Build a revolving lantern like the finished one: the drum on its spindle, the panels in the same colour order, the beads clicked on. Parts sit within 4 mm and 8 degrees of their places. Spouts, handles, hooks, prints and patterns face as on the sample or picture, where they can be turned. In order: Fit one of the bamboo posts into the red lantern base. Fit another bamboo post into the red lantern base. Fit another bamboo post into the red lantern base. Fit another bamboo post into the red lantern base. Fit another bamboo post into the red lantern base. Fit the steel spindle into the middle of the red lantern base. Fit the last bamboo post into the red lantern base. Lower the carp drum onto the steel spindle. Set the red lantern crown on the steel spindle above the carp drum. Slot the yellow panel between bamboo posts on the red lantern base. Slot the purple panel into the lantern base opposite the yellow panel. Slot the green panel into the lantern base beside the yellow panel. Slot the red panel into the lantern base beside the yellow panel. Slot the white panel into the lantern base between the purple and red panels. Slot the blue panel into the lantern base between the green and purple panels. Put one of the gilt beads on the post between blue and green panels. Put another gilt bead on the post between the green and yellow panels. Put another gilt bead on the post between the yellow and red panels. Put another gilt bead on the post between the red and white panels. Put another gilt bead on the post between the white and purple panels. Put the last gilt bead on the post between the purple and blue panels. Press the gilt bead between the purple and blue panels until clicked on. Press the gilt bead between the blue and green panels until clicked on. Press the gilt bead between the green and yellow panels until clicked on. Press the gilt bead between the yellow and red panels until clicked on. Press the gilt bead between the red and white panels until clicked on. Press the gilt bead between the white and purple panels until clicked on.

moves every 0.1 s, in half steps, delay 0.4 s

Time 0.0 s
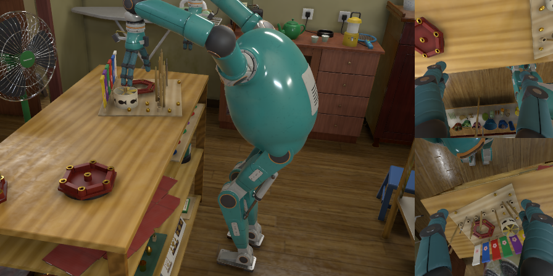C528 R491616677500600500466500406126t500425646i512574647m488574647e506571748 L447617576500600499534500594126t500575645i512426647m488426647e513579549

hold
R502492500e492508500 L502492500
R504474498500500502500e482514493 L504474498500500502500e506480496
R504456498e485506489 L504456498502500504500e506466492
R504446498502500502500e493492486 L504446498e501464488
R502448498e501486484 L504446498e491470487
R500458500500500500500e507488488 L500458500e483484485
R496472502e510494493 L496472502e469506482
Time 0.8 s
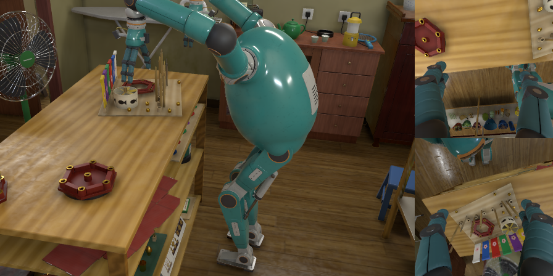C528 R492612677499600501466500406126t500425646i512574647m488574647e505573747 L447613575499600500534501594126t500575645i512426647m488426647e514577549

R492488504498500496500e510506495 L492490502498500498500e451536479
R492506504e500520498 L492506502498500496500
hold
L498506502
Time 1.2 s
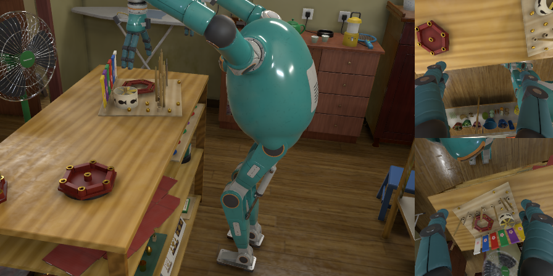C528 R492601677498600501466500406126t500425646i512574647m488574647e505570744 L448602575498600500534500594126t500575645i512426647m488426647e512571546

hold
hold
R500496498t500507500i500493500m500493500
R498494500t500512500i500488500m500488500e506486502
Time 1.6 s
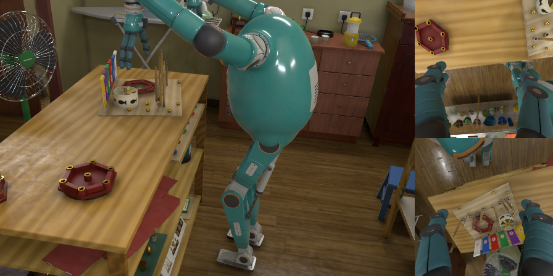C528 R491602677501600500466501406126t500425646i512574647m488574647e505573744 L446603576501600499534500594126t500575645i512426647m488426647e505577543

R500494500t500511500i500489500m500489500e506484502
Rt500509499i500490499m500490499
Rt500507500i500489500m500489500
Rt500506500i500489500m500489500
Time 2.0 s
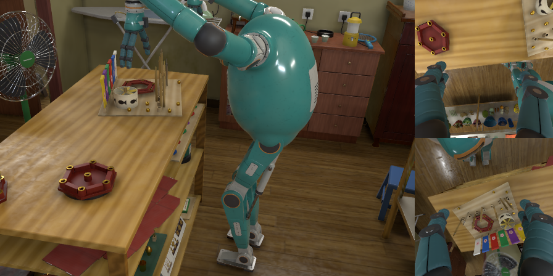C528 R491601677500600501466500406123t500429646i512569647m488569647e505572744 L447602575500600499534501594126t500575645i512426647m488426647e505577543

Rt500506500i500488500m500488500
Rt500506500i500489500m500489500
Rt500507500i500489500m500489500 B497499500
Rt500508500i500488500m500488500 B490498500
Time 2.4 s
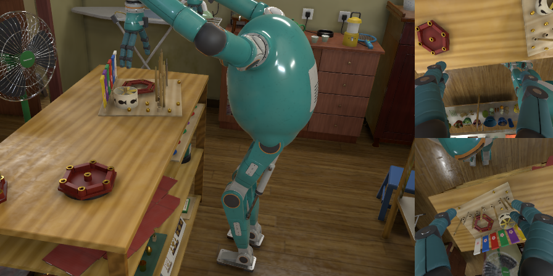C528 R491600677500600501466501406096t500442646i512555647m488555647e506570744 L447602576500600499534501594126t500575645i512426647m488426647e505576543

Rt500509500i500488500m500488500 B487498500
Rt500509500i500488500m500488500 B491499500
Rt500509500i500488500m500488500 B497502502
Rt500511500i500487500m500487500 B500507504
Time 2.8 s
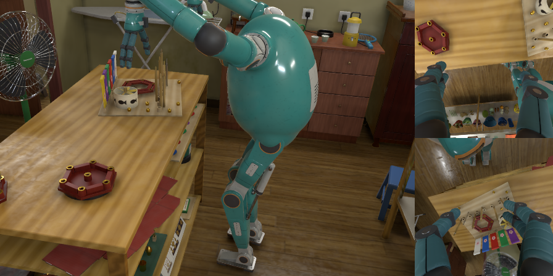C528 R491600677500600501466501406075t500449646i512541647m488541647e506570744 L447602576500600499534500594126t500575645i512426647m488426647e506576543

Rt500512500i500493500m500493500 B500513508
Rt500512500i500494500m500494500 B499519511
Rt500513500i500496500m500496500 B497524514
Rt500503499i500497499m500497499 B496528516
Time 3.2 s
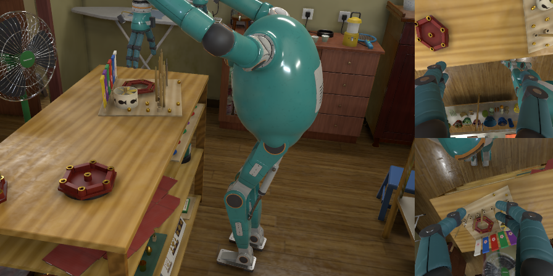C528 R496600676499600501466500406049t500460646i512527647m488527647e510570743 L452602574500600499534501594126t500575645i512426647m488426647e510576542

Rt500511496i500490497m500490497 B497531518
Rt500503500i500499500m500499500 B497533519
Rt500509498i500495499m500495499 B496535520
Rt500499501i500504501m500504501 B496536521
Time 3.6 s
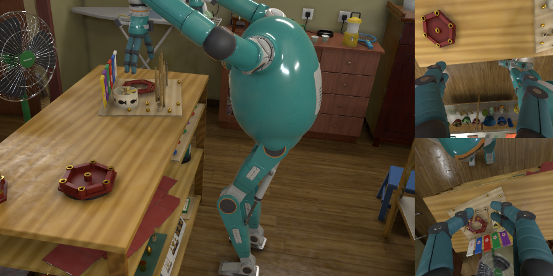C528 R493600664499600500470500405027t500475646i512519647m488519647e505570733 L452602561500600499530501595126t500575645i512426647m488426647e512576533

Rt500500501 B496535521
B496533520
B496531518
B497528516
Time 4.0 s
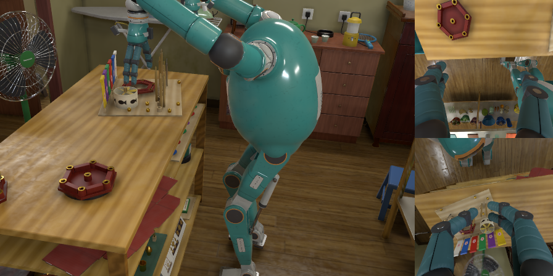C528 R489600645500600501475500403015t500482644i512514646m488514646e498570715 L455602539500600499524501597126t500575645i512426647m488426647e516576516

B498524514
B498519512
B498514509
B499508505
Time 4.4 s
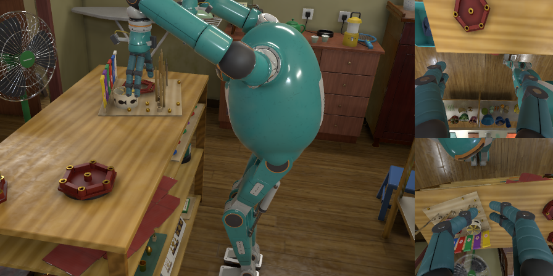C528 R487600626500600501481501402020t500481645i512518646m488518646e492570696 L459602518500600500519500598126t500575645i512426647m488426647e522576498

B500503502
B501504502
B501508505
B501514508
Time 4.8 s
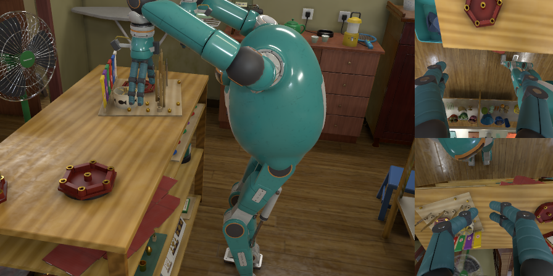C528 R487600615500600501484501401020t500481645i512518646m488518646e489570684 L462602507500600500515500599126t500575645i512426647m488426647e526576487

B502521511
B502526514
B502529516
B503532518
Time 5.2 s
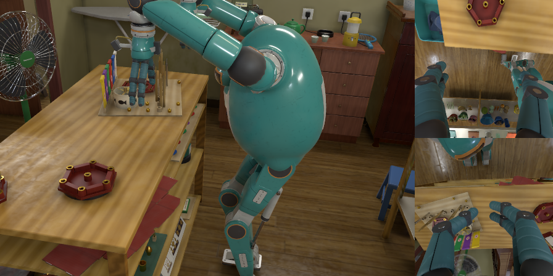C528 R486600613500600500486500401020t500481645i512518646m488518646e487570682 L463602504500600499514501599126t500575645i512426647m488426647e527576485

B503534519
B503535519
B503535519
B503535520
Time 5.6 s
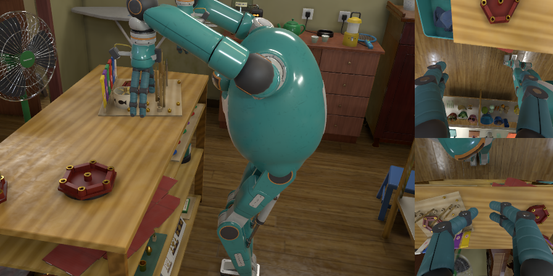C528 R484600598500600500490500401020t500481645i512518646m488518646e483570668 L465602488500600499510501600126t500575645i512426647m488426647e530576473

B503533519
B503530517
B503527515
B502522512
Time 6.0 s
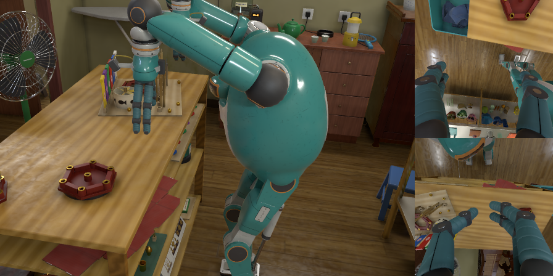C528 R481600578500600501496500400020t500481645i512518646m488518646e476570648 L470602467500600500504500600126t500575645i512426647m488426647e535576456

B501517510
B501512507
B501506503
B501503501
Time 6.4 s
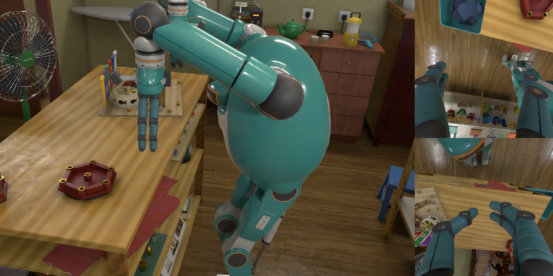C528 R480600561499600501501501400020t500481645i512518646m488518646e471570630 L474602450500600500499500600126t500575645i512426647m488426647e540576442

B501505503
B503511507
B505517510
B506522512
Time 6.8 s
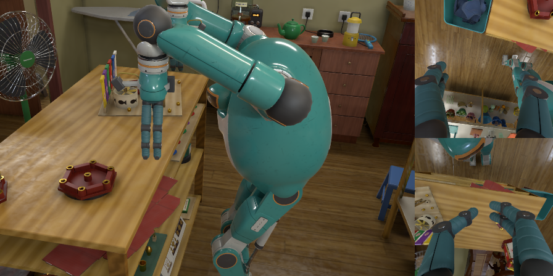C528 R480600555499600501503501400020t500481645i512518646m488518646e470570623 L476602444500600500497500600126t500575645i512426647m488426647e543576436

B507527515
B508530517
B509532519
B509534520
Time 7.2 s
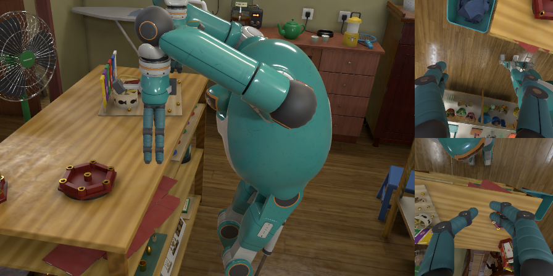C528 R479600548499600500505500400020t500481645i512518646m488518646e468570617 L478602437500600499495501600126t500575645i512426647m488426647e544576432

B509536520
B509536520
B509534520
B509533519
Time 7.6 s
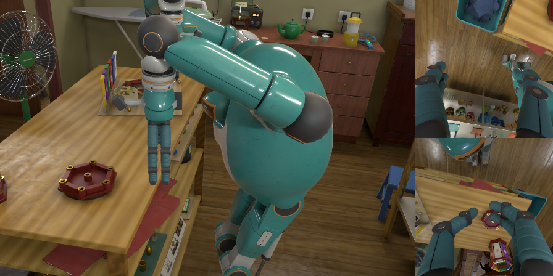C528 R478600531499600500510500401020t500481645i512518646m488518646e463570600 L482602420500600499490501599126t500575645i512426647m488426647e548576418

B508530517
B507526516
B506522513
B505518510
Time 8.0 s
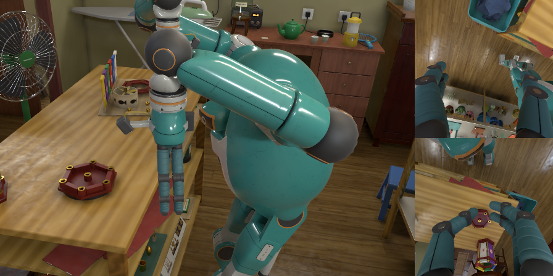C528 R477600510499600500516501401020t500481645i512518646m488518646e458570578 L488602399500600500483500599126t500575645i512426647m488426647e554576402

B503512507
B502506504
hold
hold
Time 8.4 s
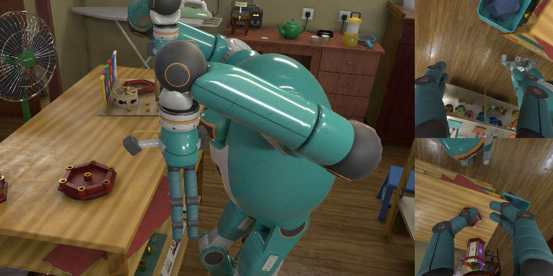C528 R477600494499600501521501402020t500481645i512518646m488518646e454570559 L493602384500600500479500598126t500575645i512426647m488426647e560576389

hold
hold
hold
E504501
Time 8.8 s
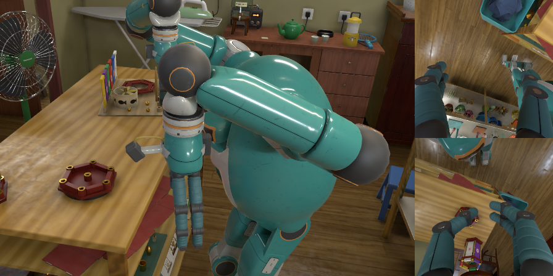C528 R477600492499600500522501402020t500481645i512518646m488518646e454570556 L494602383500600500478500598126t500575645i512426647m488426647e561576387

E512505
E517507
hold
hold
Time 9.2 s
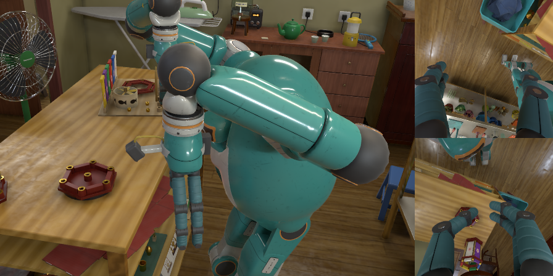C528 R477600492499600500522500402020t500481645i512518646m488518646e454570557 L494602383500600500478500598126t500575645i512426647m488426647e561576387

hold
hold
hold
hold
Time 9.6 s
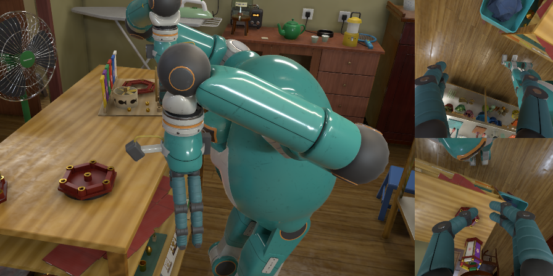C528 R477600492499600500522500402020t500481645i512518646m488518646e454570557 L494602383500600500478500598126t500575645i512426647m488426647e561576387

hold
E498500
E481500
E452500
E418500
E389500
E371500
E369500
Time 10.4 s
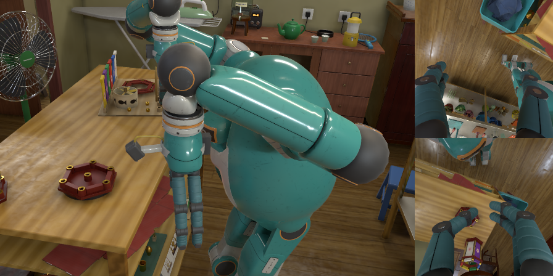C528 R477600492499600500522500402020t500481645i512518646m488518646e454570557 L494602383500600500478500598126t500575645i512426647m488426647e561576387

E383500
E410500
E445500
hold
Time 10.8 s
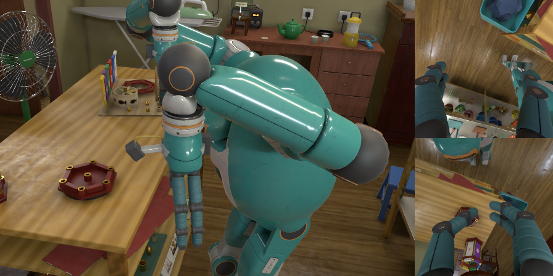C528 R477600492499600500522500402020t500481645i512518646m488518646e454570557 L494602383500600500478500598126t500575645i512426647m488426647e561576387

hold
hold
hold
hold
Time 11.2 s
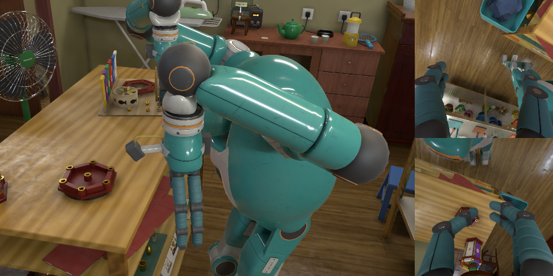C528 R477600492499600500522500402020t500481645i512518646m488518646e454570557 L494602383500600500478501598126t500575645i512426647m488426647e561576387

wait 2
R496502499498500500500
R487504495495502503500
R473506490488506509500e497494521
R456510487482508512500e496488536
R442510486475510518500e494490546
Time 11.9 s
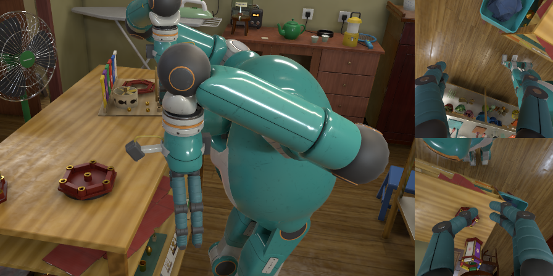C528 R477600492499600500522500402020t500481645i512518646m488518646e454570557 L494602383500600500478501598126t500575645i512426647m488426647e561576387

R425510486470510523500e494492557
R411506487467508528500e496490566
R400502492466504532500e498490574
R394496501465500537500e502492582
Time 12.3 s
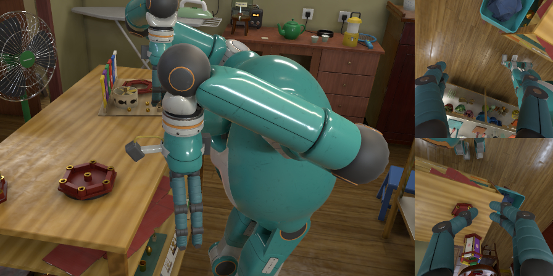C528 R471602490494599492518493402020t500481645i512518646m488518646e453569561 L494602383500600500478500598126t500575645i512426647m488426647e561576387

R392488512466496542500e506494591
R399482523467492544500e513494595
R409484531471486545500e518500596
R425480539476480546500e526500599
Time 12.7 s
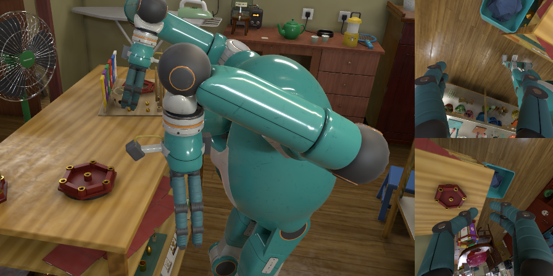C528 R452603487473592470516474405020t500481645i512518646m488518646e452567575 L494602383500600500478500598126t500575645i512426647m488426647e561576387

R443482548480476546500e535500601
R464492551485474542500e537506592
R485496551488472540500e540510587
R503500551492470537500e545510582
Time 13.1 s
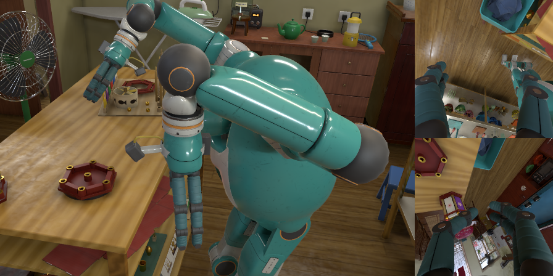C528 R429600491449569448533460415020t500481645i512518646m488518646e455566595 L494602383500600500478500598126t500575645i512426647m488426647e561576387

R519508547495470532500e545512574
R530512544498470527500e545514564
R537516539499472521500e543512556
R538518532500476516500e539508547
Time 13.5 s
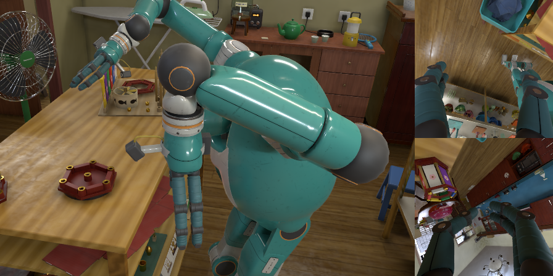C528 R420597502443544430561466429020t500481645i512518646m488518646e463567616 L494602383500600500478500598126t500575645i512426647m488426647e561576387

R537518529501478514500
R532512522500482510500
R522508514499488506500
R512506508
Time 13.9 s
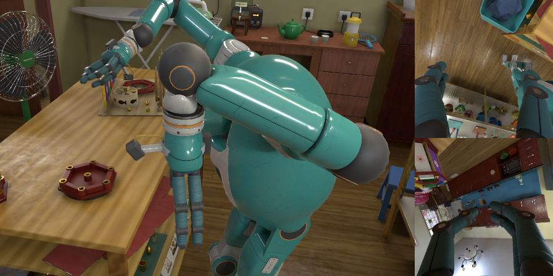C528 R426598511452530417581479445020t500481645i512518646m488518646e473570630 L494602383500600500478500598126t500575645i512426647m488426647e561576387

hold
R500500500
hold
hold
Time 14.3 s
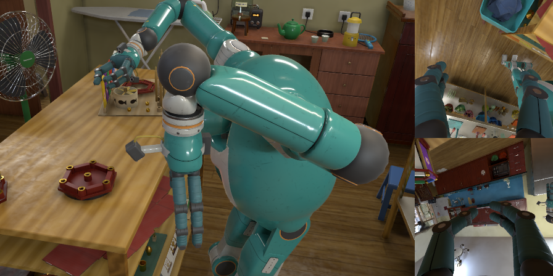C528 R434601516462527412589486457020t500481645i512518646m488518646e478572637 L494602383500600500478500598126t500575645i512426647m488426647e561576387

hold
R498496500501498504500
R497490503501494512500
R495480507501490522500
R495470513502486534500
R496464519504484546500
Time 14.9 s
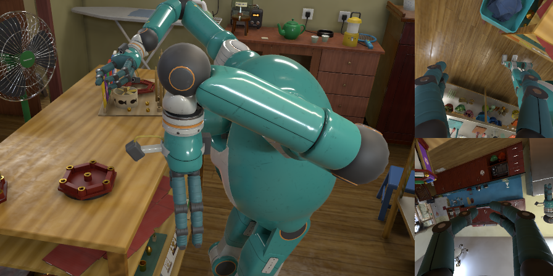C528 R434602516462527411589486457020t500481645i512518646m488518646e479572637 L494602383500600500478501598126t500575645i512426647m488426647e561576387

R496462526506480556500
R499464533511476565500
R501468543517474574500
R504478552523472583500
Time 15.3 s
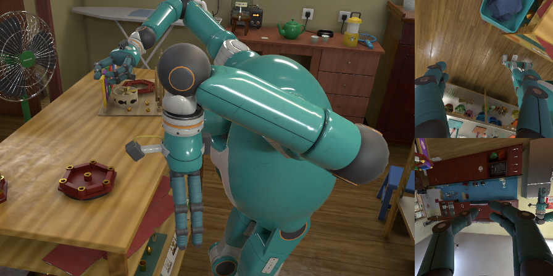C528 R433597518464521409593501464020t500481645i512518646m488518646e481572639 L494602383500600500478500598126t500575645i512426647m488426647e561576387

R504492565530472588500
R503510577537470590500
R502528590544470588500
R499546607552468587500
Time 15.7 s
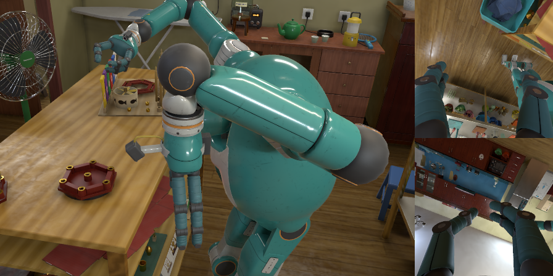C528 R433589525472514405586548482020t500481645i512518646m488518646e488573643 L494602383500600500478500598126t500575645i512426647m488426647e561576387

R498560626559468581500
R495572643566468573500
R495576659571468562500
R498578675575468551500e553522517
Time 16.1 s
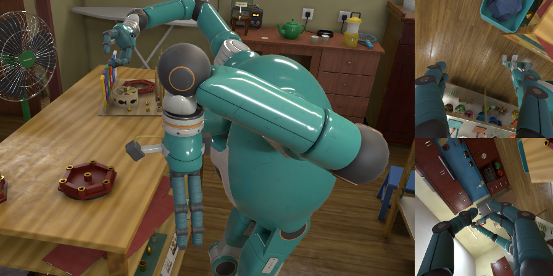C528 R435591541482525405536592517020t500481645i512518646m488518646e497576649 L494602383500600500478500598126t500575645i512426647m488426647e561576387

R509572685574472537500
R520564690573474523500
R534554687570478511500e547514508
R547544680564480500500e544518506
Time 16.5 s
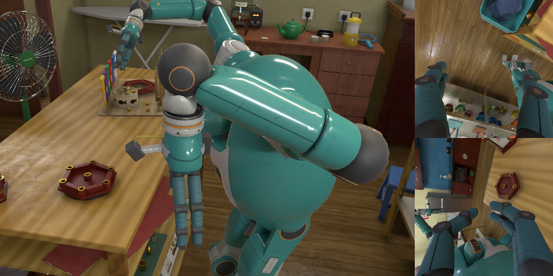C528 R434607572481558421477576561020t500481645i512518646m488518646e510580654 L494602383500600500478500598126t500575645i512426647m488426647e561576387

R555532664554484492500e538514504
R562524646546488488500e533512501
R563512623540490485500e531510501
R559508599531492483500e520506500
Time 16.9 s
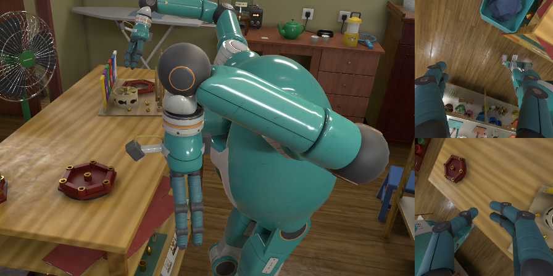C528 R439622614479588456451529582020t500481645i512518646m488518646e522584657 L494602383500600500478500598126t500575645i512426647m488426647e561576387

R550504577523496485500e518504500
R539504553515498486500e512504499
R523500530510498492500e506502501
R509502512
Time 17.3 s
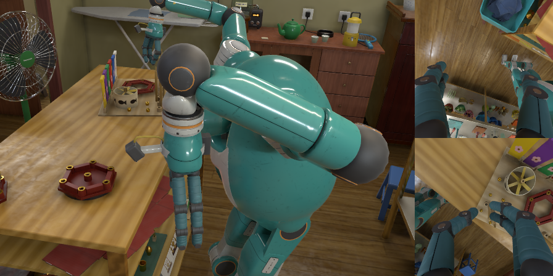C528 R452628647490599487443505582020t500481645i512518646m488518646e530587657 L494602383500600500478500598126t500575645i512426647m488426647e561576387

R502500502
hold
hold
R498508500
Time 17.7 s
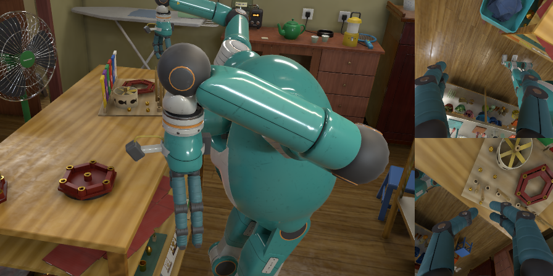C528 R462629660500600499441500581020t500481645i512518646m488518646e533588657 L494602383500600500478500598126t500575645i512426647m488426647e561576387

R498516500e503492497
R498524500e505488497
R498526500e505492497
R500518500
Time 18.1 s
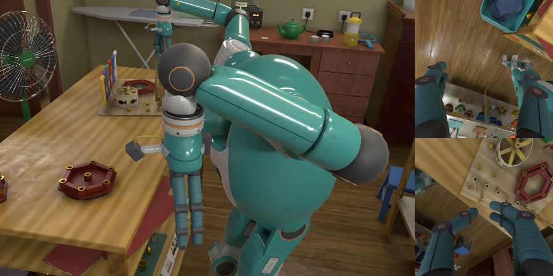C528 R462629661500600500441500581020t500481645i512518646m488518646e533588657 L494602383500600500478500598126t500575645i512426647m488426647e561577387

hold
hold
hold
hold
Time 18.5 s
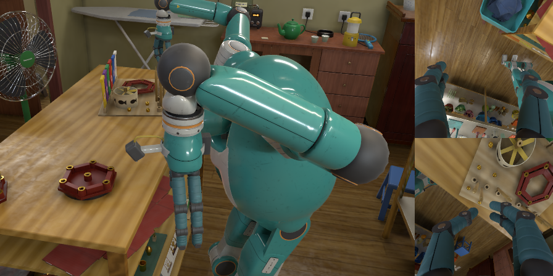C528 R462633661500600500441500581020t500481645i512518646m488518646e534587657 L494602383500600499478501598126t500575645i512426647m488426647e561576387

R502510498
R505524497
R507540496
R505552497
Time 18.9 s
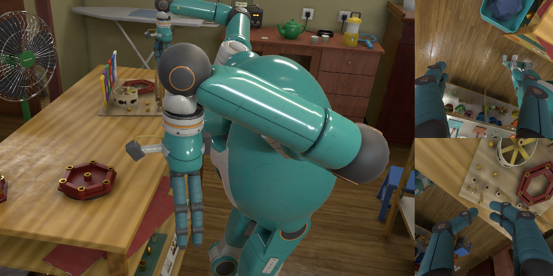C528 R462634661500600500441500581020t500481645i512518646m488518646e535587656 L494602383500600500478501598126t500575645i512426647m488426647e561576387

R504554499
R502546500e502508502
R500536500e500510502
R500524500
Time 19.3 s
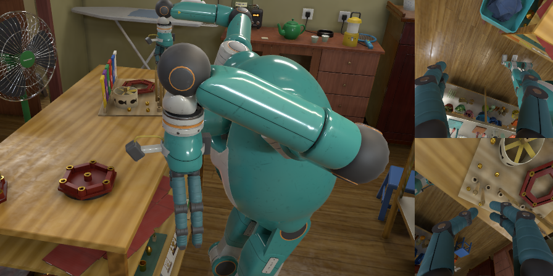C528 R463641660500600500441500581020t500481645i512518646m488518646e536587656 L494602383500600500478500598126t500575645i512426647m488426647e561576387

R500512500
R500504500
hold
Rt500504500i500496500m500496500
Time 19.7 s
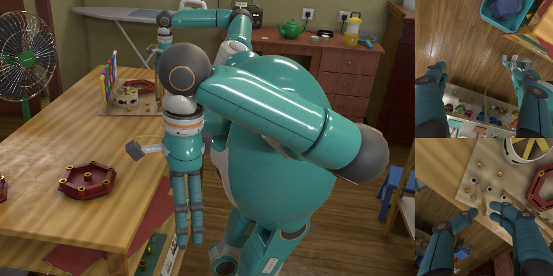C528 R463650660500600500441500581020t500481645i512518646m488518646e537588656 L494602383500600500478500598126t500575645i512426647m488426647e561576387

Rt500505500
Rt500505500i500496500m500496500
Rt500505500i500496500m500495500
Rt500505500i500496500
Rt500505500i500495500m500495500
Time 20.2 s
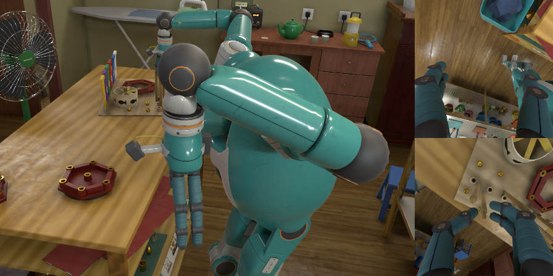C528 R463651660500600500441500581019t500482645i512517646m488517646e537588656 L494602383500600500478501598126t500575645i512426647m488426647e561576387

Rt500503500i500498500m500495500
Rt500499500i500501500m500495500
Rm500495500
Rt500504499i500496499m500499500
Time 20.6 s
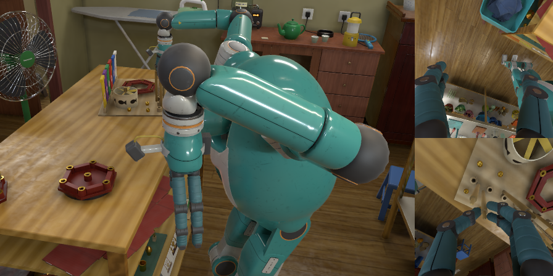C528 R463651660500600500441500581007t500488645i512512647m488512646e537588656 L494602383500600500478501598126t500575645i512426647m488426647e561576387

Rt500506498m500500499
hold
Ri500495498
Rt500503499
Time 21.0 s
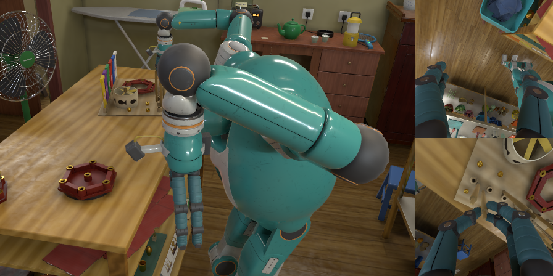C528 R463651660500600500441500581004t500488646i512513647m488506647e537588656 L494602383500600500478501598126t500575645i512426647m488426647e561576387

hold
R500498500
R503486495
R507472486
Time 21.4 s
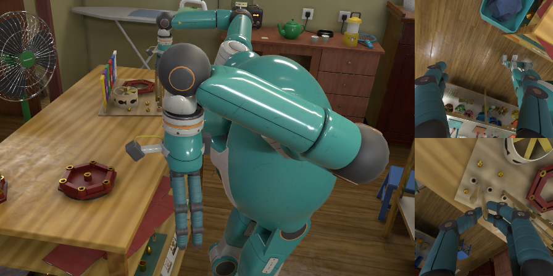C528 R463651660500600500441500581001t500491645i512512647m488506646e537588656 L494602383500600500478500598126t500575645i512426647m488426647e561576387

R522462460
R532458433e528506496
R521462409e510504500
R501472395e480496504
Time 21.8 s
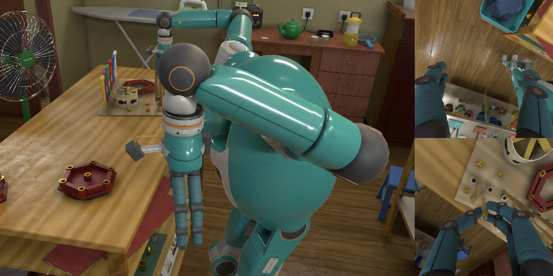C528 R463650659500600500441500581002t500491646i512512647m488506646e537588656 L494602383500600500478501598126t500575645i512426647m488426647e561576387

R484482391498500498500e456488506
R473488391e440484505
R470490392e425482503
R470488392
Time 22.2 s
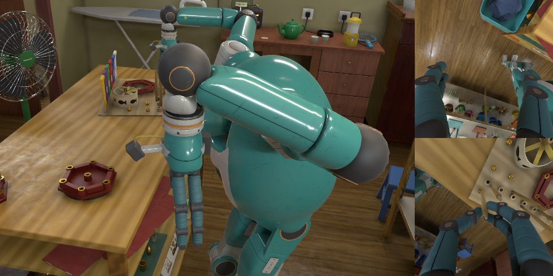C528 R468641646499600500441499581002t500491646i512512647m488506646e541588656 L494602383500600499478501598126t500575645i512426647m488426647e561576387

R468490392498500500500
R467494391
R465494391
R464494393498498500500
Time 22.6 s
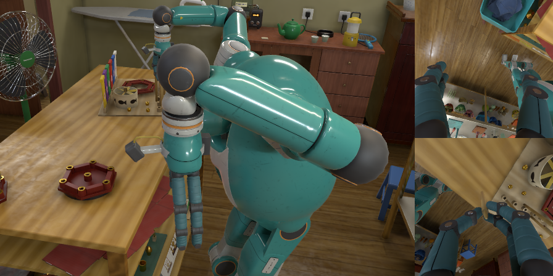C528 R463638623500600500441500581002t500491646i512512647m488506646e528585657 L494602383500600499478501598126t500575645i512426647m488426647e561576387

R464492393
R464494393
R464494393498500500500e403474434
R464494395e412472428
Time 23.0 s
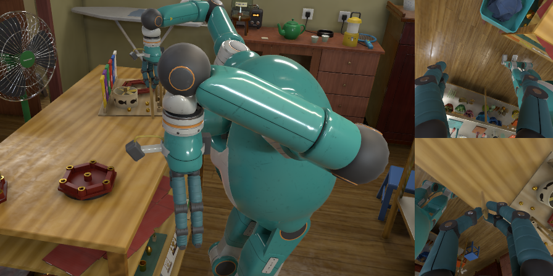C528 R456636599500600501441500581002t500491646i512512647m488506646e506579653 L494602383500600499478501598126t500575645i512426647m488426647e561576387

R462494396498500500500e419476422
R462496396
R462494394
R464494393498500500500
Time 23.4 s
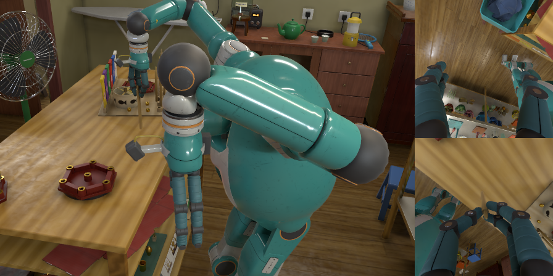C528 R447635576500600501440500580002t500491646i512512647m488506646e483573641 L494602383500600499478501598126t500575645i512426647m488426647e561576387

R464496395
R462496396e455492401
R462496396
R464494395498498500500
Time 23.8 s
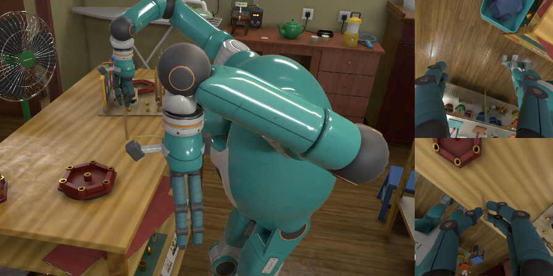C528 R439633553500600500441500580002t500491646i512512647m488506646e465569622 L494602383500600499478501598126t500575645i512426647m488426647e561576387

R465498397
R462498396
R463498398
R465502401
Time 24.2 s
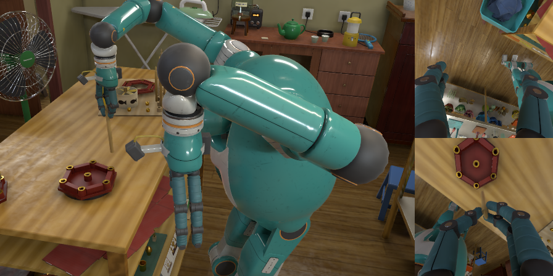C528 R430632530500600500441500580002t500491646i512512647m488506646e455568599 L494602383500600499478501598126t500575645i512426647m488426647e561576387

R473512424500500500500
R480522449
R488524476
R496520493
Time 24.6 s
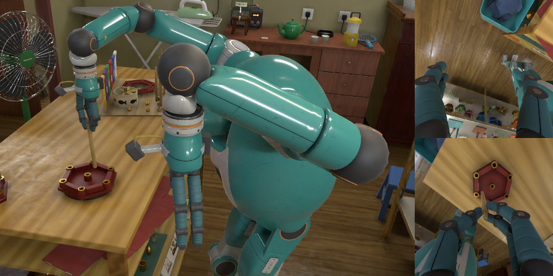C528 R422631507500600500440500580002t500491646i512512647m488506646e450572575 L494602383500600499478501598126t500575645i512426647m488426647e561576387

R500512500
hold
hold
hold
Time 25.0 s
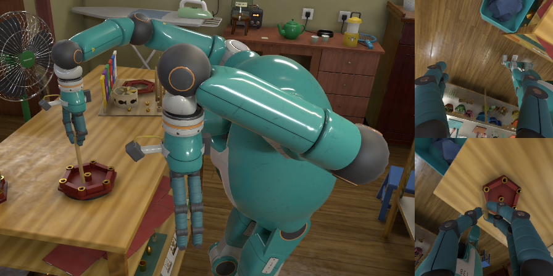C528 R417635495501600500440500580002t500491646i512512647m488506646e450576561 L494602383500600499478501598126t500575645i512426647m488426647e561576387

hold
R495502505
R492506510
R489510513
R488512511
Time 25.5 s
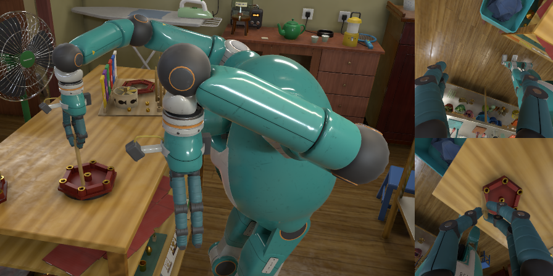C528 R417636495500600500440500580002t500491646i512512647m488506646e450577561 L494602383500600500478501598126t500575645i512426647m488426647e561576387

R492514508
R495516505
R498514502
R500512500
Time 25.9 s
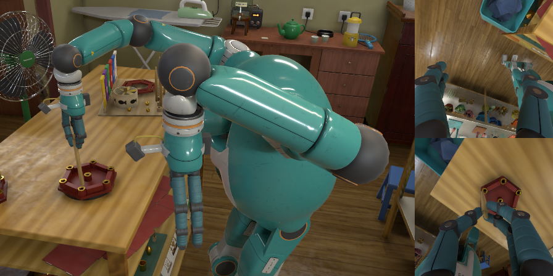C528 R416638497500600500440500580002t500491646i512512647m488506646e449578562 L494602383500600500478500598126t500575645i512426647m488426647e561576387

R503508497
R505506495
R507504494e503492497
R509502494
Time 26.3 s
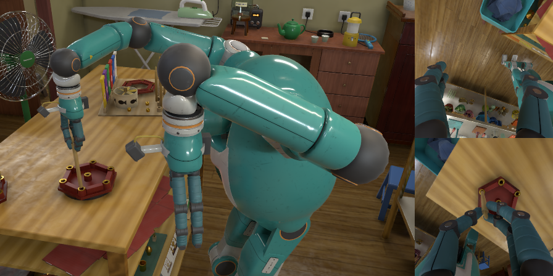C528 R414641498500600500440500580002t500491646i512512647m488506646e449580563 L494602383500600500478500598126t500575645i512426647m488426647e561576387

hold
hold
hold
Rt500501499i500497499
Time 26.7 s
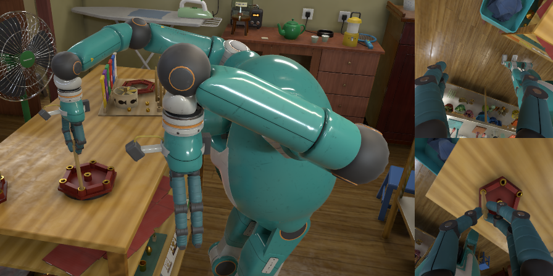C528 R415643497500600500440500580002t500491646i512512647m488506646e449579563 L494602383500600500478501598126t500575645i512426647m488426647e561576387

Rt500501500i500500501
Rt500499500i500502500m500502500
Rt500497500i500503500m500503500
Rt500496500i500504499m500505500
Rt500496500
Rt500497500i500501500m500504501
Ri500499500m500503501
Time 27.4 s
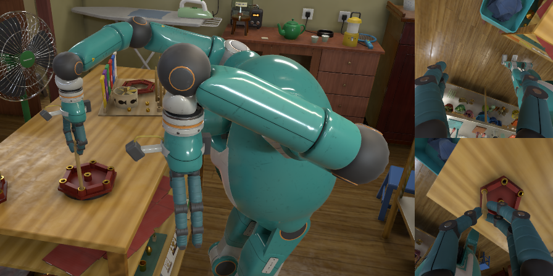C528 R416642497500600500440500580004t500489646i512513647m488507646e449579562 L494602383500600500478501598126t500575645i512426647m488426647e561576387

R500506500t500494500i500504500m500508501
R498518500m500508500
R496534501m500506500
R494550501
R496552501
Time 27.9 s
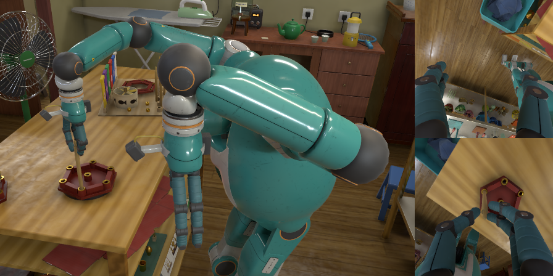C528 R416642497500600500440500580012t500485646i512516647m488512646e449579563 L494602383500600500478501598126t500575645i512426647m488426647e561576387

R498540500
R500522500
hold
R500502500
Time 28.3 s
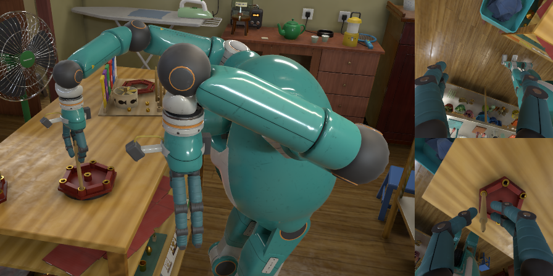C528 R415649497500600500440500580023t500479646i512520647m488519646e448583562 L494602383500600500478501598126t500575645i512426647m488426647e561576387

hold
hold
hold
R504510499
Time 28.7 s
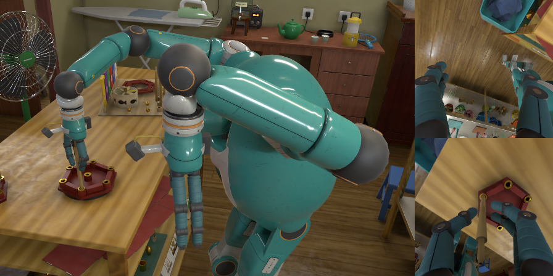C528 R415655497500600500440500580024t500479646i512520647m488520646e447586562 L494602383500600500478501598126t500575645i512426647m488426647e561576387

R505520497
R503528497
R500530500
R500532502
R502534502
R502532502
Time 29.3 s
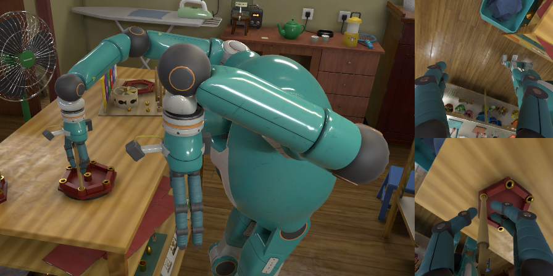C528 R416658497500600500440500580024t500479646i512520647m488520646e447587562 L494602383500600500478501598126t500575645i512426647m488426647e561576387

R502532502
R503534503
R501534506502500498500
hold
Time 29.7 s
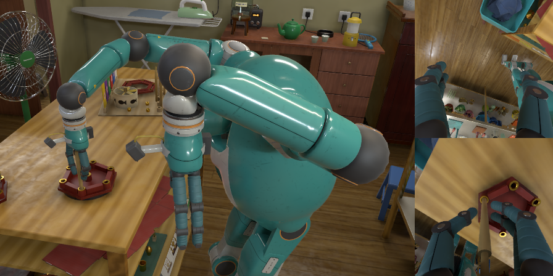C528 R416663496500600500440500580024t500479646i512520647m488520646e447590562 L494602383500600500478501598126t500575645i512426647m488426647e561576387

hold
hold
hold
hold
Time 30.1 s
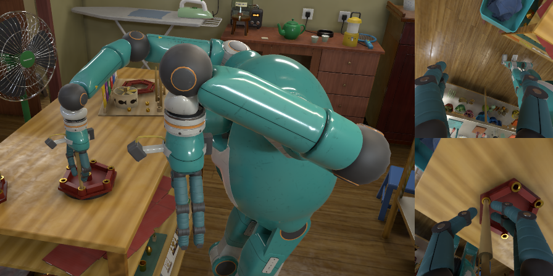C528 R416663496499600498440501580024t500479646i512520647m488520646e447590562 L495602383500600500478500598126t500575645i512426647m488426647e561577387

R501518504
R500498502
R500464500
R500428498
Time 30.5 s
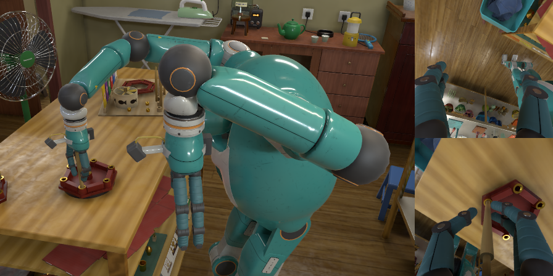C528 R416663496499600498440501580024t500479646i512520647m488520646e447590562 L495602383500600500478501598126t500575645i512426647m488426647e561577387

R500406498
R502408502t500501500
R501414506t500504498i500497499m500498499
R502424516t500501500i500498500m500498500
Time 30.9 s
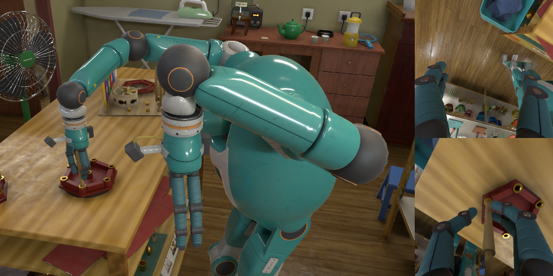C528 R416661497500600499440501580024t500479646i512520647m488520646e447589563 L494602383500600500478501598126t500575645i512426647m488426647e561577387

R513450548502504500500t500503499i500498500m500498500e507460550
R523478583500506500500i500499500e504464589
R528494606500508500500t500499500
R529498610500508500500
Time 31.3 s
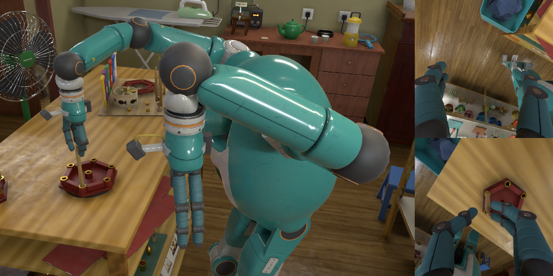C528 R416640497500600499440500580022t500481645i512520646m488519646e449579563 L494602383500600499478500598126t500575645i512426647m488426647e561576387

R528498608502508498500
R530500606502508498500
R530500606502506500500
R528500608500506500500
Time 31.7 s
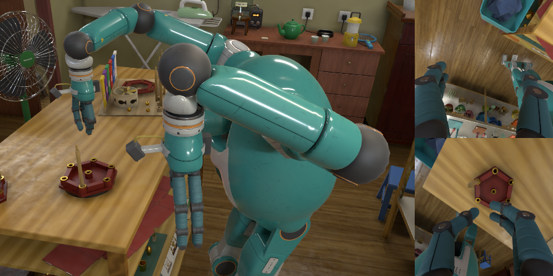C528 R421633516499600499444500583019t500482645i512518646m488518646e451570587 L494602383500600500478500598126t500575645i512426647m488426647e561576387

R528502608500508500500e551498599
R529502610502508498500e558498594
R528500608502508498500
R528502606502508500500m500501500
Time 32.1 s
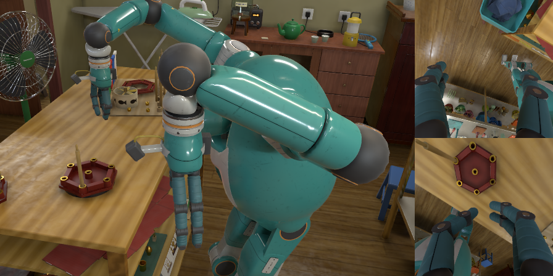C528 R428633539499600499448500586020t500481645i512518646m488518646e459570610 L494602383500600500478500598126t500575645i512426647m488426647e561576387

R528502608502506500500
R529502610502506500500
R529502610502508500500
R531500610502508500500
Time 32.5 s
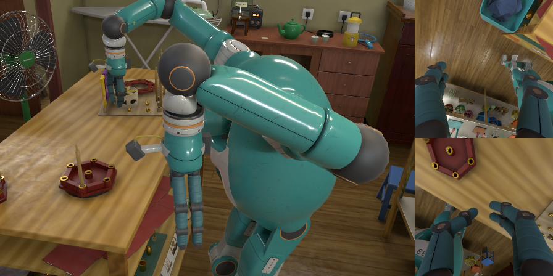C528 R434633560500600499453501588020t500481645i512518646m488518646e469570626 L494602383500600500478500598126t500575645i512426647m488426647e561576387

R531502610502508500500
R528502608502508500500
R528502608500508500500
R531502610502508498500
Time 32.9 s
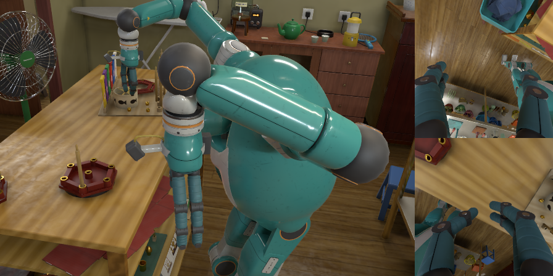C528 R441633584499600499458500591020t500481645i512518646m488518646e486574643 L494602383500600500478500598126t500575645i512426647m488426647e561576387

R530502608502506500500e578524519
R530504608502506500500e575528516
R530506608500508500500e570522509
R530506608502508500500e562518504
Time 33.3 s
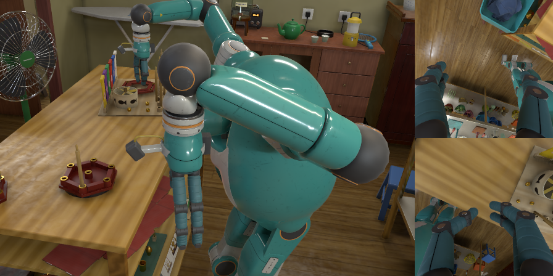C528 R448634608499600499464501593020t500481645i512518646m488518646e507579653 L494602383500600500478500598126t500575645i512426647m488426647e561576387

R530506606502508500500e554516502
R525508595502506500500e541512499
R517510568502504500500e526506498
R511514541502504500500
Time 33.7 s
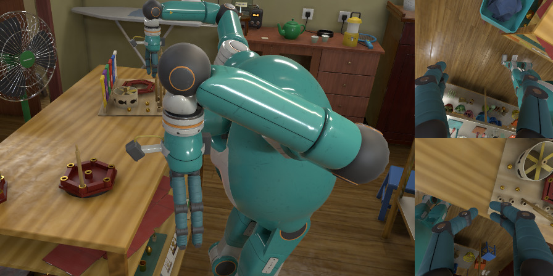C528 R455635631500600499468501595020t500481645i512518646m488518646e524584657 L494602383500600500478500598126t500575645i512426647m488426647e561576387

R504508518
hold
hold
hold
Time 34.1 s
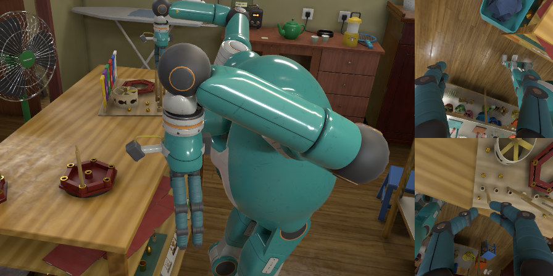C528 R461637651500600499473501596020t500481645i512518646m488518646e534587657 L494602383500600500478500598126t500575645i512426647m488426647e561576387

hold
R498514500
R496532501
R496546501
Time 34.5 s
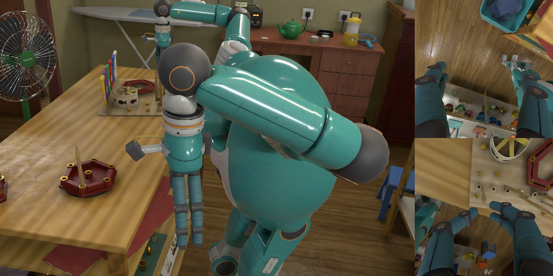C528 R461638653500600500474500597020t500481645i512518646m488518646e535587657 L494602383500600500478501598126t500575645i512426647m488426647e561576387

R498554500500498500500
R500546500e498506502
R500532500e498506502
R500516500500500500500e498502500
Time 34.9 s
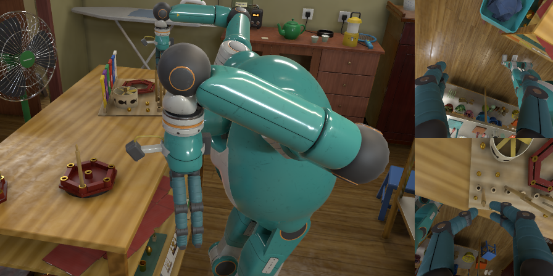C528 R461642653500600500474500597020t500481645i512518646m488518646e535587657 L494602383500600500478500598126t500575645i512426647m488426647e561576387

hold
hold
Rt500503500i500496500m500497500
Rt500504500m500496500
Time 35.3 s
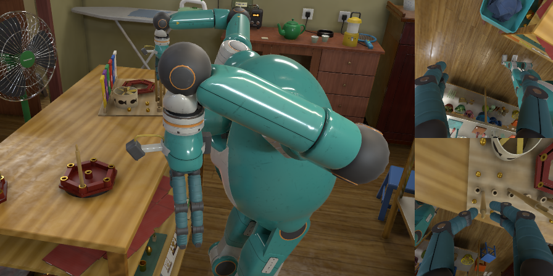C528 R461651653500600500473500596020t500481645i512518646m488518646e534587657 L494602383500600499478501598126t500575645i512426647m488426647e561576387

Rt500504500i500496500m500496500
Rt500504500i500496500m500496500
Rt500504500i500496500m500496500
Rt500504500i500496500m500496500
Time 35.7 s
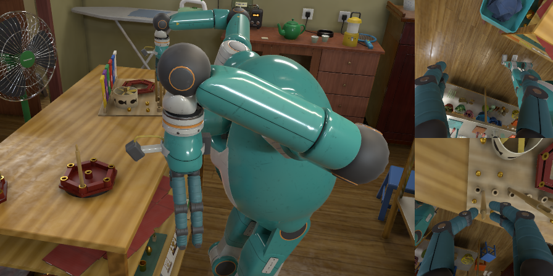C528 R461651653500600500473500596017t500482645i512516646m488517646e534587657 L494602383500600500478501598126t500575645i512426647m488426647e561576387

Rt500504500i500496500m500496500
Rt500499500i500501500m500496500
Rm500495500
Rm500495500
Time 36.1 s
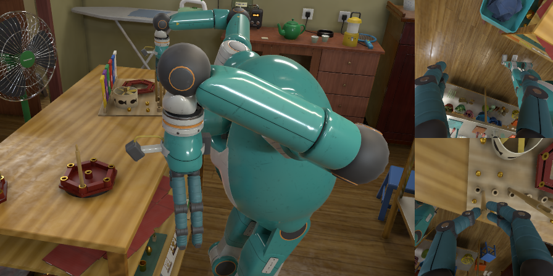C528 R461651653500600500473500596008t500487645i512512646m488512646e534587657 L494602383500600500478501598126t500575645i512426647m488426647e561576387

Rt500501500i500499500m500501500
Rt500504499i500497499m500500499
Rt500503500i500497500m500498500
Rt500501500i500499500m500499500
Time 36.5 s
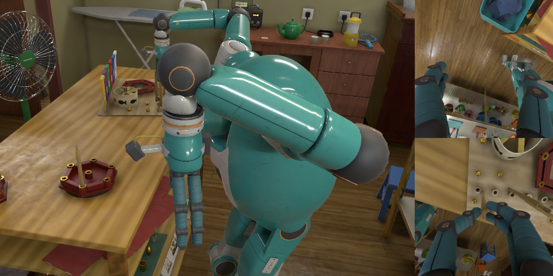C528 R461651653500600500473500596006t500487645i512512647m488508647e534587657 L494602383500600500478501598126t500575645i512426647m488426647e561576387

Rt500502499i500497499m500499500
hold
Rt500503499i500496498m500498499
R500498500
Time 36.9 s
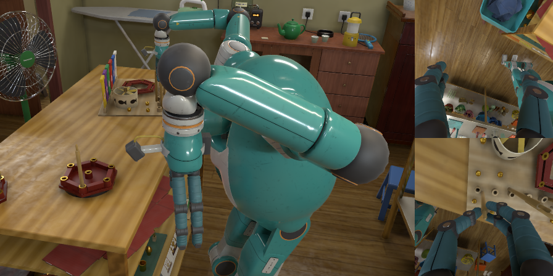C528 R461651653500600500473500596003t500489645i512512647m488506646e534587657 L494602383500600500478500598126t500575645i512426647m488426647e561576387

R500486500i500496499
R499472494
R496470472
R490472447
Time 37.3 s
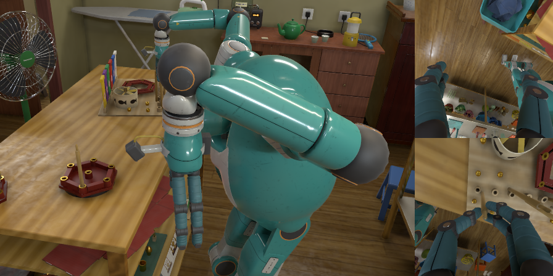C528 R461651653500600500473500596002t500489645i512511647m488505646e534587657 L494602383500600500478500598126t500575645i512426647m488426647e561576387

R484478422500502500500
R480484404e459494501
R481490396e451494501
R480490394e442488497
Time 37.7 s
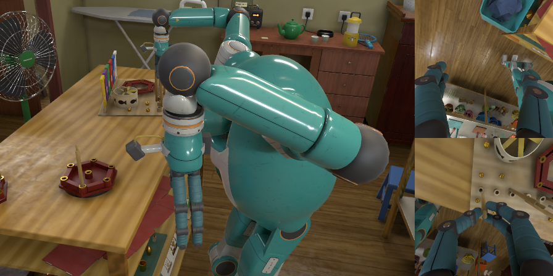C528 R460646649500600500473500596002t500489645i512511647m488504645e534587657 L494602383500600499478501598126t500575645i512426647m488426647e561576387

R480490394498502500500
R480492394
R480492394
R480492394
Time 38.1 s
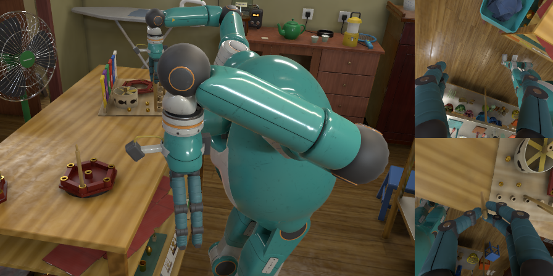C528 R456642629500600501474499597002t500489645i512511647m488504645e526585657 L494602383500600499478501598126t500575645i512426647m488426647e561576387

R481492396498502498500
R482492393
R483492395e413472452
R480492394e416468445
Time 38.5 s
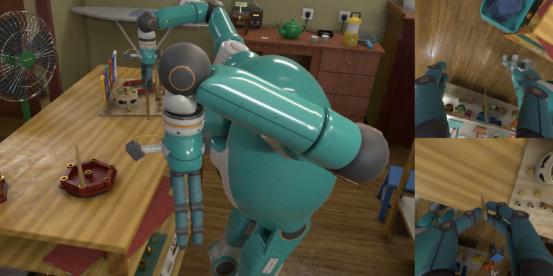C528 R451640606500600501475499597002t500489645i512511647m488504645e510581654 L494602383500600499478501598126t500575645i512426647m488426647e561576387

R480492394498502500500e418470434
R482494393
R480492394
R481492396
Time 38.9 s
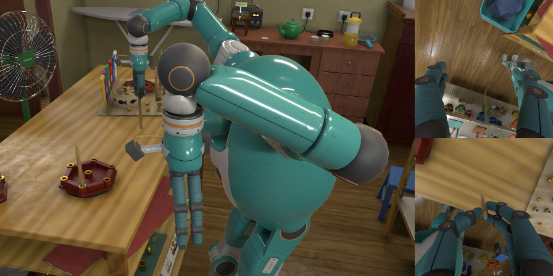C528 R447638583500600500476500597002t500489645i512511647m488504645e490575646 L494602383500600499478501598126t500575645i512426647m488426647e561576387

R483492395
R483492395498502500500e447484409
R483494395e454484406
R481494396e460490404
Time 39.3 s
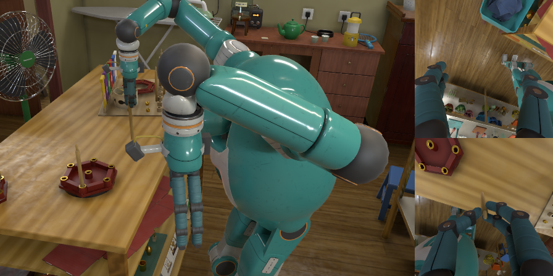C528 R442636560500600501477499597002t500489645i512511647m488504645e472570630 L494602383500600499478501598126t500575645i512426647m488426647e561576387

R483496395e464498404
R483492395498502500500e472498402
R483496395e476506401
R482498402e483508405
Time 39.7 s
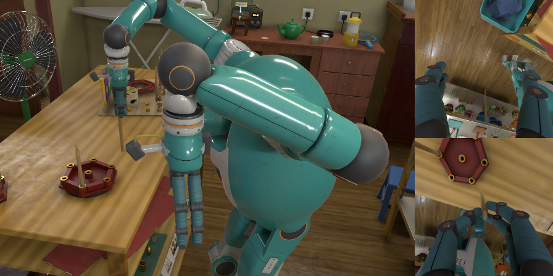C528 R438635537500600501478499597002t500489645i512511647m488504645e460566610 L494602383500600499478501598126t500575645i512426647m488426647e561576387

R488510427e490510428
R491522453e493514452
R495524479e495512479
R499520496
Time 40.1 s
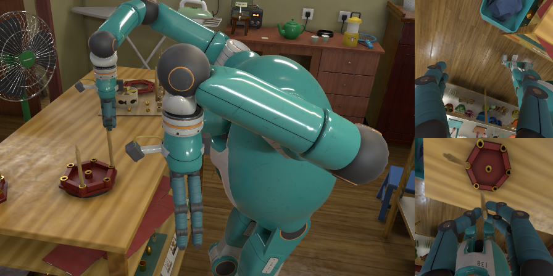C528 R434633514500600500479500598002t500489645i512511647m488504645e453567587 L494602383500600499478501598126t500575645i512426647m488426647e561576387

R500514502
hold
hold
hold
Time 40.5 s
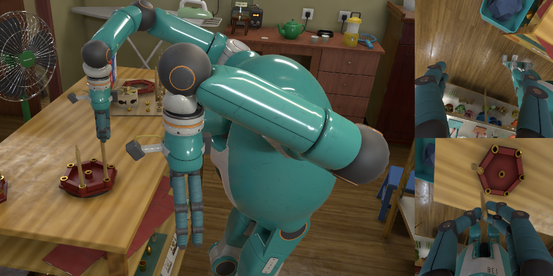C528 R432638505500600500479500598002t500489645i512511647m488504645e451569576 L494602383500600499478501598126t500575645i512426647m488426647e561576387

hold
R496496509
R492496520
R491498525
R493500522
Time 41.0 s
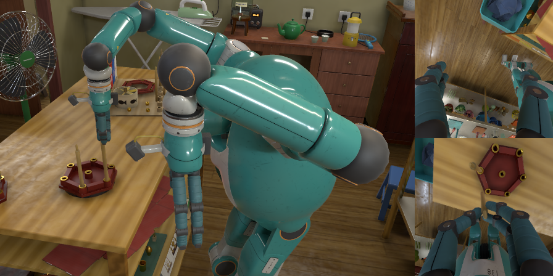C528 R432639505500600500479500598002t500489645i512511647m488504645e451570576 L494602383500600500478501598126t500575645i512426647m488426647e561576387

R495500513
hold
hold
hold
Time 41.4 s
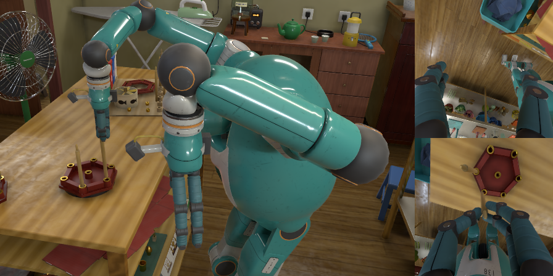C528 R431638509500600500478500598002t500489645i512511647m488504645e451570579 L494602383500600500478500598126t500575645i512426647m488426647e561576387

hold
R500508502
R502516502
R502518502
R502514500
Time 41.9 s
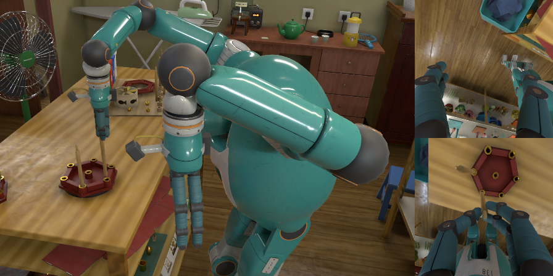C528 R430638510500600500479500598002t500489645i512511647m488504645e451570581 L494602383500600500478500598126t500575645i512426647m488426647e561576387

R501512496
R505508493
R506504492
R506502490
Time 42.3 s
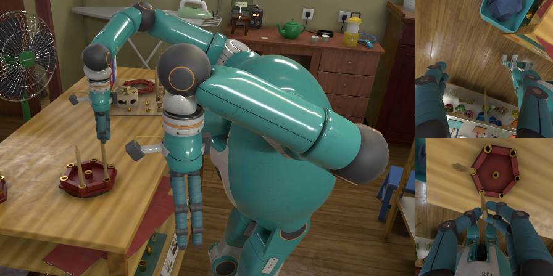C528 R431641511500600500478500598002t500489645i512511647m488504645e451571581 L494602383500600500478500598126t500575645i512426647m488426647e561576387

hold
hold
hold
hold
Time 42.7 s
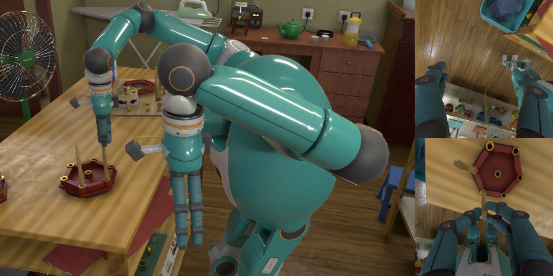C528 R432643509500600500479500598002t500489645i512511647m488504645e450572580 L494602383500600500478501598126t500575645i512426647m488426647e561576387

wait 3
Rt500501500i500498499
Rt500501500i500499500
Rt500499500i500502500m500502500
Rt500497500i500503500m500503500
Rt500496500i500504500m500505500
hold
Ri500501500m500506501
Rm500505501
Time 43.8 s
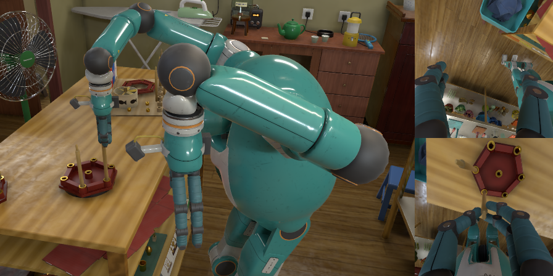C528 R432643509500600500478500598003t500488645i512512647m488505645e450572579 L494602383500600500478501598126t500575645i512426647m488426647e561576387

R500506500t500494500i500505500m500510501
R498518500
R498534500
R498550500m500503500
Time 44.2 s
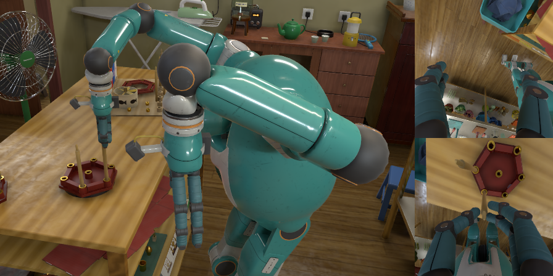C528 R432643509500600500478500598011t500485646i512515647m488510646e450572579 L494602383500600500478500598126t500575645i512426647m488426647e561576387

R498554500
R500542500
R502524500
hold
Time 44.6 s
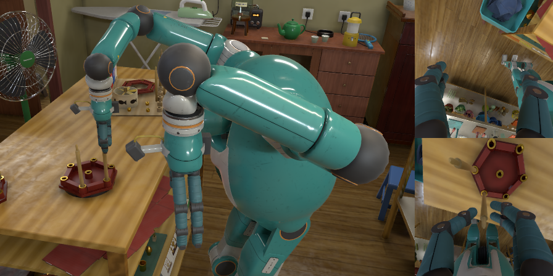C528 R432648509500600500478500598023t500479646i512519647m488519646e449574579 L494602383500600500478501598126t500575645i512426647m488426647e561576387

R500502500
hold
hold
hold
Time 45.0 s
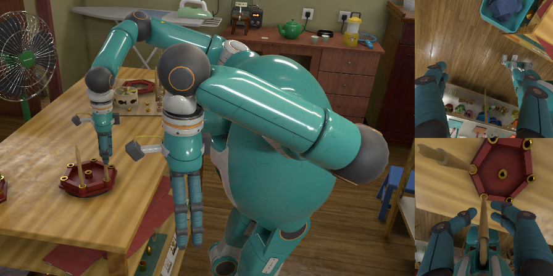C528 R432656509500600500478500598024t500479646i512520647m488520646e448578578 L494602383500600500478500598126t500575645i512426647m488426647e561576387

R500508500e501498496
R500518500e499502494
R500526498
R502530500
R500530500
R500534502
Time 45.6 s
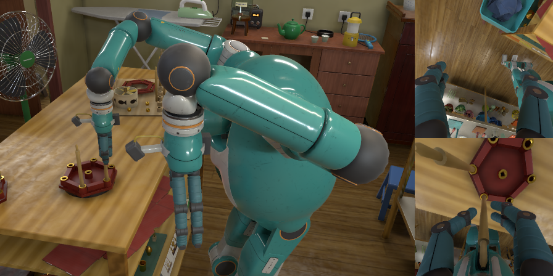C528 R431657509500600500478500598024t500479646i512520647m488520646e448578578 L494602383500600500478500598126t500575645i512426647m488426647e561576387

R501534504500502498500
R503534503
R503536505
R501536506
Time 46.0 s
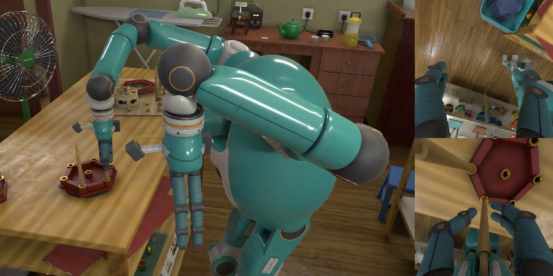C528 R431662509500600500478500598024t500479646i512520647m488520646e447581577 L494602383500600499478501598126t500575645i512426647m488426647e561576387

hold
hold
R501520506
R501502506
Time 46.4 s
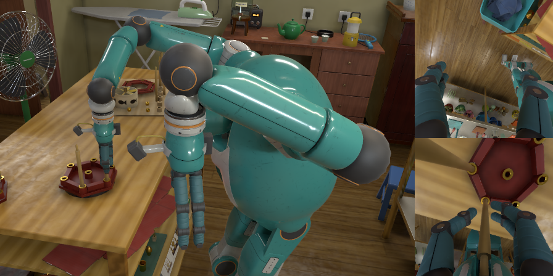C528 R432664508499600499479501598024t500479646i512520647m488520646e447582577 L495602383500600500478500598126t500575645i512426647m488426647e561577387

R501470504
R500436502
R500410498
R500408500t500501500i500499500e517450504
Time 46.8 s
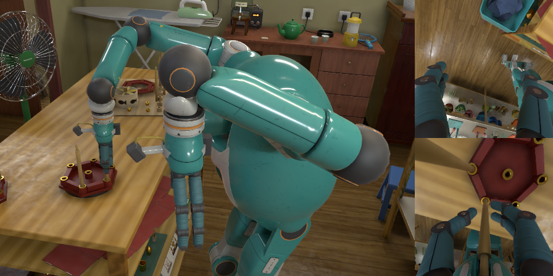C528 R432664508500600499479501598024t500479646i512520647m488520646e447582577 L495602383500600500478500598126t500575645i512426647m488426647e561577387

R500412500t500504499i500496499m500498500
R500418508502500500500t500502500i500498500
R505436542t500503499i500497499m500498499
R509456578t500499500i500501500m500499500
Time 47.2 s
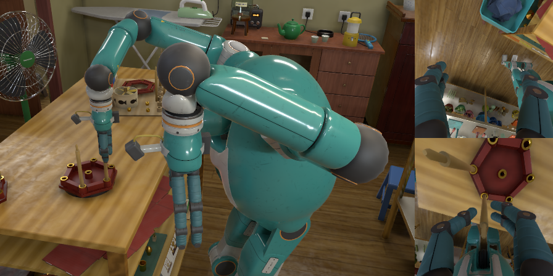C528 R431652509500600500479500598024t500479646i512520647m488520646e448576579 L494602383500600499478501598126t500575645i512426647m488426647e561576387

R510474600t500499500i500501500
R512488606500498500500
R512496608e535496599
R512496608e542498597
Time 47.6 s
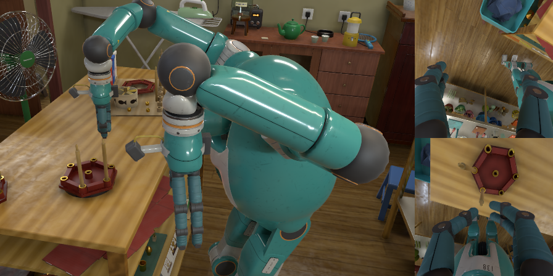C528 R432634512500600500479500598019t500481645i512517647m488518646e452567583 L494602383500600500478500598126t500575645i512426647m488426647e561576387

R514496606502500500500e545504590
R512500606e549512589
R512504608e554516586
R512502610e564514584
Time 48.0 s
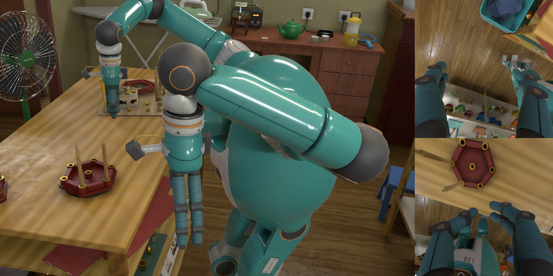C528 R435630535500600499478501598020t500481645i512518646m488518646e458566605 L494602383500600500478500598126t500575645i512426647m488426647e561576387

R512502610
R512502608
R512504608502500500500
R512504608
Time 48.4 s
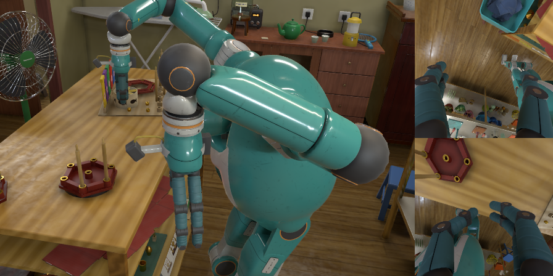C528 R438630558500600499478501598020t500481645i512518646m488518646e469568625 L494602383500600500478500598126t500575645i512426647m488426647e561576387

R514504610
R514504608
R512504608
R512504608
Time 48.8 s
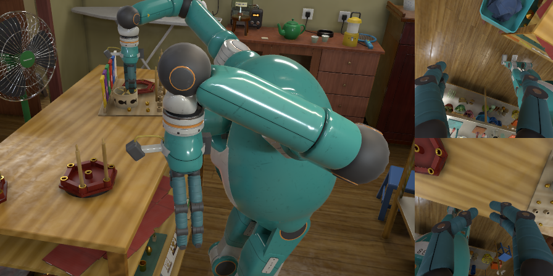C528 R441630582500600499478501598020t500481645i512518646m488518646e485572642 L494602383500600500478500598126t500575645i512426647m488426647e561576387

R512504610502500500500
R514504608e559522517
R514504608502498500500e553524515
R514506606
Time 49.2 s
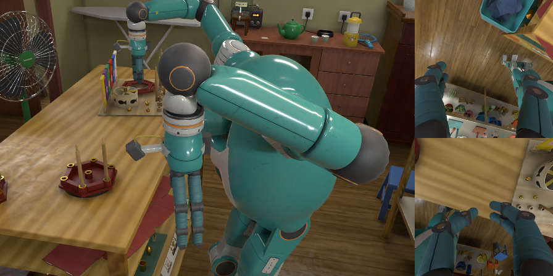C528 R445631606500600499478501598020t500481645i512518646m488518646e502578651 L494602383500600500478500598126t500575645i512426647m488426647e561576387

R514506608502500500500
R514508608
R514506606
R512508608e519508502
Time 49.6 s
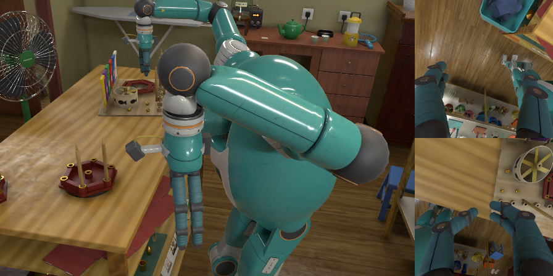C528 R448632629500600499477501597020t500481645i512518646m488518646e516583656 L494602383500600500478500598126t500575645i512426647m488426647e561576387

R513510602e511510502
R510510592502498500500
R509512566
R504512538
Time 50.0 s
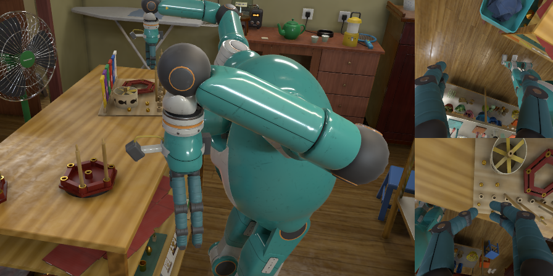C528 R451634653501600499477501597020t500481645i512518646m488518646e524584657 L494602383500600500478500598126t500575645i512426647m488426647e561576387

R502508516
hold
hold
hold
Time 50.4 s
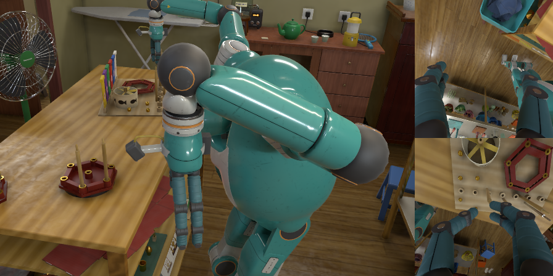C528 R454636672501600499477501597020t500481645i512518646m488518646e525585657 L494602383500600500478500598126t500575645i512426647m488426647e561576387

hold
hold
R498516500
R498534500
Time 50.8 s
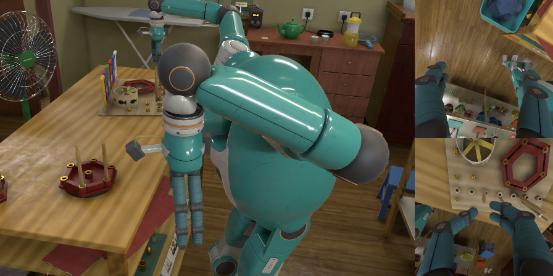C528 R454637674501600500477500597020t500481645i512518646m488518646e525585657 L494602383500600500478501598126t500575645i512426647m488426647e561576387

R498548500
R498556500500500502500e502508502
R498548500e502510502
R500532500
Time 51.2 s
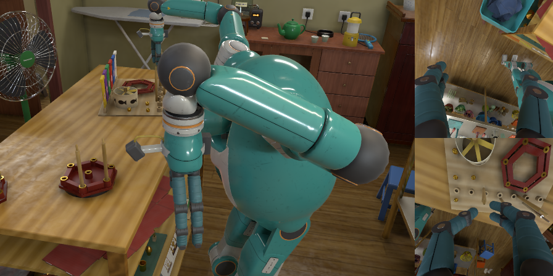C528 R454640674501600500477500597020t500481645i512518646m488518646e525585657 L494602383500600500478500598126t500575645i512426647m488426647e561576387

R500516500
hold
hold
Rt500503500i500496500m500496500
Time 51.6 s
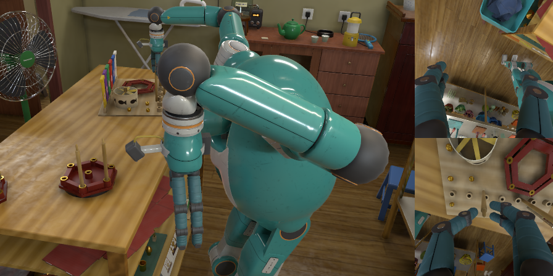C528 R453650674500600500477500597020t500481645i512518646m488518646e525586657 L494602383500600500478501598126t500575645i512426647m488426647e561576387

Rt500504500i500495500
Ri500495500m500495500
Rt500504500i500495500m500495500
Rt500504500i500495500m500495500
Rt500504500i500495500m500495500
Rt500504500i500495500m500495500
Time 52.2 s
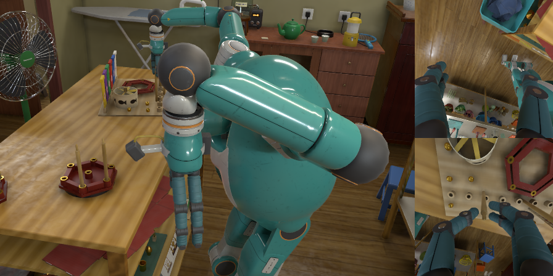C528 R453651674500600500477500597015t500483645i512515647m488515646e525586657 L494602383500600500478501598126t500575645i512426647m488426647e561576387

Rt500499500i500500499m500495500
Rt500501500i500498499m500499500
Rt500503499i500496499m500499499
Ri500496499
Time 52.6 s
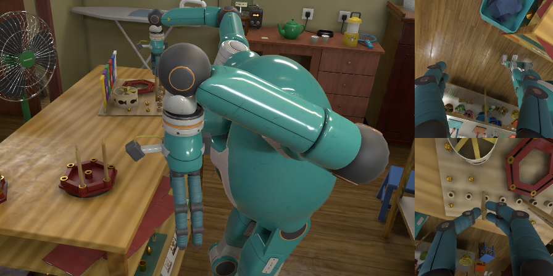C528 R453651674500600500477500597005t500487645i512510647m488509647e525586657 L494602383500600500478501598126t500575645i512426647m488426647e561576387

Rt500504499i500496499
hold
hold
R500484500
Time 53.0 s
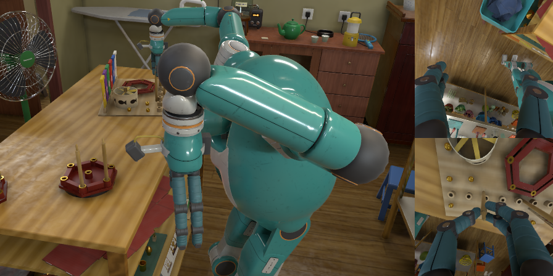C528 R453651674500600500477500597004t500488645i512510647m488506646e525586657 L494602383500600500478501598126t500575645i512426647m488426647e561576387

R499470496500498500500
R491468471
R483474442500496500500
R473480418
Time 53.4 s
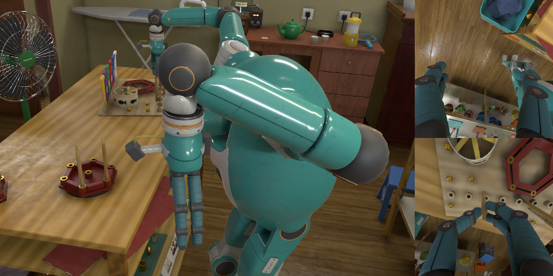C528 R453651674500600500477500597002t500489645i512510647m488506646e525586657 L494602383500600500478501598126t500575645i512426647m488426647e561576387

R467486401500496500500
R466490393500494500500
R465492391e456494496
R465492391498496498500e449492493
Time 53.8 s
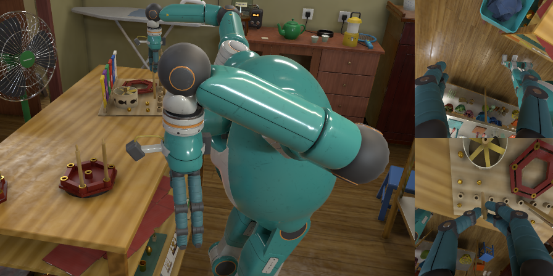C528 R451644666500600500475500597002t500489645i512510647m488506646e525585657 L494602383500600499478501598126t500575645i512426647m488426647e561576387

R465492391498494500500e444486488
R468494392
R467492391498496500500
R465492391498494500500
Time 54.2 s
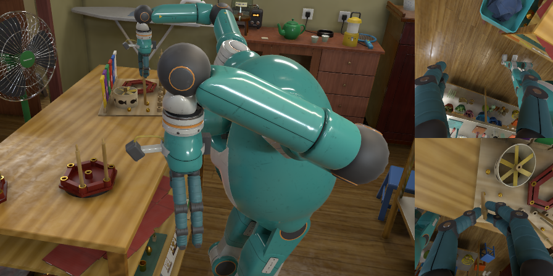C528 R443642642500600501472499596002t500489645i512510647m488506646e517583656 L494602383500600499478501598126t500575645i512426647m488426647e561576387

R465494391
R467494391500496498500
R467492391500494498500e424476452
R466492393498494500500e427476447
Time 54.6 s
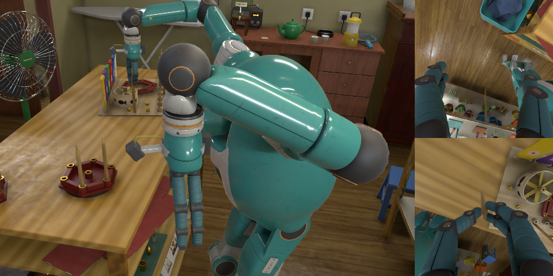C528 R435640619500600500468499595002t500489645i512510647m488506646e504580652 L494602383500600499478501598126t500575645i512426647m488426647e561576387

R465492391e429478440
R468494392498496500500e430482434
R468494392498494500500e433486429
R467494391498494500500e435488422
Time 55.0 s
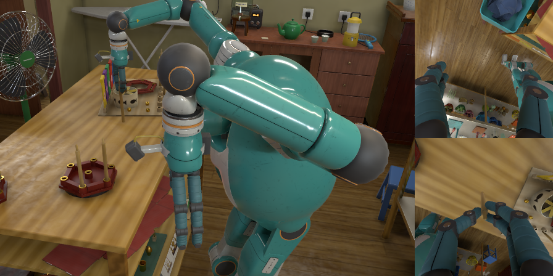C528 R428639595500600501464499593002t500489645i512510647m488506646e486575643 L494602383500600499478501598126t500575645i512426647m488426647e561576387

R468494392500496500500
R468494392500496500500
R468494394498496500500
R467494391498496500500
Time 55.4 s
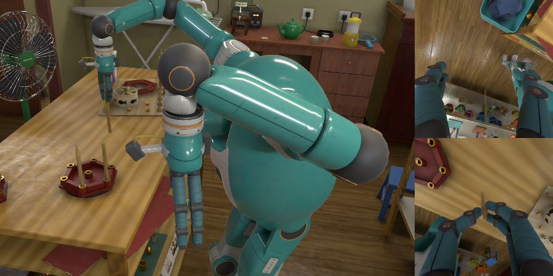C528 R420637572500600500461500592002t500489645i512510647m488506646e471571629 L494602383500600499478501598126t500575645i512426647m488426647e561576387

R468496392500494500500
R468496394e470504396
R468496392498496502500e477506390
R468496392498494502500
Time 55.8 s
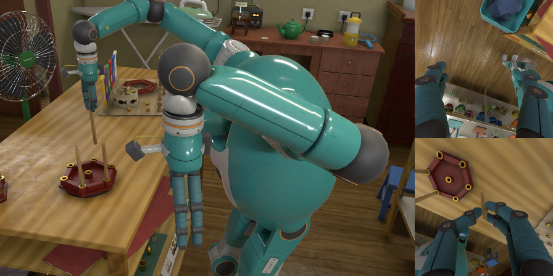C528 R413636548500600500458500591002t500489645i512510647m488506646e458570609 L494602383500600499478501598126t500575645i512426647m488426647e561576387

R469502398
R476512421500496500500
R484520446
R490522476
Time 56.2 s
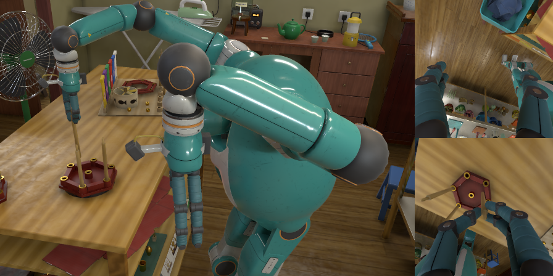C528 R405634525500600500455500589002t500489645i512510647m488506646e451571586 L494602383500600499478501598126t500575645i512426647m488426647e561576387

R497520495
R498512502
hold
hold
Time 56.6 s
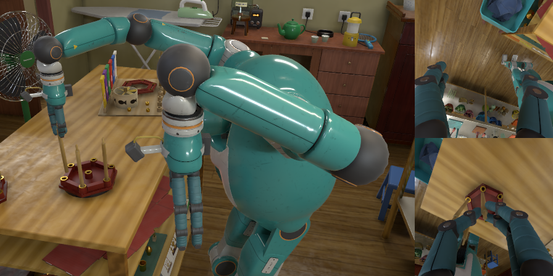C528 R400637509500600501453500588002t500489645i512510647m488506646e449577565 L494602383500600499478501598126t500575645i512426647m488426647e561577387

hold
hold
R496504499
R490508500
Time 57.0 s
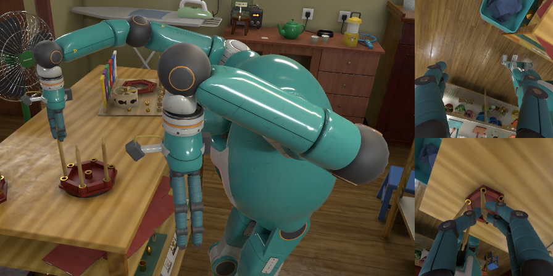C528 R400639509500600500453499588002t500489645i512510647m488506646e449579565 L494602383500600500478501598126t500575645i512426647m488426647e561577387

R492512500
R494512499
R500510498
R503508497
R505504497
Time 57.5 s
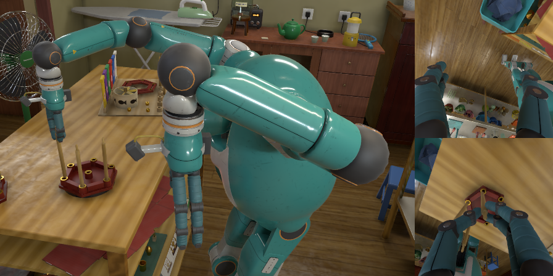C528 R399640509500600500453500588002t500489645i512510647m488506646e449580564 L494602383500600500478501598126t500575645i512426647m488426647e561577387

R507502496
R505502497
hold
hold
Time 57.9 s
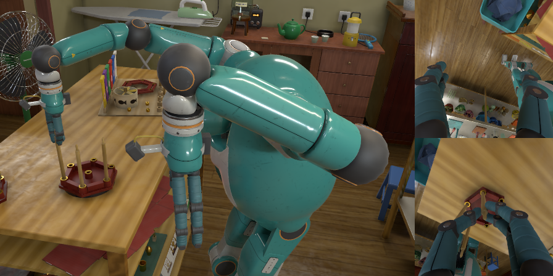C528 R399642509500600500453499588002t500489645i512510647m488506646e449581564 L494602383500600500478501598126t500575645i512426647m488426647e561577387

Rt500501499i500498499
Rt500500501i500500501
Rt500498500i500502500m500502500
Rt500497500i500503500m500503500
Rt500496499i500504499m500505500
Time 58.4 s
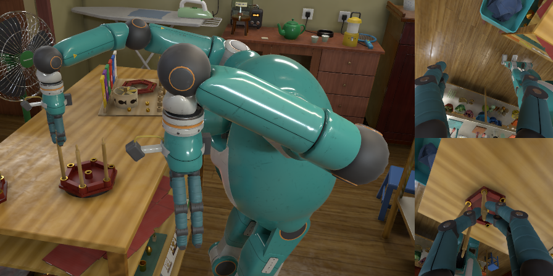C528 R400643508500600500453499588002t500489645i512510647m488506646e449581564 L494602383500600500478501598126t500575645i512426647m488426647e561577387

Rt500497500i500504500
Rt500499500m500505501
Ri500501500
R500506500t500495500i500506500m500509501
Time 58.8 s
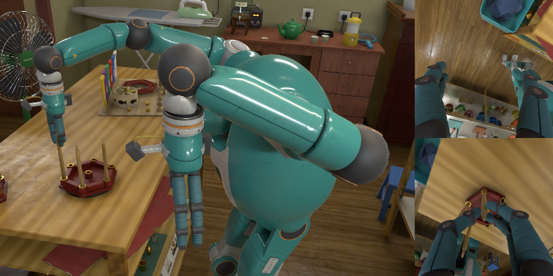C528 R400643508500600500453499588006t500487646i512512647m488507646e449581564 L494602383500600500478500598126t500575645i512426647m488426647e561577387

R498518500
R498534500i500504500
R498548500t500498500
R498550500
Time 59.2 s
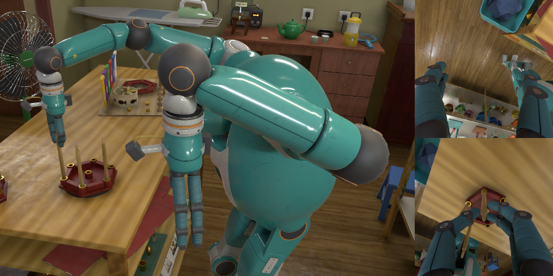C528 R400643508500600500453499588012t500484645i512515647m488512646e448581564 L494602383500600500478501598126t500575645i512426647m488426647e561577387

R498538500
R500522500
R502510500
hold
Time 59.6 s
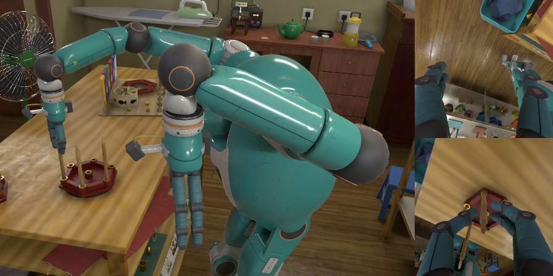C528 R399650508500600501453499588023t500479645i512520647m488520647e448584564 L494602383500600500478501598126t500575645i512426647m488426647e561577387

hold
R498500500
hold
hold
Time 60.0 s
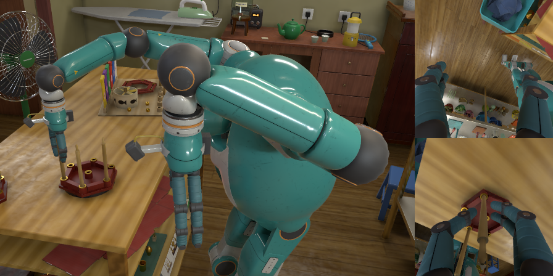C528 R399655508500600501453499588024t500479645i512520647m488520647e447587564 L494602383500600500478501598126t500575645i512426647m488426647e561576387

hold
R502510500
R502520500
R500528500
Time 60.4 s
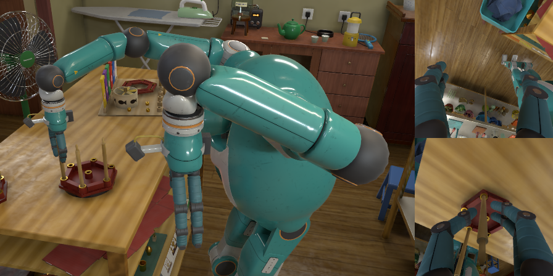C528 R399655508500600501453499588024t500479645i512520647m488520647e447587564 L494602383500600500478501598126t500575645i512426647m488426647e561577387

R500530500
R500532502
R500534502
R500534502
R503534503
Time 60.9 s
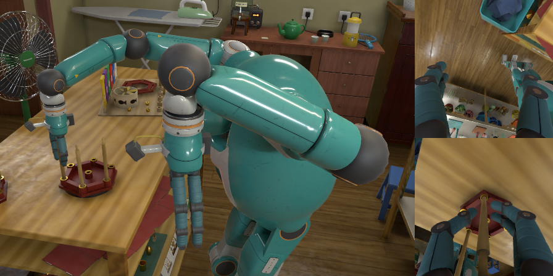C528 R399659508500600500453499588024t500479645i512520647m488520647e447589564 L494602383500600500478500598126t500575645i512426647m488426647e561577387

R503536503
hold
hold
hold
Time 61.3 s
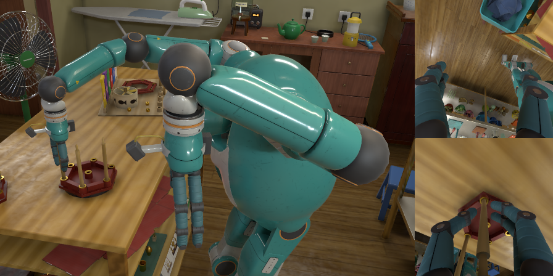C528 R399663508499600500453500588024t500479645i512520647m488520647e446591564 L494602383500600499478501598126t500575645i512426647m488426647e561577387

R501520504
R501502504
R500468502
R500432500e506458501
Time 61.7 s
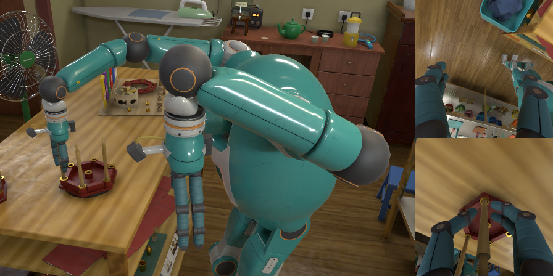C528 R399663508498600499453500588024t500479645i512520647m488520647e446591564 L495602383500600500478500598126t500575645i512426647m488426647e561577387

R500408500e512446497
R502408502t500501500i500498500m500499500
R500408502t500504499i500496499m500497499
R502418510t500501500i500499500m500499500
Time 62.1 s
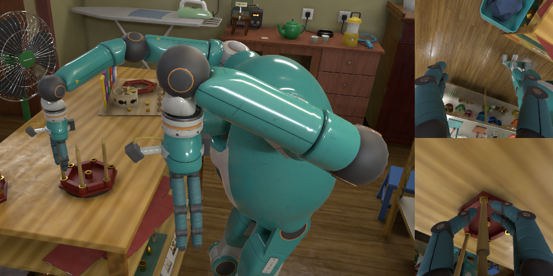C528 R399661509500600501453499588024t500479645i512520647m488520647e446590564 L494602383501600500478501598126t500575645i512426647m488426647e561577387

R512438544t500501500m500499500
R524460581500502500500
R531480602500504500500
R532488606500504500500
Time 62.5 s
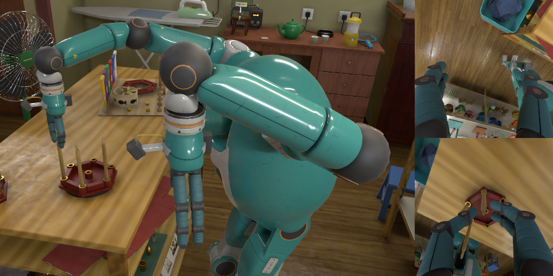C528 R400641509499600500453500588021t500480645i512518647m488519647e449579564 L494602383500600499478501598126t500575645i512426647m488426647e561576387

R532496604500504498500
R533498601500504498500e531482600
R534498605502504498500
R534498605502504500500
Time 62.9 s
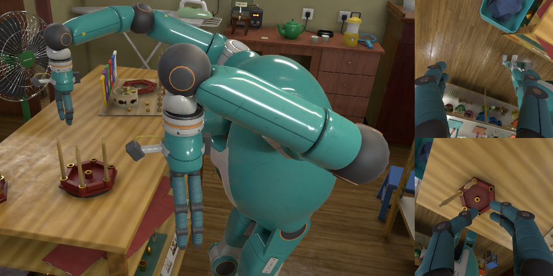C528 R404630523499600500454499589020t500481645i512518647m488518647e451571581 L494602383500600500478500598126t500575645i512426647m488426647e561576387

R532500606502504500500
R532502606502504498500
R532502608500504498500
R532502606500504500500
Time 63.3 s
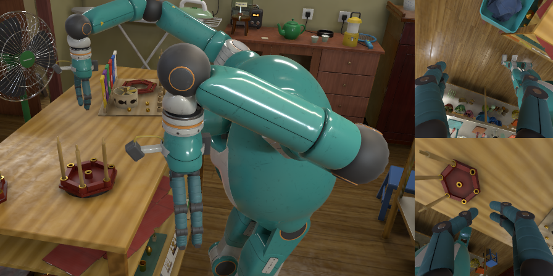C528 R412630546499600500457500590020t500481645i512518647m488518647e457567605 L494602383500600500478500598126t500575645i512426647m488426647e561576387

R532502606502504500500
R532502606502504500500e569510562
R532502606502504500500
R534502605500504500500
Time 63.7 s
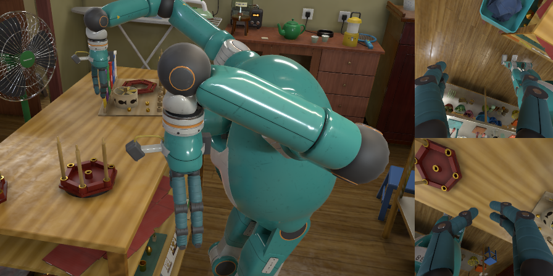C528 R420630569500600500460500592020t500481645i512518647m488518647e468569625 L494602383500600500478500598126t500575645i512426647m488426647e561576387

R534506605502504498500
R534504607502504498500
R532504608502504500500
R532504606502504500500
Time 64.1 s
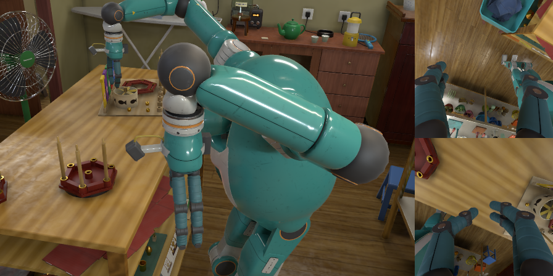C528 R427630592499600500462500593020t500481645i512518647m488518647e484572640 L494602383500600500478500598126t500575645i512426647m488426647e561576387

R534504607502506500500
R534504605
R534504605500504500500e559524517
R534504605500504500500e550524513
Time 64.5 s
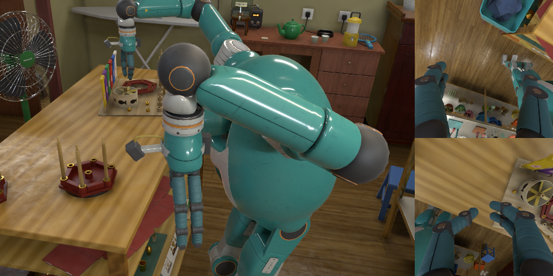C528 R435631615500600500465500594020t500481645i512518647m488518647e500577650 L494602383500600500478500598126t500575645i512426647m488426647e561576387

R534506605502504500500e547522510
R534506605502504500500
R534506605502504498500
R534504605502504500500
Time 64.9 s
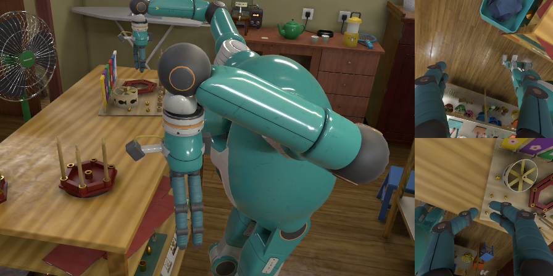C528 R442632638500600500468500595020t500481645i512518647m488518647e514582655 L494602383500600500478500598126t500575645i512426647m488426647e561576387

R533506603502504500500
R533508603500504500500e511508502
R533510599500504500500e502508502
R529512592502504500500e496502501
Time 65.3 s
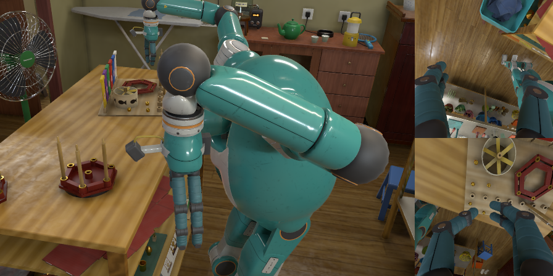C528 R450633662500600499471501596020t500481645i512518647m488518647e523586657 L494602383500600500478500598126t500575645i512426647m488426647e561576387

R521512565
R510512537
R504508516
R501502504
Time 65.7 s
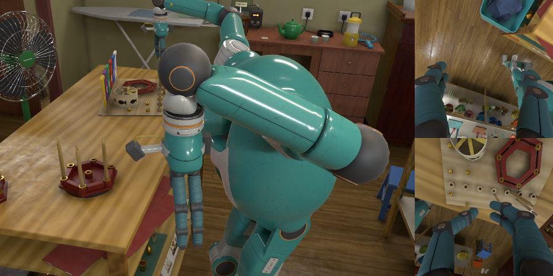C528 R458635684500600499474501597020t500481645i512518647m488518647e526587657 L494602383500600500478500598126t500575645i512426647m488426647e561576387

hold
R500500500500502500500
hold
hold
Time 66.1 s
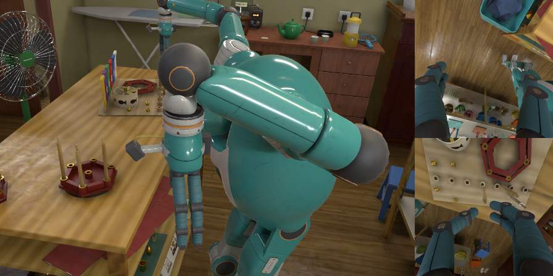C528 R461638694500600500475500597020t500481645i512518647m488518647e524587657 L494602383500600500478500598126t500575645i512426647m488426647e561576387

R498516500
R498532502
R498548502
R498554502
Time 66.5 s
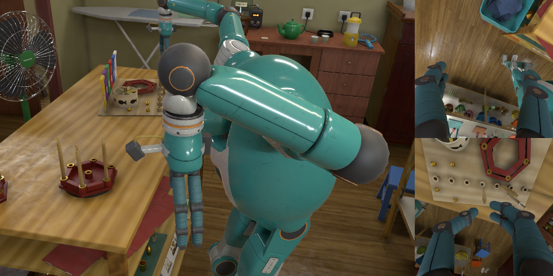C528 R461638694500600500476500597020t500481645i512518647m488518647e524587657 L494602383500600500478501598126t500575645i512426647m488426647e561576387

R498546500
R500532500e502512502
R500516500e502512502
Re504504499
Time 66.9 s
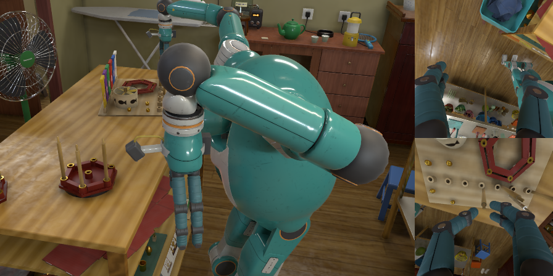C528 R461646694501600500476500597020t500481645i512518647m488518647e524587657 L494602383500600500478501598126t500575645i512426647m488426647e561576387

hold
Rt500504500i500495500m500496500
Ri500494500m500495500
Rt500504500i500494499m500495500
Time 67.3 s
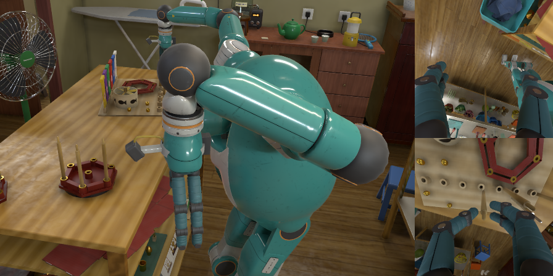C528 R460651694500600500476500597020t500481645i512518647m488518647e524589657 L494602383500600500478501598126t500575645i512426647m488426647e561576387

Rt500504500i500494499m500495500
Rt500504500i500494500m500495500
Rt500504500m500495500
Rt500499500i500501500m500495500
Rt500499500i500501499m500495500
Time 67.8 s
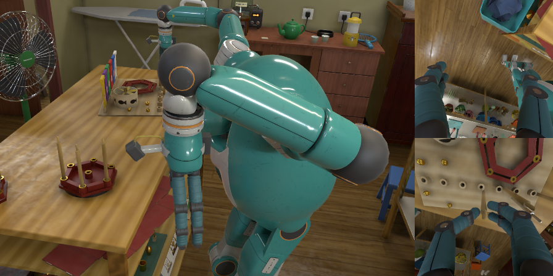C528 R460651694500600500476500597012t500485645i512513647m488514647e524588657 L494602383500600500478501598126t500575645i512426647m488426647e561576387

Rt500503499i500496499m500499499
Rt500505499i500495499m500499499
Ri500495499
hold
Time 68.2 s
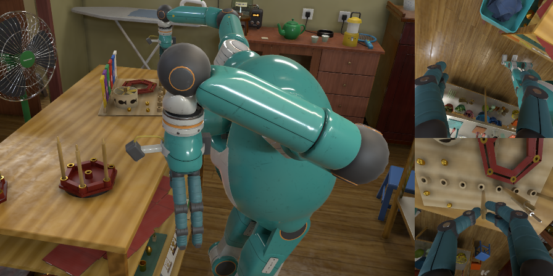C528 R460651694500600500476500597005t500487646i512510647m488508647e524588657 L494602383500600500478501598126t500575645i512426647m488426647e561576387

hold
R500486500
R499470496i500495498
R496468472500498502500
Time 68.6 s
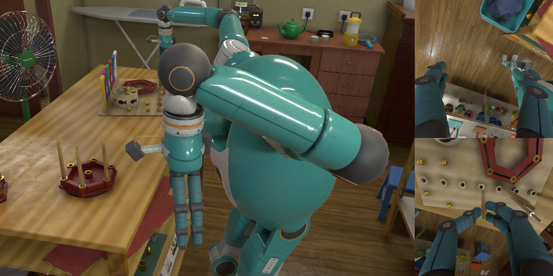C528 R461651694500600500476500597003t500488646i512510647m488506646e524588657 L494602383500600500478500598126t500575645i512426647m488426647e561576387

R492474444500496500500
R485480417500496500500
R482486400500496500500e515504501
R482488391500496500500e508506500
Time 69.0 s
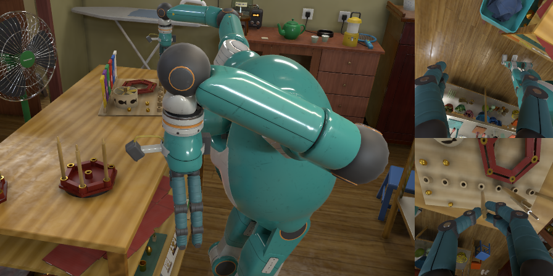C528 R460648694500600500476500597003t500489646i512510647m488506646e525588657 L494602383500600500478501598126t500575645i512426647m488426647e561576387

R482490391500496500500e498500500
R482492391498496500500e490498500
R480490392498496500500e482494500
R481494389498496498500e471492498
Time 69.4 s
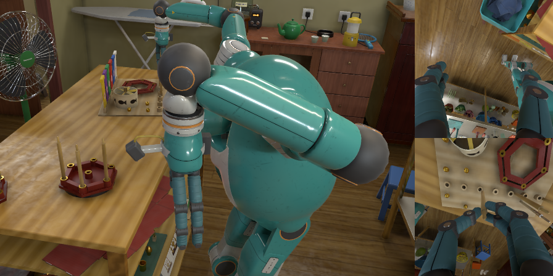C528 R458644677500600500473500596003t500488646i512510647m488506646e529588657 L494602383500600499478501598126t500575645i512426647m488426647e561576387

R481492389498496500500e462488496
R479492390498494500500e458486495
R481492389
R482494391498496500500
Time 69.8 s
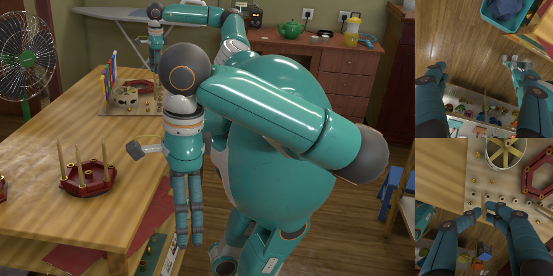C528 R453641654500600501470499595003t500488646i512510647m488506646e527588657 L494602383500600499478501598126t500575645i512426647m488426647e561577387

R482492391498496500500
R481494389498496498500
R481494389498494498500
R482494391
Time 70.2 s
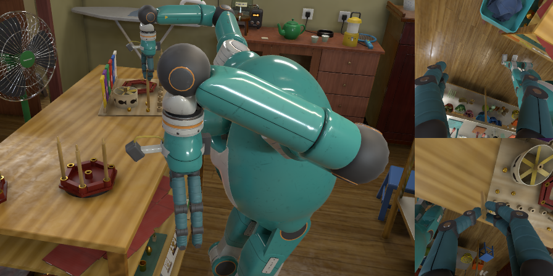C528 R449639629500600501467499594003t500489646i512510647m488506646e518585656 L494602383500600499478501598126t500575645i512426647m488426647e561576387

R481492389498496500500e421468458
R483492389498494500500e421462448
R483492389
R482496391500496500500
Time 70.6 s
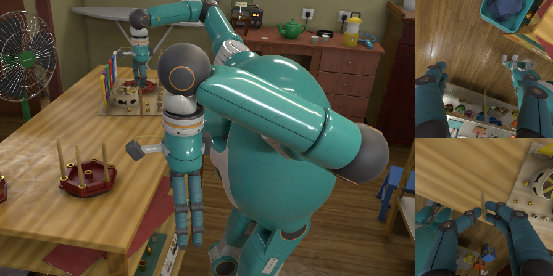C528 R445638606500600500463500593003t500488646i512510647m488506646e502579652 L494602383500600499478501598126t500575645i512426647m488426647e561576387

R482494391498496500500
R481494389498494500500e431474423
R484494391e436478416
R484494391498496500500e441482411
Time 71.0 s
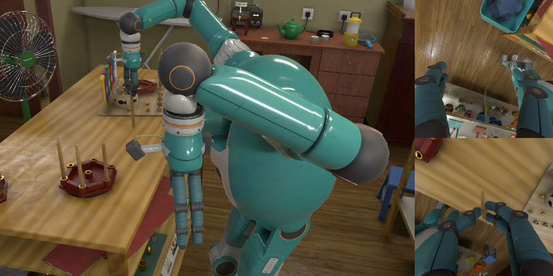C528 R441636582500600500460500592003t500488646i512510647m488506646e485571641 L494602383500600499478501598126t500575645i512426647m488426647e561576387

R484494391498496500500e449486411
R484496391498496500500e451492402
R483498397498496500500e461496408
R488512421500496500500e471502427
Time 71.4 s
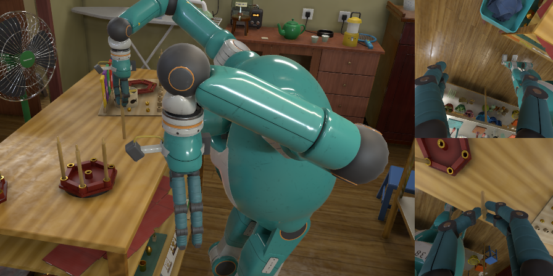C528 R436635555500600501457499590003t500489646i512510647m488506646e466565618 L494602383500600499478501598126t500575645i512426647m488426647e561576387

R493520450500496500500
R495522477
R499522494
R500512502498500500500
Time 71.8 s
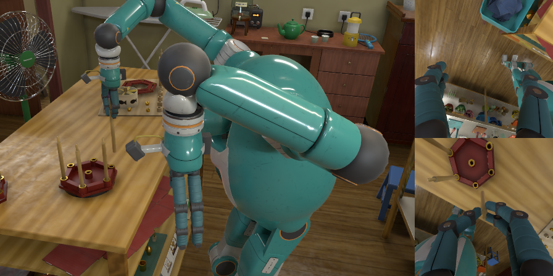C528 R433634534500600500455500589003t500489646i512510647m488506646e458564602 L494602383500600499478501598126t500575645i512426647m488426647e561576387

hold
hold
hold
hold
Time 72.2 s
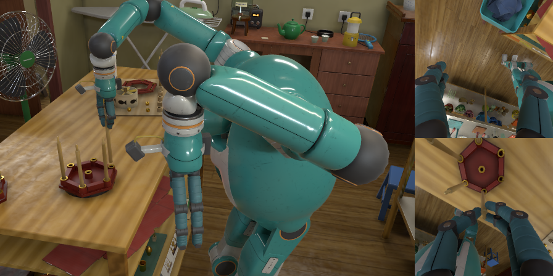C528 R431638527500600501453500588003t500489646i512510647m488506646e455566595 L494602383500600500478501598126t500575645i512426647m488426647e561577387

R497508503
R495514505
R497516505
R498514502
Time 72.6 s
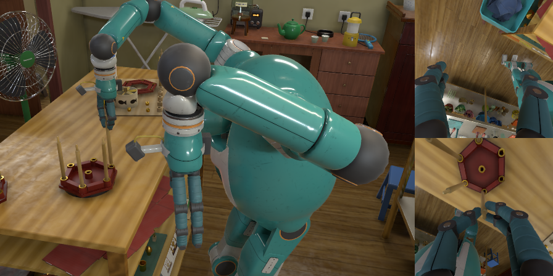C528 R431639527500600500453500588003t500489646i512510647m488506646e455566596 L494602383500600500478501598126t500575645i512426647m488426647e561576387

R503510497
R507506494
hold
hold
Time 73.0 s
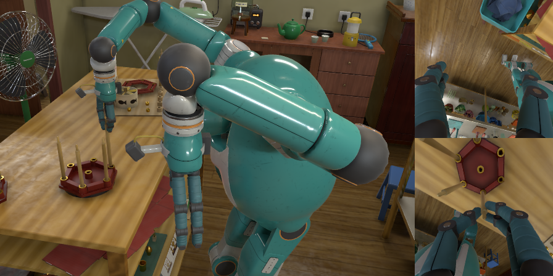C528 R431641528500600500453500588003t500489646i512510647m488506646e454567596 L494602383500600500478501598126t500575645i512426647m488426647e561577387

hold
Rt500501500i500497499
Rt500501500i500499500
Rt500499500i500502500m500502500
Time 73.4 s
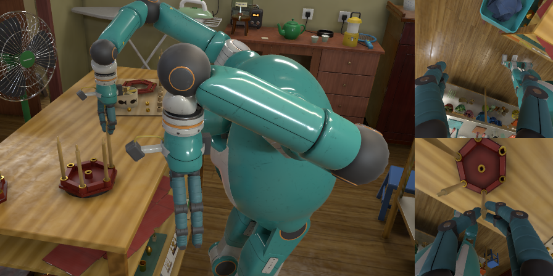C528 R432643528500600500453500588003t500488646i512510647m488506646e454568596 L494602383500600500478501598126t500575645i512426647m488426647e561576387

Rt500497500i500503500m500503500
Rt500496499i500504499m500505500
Rt500496500
Rt500499500m500505501
hold
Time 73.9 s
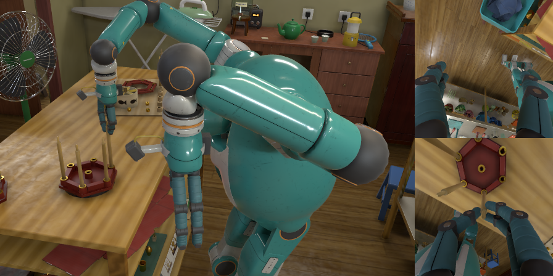C528 R432643528500600500453500588004t500488646i512511647m488506646e454568596 L494602383500600500478501598126t500575645i512426647m488426647e561576387

R500508500t500495499i500506500m500508500
R500520500t500495500m500507500
R498534500
R496550501
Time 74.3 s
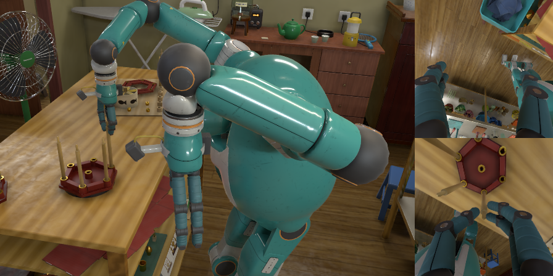C528 R432643528500600500453500588012t500484646i512514646m488511646e454568596 L494602383500600500478501598126t500575645i512426647m488426647e561577387

R498554500t500499500
R498542500
R498524500
hold
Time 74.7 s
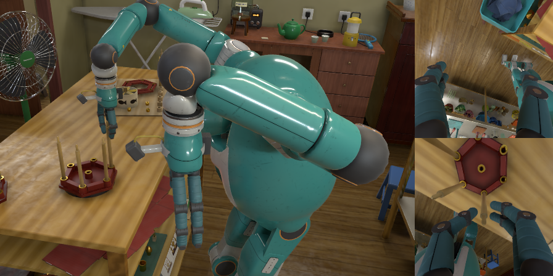C528 R431647528500600500453500588022t500480646i512520647m488519646e453570596 L494602383500600500478501598126t500575645i512426647m488426647e561576387

hold
hold
hold
hold
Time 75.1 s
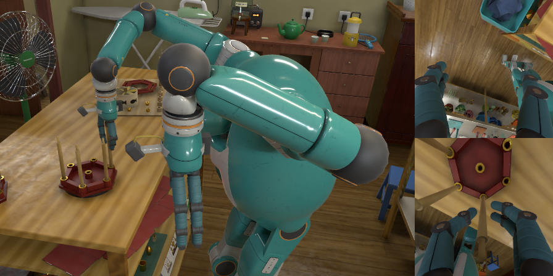C528 R431656528500600500453500588024t500479646i512520647m488520647e451574595 L494602383500600500478501598126t500575645i512426647m488426647e561576387

R504510499e499496496
R506520499
R504526499
R502526500
R502534502
R503536503
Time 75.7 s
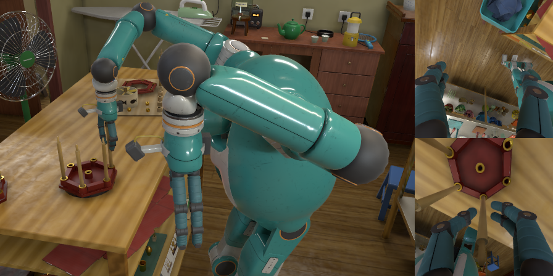C528 R431657528500600500453500588024t500479646i512520647m488520647e451574594 L494602383500600499478501598126t500575645i512426647m488426647e561576387

R501534504
R501534506
R504536507
hold
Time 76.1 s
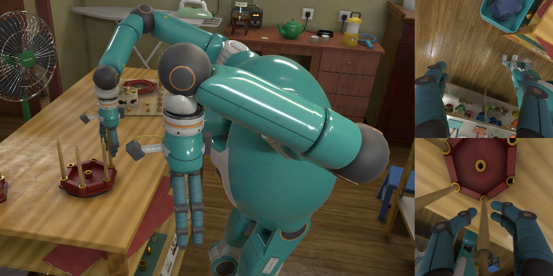C528 R432662527500600500453500588024t500479646i512520647m488520647e450576594 L494602383500600499478501598126t500575645i512426647m488426647e561576387

hold
hold
R501520506
R501502506
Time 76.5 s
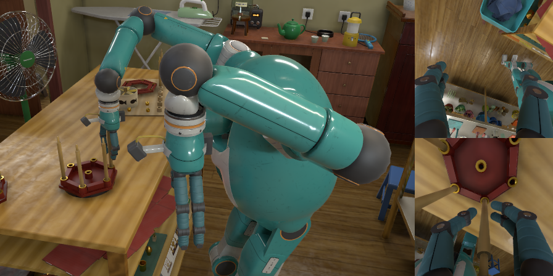C528 R432664527498600499453500588024t500479646i512520647m488520647e450577594 L495602383500600500478500598126t500575645i512426647m488426647e561576387

R500468502
R500432500
R500410498e522452507
R500410502t500501500
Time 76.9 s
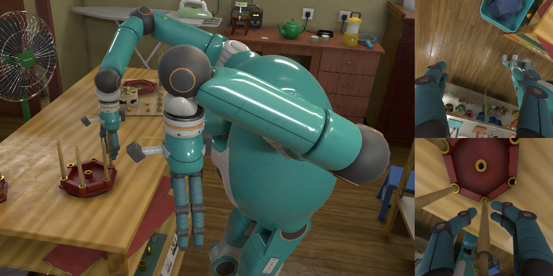C528 R432664527499600499453500588024t500479646i512520647m488520647e450577594 L495602383500600500478500598126t500575645i512426647m488426647e561577387

R500410502t500504499i500497499m500497499
R500418510502502498500t500502500i500498500m500499500
R504438544500508500500t500503499m500498499
R509460584500514500500t500499500m500500501
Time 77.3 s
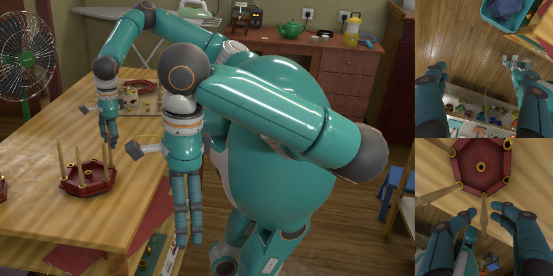C528 R432651528500600500453500588024t500479646i512520647m488520647e452571595 L494602383500600499478501598126t500575645i512426647m488426647e561576387

R512478606500516500500t500499500e545492592
R510488610502516500500e552496593
R510494610502516500500e553508589
R510498608502516500500e554518586
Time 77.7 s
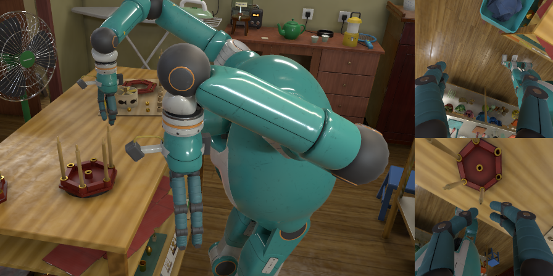C528 R432634532500600500455500589020t500481645i512519646m488518646e457564601 L494602383500600500478500598126t500575645i512426647m488426647e561576387

R510498608502516500500e561520581
R511500612502516500500e564524576
R512500610500516500500e569526571
R513502612502516498500e570530564
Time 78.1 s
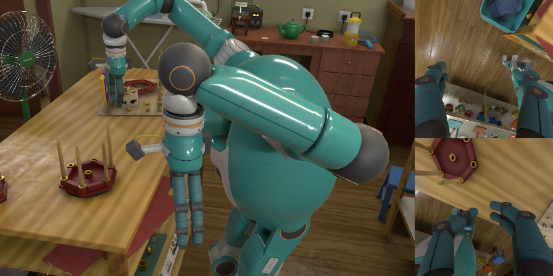C528 R435630555499600500467500594021t500481645i512518646m488518647e468564621 L494602383500600500478500598126t500575645i512426647m488426647e561576387

R510502610502516500500e570528554
R510502610502518500500
R512500608502516500500
R513504612502516500500
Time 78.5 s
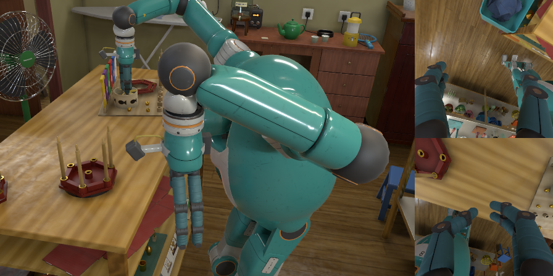C528 R438630579499600499478500598021t500481645i512518646m488518647e483569639 L494602383500600500478500598126t500575645i512426647m488426647e561576387

R512504610500516500500
R510504610500516500500
R512504610502516500500e551528517
R512504610502516500500e546526514
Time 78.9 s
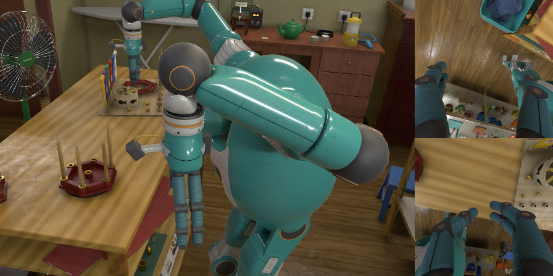C528 R441630603500600500491500600021t500481645i512518646m488518647e498576650 L494602383500600500478500598126t500575645i512426647m488426647e561576387

R512504608502516500500e537522510
R512502608502516500500
R512506610502516500500
R512504608502516500500
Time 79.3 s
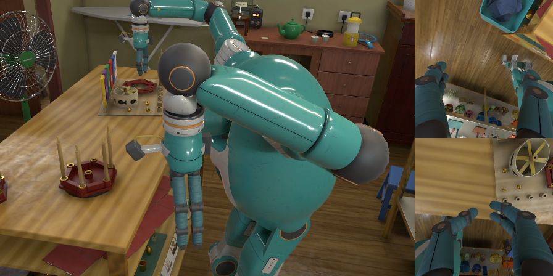C528 R444631627500600499503501600021t500481645i512518646m488518647e512582655 L494602383500600500478500598126t500575645i512426647m488426647e561576387

R512504610502518500500
R512506610502516502500e504506501
R512506610500516502500e496504501
R512506606500516500500e485498499
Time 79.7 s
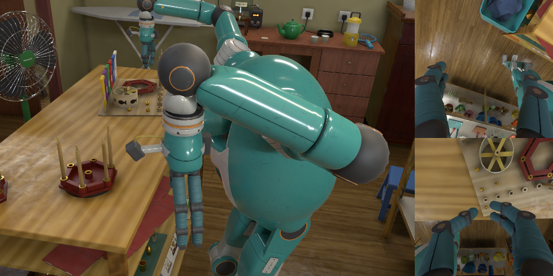C528 R447632651500600499515501599021t500481645i512518646m488518647e519586657 L494602383500600500478500598126t500575645i512426647m488426647e561576387

R512506608502516500500
R510510606502516500500
R510512600502516500500
R508514592502514500500
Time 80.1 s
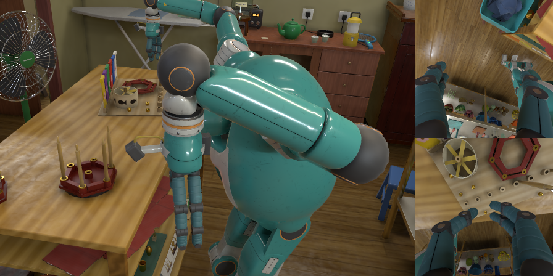C528 R450634675500600499527501596021t500481645i512518646m488518647e520586657 L494602383500600500478500598126t500575645i512426647m488426647e561576387

R505514567502510500500
R502512538
R502508518
hold
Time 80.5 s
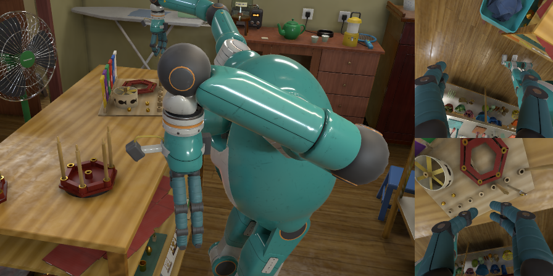C528 R453635698500600499539501592021t500481645i512518646m488518647e512583655 L494602383500600500478500598126t500575645i512426647m488426647e561577387

hold
hold
hold
R498516502
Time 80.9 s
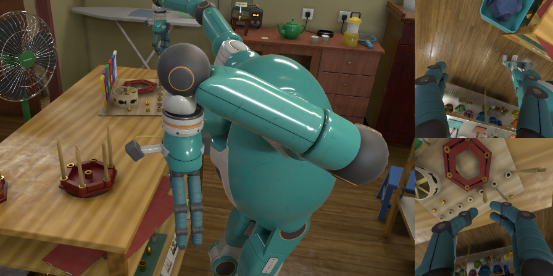C528 R454638709500600500543500590021t500481645i512518646m488518647e503582653 L494602383500600500478501598126t500575645i512426647m488426647e561577387

R499532504
R499548504
R498554502
R500546502
R500532500
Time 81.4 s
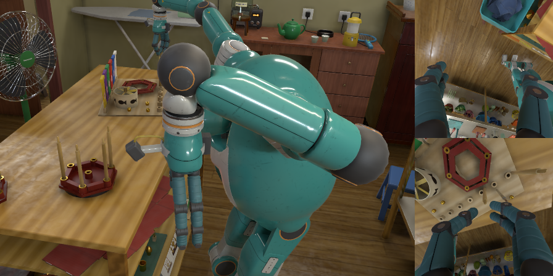C528 R454639709500600500543500590021t500481645i512518646m488518647e502582653 L494602383500600500478501598126t500575645i512426647m488426647e561577387

R500516500
hold
hold
Rt500503500i500496500m500495499
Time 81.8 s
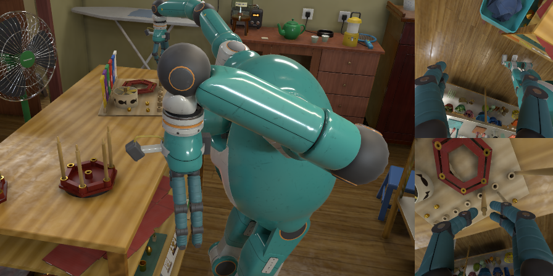C528 R454649710500600500543500590021t500481645i512518646m488518647e501583653 L494602383500600500478500598126t500575645i512426647m488426647e561577387

Rt500504500i500495500m500494499
Rt500504500i500495500m500494499
Rt500504500i500495500m500495500
Rt500504500i500495500m500496500
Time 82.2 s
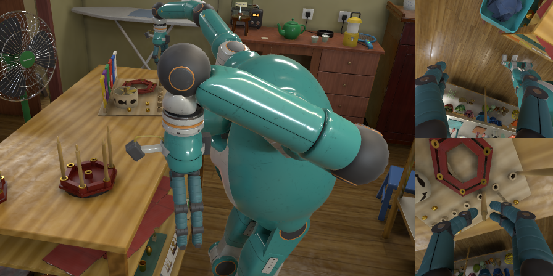C528 R454651710500600500544500590020t500481645i512518647m488518647e501583653 L494602383500600500478501598126t500575645i512426647m488426647e561577387

Rt500504500i500495500m500496500
Rt500504500i500495500m500495500
Rt500499500i500500499
Rt500501500i500498499m500498500
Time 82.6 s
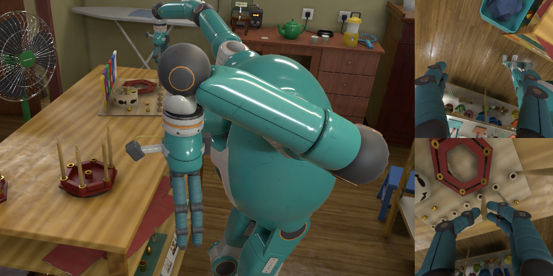C528 R454651710500600500544500590009t500486645i512512647m488511646e501583653 L494602383500600500478501598126t500575645i512426647m488426647e561577387

Rt500504498i500496498m500499499
Ri500496499
hold
Rt500503499i500496499
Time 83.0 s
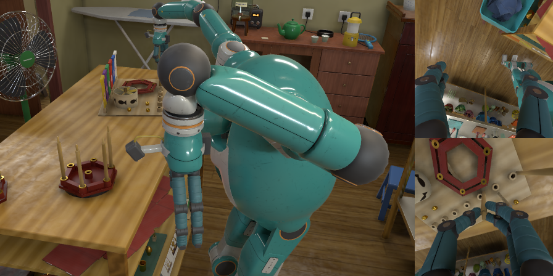C528 R454651710500600500544500590005t500487646i512511647m488507646e501583653 L494602383500600500478501598126t500575645i512426647m488426647e561577387

hold
hold
hold
hold
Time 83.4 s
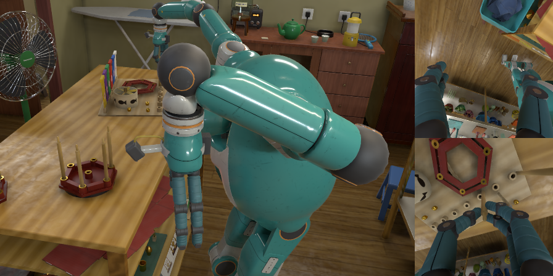C528 R454651710500600500544500590003t500489645i512510647m488506646e501583653 L494602383500600500478501598126t500575645i512426647m488426647e561577387

hold
R500498500
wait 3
R500486500
R499472496
R494468475500496502500
R487474450500492500500
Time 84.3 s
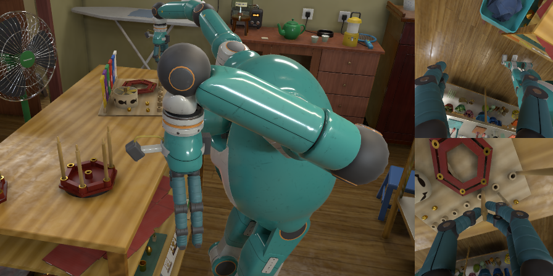C528 R454651710500600500544500590003t500489645i512510647m488506646e501583653 L494602383500600500478501598126t500575645i512426647m488426647e561577387

R479478425500488500500
R473486406500486500500
R471488398500488500500
R470490394498488500500
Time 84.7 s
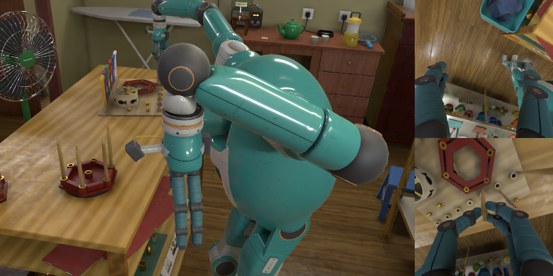C528 R453646706500600500542500591003t500489645i512510647m488506646e505583654 L494602383500600500478501598126t500575645i512426647m488426647e561577387

R470492394498486500500
R470494394498486498500
R470494394498486498500
R470494394498486500500
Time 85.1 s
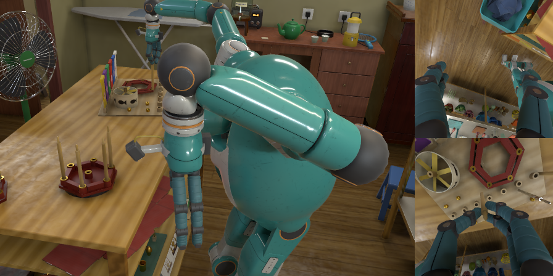C528 R447643685500600501533499594003t500489645i512510647m488506646e514583656 L494602383500600499478501598126t500575645i512426647m488426647e561577387

R470494392498486500500
R470494394498488500500
R470492392498488500500
R470494392500486500500
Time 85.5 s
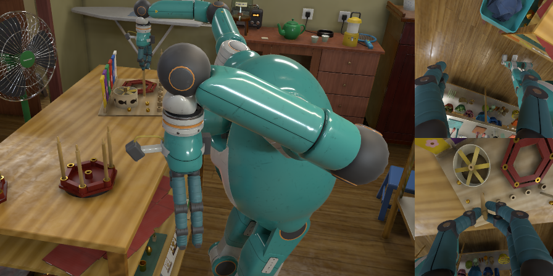C528 R440641662500600500523500597003t500489645i512510647m488506646e514582655 L494602383500600499478501598126t500575645i512426647m488426647e561577387

R470494394500486500500
R470494394498486500500
R470494394498486500500
R470494396498488500500
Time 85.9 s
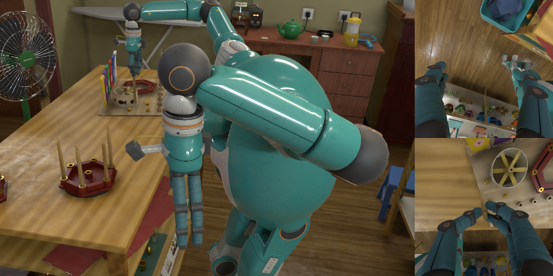C528 R433639636500600501512500599003t500489645i512510647m488506646e505579653 L494602383500600499478501598126t500575645i512426647m488426647e561577387

R470494394498488498500e435482459
R470494394500486498500e432478454
R470494394500486500500e433484449
R472496394498486500500e434488445
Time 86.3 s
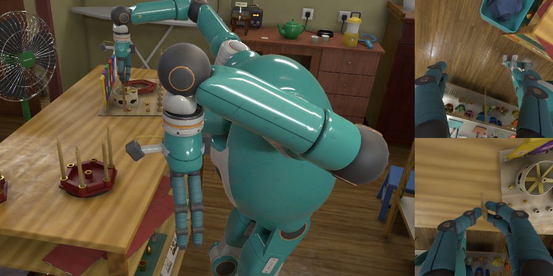C528 R427638616499600500502500600002t500489645i512510647m488506646e495578649 L494602383500600499478501598126t500575645i512426647m488426647e561577387

R470496394498486500500e437488440
R470492392498486500500e438490434
R472494394500488500500e441490427
R472498394500488500500e444492422
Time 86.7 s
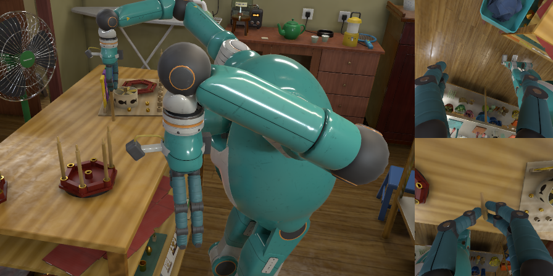C528 R420637593500600500492500600002t500489645i512510647m488506646e480574639 L494602383500600499478501598126t500575645i512426647m488426647e561577387

R470494396498486502500
R470496396498486500500
R472494394498488500500
R472498396500488500500
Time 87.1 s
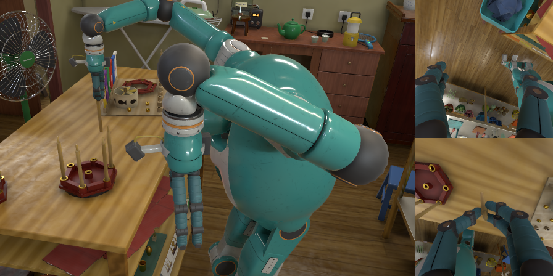C528 R413635570500600500482500598002t500489645i512510647m488506646e466572624 L494602383500600499478501598126t500575645i512426647m488426647e561577387

R472498396500486500500
R474502403500486500500
R479512427498490502500
R488522456498492502500
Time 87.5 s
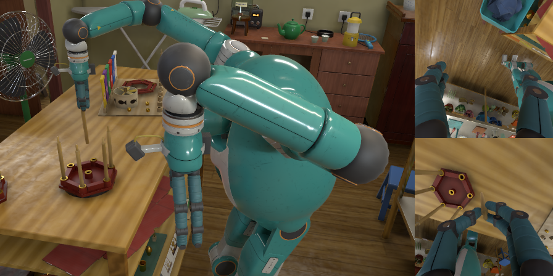C528 R407634546500600500473500596002t500489645i512510647m488506646e455572605 L494602383500600499478501598126t500575645i512426647m488426647e561576387

R494524481t500502500i500495498
R497518495500498500500
R500510500
hold
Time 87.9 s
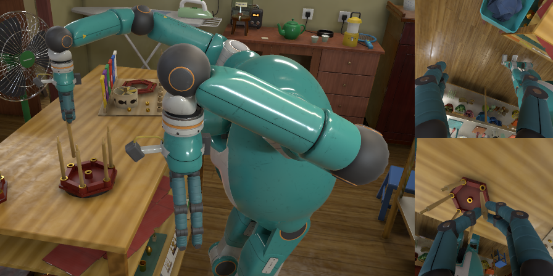C528 R401636528500600500464500593002t500489645i512510647m488506646e449575586 L494602383500600499478501598126t500575645i512426647m488426647e561576387

hold
hold
hold
hold
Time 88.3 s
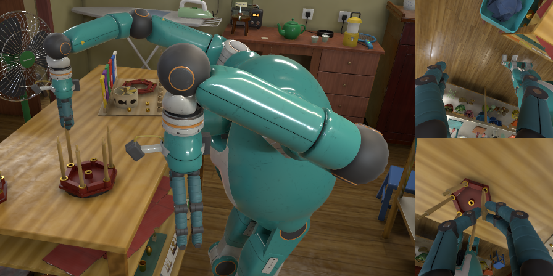C528 R401639526500600500463500593003t500488646i512510647m488506646e448577583 L494602383500600500478501598126t500575645i512426647m488426647e561576387

R497506503
R494512508
R494514508
R497514503
R498512498
R499510494
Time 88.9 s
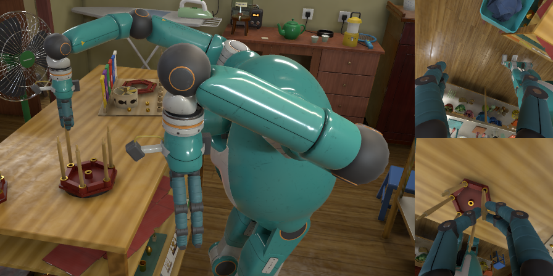C528 R400640527500600500463500593003t500488646i512510647m488506646e448577583 L494602383500600500478501598126t500575645i512426647m488426647e561576387

hold
hold
hold
hold
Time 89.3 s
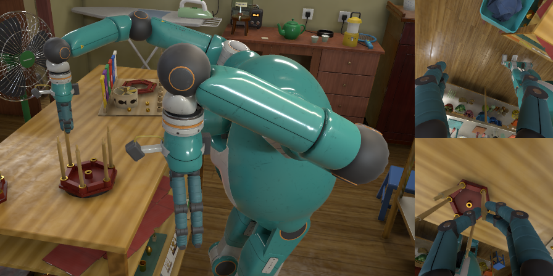C528 R400643527500600500463500593003t500488646i512510647m488506646e448579583 L494602383500600500478501598126t500575645i512426647m488426647e561576387

hold
R500502500
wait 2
R500502500t500501499i500498499
Rt500500501i500500501
Rt500498500i500502500m500502500
Rt500497500i500503500m500503500
Rt500496499i500504499m500505500
Rt500497500
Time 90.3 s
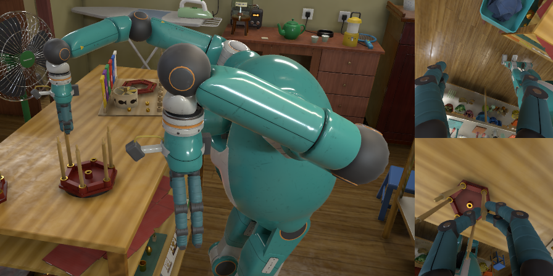C528 R400643527500600500463500593003t500488646i512510647m488506646e448579583 L494602383500600500478501598126t500575645i512426647m488426647e561576387

Ri500502500m500505501
hold
R500506500t500495500i500506500m500509501
R500516500
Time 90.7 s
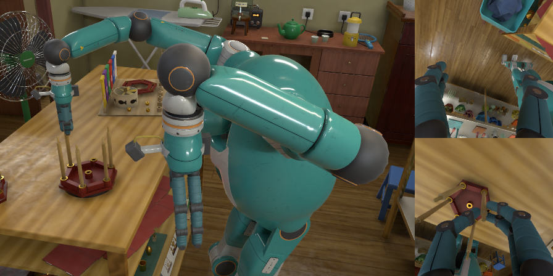C528 R399643527500600500463500593010t500485645i512513647m488509645e448580583 L494602383500600500478500598126t500575645i512426647m488426647e561577387

R498534500e497508497
R498548498
R500550498
R500538498
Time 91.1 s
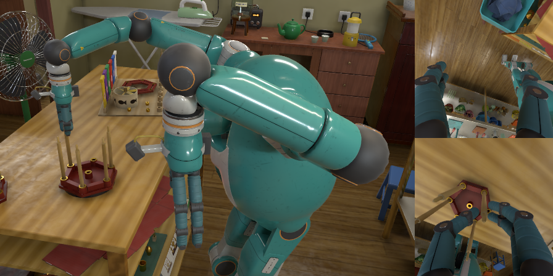C528 R400644527500600500463500593018t500482646i512517646m488516647e448580583 L494602383500600500478501598126t500575645i512426647m488426647e561576387

R500522500
hold
hold
hold
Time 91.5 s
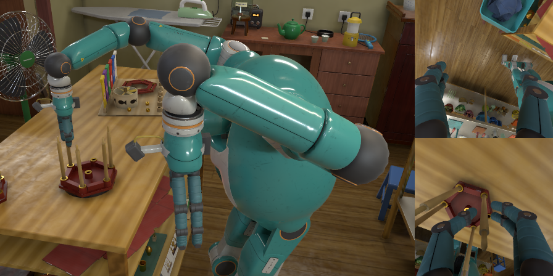C528 R399654527500600500463500593024t500479646i512520646m488520647e447583582 L494602383500600500478501598126t500575645i512426647m488426647e561576387

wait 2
R500508500
R500518500
R502526502
R502530500
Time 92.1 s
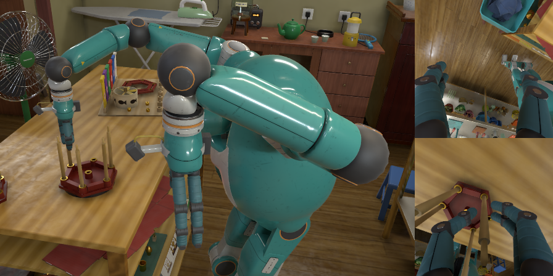C528 R399656527500600500463500593024t500479646i512520646m488520647e446584582 L494602383500600500478501598126t500575645i512426647m488426647e561576387

R500532500
R498534502
R499536504
R501534504
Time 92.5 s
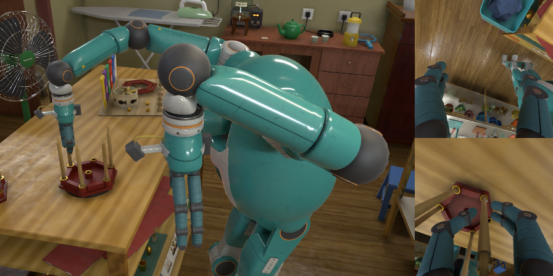C528 R399659527500600500463500593024t500479646i512520646m488520647e446586582 L494602383500600500478500598126t500575645i512426647m488426647e561576387

R503536503
hold
hold
hold
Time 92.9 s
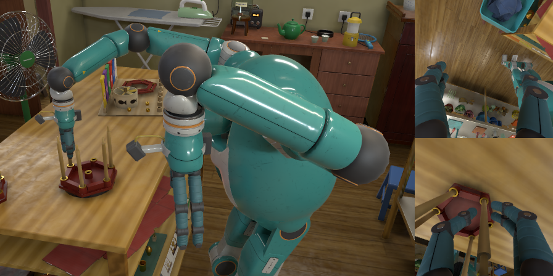C528 R399663527499600499463500593024t500479646i512520646m488520647e446588582 L495602383500600500478500598126t500575645i512426647m488426647e561576387

R503520505
R503500503
R500466502
R500430500
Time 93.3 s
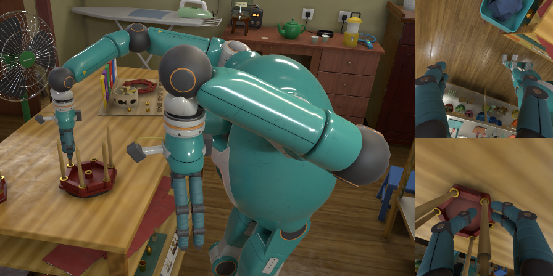C528 R399663526498600499463501593024t500479646i512520646m488520647e446589582 L495602383500600500478500598126t500575645i512426647m488426647e561577387

R502404500
R502406502t500501500m500499500
R501414504t500504499i500498500m500497499
R505426511t500502500m500498500e513460505
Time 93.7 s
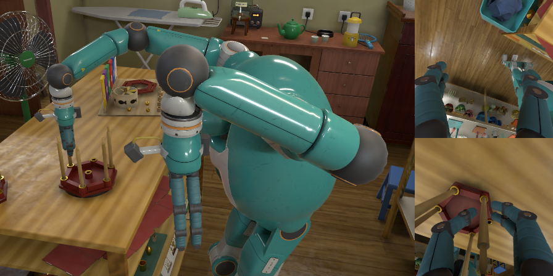C528 R399659527500600500463500593024t500479646i512520646m488520647e446588583 L494602383500600500478501598126t500575645i512426647m488426647e561577387

R518450543t500503499m500498499e518462543
R534476576t500499500m500500501
R542490597500502500500
R545490601
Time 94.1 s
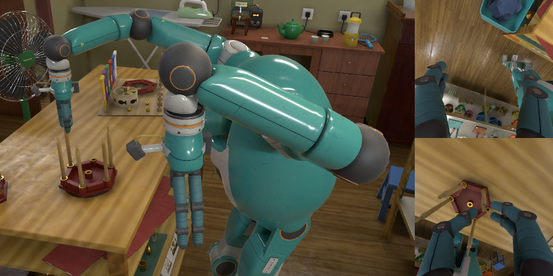C528 R400639527500600500463500593021t500481645i512520646m488518646e448578583 L494602383500600500478500598126t500575645i512426647m488426647e561576387

R545492601
R546492602502502500500m500500499
R545492601
R545494601e562494582
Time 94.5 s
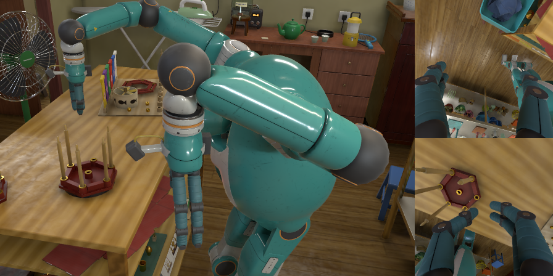C528 R407633544499600499463500593020t500481645i512518646m488518647e453572599 L494602383500600500478500598126t500575645i512426647m488426647e561576387

R546496602
R546494602502502498500
R546494602
R546496602
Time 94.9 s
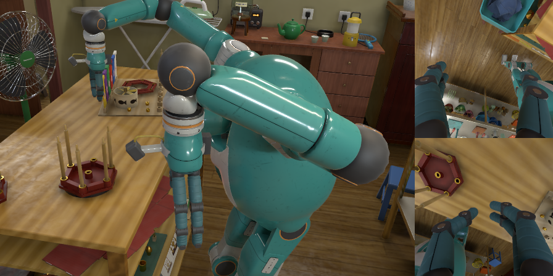C528 R418631566499600500464500593021t500481645i512518646m488518646e464570621 L494602383500600500478500598126t500575645i512426647m488426647e561576387

R546494604502502500500
R546494604
R545494601
R546494602502502498500
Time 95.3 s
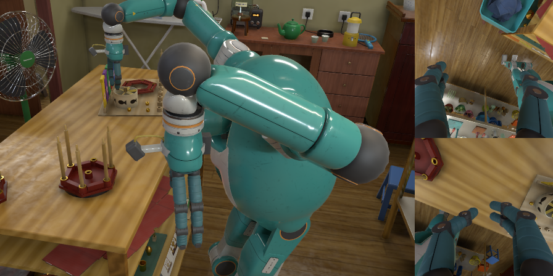C528 R428630588500600500465500594021t500481645i512518646m488518646e480572638 L494602383500600500478500598126t500575645i512426647m488426647e561576387

R546494602
R548496604
R548496602502502500500
R546494602e569528515
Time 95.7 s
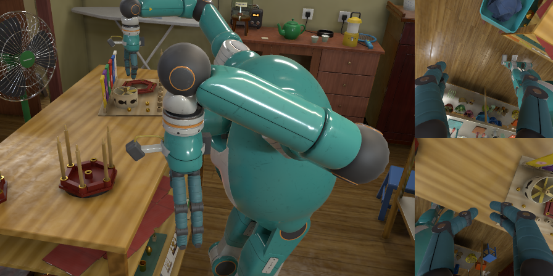C528 R439629611499600500466500594021t500481645i512518646m488518646e499577650 L494602383500600500478500598126t500575645i512426647m488426647e561576387

R546494602
R547496600500502500500
R548498602e557502499
R546498602e552486494
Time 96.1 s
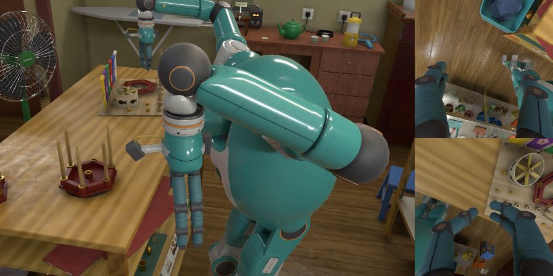C528 R450628633500600500467500594021t500481645i512518646m488518646e517582656 L494602383500600500478500598126t500575645i512426647m488426647e561576387

R546496602e543484492
R547496600502502500500e535482490
R547498600
R547498600
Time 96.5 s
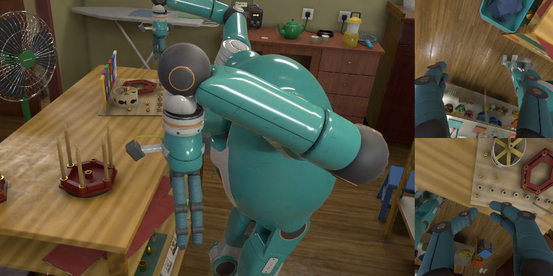C528 R460627656500600499468501595021t500481645i512518646m488518646e531586657 L494602383500600500478500598126t500575645i512426647m488426647e561577387

R545500599
R541502589
R531504567502502498500
R517504541
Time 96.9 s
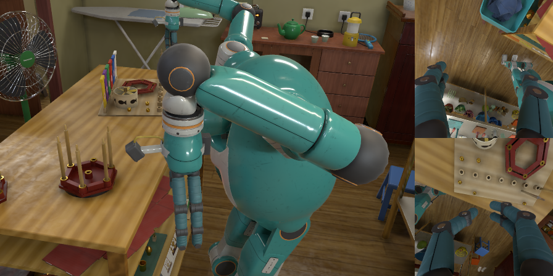C528 R471626678500600499469501595021t500481645i512518646m488518646e539583655 L494602383500600500478500598126t500575645i512426647m488426647e561577387

R506504519502500500500
R501502506
hold
hold
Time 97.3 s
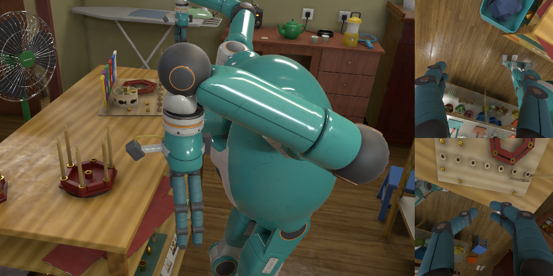C528 R479627695500600499470501595021t500481645i512518646m488518646e539582655 L494602383500600500478500598126t500575645i512426647m488426647e561576387

B499498501
B497493504
B494486508
B491479513
B489474516
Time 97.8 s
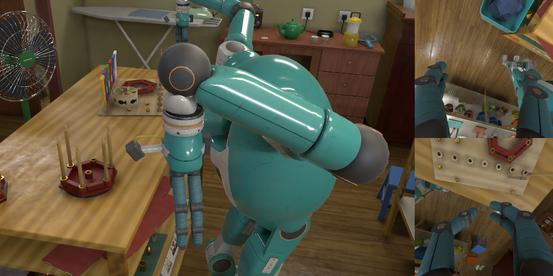C528 R479627696500600500470500595021t500481645i512518646m488518646e539582655 L494602383500600500478500598126t500575645i512426647m488426647e561576387

B487470519
B486468520
B485466521
B486467520
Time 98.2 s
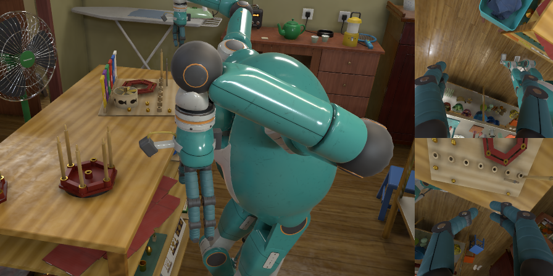C528 R475627701500600500467500594021t500481645i512518646m488518646e537582660 L500602388500600500475500597126t500575645i512426647m488426647e565576393

B488471518
R500500498 B489475516
B491480513
B494486509
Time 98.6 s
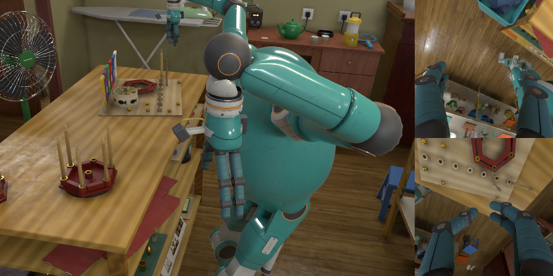C528 R467627712500600500461500592021t500481645i512518646m488518646e531582675 L511602401500600500469500595126t500575645i512426647m488426647e576576410

hold
hold
hold
hold
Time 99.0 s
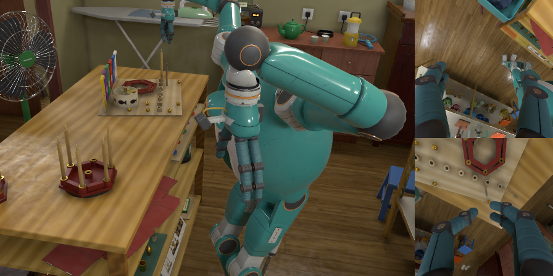C528 R461627720500600500457500590021t500481645i512518646m488518646e526582686 L519602411500600499465501594126t500575645i512426647m488426647e584576423

hold
hold
hold
hold
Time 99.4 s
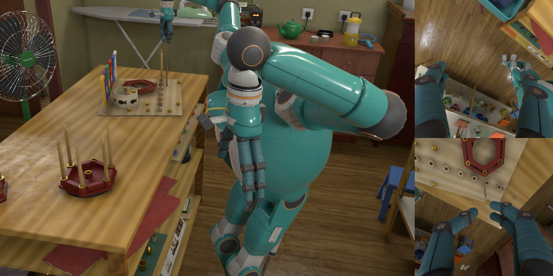C528 R460627719500600500457500590021t500481645i512518646m488518646e525582687 L519602411500600500465500594126t500575645i512426647m488426647e584576425

hold
hold
R500510504
R502522506
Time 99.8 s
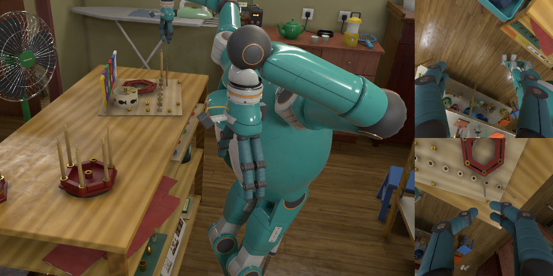C528 R460627720500600500457500590021t500481645i512518646m488518646e525582687 L519602412500600500465501594126t500575645i512426647m488426647e584576425

R505550510
R505572512500502500500
R503566508
R500544504e504514504
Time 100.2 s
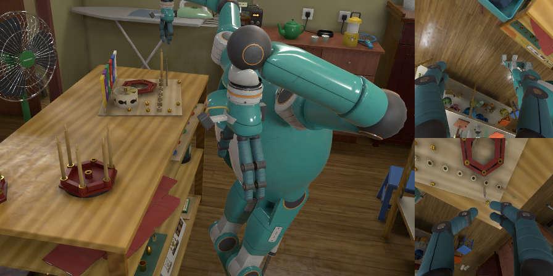C528 R460628720500600500457500590021t500481645i512518646m488518646e525582687 L519602412500600500465501594126t500575645i512426647m488426647e584576425

R500522502
hold
hold
hold
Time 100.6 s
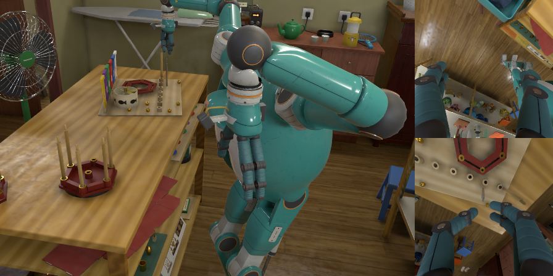C528 R461642722500600500458500591021t500481645i512518646m488518646e527583688 L519602412500600500465500594126t500575645i512426647m488426647e584576425

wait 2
R500516498
R498534496
R498550496
R498558498
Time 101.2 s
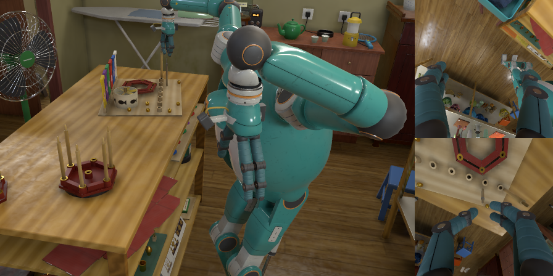C528 R461643722500600500458500591021t500481645i512518646m488518646e527585688 L519602412500600500465500594126t500575645i512426647m488426647e584577425

R498548500502500502500e500514502
R500534500
R500518500
R500504500
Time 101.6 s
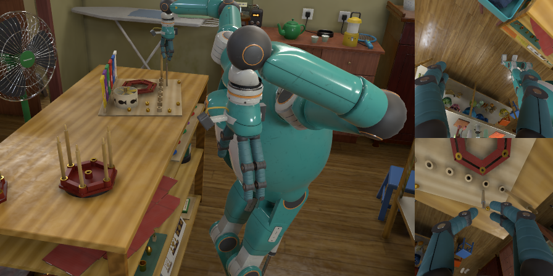C528 R461650721500600500458500591021t500481645i512518646m488518646e527586688 L519602412500600500465500594126t500575645i512426647m488426647e584577425

hold
Rt500503500i500496500m500497500
Rt500504500m500496500
Rt500504500i500495500m500496500
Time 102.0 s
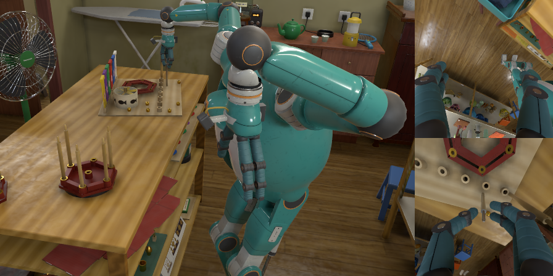C528 R461658721500600501458499591021t500481645i512518646m488518646e527588688 L519602412500600500465501594126t500575645i512426647m488426647e584576425

Rt500504500i500495500m500496500
Rt500504500i500495500m500496500
Rt500504500i500495500m500496500
Rt500504500i500495500m500496500
Rt500504500i500495500m500496500
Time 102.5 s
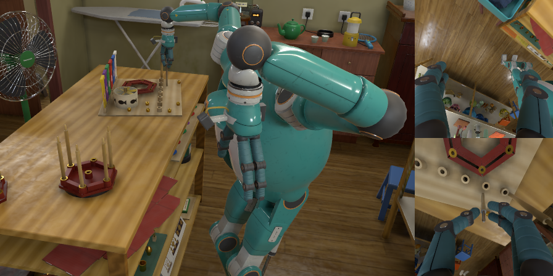C528 R461658721500600501458499591013t500485645i512514646m488515646e527588688 L519602412500600500465501594126t500575645i512426647m488426647e584576425

Rt500499500i500500499m500496500
Ri500500499m500496500
Rt500501499i500498499m500501500
Rt500505498i500496499m500499499
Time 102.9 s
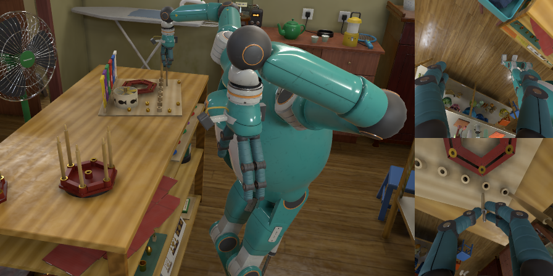C528 R461658721500600501458499591004t500489645i512509647m488510646e527588688 L519602412500600500465501594126t500575645i512426647m488426647e584576425

Rt500505499i500495499
hold
hold
hold
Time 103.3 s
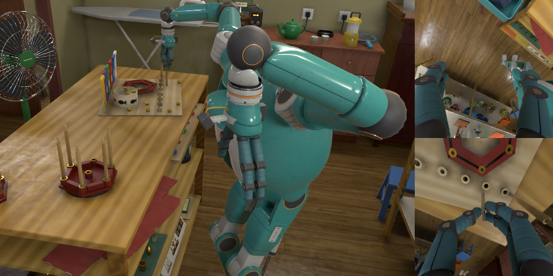C528 R461658721500600501458499591003t500488645i512509647m488507646e527588688 L519602412500600500465501594126t500575645i512426647m488426647e584576425

R500484500
R500468496
R496456476500502500500
R490452453
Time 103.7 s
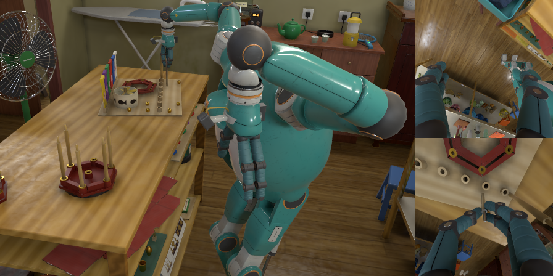C528 R461658721500600501458499591001t500490645i512509647m488507646e527588688 L519602412500600500465501594126t500575645i512426647m488426647e584576425

R484464423498504500500e510494497
R478478399498504500500e508498499
R475488392500504500500e500498500
R475490390500504500500e490494501
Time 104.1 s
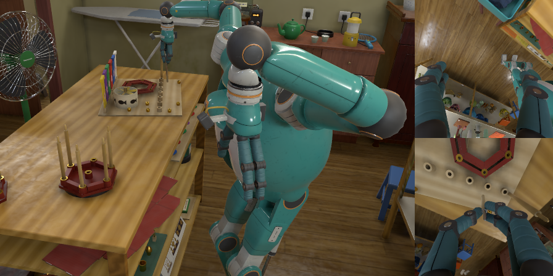C528 R460651718500600501458499591001t500490645i512509647m488507646e528586688 L519602412500600499465501594126t500575645i512426647m488426647e584576425

R475492390498504500500e480494500
R475492390498504500500e474494500
R477494390498504500500e464496499
R477494390498504500500e456494500
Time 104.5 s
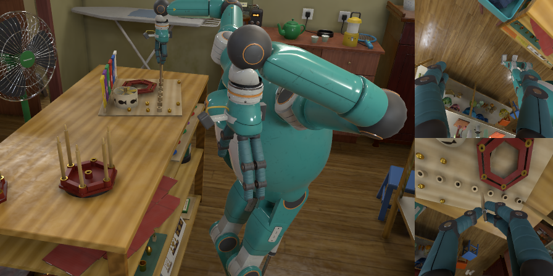C528 R455646697500600501461499592001t500490645i512509647m488507646e529585688 L519602412500600499465501594126t500575645i512426647m488426647e584576425

R475494390498504500500e448492496
R475494390498504500500e439490493
R477496390498504500500e431492490
R477492390498504500500e427490486
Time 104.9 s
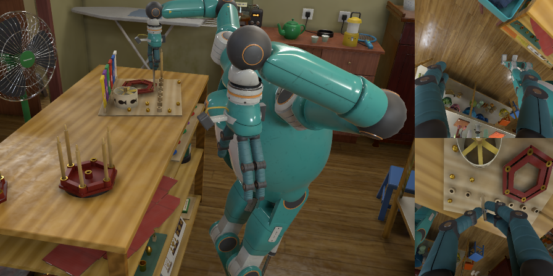C528 R450644672500600501464499593001t500490645i512509647m488507646e524583688 L519602412500600500465501594126t500575645i512426647m488426647e584576425

R477496390498504500500e418490479
R477498390498506500500
R477496390
R475494388498504500500t500502499i500494498
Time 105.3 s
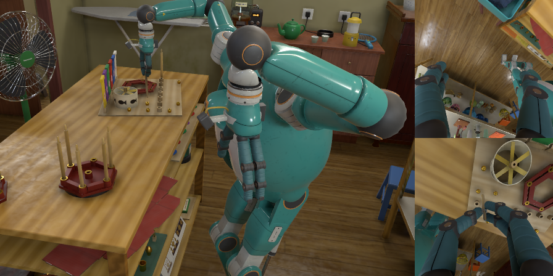C528 R445643648499600501466499594001t500490645i512509647m488507646e510581686 L519602412500600499465501594126t500575645i512426647m488426647e584576425

R475494390498504500500
R477496390498504500500
R479496389498504500500
R477496388498504500500
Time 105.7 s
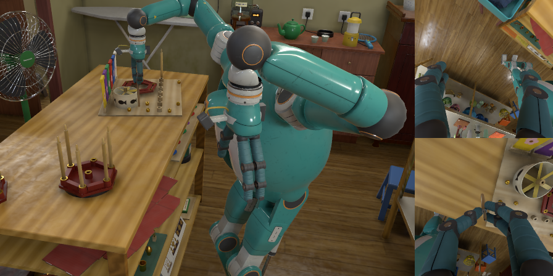C528 R439642624500600501469499595001t500490645i512509647m488507646e491579680 L519602412500600499465501594126t500575645i512426647m488426647e584577425

R477496390498504500500e427488416
R477496390498504500500
R477496392500504500500
R479498389500504500500
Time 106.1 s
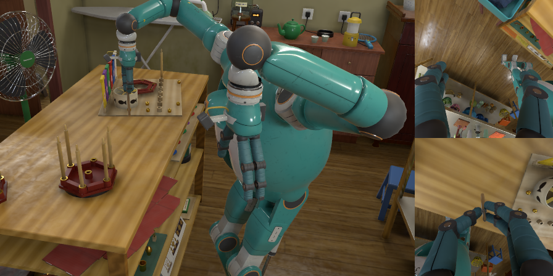C528 R434641600500600501473499596001t500489646i512508647m488507646e472577667 L519602412500600499465501594126t500575645i512426647m488426647e584577425

R479496387498504500500
R477496390498504500500
R477496392498504500500e471498396
R477496392500504500500e479498391
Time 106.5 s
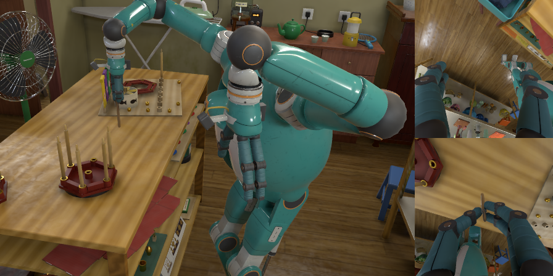C528 R428640576500600501476499597001t500489646i512508647m488507646e456575647 L519602412500600499465501594126t500575645i512426647m488426647e584577425

R477498392500504500500
R479498391498504500500
R479498391498504502500
R480502399500504502500
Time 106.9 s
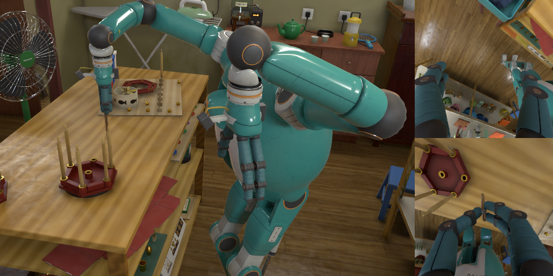C528 R423639552500600500479500598001t500489646i512508647m488507646e448576624 L519602412500600499465501594126t500575645i512426647m488426647e584577425

R484514423
R488522451498502500500
R492524479
R498520494498502502500
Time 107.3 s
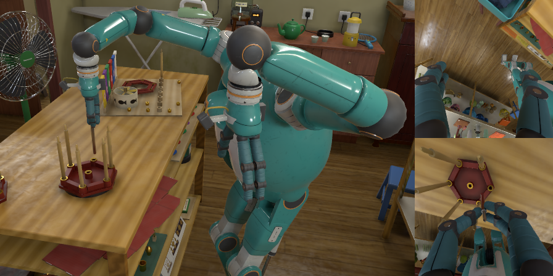C528 R418639528500600501482499598001t500489646i512508647m488507646e446578599 L519602412500600499465501594126t500575645i512426647m488426647e584576425

R500512500
hold
hold
hold
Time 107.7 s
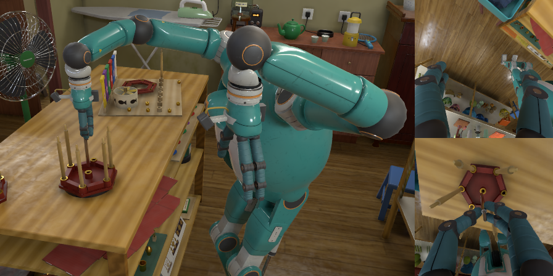C528 R416643519500600500483500599001t500489646i512508647m488506646e448583585 L519602412500600500465501594126t500575645i512426647m488426647e584576425

hold
R496504502
R494508502
R494512502
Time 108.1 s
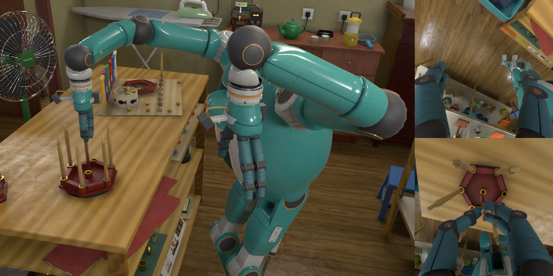C528 R416644519499600500483500599002t500489646i512508647m488506646e447583586 L519602412500600500465501594126t500575645i512426647m488426647e584576425

R496510502
R498506502
hold
R500500500
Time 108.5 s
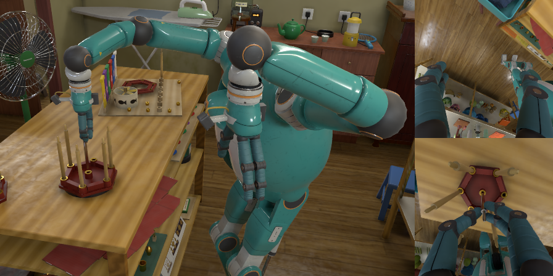C528 R415645519499600500483500599002t500489646i512508647m488506646e447584586 L519602412500600500465501594126t500575645i512426647m488426647e584576425

hold
hold
R502500498
hold
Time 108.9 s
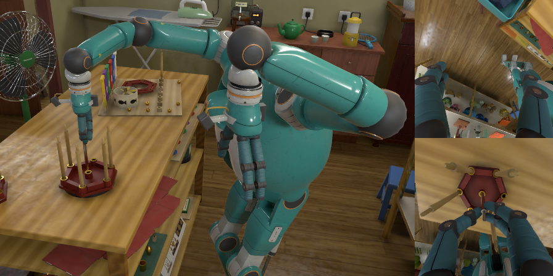C528 R414646519499600500483500599001t500489646i512508647m488506646e447584586 L519602412500600500465501594126t500575645i512426647m488426647e584576425

R502500498
hold
hold
hold
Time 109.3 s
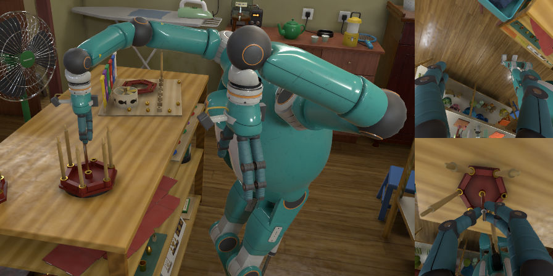C528 R415647519499600500483500599001t500489646i512508647m488506646e447585586 L519602412500600500465501594126t500575645i512426647m488426647e584576425

hold
R502498498
hold
hold
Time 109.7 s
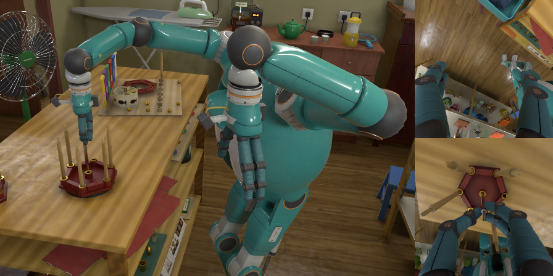C528 R415647519499600500483500599001t500489646i512508647m488506646e447585586 L519602412500600500465501594126t500575645i512426647m488426647e584576425

R502500500
hold
hold
hold
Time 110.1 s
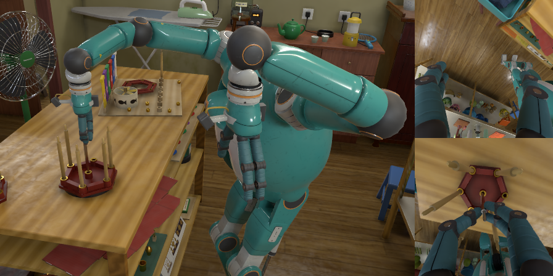C528 R415646519499600500483500599001t500489646i512508647m488506646e447584585 L519602412500600500465501594126t500575645i512426647m488426647e584576425

R500504500
R500510502
R500512500
R500510498
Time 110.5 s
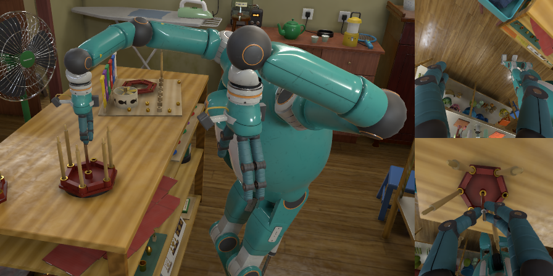C528 R415647519499600500483500599001t500489646i512508647m488506646e447584586 L519602412500600500465501594126t500575645i512426647m488426647e584576425

R502506494
R502504494
hold
R500502498
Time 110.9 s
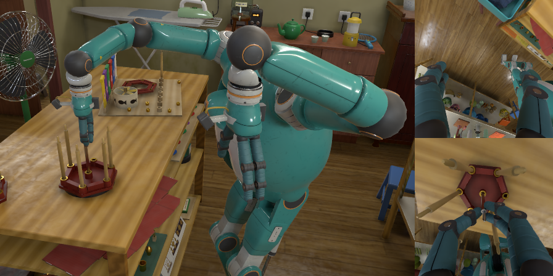C528 R415648519499600500483500599002t500489646i512508647m488506646e447585586 L519602412500600500465501594126t500575645i512426647m488426647e584576425

hold
hold
Rt500502499i500497498
Rt500501500i500499500
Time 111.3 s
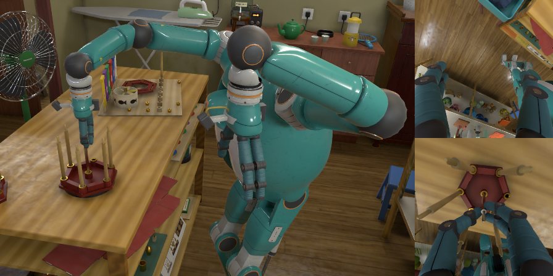C528 R415649518499600500483500599001t500489646i512508647m488506646e447586585 L519602412500600500465501594126t500575645i512426647m488426647e584576425

Rt500499500i500501500m500501500
Rt500498500i500502500m500503500
Rt500496500i500503500m500504500
Rt500495500i500504500m500505500
Rt500497500i500504500
Rt500499500i500503500m500503501
R500500500t500497500i500505500m500506501
R500510500t500495500i500506500m500508501
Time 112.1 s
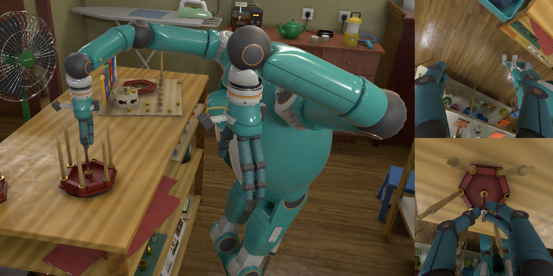C528 R415649518499600500483500599007t500486646i512511647m488509645e447586584 L519602412500600500465501594126t500575645i512426647m488426647e584576425

R500522500
R500540500
R500550498
R500542498
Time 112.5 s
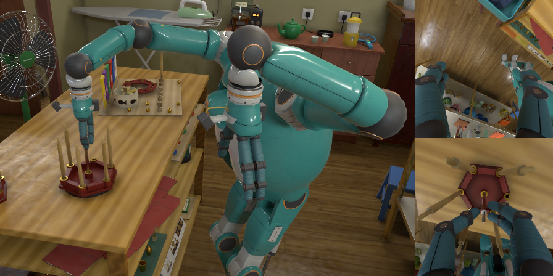C528 R415650518499600500483500599018t500482646i512517647m488516646e447586585 L519602412500600500465501594126t500575645i512426647m488426647e584576425

R500530500
hold
R500504500
hold
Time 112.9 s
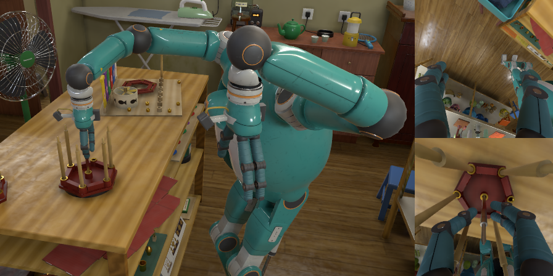C528 R415658517500600500483500599024t500479646i512519647m488520647e446590584 L519602412500600500465501594126t500575645i512426647m488426647e584576425

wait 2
R502510500
R504522500
R500528500
R496530500
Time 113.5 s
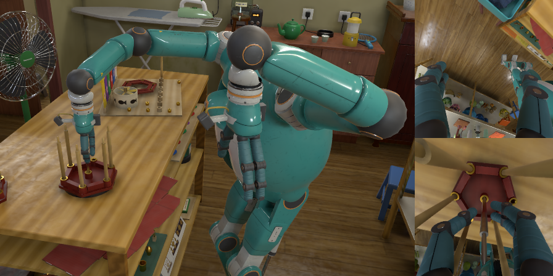C528 R415661517499600500483500599024t500479646i512520647m488520647e446592584 L519602412500600500465501594126t500575645i512426647m488426647e584576425

R498534500
R498546504502500498500
R498558506
R498558506
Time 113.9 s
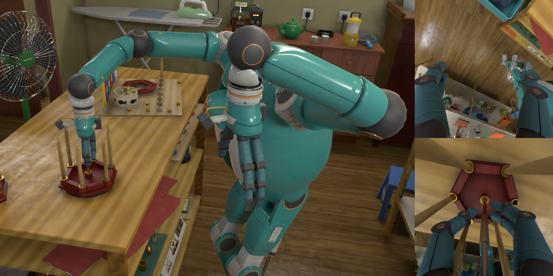C528 R415664517499600500483500599024t500479646i512520647m488520647e446594584 L519602412500600500465501594126t500575645i512426647m488426647e584576425

R500544504
R500538506
hold
hold
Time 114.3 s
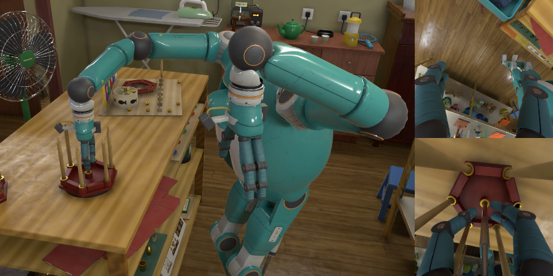C528 R415668517499600499483500599024t500479646i512520647m488520647e446596583 L519602412500600500465500594126t500575645i512426647m488426647e584577425

R502522504
R502504502
R500470500
R500434500
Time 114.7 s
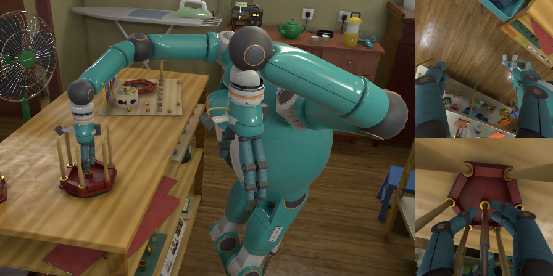C528 R414669517498600499483501599024t500479646i512520647m488520647e446597583 L520602412500600500465500594126t500575645i512426647m488426647e584577425

R500408500e510444501
R502406500
R500410500
R500418502t500501500i500499500m500499500
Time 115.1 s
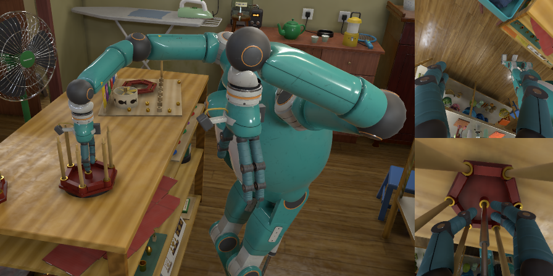C528 R414667517500600501483499599024t500479646i512520647m488520647e446596583 L519602411501600500465500594126t500575645i512426647m488426647e584577425

R501430516t500504499i500497499m500497499
R507446536t500501500i500499500m500499500
R512470567t500501500m500499500
R514486593
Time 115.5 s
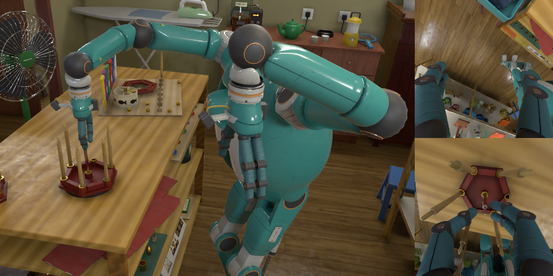C528 R415646517499600500483500599024t500479646i512520647m488520647e448584583 L519602412500600499465500594126t500575645i512426647m488426647e584576425

R515496607500502500500
R517498609
R517498609
R517498607e519486605
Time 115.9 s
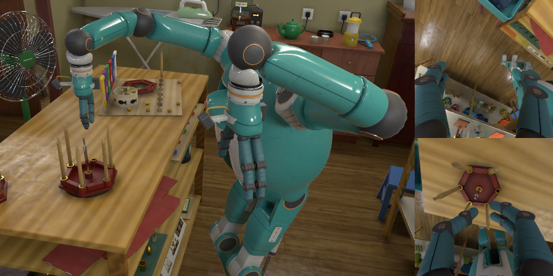C528 R416634525499600500483500599020t500481645i512518647m488518646e447577593 L519602411500600500465500594126t500575645i512426647m488426647e584576425

R517500609502502498500e524490602
R517500609e530498598
R517500609
R517498609
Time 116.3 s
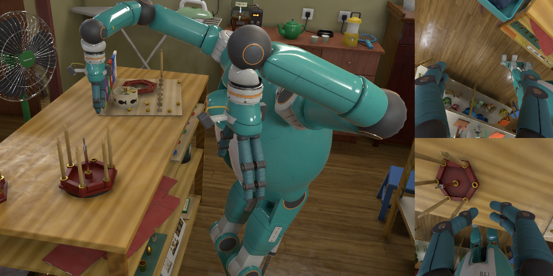C528 R420633549499600500484500599020t500481645i512519647m488518647e447574618 L519602412500600500465500594126t500575645i512426647m488426647e584576425

R517506609502502500500
R517500609
R517500609
R517500611
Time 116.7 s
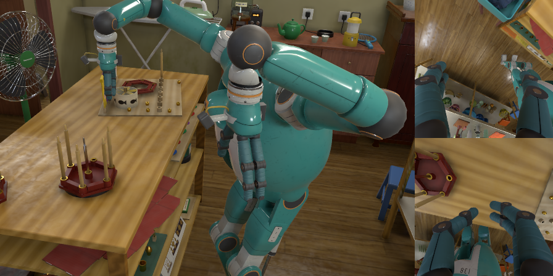C528 R424633573499600500485500599020t500481645i512519647m488518646e454573641 L519601412500600499465500594126t500575645i512426647m488426647e585576425

R517500611502502498500
R517500609
R517500609
R517502611
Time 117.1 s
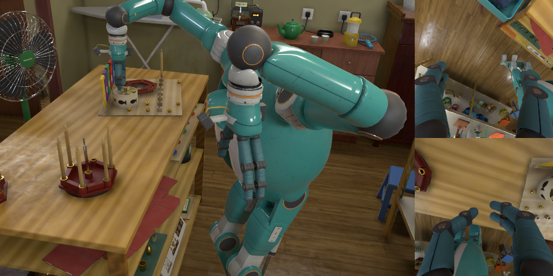C528 R429633597499600500486500599020t500481645i512519647m488518647e466575661 L519602412500600500465500594126t500575645i512426647m488426647e584577425

R519500611502502500500
R519500609e573516536
R517500609
R517502609
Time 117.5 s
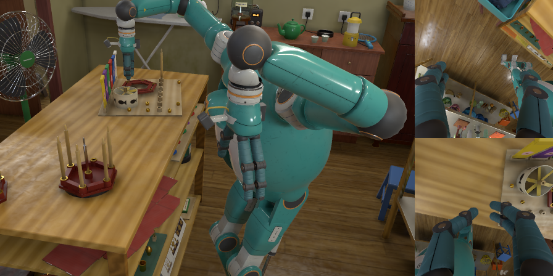C528 R433633624500600500487500599020t500481645i512519647m488518647e487578678 L519602412500600500465500594126t500575645i512426647m488426647e584577425

R517500613502502500500
R519500611
R519502609
R519502609502502500500e543512509
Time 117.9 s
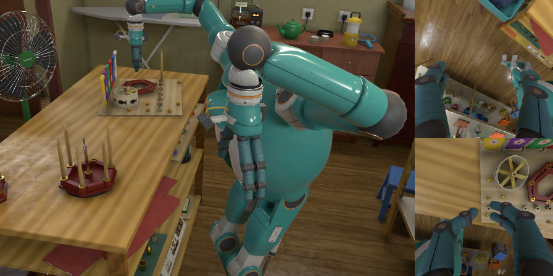C528 R437633644500600500488500599020t500481645i512519647m488518646e500580683 L519602412500600500465500594126t500575645i512426647m488426647e584577425

R517502609e533512507
R517500609e526506504
R519502609e518502501
R519504609e510502501
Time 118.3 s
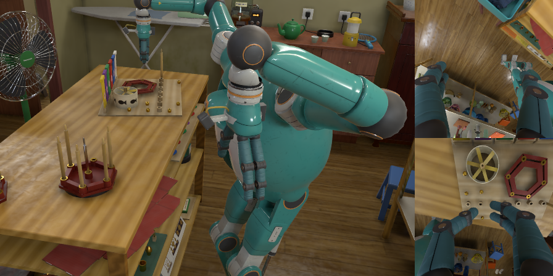C528 R441634669500600500488500599020t500481645i512519647m488518647e513582687 L519602412500600500465500594126t500575645i512426647m488426647e584576425

R517502609502502500500e502502500
R517502609e494500500
R519506609e482500499
R519502607e474498498
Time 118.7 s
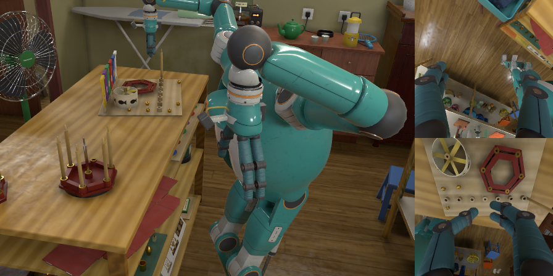C528 R446634693500600500489500599020t500481645i512519647m488518647e519583688 L519602412500600500465500594126t500575645i512426647m488426647e584576425

R518506603502502500500e461498495
R514508593e451498494
R510510569e455500496
R505510540
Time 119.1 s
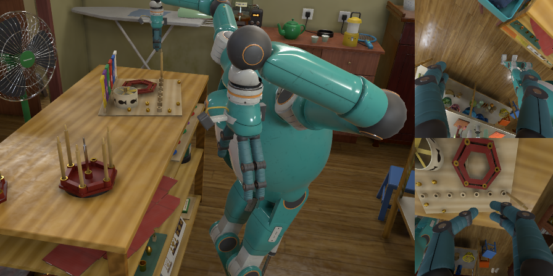C528 R450635716500600500490500600020t500481645i512519647m488518647e517584688 L519602412500600500465500594126t500575645i512426647m488426647e584576425

R503508518
hold
hold
hold
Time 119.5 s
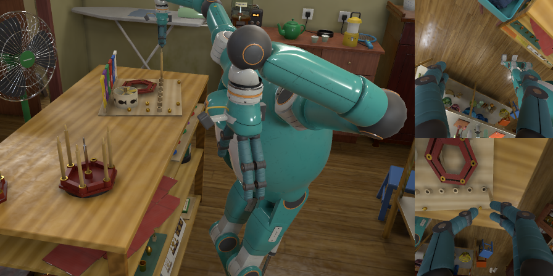C528 R453636736500600500491500600020t500481645i512519647m488518647e508584686 L519602412500600499465501594126t500575645i512426647m488426647e584576425

hold
R498514504
R497532508
R495548508
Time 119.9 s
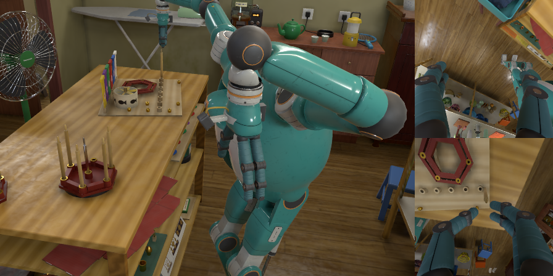C528 R454637738500600500491500600020t500481645i512519647m488518647e506584686 L519602412500600500465501594126t500575645i512426647m488426647e584577425

R497554506
R500546502
R500532500
R500516500
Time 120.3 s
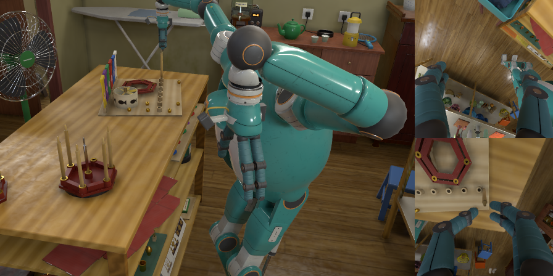C528 R453642739500600500491500600020t500481645i512519647m488518647e505584686 L519602412500600500465500594126t500575645i512426647m488426647e584577425

R500504500
hold
Rt500504500i500495500m500496500
Rt500505500i500494500m500495500
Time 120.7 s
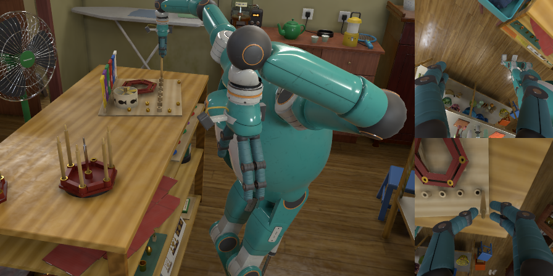C528 R453651740500600500491500600020t500481645i512519647m488518647e504585686 L519602412500600500465500594126t500575645i512426647m488426647e584577425

Rt500505500i500494500m500495500
Rt500505500i500494500m500495500
Rt500505500i500494500m500495500
Rt500505500i500494500m500495500
Rt500499500i500499499m500495500
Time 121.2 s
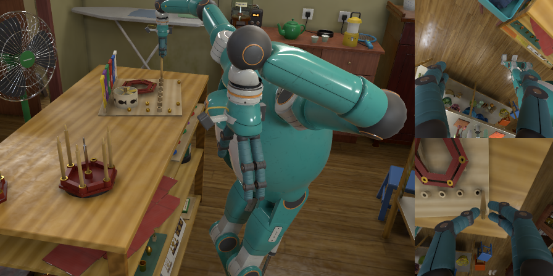C528 R453651740500600500491500600012t500485645i512514647m488515647e504585686 L519602412500600500465501594126t500575645i512426647m488426647e584577425

Rm500495500
Rt500504498i500495498m500499499
Rt500507498m500499499
hold
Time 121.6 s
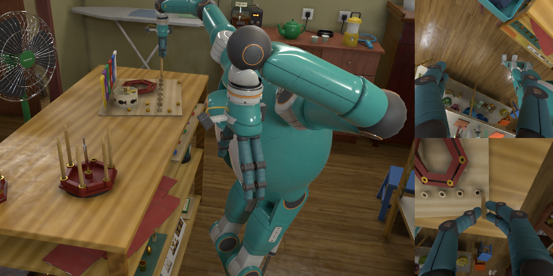C528 R453651740500600500491500600004t500489646i512511648m488509647e504585686 L519602412500600500465501594126t500575645i512426647m488426647e584577425

Ri500494499
Rt500504499i500494498
hold
hold
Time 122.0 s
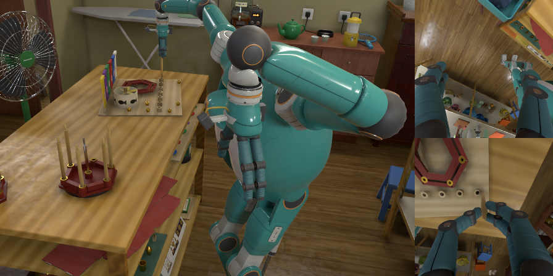C528 R453651740500600500491500600002t500490646i512511648m488506646e504585686 L519602412500600500465501594126t500575645i512426647m488426647e584577425

R500486500
R500470496
R496458476498498498500
R492454452
R486464425500498500500e553498508
R482478401e555504508
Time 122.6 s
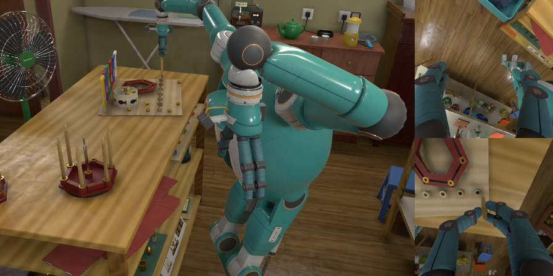C528 R453649740500600500491500600002t500490646i512511648m488506646e504585686 L519602412500600500465501594126t500575645i512426647m488426647e584577425

R481486391500498500500
R479490389
R479494387498498500500
R479494387e506502502
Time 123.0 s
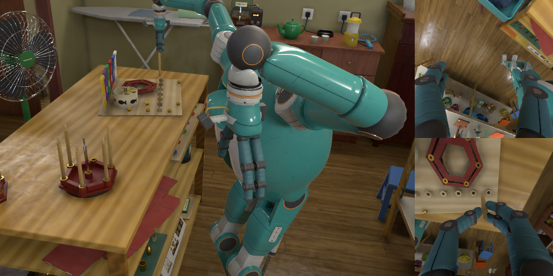C528 R451641727500600500490500599002t500490646i512511648m488506646e511584687 L519602412500600500465501594126t500575645i512426647m488426647e584577425

R481494389498498500500e496504500
R479496389498496500500e486498499
R479498389e476496498
R479494389e470494496
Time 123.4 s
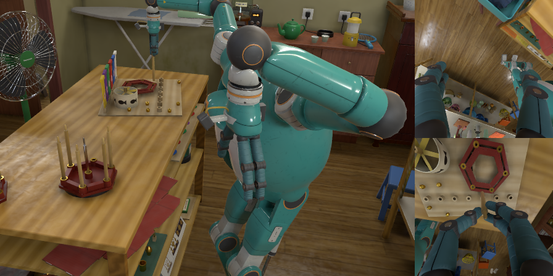C528 R446639703500600501488499599002t500490646i512511648m488506646e518583687 L519602412500600499465501594126t500575645i512426647m488426647e584576425

R479496387498498500500e461494493
R479496387
R479496389498498500500
R481496389498496498500
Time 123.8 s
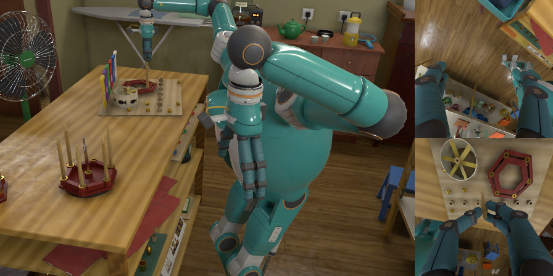C528 R442637679500600501487499599002t500490646i512511648m488506646e516583687 L519602412500600499465501594126t500575645i512426647m488426647e584576425

R481498389
R479498389498498500500
R479496389
R481496389498498500500
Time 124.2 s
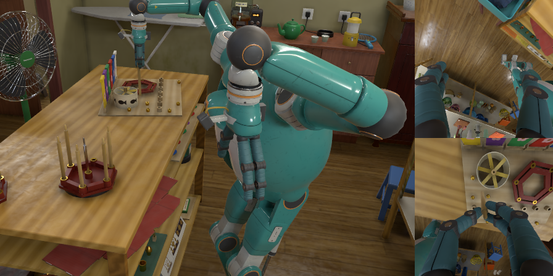C528 R437636655500600501485499599002t500490646i512511648m488506646e506581685 L519602412500600499465501594126t500575645i512426647m488426647e584576425

R481498389
R481498387498498500500e425484446
R481496389498498500500e427482438
R481496391498498500500e430484431
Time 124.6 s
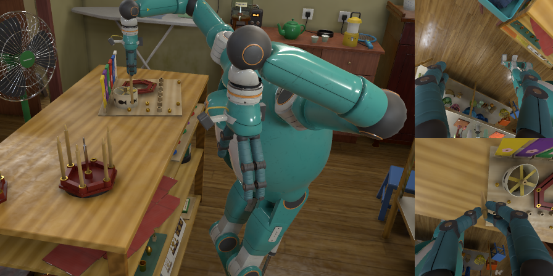C528 R432635630500600500484500599002t500490646i512511648m488506646e490578679 L519602412500600499465501594126t500575645i512426647m488426647e584576425

R481500389500496500500
R481496389
R481496389498498500500
R481498389
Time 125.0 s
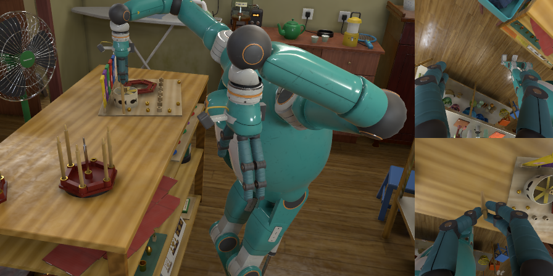C528 R428635606501600500482500598002t500490646i512511648m488506646e473575667 L519602412500600499465501594126t500575645i512426647m488426647e584577425

R481500389498498500500e454494407
R481498391e462492403
R481498389500498500500
R481500389500498500500
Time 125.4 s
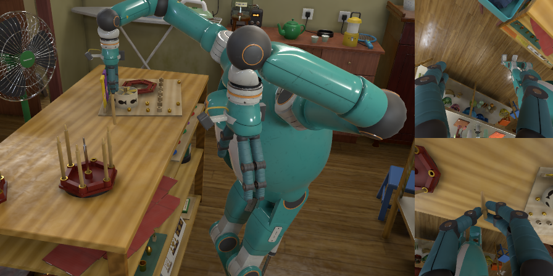C528 R423634582501600500480500598002t500490646i512511648m488506646e459573650 L519602412500600499465501594126t500575645i512426647m488426647e584577425

R481502391
R482504397498498500500
R487512421
R492520450498498502500
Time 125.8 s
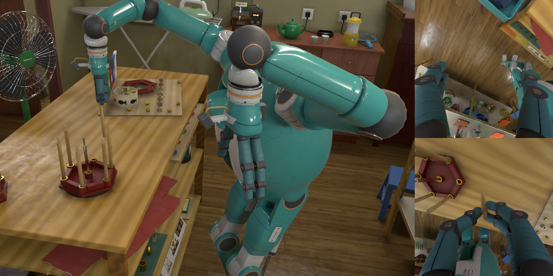C528 R419634558501600500479500598002t500490646i512511648m488506646e449573627 L519602412500600499465501594126t500575645i512426647m488426647e584577425

R496524476
R498522494
hold
R500504502
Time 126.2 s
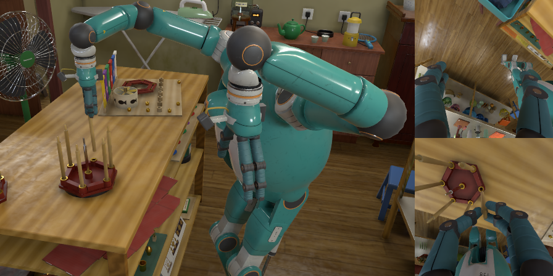C528 R415635538501600500478500597002t500490646i512511648m488506646e446576606 L519602411500600500465501594126t500575645i512426647m488426647e584577425

hold
hold
hold
R498504506
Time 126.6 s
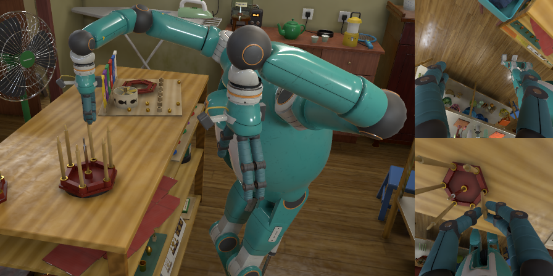C528 R414639536500600500477500597002t500490646i512511648m488506646e445578603 L519602412500600500465501594126t500575645i512426647m488426647e584577425

R497510510
R499514508
R500514504
R502510498
R503506494
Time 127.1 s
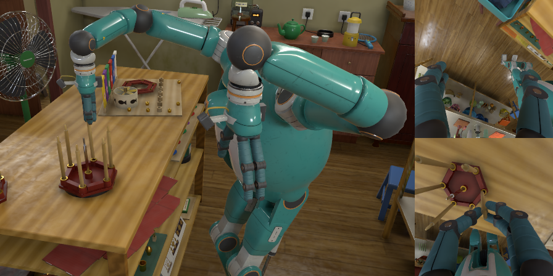C528 R414640537500600500477500597002t500490646i512511648m488506646e445578604 L519602412500600500465501594126t500575645i512426647m488426647e584576425

R507504489
R507504489
hold
hold
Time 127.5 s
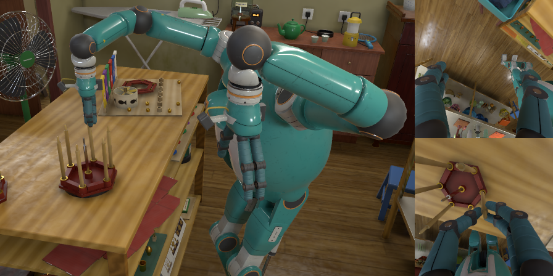C528 R414642537500600500477501597002t500490646i512511648m488506646e445579605 L519602412500600500465501594126t500575645i512426647m488426647e584577425

hold
Rt500502499i500497499
Rt500501500i500500501
Rt500498500i500501500m500502500
Rt500497500i500503500m500503500
Rt500496499i500504499m500505500
Rt500495499i500505499m500506500
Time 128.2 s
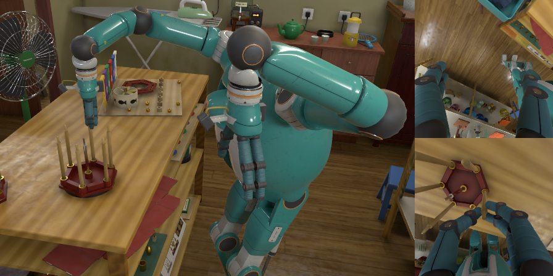C528 R415643536500600500477500597003t500489646i512512648m488506646e445579604 L519602412500600500465501594126t500575645i512426647m488426647e584577425

Rt500497500i500502500
Rt500499500i500500499m500504501
R500506500t500495500i500505500m500508501
R498516500
R498534500i500504500
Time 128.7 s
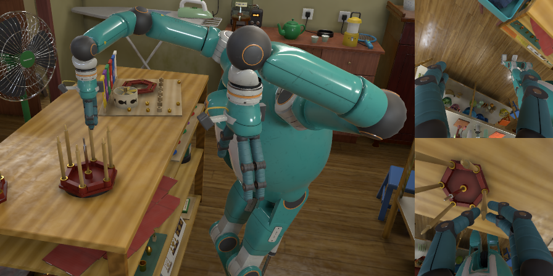C528 R415643536500600500477500597012t500484645i512515647m488511646e445580604 L519602412500600500465501594126t500575645i512426647m488426647e584577425

R496550498
R498552500
R500540500e498512496
R500522500
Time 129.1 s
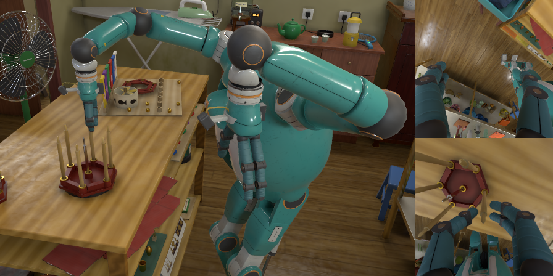C528 R415645536500600500477500597022t500480646i512519647m488519647e445580604 L519602412500600500465501594126t500575645i512426647m488426647e584576425

hold
R500504500
hold
hold
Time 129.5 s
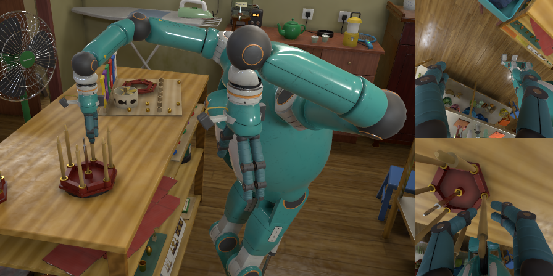C528 R415655536500600500477500597024t500479645i512520647m488520647e444585603 L519602412500600500465501594126t500575645i512426647m488426647e584577425

hold
hold
hold
R500498500
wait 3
R500510498
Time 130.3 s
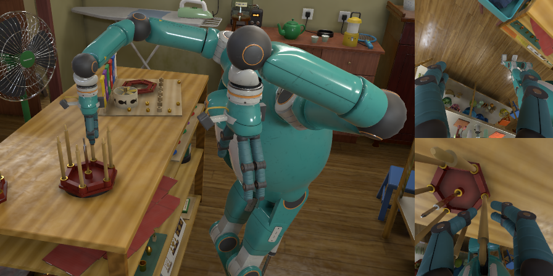C528 R415656536500600500477500597024t500479645i512520647m488520647e444585603 L519602412500600500465501594126t500575645i512426647m488426647e584577425

R502520498
R502528500
R500530500
R500532502
R500536504
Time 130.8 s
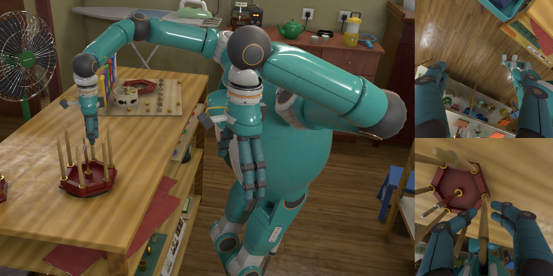C528 R415656536500600500477500597024t500479645i512520647m488520647e444585603 L519602412500600500465501594126t500575645i512426647m488426647e584577425

R500536504
R500534504
R502536504
hold
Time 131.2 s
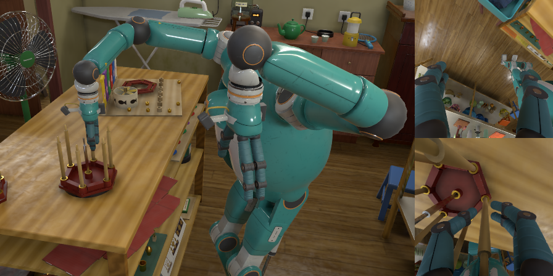C528 R415662536500600500477500597024t500479645i512520647m488520647e443588603 L519602412500600500465501594126t500575645i512426647m488426647e584577425

hold
hold
hold
hold
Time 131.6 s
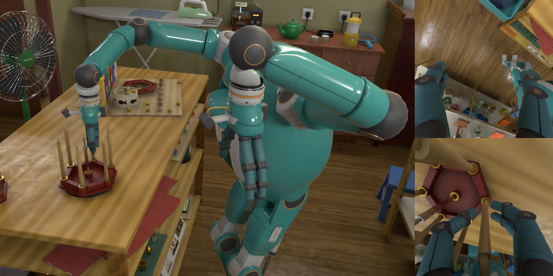C528 R415664536499600498477501597024t500479645i512520647m488520647e443589603 L520602412500600500465500594126t500575645i512426647m488426647e584577425

hold
hold
hold
hold
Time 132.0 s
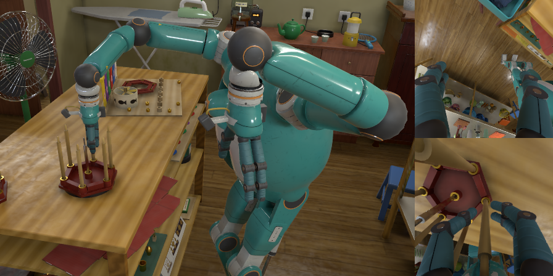C528 R415664535499600498477501597024t500479645i512520647m488520647e443589603 L519602412500600500465500594126t500575645i512426647m488426647e584577425

hold
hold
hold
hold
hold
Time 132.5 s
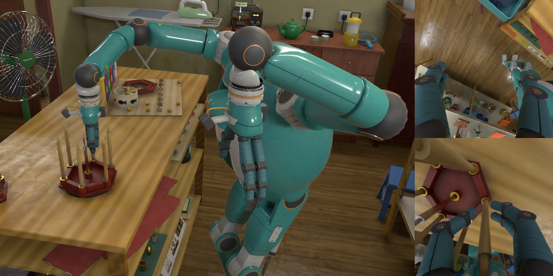C528 R415664535499600498477501597024t500479645i512520647m488520647e443589603 L519602412500600500465500594126t500575645i512426647m488426647e584577425

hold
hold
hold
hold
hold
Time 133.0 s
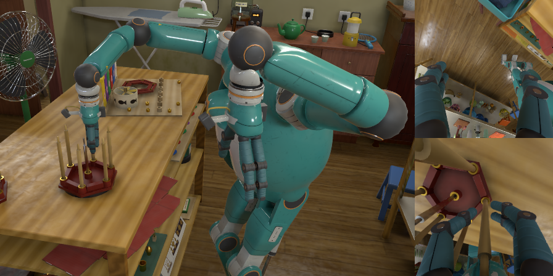C528 R415664535499600498477501597024t500479645i512520647m488520647e443589603 L519602412500600500465500594126t500575645i512426647m488426647e584577425

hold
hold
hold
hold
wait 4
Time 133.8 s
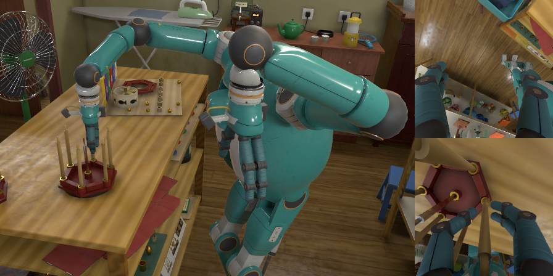C528 R415664535499600499477501597024t500479645i512520647m488520647e443589603 L519602412500600500465500594126t500575645i512426647m488426647e584577425

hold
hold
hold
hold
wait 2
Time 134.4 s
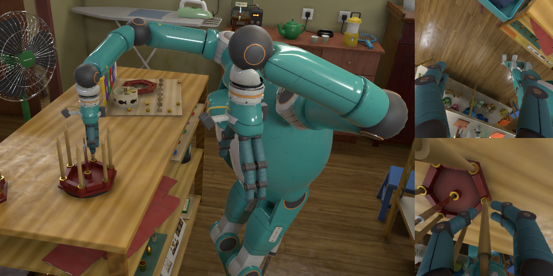C528 R415664535499600499477501597024t500479645i512520647m488520647e443589603 L519602412500600500465500594126t500575645i512426647m488426647e584577425

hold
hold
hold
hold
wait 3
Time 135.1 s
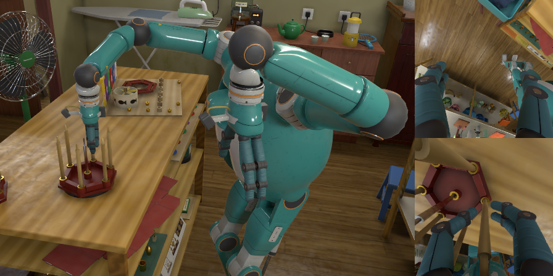C528 R415664535499600499477501597024t500479645i512520647m488520647e443589603 L519602412500600500465500594126t500575645i512426647m488426647e584577425

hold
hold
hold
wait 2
R502518504
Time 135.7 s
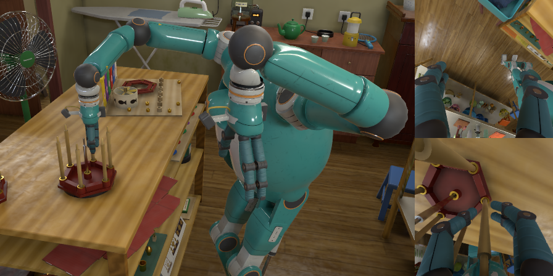C528 R415664535499600499477501597024t500479645i512520647m488520647e443589603 L519602412500600500465500594126t500575645i512426647m488426647e584577425

R502498504
R500462502
R500424500
R502404498
R502408500t500499500i500501500m500501500
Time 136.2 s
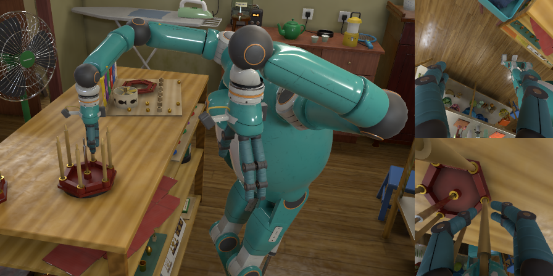C528 R415663536499600499477501597024t500479645i512520647m488520647e443589603 L519602412500600500465500594126t500575645i512426647m488426647e584577425

R497412508
R490414519502500498500
R479414538e513458515
R474424550
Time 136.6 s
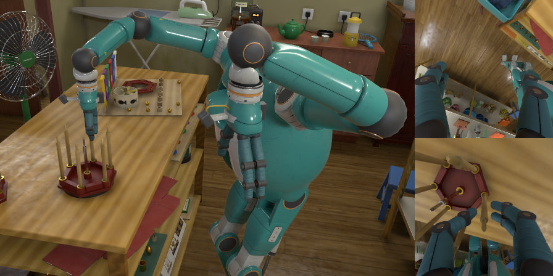C528 R415649536499600499477501597024t500479645i512520647m488520647e444582604 L519601412500600499465501594126t500575645i512426647m488426647e585576425

R478448544
R484474529
R489492515502500500500
hold
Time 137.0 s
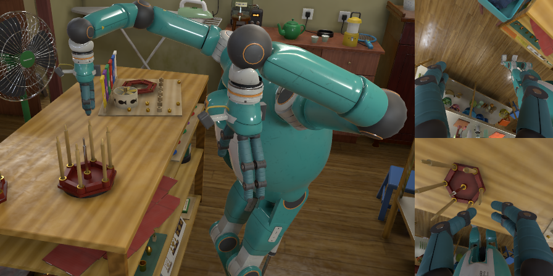C528 R413629540500600500477500597026t500478645i512521647m488521647e447573606 L519602412500600499465500594126t500575645i512426647m488426647e584576425

hold
hold
hold
hold
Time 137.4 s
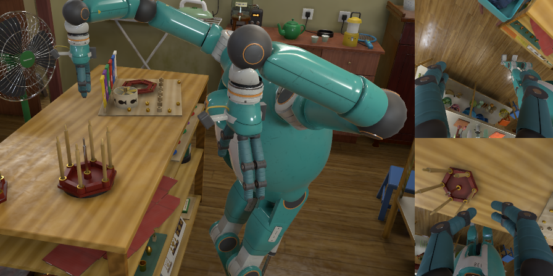C528 R409620547500600500477500597026t500478645i512521647m488521647e448570610 L519602412500600499465501594126t500575645i512426647m488426647e584576425

hold
R500506498
hold
R500506500
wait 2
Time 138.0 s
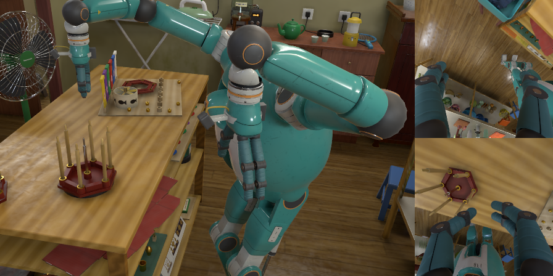C528 R409621547500600500477500597026t500478645i512521647m488521647e448570609 L519602412500600499465501594126t500575645i512426647m488426647e584576425

R501492512
R502486528
R503490560
R505500588
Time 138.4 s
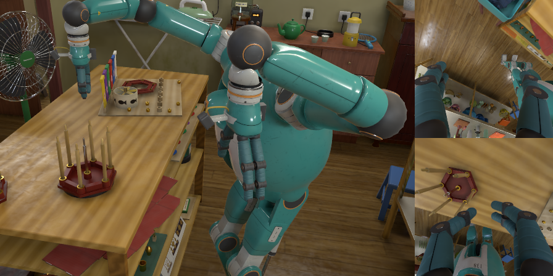C528 R409621547500600500477500597026t500478645i512521647m488521647e448570609 L519602412500600499465501594126t500575645i512426647m488426647e584577425

R506510604
R509516608
R509522612
R509522610e536506591
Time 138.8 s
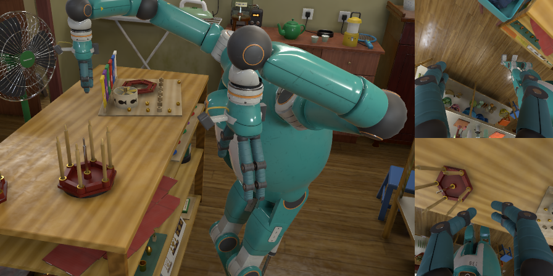C528 R410619556500600500477500597026t500478645i512521647m488521647e449569616 L519602411500600500465500594126t500575645i512426647m488426647e584577425

R507526610
R507526608
R509528610502500500500
R509528608
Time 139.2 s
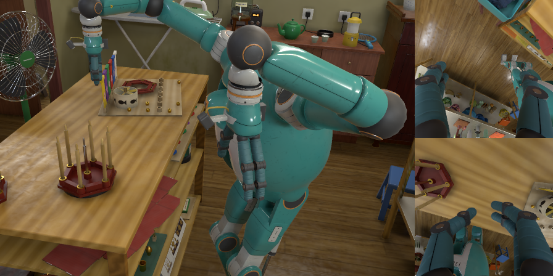C528 R412623580500600500477500597026t500478645i512521647m488521647e454571638 L519602412500600500465500594126t500575645i512426647m488426647e584577425

R507528608
R507530608500500500500
R509532608
R509532608
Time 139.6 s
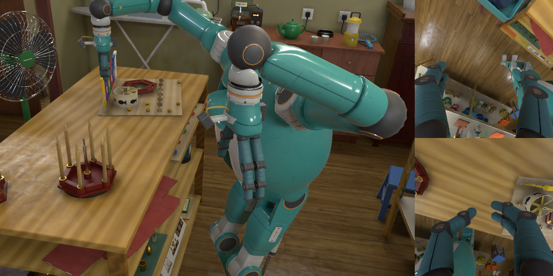C528 R415629604500600500477500597026t500478645i512521647m488521647e463574656 L519602412500600500465500594126t500575645i512426647m488426647e584576425

R509532608
R509534608
R509538606502500502500
R506542602
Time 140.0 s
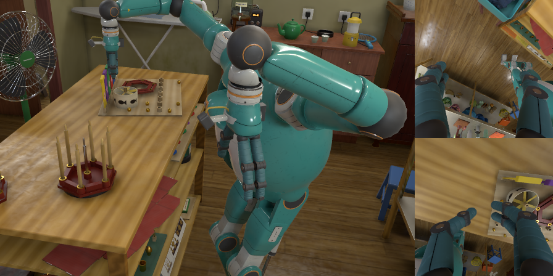C528 R417636627500600500477501597026t500478645i512521647m488521647e475578670 L519602412500600500465500594126t500575645i512426647m488426647e584576425

R505546590
R506548574
R504544544
R501534516
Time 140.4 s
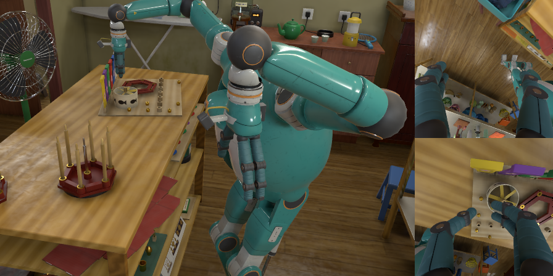C528 R419644651500600500477500597026t500478645i512521647m488521647e486580678 L519602412500600500465500594126t500575645i512426647m488426647e584576425

R500520502
hold
R500500498
hold
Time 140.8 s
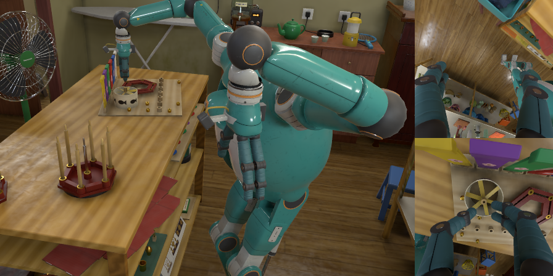C528 R420653664500600500477500597026t500478645i512521647m488521647e491580680 L519602412500600500465501594126t500575645i512426647m488426647e584576425

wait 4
R500498500
hold
R500498500
hold
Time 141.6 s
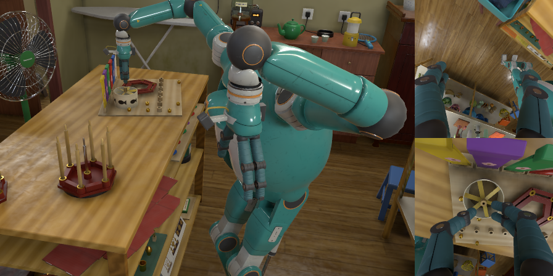C528 R420655664500600500477500597026t500478645i512521647m488521647e491581680 L519602412500600500465501594126t500575645i512426647m488426647e584576425

hold
R500514498
R498526496500500498500
R500536498
R500538498
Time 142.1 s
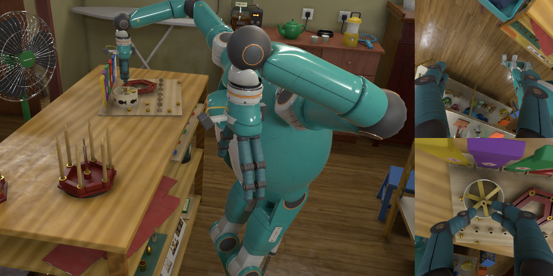C528 R420654664500600500477500597026t500478645i512521647m488521647e491581680 L519602412500600500465501594126t500575645i512426647m488426647e584576425

R500534500
R500526500
R500514500
hold
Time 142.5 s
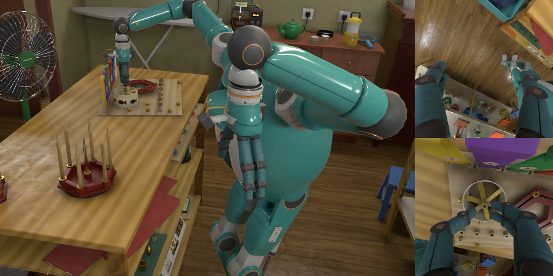C528 R420659663501600500477500597026t500478645i512521647m488521647e489581680 L519602412500600500465501594126t500575645i512426647m488426647e584576425

hold
R500500500t500505500i500494500m500494500
hold
Rt500505500i500494500m500494500
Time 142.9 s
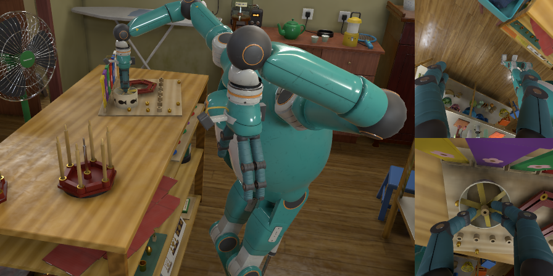C528 R420665663501600500477500597026t500478645i512521647m488521647e488582679 L519602412500600500465501594126t500575645i512426647m488426647e584576425

Rt500505500i500494500m500494500
Rt500505500i500494500m500494500
Rt500505500i500494500m500494500
Rt500505500i500494500m500494500
Rt500500499i500497500m500496500
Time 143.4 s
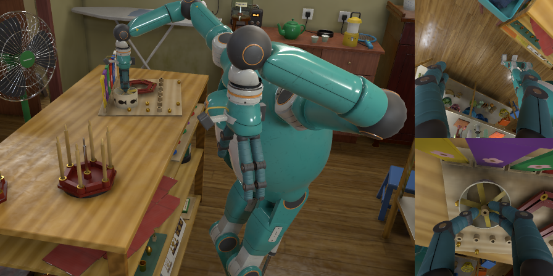C528 R420665663500600500477500597016t500483645i512516647m488516647e488582679 L519602412500600500465501594126t500575645i512426647m488426647e584576425

Rt500504498i500497498m500497498
Rt500505498i500497498m500496498
Rt500507498i500497498
hold
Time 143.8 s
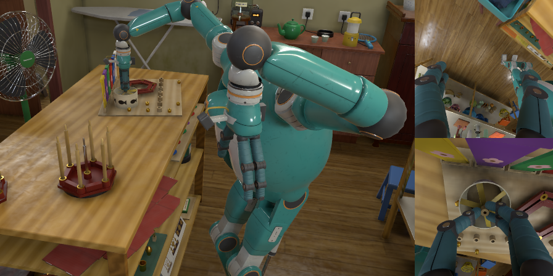C528 R420665663500600500477500597006t500487646i512510647m488510648e488582679 L519602412500600500465501594126t500575645i512426647m488426647e584576425

Rt500505498m500496498
hold
hold
R500486500
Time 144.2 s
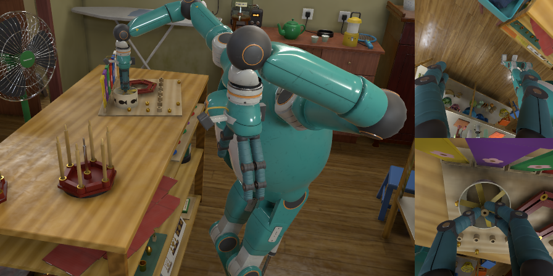C528 R420665663500600500477500597004t500488646i512509647m488509647e488582679 L519602412500600500465501594126t500575645i512426647m488426647e584576425

R500468500
R500442498500502500500
R499420492500504500500
R501406482500506500500
R498404470500506500500
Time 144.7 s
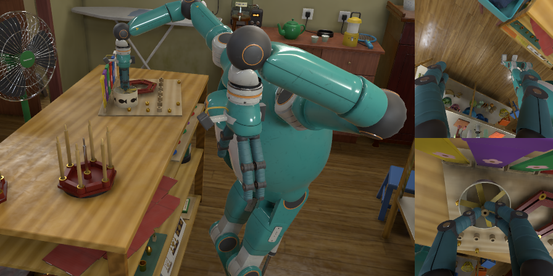C528 R420663663500600500477500597004t500488645i512509647m488510647e488582679 L519602412500600500465501594126t500575645i512426647m488426647e584576425

R496408454500506500500
R495416440500506498500
R496428428500506498500
R495436418500506500500
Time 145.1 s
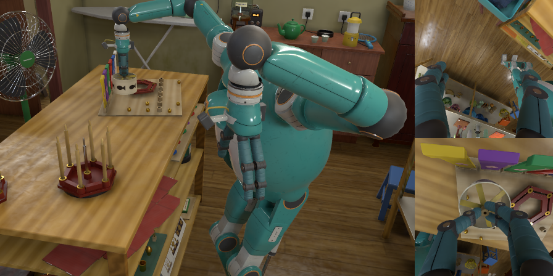C528 R420645661500600500480500598004t500488645i512509647m488510647e491580680 L519602412500600500465501594126t500575645i512426647m488426647e584576425

R493448410500506500500
R492456404500506498500
R494466402500506498500e450486458
R494472400498506500500
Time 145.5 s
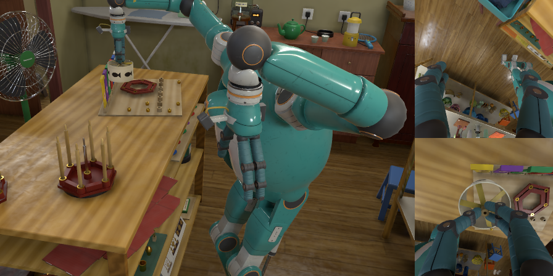C528 R419627647500600500485500599004t500488645i512509647m488510647e486579677 L519602412500600500465501594126t500575645i512426647m488426647e584576425

R494478398498506500500
R493484396498506500500
R491486394498506500500
R492488396500506500500
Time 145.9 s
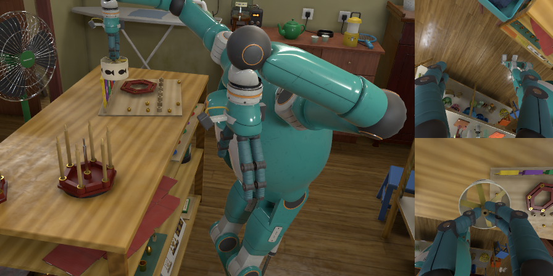C528 R417618626501600501489499599004t500488645i512509647m488510647e476577670 L519602412500600499465501594126t500575645i512426647m488426647e584577425

R493488394500506500500e454486430
R493488396498506500500e460484427
R494490396498506500500e462490423
R493490396500506500500e465490417
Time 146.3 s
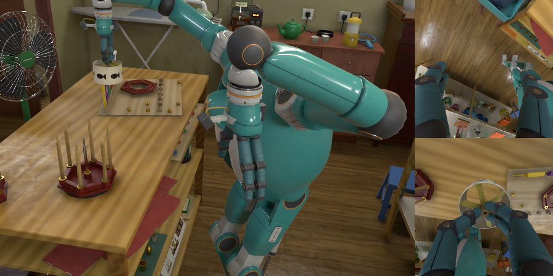C528 R415615604500600500494500600004t500488645i512509647m488510647e465574658 L519602412500600499465501594126t500575645i512426647m488426647e584577425

R494496402500506498500e471492418
R495496410498506500500
R497498436
R497506462500502500500
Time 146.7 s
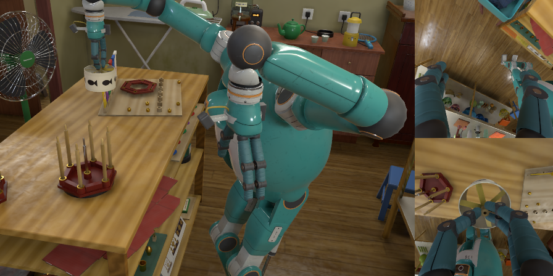C528 R413612578501600500499500600004t500488645i512509647m488510647e453571637 L519602412500600499465501594126t500575645i512426647m488426647e584576425

R499504484500502500500
R500502496
R500500500
hold
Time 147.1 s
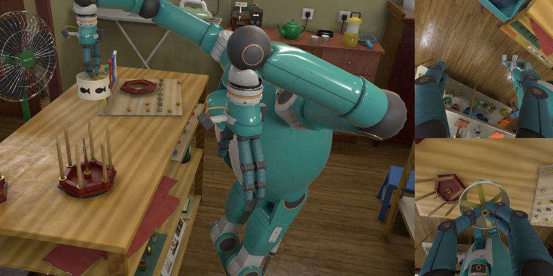C528 R412612563501600500502500600004t500488645i512509647m488510647e449571624 L519602411500600500465501594126t500575645i512426647m488426647e584577425

hold
hold
B501501505
B503504518
B505507535
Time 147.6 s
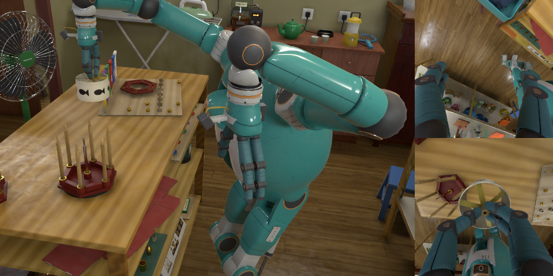C528 R412612563501600500503500600004t500488645i512509647m488510647e449571624 L519602412500600500465501594126t500575645i512426647m488426647e584577425

B507510550
B508512559
B508512560
B507511552
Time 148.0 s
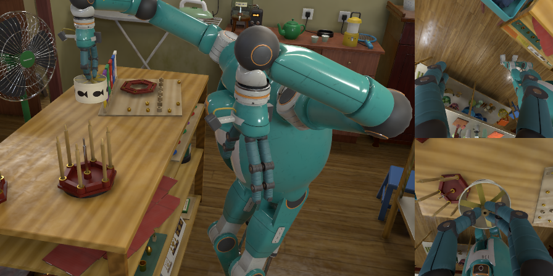C528 R411612554501600500497500600004t500488645i512509647m488510647e445571617 L526602409500600499460501592126t500575645i512426647m488426647e591577425

B505508539
B503504521
hold
hold
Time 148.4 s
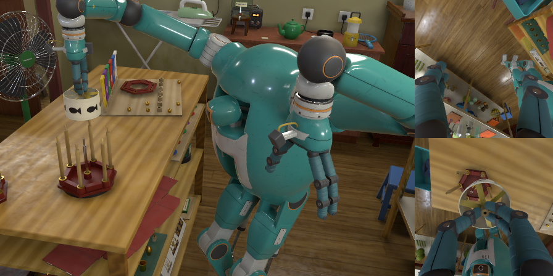C528 R413612526501600500482500598004t500488645i512509647m488510647e437571597 L549602400500600500446500584126t500575645i512426647m488426647e607576427

hold
hold
hold
hold
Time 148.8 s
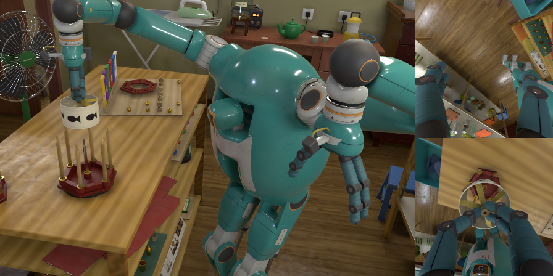C528 R414612516501600500476500597004t500488645i512509647m488510647e434571585 L557602399500600500441500581126t500575645i512426647m488426647e617576429

hold
hold
R500494500
R500492500
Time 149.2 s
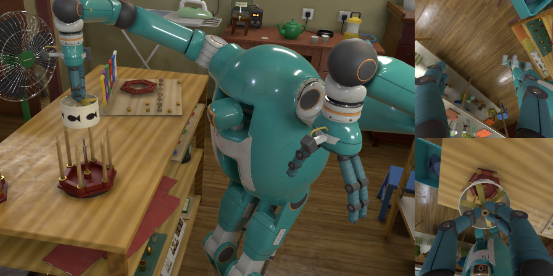C528 R414612517501600500477500597004t500488645i512509647m488510647e434571586 L557602399500600500442501581126t500575645i512426647m488426647e616577429

R500514500
R500542502
R497566504
R500576502
R500568502
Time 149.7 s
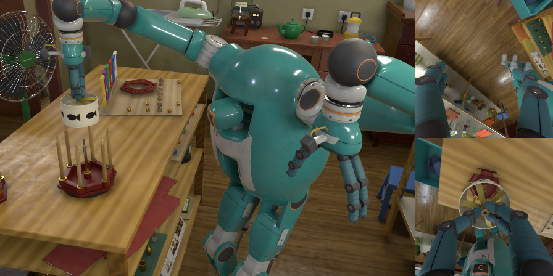C528 R414611517500600500477500597004t500488645i512509647m488510647e434570585 L557602399500600500442501581126t500575645i512426647m488426647e616577429

R500552500
R500536500
R500526500
R500514500
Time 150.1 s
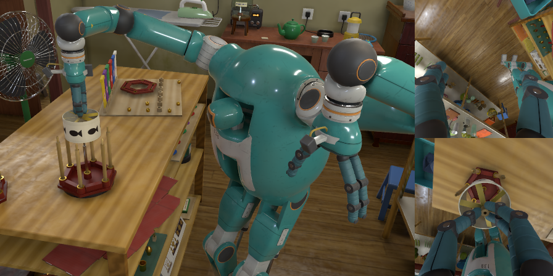C528 R414626517501600500476500597004t500488645i512509647m488510647e432576588 L556602399500600500442501581126t500575645i512426647m488426647e616577429

hold
hold
hold
hold
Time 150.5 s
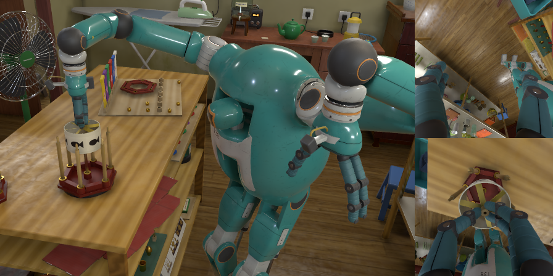C528 R414633517501600500477500597004t500488645i512509647m488510647e431580589 L557602399500600500442501581126t500575645i512426647m488426647e616576429

hold
hold
R500498502
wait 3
R501514496502500500500
R501526494504500501500
R501528496504500501500
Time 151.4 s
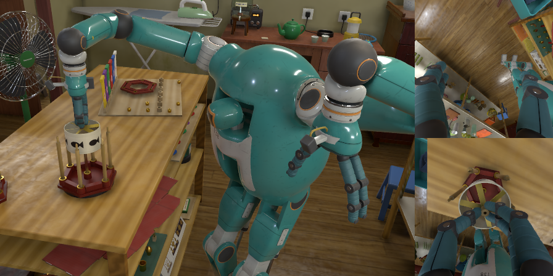C528 R414633518501600500477500597004t500488645i512509647m488510647e431580589 L557602399500600500442501581126t500575645i512426647m488426647e616577429

R500524498504500501500
R500522500
R500520500
R500522500
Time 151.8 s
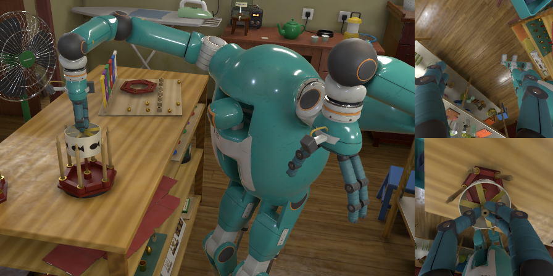C528 R414636517500600502476498597004t500488645i512509647m488510647e431581588 L557602399500600500442501581126t500575645i512426647m488426647e616577429

R500526498
R498526498
R498522500
R500512500
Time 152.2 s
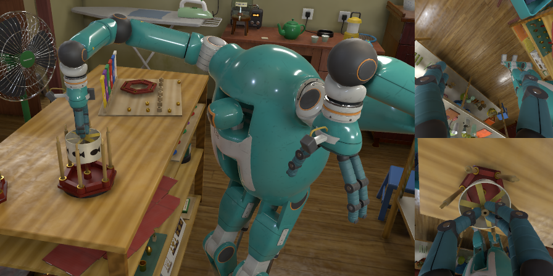C528 R414641517500600503476497597004t500488645i512509647m488510647e430583587 L557602399500600500442501581126t500575645i512426647m488426647e616577429

R500504500
hold
hold
Rt500503499i500499500m500498499
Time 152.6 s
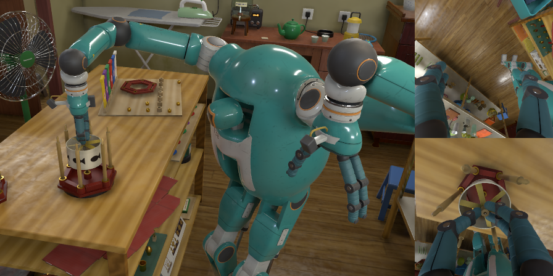C528 R414646516500600503476497597004t500488645i512509647m488510647e429585587 L557602399500600500442501581126t500575645i512426647m488426647e616577429

Rt500499500i500499500m500499500
Rt500498500i500501500m500501500
Rt500497500i500503500m500503500
Rt500497500i500504500m500504500
Rt500493500i500509500m500509500
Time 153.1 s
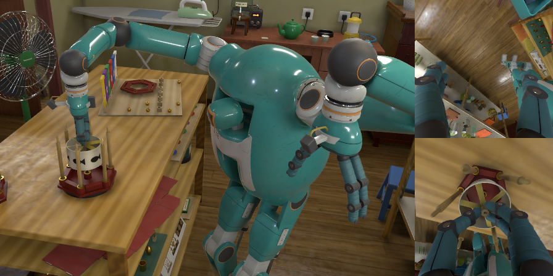C528 R414647516500600503476497597005t500488645i512509647m488510647e429586587 L557602399500600500442501581126t500575645i512426647m488426647e616577429

Rt500495500
Rm500505500
hold
hold
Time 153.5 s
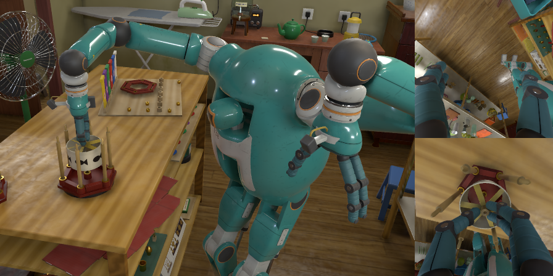C528 R414647516500600503476497597012t500484646i512513647m488513647e429586587 L557602399500600500442501581126t500575645i512426647m488426647e616577429

hold
hold
hold
hold
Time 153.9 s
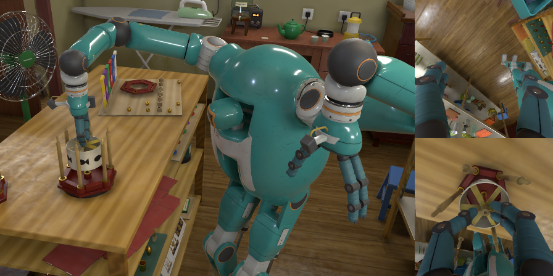C528 R414647516500600503476497597022t500480646i512519647m488520647e429586587 L557602399500600500442501581126t500575645i512426647m488426647e616577429

hold
R500486500e504486501
R499468504t500496500i500503500m500503500
R502448523500504502500t500488500i500512500m500512500
R506442546500508500500t500488500i500512500
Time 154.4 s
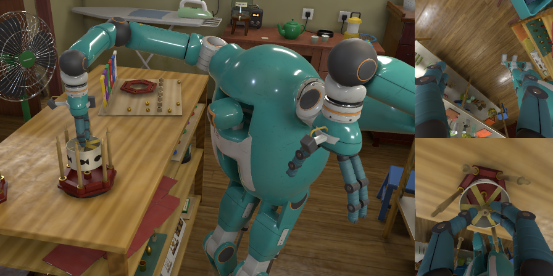C528 R414647516500600503476497597023t500480646i512519647m488520647e429586587 L557602399500600500442501581126t500575645i512426647m488426647e616577429

R509452575500512500500
R511470598500514500500
R511488608500512500500
R510496610500512500500
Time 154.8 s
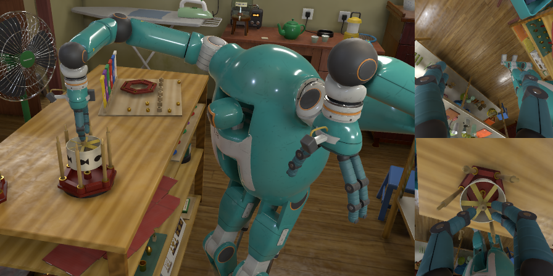C528 R414640518500600503478497597031t500475646i512523647m488523647e430582589 L557602399500600500442500581126t500575645i512426647m488426647e616577429

R511502608500512500500
R511504606500512500500
R513506608500512500500
R512508610500512498500
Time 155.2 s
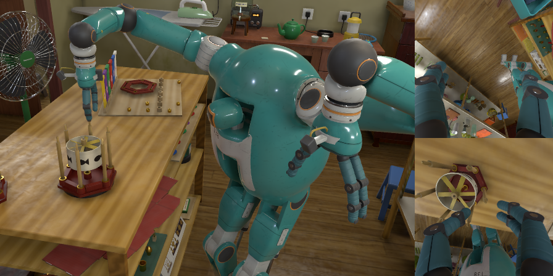C528 R416633538500600503487497599047t500467646i512532647m488531647e433578608 L557602399500600500442500581126t500575645i512426647m488426647e616577429

R511510608500514498500
R511512608502514500500
R511514608502512500500
R511514606500512500500
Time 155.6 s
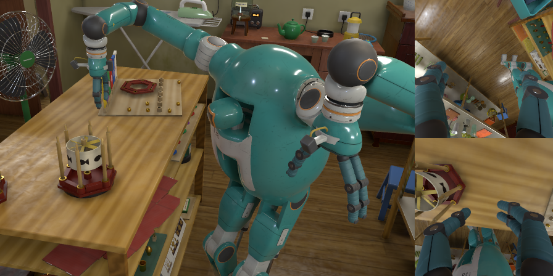C528 R419634561499600502496498600047t500467646i512532647m488531647e443578631 L556602399500600500442500581126t500575645i512426647m488426647e616577429

R511514606500512500500e581504560
R511516608502512500500e580508553
R511516608500512500500
R511516608500512500500
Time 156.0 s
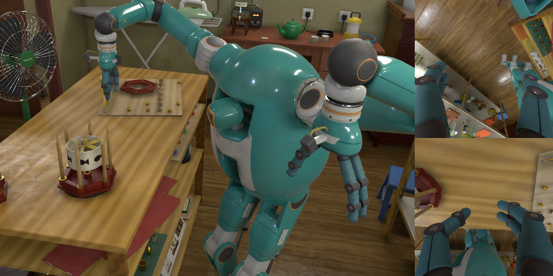C528 R422637585500600502506498600047t500467646i512532647m488531647e458578649 L557602399500600500442500581126t500575645i512426647m488426647e616577429

R511518606502512500500
R513518608502514500500
R511518606500514500500e568508519
R511518608500512500500e560510515
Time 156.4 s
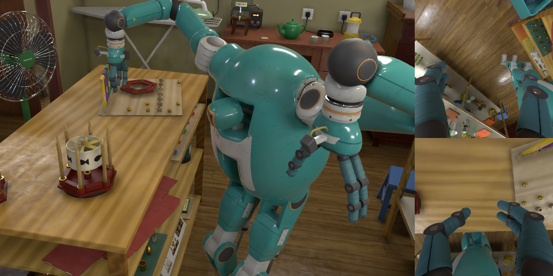C528 R425640609500600501515499599047t500467646i512532647m488531647e477579661 L557602399500600500442500581126t500575645i512426647m488426647e616577429

R511518606502512500500e551506509
R513518606502512500500e545504508
R513520606500512500500e536494503
R511520606500512500500e522460490
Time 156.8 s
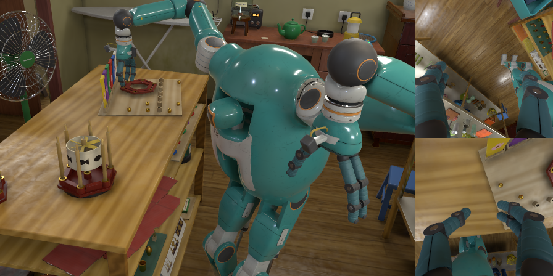C528 R428644632500600501525499597047t500467646i512532647m488531647e493580666 L557602399500600500442500581126t500575645i512426647m488426647e616577429

R513522606500512500500e507450483
R511520604502512500500e502474490
R511522606502514500500e498502500
R511524606500512500500e488504500
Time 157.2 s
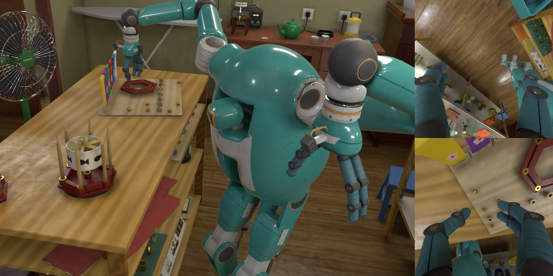C528 R431648655500600500534500594047t500467646i512532647m488531647e503580668 L557602399500600500442500581126t500575645i512426647m488426647e616576429

R511526604500512500500e474496495
R511524604502512500500e470506499
R511526604502512500500
R512530602500514502500
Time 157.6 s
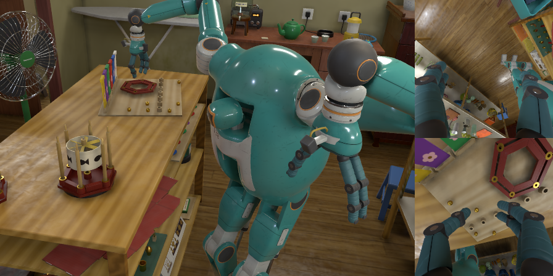C528 R434654681500600500544500590047t500467646i512532647m488531647e502575666 L557602399500600500442500581126t500575645i512426647m488426647e616577429

R511534594500512502500
R508536577502510500500
R504532545
R501526518502504500500e493528505
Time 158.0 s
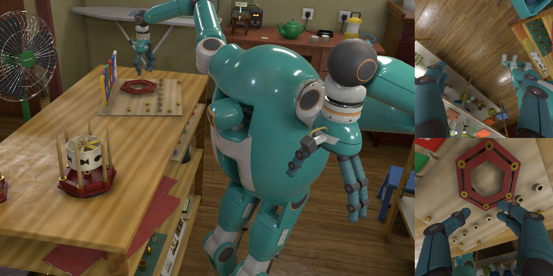C528 R436659701500600500551500586047t500467646i512532647m488531647e497577666 L556602399500600500442500581126t500575645i512426647m488426647e616576429

R499516504e506516503
R502506500
hold
hold
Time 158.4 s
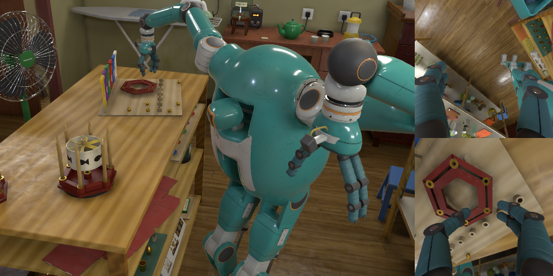C528 R438667717500600499557501582047t500467646i512532647m488531647e488586667 L556602399500600500442500581126t500575645i512426647m488426647e616576429

hold
R502514500
R504528501
R502536502500498500500
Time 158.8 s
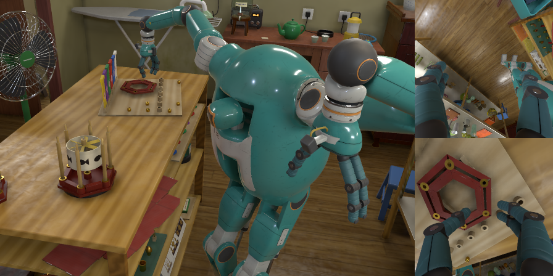C528 R438669718500600500558500581047t500467646i512532647m488531647e489588668 L557602399500600500442500581126t500575645i512426647m488426647e616577429

R502538502502498500500e505534507
R500534502e513542506
R502526502e509536506
R502514500e503520505
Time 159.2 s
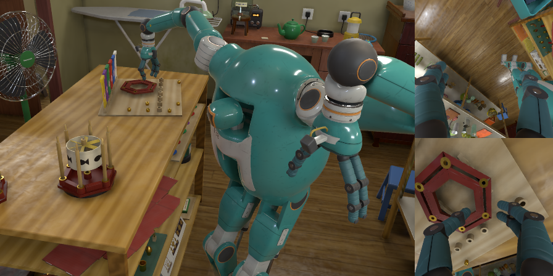C528 R439673718500600500558500582047t500467646i512532647m488531647e489589668 L557602399500600500442500581126t500575645i512426647m488426647e616577429

hold
hold
Rt500504500i500495500m500495500
Rt500505500i500494500m500494500
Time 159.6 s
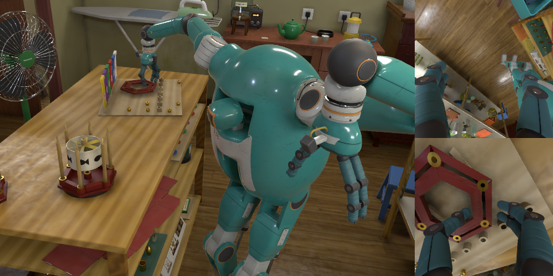C528 R439680718500600500557500582047t500467646i512532647m488531647e490597669 L557602399500600500442500581126t500575645i512426647m488426647e616576429

Rt500505500i500494500m500494500
Rt500505500i500494500m500494500
Rt500505500i500494500m500494500
Rt500506500i500494500m500493500
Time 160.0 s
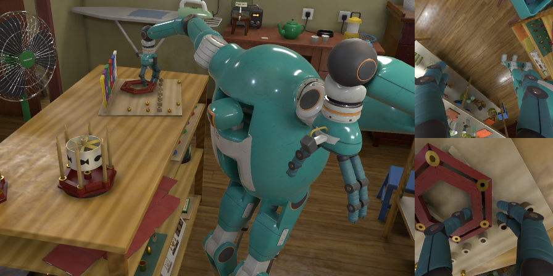C528 R439680718500600500557500582044t500469646i512530647m488529647e490598669 L557602399500600500442500581126t500575645i512426647m488426647e616577429

Rt500506498i500496498m500495498
Rt500516495i500489496m500488496
Rt500525489i500481493m500481492
Rt500527488i500479493m500479492
Rt500527488i500479492m500478492
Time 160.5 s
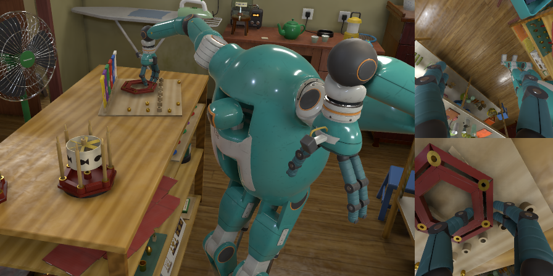C528 R439680718500600500557500582033t500473646i512523647m488523648e490598669 L557602399500600500442501581126t500575645i512426647m488426647e616577429

hold
hold
R498484500
R498464500
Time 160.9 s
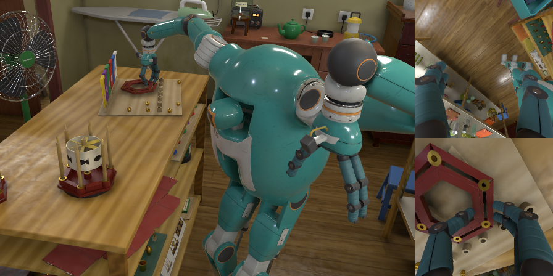C528 R439680718500600500557500582030t500475645i512523647m488522647e490598669 L557602399500600500442501581126t500575645i512426647m488426647e616577429

R499438496
R499414494
R494400489
R489396482498498500500
R483396472
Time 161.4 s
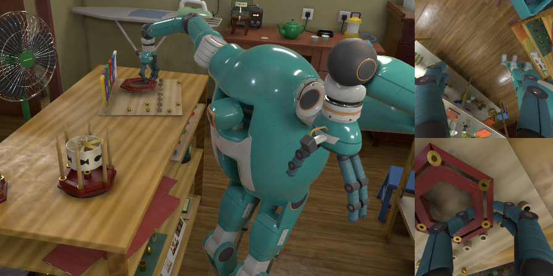C528 R439676718500600501557499582030t500476645i512522646m488522647e491595669 L556602399500600500442501581126t500575645i512426647m488426647e616577429

R476400463e504464491
R470406454
R467412447500498500500
R461420436
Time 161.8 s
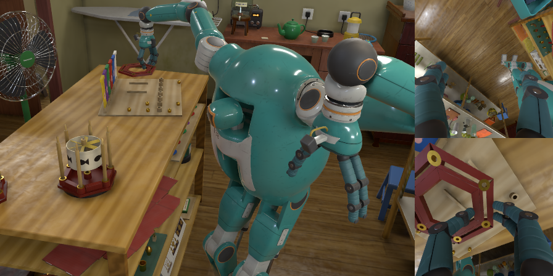C528 R437655716500600501557499582030t500476645i512522646m488522647e493584668 L557602399500600500442501581126t500575645i512426647m488426647e616577429

R457428427
R456438421
R454446416
R455454412498498502500e477494492
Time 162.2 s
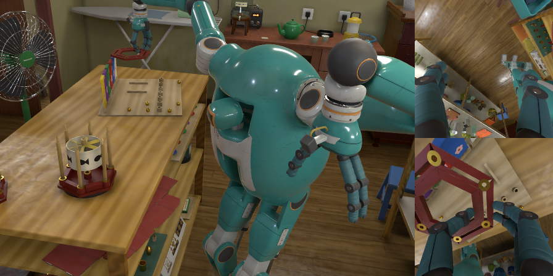C528 R431634707500600501556499583030t500476645i512522646m488522647e493576665 L557602399500600500442501581126t500575645i512426647m488426647e616577429

R454462406e473500493
R457470403
R458476399
R462482397498498500500
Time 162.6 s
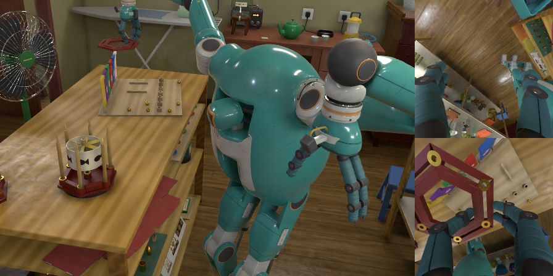C528 R421619690500600502556499583030t500476645i512522646m488522647e490571662 L557602399500600500442501581126t500575645i512426647m488426647e616577429

R465486394
R469490393
R473494393
R475498394500498502500
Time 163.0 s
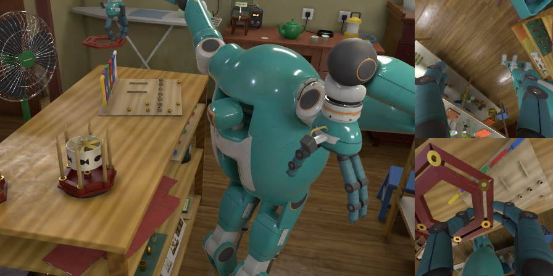C528 R412612669499600502555499584030t500476645i512522646m488522647e484570660 L557602399500600500442501581126t500575645i512426647m488426647e616577429

R478502390
R484504389
R488506390500498502500
R490508390499498504500
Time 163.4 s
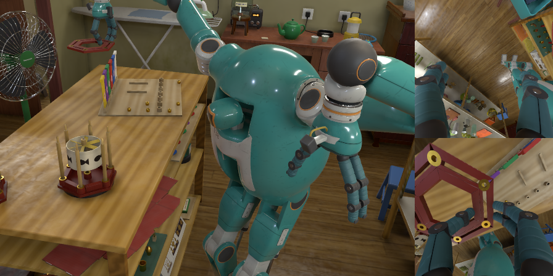C528 R404609645500600502554499584030t500476645i512522646m488522647e475571657 L557602399500600500442501581126t500575645i512426647m488426647e616577429

R494508389499498506500
R500508390499500506500
R504508389497500506500
R506510387497498506500e451514454
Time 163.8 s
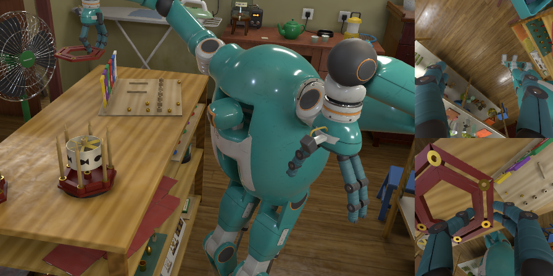C528 R400610621498600503553499585030t500476645i512522646m488522647e464575652 L556602399500600500442501581126t500575645i512426647m488426647e616577429

R508510388497498506500e452512451
R512508388497498506500
R518510391
R520510392496500501500
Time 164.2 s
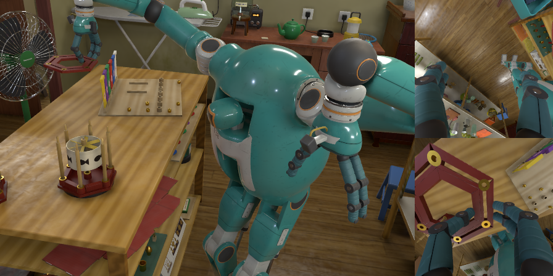C528 R399612597494600503552501585030t500476645i512522646m488522647e453580644 L557602399500600500442501581126t500575645i512426647m488426647e616577429

R524510393496500501500
R528510391496498501500e466504429
R530512394e473494428
R532512394496498499500
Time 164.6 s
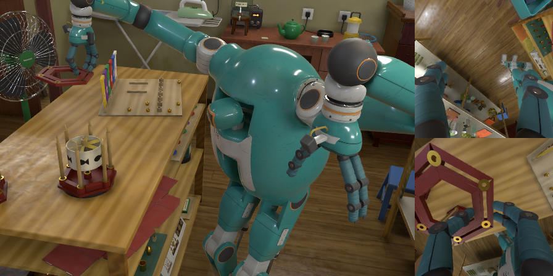C528 R402615570490600501551504586030t500476645i512522646m488522647e439584628 L557602399500600500442501581126t500575645i512426647m488426647e616577429

R535514397497498495500e478498419
R534512403501498492500e487486416
R532514414506498489500e493478415
R523518441506500489500e497486438
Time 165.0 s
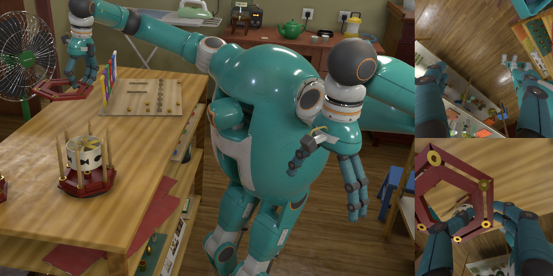C528 R407617549489599499550506586030t500476645i512522646m488522647e434584616 L557602399500600499442501581126t500575645i512426647m488426647e616577429

R512516468503500492500
R504510489
hold
hold
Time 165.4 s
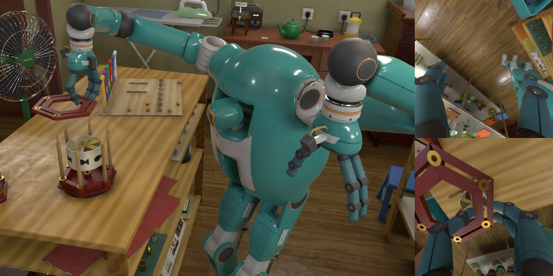C528 R415620528495600501549501587030t500476645i512522646m488522647e431582597 L557602399500600500442501581126t500575645i512426647m488426647e616577429

R500498500
hold
hold
R507510505
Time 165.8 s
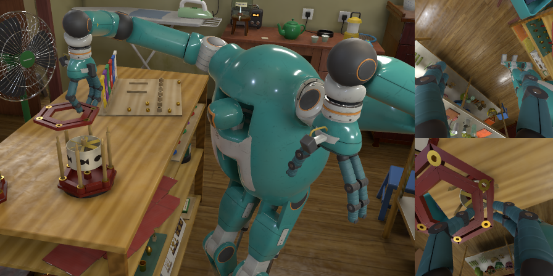C528 R416622524499600503549498587030t500476645i512522646m488522647e430582592 L556602399500600500442501581126t500575645i512426647m488426647e616576429

R515520509
R520528512
R521530516
R521532516
R520534514
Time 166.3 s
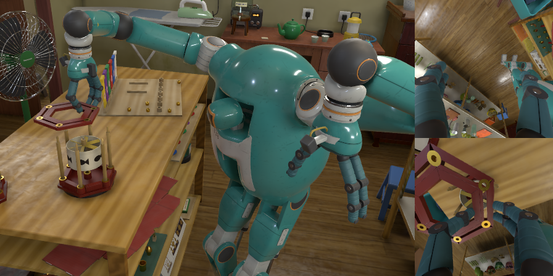C528 R417623524498600503549498587030t500476645i512522646m488522647e430582593 L557602399500600500442501581126t500575645i512426647m488426647e616576429

R516532511
R511528506
R506522503
R502516502
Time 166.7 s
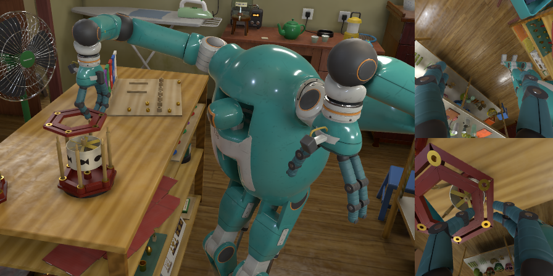C528 R421630527498600503549499587030t500476645i512522646m488522647e430585598 L557602399500600500442500581126t500575645i512426647m488426647e616576429

R500514500
R500512500
R500508500500500502500
R500502500
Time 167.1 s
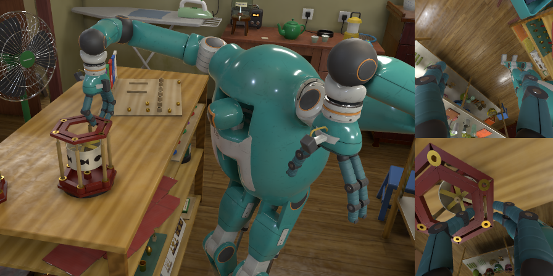C528 R424636529498600503549498587030t500476645i512522646m488522647e430587600 L557602399500600500442500581126t500575645i512426647m488426647e616576429

hold
hold
R498504498
R498510498500502500500
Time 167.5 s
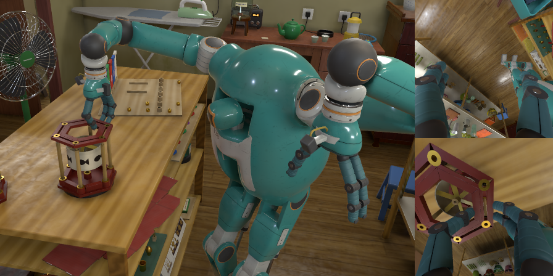C528 R424639529498600503549499587030t500476645i512522646m488522647e429588601 L557602399500600500442501581126t500575645i512426647m488426647e616576429

R498514498
R498514498
hold
hold
hold
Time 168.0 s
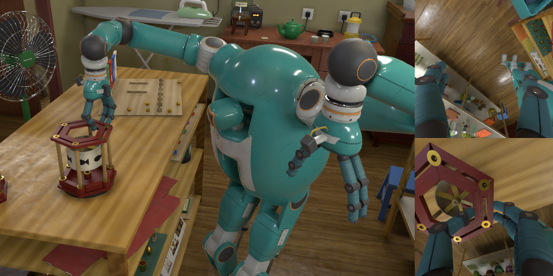C528 R424640529498600503550499587030t500476645i512522646m488522647e429589600 L557602399500600500442501581126t500575645i512426647m488426647e616576429

R500500500t500514496i500489497m500488497
Rt500501500i500499500m500499500
Rt500499500i500501500m500501500
Rt500498500i500502500m500502500
Rt500497500i500503500m500503500
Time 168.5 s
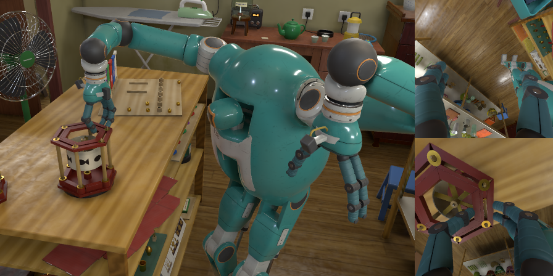C528 R424642528498600503550498586030t500476645i512523646m488522647e429589600 L557602399500600500442501581126t500575645i512426647m488426647e616576429

Ri500503500m500503500
Ri500503500m500504500
hold
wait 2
Rt500499500
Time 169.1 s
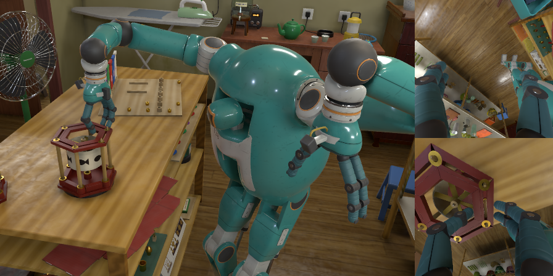C528 R424642528498600503550499586038t500471646i512526647m488526647e429589600 L557602399500600500442501581126t500575645i512426647m488426647e616576429

Rm500500499
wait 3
R500486500
R499470504500502500500t500505500i500495500m500496500
R495460528500508500500i500494500m500495500
R490456555500516500500t500505500i500494500
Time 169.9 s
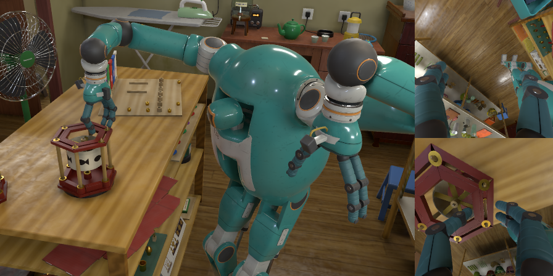C528 R424642528498600503550499586042t500470646i512528647m488529646e429589600 L557602399500600500442501581126t500575645i512426647m488426647e616576429

R483464582500520500500t500504500m500495500
R480478598500522500500t500503499i500497499m500498500
R481488604500524500500t500508498i500493498m500494499
R481492604500524500500t500502500i500498500m500499500
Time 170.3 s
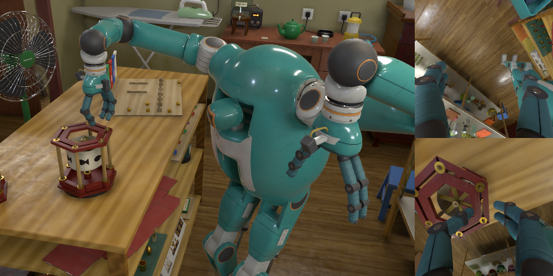C528 R423635532498600503554499584034t500474646i512524647m488526646e430587602 L557602399500600500442500581126t500575645i512426647m488426647e616576429

R478492606500524500500t500505499i500496499m500496499
R478494606500524500500t500497501i500503501m500500501
R479496604500524498500
R479498604500524500500
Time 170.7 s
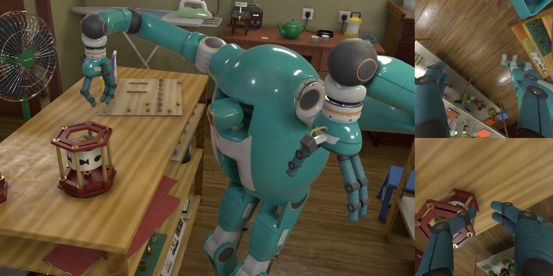C528 R419631554498600503568499574023t500480644i512519646m488521646e436584621 L556602399500600500442500581126t500575645i512426647m488426647e616576429

R479498604500524500500
R481498604500524500500
R480500606500524500500
R480500606500524500500
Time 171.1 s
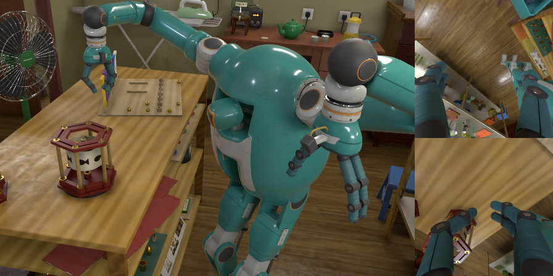C528 R415629577499600502580499560025t500479645i512520647m488521647e447581639 L557602399500600500442500581126t500575645i512426647m488426647e616576429

R478502606500524500500e551492534
R478502606500524500500
R479504604500524500500
R481508604500524500500
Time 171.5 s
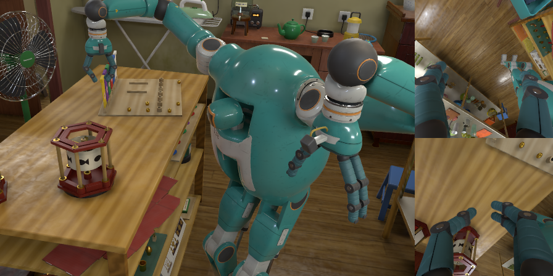C528 R411629600499600502590500544026t500478645i512521647m488521647e461577651 L557602399500600500442500581126t500575645i512426647m488426647e616576429

R481510604500524500500
R482514600500524500500
R484522587500522500500
R485528568500518502500
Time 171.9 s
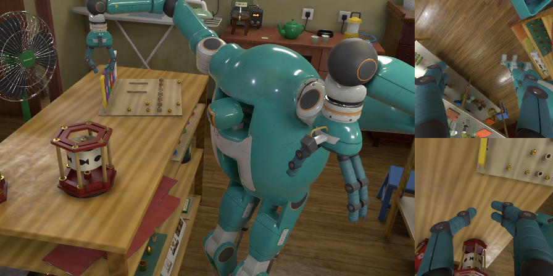C528 R407630623500600501596500527026t500478645i512521647m488521647e471575657 L557602399500600500442500581126t500575645i512426647m488426647e616577429

R491530539502510502500
R497528514502504500500
R500518500
R500506498
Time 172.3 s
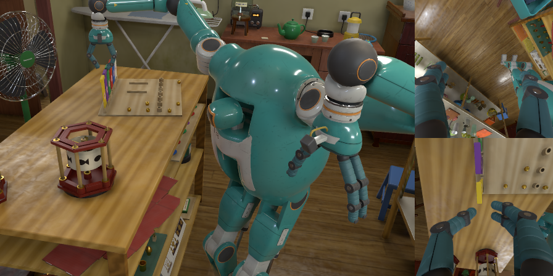C528 R403634643500600500599500510026t500478645i512521647m488521647e475574658 L557602399500600500442500581126t500575645i512426647m488426647e616577429

hold
hold
hold
R494516499
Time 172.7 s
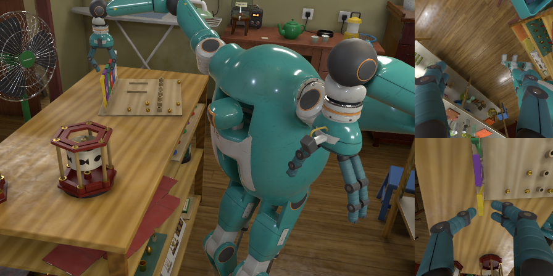C528 R402639647500600500600500507026t500478645i512521647m488521647e475574658 L557602399500600500442501581126t500575645i512426647m488426647e616577429

R491532496
R492538497
R496534497t500504500i500496500m500495500
R500522500t500505500i500495500m500494500e498508502
R502508500t500505500i500495500m500494500
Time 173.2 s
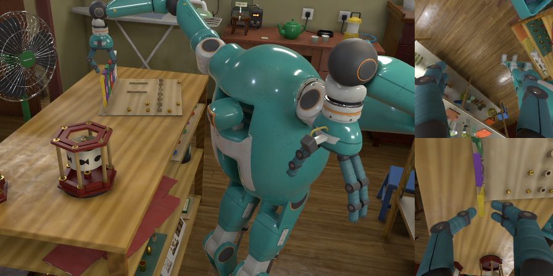C528 R401642646500600500600500507026t500478645i512521647m488521647e474575658 L557602399500600500442501581126t500575645i512426647m488426647e616577429

R504500501t500505500i500495500m500494500
R506498501t500505500i500495500m500494500
R506500501t500505500i500495500m500494500
R504500501t500501500i500494500m500498499
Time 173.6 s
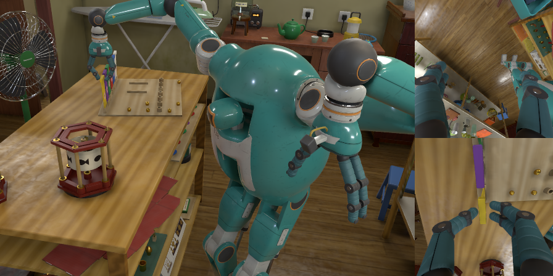C528 R401647646500600500600500507018t500482645i512517647m488516647e473576658 L556602399500600500442501581126t500575645i512426647m488426647e616577429

Rt500501500i500499500m500497499
Rt500506497i500496498m500494497
Rt500512495i500494496m500491496
Rt500515494i500491496m500488496
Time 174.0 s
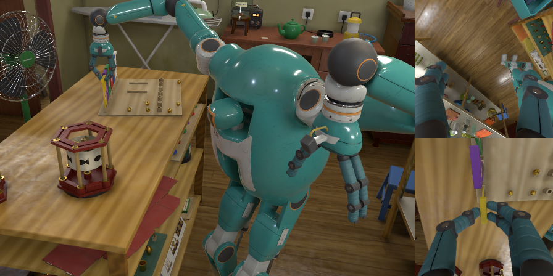C528 R402647646500600500600500507010t500486646i512512647m488512648e474575658 L557602399500600500442501581126t500575645i512426647m488426647e616576429

R500498498t500514494m500489496
R500484498
R500466498i500491496
R501450484498506502500
R503442462498514502500
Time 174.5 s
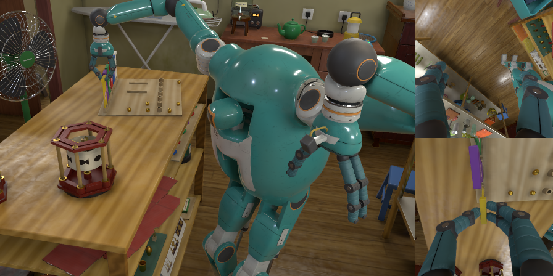C528 R402647646500600500600500507007t500487645i512511646m488511647e474575658 L557602399500600500442501581126t500575645i512426647m488426647e616576429

R506442434498522500500
R508448412498526500500
R509454398496528501500
R509458396496530501500
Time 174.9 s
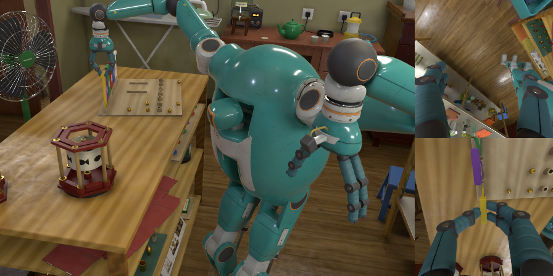C528 R402640645499600500600501505007t500487645i512511646m488511647e475575658 L557602399500600500442501581126t500575645i512426647m488426647e616576429

R511458396496530501500
R509458396496530501500
R509460396496530499500
R509462394494530499500
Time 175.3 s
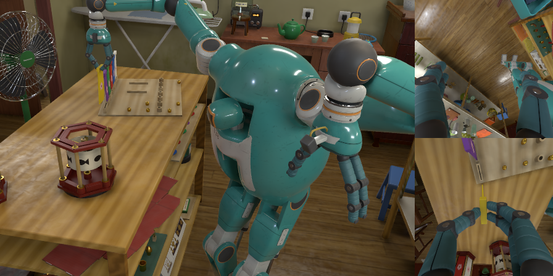C528 R404629627498600498599501487007t500487645i512511646m488511647e472574657 L557602399500600500442501581126t500575645i512426647m488426647e616577429

R509462394494530501500
R509462396496530501500
R509462394496532501500e442504440
R510462392495532503500
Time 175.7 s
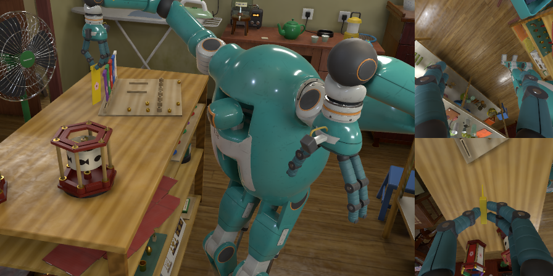C528 R405619604497600497594502465007t500487645i512511646m488511647e463576652 L557602399500600500442501581126t500575645i512426647m488426647e616577429

R511462394495530507500
R511466394493530507500
R511466396491530506500
R509468394491530504500
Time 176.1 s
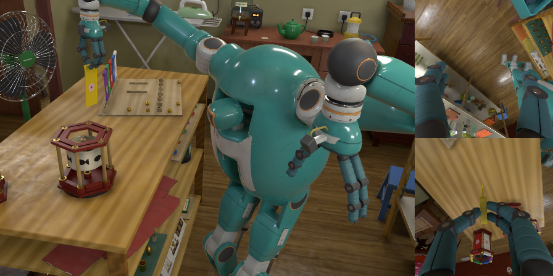C528 R407611581495600495583502445007t500487645i512511646m488511647e450578641 L557602399500600500442501581126t500575645i512426647m488426647e616577429

R509472396494528501500e472476409
R508478402497526495500e483468414
R505486420499522494500e491470425
R503500442501516492500e495480440
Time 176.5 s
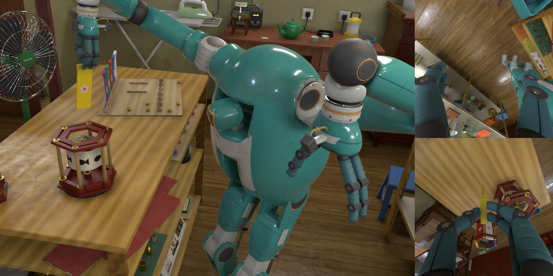C528 R409603558488599493568503427007t500487645i512511646m488511647e440577625 L557602399500600500442501581126t500575645i512426647m488426647e616576429

R500508469501508494500e499490471
R498516491e499502496
R498520500
R500516500
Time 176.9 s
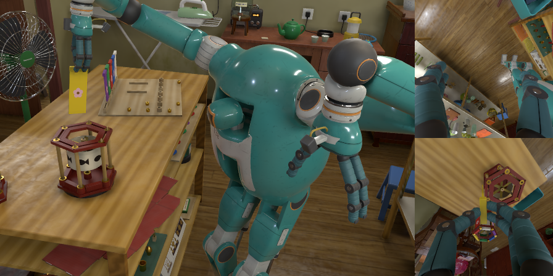C528 R410598537488599493553500415007t500487645i512511646m488511647e435572606 L557602399501600500442501581126t500575645i512426647m488426647e616577429

R500508500
hold
hold
hold
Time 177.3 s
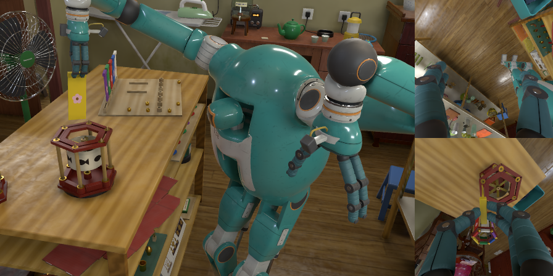C528 R410601533491599494550500413007t500487645i512511646m488511647e435571602 L557602399500600500442501581126t500575645i512426647m488426647e616577429

hold
R499502496500498500500
R499502494500496500500
R499504494
R498506498
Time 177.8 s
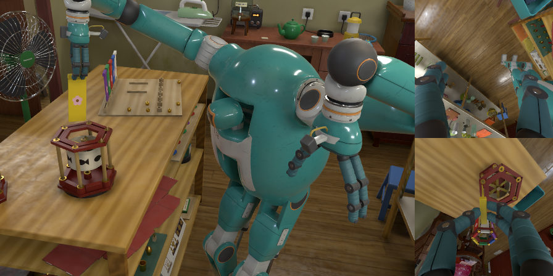C528 R410602533490599494550500413007t500487645i512511646m488511647e435571602 L557602399500600500442501581126t500575645i512426647m488426647e616577429

R500508500
R500508500
R500510500
R498514500
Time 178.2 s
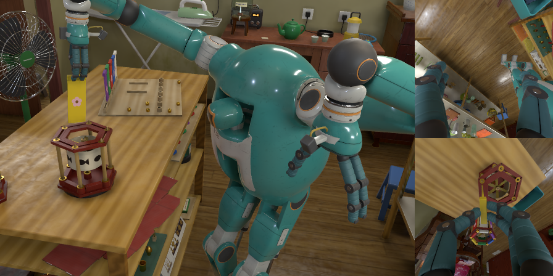C528 R410603532491599494551499414007t500487645i512511646m488511647e434572602 L557602399500600500442501581126t500575645i512426647m488426647e616577429

R498514500
R500512500
R500508500
hold
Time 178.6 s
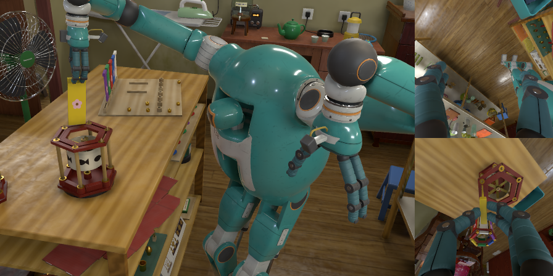C528 R410605532491599494551500414007t500487645i512511646m488511647e434572602 L557602399500600500442501581126t500575645i512426647m488426647e616577429

hold
Ri500491497m500488495
R500502500
R498512500500500498500
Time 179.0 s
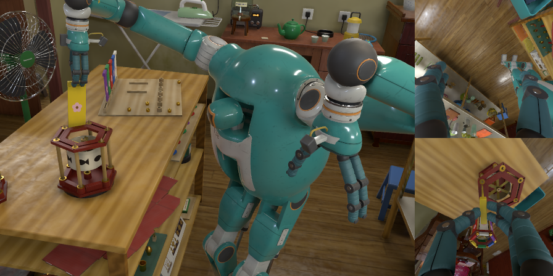C528 R410607532490599494551500414007t500487645i512511646m488511647e434574603 L557602399500600500442501581126t500575645i512426647m488426647e616577429

R494530499503500496500
R489554496503500494500
R485574493503500492500
R487586494504500491500
R491586496501500492500
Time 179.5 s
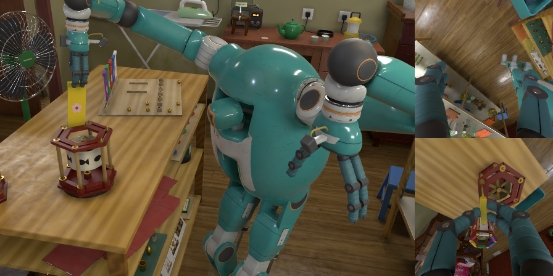C528 R410608532491599494551499414007t500487645i512512647m488511647e434574603 L557602399500600500442501581126t500575645i512426647m488426647e616577429

R494574499501500494500
R498556500
R500542498
R500528500
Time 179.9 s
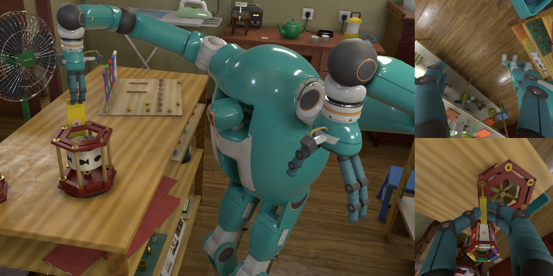C528 R407623531497600497551499414007t500487645i512512647m488511647e431580601 L556602399500600500442501581126t500575645i512426647m488426647e616577429

R500514500
R500504500
hold
hold
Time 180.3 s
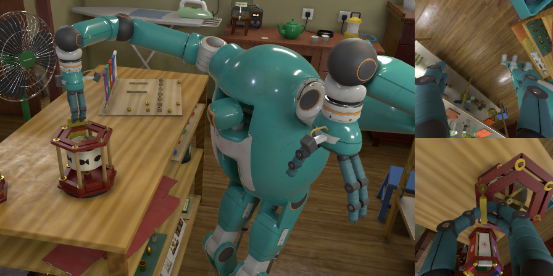C528 R406636530499600497551498414007t500487645i512512647m488511647e430586602 L557602399500600500442501581126t500575645i512426647m488426647e616577429

Rt500506498i500495499m500494498
Rt500499500i500499500m500499500
Rt500499500i500501500m500502500
Rt500498500i500503500m500503500
Rt500497499i500504499m500504499
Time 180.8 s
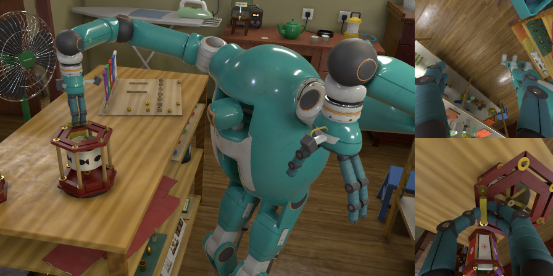C528 R406638530499600497551498414007t500487645i512512647m488511647e430587602 L557602399500600500442501581126t500575645i512426647m488426647e616577429

Rt500494500i500506500m500507500
Rt500496500i500505500m500506500
Rm500504500
hold
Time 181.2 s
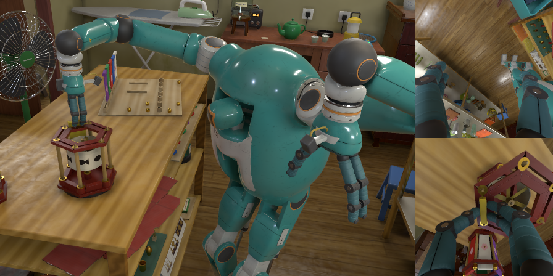C528 R406638530499600497551498414011t500485646i512513647m488513647e430587602 L557602399500600500442501581126t500575645i512426647m488426647e616577429

hold
hold
hold
R500486500
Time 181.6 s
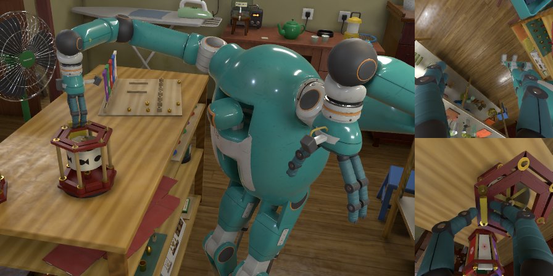C528 R406638530499600497551498414022t500480645i512519647m488519647e430587602 L557602399500600500442501581126t500575645i512426647m488426647e616577429

R499472504t500498500i500502500m500502500
R499462528500492500500
R497458558502484500500
R495466584502478500500
R494480601500476500500
R494490609500476500500
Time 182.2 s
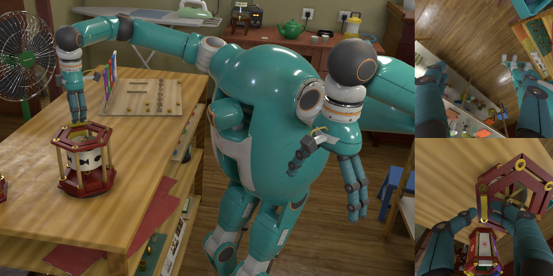C528 R406634531499600497552498415024t500479645i512520647m488520647e430586602 L557602399500600500442501581126t500575645i512426647m488426647e616577429

R495492607502476500500
R495496605502474500500
R495496607502474500500
R495498607502476500500
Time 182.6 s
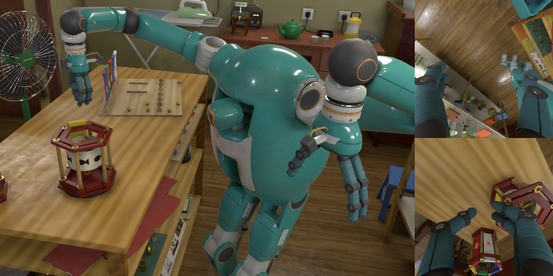C528 R406628551500600497565498424026t500478645i512521647m488521647e434583616 L556602399500600500442500581126t500575645i512426647m488426647e616577429

R492500608502476500500
R494500609502474500500
R495500605502474500500
R495500607502476500500
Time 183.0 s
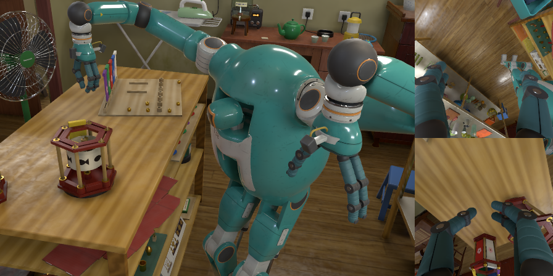C528 R405627574500600498578499438026t500478645i512521647m488521647e444581634 L557602399500600500442500581126t500575645i512426647m488426647e616577429

R493502606502476500500
R493502606502474500500
R495502607502474500500e544496528
R496504609502474500500
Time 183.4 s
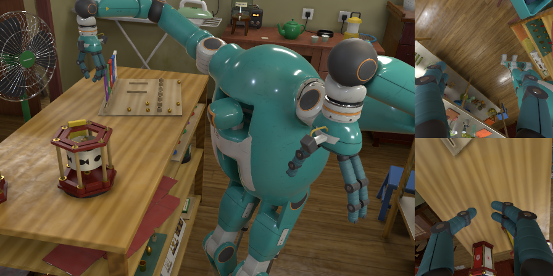C528 R404627598500600499589499454026t500478645i512521647m488521647e456579647 L557602399500600500442500581126t500575645i512426647m488426647e616577429

R495506607502474500500
R495506607502476500500
R495508607502474500500
R495512607502474500500
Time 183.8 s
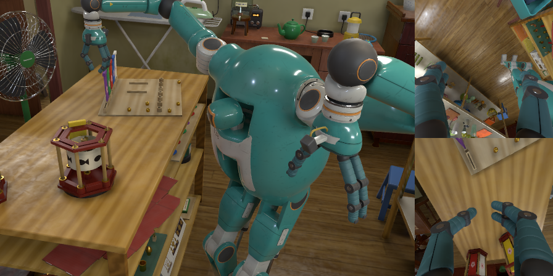C528 R403628621500600499596499471026t500478645i512521647m488521647e467576655 L557602399500600500442500581126t500575645i512426647m488426647e616576429

R493516602502476502500e511506508
R496524589502478502500
R496530568502480500500
R499532540502488500500
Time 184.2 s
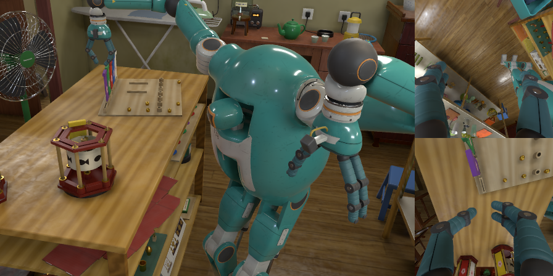C528 R402629645501600499600499490026t500478645i512521647m488521647e474575658 L557602399500600500442500581126t500575645i512426647m488426647e616576429

R498528512
R500516502
hold
hold
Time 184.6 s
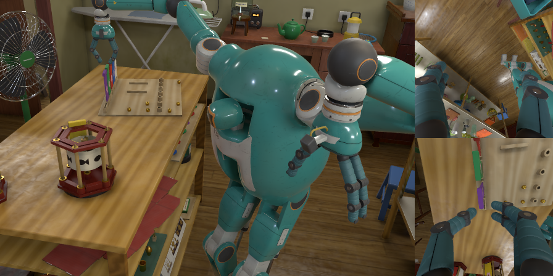C528 R401635662500600499600500505026t500478645i512521647m488521647e475576659 L557602399500600500442500581126t500575645i512426647m488426647e616576429

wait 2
R496516499500498500500
R492534499
R492542499
R496540499500500498500t500504500i500495500m500495500
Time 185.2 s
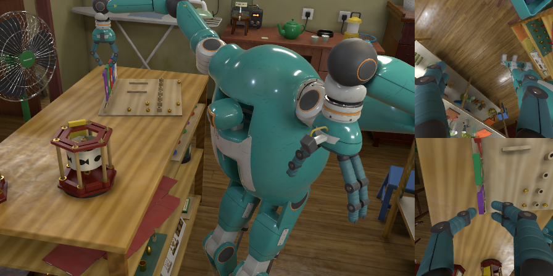C528 R401638663500600500600500506026t500478645i512521647m488521647e475577659 L557602399500600500442501581126t500575645i512426647m488426647e616576429

R500524500t500505500i500494500m500494500
R502508500t500505500i500494500m500494500
R506500501t500505500i500494500m500494500
R506498501t500505500i500494500m500494500
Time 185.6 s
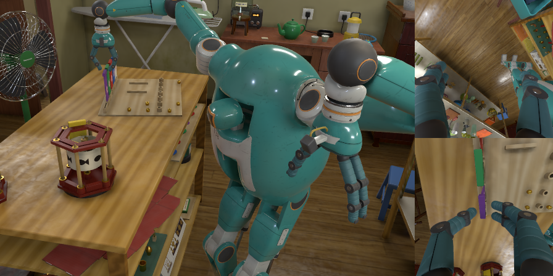C528 R400644663500600500600500507026t500478645i512521647m488521647e473577659 L556602399500600500442501581126t500575645i512426647m488426647e616576429

R506500501t500505500i500494500m500494500
Rt500501500i500494499m500493499
R502500500t500505498i500496498m500496498
Rt500510495i500493496m500493496
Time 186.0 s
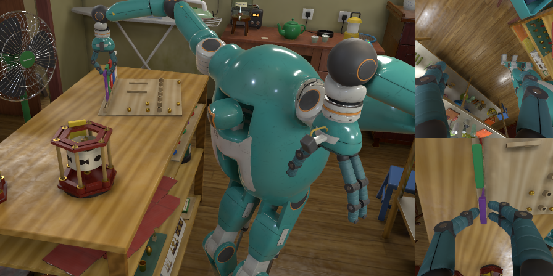C528 R400647663501600500600499507014t500484645i512515647m488515647e473577658 L557602399500600500442501581126t500575645i512426647m488426647e616576429

Rt500515493i500491495m500491495
Ri500491496
R500498500i500490496
R500484500
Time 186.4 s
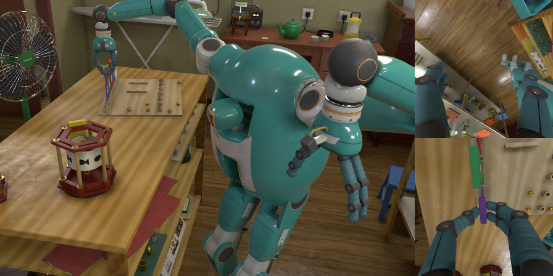C528 R401647663500600500600500507009t500485646i512511647m488511647e474577659 L557602399500600500442501581126t500575645i512426647m488426647e616576429

R501468496
R503448482500504500500
R507432463500510500500
R510434437498516500500e511496504
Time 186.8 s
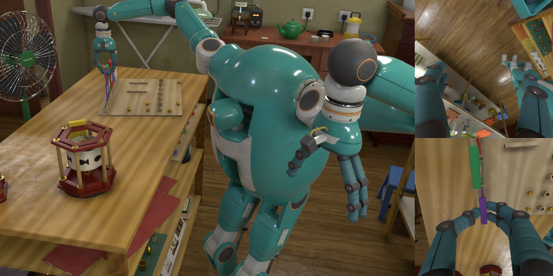C528 R401647663501600500600499507007t500487645i512511646m488511646e474577659 L557602399500600500442501581126t500575645i512426647m488426647e616576429

R514444413498520500500e506498503
R516454401498522500500
R516462399498522500500
R517464395496520499500
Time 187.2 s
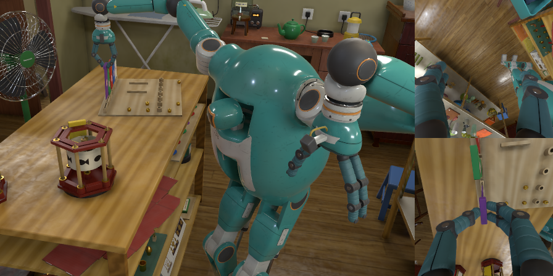C528 R402636659500600500600500503007t500487645i512511646m488511646e475576659 L557602399500600500442501581126t500575645i512426647m488426647e616576429

R517466397496520499500
R517468397496522499500
R517470397496522499500
R518468393496522499500
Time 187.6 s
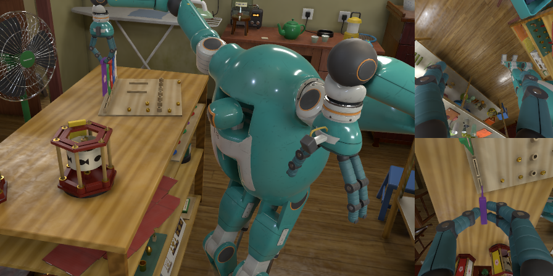C528 R405626639500600499599500488007t500487645i512511646m488511646e476575659 L557602399500600500442501581126t500575645i512426647m488426647e616577429

R515470395496522499500
R517472395496520499500
R518472393496520499500
R518472393496522501500
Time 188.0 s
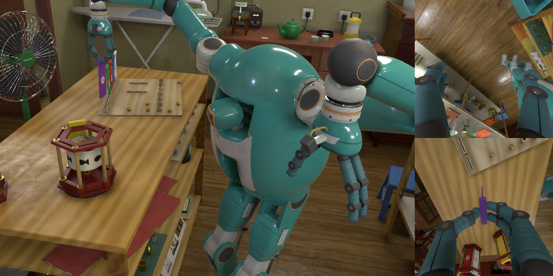C528 R409617613499600497596500470007t500487645i512511646m488511646e468575655 L557602399500600500442501581126t500575645i512426647m488426647e616577429

R517472395498522502500e445504447
R519472396495522503500e448496442
R517472395495522505500
R517474395493522505500
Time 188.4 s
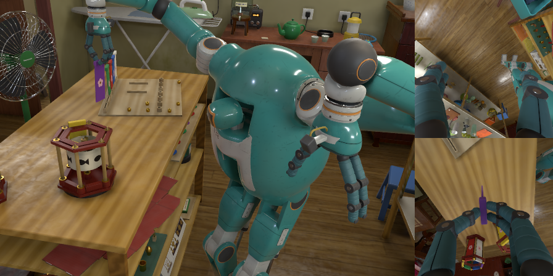C528 R412612593499600496591499458007t500487645i512511646m488511646e458577649 L557602399500600500442501581126t500575645i512426647m488426647e616577429

R517478395493520503500
R517476395493520503500
R518478393494522501500
R519480396492522499500
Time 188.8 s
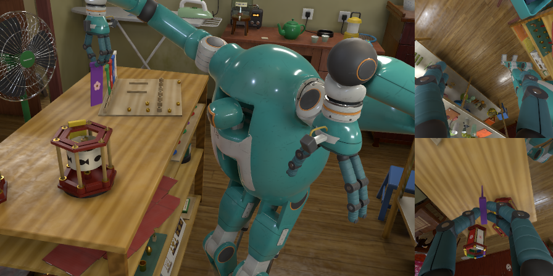C528 R415605570494600494583501444007t500487645i512511646m488511646e446576635 L557602399500600499442501581126t500575645i512426647m488426647e616577429

R519480396494520499500e485472414
R518482393494520499500e494464411
R518486393494520497500e499468408
R515492395497520495500e506468410
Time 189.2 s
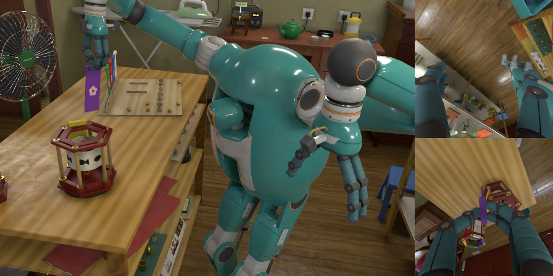C528 R419600544491599491571500430007t500487645i512511646m488511646e436574612 L557602399500600500442501581126t500575645i512426647m488426647e616577429

R514498403499518496500e510474410
R509510426503514494500e507492426
R505522452505510493500
R500524476503506494500
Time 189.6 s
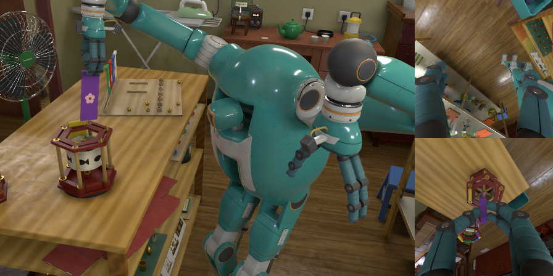C528 R423597523491599489561497421007t500487645i512511646m488511646e435569597 L557602399501600500442501581126t500575645i512426647m488426647e616577429

R499520492
R500516500
R500514502
R500508500
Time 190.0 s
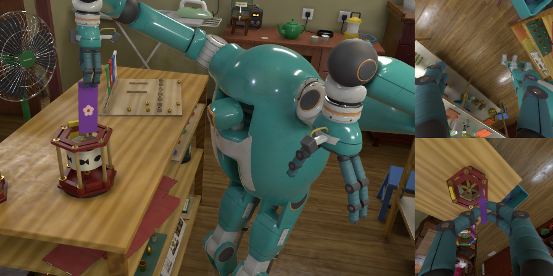C528 R425598507494600492551496414007t500487645i512511646m488511646e437566580 L557602399500600500442501581126t500575645i512426647m488426647e616577429

hold
R500500500
hold
hold
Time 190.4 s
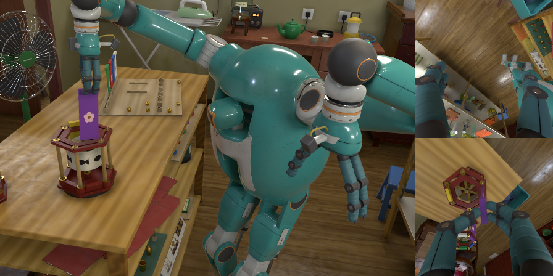C528 R425602506495600492550496414007t500487645i512511646m488511646e436568580 L557602399500600500442501581126t500575645i512426647m488426647e616577429

R496502497500502500500
R495502495500504500500
R497504495
R498506498
R500506500
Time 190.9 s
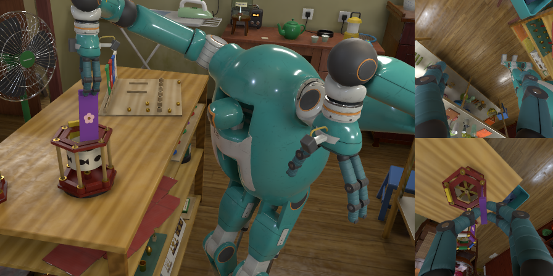C528 R425602506495600492550496414007t500487645i512511646m488511646e436568580 L557602399500600500442501581126t500575645i512426647m488426647e616577429

R500506500
R500510500
R500512500
R498512500
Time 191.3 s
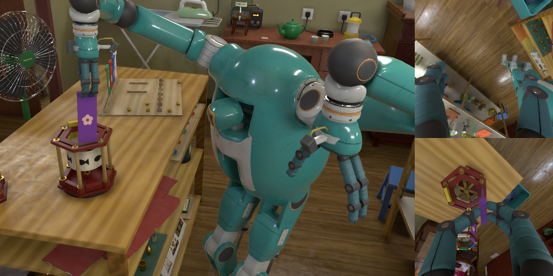C528 R424604505495600492549496413007t500487645i512511646m488511646e436568579 L557602399500600500442501581126t500575645i512426647m488426647e616577429

R498512500
R500508500
hold
hold
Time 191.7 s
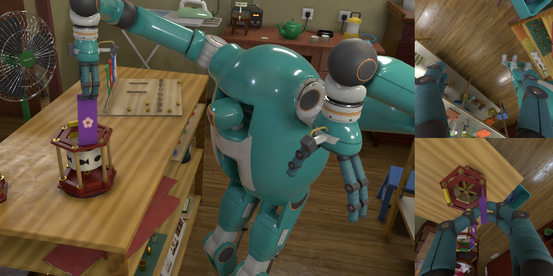C528 R424606505495600492549496413007t500487645i512511646m488511646e435569579 L557602399500600500442501581126t500575645i512426647m488426647e616577429

R498514498500500498500
R497532495
R493556493505500497500
R492576490507500495500
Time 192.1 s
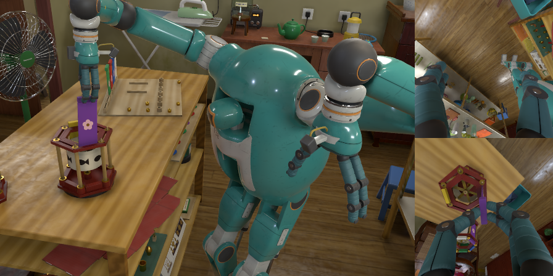C528 R424607505495600492549496413007t500487645i512511646m488511646e435570580 L557602399500600500442501581126t500575645i512426647m488426647e616577429

R492586490505500495500
R495586493505500495500
R496572497
R498558498502500498500
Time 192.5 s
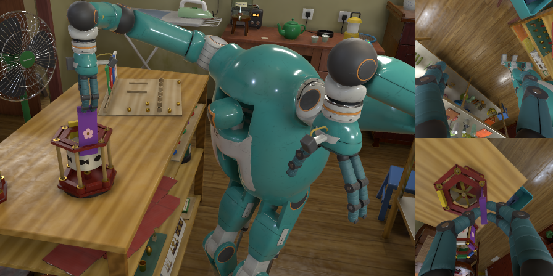C528 R423616504497600494549497413007t500487645i512511646m488511646e434573579 L557602399500600500442501581126t500575645i512426647m488426647e616577429

R500542500
R502530500
R500514500
hold
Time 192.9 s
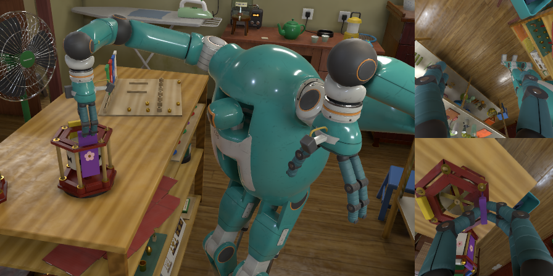C528 R422633503500600498549498413007t500487645i512511646m488511646e432581577 L556602399500600500442501581126t500575645i512426647m488426647e616577429

hold
hold
Rt500507497i500495498m500495498
Rt500499500i500499500m500499500
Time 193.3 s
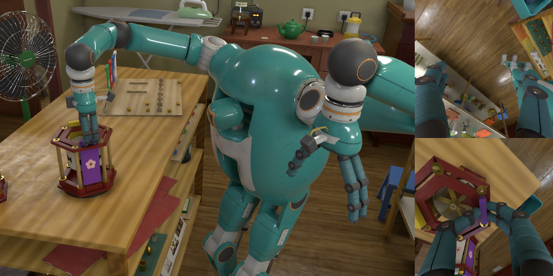C528 R422639502500600498549498413007t500487645i512511646m488511646e431584577 L557602399500600500442501581126t500575645i512426647m488426647e616577429

Rt500498500i500501500m500501500
Rt500498500i500503500m500503500
Rt500497500i500504500m500504500
Rt500495500i500506500m500506500
Rt500497500i500505500
Rt500498500
hold
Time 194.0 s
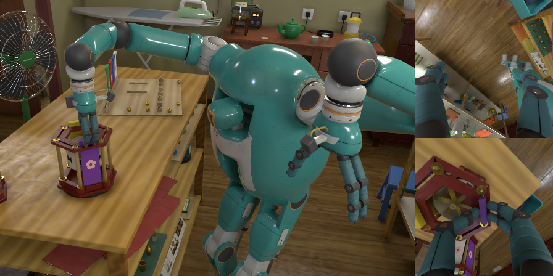C528 R422638502500600498549498413012t500484645i512513647m488513647e431584577 L557602399500600500442501581126t500575645i512426647m488426647e616577429

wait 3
R500484500
R499468506t500498500i500502500m500502500
R495460536500492500500
R491462570500486500500i500502500m500502500
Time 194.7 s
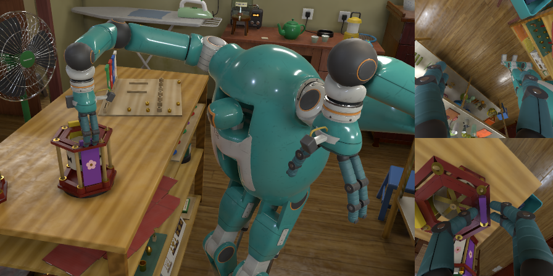C528 R422638502500600498549498413022t500480645i512519647m488519647e431584577 L557602399500600500442501581126t500575645i512426647m488426647e616577429

R487472595500482500500
R484484607502480500500
R484490609502480500500
R484492611500480500500e517492605
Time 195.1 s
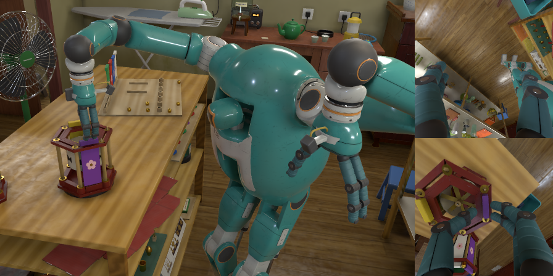C528 R421633506500600498551498414024t500479645i512520647m488520647e431582580 L557602399500600500442500581126t500575645i512426647m488426647e616577429

R486494611500480500500
R485494613502480500500
R484496611502480500500
R484498611502480500500
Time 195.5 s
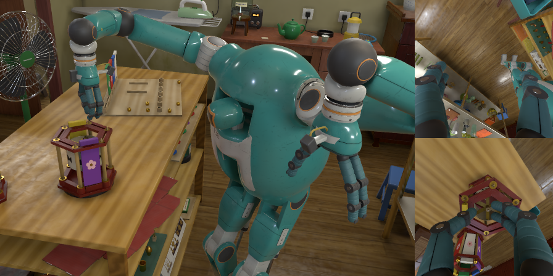C528 R419628528500600498563499422026t500478645i512521647m488521647e431580601 L556602399500600500442500581126t500575645i512426647m488426647e616577429

R484500611502480500500
R484500611502480500500
R485498613502480500500
R486498611502480500500
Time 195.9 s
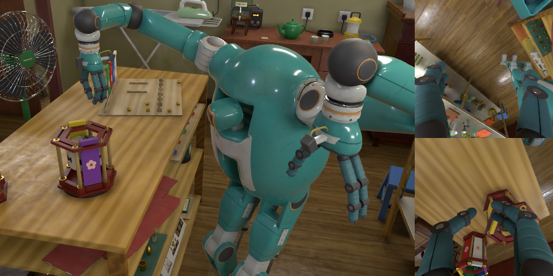C528 R416627552501600498574498432026t500478645i512521647m488521647e438579623 L557602399500600500442500581126t500575645i512426647m488426647e616576429

R486500609502480500500
R484502611502480500500
R483502613502480500500
R485502613502480502500
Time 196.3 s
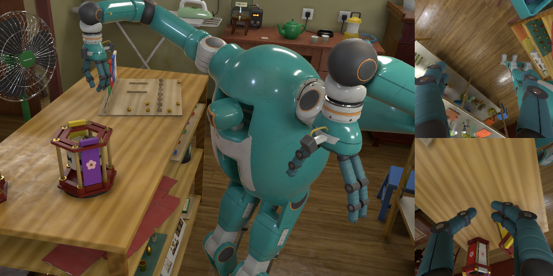C528 R412627577501600499583499444026t500478645i512521647m488521647e450579641 L557602399500600500442500581126t500575645i512426647m488426647e616576429

R485502613502480502500e549498533
R486502611502480500500
R484502609502478500500
R484506609502478500500
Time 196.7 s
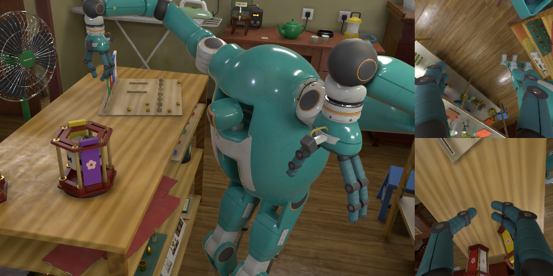C528 R410627601501600499590499457026t500478645i512521647m488521647e462577652 L557602399500600500442500581126t500575645i512426647m488426647e616576429

R484504611502480500500
R486504611502480500500
R486506611502480500500e509506506
R486508611502480500500e502508502
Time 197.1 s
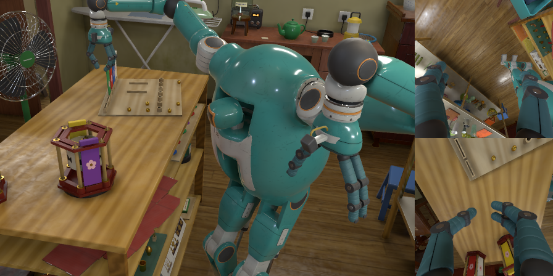C528 R407628626501600499596499472026t500478645i512521647m488521647e472577658 L557602399500600500442500581126t500575645i512426647m488426647e616577429

R486512611502478500500e492506499
R486516607502480500500e485506495
R486520597502482502500
R487526581502484502500
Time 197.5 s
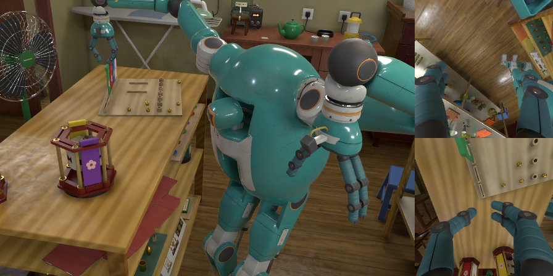C528 R403629650501600499599499486026t500478645i512521647m488521647e476577660 L557602399500600500442500581126t500575645i512426647m488426647e616577429

R493530550502488500500
R497530518
R500518502
hold
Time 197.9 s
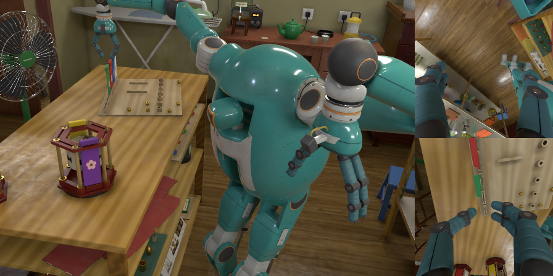C528 R401633674500600499600500501026t500478645i512521647m488521647e473578659 L557602399500600500442500581126t500575645i512426647m488426647e616577429

hold
hold
hold
R496518499
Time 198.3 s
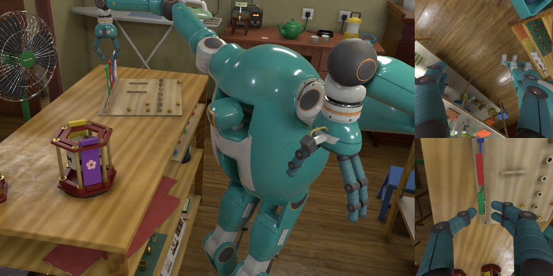C528 R400638680500600500600500507026t500478645i512521647m488521647e470579658 L556602399500600500442501581126t500575645i512426647m488426647e616577429

R492534499500498500500
R492542499
R496538499t500504500i500496500m500495500
R500524500t500505500i500495500
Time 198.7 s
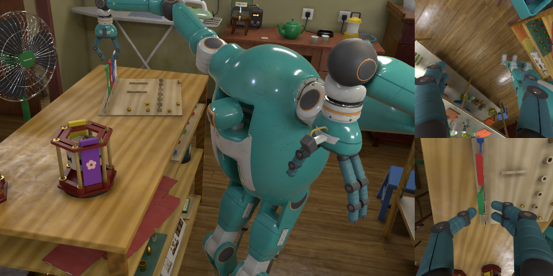C528 R400638680500600500600500506026t500478645i512521647m488521647e470579658 L557602399500600500442501581126t500575645i512426647m488426647e616577429

R504508501i500495500m500494500
R504500501t500505500i500495500m500494500
R504498501t500505500i500495500m500494500
R504500501t500505500i500495500m500494500
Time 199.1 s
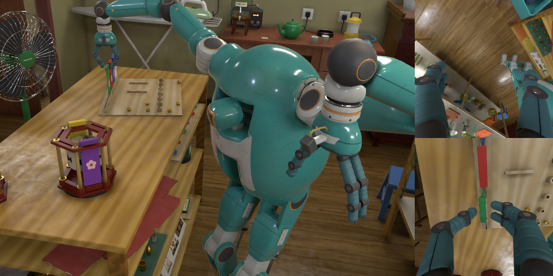C528 R398647680500600500600500507022t500480645i512519647m488519647e468580657 L556602399500600500442501581126t500575645i512426647m488426647e616577429

R504500501t500502500i500494500m500497500
Ri500499499m500498499
Rt500506497i500496498m500495497
Rt500512495i500493496m500491496
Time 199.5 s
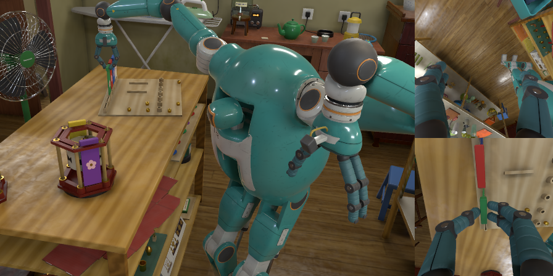C528 R399647680500600500600500507010t500486646i512513647m488513647e469580657 L557602399500600500442501581126t500575645i512426647m488426647e616577429

Rt500514494i500490496m500489496
R500498500
R500484500
R501470496
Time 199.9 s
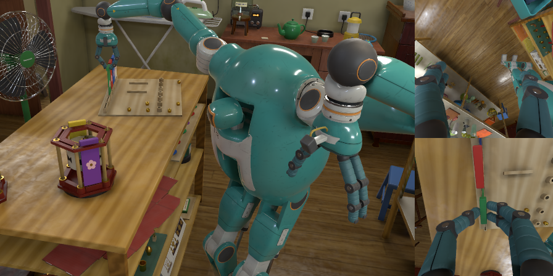C528 R400647680500600500600500507008t500486645i512512647m488511647e470580658 L557602399500600500442501581126t500575645i512426647m488426647e616577429

R502454476
R503442452
R501446427
R501458407498502502500e515500507
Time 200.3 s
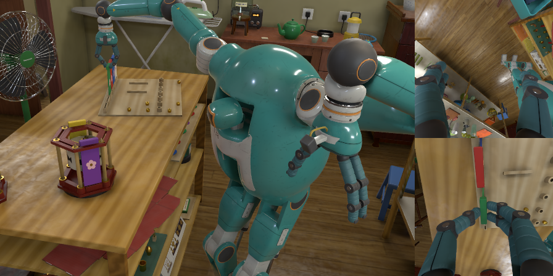C528 R400645680500600500600500507007t500487645i512512646m488511647e470579658 L556602399500600500442501581126t500575645i512426647m488426647e616577429

R503466397
R503468395498502500500
R503468395498502500500
R501470394
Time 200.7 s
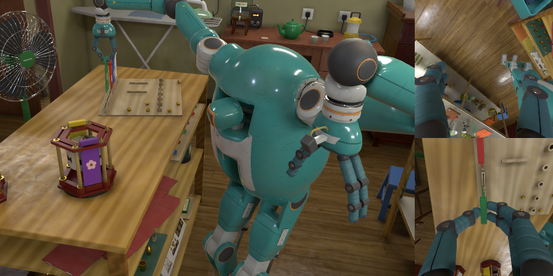C528 R400634668500600500600500507007t500487645i512512646m488511647e473577659 L557602399500600500442501581126t500575645i512426647m488426647e616577429

R501472392498502500500
R501472394498502502500
R501472394
R503472395498502500500
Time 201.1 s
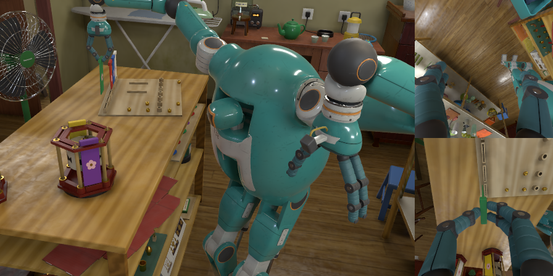C528 R400627645499600500600501506007t500487645i512512646m488511647e474577659 L557602399500600500442501581126t500575645i512426647m488426647e616577429

R503474395
R503474395498502500500
R501474394
R501474394496500501500
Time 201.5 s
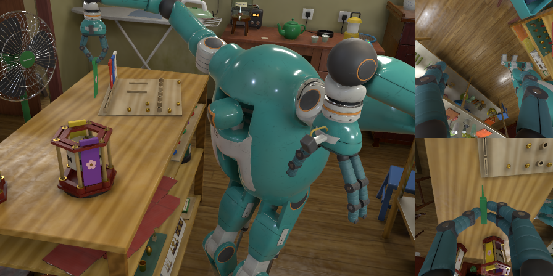C528 R400620622498600499600502505007t500487645i512512646m488511647e467577655 L557602399500600500442501581126t500575645i512426647m488426647e616577429

R503474395e453496449
R503474395498502502500e450492440
R503474393e453492434
R503476393498502502500
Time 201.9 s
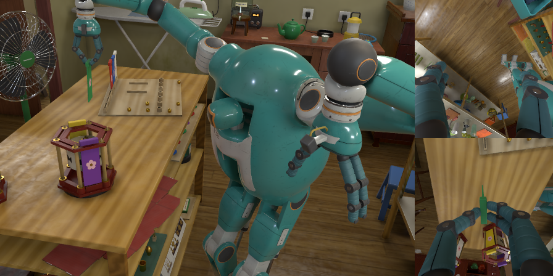C528 R401614599498600499600502503007t500487645i512512646m488511647e457577647 L557602399500600500442501581126t500575645i512426647m488426647e616577429

R501476394497502504500
R501474394497502506500
R503476395497502506500
R503478393
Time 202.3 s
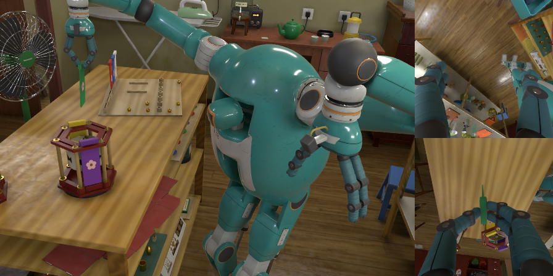C528 R401609575496600498600504502007t500487645i512512646m488511647e446576634 L557602399500600500442501581126t500575645i512426647m488426647e616577429

R503480393495500503500
R503480393
R503482395498502502500
R502488399498502500500e501478407
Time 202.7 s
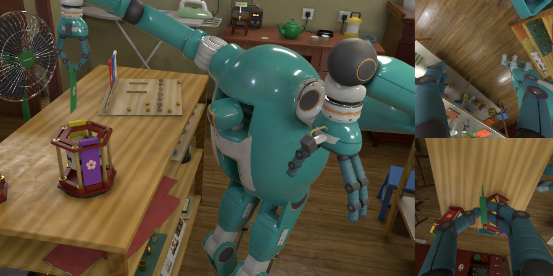C528 R401603552493600496600507501007t500487645i512512646m488511647e438574617 L557602399500600500442501581126t500575645i512426647m488426647e616577429

R501496419501502496500e509474418
R500502445503500494500e508486434
R499510471503500496500e503500464
R498518489500500498500e498506491
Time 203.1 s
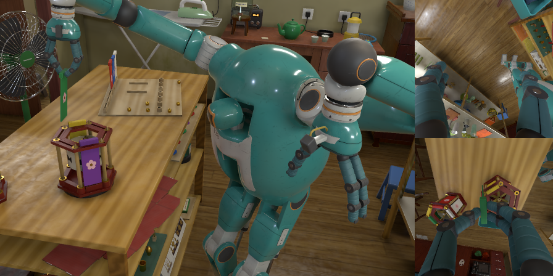C528 R402599529492599494600508500007t500487645i512512646m488511647e434572596 L557602399500600500442501581126t500575645i512426647m488426647e616577429

R496518499
R498514502
hold
hold
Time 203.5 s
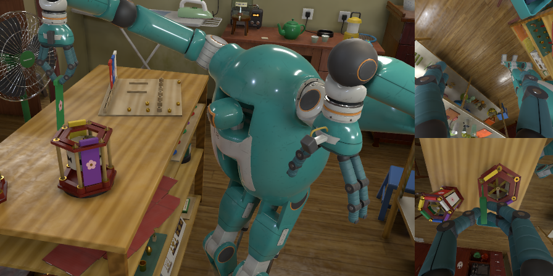C528 R402600518495600496600505499007t500487645i512512646m488511647e435569582 L557602399500600500442501581126t500575645i512426647m488426647e616577429

hold
hold
hold
R500504502500498500500
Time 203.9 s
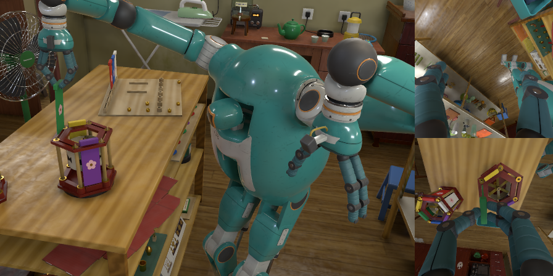C528 R401603518495600496600505499007t500487645i512512646m488511647e434570583 L557602399500600500442501581126t500575645i512426647m488426647e616576429

R498506502500496500500
R498506502500496500500
R500506500
R500508500
R500510500
R500512500
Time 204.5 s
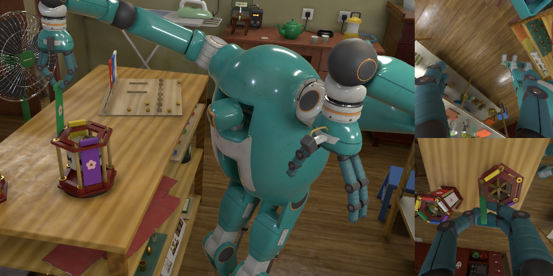C528 R401604518495600496600505501007t500487645i512512646m488511647e434570583 L557602399500600500442501581126t500575645i512426647m488426647e616576429

R500512500
hold
R500502500
hold
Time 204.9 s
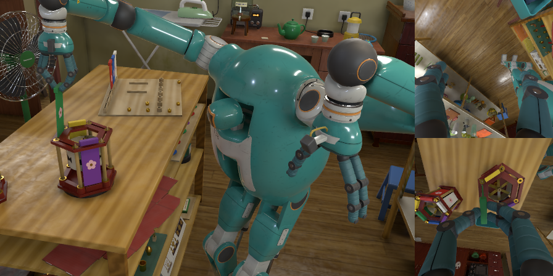C528 R401605518495600496600505502007t500487645i512512646m488511647e434571584 L557602399500600500442501581126t500575645i512426647m488426647e616576429

hold
R496514499
R494532497502500498500
R491556496503500494500
R489576494503500492500
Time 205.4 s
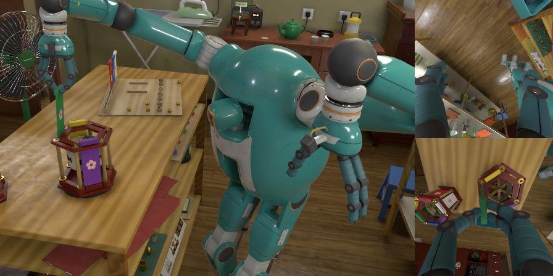C528 R401607518495600496600505502007t500487645i512512646m488511647e434572584 L557602399500600500442501581126t500575645i512426647m488426647e616576429

R491586494503500492500
R493584495503500494500
R496572497503500496500
R498556500
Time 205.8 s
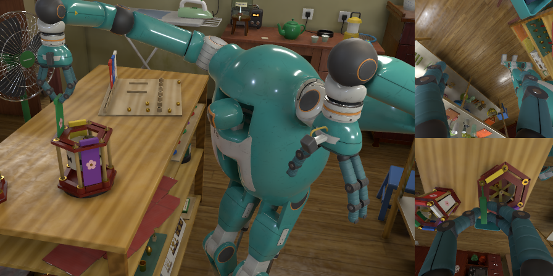C528 R399616518498600497600502502007t500487645i512512646m488511647e433575584 L557602399500600500442501581126t500575645i512426647m488426647e616576429

R500542500500500498500
R500530500
R500516500
Ri500492497m500489495
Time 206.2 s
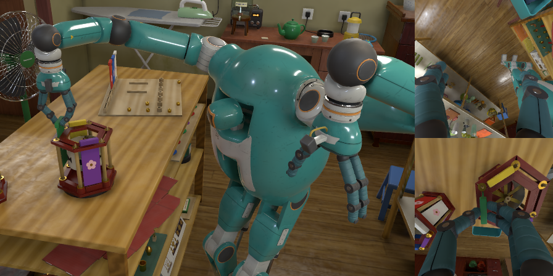C528 R398633517502600500600498502007t500487645i512512646m488511647e430583583 L556602399500600500442501581126t500575645i512426647m488426647e616576429

hold
hold
Rt500506498i500496499m500494498
Rt500501500i500499500m500500501
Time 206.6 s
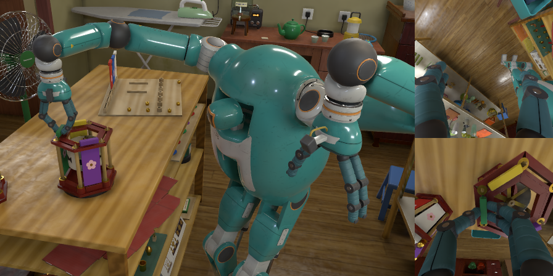C528 R398638517502600500600498502007t500487645i512512646m488511647e429586583 L556602399500600500442501581126t500575645i512426647m488426647e616576429

Rt500499500i500501500m500502500
Rt500497500i500503500m500503500
Rt500496499i500504499m500503499
Rt500494500i500505500m500506500
Rt500496500m500505500
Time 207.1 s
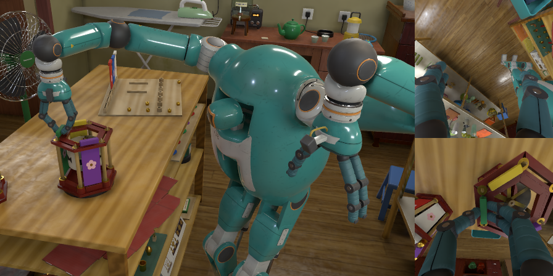C528 R398638517502600500600498502009t500486646i512512647m488512647e429586583 L557602399500600500442501581126t500575645i512426647m488426647e616576429

Ri500503500m500504500
hold
hold
hold
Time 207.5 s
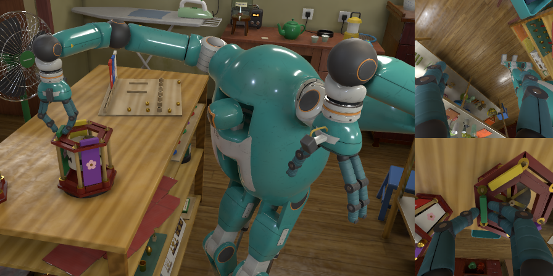C528 R398638517502600500600498502017t500482645i512516646m488515647e429586583 L557602399500600500442501581126t500575645i512426647m488426647e616576429

hold
R500484500
R501468506t500498500i500502500m500502500
R499460536500500502500
R499462573
R500470598499498504500
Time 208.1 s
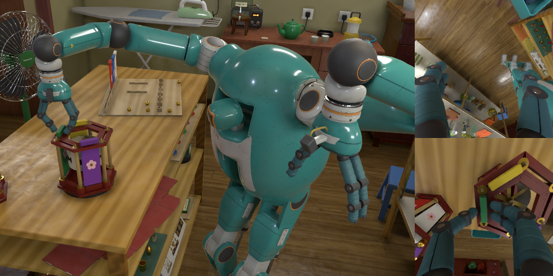C528 R398638517502600500600498502022t500480646i512519646m488519647e429586583 L557602399500600500442501581126t500575645i512426647m488426647e616576429

R500482610
R500490612502500502500
R500492612502500502500
R502494612
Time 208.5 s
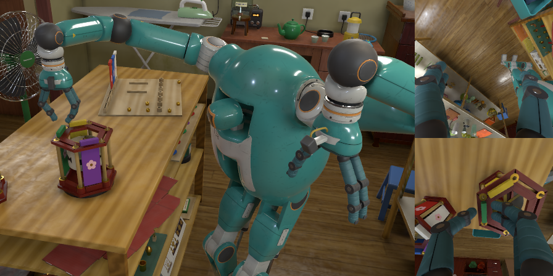C528 R398630525501600500600499502026t500478646i512521646m488521647e430583591 L557602399500600500442500581126t500575645i512426647m488426647e616576429

R501496614500498502500e542486593
R502498612502498502500e547490588
R500498612501500504500e550494582
R500500612502500502500
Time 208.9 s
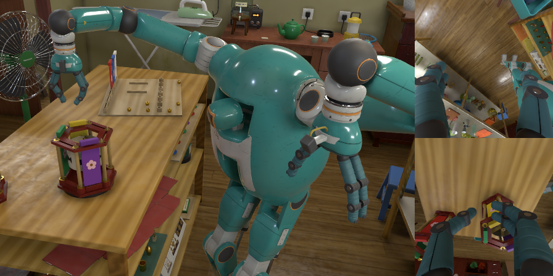C528 R399628549499600500600501502026t500478646i512521647m488521647e434581613 L556602399500600500442500581126t500575645i512426647m488426647e616576429

R500498612500498502500
R502500612502498502500
R502500612502500502500
R500500612502500502500
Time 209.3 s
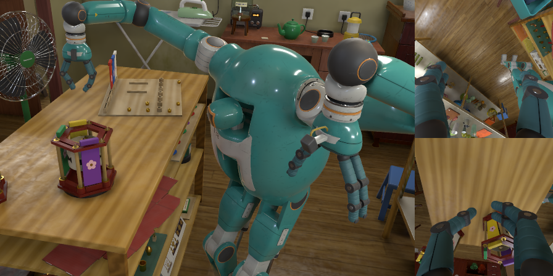C528 R399627574497600500600503503026t500478646i512521647m488521647e444579633 L557602399500600500442500581126t500575645i512426647m488426647e616577429

R500500612501500504500
R501502614
R501502614500498502500e555500534
R499502614502498502500e548504529
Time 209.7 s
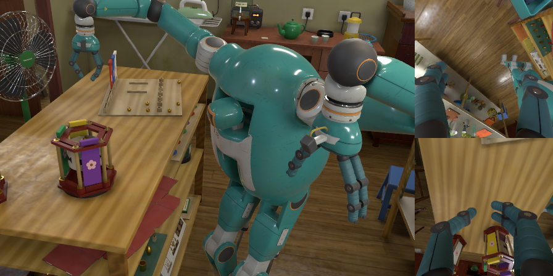C528 R400627599495600500600505504026t500478646i512521647m488521647e457578648 L557602399500600500442500581126t500575645i512426647m488426647e616577429

R500502612501500504500
R502502612
R502504612502500502500
R499504614502498502500
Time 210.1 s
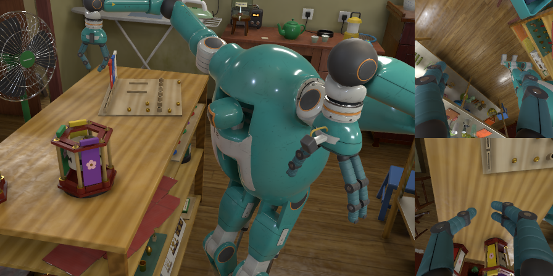C528 R400628623493600499600507505026t500478646i512521647m488521647e470577657 L557602399500600500442500581126t500575645i512426647m488426647e616577429

R500506612502498502500
R502508612501500504500e511508506
R502508612501500504500e501510504
R500510612e490508498
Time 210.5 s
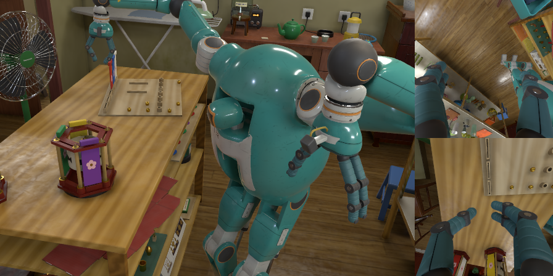C528 R400628648491600499599509505026t500478646i512521647m488521647e478577661 L557602399500600500442500581126t500575645i512426647m488426647e616577429

R498514609502498502500e479508494
R498522599502498502500e470512488
R497528585
R496530554502500502500
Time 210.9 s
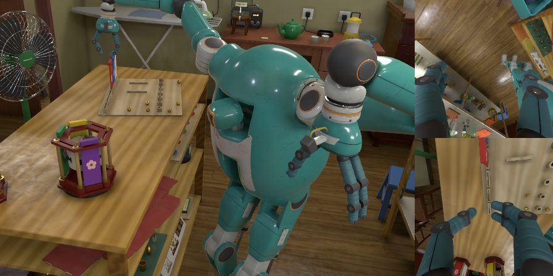C528 R401630673488599499599512505026t500478646i512521647m488521647e480578662 L556602399500600500442500581126t500575645i512426647m488426647e616577429

R496526522
R497516504
hold
hold
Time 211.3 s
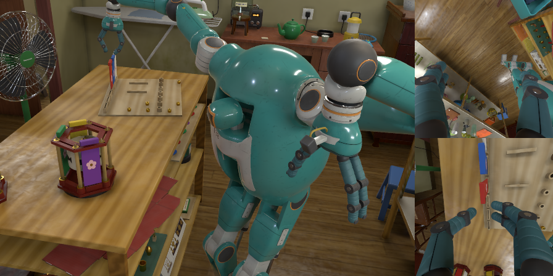C528 R401634695487599499599513507026t500478646i512521647m488521647e473580660 L556602399500600500442500581126t500575645i512426647m488426647e616577429

hold
hold
R498510502
R496520501
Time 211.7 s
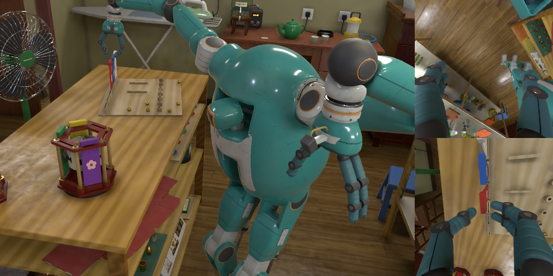C528 R400638697486599499599514507026t500478646i512521647m488521647e472581659 L557602399500600500442501581126t500575645i512426647m488426647e616577429

R492532499
R492538499
R494532499
R496524499500498500500t500504500i500496500m500495499
R500514500t500505500i500495500m500494500
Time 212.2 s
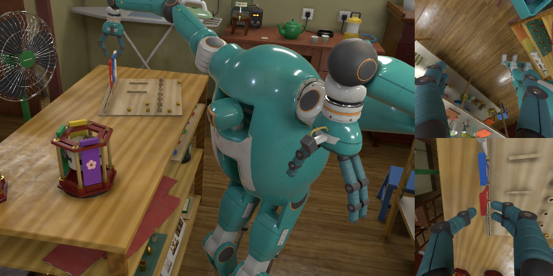C528 R400640697486599499599514506026t500478646i512521647m488521647e471582659 L557602399500600500442501581126t500575645i512426647m488426647e616577429

R504504501t500505500i500495500m500494500
R508500501t500505500i500495500m500495500
R508500501t500505500i500495500m500494500
R506500501t500505500i500495500m500494500
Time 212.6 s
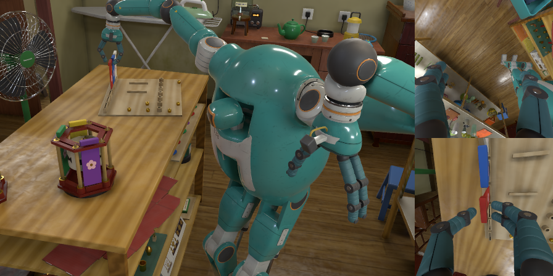C528 R398647697486599499599514507025t500479646i512520647m488520647e469583658 L556602399500600500442501581126t500575645i512426647m488426647e616577429

R506500501t500503500i500495500m500494500
Rt500502499i500499500m500498499
Rt500507497i500496498m500495497
Rt500512495i500493497m500492496
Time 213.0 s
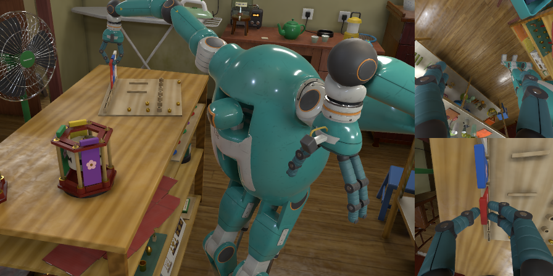C528 R400648697486599499599514507012t500485646i512514647m488513647e470582659 L557602399500600500442501581126t500575645i512426647m488426647e616577429

Rt500514494i500491496m500489496
R500496500
R500484500i500491496m500489496
R503468496
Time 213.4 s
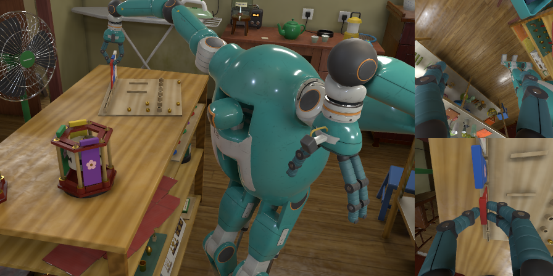C528 R400648697486599499599514507009t500486646i512512647m488512647e471582659 L557602399500600500442501581126t500575645i512426647m488426647e616577429

R507454475500496500500
R511444451502490500500
R516448426502486500500e555488520
R520456404500484500500e554492518
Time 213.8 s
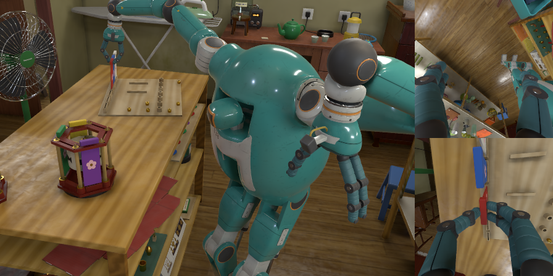C528 R400645697486599499599514507007t500487645i512511646m488511647e471582659 L556602399500600500442501581126t500575645i512426647m488426647e616577429

R517464395500482500500e543490512
R517470395500482498500e530490505
R518470391500482498500e522492504
R518470393500482498500e512496502
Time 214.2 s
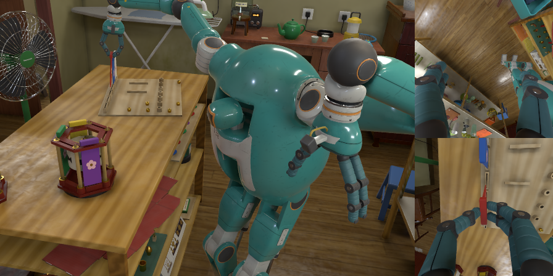C528 R403634684486599499598514515007t500487645i512511646m488511647e480579662 L557602399500600500442501581126t500575645i512426647m488426647e616577429

R518470393500482500500e502496498
R516472393500482500500e494496497
R518474393500482498500e485498495
R516472391498482498500e477498494
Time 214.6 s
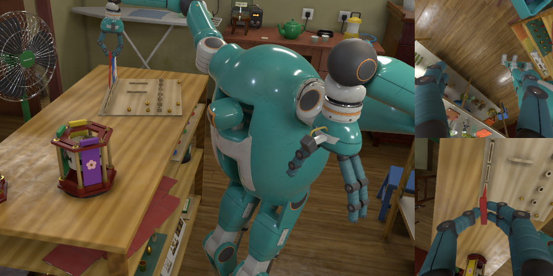C528 R407627661487599499595513529007t500487645i512511646m488511647e488577664 L557602399500600500442501581126t500575645i512426647m488426647e616577429

R518474393498482498500e470498488
R518474393500480498500e462500485
R518474393500480500500e453500481
R516472391500482500500
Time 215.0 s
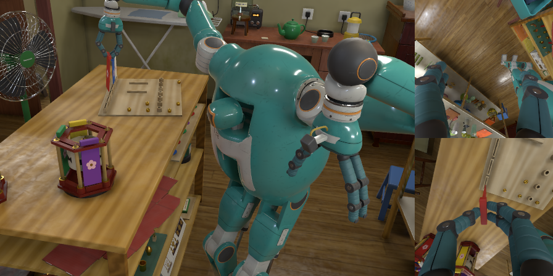C528 R411620635487599498590512543007t500487645i512511646m488511647e485576663 L557602399500600500442501581126t500575645i512426647m488426647e616577429

R518474391500482498500
R518476391500482498500
R516474393500482500500
R518474393500482500500
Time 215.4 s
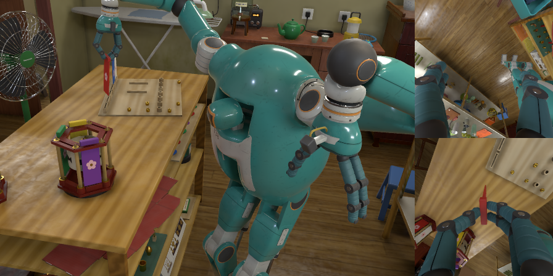C528 R414615615487599497583512554007t500487645i512511646m488511647e479576661 L557602399500600500442501581126t500575645i512426647m488426647e616577429

R518476393500482500500
R518476391500482502500
R518476391499482504500
R518476393497482506500e445492423
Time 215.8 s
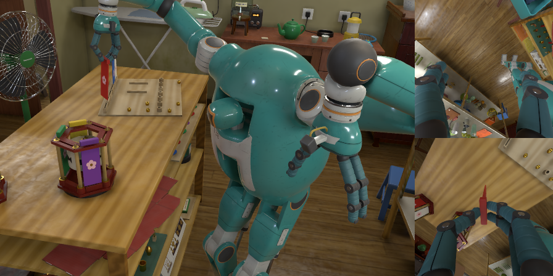C528 R417609591488599497575511565007t500487645i512511646m488511647e464576653 L557602399500600500442501581126t500575645i512426647m488426647e616577429

R518478393497482506500e452484420
R518480393497484506500
R518484393500484500500
R515484399503484496500e473478405
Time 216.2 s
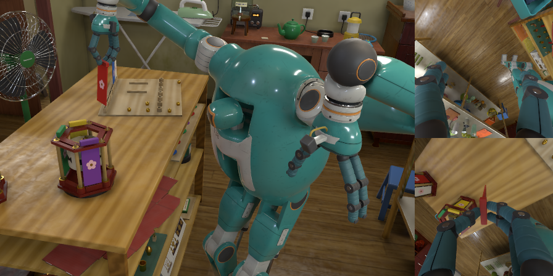C528 R421604567487599496565512575007t500487645i512511646m488511647e448576637 L556602399501600500442501581126t500575645i512426647m488426647e616577429

R511494419505486493500e484478420
R509502443506490491500e492484442
R503514470503494492500e497492471
R499514492e502494498
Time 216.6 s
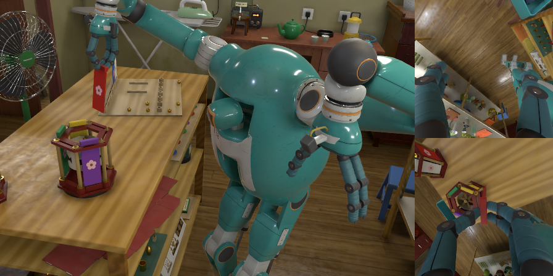C528 R425599544486599493555513582007t500487645i512511646m488511647e438573618 L557602399500600500442501581126t500575645i512426647m488426647e616577429

R496518499
R498516500
hold
hold
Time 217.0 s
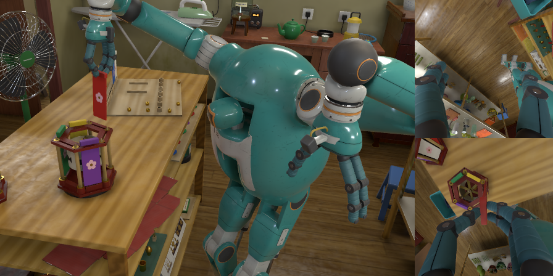C528 R426600533491600496550508586007t500487645i512511646m488511647e436569604 L557602399500600500442501581126t500575645i512426647m488426647e616577429

R500500502
hold
hold
hold
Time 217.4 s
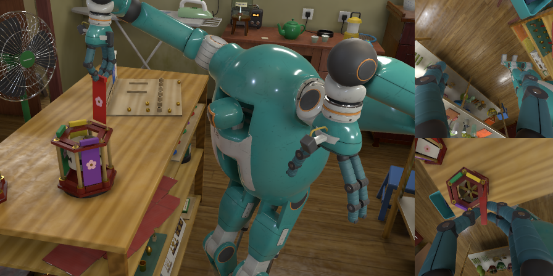C528 R426603533491600496550508586007t500487645i512511646m488511647e436570605 L556602399500600500442501581126t500575645i512426647m488426647e616577429

R498502491500498500500
R495506485
R496506487500498500500
hold
hold
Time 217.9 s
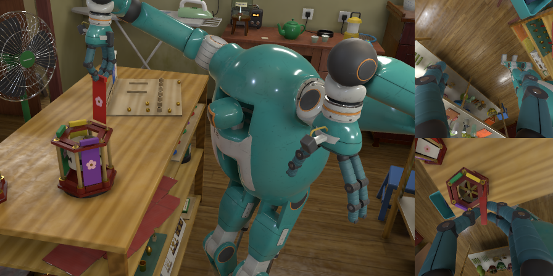C528 R426603533491600496550508586007t500487645i512511646m488511647e436570605 L557602399500600500442501581126t500575645i512426647m488426647e616577429

hold
hold
hold
hold
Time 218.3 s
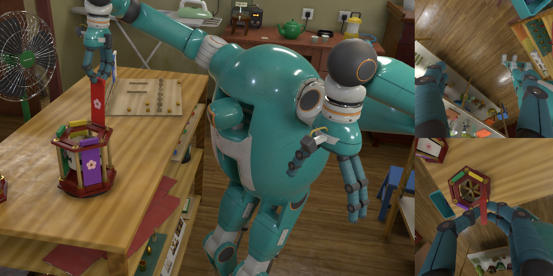C528 R425604531491600496549508587007t500487645i512511646m488511647e435570603 L556602399500600500442501581126t500575645i512426647m488426647e616577429

hold
R500502500
R500506500
R500510500
R498510500
R498512500
R500512500
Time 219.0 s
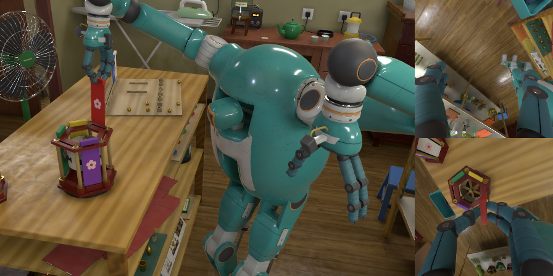C528 R425604531491599496549508587007t500487645i512511646m488511647e435570603 L557602399500600500442501581126t500575645i512426647m488426647e616577429

R500508500
hold
hold
R498514500500500498500
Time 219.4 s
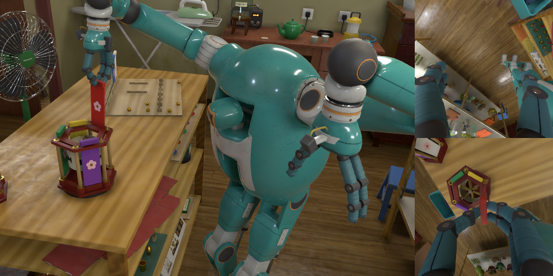C528 R425606531491600496549508587007t500487645i512511646m488511647e435571604 L557602399500600500442501581126t500575645i512426647m488426647e616577429

R494532501
R492556501501500496500
R490574500499500494500
R490586500499500492500
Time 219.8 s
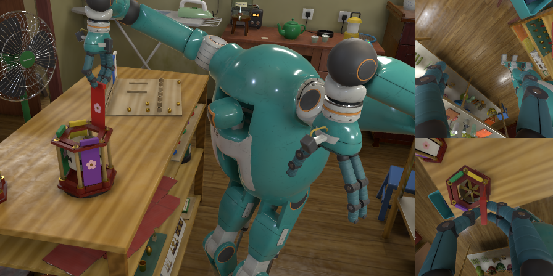C528 R425607531491599496549508587007t500487645i512511646m488511647e435572604 L557602399500600500442501581126t500575645i512426647m488426647e616577429

R492584499499500494500e493528507
R496572499501500496500
R498556500500500498500
R500542500
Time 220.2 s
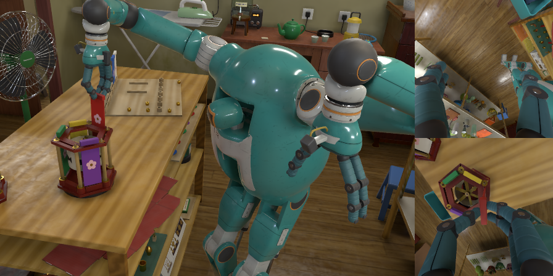C528 R423619531494600496549506587007t500487645i512511646m488511647e433576605 L557602399500600500442501581126t500575645i512426647m488426647e616577429

R500530500
R500514500
Rm500488495
hold
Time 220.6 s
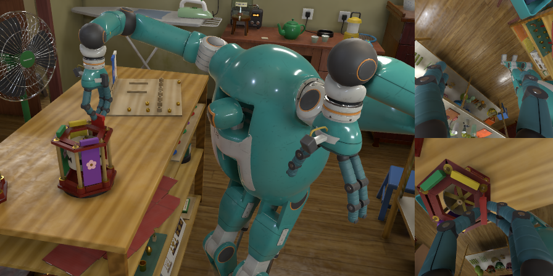C528 R422635531498600496549504587007t500487645i512511646m488511647e432582606 L557602399500600500442501581126t500575645i512426647m488426647e616577429

hold
Rt500507498i500496499m500494498
Rt500501500i500499500m500500501
Rt500499500i500501500m500502500
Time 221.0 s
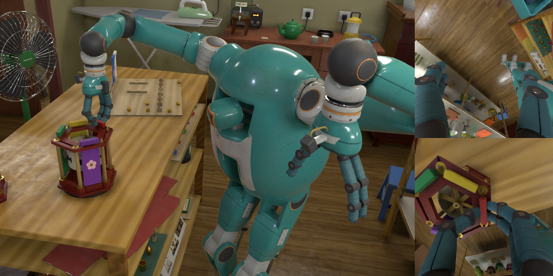C528 R422639531498600496549504587007t500487645i512511646m488511647e431584607 L557602399500600500442501581126t500575645i512426647m488426647e616577429

Rt500497499i500503499m500503499
Rt500496499i500504499m500503499
Rt500494500i500506500m500506500
Rt500496500i500504500m500505500
hold
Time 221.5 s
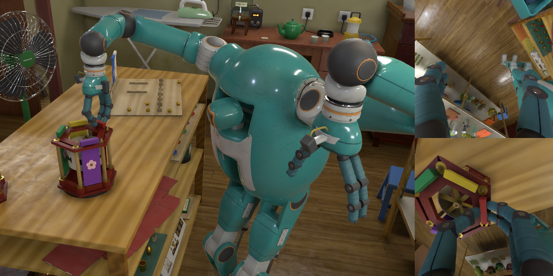C528 R422639531498600496549504587011t500486646i512513647m488513648e431584607 L557602399500600500442501581126t500575645i512426647m488426647e616577429

Ri500501500
hold
hold
hold
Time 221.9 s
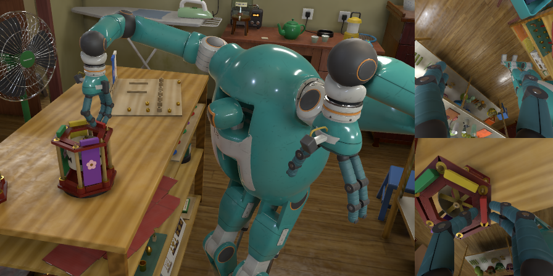C528 R422639531498600496549504587021t500480645i512518646m488518647e431584607 L557602399500600500442501581126t500575645i512426647m488426647e616577429

R500486500
R499470506t500498500i500502500m500502499
R498460532500508500500
R497460562500514500500m500502500
R496470587500518500500
R495480603500520502500
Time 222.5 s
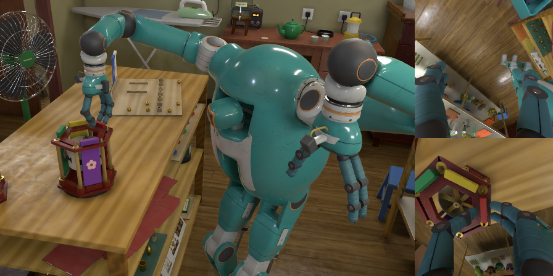C528 R422638531498600496549504587022t500480645i512519646m488519647e432583607 L556602399500600500442501581126t500575645i512426647m488426647e616577429

R495488607500520502500
R494490609500520500500
R494492609500520500500
R494492609500520502500
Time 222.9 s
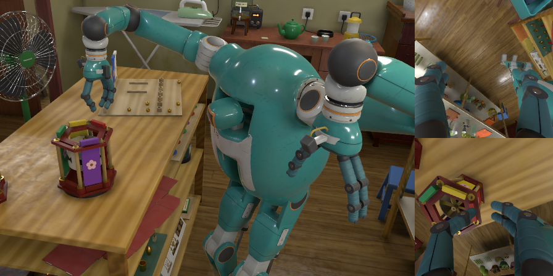C528 R422630543497600496557505582026t500478645i512520646m488521646e436580618 L557602399500600500442500581126t500575645i512426647m488426647e616577429

R494494609502520502500
R496494609502520500500
R496496609502520500500
R494496609500520500500e576500553
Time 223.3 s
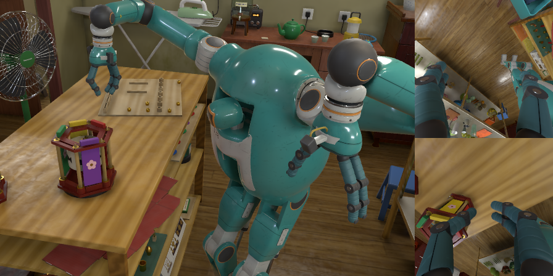C528 R421627567496600495569506572026t500478645i512520646m488521647e448578638 L556602399500600500442500581126t500575645i512426647m488426647e616577429

R495496607500520502500
R494498609500520502500
R494498609502520500500
R494498609502520500500
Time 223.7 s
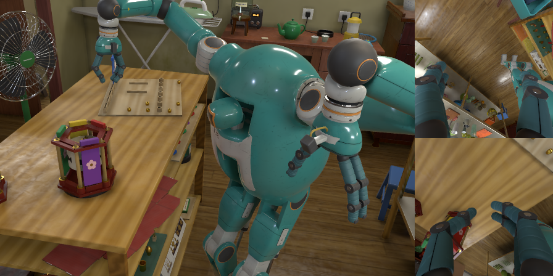C528 R420626591494600496579507561026t500478645i512520646m488521647e465576653 L556602399500600500442500581126t500575645i512426647m488426647e616577429

R494498609502520502500e555506520
R495498607502520502500e548508517
R495498607500520502500e541504512
R496498609500520502500e535500508
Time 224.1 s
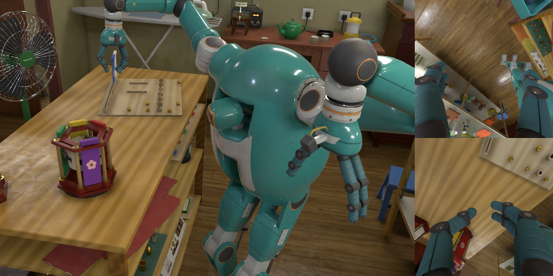C528 R419626614493600496587508548026t500478645i512520646m488521647e481576662 L557602399500600500442500581126t500575645i512426647m488426647e616577429

R497500607502520500500e526500505
R494498609502520500500e518500503
R494500609500520502500e512502502
R495500607500520502500e506502501
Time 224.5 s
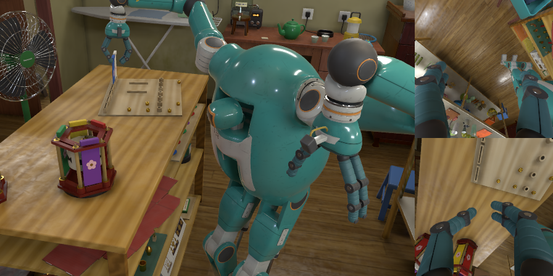C528 R418625638491600497594509534026t500478645i512520646m488521647e492577665 L557602399500600500442500581126t500575645i512426647m488426647e616577429

R497500605502520502500e496502499
R497500607502520502500e488502500
R495502607500520502500e478502498
R495502607500520500500e469504494
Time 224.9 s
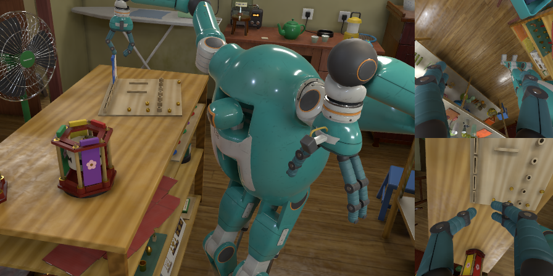C528 R417625662490600498598510519026t500478645i512520646m488521647e496578666 L556602399500600500442500581126t500575645i512426647m488426647e616577429

R494504599502520500500
R496506589502518502500
R496506564502512502500
R497506540502508500500
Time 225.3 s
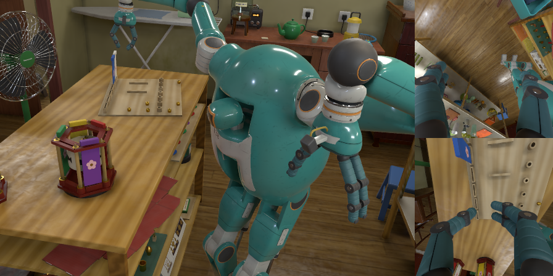C528 R417625686489599499599511504026t500478645i512520646m488521647e493578666 L557602399500600500442500581126t500575645i512426647m488426647e616577429

R499504518
hold
hold
B499500500
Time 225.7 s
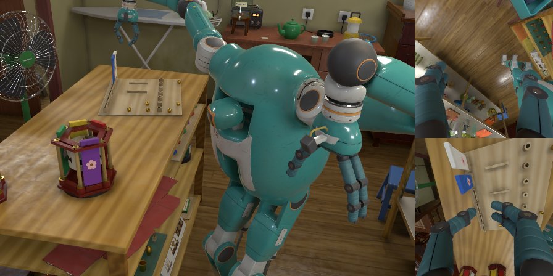C528 R416626704488599500599512492026t500478645i512520646m488521647e484579664 L556602399500600500442500581126t500575645i512426647m488426647e616577429

B495496503
B488489508
B479482514
B471476520
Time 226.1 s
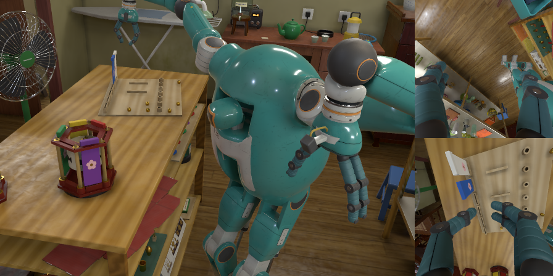C528 R416627707488599501599512490026t500478645i512520646m488521647e483580664 L557602399500600500442501581126t500575645i512426647m488426647e616577429

B466470524
B463467526
B462467526
B462468525
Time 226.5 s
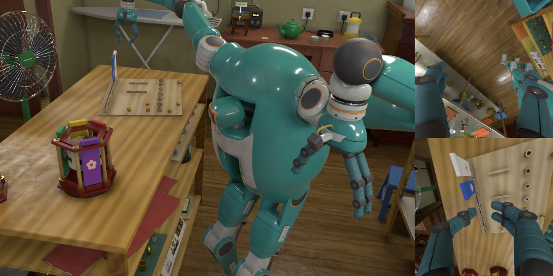C528 R414626709488599502599512493026t500478645i512520646m488521647e482579668 L561602404501600500440500580126t500575645i512426647m488426647e620577436

B465470524
B470474521
B477480516
B485487510
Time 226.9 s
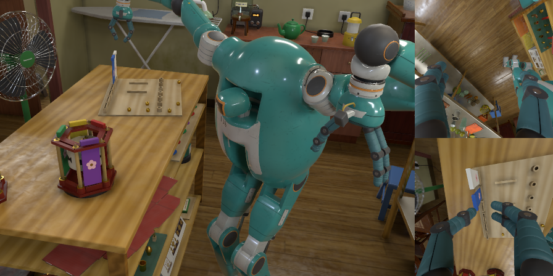C528 R406627720488599500599512500026t500478645i512520646m488521647e477579683 L577602427500600500434501575126t500575645i512426647m488426647e633577463

hold
hold
hold
hold
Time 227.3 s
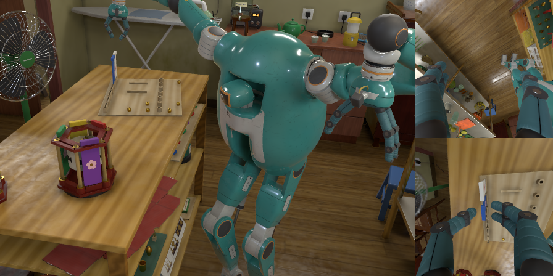C528 R400627728488599499599512506026t500478645i512520646m488521647e473579696 L589601447500600499429501571126t500575645i512426647m488426647e643577486

hold
hold
hold
hold
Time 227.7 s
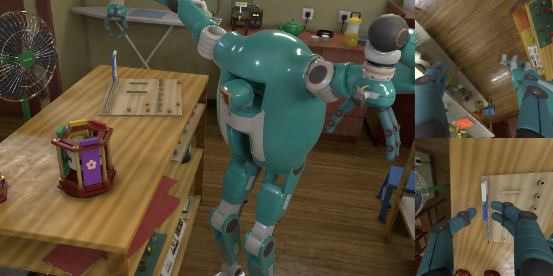C528 R399627727488599500599512507026t500478645i512520646m488521647e472579697 L590602448500600500429500570126t500575645i512426647m488426647e643577488

hold
hold
R500504506
R498510510499500502500
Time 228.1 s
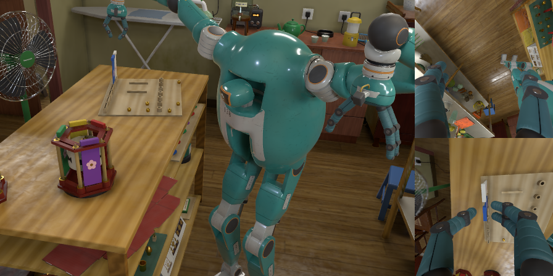C528 R399627728488599499599512507026t500478645i512520646m488521647e472579697 L590602448500600500429501570126t500575645i512426647m488426647e643577488

R495534513
R494554515499502504500
R494550511
R496534505
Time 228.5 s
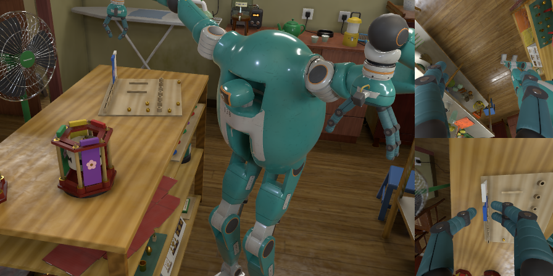C528 R399627729488599499599512507026t500478645i512520646m488521647e472580697 L590602448500600500429501570126t500575645i512426647m488426647e643577488

R496516499
hold
hold
hold
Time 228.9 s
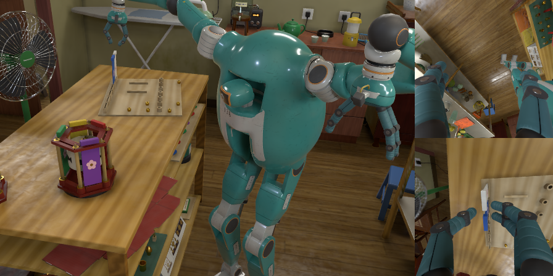C528 R398636731486599499599514506026t500478645i512520646m488521647e472582697 L590602448500600500429500570126t500575645i512426647m488426647e643577488

hold
R502510501502498501500
R499520502
R499530502
R496534501
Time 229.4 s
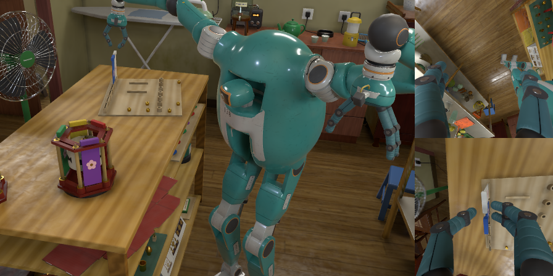C528 R398639731486599499599514506026t500478645i512520646m488521647e471583697 L590602448500600500429501570126t500575645i512426647m488426647e643577488

R496532501
R498522499t500504500i500497500m500496500
R500512500i500496500m500495500
R502504501t500504500m500495500
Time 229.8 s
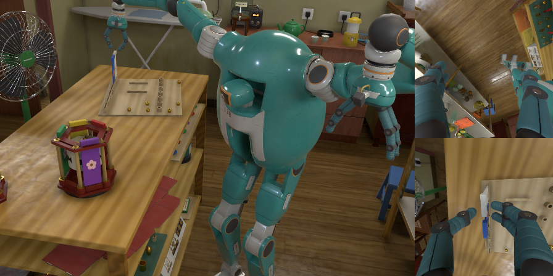C528 R398644731486599499599514507026t500478645i512520646m488521647e472584698 L590602448500600500429501570126t500575645i512426647m488426647e643577488

R504500501t500504500i500496500m500495500
Rt500504500i500496500m500495500e509506505
R502500501t500504500i500496500m500495500
R503500499t500504500i500496500m500495500
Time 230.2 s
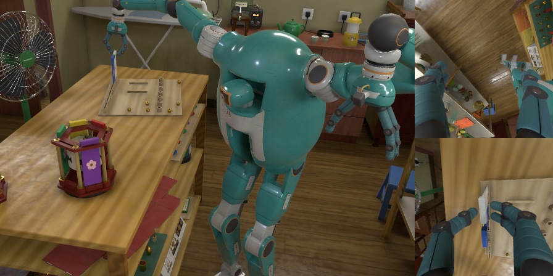C528 R397648731486599499599514507021t500481645i512518646m488519647e471585698 L590602448500600500429501570126t500575645i512426647m488426647e643577488

Rt500499500i500496500m500495500
Rt500499500i500496500m500500499
Ri500495500m500501499
Ri500501500m500499500
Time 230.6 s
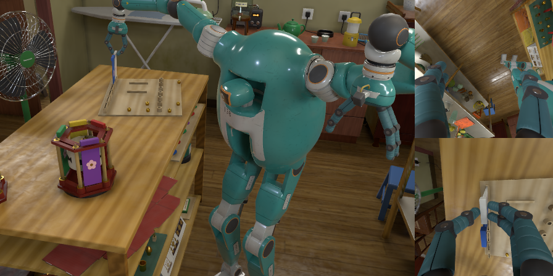C528 R398648731486599499599514507012t500485645i512514646m488513647e472586699 L590602448500600500429501570126t500575645i512426647m488426647e643577488

R500498500t500506498i500497499m500495499
R500488500t500511496i500494497m500491497
R502478501t500514494i500490496m500489496
R502464501
R504456499i500490496
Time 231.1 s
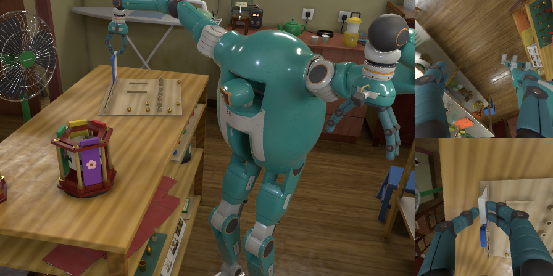C528 R398648731486599499599514507010t500484646i512511647m488511647e473586699 L590602448500600500429501570126t500575645i512426647m488426647e643577488

R509460499501498498500
R518466498t500512495m500489496
R538466484500500494500
R554462462501500492500
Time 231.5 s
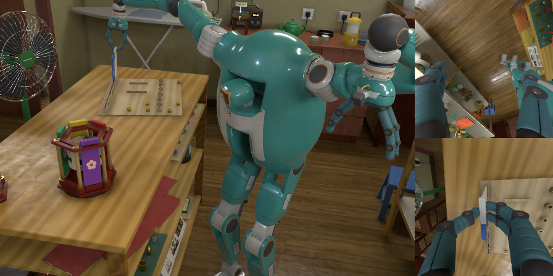C528 R398642731486599499599514507007t500486645i512510646m488510647e473584699 L590602448500600500429501570126t500575645i512426647m488426647e643577488

R544464431501500492500
R524470405500500489500e529482502
R510474391500500489500e508488496
R506476389500500489500
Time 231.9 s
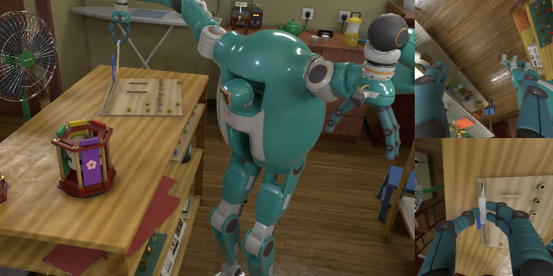C528 R405634729489599500599511508007t500486645i512510646m488510647e477581700 L590602448501600500429501570126t500575645i512426647m488426647e643577488

R508476390499500491500
R509476388498500495500
R509476388497502497500
R506476389e479498492
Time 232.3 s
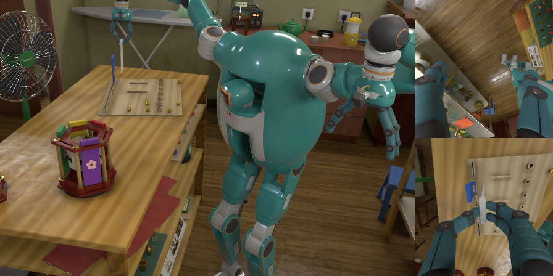C528 R410627708496600501600504508007t500486645i512510646m488510647e485576701 L590602448501600500429501570126t500575645i512426647m488426647e643577488

R506476391e474502490
R506474391e469500486
R508476392496502499500
R506474389
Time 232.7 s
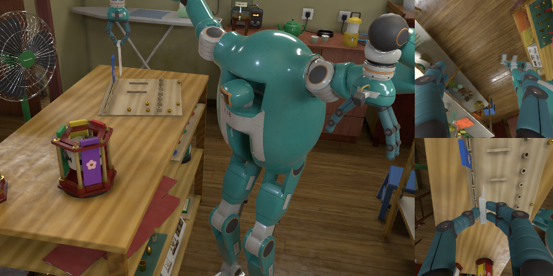C528 R412621684500600501600500507007t500486645i512510646m488510647e484573699 L590602448500600500429501570126t500575645i512426647m488426647e643577488

R506476391498502499500
R504476391
R504476391498502499500
R504478391
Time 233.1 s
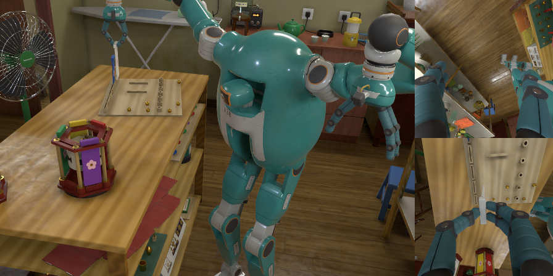C528 R413615660500600500600500506007t500486645i512510646m488510647e477573696 L590602448500600500429501570126t500575645i512426647m488426647e643577488

R502478390497502501500
R502476390
R502476390496502499500
R499478391t500511496m500488495
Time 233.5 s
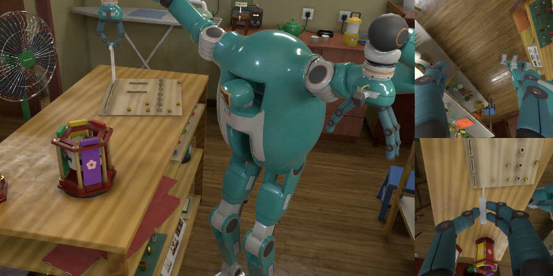C528 R414610636500600500600500505007t500486645i512510646m488510647e464573689 L590602448501600500429501570126t500575645i512426647m488426647e643577488

R499478391e443508405
R499478391e454496404
R501478387e466484402
R502482390500502500500e474484401
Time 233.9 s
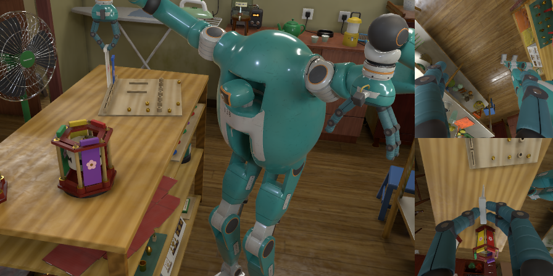C528 R414605612499600499600501504007t500486645i512510646m488510647e448577674 L590602448501600500429501570126t500575645i512426647m488426647e643577488

R504484391e485480403
R506482389497502501500e498466408
R513484390e508458409
R519486390e519450409
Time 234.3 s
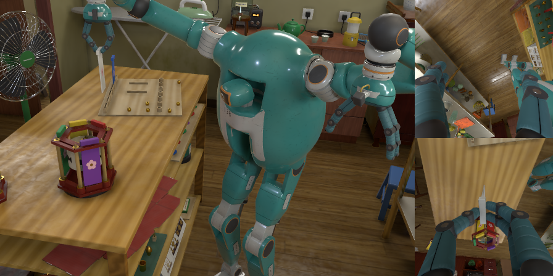C528 R413600588499600499600501504007t500486645i512510646m488509647e437577653 L590602448501600500429501570126t500575645i512426647m488426647e643577488

R523488391e523460408
R529490391497502501500e529466410
R537498394e529478408
R542500398e531488409
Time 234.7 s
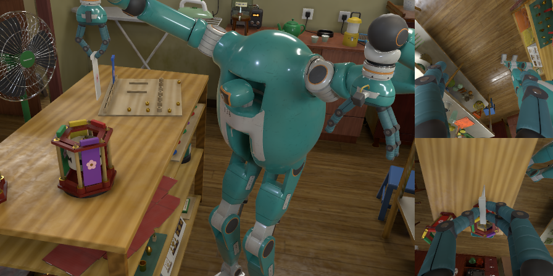C528 R415596564499600499600501502007t500486645i512510646m488509647e436570631 L590602448501600500429501570126t500575645i512426647m488426647e643577488

R545506399498502499500
R546512404
R538520425
R526528448
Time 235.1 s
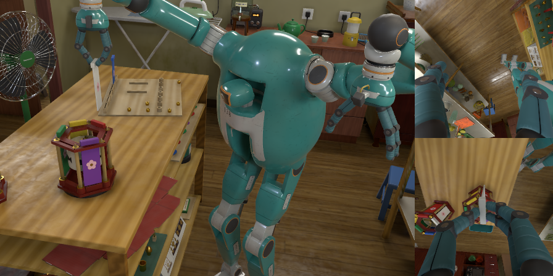C528 R422595540499600498600501501007t500486645i512510646m488509647e442562610 L590602448501600500429501570126t500575645i512426647m488426647e643577488

R512526473
R503522492
R500518500
R498514499
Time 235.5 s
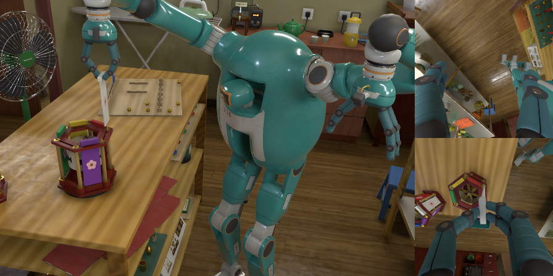C528 R431598521499600497600501500007t500486645i512510646m488509647e449563592 L590602448500600500429501570126t500575645i512426647m488426647e643577488

R500508500
hold
hold
hold
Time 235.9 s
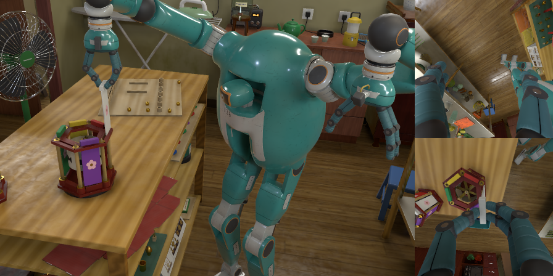C528 R432603519499600497600501500007t500486645i512510646m488509647e449566590 L590602448500600500429501570126t500575645i512426647m488426647e643577488

hold
R494500498
R489498494
R489498494
R491498495
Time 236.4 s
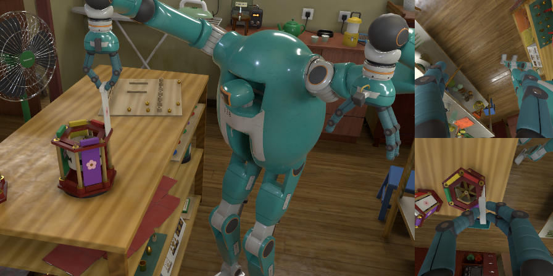C528 R432603519499600497600501500007t500486645i512510646m488509647e449566590 L590602448500600500429501570126t500575645i512426647m488426647e643577488

R493500495
hold
R500500500
hold
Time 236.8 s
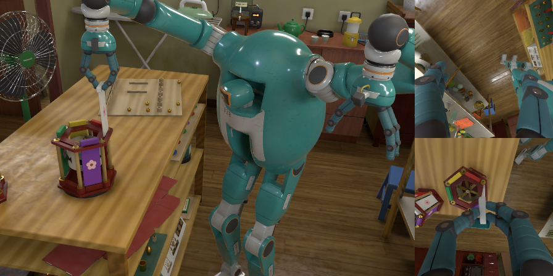C528 R430603518499600497600501500007t500486645i512510646m488509647e450566588 L590602448500600500429501570126t500575645i512426647m488426647e643577488

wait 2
R498500499500498500500
R499502497
R501504498500498500500
R500506500
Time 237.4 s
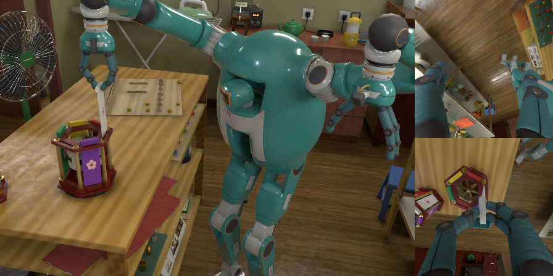C528 R429603518499600497600501500007t500486645i512510646m488509647e450566587 L590602448500600500429501570126t500575645i512426647m488426647e643577488

R500506500
R500508500
R500512500
R500512500
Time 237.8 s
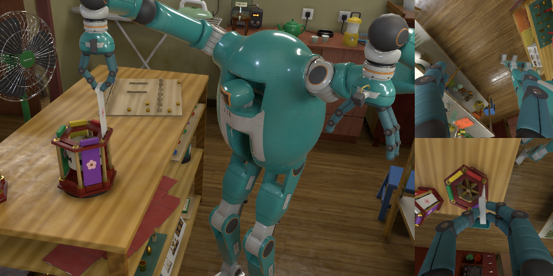C528 R429603517499600497600501502007t500486645i512510646m488509647e450567587 L590602448500600500429501570126t500575645i512426647m488426647e643577488

R500508500
hold
hold
hold
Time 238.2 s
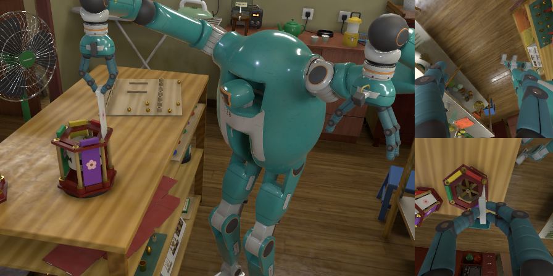C528 R429605517499600497600501502007t500486645i512510646m488509647e450567588 L590602448500600500429501570126t500575645i512426647m488426647e643577488

R500514500
R503532499t500511496m500488494
R503556499501500503500
R503574497
R503584497501500503500
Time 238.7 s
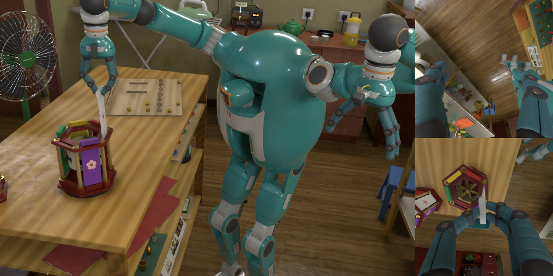C528 R429606517499600497600501502007t500486645i512510646m488509647e449568588 L590602448500600500429501570126t500575645i512426647m488426647e643577488

R503584497501500503500
R503572499
R502556501502500501500
R500540500
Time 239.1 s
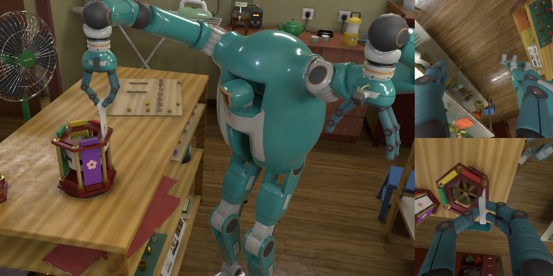C528 R430618517498600498600502502007t500485645i512510646m488509646e446572590 L590602448500600500429501570126t500575645i512426647m488426647e643577488

R501528498500500500500
R500516500
hold
R500500500
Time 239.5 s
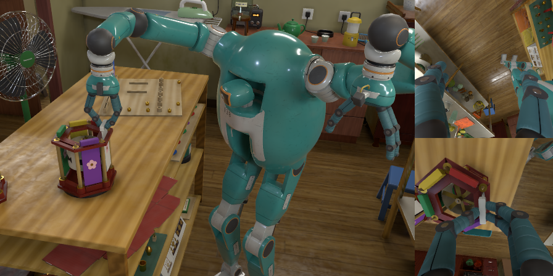C528 R430634517496600499600504502007t500485646i512510646m488509646e443579591 L590602448500600500429501570126t500575645i512426647m488426647e643577488

hold
Rt500509497i500493497m500492496
Rt500503499i500498499m500497499
Rt500499500i500501500m500501500
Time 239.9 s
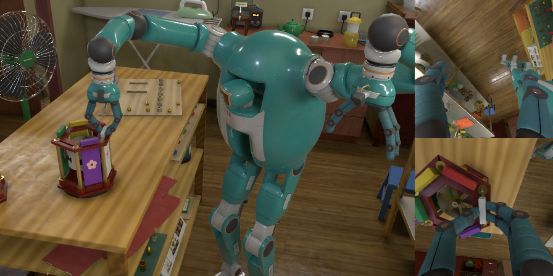C528 R430637517496600499600504502007t500485646i512510646m488509646e442581591 L590602448500600500429501570126t500575645i512426647m488426647e643577488

Rt500498500i500502500m500502500
Rt500497500i500503500m500503500
Rt500496500i500504500m500504500
Rt500496500i500507500m500507500
Rt500499500
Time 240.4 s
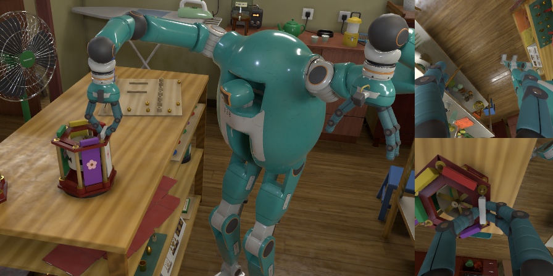C528 R430638517496600499600504502009t500484646i512511647m488510647e442581591 L590602448500600500429501570126t500575645i512426647m488426647e643577488

hold
Rm500502500
hold
hold
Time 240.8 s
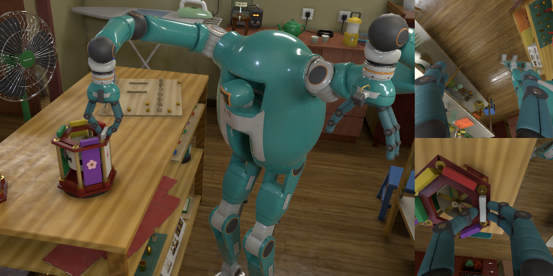C528 R430638517496600499600504502018t500480646i512515646m488515647e442581591 L590602448500600500429501570126t500575645i512426647m488426647e643577488

R500484500
R500470506t500498500i500502500m500502500
R494460534
R488464568m500502500
R483470594
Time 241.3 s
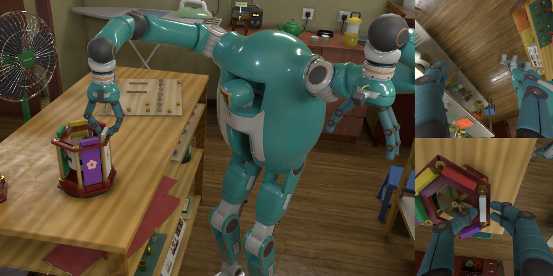C528 R430637517496600499600504502022t500480646i512519647m488519647e442581591 L590602448500600500429501570126t500575645i512426647m488426647e643577488

R481482604500498500500e473480603
R480490608e480484608
R482492608
R482494608
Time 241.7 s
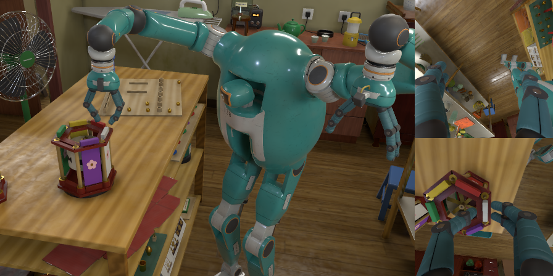C528 R429630524496600499600504502025t500478646i512521647m488520647e440577598 L590602448500600500429500570126t500575645i512426647m488426647e643577488

R480498608
R480498608501498498500
R479498609
R480498608
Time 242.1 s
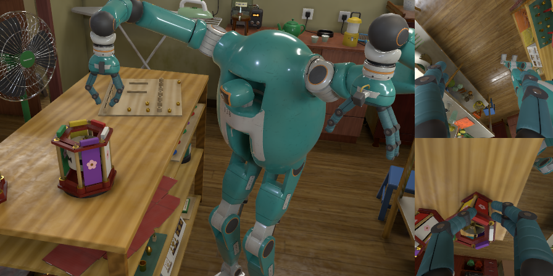C528 R425627548496600498600504503026t500478646i512521647m488521647e435573622 L590602448500600500429500570126t500575645i512426647m488426647e643577488

R480498608503500499500
R480500608
R480500608
R479500609502498501500
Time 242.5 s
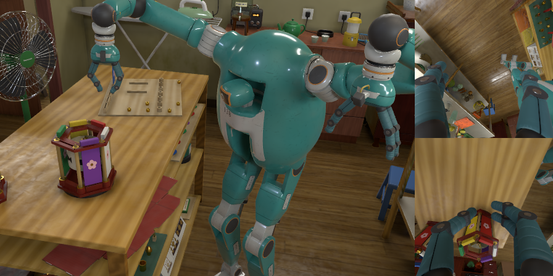C528 R421627572497600498600503504026t500478646i512521647m488521647e436574645 L590602448500600500429500570126t500575645i512426647m488426647e643577488

R481500610
R481500610
R480500608
R479502609
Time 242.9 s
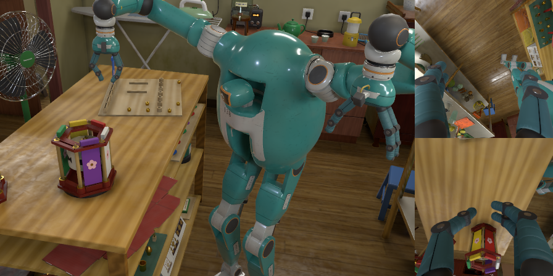C528 R417627595498600499600502504026t500478646i512521647m488521647e443576665 L590602448500600500429500570126t500575645i512426647m488426647e643577488

R480502608503500499500e547514551
R481502610503498499500e545518546
R480502608
R480502608
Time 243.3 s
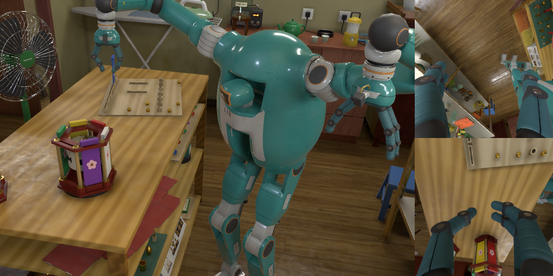C528 R413627619498600499600502505026t500478646i512521647m488521647e454578682 L590602448500600500429500570126t500575645i512426647m488426647e643577488

R482502608
R481504610
R482506608e527510519
R482506608503498499500e520510514
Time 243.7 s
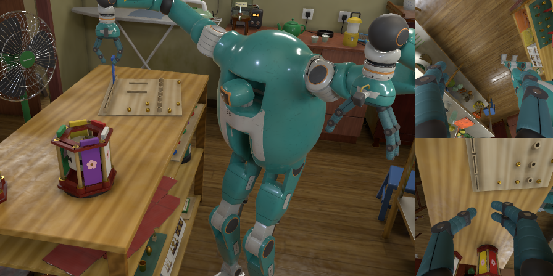C528 R409628643499600499600501506026t500478646i512521647m488521647e464581692 L590602448500600500429500570126t500575645i512426647m488426647e643577488

R480506608e514502507
R480506608e509502505
R482508608e501504503
R482510606e494502498
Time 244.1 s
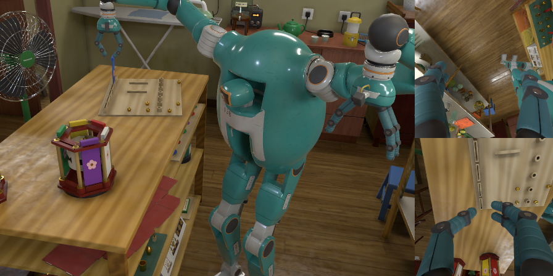C528 R405629667499600499600501506026t500478646i512521647m488521647e472582698 L590602448500600500429500570126t500575645i512426647m488426647e643577488

R480516606502498501500e486500493
R482522596e478502490
R485526582
R491528548
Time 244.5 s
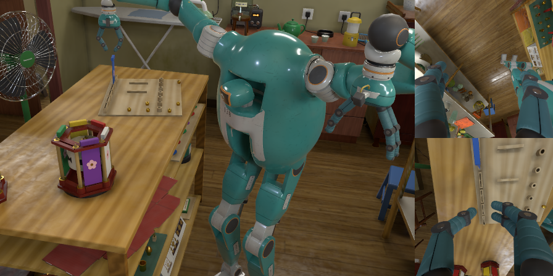C528 R401630691500600499600500506026t500478646i512521647m488521647e474583699 L590602448500600500429501570126t500575645i512426647m488426647e643577488

R496526518
R499516502
hold
hold
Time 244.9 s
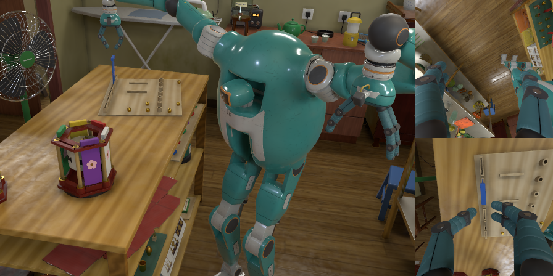C528 R398635712500600499600500507026t500478646i512521647m488521647e470584697 L590602448500600500429501570126t500575645i512426647m488426647e643577488

R498500499501500498500
hold
hold
hold
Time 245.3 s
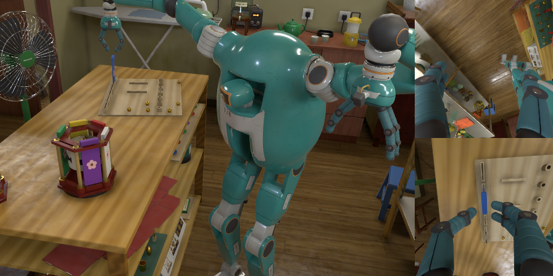C528 R397639714499600499600501507026t500478646i512521647m488521647e470584697 L590602448500600500429501570126t500575645i512426647m488426647e643577488

hold
R502518501
R504536501
R504542501
R502536501
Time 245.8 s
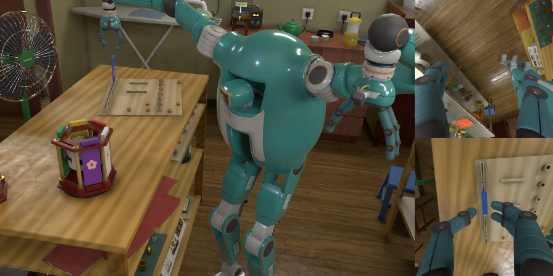C528 R397638714500600500600500507026t500478646i512521647m488521647e469584696 L590602448500600500429501570126t500575645i512426647m488426647e643577488

R500522500
R500508500
hold
Rt500505500i500496500m500496500
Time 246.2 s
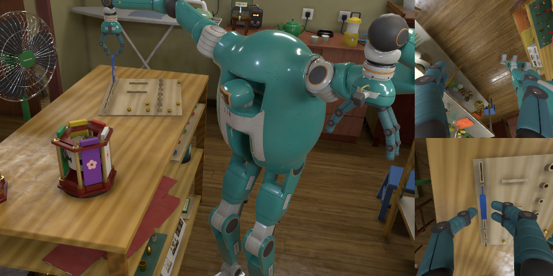C528 R398645714500600500600500507026t500478646i512521647m488521647e470585697 L590602448500600500429501570126t500575645i512426647m488426647e643577488

Rt500506500i500495500m500495500
Rt500506500i500495500m500495500
Rt500506500i500495500m500495500
Rt500506500i500495500m500495500
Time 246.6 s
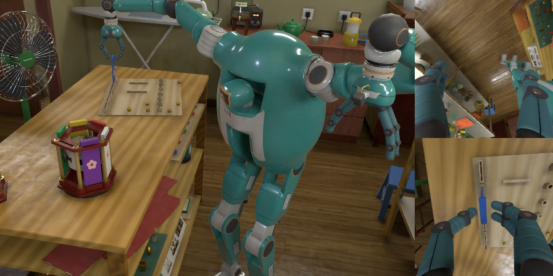C528 R398648714500600500600500507026t500478646i512521647m488521647e470585697 L590602448500600500429501570126t500575645i512426647m488426647e643577488

Rt500506500i500495500m500495500
Rt500501500i500499500m500498500
Rt500506497i500496498m500496498
Rt500511495i500493497m500492497
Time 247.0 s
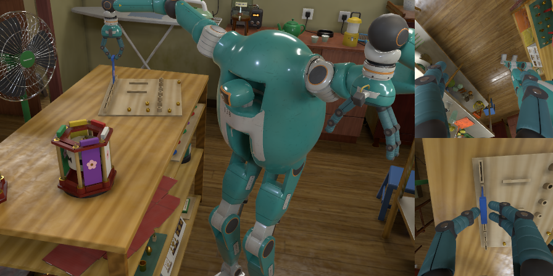C528 R398648714500600500600500507013t500485646i512515647m488516647e470585697 L590602448500600500429501570126t500575645i512426647m488426647e643577488

Rt500514493i500490496m500490496
R498500499m500490496
Rt500513494i500489496m500489496
hold
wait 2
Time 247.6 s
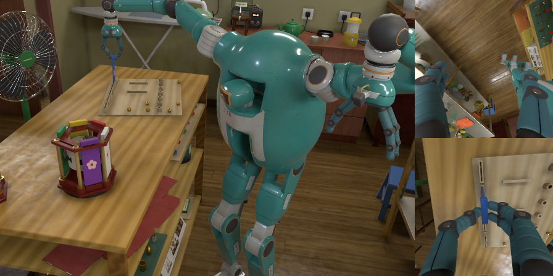C528 R398648714500600500600500507007t500489645i512513647m488513647e470585697 L590602448500600500429501570126t500575645i512426647m488426647e643577488

hold
R500484500
R499468496e504500501
R504460482502496501500
R511458464500492500500
R520462435500486500500
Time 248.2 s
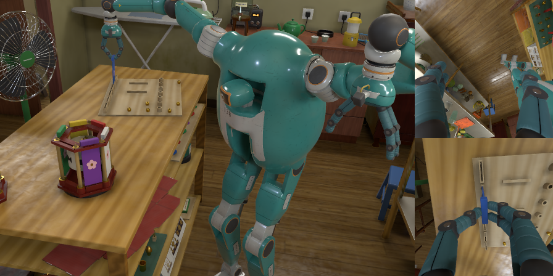C528 R398647714500600500600500507007t500489645i512513646m488513647e469585697 L590602448500600500429501570126t500575645i512426647m488426647e643577488

R527468410500480500500
R532470397500478500500e526500512
R532472397500478500500e514504507
R530474394498478499500e506502502
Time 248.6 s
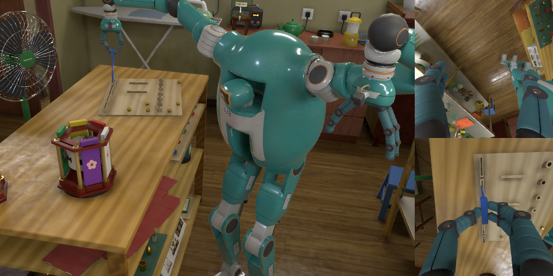C528 R399639709500600500599500511007t500489645i512513646m488513647e472584698 L590602448500600500429501570126t500575645i512426647m488426647e643577488

R530474396499478497500e496498499
R530474394499478497500e488496493
R531474392498478499500e482496491
R530476394499478497500e473496486
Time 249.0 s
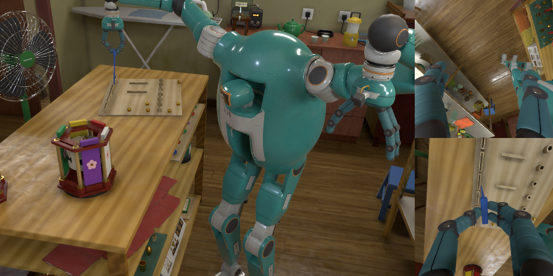C528 R406632686499600501596501528007t500489645i512513646m488513647e477584701 L590602448501600500429501570126t500575645i512426647m488426647e643577488

R531474392499478497500e466492481
R530476394499480497500e462490475
R530476394500478500500e456490469
R530476394500478500500
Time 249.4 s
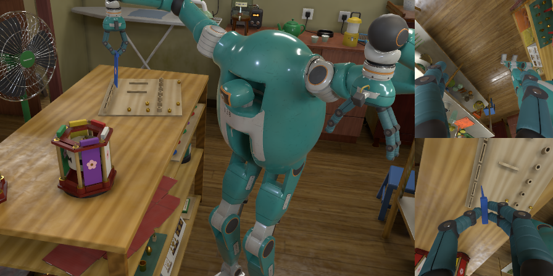C528 R412626663500600501590500544007t500489645i512513646m488513647e475583700 L590602448501600500429501570126t500575645i512426647m488426647e643577488

R532474395498478499500
R532476395499478497500
R530476394499478497500
R531476392499478497500
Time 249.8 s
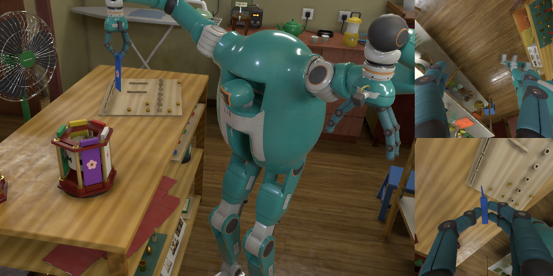C528 R419621640500600502582499558007t500489645i512513646m488513647e467581694 L590602448501600500429501570126t500575645i512426647m488426647e643577488

R533476393498478499500
R532476397500480500500
R532476395500478500500e455478413
R531476392498478499500e462474407
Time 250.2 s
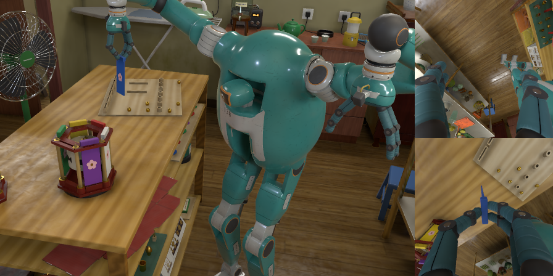C528 R425615617500600502571499570007t500489645i512513646m488513647e455577683 L590602448501600500429501570126t500575645i512426647m488426647e643577488

R530476394499478497500e469474405
R532476397499478497500
R532478395500478500500
R532478395500478500500
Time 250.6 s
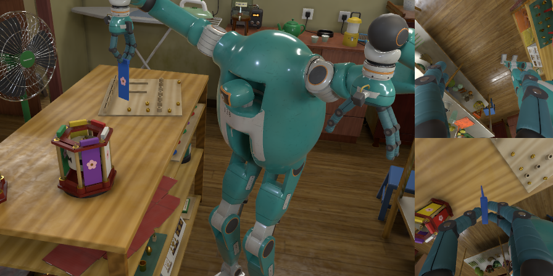C528 R432610594500600502558498581007t500489645i512513646m488513647e444573665 L590602448501600500429501570126t500575645i512426647m488426647e643577488

R532478395498478499500
R532478397497480501500
R532478397497480503500e516480399
R532478395497478503500e524480400
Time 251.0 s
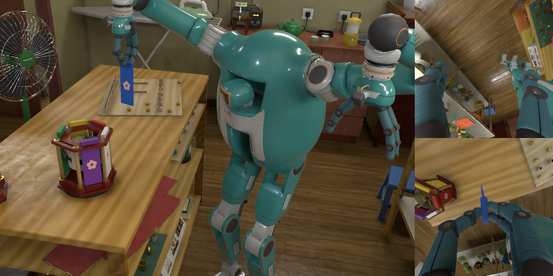C528 R439604570500600502544498590007t500489645i512513646m488513647e438568643 L590602448501600500429501570126t500575645i512426647m488426647e643577487

R532478397495478502500e529486404
R532478397495478502500e537488405
R531480398495478502500e544488408
R529484404500480500500e559482409
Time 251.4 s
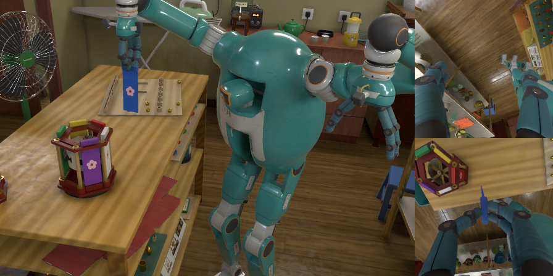C528 R445599547499600501529499596007t500489645i512513646m488513647e439564619 L590602448501600500429501570126t500575645i512426647m488426647e643577488

R525488413503484497500e565488409
R518490439505488498500
R509502463505492498500
R504502484503496499500
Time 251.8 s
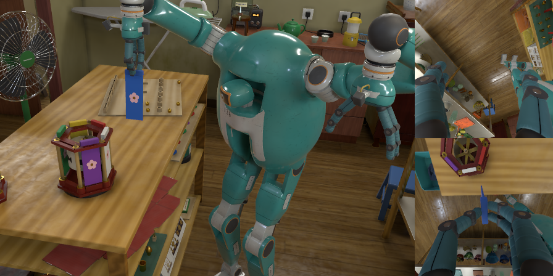C528 R452595525498600499513502599007t500489645i512513646m488513647e447561598 L590602448501600500429501570126t500575645i512426647m488426647e643577488

hold
hold
hold
hold
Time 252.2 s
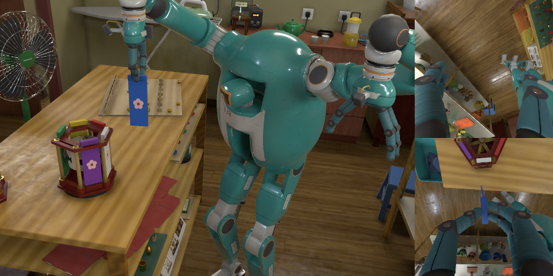C528 R455593513500600503504497600007t500489645i512513646m488513647e459560581 L590602448501600500429501570126t500575645i512426647m488426647e643578487

B503503495
B508508486
B513514476
B518520468
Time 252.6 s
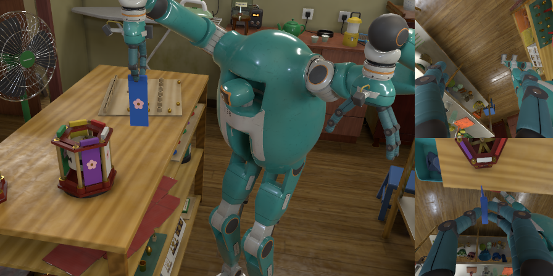C528 R456593513500600503504497600007t500489645i512513646m488513647e460560580 L590602448500600500429501570126t500575645i512426647m488426647e643577487

Rt500512495m500488495 B523525460
B528528454
R499500498 B531530448
B532532444
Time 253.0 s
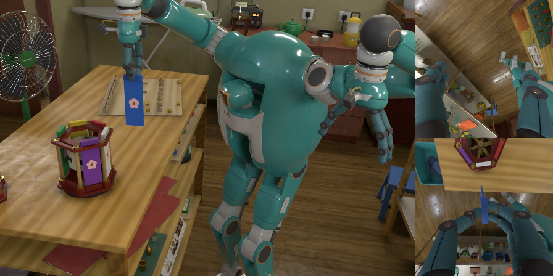C528 R451593513500600502509498600007t500489645i512513646m488513647e460560580 L582602441500600499432501574126t500575645i512426647m488426647e639577480

B533533442
B534534442
B533533444
B531531447
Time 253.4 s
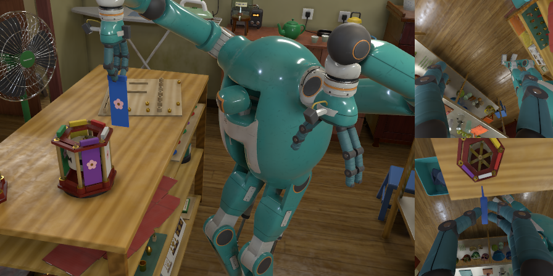C528 R440593511501600502524498597007t500489646i512513646m488513646e458560577 L559602422500600500444501583126t500575645i512426647m488426647e622577453

B528527453
B524524459
B519520466
B514515475
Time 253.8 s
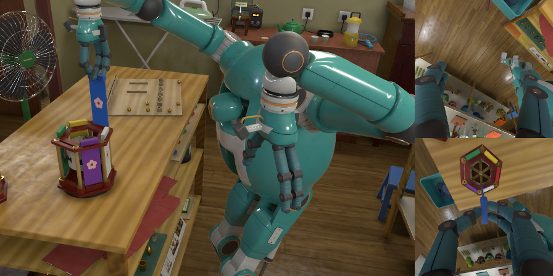C528 R427593512501600502540498591007t500489646i512513646m488513646e456560574 L529602403500600500459501591126t500575645i512426647m488426647e596578423

B508509484
hold
hold
hold
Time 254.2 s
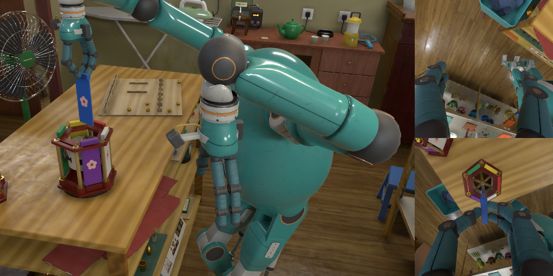C528 R418593514501600502551497586007t500489646i512513646m488513646e454560572 L506602394501600500470500595126t500575645i512426647m488426647e573578405

hold
hold
R497492494499500504500
R492484491495500507500
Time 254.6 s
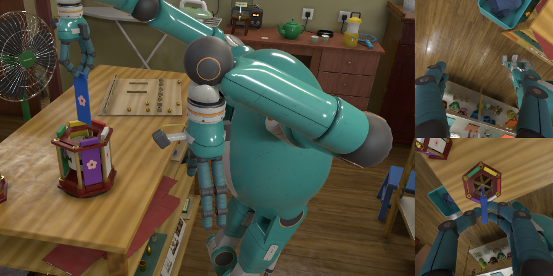C528 R417593515501600502552498585007t500489646i512513646m488513646e454560572 L503602394500600499472501596126t500575645i512426647m488426647e568578401

R479500473491498509500
R466524455492496511500
R469538456493498509500
R479538473
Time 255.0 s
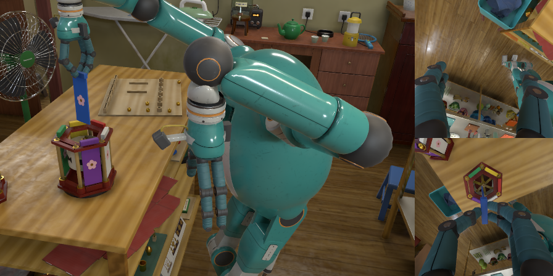C528 R416592514499600501552499585007t500489646i512513646m488513646e454560572 L503602393500600500472501596126t500575645i512426647m488426647e569577401

R490530489498498502500
R498522498498498502500
R500516500
R498514498
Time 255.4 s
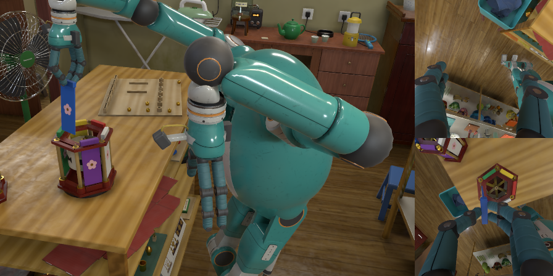C528 R410597506493600496551507586007t500489646i512513646m488513646e454562567 L503602393500600500472501596126t500575645i512426647m488426647e569577401

R498508498
L500500500
hold
hold
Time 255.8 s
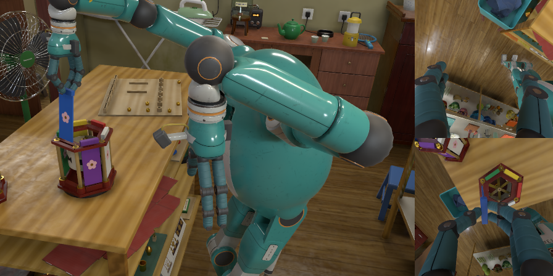C528 R410602506492600495550508586007t500489646i512513646m488513646e453565568 L503602393500600499472501596126t500575645i512426647m488426647e569577401

hold
R499500506
R498500511502500500500
R499502506
R500504500
R500506498
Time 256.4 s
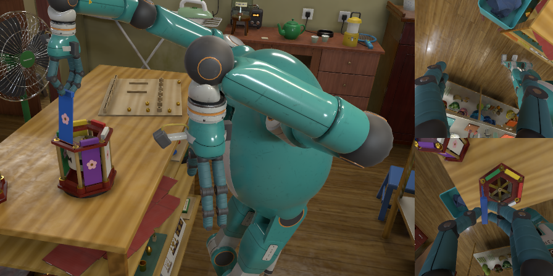C528 R409602505492600495550508586007t500489646i512513646m488513646e453565568 L503602393500600499472501596126t500575645i512426647m488426647e569577401

R500506500
R500508500
R498510500
R500512500
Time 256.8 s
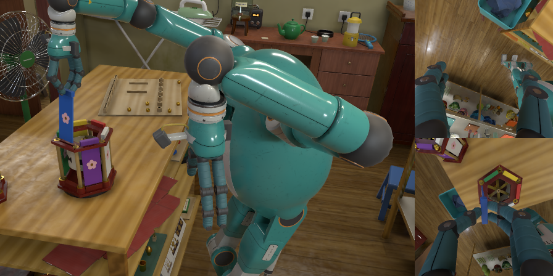C528 R409603507492600496550507586007t500489646i512513646m488513646e452565569 L503602393500600499472501596126t500575645i512426647m488426647e569577401

R500510500
R500506500
hold
hold
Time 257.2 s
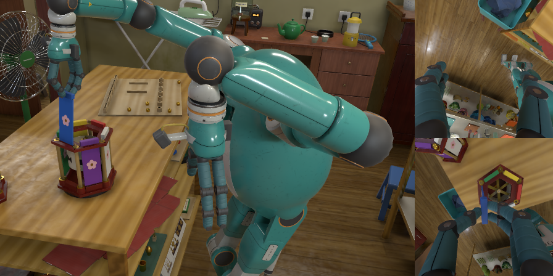C528 R409605507492600496550507586007t500489646i512513646m488513646e452566569 L503602393500600500472501596126t500575645i512426647m488426647e569577401

R497514496502500498500
R493532493503500495500
R490556489505500495500
R488574488507500493500
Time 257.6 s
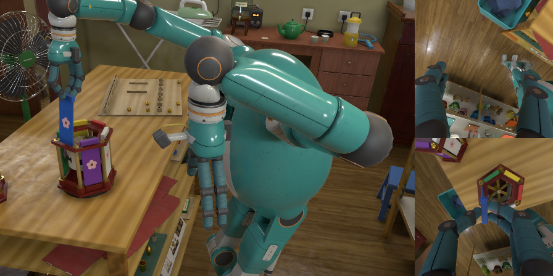C528 R409606507492600496550507586007t500489646i512513646m488513646e451567570 L503602393500600500472501596126t500575645i512426647m488426647e569577401

R488584488509500491500
R490584489509500492500
R495574495505500495500
R498560498504500497500
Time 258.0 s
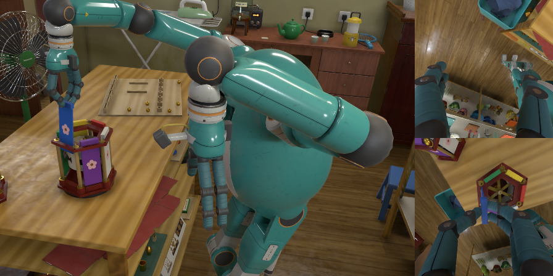C528 R408613505495600498550504586007t500489646i512513646m488513646e451571567 L503602393500600499472501596126t500575645i512426647m488426647e569577401

R500542500
R500530500500500500500
R500516500
hold
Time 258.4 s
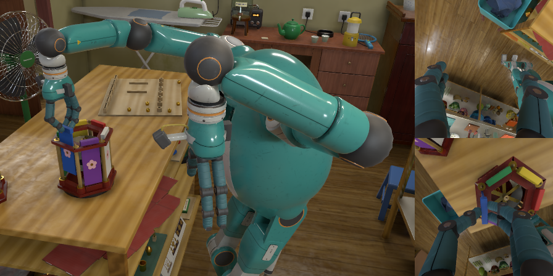C528 R406632503501600504550496586007t500489646i512513646m488513646e449582560 L503602393500600500472501596126t500575645i512426647m488426647e569577401

hold
Rt500509497i500492497m500492497
Rt500503499i500497499m500497499
Rt500499500i500501500m500501500
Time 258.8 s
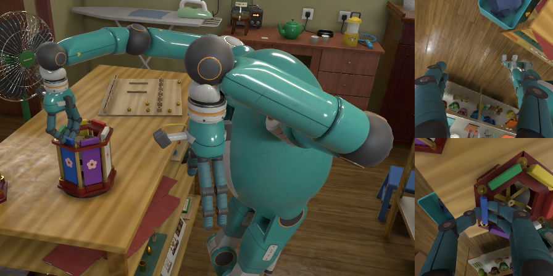C528 R406638503501600505550495586007t500489646i512513646m488513646e448584561 L503602393500600499472501596126t500575645i512426647m488426647e569577401

Rt500498500i500502500m500502500
Rt500497499i500503500m500503500
Rt500496500i500504500m500504500
Rt500494500i500505500m500505500
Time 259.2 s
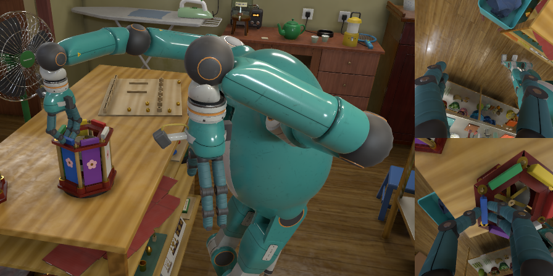C528 R406638503501600505550495586008t500488646i512513646m488513647e448584561 L503602393500600499472501596126t500575645i512426647m488426647e569577401

Ri500503500m500503500
hold
hold
hold
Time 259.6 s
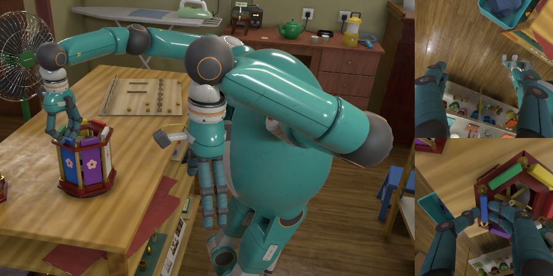C528 R406638503501600505550495586015t500484646i512516647m488516647e448584561 L503602393500600500472501596126t500575645i512426647m488426647e569577401

hold
R500484500
R501466504500498500500
R504448524500492500500
R506444552500484500500
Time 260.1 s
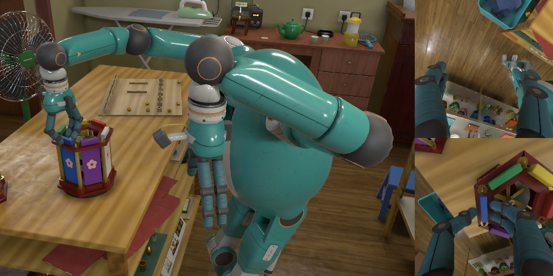C528 R406638503501600505550495586022t500480646i512519647m488519647e448584561 L503602393500600500472501596126t500575645i512426647m488426647e569577401

R509460582498478500500
R513486603498476498500
R514504613500476498500
R515512609500476500500
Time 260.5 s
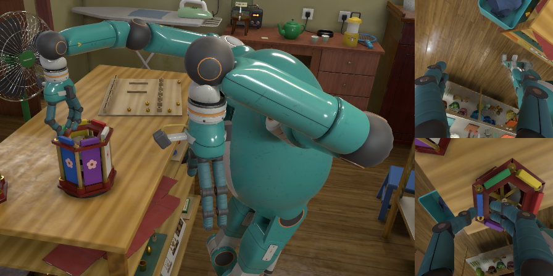C528 R406629507501600505547496588022t500480646i512519647m488519647e449581563 L503602393500600500472500596126t500575645i512426647m488426647e569577401

R515518609500476500500e509498616
R515522609500476498500
R515528609500476498500
R513530607500478500500
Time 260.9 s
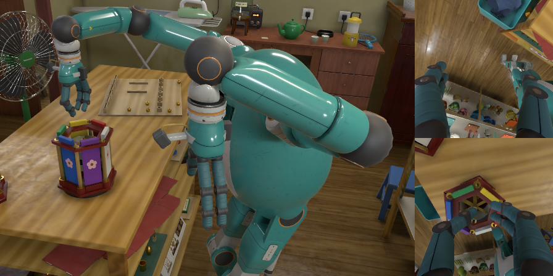C528 R409627529500600504530496595022t500480646i512519647m488519647e445576588 L503602393500600500472500596126t500575645i512426647m488426647e569577401

R513530605500478500500
R515530605500476498500
R515532607500476500500
R513534607500476500500e554506583
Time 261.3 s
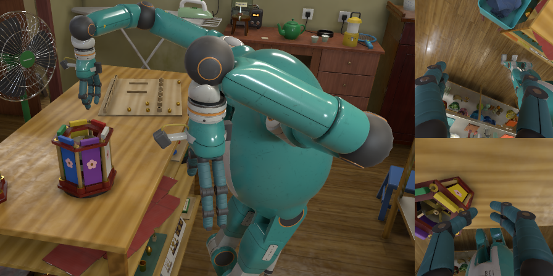C528 R413633553500600503512497599022t500480646i512519647m488519647e448577613 L503602393500600500472500596126t500575645i512426647m488426647e569578401

R513534607500476500500e556506574
R515534607500478500500e559506567
R515534605500478500500
R513538605500476498500
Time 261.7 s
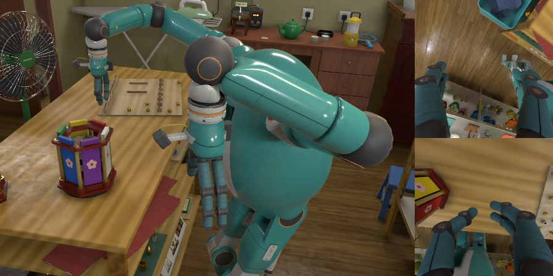C528 R417640576499600502494498600022t500480646i512519647m488519647e457580634 L503602393500600500472500596126t500575645i512426647m488426647e569578401

R513540605500476498500
R515538605500476500500
R515540605500476500500
R515540605500476500500
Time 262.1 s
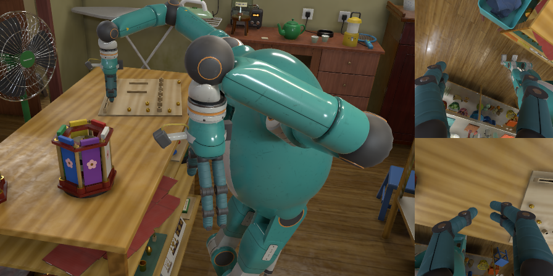C528 R420647600500600502477498597022t500480646i512519647m488519647e471581649 L503602393500600500472500596126t500575645i512426647m488426647e569578401

R513544603500476500500
R512546599500476500500
R512550587500478500500
R512550573500482500500
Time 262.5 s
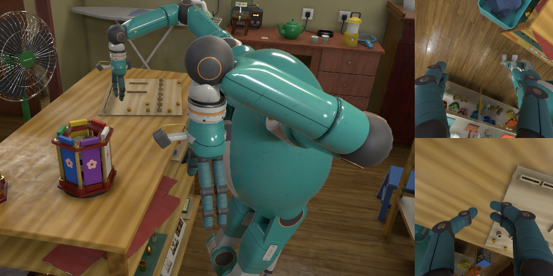C528 R423656623500600500460500592022t500480646i512519647m488519647e484582659 L503602393500600500472500596126t500575645i512426647m488426647e568578401

R506542539500488502500
R502534514
R500520502502498500500
hold
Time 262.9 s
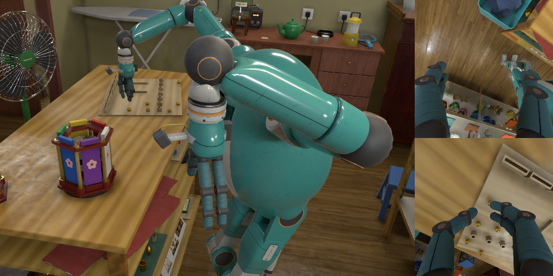C528 R426667643500600500445500584022t500480646i512519647m488519647e492582663 L503602393500600500472501596126t500575645i512426647m488426647e568578401

hold
hold
hold
R495514497
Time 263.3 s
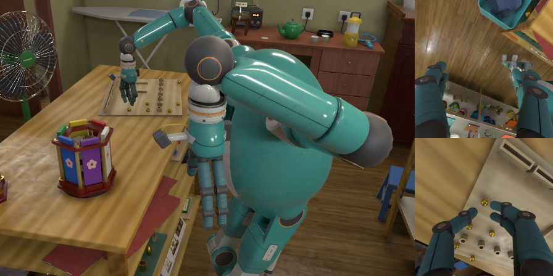C528 R427673647500600500442500581022t500480646i512519647m488519647e492583663 L503602393500600500472501596126t500575645i512426647m488426647e568578401

R493528495498500500500
R495534497
R500530498
R502516500
R500506500
hold
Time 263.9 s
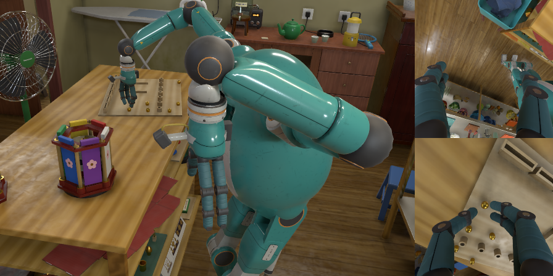C528 R426675646500600500442500581022t500480646i512519647m488519647e490584662 L503602393500600500472501596126t500575645i512426647m488426647e568578401

Rt500506500i500496500m500496500
Ri500495500m500495500
Rt500506500i500495500m500495500
Rt500506500i500495500m500495500
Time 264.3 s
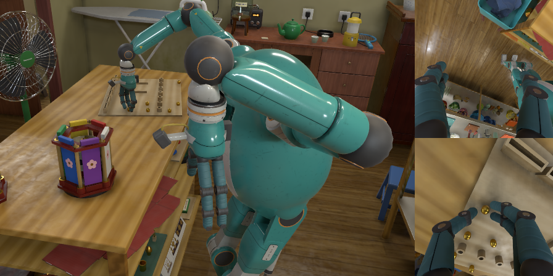C528 R426679646500600500442500581022t500480646i512519647m488519647e489585662 L503602393500600500472501596126t500575645i512426647m488426647e568578401

Rt500506500i500495500m500495500
Rt500506500i500495500m500495500
Rt500501499i500494500m500499500
Ri500494500m500500499
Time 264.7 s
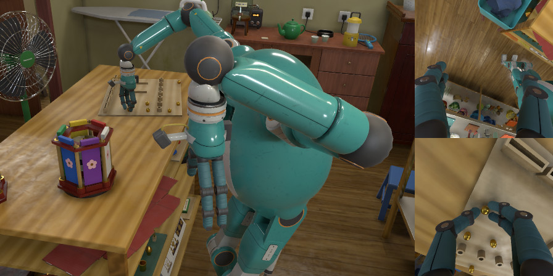C528 R426679646500600500442500581012t500485646i512515647m488515647e489585662 L503602393500600499472501596126t500575645i512426647m488426647e568578401

Rt500504498i500498499m500497499
Rt500507498m500495499
hold
Rt500505499i500498499m500496499
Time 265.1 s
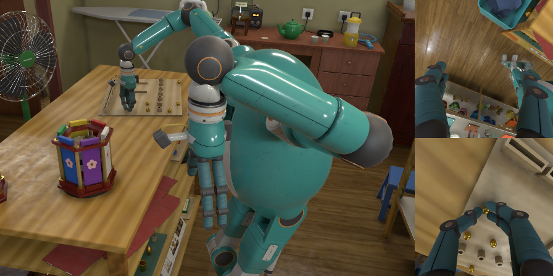C528 R426679646500600500442500581005t500489647i512510647m488513648e489585662 L503602393500600500472501596126t500575645i512426647m488426647e568578401

hold
hold
R500486500
R499468496500498500500
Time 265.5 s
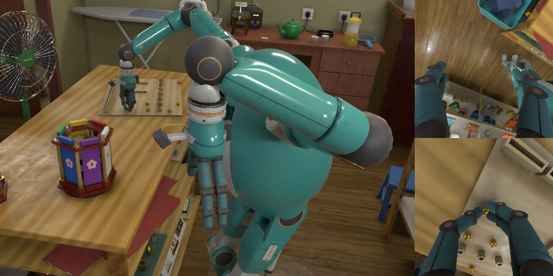C528 R426679646500600500442500581004t500490646i512510647m488512648e489585662 L503602393500600500472501596126t500575645i512426647m488426647e568578401

R495450479500490500500
R491442455500482500500
R487444429500476500500
R481450410500472500500
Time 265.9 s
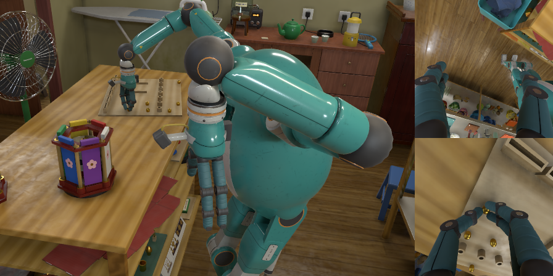C528 R426678646500600500442500581004t500490646i512510647m488512648e489585662 L503602393500600500472501596126t500575645i512426647m488426647e568578401

R480454402500470500500e458500476
R480456400500468500500e451498473
R480458398500468500500e446500468
R480460398500470498500e443498462
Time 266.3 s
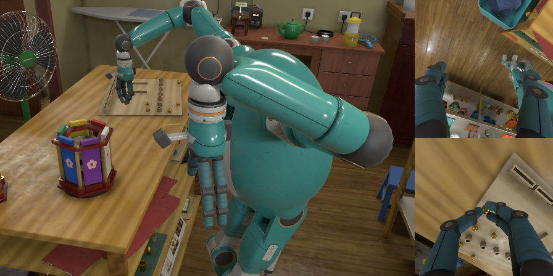C528 R424667637500600500432500574004t500490646i512510647m488512648e489583662 L503602393500600499472501596126t500575645i512426647m488426647e568578401

R480462398500470498500e440500457
R480464400500470500500
R482464398500470500500
R482462398498470500500
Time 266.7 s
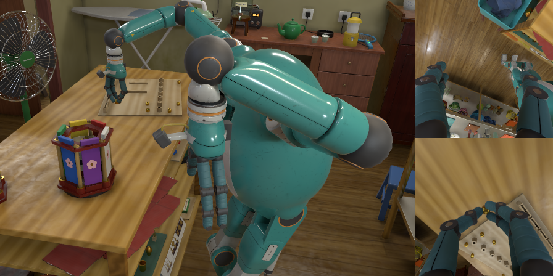C528 R420657615500600500417500556004t500490646i512510647m488512648e479583656 L503602393500600499472501596126t500575645i512426647m488426647e568578401

R479464396498468500500
R479466396500468500500
R479466396500470500500
R482468398500470500500e456488416
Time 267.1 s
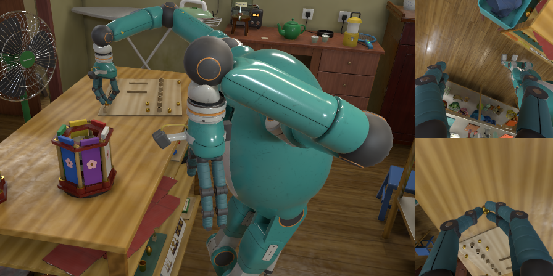C528 R415649593500600500406500535004t500490646i512510647m488512648e466583645 L503602393500600499472501596126t500575645i512426647m488426647e569577401

R481466396500468500500
R479466396498470500500
R480472398498470500500
R479470396500468502500
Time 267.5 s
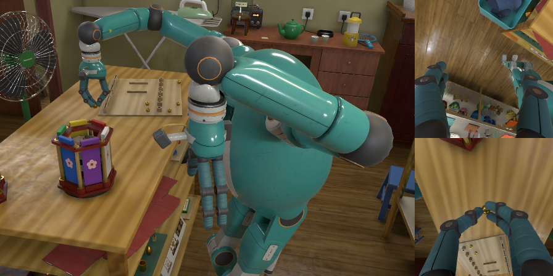C528 R410641570500600500401500512004t500490646i512510647m488512648e454583630 L503602393500600499472501596126t500575645i512426647m488426647e569577401

R479470396500470502500
R481474396500470500500
R482478398500470500500
R480480398500470502500
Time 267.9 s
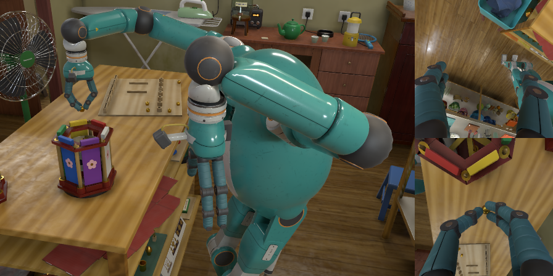C528 R406634547501600499401501488004t500490646i512510647m488512648e446581609 L503602393500600499472501596126t500575645i512426647m488426647e568578401

R482492412498474502500
R484504428498480500500
R489514459500488500500
R495516485500494502500
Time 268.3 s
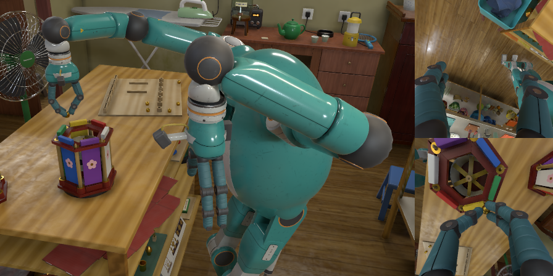C528 R401628524501600500406501465004t500490646i512510647m488512648e444580583 L503602393500600499472501596126t500575645i512426647m488426647e568578401

R498512500
hold
hold
hold
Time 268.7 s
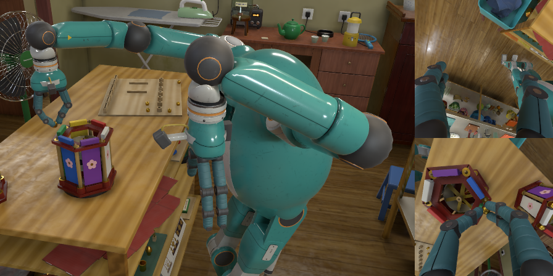C528 R398627509501600500413501451004t500490646i512510647m488512648e449582561 L503602393500600499472501596126t500575645i512426647m488426647e568578401

hold
hold
R502506498
R505512495
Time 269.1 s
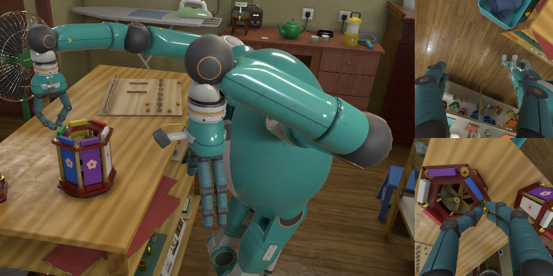C528 R398629509500600500413500450004t500490646i512510647m488512648e448583562 L503602393500600499472501596126t500575645i512426647m488426647e568578401

R505516495
R504516497
R502518500
R500518500
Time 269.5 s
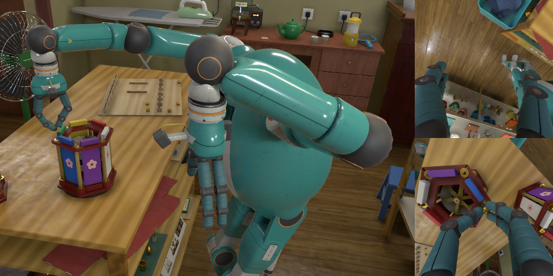C528 R398630508500600500413500451004t500490646i512510647m488512648e448583562 L503602393500600499472501596126t500575645i512426647m488426647e568578401

R500518500
R500516500
hold
hold
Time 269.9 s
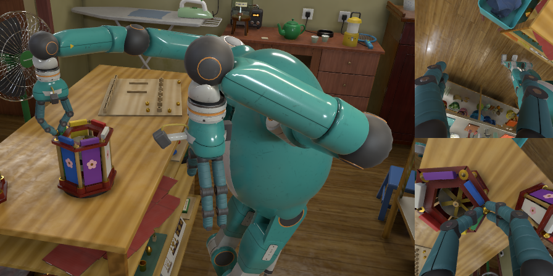C528 R399634508500600500413500451004t500490646i512510647m488512648e447585563 L503602393500600500472501596126t500575645i512426647m488426647e568578401

hold
Rt500502499i500498499m500498499
Rt500499500i500499500m500499500
Rt500498500i500502500m500501500
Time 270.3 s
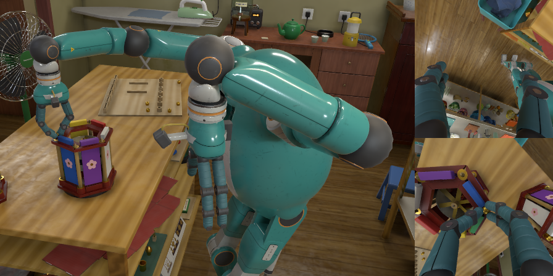C528 R399636508500600500413500451004t500491646i512510647m488512648e447586564 L503602393500600499472501596126t500575645i512426647m488426647e568578401

Rt500497500i500503500m500503500
R500504500t500495501i500504500m500504500
Rt500490500i500507499m500507499
Rt500490500m500505499
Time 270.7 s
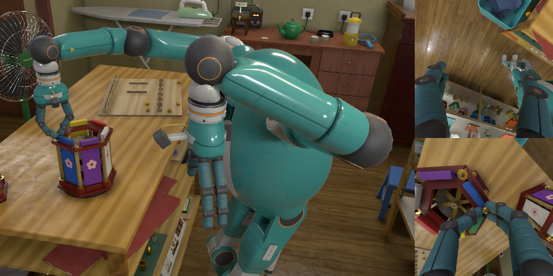C528 R399636508500600500413500451005t500490646i512510647m488513648e447586564 L503602393500600500472501596126t500575645i512426647m488426647e568578401

Rt500490500i500504500m500502499
hold
Rt500499500
Rt500503500
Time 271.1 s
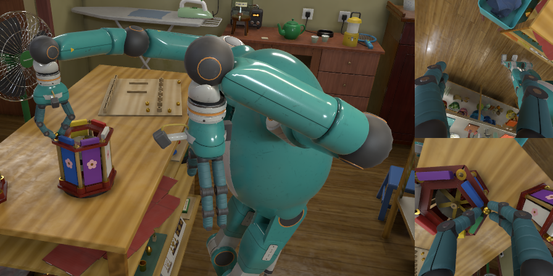C528 R398636508500600500413500451015t500485645i512516647m488518647e447586564 L503602393500600500472501596126t500575645i512426647m488426647e568578401

Ri500499500
hold
Rt500501500
Rm500499500
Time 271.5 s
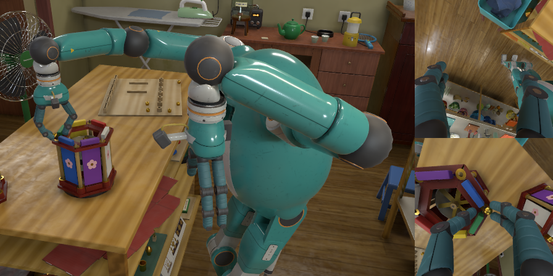C528 R399636508500600500413500451023t500478645i512518647m488519647e447586564 L503602393500600500472501596126t500575645i512426647m488426647e568578401

Rm500498500
hold
hold
hold
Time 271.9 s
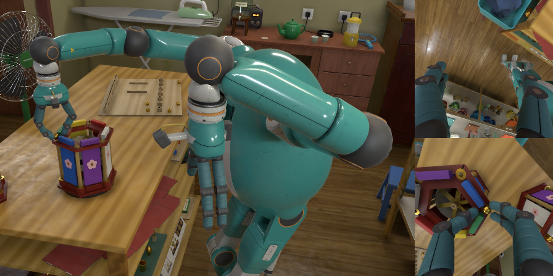C528 R399636508500600500413500451020t500481645i512518647m488519647e447586564 L503602393500600499472501596126t500575645i512426647m488426647e568578401

hold
hold
hold
hold
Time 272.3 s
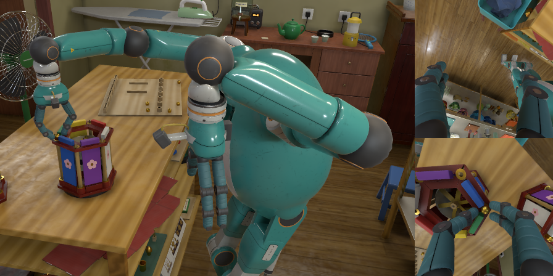C528 R399636508500600500413500451019t500481645i512518647m488517647e447586564 L503602393500600499472501596126t500575645i512426647m488426647e568578401

hold
R500498500t500499500i500501500m500501500
R500484500t500498500m500502500
R501470506
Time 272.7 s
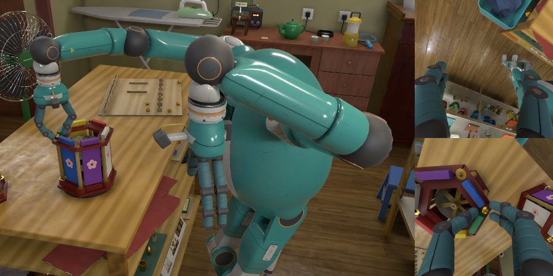C528 R399636508500600500413500451019t500481645i512518647m488517647e447586564 L503602393500600500472501596126t500575645i512426647m488426647e568578401

R511462533500506500500t500499500i500501500
R520464564500512500500
R529478591500514500500
R533498602500514500500e491484631
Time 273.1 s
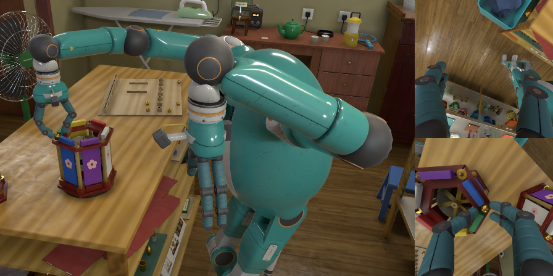C528 R399634508500600500413500451021t500480645i512518647m488518647e447586564 L503602393500600500472501596126t500575645i512426647m488426647e568578401

R535512604500514500500e500490628
R535518604500516498500e509498622
R535522604500516498500e518502615
R535522604500514498500
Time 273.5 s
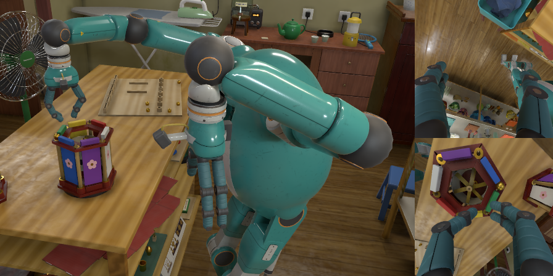C528 R404628523500600500409500458022t500480645i512519647m488519647e444581581 L503602393500600500472500596126t500575645i512426647m488426647e568578401

R535524602500514498500
R535528602502514498500
R533526602502514500500
R533528602502516500500
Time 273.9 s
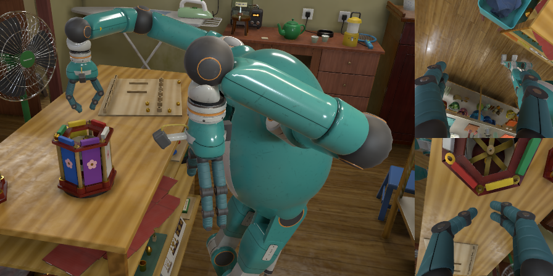C528 R412633546499600500405499469022t500480645i512519647m488519647e446580608 L503602393500600500472500596126t500575645i512426647m488426647e568578401

R535530602500516500500
R535530602500514500500
R533530602502514498500
R533532602502516498500
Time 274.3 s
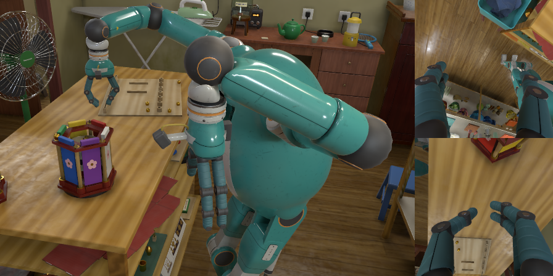C528 R419639568500600500402500480022t500480645i512519647m488519647e455581630 L503602393500600500472500596126t500575645i512426647m488426647e568578401

R532532600500514500500
R532532600500514500500
R535532602502514500500
R534534600502514500500
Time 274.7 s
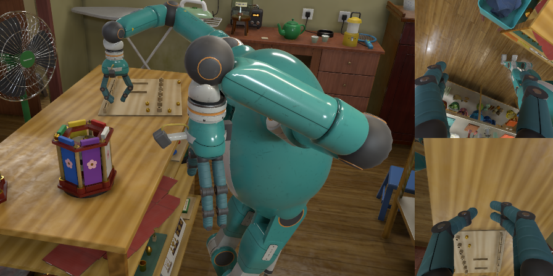C528 R427645591500600500400500491022t500480645i512519647m488519647e469582648 L503602393500600500472500596126t500575645i512426647m488426647e568578401

R532536600500516500500
R532538600500516500500
R532540600502514500500e565492516
R532542596502514500500e557496513
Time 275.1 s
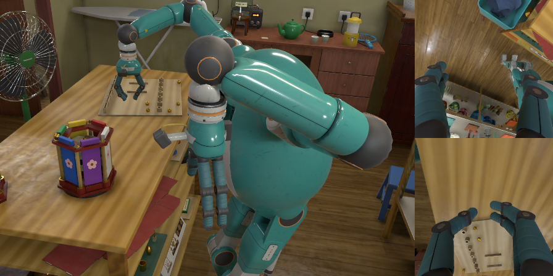C528 R435653613500600500400500502022t500480645i512519647m488519647e487581660 L503602393500600500472500596126t500575645i512426647m488426647e568578401

R528546585500514500500
R524546571500512500500
R515544542
R505534515500504500500
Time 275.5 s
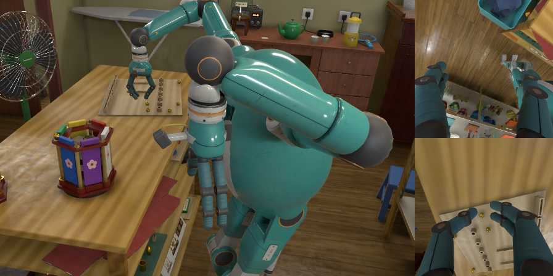C528 R443661634500600500401500514022t500480645i512519647m488519647e503578665 L503602393500600500472500596126t500575645i512426647m488426647e569578401

R500518500
hold
hold
R500500500
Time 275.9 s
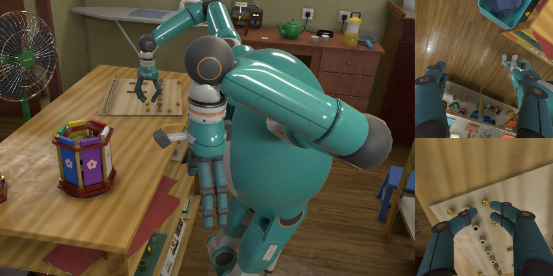C528 R447671647500600500402500521022t500480645i512519647m488519647e509577666 L503602393500600500472501596126t500575645i512426647m488426647e568578401

hold
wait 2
R498516498
R498532498502498500500
R500536500
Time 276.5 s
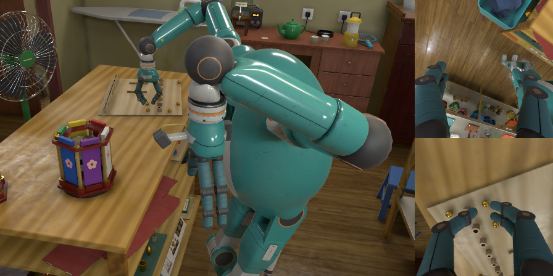C528 R447672647500600500402500522022t500480645i512519647m488519647e508577666 L503602393500600499472501596126t500575645i512426647m488426647e568578401

R500530500
R500516500
R500506500
hold
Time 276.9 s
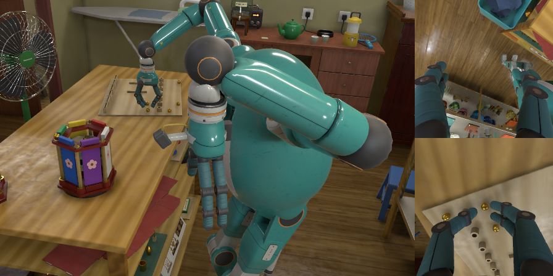C528 R447677646500600500402500521022t500480645i512519647m488519647e506578666 L503602393500600499472501596126t500575645i512426647m488426647e568578401

R500500500t500504500i500495500m500496500
Rt500505500i500494500m500495500
Rt500505500i500494500m500495500
Rt500505500i500494500m500495500
Rt500505500i500494500m500495500
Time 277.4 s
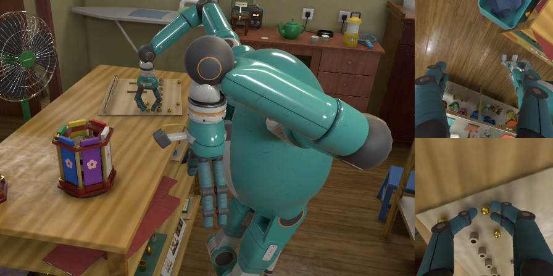C528 R447680646500600501402500521022t500480645i512519647m488519647e504579666 L503602393500600499472501596126t500575645i512426647m488426647e568578401

Rt500505500i500494500m500495500
Rt500500499i500494500m500494500
Rt500502499i500497499m500498499
Ri500498498
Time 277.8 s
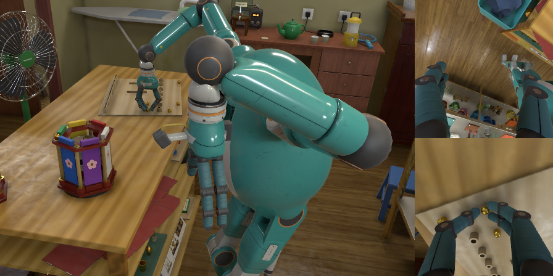C528 R447680646500600501402500521011t500485645i512512647m488514647e504579666 L503602393500600499472501596126t500575645i512426647m488426647e568578401

Rt500504499
Ri500499499
hold
hold
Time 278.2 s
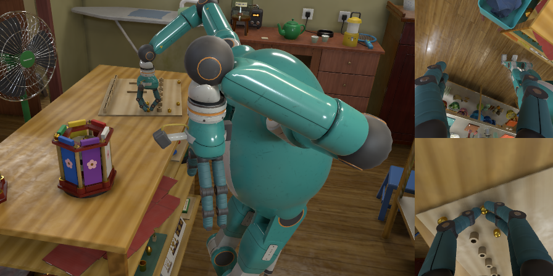C528 R447680646500600501402500521006t500486646i512508648m488510647e504579666 L503602393500600499472501596126t500575645i512426647m488426647e568578401

R500484500
R499466496
R490450475500502502500
R480438451500506500500
R472438427500508500500
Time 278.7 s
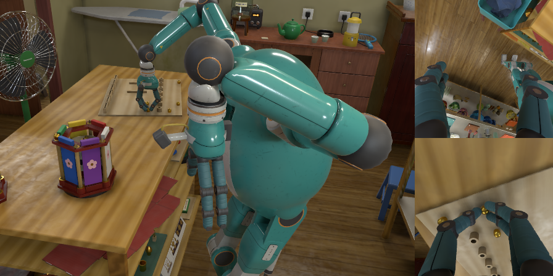C528 R447680646500600501402500521006t500487646i512509647m488511647e504579666 L503602393500600500472501596126t500575645i512426647m488426647e568578401

R466446412498506500500
R463454409498506500500
R463456407500508500500
R464456402500508498500
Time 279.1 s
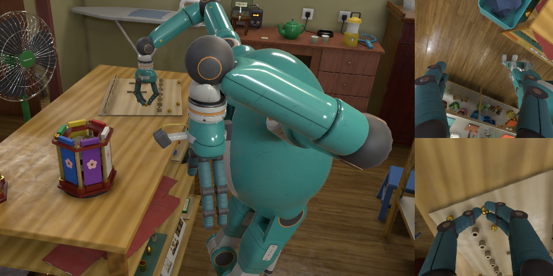C528 R444669641500600501403500523006t500487646i512509647m488511647e506578666 L503602393500600499472501596126t500575645i512426647m488426647e568578401

R462458403498508498500
R462460403498506500500
R462462405500506500500e422502456
R462462403500508500500e422500446
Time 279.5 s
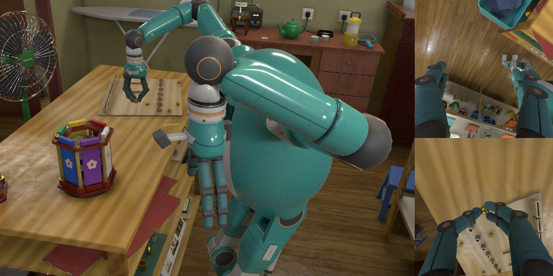C528 R437659622499600501404499528006t500487646i512509647m488511647e494580663 L503602393500600499472501596126t500575645i512426647m488426647e568578401

R462462403500508500500e425498439
R462462403498506500500e431496434
R464464402498506500500
R464466402500508500500
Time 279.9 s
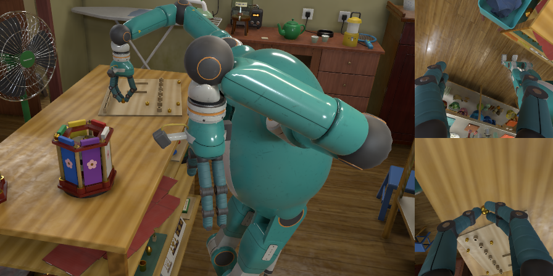C528 R428650601500600500405500533006t500487646i512509647m488511647e477582655 L503602393500600499472501596126t500575645i512426647m488426647e568578401

R462464403500508500500
R462466403500506500500
R462466403500506500500
R462468403498508500500
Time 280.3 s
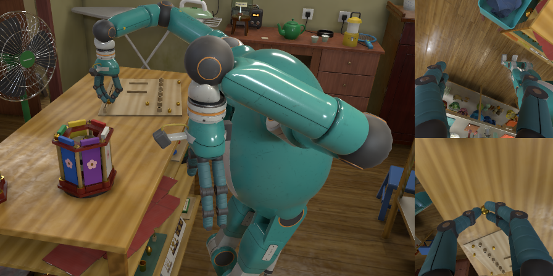C528 R420641580500600500407500538006t500487646i512509647m488511647e462581640 L503602393500600499472501596126t500575645i512426647m488426647e568578401

R462470403498508500500e472486399
R462472403500506502500
R464476400500506502500
R467490410500506500500
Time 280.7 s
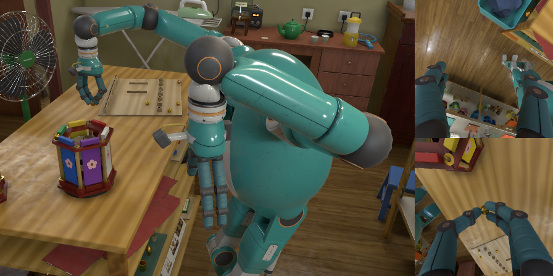C528 R411633558501600501410500543006t500487646i512509647m488511647e450580620 L503602393500600499472501596126t500575645i512426647m488426647e568578401

R470500426500506500500
R481510456
R494518485
R498514498
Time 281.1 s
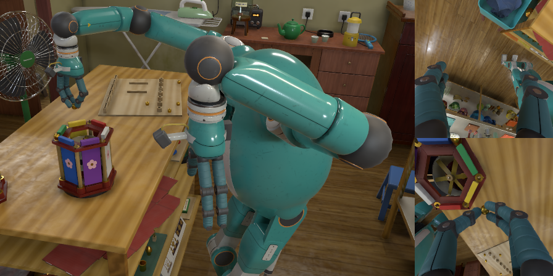C528 R402627537500600500412500548006t500487646i512509647m488511647e445578596 L503602393500600499472501596126t500575645i512426647m488426647e568578401

hold
hold
hold
hold
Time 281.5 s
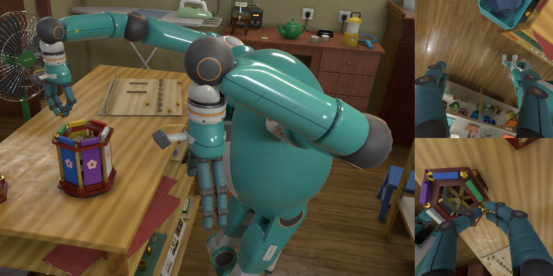C528 R398629526501600501413500550006t500487646i512509647m488511647e444580583 L503602393500600499472501596126t500575645i512426647m488426647e568578401

hold
hold
R500508502
R502516502
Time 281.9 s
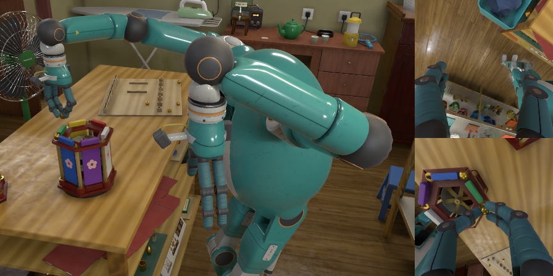C528 R398629526500600500413500550006t500487646i512509647m488511647e444580583 L503602393500600499472501596126t500575645i512426647m488426647e568578401

R504518501
R502518500
R500518500
R500518500
R500516500
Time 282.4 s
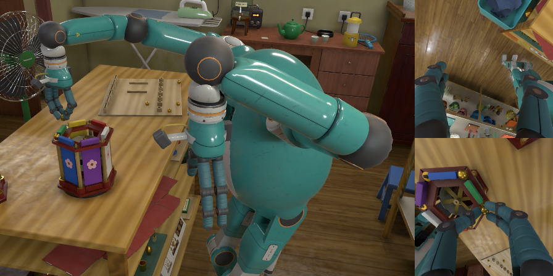C528 R398632526500600500413500550006t500487646i512509647m488511647e444581584 L503602393500600500472501596126t500575645i512426647m488426647e568578401

R500516500
R500510500
hold
hold
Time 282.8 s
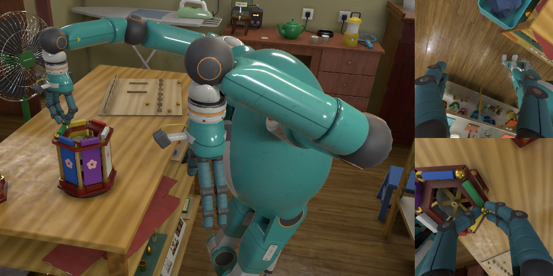C528 R399635526500600500413500550006t500487646i512509647m488511647e443583584 L503602393500600500472501596126t500575645i512426647m488426647e568578401

Ri500499499
Rt500501500i500499500m500499500
Rt500499500i500501500m500501500
Rt500497500i500502500m500502500
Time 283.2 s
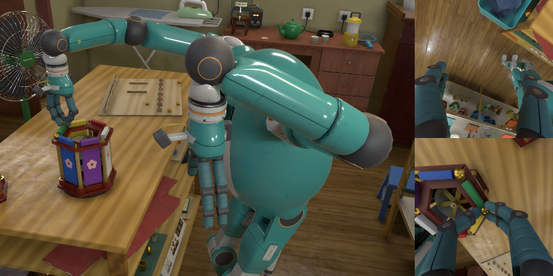C528 R399637526500600500413500550006t500488645i512509647m488511647e443584585 L503602393500600499472501596126t500575645i512426647m488426647e568578401

Rt500496500i500503500m500504500
Rt500494501i500504500m500505500
Rt500493501i500506500
R500502500t500494501
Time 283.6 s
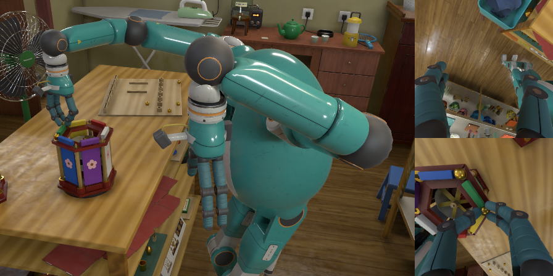C528 R399637526500600500413500550007t500488645i512511647m488512647e443584585 L503602393500600500472501596126t500575645i512426647m488426647e568578401

Rt500499500
Ri500501500
hold
Rt500501500
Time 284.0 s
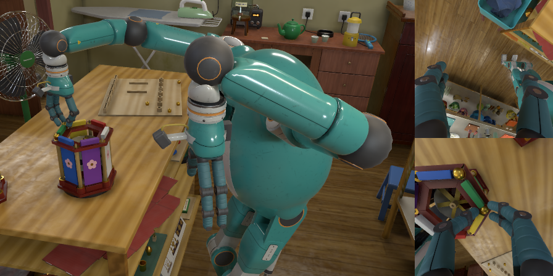C528 R399637526500600500413500550018t500481646i512515647m488517647e443584585 L503602393500600500472501596126t500575645i512426647m488426647e568578401

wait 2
R500486500t500498500i500502500m500502500
R503472506500502500500
R517470532500506500500
R534478561500510500500
R546490582500514500500
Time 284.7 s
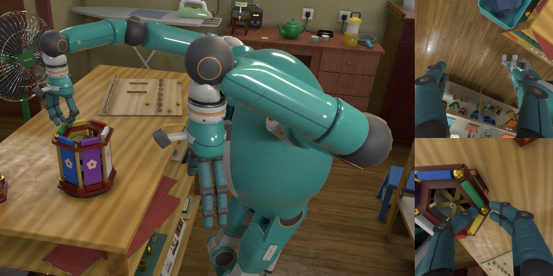C528 R399637526500600501413500550019t500482646i512517647m488518647e443584585 L503602393500600499472501596126t500575645i512426647m488426647e568578401

R551504589500516500500
R551512593500516500500
R551516591500514498500e533492602
R551518591500514498500
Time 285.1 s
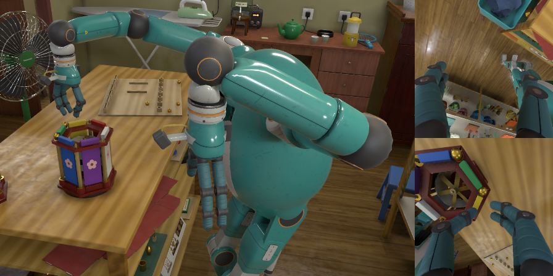C528 R404631535500600500416499555022t500480646i512519647m488519647e444580594 L503602393500600500472500596126t500575645i512426647m488426647e568578401

R551518593500514500500
R551518593500514500500
R551520591500516498500
R551522591502516498500
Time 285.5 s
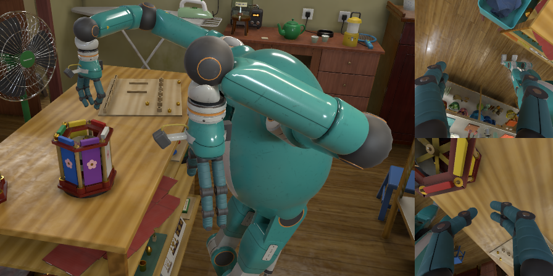C528 R415635555500600500423500564023t500480646i512519647m488519647e449579617 L503602393500600500472500596126t500575645i512426647m488426647e568578401

R549522589502514498500
R549522591500514500500
R551522591500516500500
R551524591502516500500
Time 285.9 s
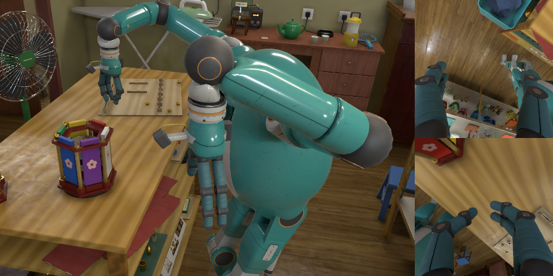C528 R427639575499600500431500573023t500480646i512519647m488519647e461579638 L503602393500600500472500596126t500575645i512426647m488426647e568578401

R549526591502514498500
R549526589500514498500
R549528591500516500500
R549528591502514500500
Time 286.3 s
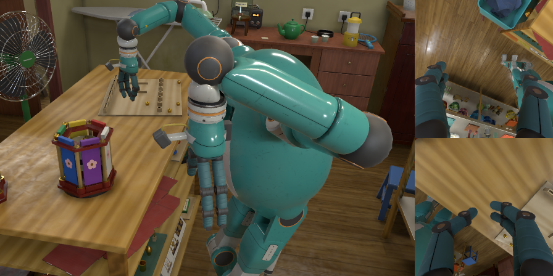C528 R438644595499600500440500580023t500480646i512519647m488519647e478579654 L503602393500600500472500596126t500575645i512426647m488426647e568578401

R551530591502514500500e599498521
R551534589500514500500 Le502498502
R546536586500514500500
R548542587502516498500
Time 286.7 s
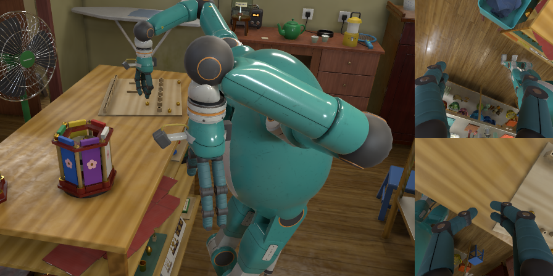C528 R450650615500600500450500586023t500480646i512519647m488519647e500578664 L503602393500600500472500596126t500575645i512426647m488426647e568578401

R546544584502516500500
R537552569500514500500
R528556550500510500500
R514548526502506500500
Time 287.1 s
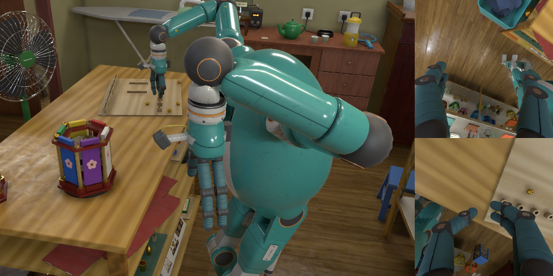C528 R461658634500600500460500591023t500480646i512519647m488519647e521578667 L503602393500600500472500596126t500575645i512426647m488426647e568578401

R504534510
R500518500
hold
hold
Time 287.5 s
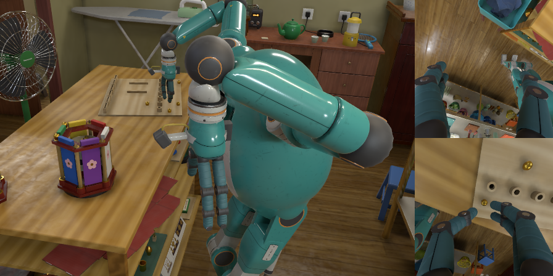C528 R469669647500600500468501595023t500480646i512519647m488519647e531575666 L503602393500600500472501596126t500575645i512426647m488426647e569578401

hold
hold
R501516494e497508505
R505532491e486508504
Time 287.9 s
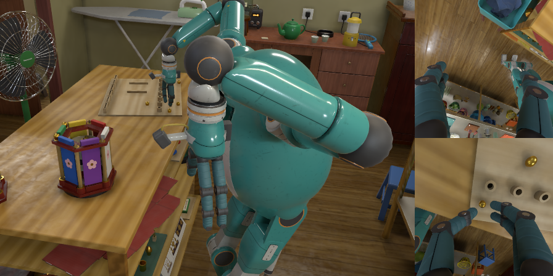C528 R469672647500600500469500595023t500480646i512519647m488519647e529575666 L503602393500600500472501596126t500575645i512426647m488426647e568578401

R503534493498500502500e480504503
R502530498e482502503 Le500500500
R500518500
hold
hold
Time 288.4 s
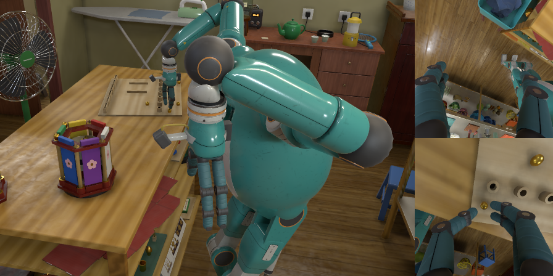C528 R469676646500600500469500595023t500480646i512519647m488519647e527576666 L503602393500600500472501596126t500575645i512426647m488426647e569577401

Rt500504500i500495500m500494500
Rt500505500i500494500
Rt500505500i500494499m500494499
Rt500505500i500494499m500493499
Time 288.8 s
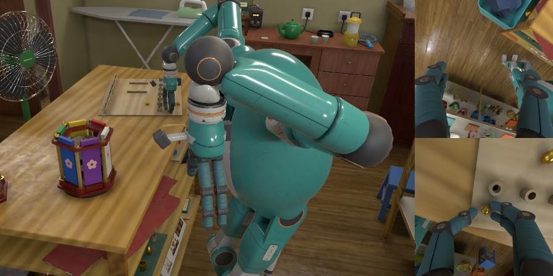C528 R469680646499600500469500595023t500480646i512519647m488519647e525577667 L503602393500600500472501596126t500575645i512426647m488426647e569577401

Rt500505500i500494500
Rt500505500i500495500m500495500
Rt500500499i500495500m500499500
Rt500503499i500498499m500498499
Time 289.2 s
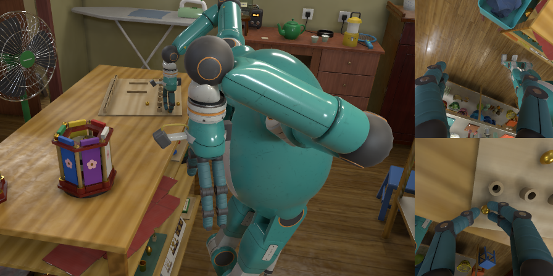C528 R469680646499600500469500595012t500485646i512513647m488513647e525577667 L503602393500600500472501596126t500575645i512426647m488426647e569577401

Ri500499499
Rt500504499
hold
hold
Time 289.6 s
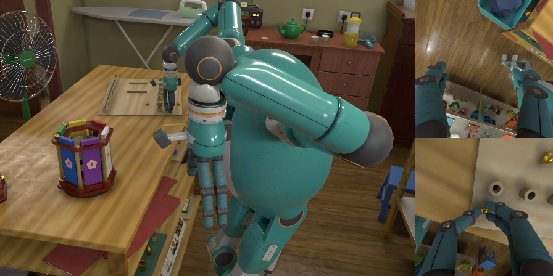C528 R469680646499600500469500595006t500487646i512509647m488510647e525577667 L503602393500600500472501596126t500575645i512426647m488426647e569577401

R500488500
R497470496
R491450479500504500500
R479438457500506500500
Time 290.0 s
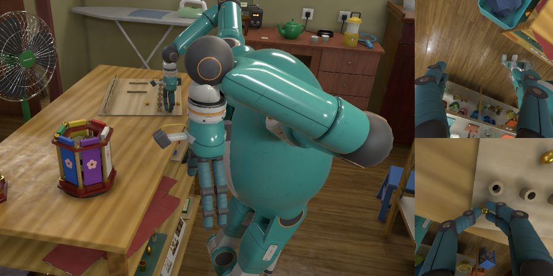C528 R469680646499600500469500595005t500488646i512510647m488510647e525577667 L503602393500600500472501596126t500575645i512426647m488426647e569577401

R469440436500506498500
R461446421500506498500
R458452414500508500500
R455454410498508500500
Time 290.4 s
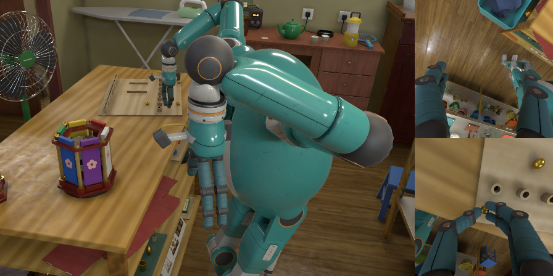C528 R467670641499600500471500596005t500488646i512510647m488510647e527576666 L503602393500600499472501596126t500575645i512426647m488426647e569577401

R457458410498506500500
R457460412500506500500
R457460412500508500500
R457460410498508500500
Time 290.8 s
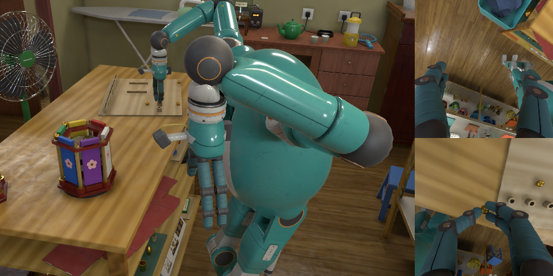C528 R459660626500600500476500597005t500488646i512510647m488510647e518577667 L503602393500600499472501596126t500575645i512426647m488426647e569577401

R457462410498508500500
R457464412498508500500e407500450
R457464410498506500500i500497499e412494441
R457464410500506500500e417488438
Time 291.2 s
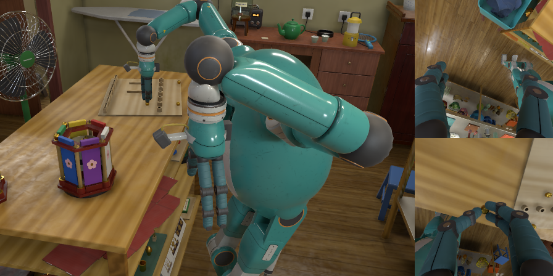C528 R449651607500600500481500598005t500488646i512510647m488510647e498578664 L503602393500600499472501596126t500575645i512426647m488426647e569577401

R457464410500508500500e420494432
R457464412498508500500e430492428
R457466410498506500500
R457468410500506500500
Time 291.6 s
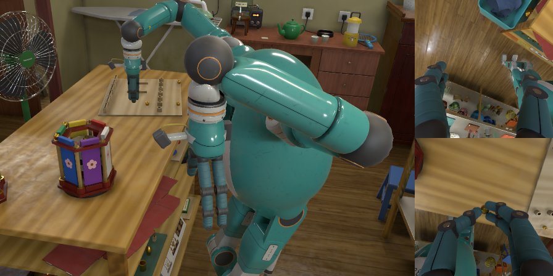C528 R440643587500600500486500599005t500488646i512510647m488510647e478578654 L503602393500600499472501596126t500575645i512426647m488426647e569577401

R457466408500508500500
R457470410500508500500
R457474410498506500500
R457478410498506500500
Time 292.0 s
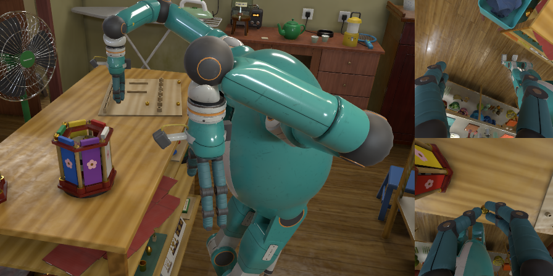C528 R430635567500600500491500600005t500488646i512510647m488510647e461576637 L503602393500600499472501596126t500575645i512426647m488426647e569577402

R461488421500506500500
R469500434500506502500
R482512460e491500459
R492518485
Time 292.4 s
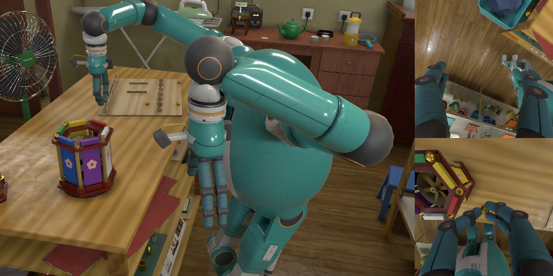C528 R420628547500600500497500600005t500488646i512510647m488510647e450575617 L503602393500600499472501596126t500575645i512426647m488426647e569577402

R498512498498500500500
hold
hold
hold
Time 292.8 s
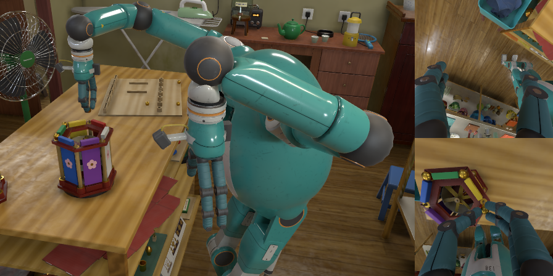C528 R414629536500600500500500600005t500488646i512510647m488510647e446575602 L503602393500600499472501596126t500575645i512426647m488426647e569577402

hold
hold
R502506500
R502512498
R502516498
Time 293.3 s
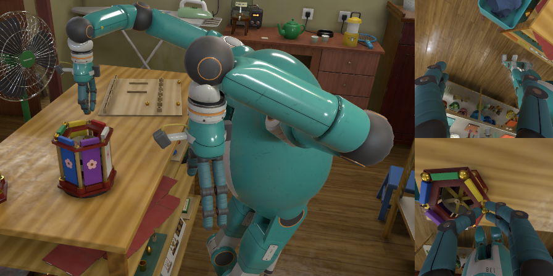C528 R414630535500600500500500600005t500488646i512510647m488510647e446576602 L503602393500600500472501596126t500575645i512426647m488426647e569577402

R502516498
R500516500
R500516500
R500518500
R500516500
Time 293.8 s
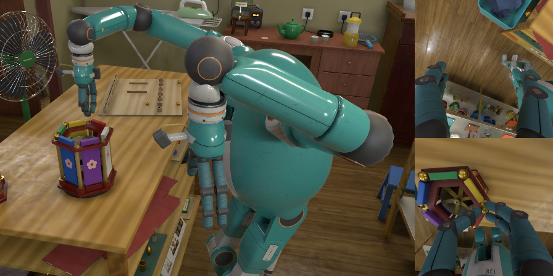C528 R414632535500600500500500600005t500488646i512510647m488510647e446577602 L503602393500600500472501596126t500575645i512426647m488426647e569577402

R500510500
hold
hold
Rt500502499i500498499
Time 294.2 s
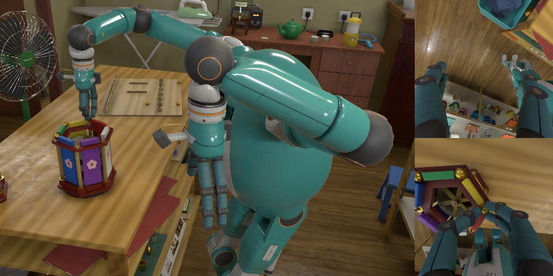C528 R414636535500600500500500600005t500488646i512510647m488510647e445578602 L503602393500600500472501596126t500575645i512426647m488426647e569577402

Rt500501500i500499500m500499500
Rt500499500i500501500m500501500
Rt500498500i500502500m500502500
Rt500497500i500504500m500504500
Rt500496500i500505500m500505500
Rt500496500i500506500m500505500
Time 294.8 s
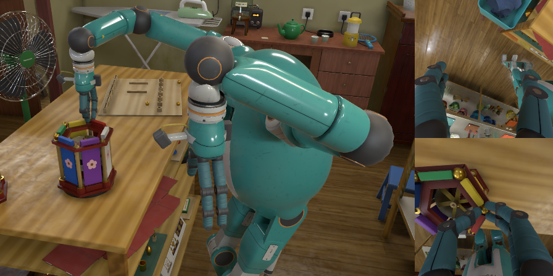C528 R414637535500600500500500600005t500488646i512510647m488510647e445579603 L503602393500600499472501596126t500575645i512426647m488426647e569577402

Ri500504500
hold
hold
hold
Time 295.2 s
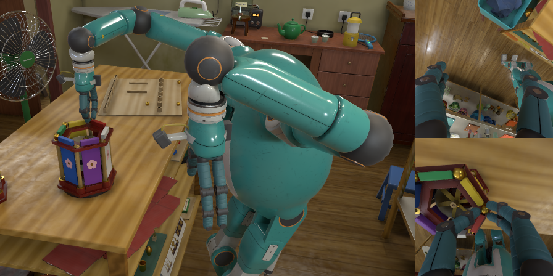C528 R414637535500600500500500600012t500484646i512513647m488514647e445579603 L503602393500600500472501596126t500575645i512426647m488426647e569577402

hold
R500486500t500498500i500502500m500502500
R501472506
R508472537500504500500
R515482570500508500500
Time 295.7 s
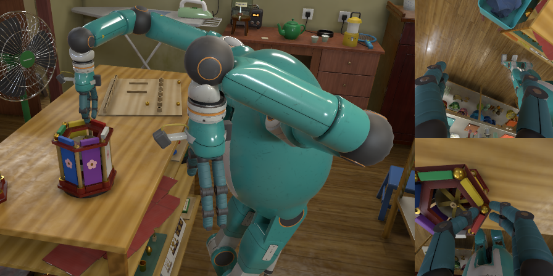C528 R414637535500600500500500600018t500482646i512517647m488517647e445579603 L503602393500600500472501596126t500575645i512426647m488426647e569577402

R519498594500512500500
R520510602500512500500
R521518604500512500500e541500593
R520520602502512500500e546500586
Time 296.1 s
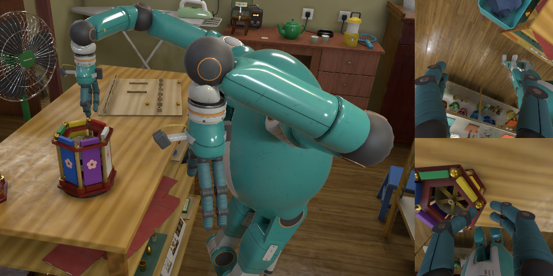C528 R416632540500600500502500600022t500480646i512519647m488518647e446577606 L503602393500600500472500596126t500575645i512426647m488426647e569577402

R522524602502512500500e552504583
R521526604500510498500
R520526602500510498500
R521526604502512500500
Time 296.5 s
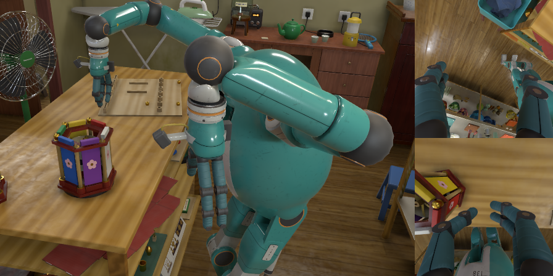C528 R420635562499600499511501599022t500480646i512519647m488519647e454577626 L503602393500600500472500596126t500575645i512426647m488426647e569577402

R520526602502512500500
R520528602502512500500
R520528602500512500500
R520530602500512500500
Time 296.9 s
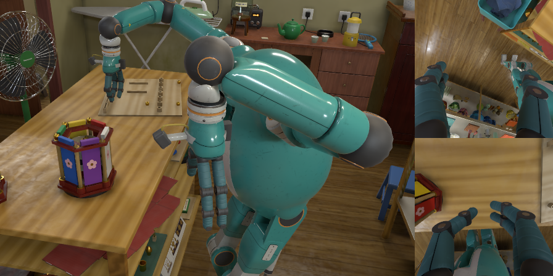C528 R426640585500600500520500598022t500480646i512519647m488519647e466578644 L503602393500600500472500596126t500575645i512426647m488426647e569578401

R522530602502510500500
R522530600502510500500
R520530600500512500500
R520532602500512500500
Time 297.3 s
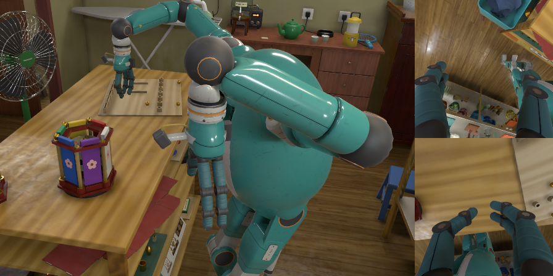C528 R430647607500600500529500596022t500480646i512519647m488519647e482580657 L503602393500600500472500596126t500575645i512426647m488426647e569578401

R520534602502512500500
R522536600502512500500e544502511
R522538598502510500500e540504510
R519540594500510500500
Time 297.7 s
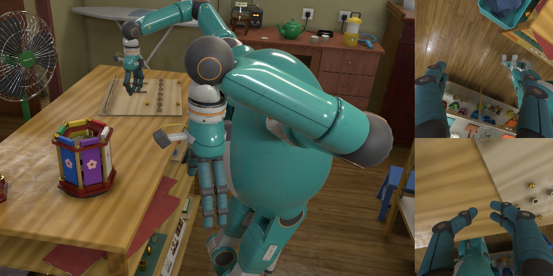C528 R435653629500600500537500593022t500480646i512519647m488519647e497579664 L503602393500600500472500596126t500575645i512426647m488426647e569578401

R518546584500510500500
R515548568502510500500
R508542537
R502532512500502502500
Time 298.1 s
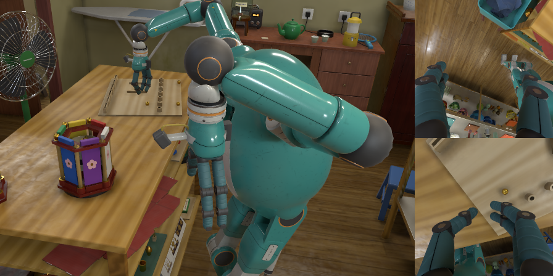C528 R440662651500600500545500590022t500480646i512519647m488519647e507579666 L503602393500600500472500596126t500575645i512426647m488426647e569578401

R500516502
hold
R500500500
hold
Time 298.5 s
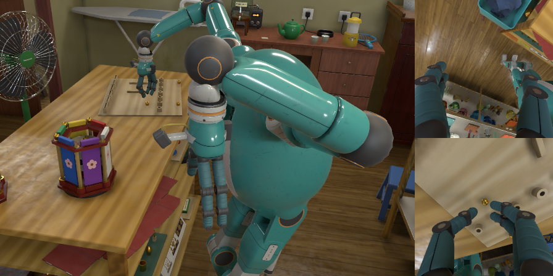C528 R443671663500600500550500587022t500480646i512519647m488519647e509579666 L503602393500600500472501596126t500575645i512426647m488426647e569577401

hold
R500518500500500498500
R500534500
R500536498
R500530498500502500500
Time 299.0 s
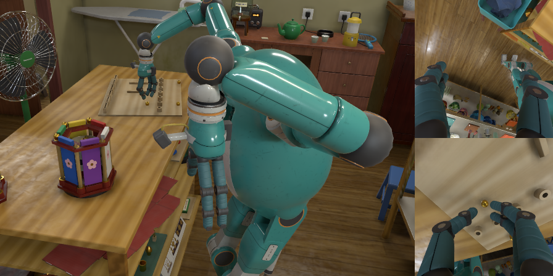C528 R443672663500600500550500587022t500480646i512519647m488519647e508579666 L503602393500600499472501596126t500575645i512426647m488426647e569577401

R500518500
hold
hold
Rt500506500i500495500m500495500
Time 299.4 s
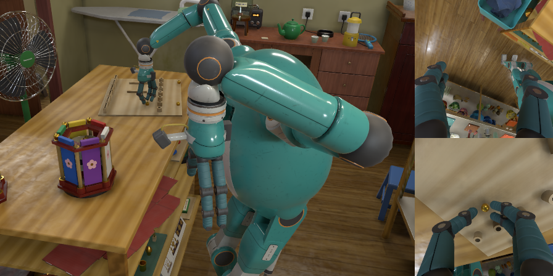C528 R443678663501600500550500587022t500480646i512519647m488519647e505580666 L503602393500600500472501596126t500575645i512426647m488426647e569577401

Ri500494500
Rt500506500i500494500m500495500
Rt500506500i500494500m500494500
Rt500506500i500494500m500494500
Rt500501500i500494500m500494500
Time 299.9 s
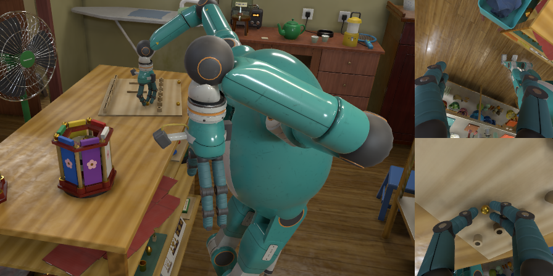C528 R443680663501600500550500586017t500483646i512517647m488517647e504580666 L503602393500600499472501596126t500575645i512426647m488426647e569577401

Rt500504498i500497498m500498499
Ri500498498
hold
hold
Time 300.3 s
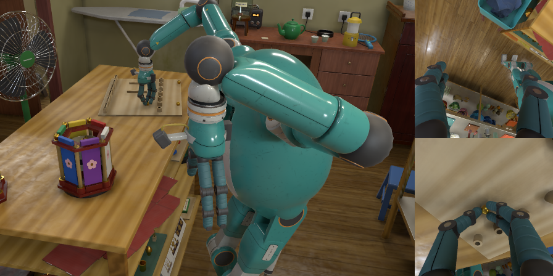C528 R443680663501600500551500586007t500488647i512512648m488512647e504580666 L503602393500600499472501596126t500575645i512426647m488426647e569577401

hold
R500486500
R499470496
R498450476500504500500
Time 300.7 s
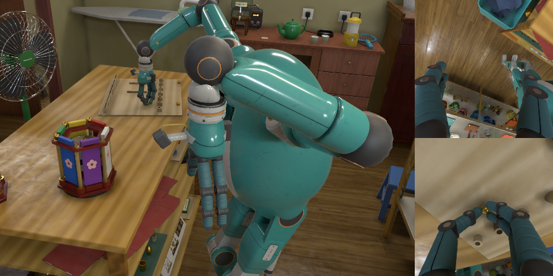C528 R443680663501600500551500586007t500488646i512511647m488512647e504580666 L503602393500600500472501596126t500575645i512426647m488426647e569577401

R496440450500506500500
R495442428500508500500
R492450410500510500500
R491456404500512500500
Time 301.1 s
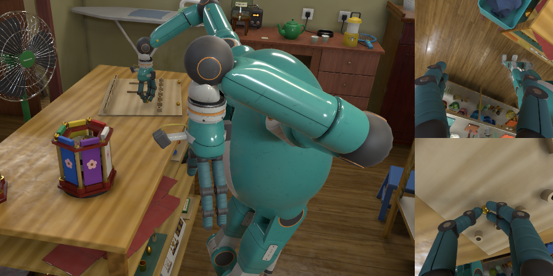C528 R443675662501600500551500586007t500488646i512512647m488512647e505579666 L503602393500600499472501596126t500575645i512426647m488426647e569577401

R492458402500512498500
R492460400498512498500
R492462400498510500500
R492462398498510500500
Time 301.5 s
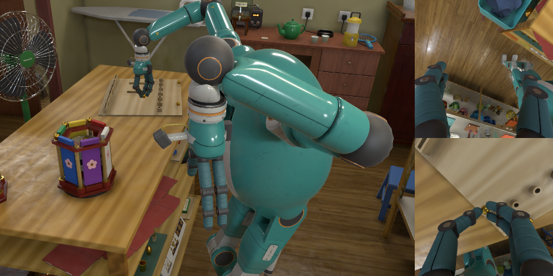C528 R441663645500600501557499582007t500488646i512512647m488512647e507578666 L503602393500600499472501596126t500575645i512426647m488426647e569577401

R490464400498512500500
R490466398498512500500
R492466398500512498500e430500467
R492466398500510498500e427494459
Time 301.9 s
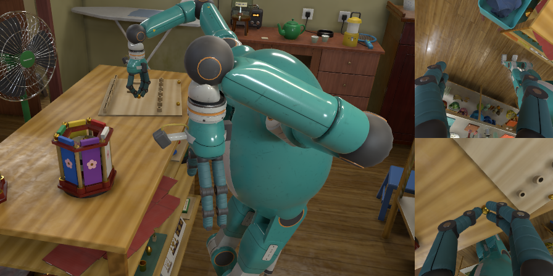C528 R439654623500600501563500578007t500488646i512512647m488512647e500579664 L503602393500600499472501596126t500575645i512426647m488426647e569577401

R492466398498510500500e430490453
R494468398498512500500e428490445
R492468398500512500500e430490440
R492468400500512498500e432488432
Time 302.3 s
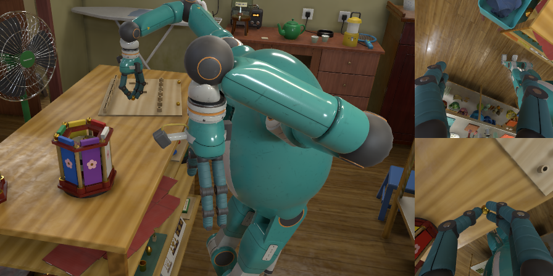C528 R437647601501600501570499572007t500488646i512512647m488512647e485580659 L503602393500600499472501596126t500575645i512426647m488426647e569577401

R492468398498510498500
R492468398498510500500
R492470398498510500500
R492472398498510500500
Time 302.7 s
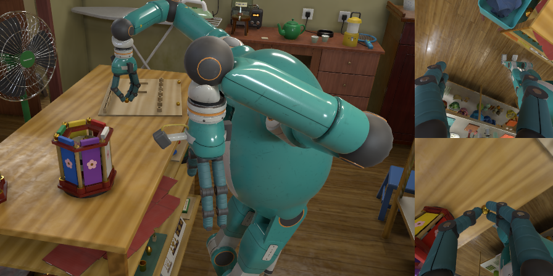C528 R435640579500600501575499566007t500488646i512512647m488512647e469577647 L503602393500600499472501596126t500575645i512426647m488426647e569578401

R493474396500512500500
R494478398500512500500e468482404
R492480398498510500500t500503499m500497499e477480405
R492490410498508500500e480494416
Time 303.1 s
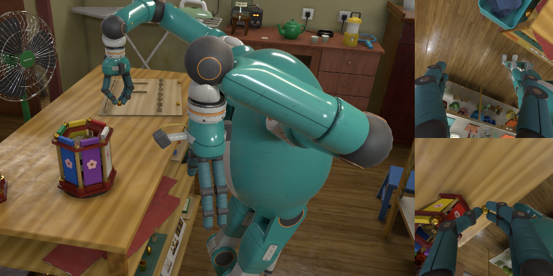C528 R433632557500600500580500559007t500488646i512512647m488512647e457575629 L503602393500600499472501596126t500575645i512426647m488426647e568578401

R494502426500508500500e484504428
R497512456e491506459
R499518484498502500500e496506486
R500516498
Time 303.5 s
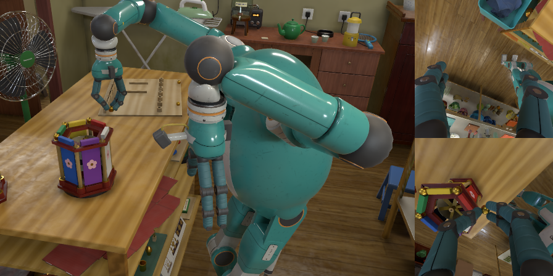C528 R431628534500600500585500553007t500488646i512512647m488512647e449571608 L503602393500600499472501596126t500575645i512426647m488426647e569578401

hold
hold
hold
hold
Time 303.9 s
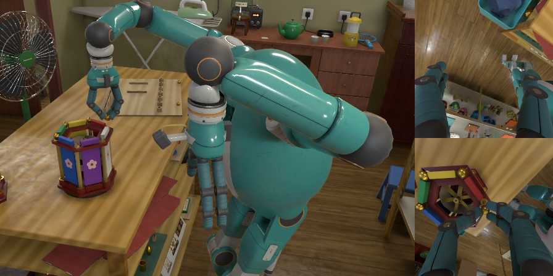C528 R430631526501600500587499550007t500488646i512512647m488512647e447572598 L503602393500600500472501596126t500575645i512426647m488426647e569578401

hold
R498508500
R496516501
R498520500
R500518500
R500518500
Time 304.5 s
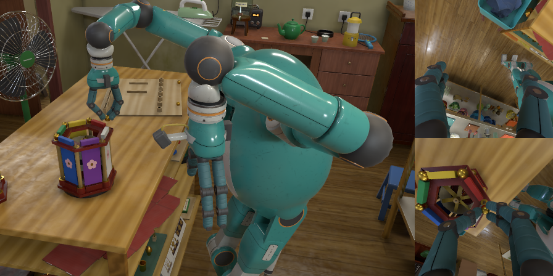C528 R430631526500600500587500550007t500488646i512512647m488512647e447572598 L503602393500600500472501596126t500575645i512426647m488426647e569577401

R500516500
R500510500
hold
hold
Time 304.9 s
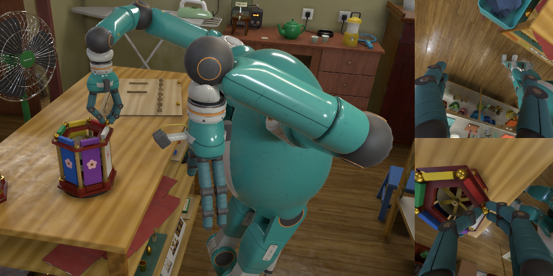C528 R430634526500600500587500550007t500488646i512512647m488512647e446574598 L503602393500600500472501596126t500575645i512426647m488426647e569578401

R500500500t500502499i500499500m500498499
Rt500501500m500499500
Rt500499500i500501500m500501500
Rt500498500i500502500m500503500
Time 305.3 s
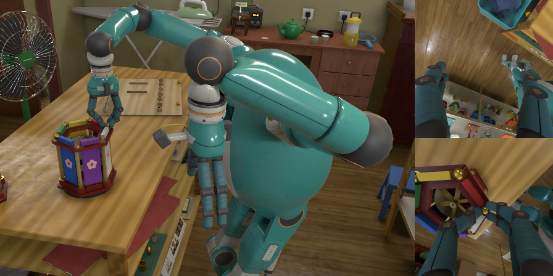C528 R430637526500600500587500550007t500488646i512512647m488512647e446575598 L503602393500600500472501596126t500575645i512426647m488426647e569577401

Rt500497500i500504500m500504500
Rt500496500i500505500m500505500
Rt500496500
Rt500497499
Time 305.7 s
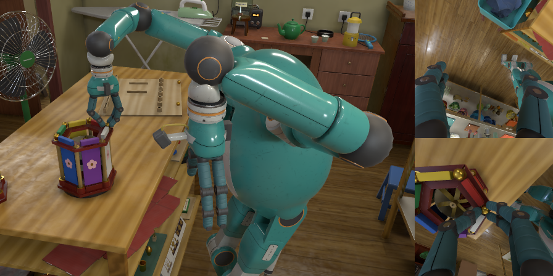C528 R430637526500600500587500550009t500487646i512512647m488512647e446575599 L503602393500600499472501596126t500575645i512426647m488426647e569577401

Ri500500499
hold
hold
Rm500499499
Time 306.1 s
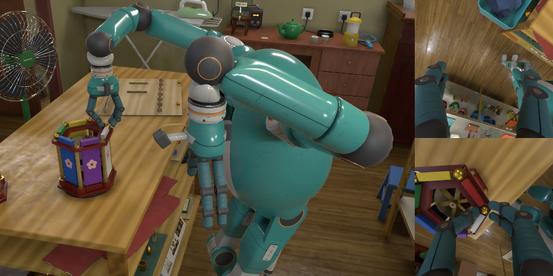C528 R430637526500600500587500550017t500483646i512517647m488517647e446575599 L503602393500600500472501596126t500575645i512426647m488426647e569577401

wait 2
R500484500t500498500i500502500m500502500
R503472506500502500500
R512472537500508500500
R522484573502514500500
R528496597500518500500
R533508602500518500500
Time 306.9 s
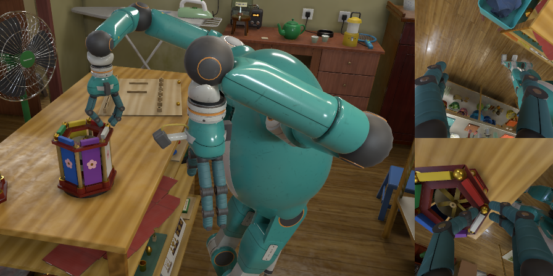C528 R430636526500600500587500550019t500481645i512517646m488517646e446575598 L503602393500600500472501596126t500575645i512426647m488426647e569578401

R533516604502520500500
R531520602502520500500e548500596
R531522604500518498500
R533522604500518498500
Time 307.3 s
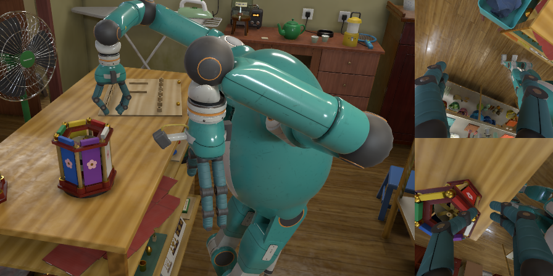C528 R434632540500600500591500542022t500480645i512518646m488519646e450572612 L503602393500600500472500596126t500575645i512426647m488426647e569577401

R533522604502520500500
R533524602502520500500
R531524604502520500500
R531526604502518500500
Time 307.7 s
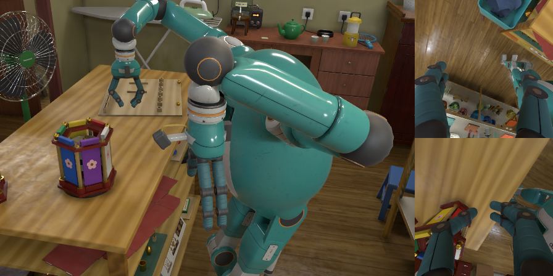C528 R441636562500600499596500528022t500480645i512518646m488519646e460573634 L503602393500600500472500596126t500575645i512426647m488426647e569577402

R533526604502518500500
R533526602502520500500
R531526602502520500500
R531528604502520500500
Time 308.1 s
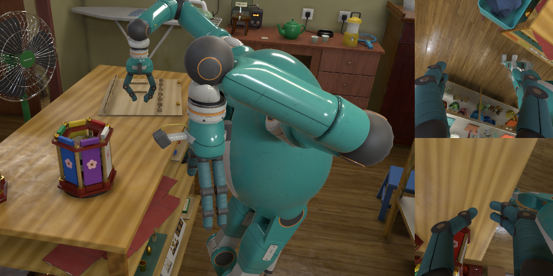C528 R449641585500600500599500513022t500480645i512518646m488519646e478576653 L503602393500600500472500596126t500575645i512426647m488426647e569577402

R531528604500518500500e611512523
R533528604500518500500
R533528602502520500500
R533530604502520500500
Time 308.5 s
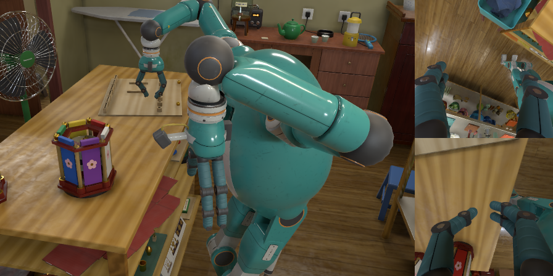C528 R456647607500600500600500499022t500480645i512518646m488519646e502579665 L503602393500600500472500596126t500575645i512426647m488426647e569577402

R532532600502518500500e578506494
R532532600502518500500e565508492
R532536600502520500500
R532540596502520500500e532478485
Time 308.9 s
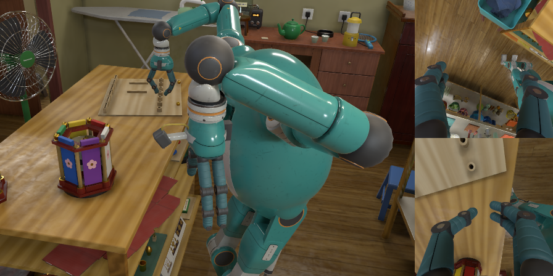C528 R464653630500600500599500484022t500480645i512518646m488519646e525580668 L503602393500600500472500596126t500575645i512426647m488426647e568578401

R528544585500518500500e506458485
R521544570500514500500e486454488
R511540541502508500500e479474495
R504532514502504500500
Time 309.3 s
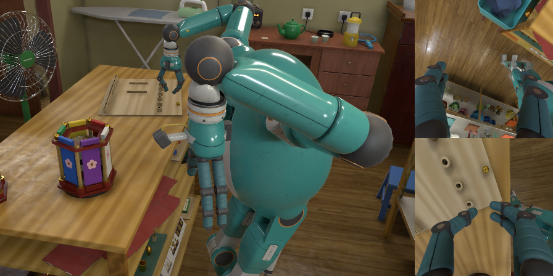C528 R471661651500600500595500470022t500480645i512518646m488519646e540581666 L503602393500600500472500596126t500575645i512426647m488426647e569578401

R500518502
hold
hold
hold
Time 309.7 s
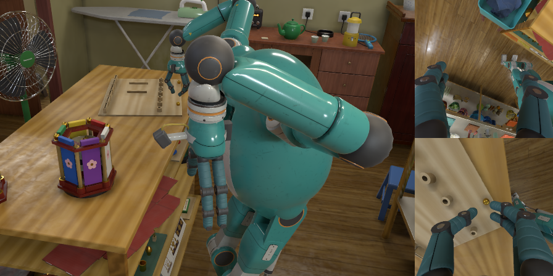C528 R476670666501600500592499460022t500480645i512518646m488519646e539573664 L503602393500600500472501596126t500575645i512426647m488426647e569578401

hold
R503516495
R505532491498498502500e482494503
R503538493e472490502
R502532498500500500500
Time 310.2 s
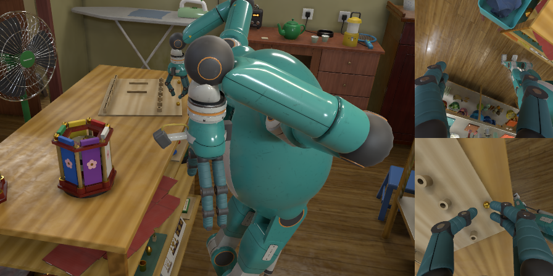C528 R476672667500600500591500459022t500480645i512518646m488519646e538574664 L503602393500600499472501596126t500575645i512426647m488426647e569577401

R500520500
R500506500
hold
Rt500504500i500497500m500496500
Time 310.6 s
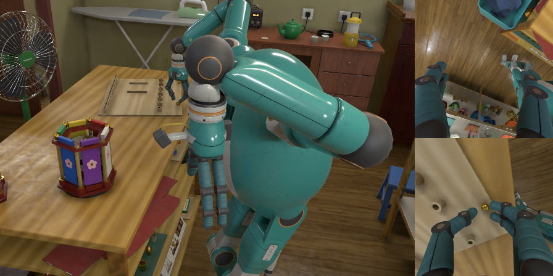C528 R477678666499600500592500460022t500480645i512518646m488519646e534572664 L503602393500600499472501596126t500575645i512426647m488426647e569578401

Ri500496500
Rt500505500i500496500m500495500
Rt500505500i500496500m500495500
Rt500504500i500496500m500495500
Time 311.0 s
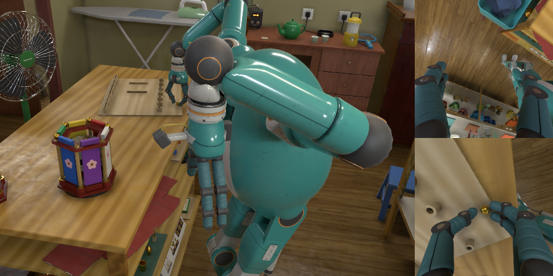C528 R477680666500600500591500460022t500480645i512518646m488519646e532573665 L503602393500600499472501596126t500575645i512426647m488426647e568578401

Rt500504500i500496500m500495500
Rt500502500i500496500m500495500
Rt500501500i500499500m500499500
Rt500502499m500499499
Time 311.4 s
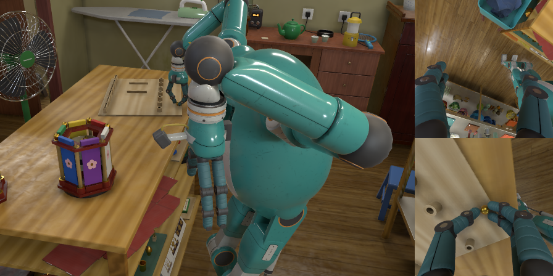C528 R477680666500600500591500460012t500485645i512514646m488514647e532573665 L503602393500600499472501596126t500575645i512426647m488426647e568578401

Rt500503499
Ri500499499
Rt500502499m500498499
hold
R500498500
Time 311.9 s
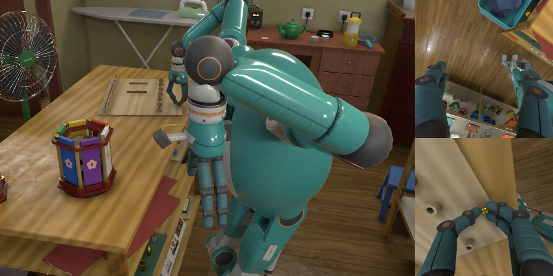C528 R477680666500600500591500460007t500487646i512512647m488511647e532573665 L503602393500600500472501596126t500575645i512426647m488426647e568578401

R500486500
R499470496
R494454473
R486442448500502500500
R480446424
R476456411500502500500e490500502
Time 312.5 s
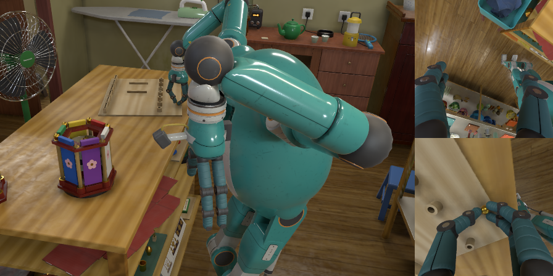C528 R476679666500600500592500460007t500487645i512512646m488511647e533572664 L503602393500600500472501596126t500575645i512426647m488426647e568578401

R470460403498502500500e475508506
R470464402498502500500e463508508
R472466399498502500500e449510510
R472466401e437514510
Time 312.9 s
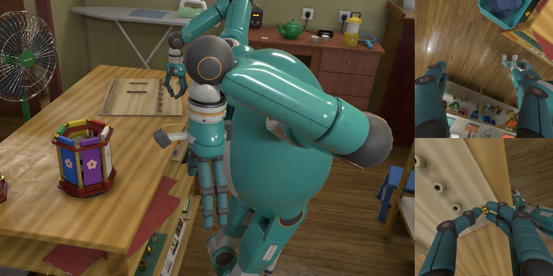C528 R474668655500600500591501459007t500487645i512512646m488511647e536570663 L503602393500600499472501596126t500575645i512426647m488426647e568578401

R472466399498502500500e424518508
R472470399498504498500
R472470399
R472470399498502500500
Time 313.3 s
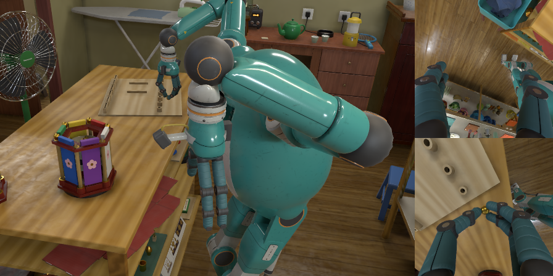C528 R467659634499600500591501458007t500487645i512512646m488511647e528571664 L503602393500600500472501596126t500575645i512426647m488426647e568578401

R471470397498502500500
R472472399
R472472399498502500500
R472472401498504500500
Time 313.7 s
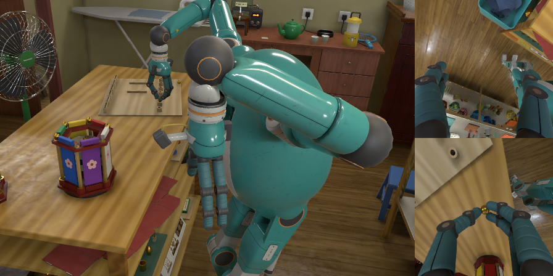C528 R461652612500600500590500456007t500487645i512512646m488511647e509575665 L503602393500600499472501596126t500575645i512426647m488426647e568578401

R474472401e398510431
R474472399e404504420
R471472397500502498500e413498415
R472474399e423500411
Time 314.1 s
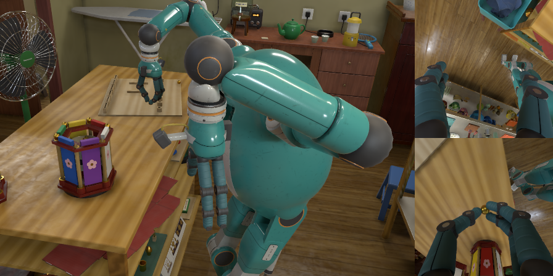C528 R454646590500600500589501455007t500487645i512512646m488511647e484580658 L503602393500600499472501596126t500575645i512426647m488426647e568578401

R472472401498502500500
R474474401
R474474399
R472476399500502500500
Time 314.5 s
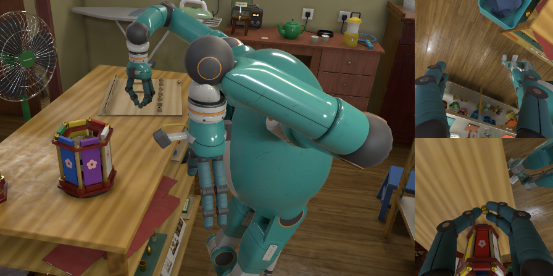C528 R448640568500600500589500454007t500487645i512512646m488511647e462582641 L503602393500600499472501596126t500575645i512426647m488426647e568578401

R471478397
R472480399
R472482399498502502500
R472486401
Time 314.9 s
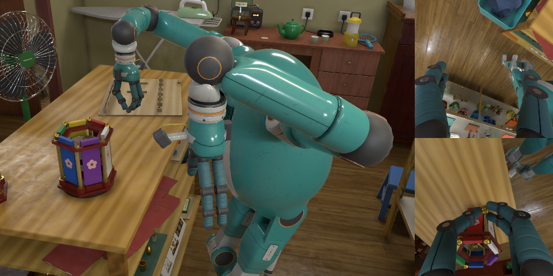C528 R442634547500600500588500453007t500487645i512512646m488511647e449581620 L503602393500600499472501596126t500575645i512426647m488426647e569577401

R475494409500502500500
R480502424
R487514456498502500500
R494518485
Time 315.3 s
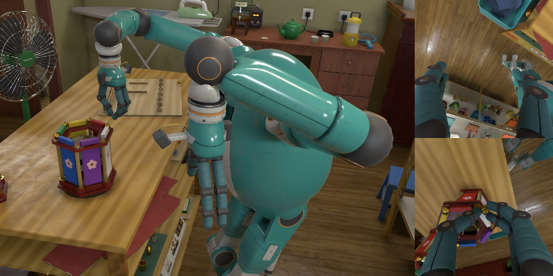C528 R435629524500600500587500451007t500487645i512512646m488511647e444580597 L503602393500600499472501596126t500575645i512426647m488426647e569577401

R498512498
hold
hold
hold
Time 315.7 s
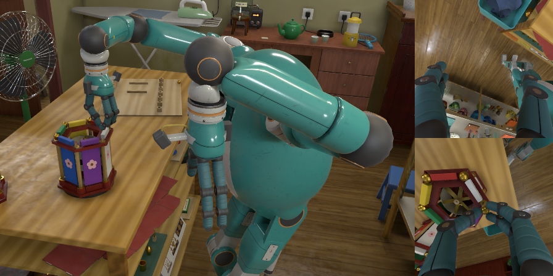C528 R430629508500600501587500450007t500487645i512512646m488511647e444581580 L503602393500600499472501596126t500575645i512426647m488426647e569577401

hold
hold
hold
R498512500
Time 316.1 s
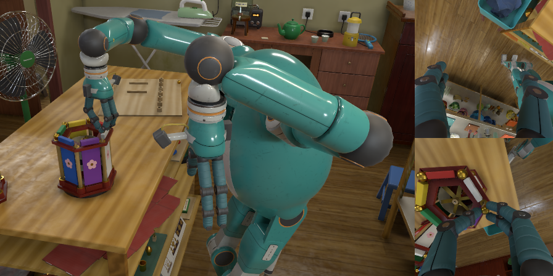C528 R430631508500600500587500450007t500487645i512512646m488511647e444581580 L503602393500600499472501596126t500575645i512426647m488426647e569577401

R494524501
R496526501
R498518498
R500516500
R502516500
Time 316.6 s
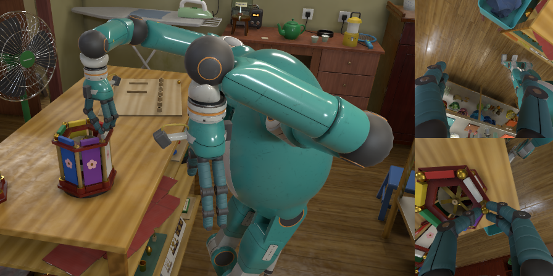C528 R430632508500600500587500450007t500487645i512512646m488511647e444582580 L503602393500600500472501596126t500575645i512426647m488426647e569577401

R500510500
R500504500
hold
hold
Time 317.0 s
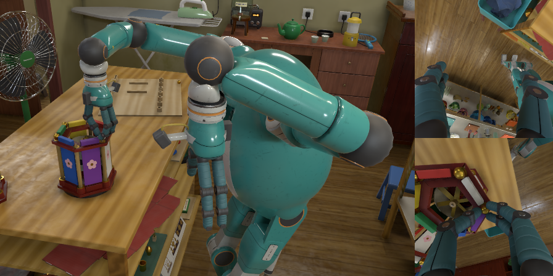C528 R429637508500600500587500450007t500487645i512512646m488511647e443584580 L503602393500600500472501596126t500575645i512426647m488426647e569577401

Rm500499500
Rt500501500i500499500
Rt500499500i500501500m500501500
Rt500498500i500502500m500502500
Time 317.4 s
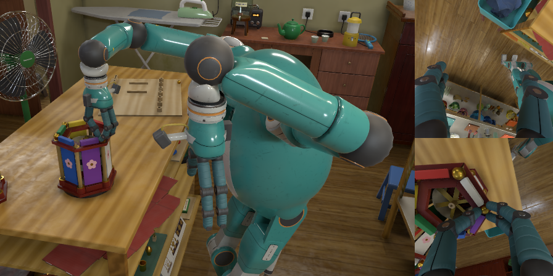C528 R429638508500600500587500450007t500487645i512512646m488511647e443585581 L503602393500600499472501596126t500575645i512426647m488426647e569577401

Rt500496500i500504500m500504500
Rt500496500i500504500m500504500
Rm500504500
hold
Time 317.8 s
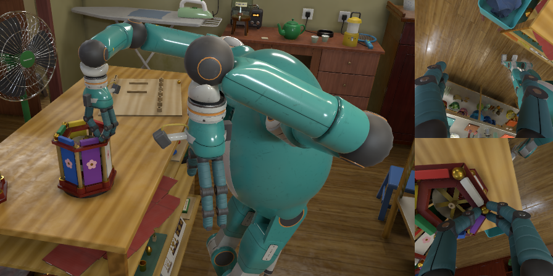C528 R429638508500600500587500450009t500486646i512513646m488512647e443585581 L503602393500600499472501596126t500575645i512426647m488426647e569577401

hold
hold
R500486500t500498500i500502500m500502500
R499470506
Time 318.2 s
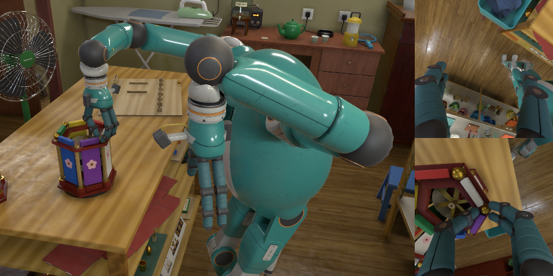C528 R429638508500600500587500450017t500482646i512517646m488516647e443585581 L503602393500600500472501596126t500575645i512426647m488426647e569577401

R500462536500504500500t500498500
R503464568500510500500
R503476593500512500500
R505492605500512500500
R506502611500512500500
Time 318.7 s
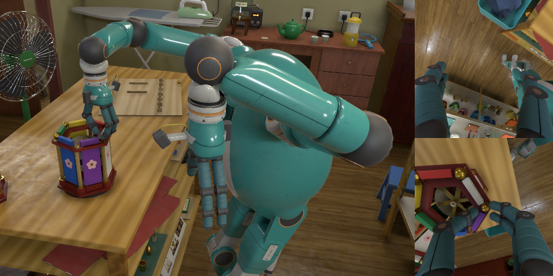C528 R429634508500600500587500450020t500481646i512518647m488518647e443583581 L503602393500600500472501596126t500575645i512426647m488426647e569577401

R505506609502512500500
R507508608502512500500e530498600
R509510608502512500500e540494599
R509512608500514500500
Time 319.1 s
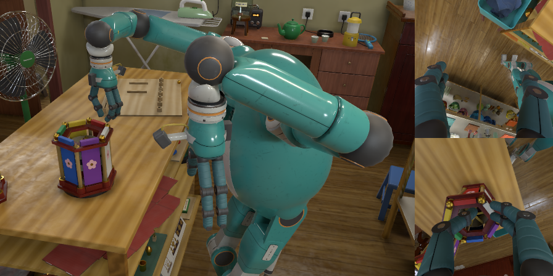C528 R430630527500600499582500443022t500480646i512519647m488519647e444581599 L503602393500600500472500596126t500575645i512426647m488426647e569577401

R509512606500514500500
R509514608502512498500
R511514610502512498500
R513516607502512500500
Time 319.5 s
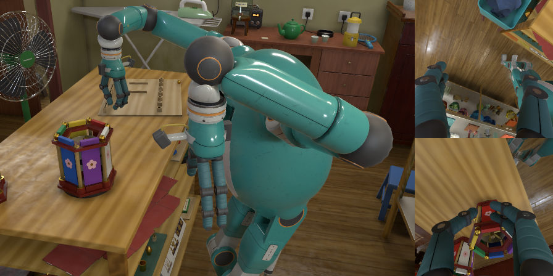C528 R432631551499600500577501436022t500480646i512519647m488519647e451580622 L503602393500600500472500596126t500575645i512426647m488426647e568578401

R515516607502512500500
R515516605500512500500
R515516607500512500500
R515516607502512500500
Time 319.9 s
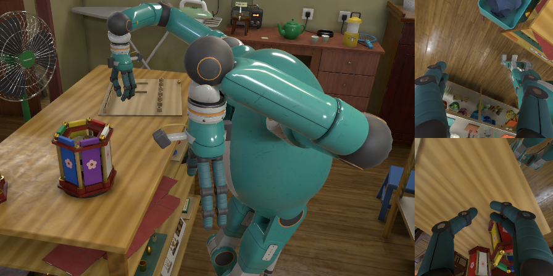C528 R435634575500600500570500429022t500480646i512519647m488519647e464581643 L503602393500600500472500596126t500575645i512426647m488426647e568578401

R517518607502512500500
R519518606502514500500
R521518606502514500500
R521518606500512500500e582492517
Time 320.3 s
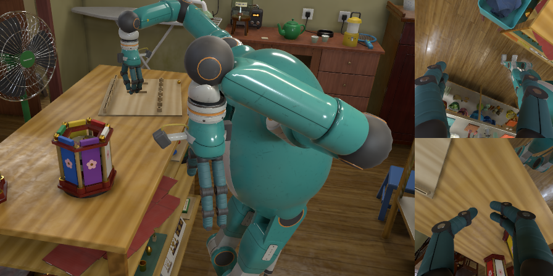C528 R439638598500600500563500422022t500480646i512519647m488519647e483580657 L503602393500600500472500596126t500575645i512426647m488426647e568578401

R521520606500512500500
R521520606502512502500
R525518603502512500500
R525520605502512500500
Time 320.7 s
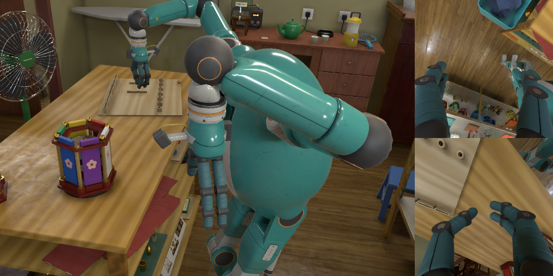C528 R443642621500600500555500416022t500480646i512519647m488519647e503576664 L503602393500600500472500596126t500575645i512426647m488426647e568578401

R525520605502512500500e544496499
R527520603500512500500e536500500
R529520603500512500500e528500500
R529520605502514500500e522500498
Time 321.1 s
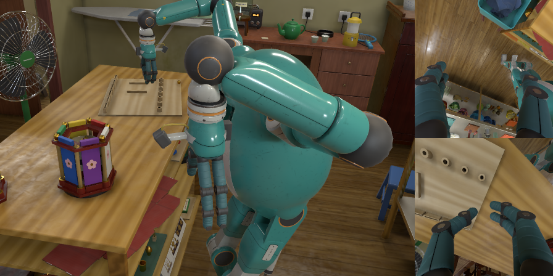C528 R448646644500600500547500412022t500480646i512519647m488519647e518574666 L503602393500600500472500596126t500575645i512426647m488426647e569578401

R529522603502514500500e512502500
R529522603502512500500e506504501
R530522600502512500500e500506502
R532524600502512500500e494508503
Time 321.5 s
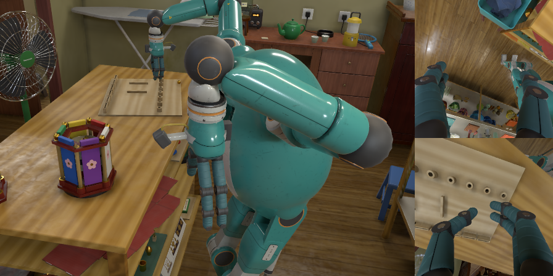C528 R454651667500600499538499408022t500480646i512519647m488519647e526574666 L503602393500600499472501596126t500575645i512426647m488426647e568578401

R533522602502512500500e489512506
R532524600500512500500
R534526600500512500500
R534530598502512500500
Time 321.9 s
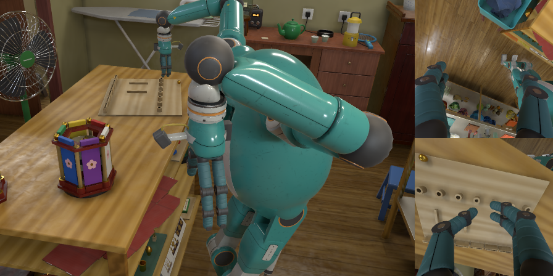C528 R461656689500600500529500404022t500480646i512519647m488519647e527575666 L503602393500600500472500596126t500575645i512426647m488426647e569578401

R533528592502512500500
R522520563502508502500e466526505
R511510533502504502500
R509510519502504500500
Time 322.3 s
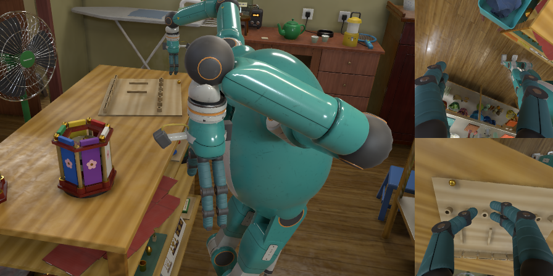C528 R469661712500600499520499402022t500480646i512519647m488519647e522578667 L503602393500600500472501596126t500575645i512426647m488426647e568578401

R507508517
R506510515500502500500
R507512517500502500500e469502497
R507508517500502500500e454496493
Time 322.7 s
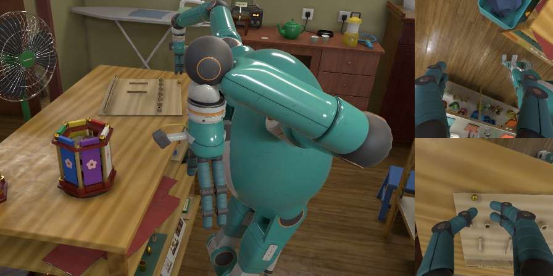C528 R474666726500600500514500401022t500480646i512519647m488519647e515583668 L503602393500600500472500596126t500575645i512426647m488426647e568578401

R506508515500502498500e448500490
R506520511500502498500
R501530508500502500500
R501526504
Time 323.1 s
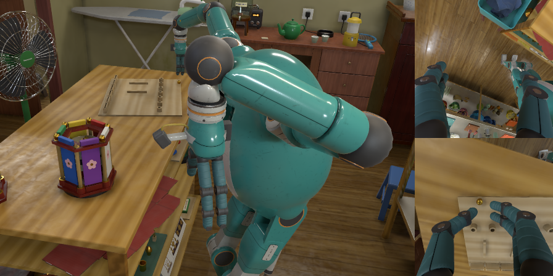C528 R476668729500600500512500401022t500480646i512519647m488519647e510584668 L503602393500600499472501596126t500575645i512426647m488426647e568578401

hold
R500502500
hold
hold
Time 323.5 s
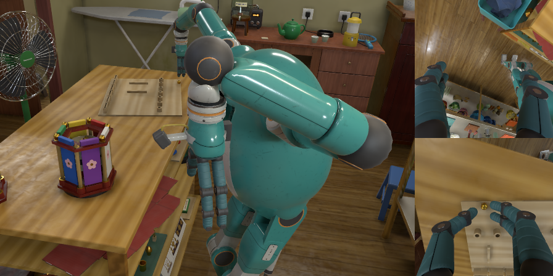C528 R477671732500600500511500401022t500480646i512519647m488519647e499586666 L503602393500600499472501596126t500575645i512426647m488426647e568578401

hold
R492512499
R486524498498502500500
R488532498
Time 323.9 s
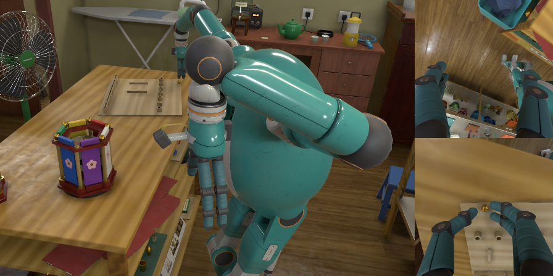C528 R477673732500600500511500401022t500480646i512519647m488519647e498587666 L503602393500600499472501596126t500575645i512426647m488426647e568578401

R496532499e492524503
R500520500
hold
hold
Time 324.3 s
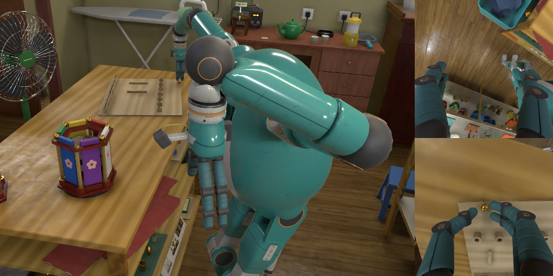C528 R475676732500600500510500400022t500480646i512519647m488519647e495590666 L503602393500600500472501596126t500575645i512426647m488426647e568578401

Rt500505500i500496500m500495500
Ri500495500m500494500
Rt500505500i500495500m500494500
Rt500505500i500495500m500494500
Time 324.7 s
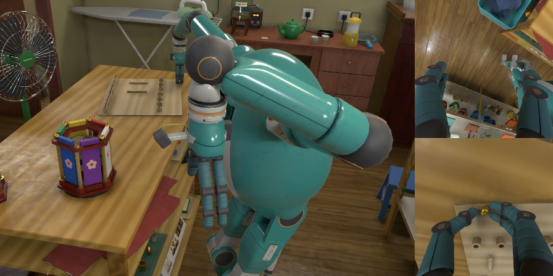C528 R474679732500600500510500400022t500480646i512519647m488519647e494593666 L503602393500600500472501596126t500575645i512426647m488426647e568578401

Rt500505500i500495500m500494500
Rt500501500i500495500m500499500
Ri500495500
Ri500495500
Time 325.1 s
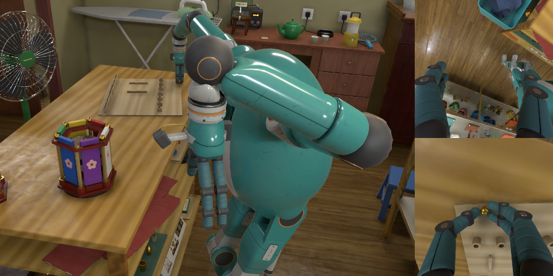C528 R474679732500600500510500400012t500485646i512514647m488513647e494593666 L503602393500600499472501596126t500575645i512426647m488426647e568578401

Rt500504498i500499499m500496498
Rt500505498
Rm500496499
Ri500499499
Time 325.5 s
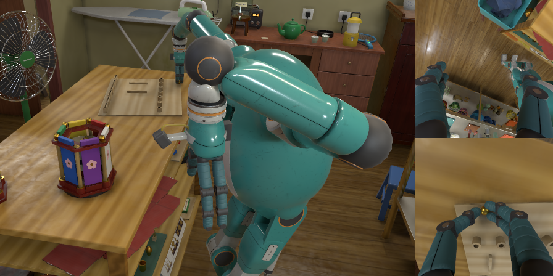C528 R474679732500600500510500400008t500486646i512509647m488512648e494593666 L503602393500600500472501596126t500575645i512426647m488426647e568578401

hold
hold
R500486500
R499470496
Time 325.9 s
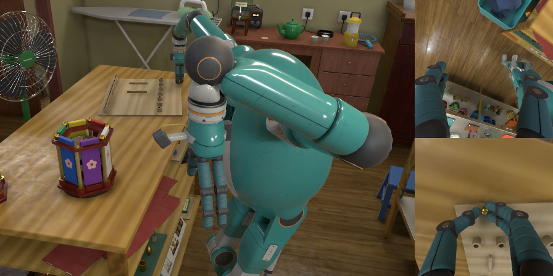C528 R474679732500600500510500400007t500487646i512510646m488512647e494593666 L503602393500600500472501596126t500575645i512426647m488426647e568578401

R495460479
R487458459e559436501
R483458442e564436498
R477460423
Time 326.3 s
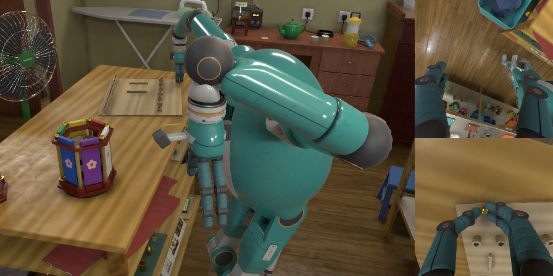C528 R474677732500600500510500400007t500487646i512510646m488511647e494592666 L503602393500600499472501596126t500575645i512426647m488426647e568578401

R469466406500500500500
R468468400
R471472397
R471474397
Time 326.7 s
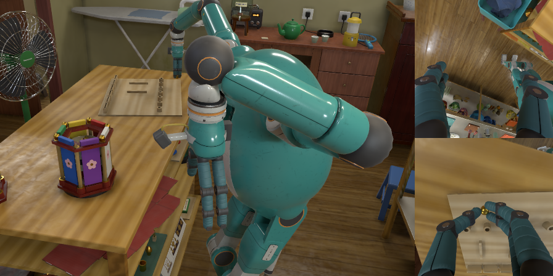C528 R472669722500600500510500400007t500487646i512510646m488511647e506579666 L503602393500600499472501596126t500575645i512426647m488426647e568578401

R471476397498502500500
R471476397
R471476395e513480490
R473478395e512490496
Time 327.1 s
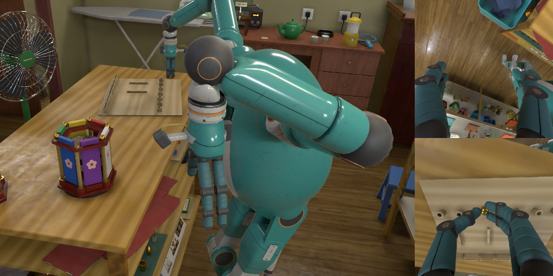C528 R465662700500600501510501400007t500487646i512510646m488511647e516568663 L503602393500600499472501596126t500575645i512426647m488426647e569577401

R471478397e506494497
R471480397498502500500e495496497
R471478397e489500498
R473478397e482504501
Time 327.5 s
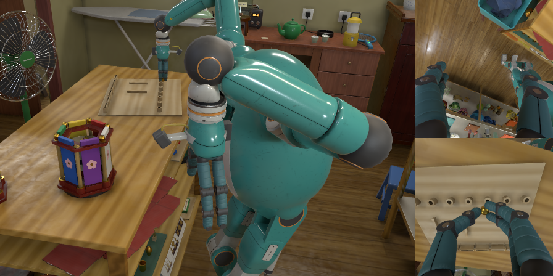C528 R458656677500600501509501400007t500487646i512510646m488511647e519562659 L503602393500600499472501596126t500575645i512426647m488426647e568578401

R473480395e474508504
R473480397498502500500e467516507
R473480395
R473478395
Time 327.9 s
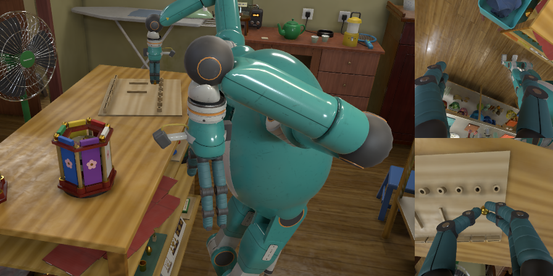C528 R452652655500600501508501400007t500487646i512510646m488511647e519561659 L503602393500600499472501596126t500575645i512426647m488426647e569578401

R473480397
R473480395498502500500
R473480395
R475480395498502500500
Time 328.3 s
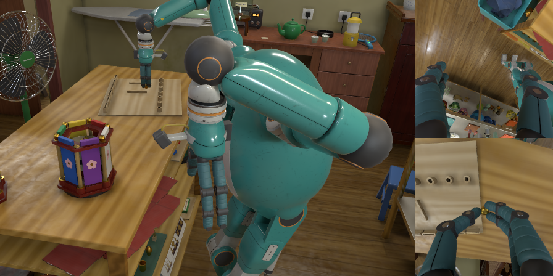C528 R446647632500600501508501400007t500487646i512510646m488511647e512564660 L503602393500600499472501596126t500575645i512426647m488426647e568578401

R475482395
R475482395e389576455
R475482395e393560436
R475480395498500498500e403540424
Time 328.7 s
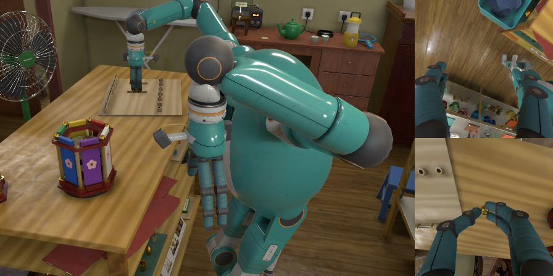C528 R440643609500600501507501400007t500487646i512510646m488511647e495577662 L503602393500600499472501596126t500575645i512426647m488426647e568578401

R477482394e416510418
R477482394e432478418
R477484394500502500500e439466412
R477482392e447466409
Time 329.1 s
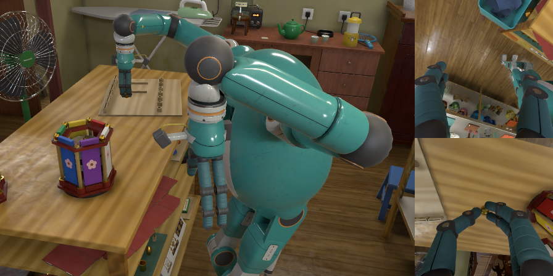C528 R434638586500600500507500400007t500487646i512510646m488511647e471595653 L503602393500600499472501596126t500575645i512426647m488426647e568578401

R477484394e455470406
R477482394e460476403
R477484394e470472402
R477486396e478474400 Le500498502
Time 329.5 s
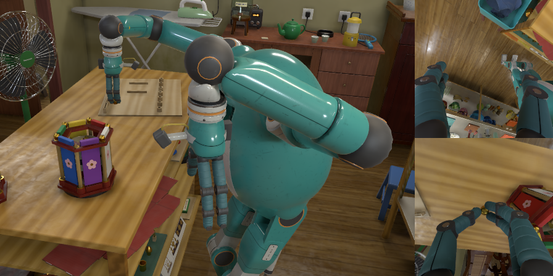C528 R429635563500600500506500400007t500487646i512510646m488511647e454593634 L503602393500600499472501596126t500575645i512426647m488426647e568578401

R477482394
R479490396
R479490394500502500500
R479492394
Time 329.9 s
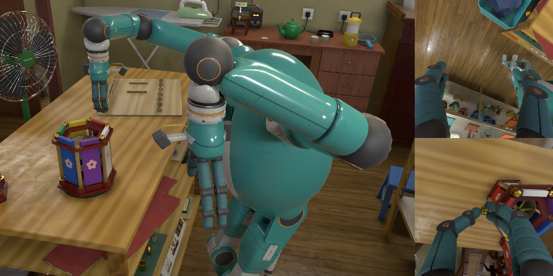C528 R423631540500600500506500400007t500487646i512510646m488511647e445587612 L503602393500600499472501596126t500575645i512426647m488426647e568578401

R480496400
R481502410
R485510432
R492516461
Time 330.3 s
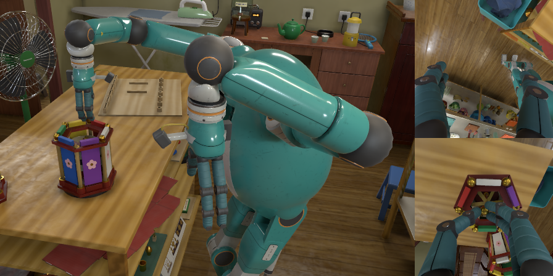C528 R418628517500600501505501400007t500487646i512510646m488511647e443584588 L503602393500600499472501596126t500575645i512426647m488426647e569578401

R496516486
R498510498
hold
hold
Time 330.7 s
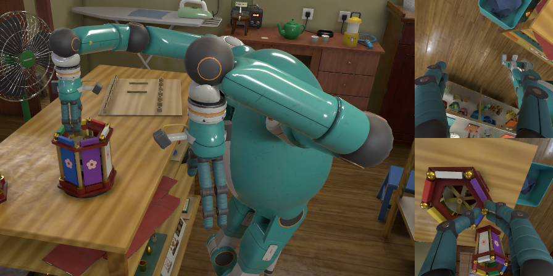C528 R415629499500600500505500400007t500487646i512510646m488511647e447584566 L503602393500600499472501596126t500575645i512426647m488426647e569578401

hold
hold
R500510502
R501520504
R498524502
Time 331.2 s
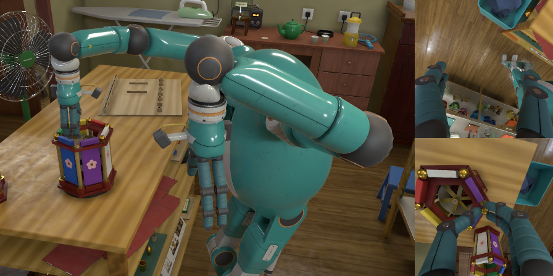C528 R414631499500600500505500400007t500487646i512510646m488511647e447585564 L503602393500600500472501596126t500575645i512426647m488426647e569577401

R498520500
R500518500
R502516500
hold
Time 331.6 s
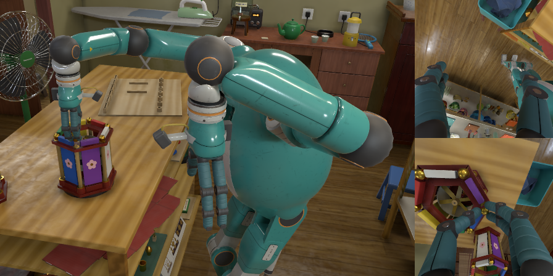C528 R414634499500600500505500400007t500487646i512510646m488511647e446586565 L503602393500600500472501596126t500575645i512426647m488426647e569577401

hold
R500502500
hold
hold
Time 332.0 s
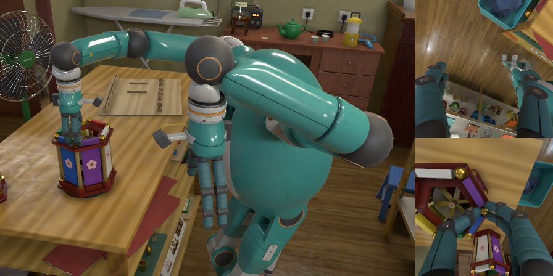C528 R414637499500600500505500400007t500487646i512510646m488511647e446588565 L503602393500600500472501596126t500575645i512426647m488426647e569577401

R500500500
Rt500501500i500499500m500498499
Rt500501500i500499500m500499500
Rt500499500i500502500m500502500
Rt500497500i500503500m500503500
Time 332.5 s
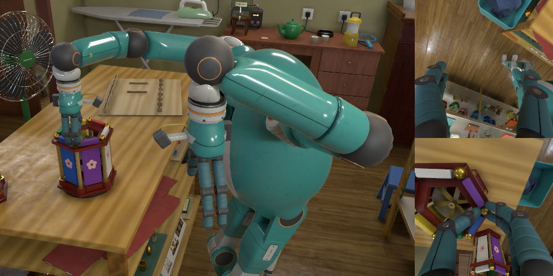C528 R414637499500600500505500400007t500487646i512510646m488511647e446588565 L503602393500600499472501596126t500575645i512426647m488426647e569577401

Rt500496500i500505500m500504500
Rt500496500m500504500
Rt500498500i500504500m500504500
Rm500502499
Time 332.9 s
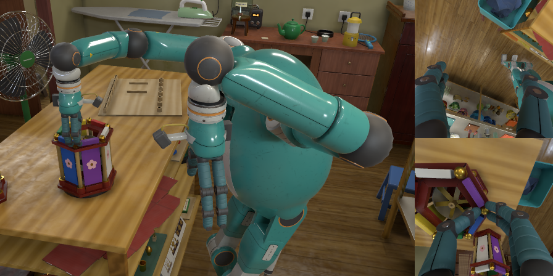C528 R414637499500600500505500400009t500486646i512511646m488513648e446588565 L503602393500600500472501596126t500575645i512426647m488426647e569577401

Ri500502500
hold
hold
hold
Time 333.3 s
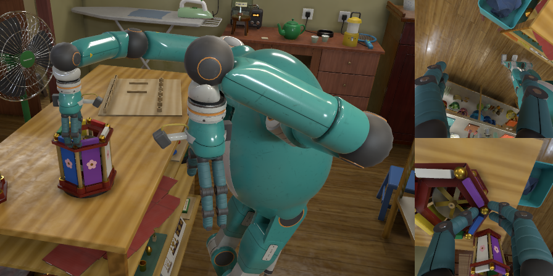C528 R414637499500600500505500400018t500482646i512516646m488517647e446588565 L503602393500600500472501596126t500575645i512426647m488426647e569577401

R500488500
R500476500t500496499i500504500m500503500
R500472502496492499500t500488499i500513500m500512500
R503472506493482497500t500480500i500520500m500520500
R506470509489474498500t500476500i500524500m500524500
R508468511488470498500i500518500m500518500
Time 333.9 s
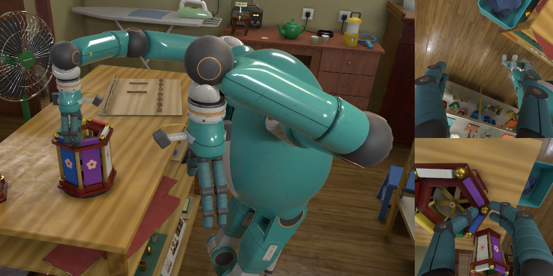C528 R414635499500600500505500400019t500482646i512517647m488518647e446588565 L503602393500600500472501596126t500575645i512426647m488426647e569577401

R510468515487470496500
R511468517487470496500
R511470517487468496500
R510476515489470496500
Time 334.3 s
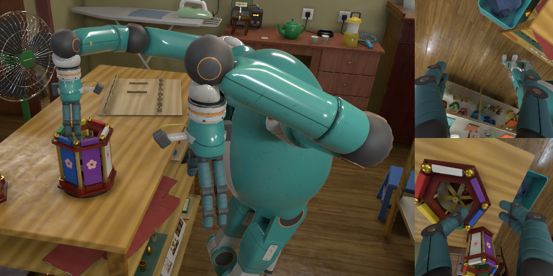C528 R415629500502600494520494402063t500459646i512539647m488539647e445585568 L503602393500600500472501596126t500575645i512426647m488426647e569577401

R510488511491478495500
R505498507493486497500
hold
hold
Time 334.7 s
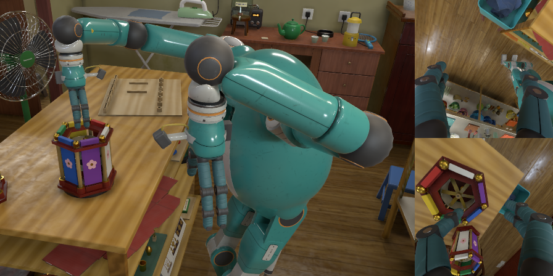C528 R418622503507599485542484410075t500454645i512545647m488545647e444584576 L503602393500600500472501596126t500575645i512426647m488426647e569577401

hold
B501502504
B503508516
B505514527
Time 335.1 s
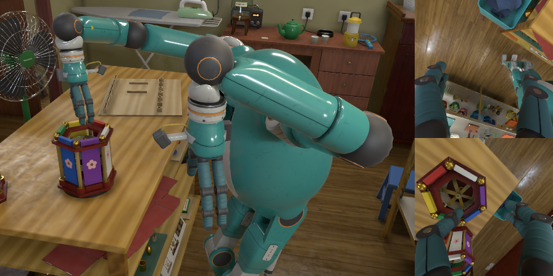C528 R419622505510598482549480415075t500454645i512545647m488545647e443585579 L503602393500600500472501596126t500575645i512426647m488426647e569577401

B506515530
B504511520
R500500504
hold
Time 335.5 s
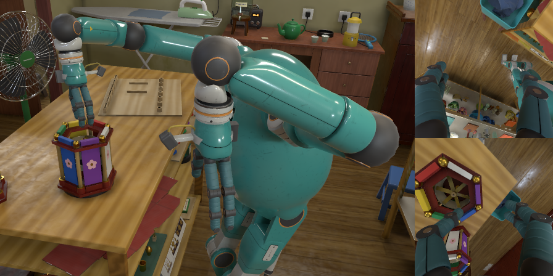C528 R419622499511598482551479417075t500454645i512545647m488545647e442585576 L507601391500600499469501595126t500575645i512426647m488426647e571577400

hold
hold
hold
hold
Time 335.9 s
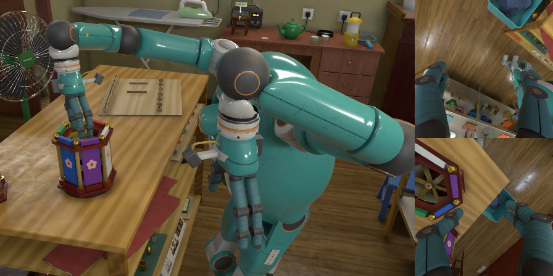C528 R422622487512598484555480419075t500454645i512545647m488545647e440585564 L514602383500600500464500593126t500575645i512426647m488426647e579577397

hold
hold
hold
hold
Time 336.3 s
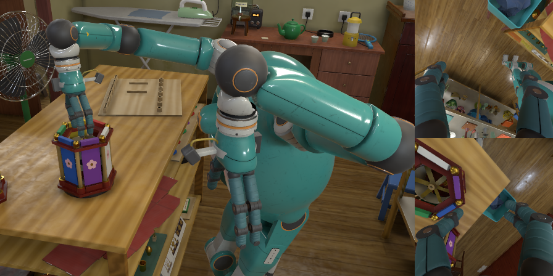C528 R421622488512598483555480419075t500454645i512545647m488545647e440585565 L514602384500600500465500594126t500575645i512426647m488426647e579577397

R498506498
R498512500
R498518500
R500520498
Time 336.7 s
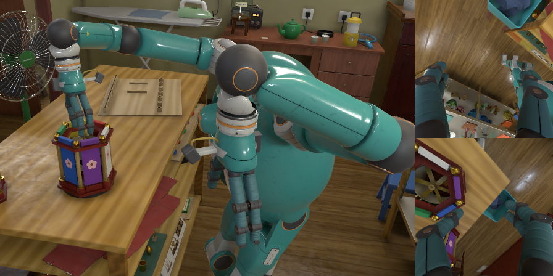C528 R421622488512598483555480419075t500454645i512545647m488545647e440585565 L514602384500600500465501594126t500575645i512426647m488426647e579577397

hold
R500504498
hold
hold
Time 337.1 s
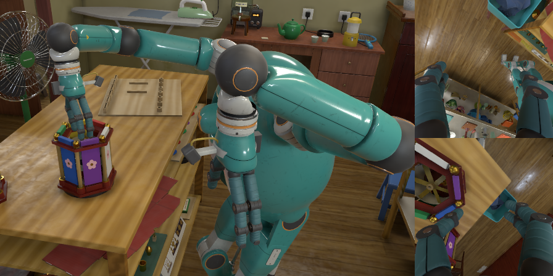C528 R421625488512598483555480419075t500454645i512545647m488545647e440586565 L514602384500600500465501594126t500575645i512426647m488426647e579577397

hold
R500512500500498500500
R500524502
R498532502
R498532502500500502500
R500528500
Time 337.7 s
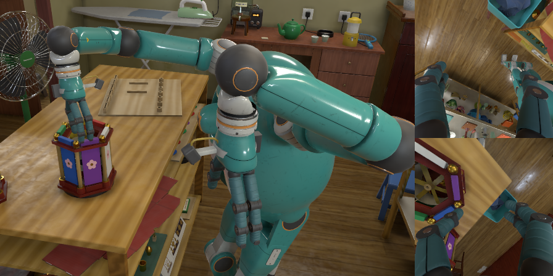C528 R421626488512598483555480419075t500454645i512545647m488545647e439587565 L514602384500600500465501594126t500575645i512426647m488426647e579577397

R500524500
R500530500
R500534500
R500534500t500496501
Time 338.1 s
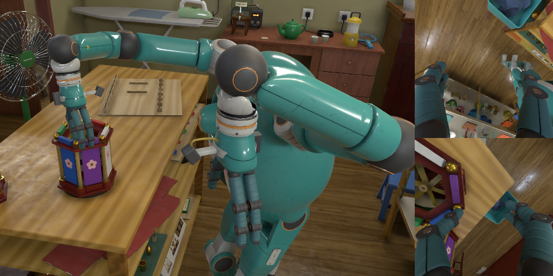C528 R421632488511598484556480420075t500454645i512545647m488545647e439590566 L514602384500600500465501594126t500575645i512426647m488426647e579577397

Rt500494502
hold
Rt500492503
R496502498500500500500t500494503i500498500m500498500 L496500498
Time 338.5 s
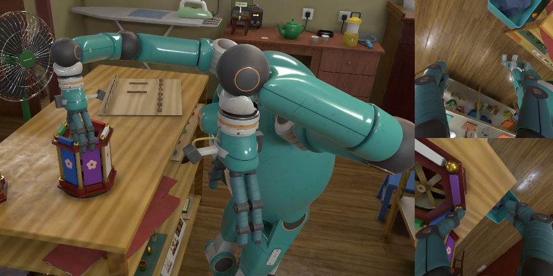C528 R421633488509598484557482420071t500457644i512545647m488545647e439591566 L514602384500600499465501594126t500575645i512426647m488426647e579578397

Rt500493503
Ri500498500
R500506502
Rt500499500
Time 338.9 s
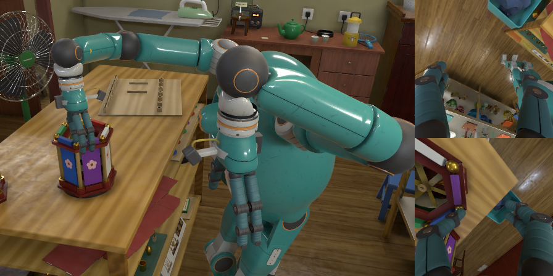C528 R421633488508599486557484419070t500458644i512545647m488545647e439591566 L514602384500600500465501594126t500575645i512426647m488426647e579578397

R500506500t500500499
R500504500t500501499
hold
R500502500t500499500i500502500m500502500
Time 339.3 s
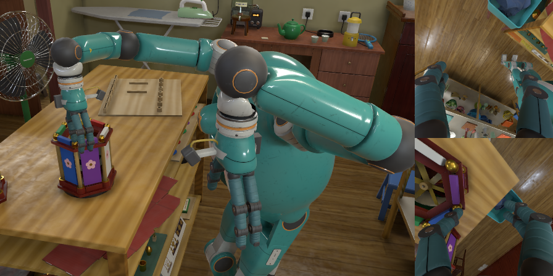C528 R420633488507599487557485419074t500452647i512544647m488544647e439590565 L514602384500600500465501594126t500575645i512426647m488426647e579577397

R504494498
R506486496 L500502500
R488470505
R466460521t500501500
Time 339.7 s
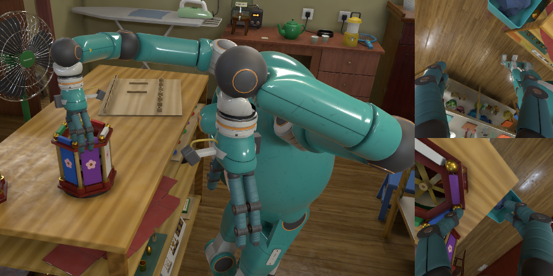C528 R420633488507599486557484419073t500454646i512544647m488544647e439590565 L514602384500600500465501594126t500575645i512426647m488426647e579577397

R445470535
R433490542
R443502535
R464506521
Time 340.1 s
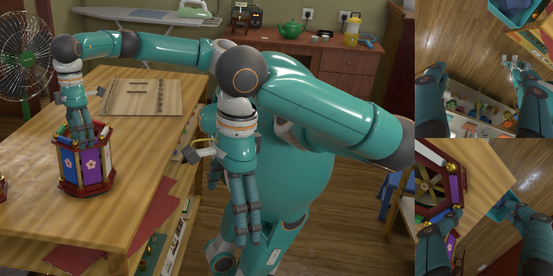C528 R420629488508599486557484419076t500453646i512545647m488545647e439588565 L514602384500600499465501594126t500575645i512426647m488426647e579577398

R483506509
hold
R498502500
hold
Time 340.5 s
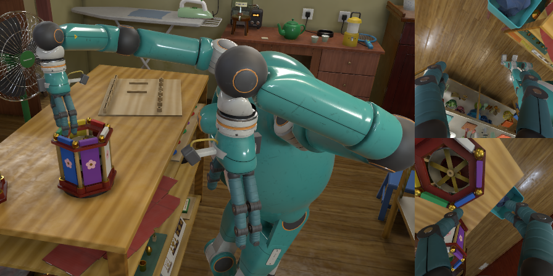C528 R408625496509599485557483419075t500453646i512545647m488545647e439586567 L514602384500600499465501594126t500575645i512426647m488426647e579577398

hold
hold
hold
R498512502500500498500
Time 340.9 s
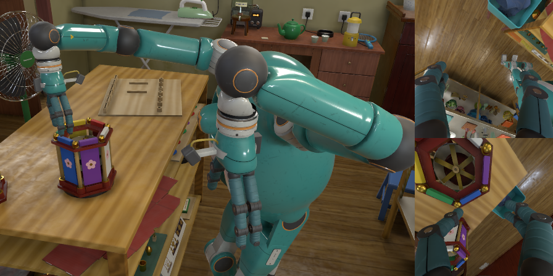C528 R405626497508599485557483419075t500453646i512545647m488545647e439587567 L514602384500600499465501594126t500575645i512426647m488426647e579577398

R494524504498500494500
R494530504
R498530502498502496500
R500528500
R500526498
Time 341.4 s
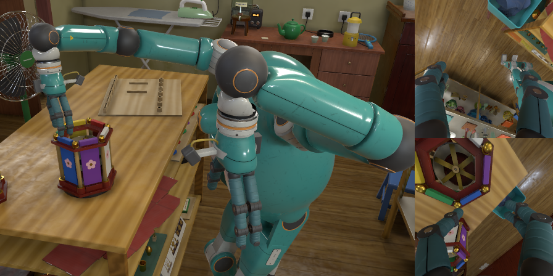C528 R405627498509598485557483419075t500453646i512545647m488545647e439587567 L514602384500600500465501594126t500575645i512426647m488426647e579577398

R502530498t500499500
R502536498t500498500
hold
Rt500495501
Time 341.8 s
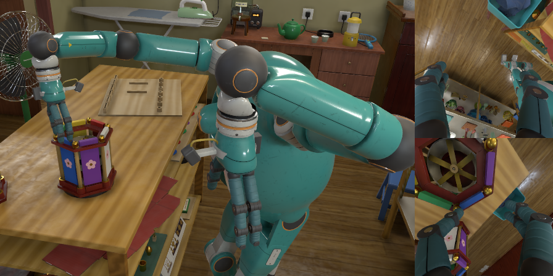C528 R405632498511598483556480419074t500455646i512545647m488545647e438591568 L514602384500600499465501594126t500575645i512426647m488426647e579577398

Rt500493501
R500532500t500492502
Rt500492502
Rt500491502
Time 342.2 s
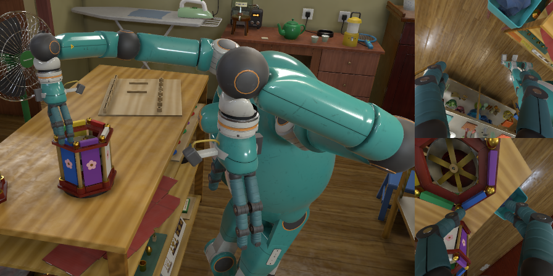C528 R405633498509598485556483419071t500458644i512545647m488545647e439591568 L514603384500600500465501594126t500575645i512426647m488426647e579577397

R500530500t500491502
R500522498t500490502
R502510498
R502492500
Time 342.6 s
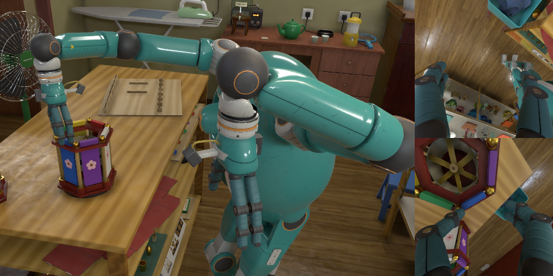C528 R405633498508599486556483419072t500457644i512545647m488545647e439591567 L514603384500600500465501594126t500575645i512426647m488426647e579577397

R500474506t500495501
R498458530
R500456554t500504500
R500478570t500506499
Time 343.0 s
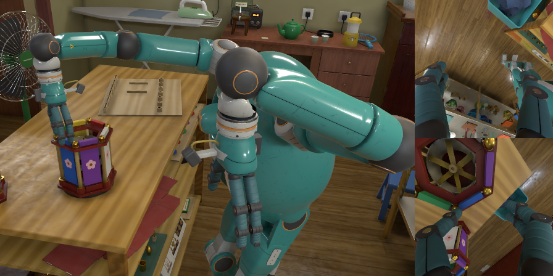C528 R405633497509599486556483419078t500450646i512545647m488545647e439590567 L514603384500600500465501594126t500575645i512426647m488426647e579577397

R496496575t500506499
R497504556
R499506536
R499506516
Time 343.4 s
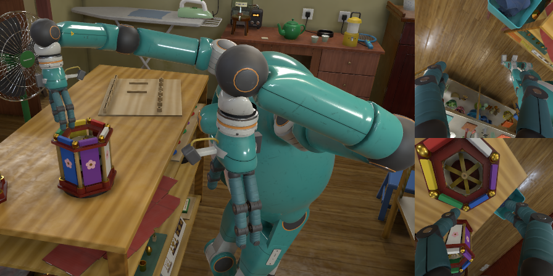C528 R405625505511598484556480419080t500449646i512545647m488545647e438587573 L514602384500600499465501594126t500575645i512426647m488426647e579577398

hold
hold
hold
hold
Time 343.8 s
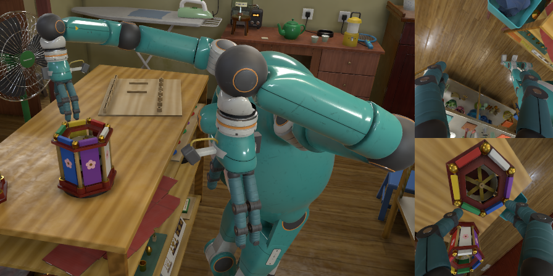C528 R405625516511598483555480419075t500453646i512545647m488545647e438588585 L514602384500600499465501594126t500575645i512426647m488426647e579577398

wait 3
R500504500
hold
R500502500
hold
hold
R500514500
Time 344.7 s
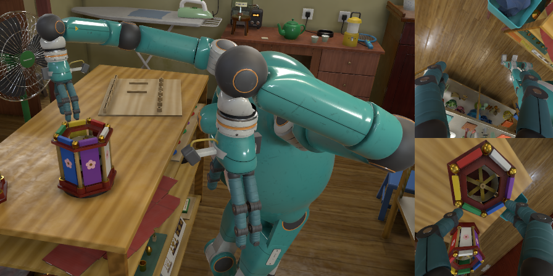C528 R405626516512598484555480419075t500453646i512545647m488545647e438588585 L514602384500600499465501594126t500575645i512426647m488426647e579577398

R502528500
R502534502
R500532500
R500530500
R502526498
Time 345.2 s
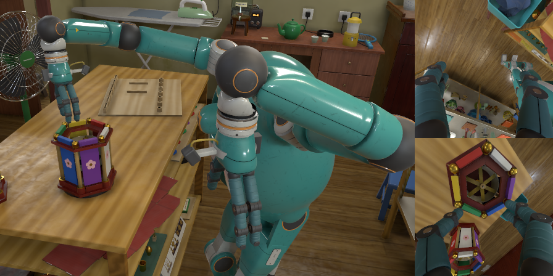C528 R405627516512598484555480419075t500453646i512545647m488545647e438588586 L514602384500600500465501594126t500575645i512426647m488426647e579577398

R502530498500498500500
R502536498
R500536498t500497501
hold
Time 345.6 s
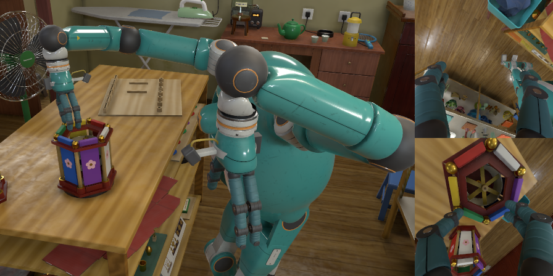C528 R405633516511598484556481419073t500455645i512545647m488545647e437592587 L514602384500600499465501594126t500575645i512426647m488426647e579577398

R500534500t500495502
Rt500494502
Rt500493503
Rt500492503
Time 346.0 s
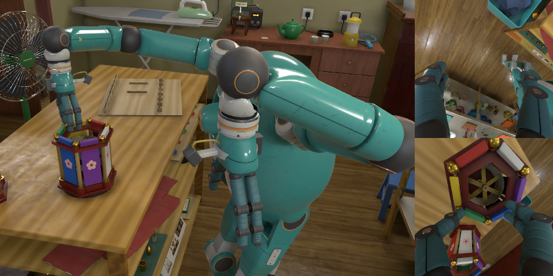C528 R405633516508599485557483419071t500457644i512545647m488545647e437591587 L514603384500600500465500594126t500575645i512426647m488426647e579577397

R500532500
R502524498t500492502
R502514498t500492502
R502496498t500493501
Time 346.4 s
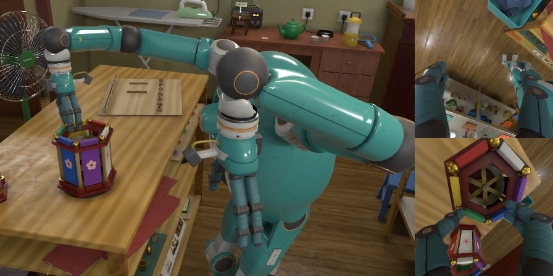C528 R406633516508599486557484419072t500457645i512545647m488545647e437591586 L514603384500600500465500594126t500575645i512426647m488426647e579577397

R508480501
R525462514t500498500
R542456529t500504499
R555472538t500505499
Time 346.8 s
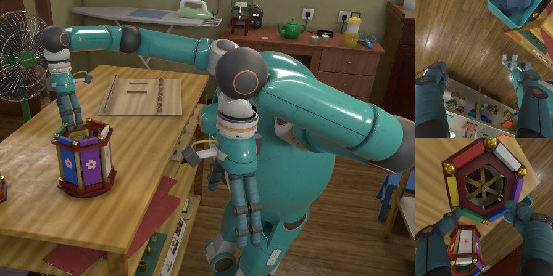C528 R406633515510599486557483419079t500449647i512545647m488545647e437591586 L514603384500600500465501594126t500575645i512426647m488426647e579577398

R557494540
R545506531
R528506518t500501500
R513504509
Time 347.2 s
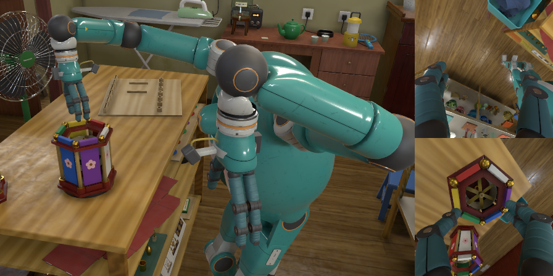C528 R413625519511598484556481420078t500450646i512545647m488545647e438588591 L514602384500600499465501594126t500575645i512426647m488426647e579577398

hold
R500504500
hold
hold
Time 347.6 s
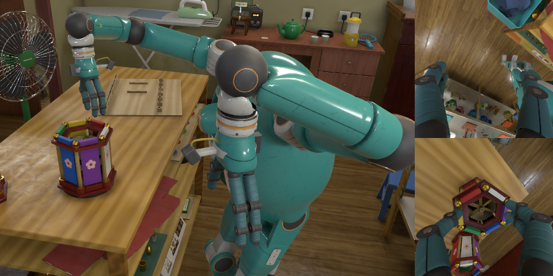C528 R421626525511598484556480420076t500453646i512545647m488545647e440588601 L514602384500600499465501594126t500575645i512426647m488426647e579577398

hold
R498514498
R498528498500502500500
R500534500
R500532500
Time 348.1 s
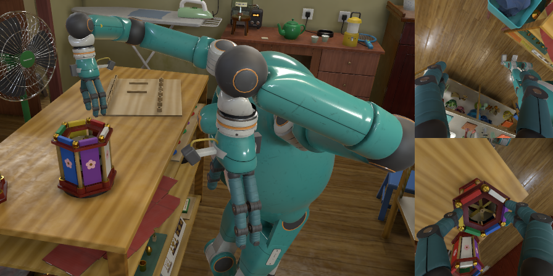C528 R422626525512598484556480420075t500453646i512545647m488545647e440588602 L514602384500600499465501594126t500575645i512426647m488426647e579577398

R500530500
R500528498
R498532500
R498538500t500498500
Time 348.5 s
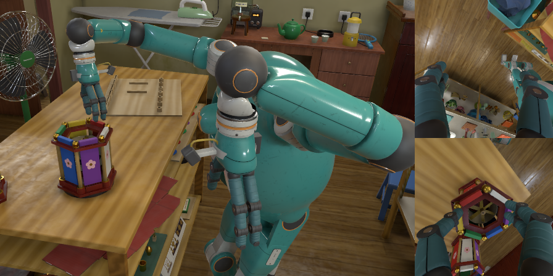C528 R421630525511598484556480419075t500453646i512545647m488545647e440590602 L514602384500600500465501594126t500575645i512426647m488426647e579577398

hold
R500536500t500494501
Rt500493502
Rt500492503
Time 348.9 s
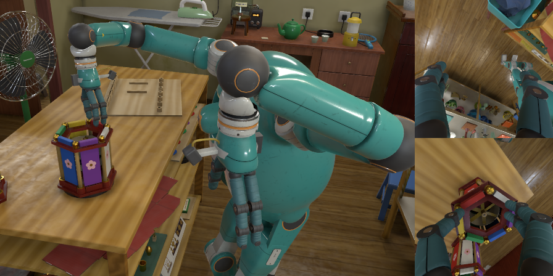C528 R421633525509598484556482419072t500457645i512545647m488545647e440591603 L514602384500600499465500594126t500575645i512426647m488426647e579577397

Rt500491503
Rt500491503
R500532500t500490502
R500524500
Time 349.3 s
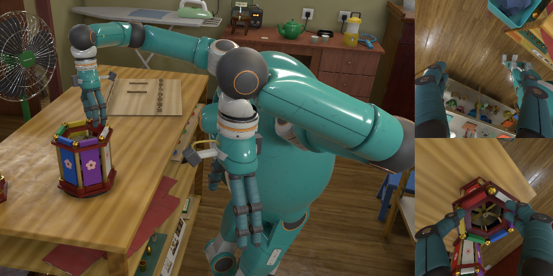C528 R421634525508599486556484419071t500458644i512545647m488545647e440591602 L514603384500600500465500594126t500575645i512426647m488426647e579577397

R502514498t500491502
R504498496
R508480495
R523464488t500498500
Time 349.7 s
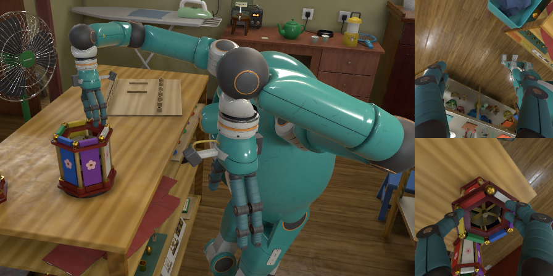C528 R421633525508599486556485419073t500455645i512545647m488545647e440591601 L514603384500600500465500594126t500575645i512426647m488426647e579577397

R543456481t500504499
R558472471t500506499
R562492469t500505499
R548504476
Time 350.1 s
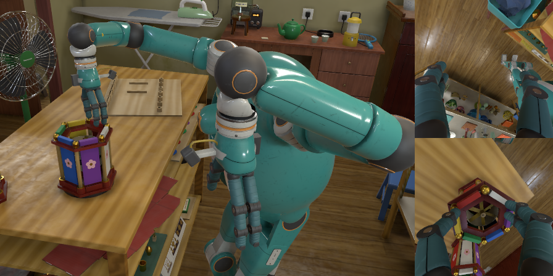C528 R422632524510598486556482419081t500447647i512545647m488545647e439591601 L513602384500600500465501594126t500575645i512426647m488426647e579577398

R531506483
R513506493t500501500
hold
hold
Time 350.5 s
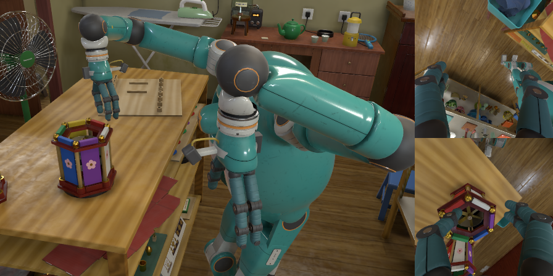C528 R433625519511598484556481419077t500452646i512545647m488545647e439587598 L514602384500600499465501594126t500575645i512426647m488426647e579577398

hold
hold
R500514498
R502526498
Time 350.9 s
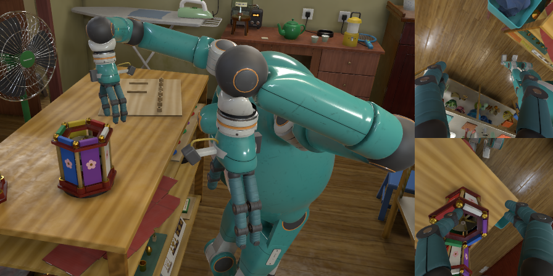C528 R437626516511598484556480419075t500453646i512545647m488545647e439587597 L514602384500600499465501594126t500575645i512426647m488426647e579577398

R502532498
R500532498
R500532498
R500528498
R498532500
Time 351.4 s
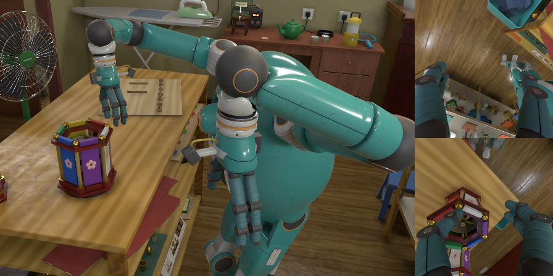C528 R438629516511598484556480419075t500453646i512545647m488545647e439589597 L514602384500600499465501594126t500575645i512426647m488426647e579577398

R498536500t500497501
R500536500t500495501
R500534500498498494500t500493502
Rt500492502
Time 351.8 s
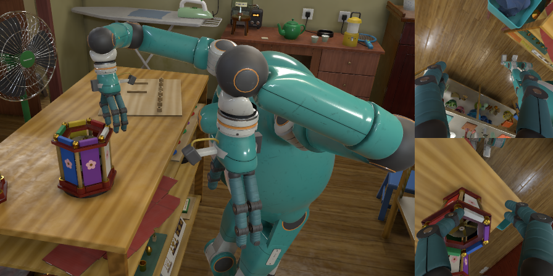C528 R438633516510598484556481419072t500456645i512545647m488545647e439591597 L514602384500600499465501594126t500575645i512426647m488426647e579577398

Rt500491502
Rt500490502
Rt500489502
R500532500t500489502
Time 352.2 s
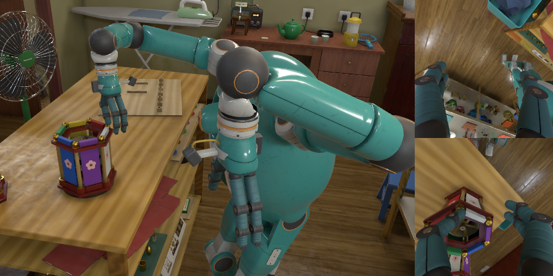C528 R437634516508599486556484419070t500458644i512545647m488545647e439591597 L514603384500600500465501594126t500575645i512426647m488426647e579577397

R502524498t500489502
R502512498t500489502
R502498498
R501480492
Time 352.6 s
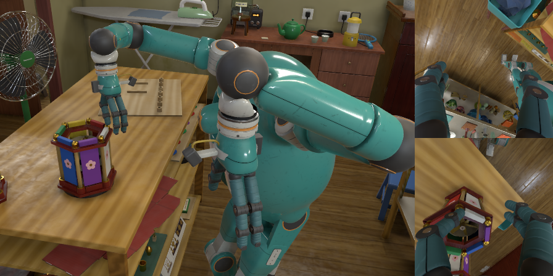C528 R437634516508599486557484419072t500456644i512545647m488545647e439590596 L514603384500600500465500594126t500575645i512426647m488426647e579577397

R502464474t500498501
R502456454t500505500
R501474438t500508499
R501494432
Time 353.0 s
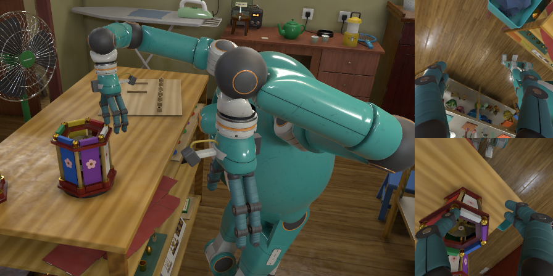C528 R438633515510599486556483419082t500446646i512545647m488545647e438590596 L514603384500600500465501594126t500575645i512426647m488426647e579577398

R500506446
R499506466
R499506486
hold
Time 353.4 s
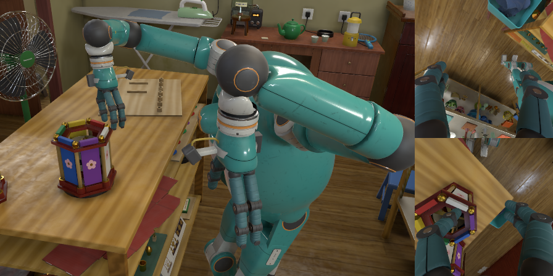C528 R438626504511598484556481420077t500451646i512545647m488545647e438587587 L514602384500600499465501594126t500575645i512426647m488426647e579577398

hold
hold
hold
R498514498
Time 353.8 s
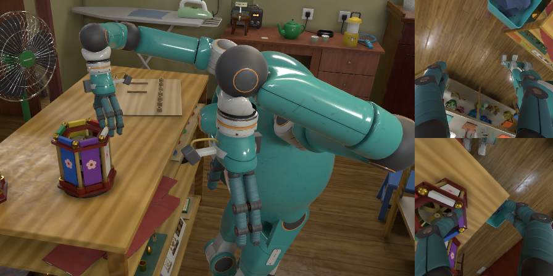C528 R438626498511598484556480420075t500453646i512545647m488545647e438587579 L514602384500600499465501594126t500575645i512426647m488426647e579577398

R494526496
R496530498500500498500
R498528498
R498528500
R498528502
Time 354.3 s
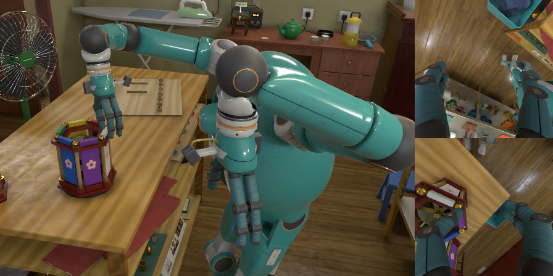C528 R437628498511598484556480420075t500453646i512545647m488545647e438588579 L514602384500600499465501594126t500575645i512426647m488426647e579577398

R498530502
R498534502
R498534502t500495501
Rt500493502
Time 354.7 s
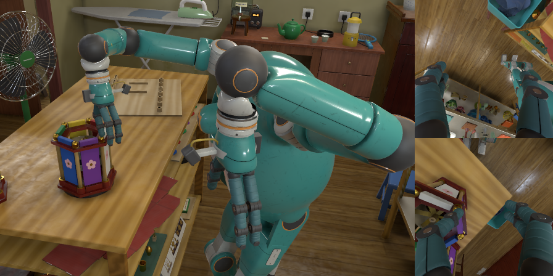C528 R437633498511598483556480420074t500455645i512545647m488545647e437591579 L514602384500600499465501594126t500575645i512426647m488426647e579577398

Rt500491502
Rt500490502
Rt500488503
Rt500488503
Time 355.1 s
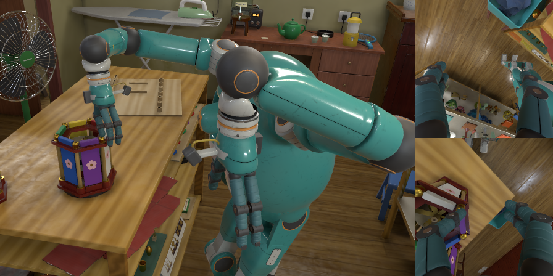C528 R436634498509598485556482419069t500459644i512545647m488545647e437590579 L514603384500600500465501594126t500575645i512426647m488426647e579577397

Rt500487502
hold
R500526498t500488501
R502516498
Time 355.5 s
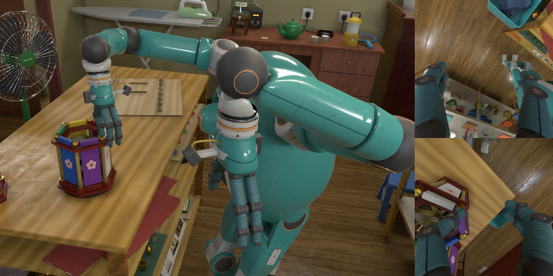C528 R436634498509599486556483419071t500457645i512545647m488545647e437590579 L514603384500600500465501594126t500575645i512426647m488426647e579577397

R502500498
R502480500t500494501
R503456510t500498501
R506438524t500506500
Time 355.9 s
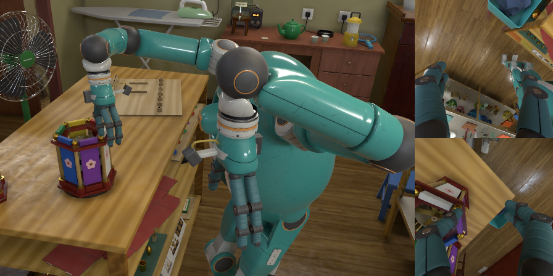C528 R437633498509599486556484419077t500451645i512545647m488545647e437590578 L514603384500600500465501594126t500575645i512426647m488426647e579577397

R509440537t500508499
R510450545t500507499
R508464544
R507480534
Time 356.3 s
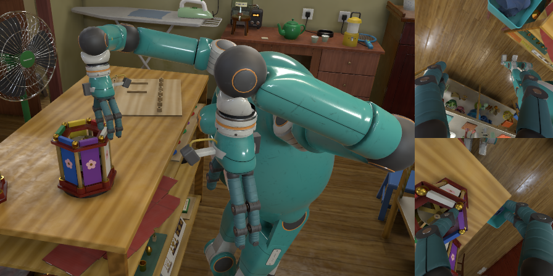C528 R437626499511598484556481419083t500445647i512545647m488545647e437588579 L513602384500600499465501594126t500575645i512426647m488426647e579577398

R504492520
R500498506
hold
hold
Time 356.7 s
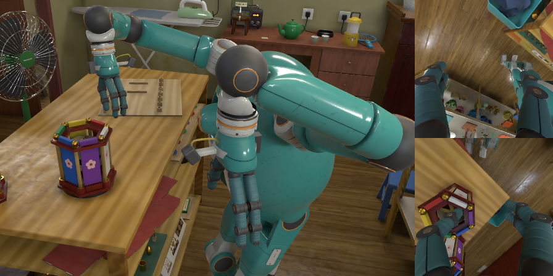C528 R439616508511598483556480419075t500453646i512545647m488545647e439583587 L514602384500600499465501594126t500575645i512426647m488426647e579577398

hold
R495498508
R491500519
R486526529500502500500
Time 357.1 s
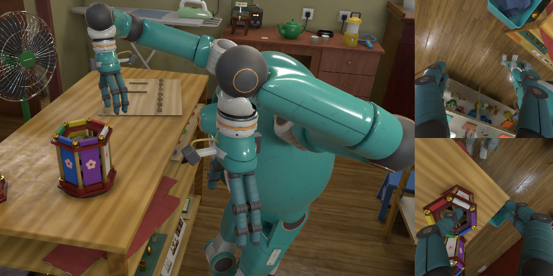C528 R440615509512598483556480420075t500453646i512545647m488545647e439582589 L514602384500600499465501594126t500575645i512426647m488426647e579577398

R485554533
R490554523
R497538508
R502520500
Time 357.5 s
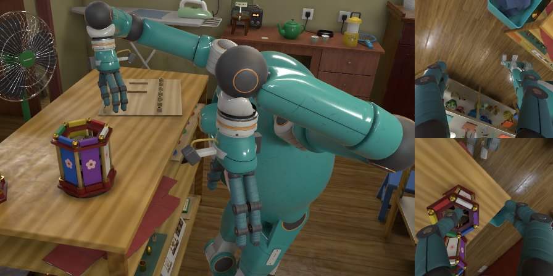C528 R439616512512598483556480420075t500453646i512545647m488545647e439582591 L514602384500600500465501594126t500575645i512426647m488426647e579577398

R502508498
hold
hold
hold
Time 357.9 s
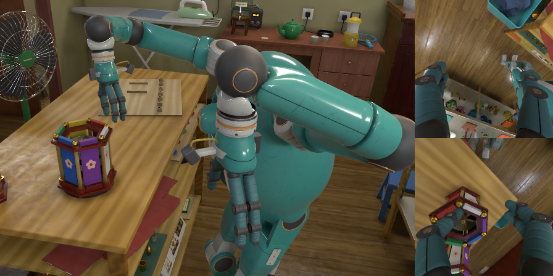C528 R437626516512598483555480419075t500453646i512545647m488545647e439587597 L514602384500600499465501594126t500575645i512426647m488426647e579577398

R500512498
R500522498500500502500
R500530500
R500532500
R500528500
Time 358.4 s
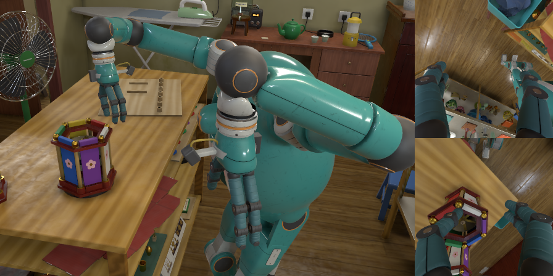C528 R437626516512598483555480419075t500453646i512545647m488545647e439588597 L514602384500600499465501594126t500575645i512426647m488426647e579577398

R500520500500498500500
R504510502
R508510505
hold
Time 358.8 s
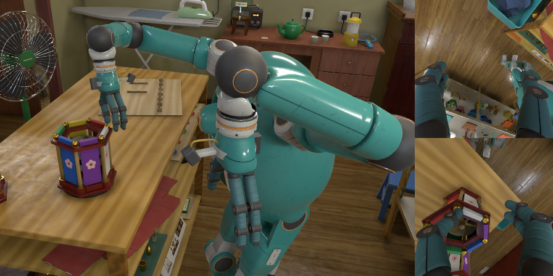C528 R437633516511598484555480419075t500453646i512545647m488545647e439590597 L514602384500600500465501594126t500575645i512426647m488426647e579577398

R502508502t500498500
R500498500
R502484500
R502460494t500498501
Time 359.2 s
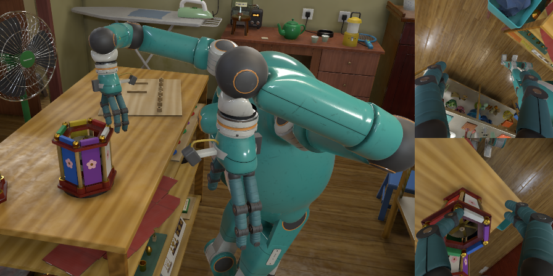C528 R438633516510598484556481420074t500455645i512545647m488545647e439591598 L514602384500600500465501594126t500575645i512426647m488426647e579577398

R503440488t500499500
R506438479t500501500
R508446473t500501500
R506460475
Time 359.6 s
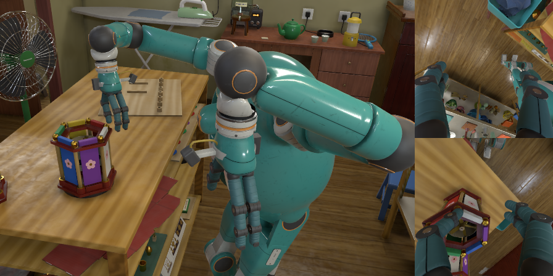C528 R438631516511598484556481420075t500453645i512545647m488545647e439590598 L513602384500600500465501594126t500575645i512426647m488426647e579577398

R505476482
R503490490
hold
R500500500
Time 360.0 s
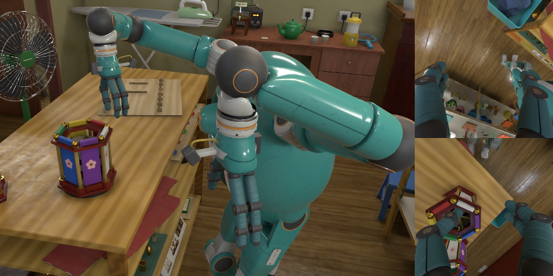C528 R440618512511598484556480420075t500453646i512545647m488545647e439584592 L514602384500600499465501594126t500575645i512426647m488426647e579577398

hold
hold
hold
hold
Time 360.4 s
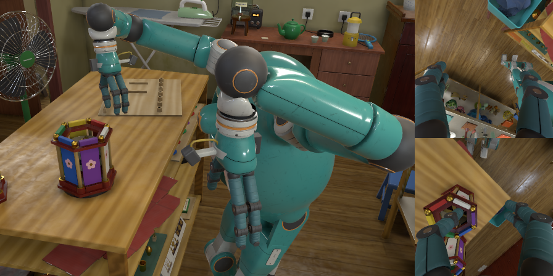C528 R440616510511598484556480420075t500453646i512545647m488545647e439582589 L514602384500600500465501594126t500575645i512426647m488426647e579577398

hold
hold
hold
hold
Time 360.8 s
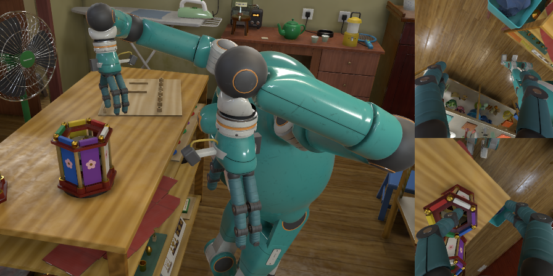C528 R440616510511598484556480420075t500453646i512545647m488545647e439582589 L514602384500600500465501594126t500575645i512426647m488426647e579577398

hold
hold
hold
hold
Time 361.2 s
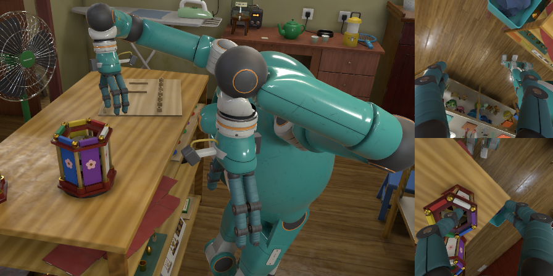C528 R440616510511598484556480420075t500453646i512545647m488545647e439582589 L514602384500600500465501594126t500575645i512426647m488426647e579577398

done
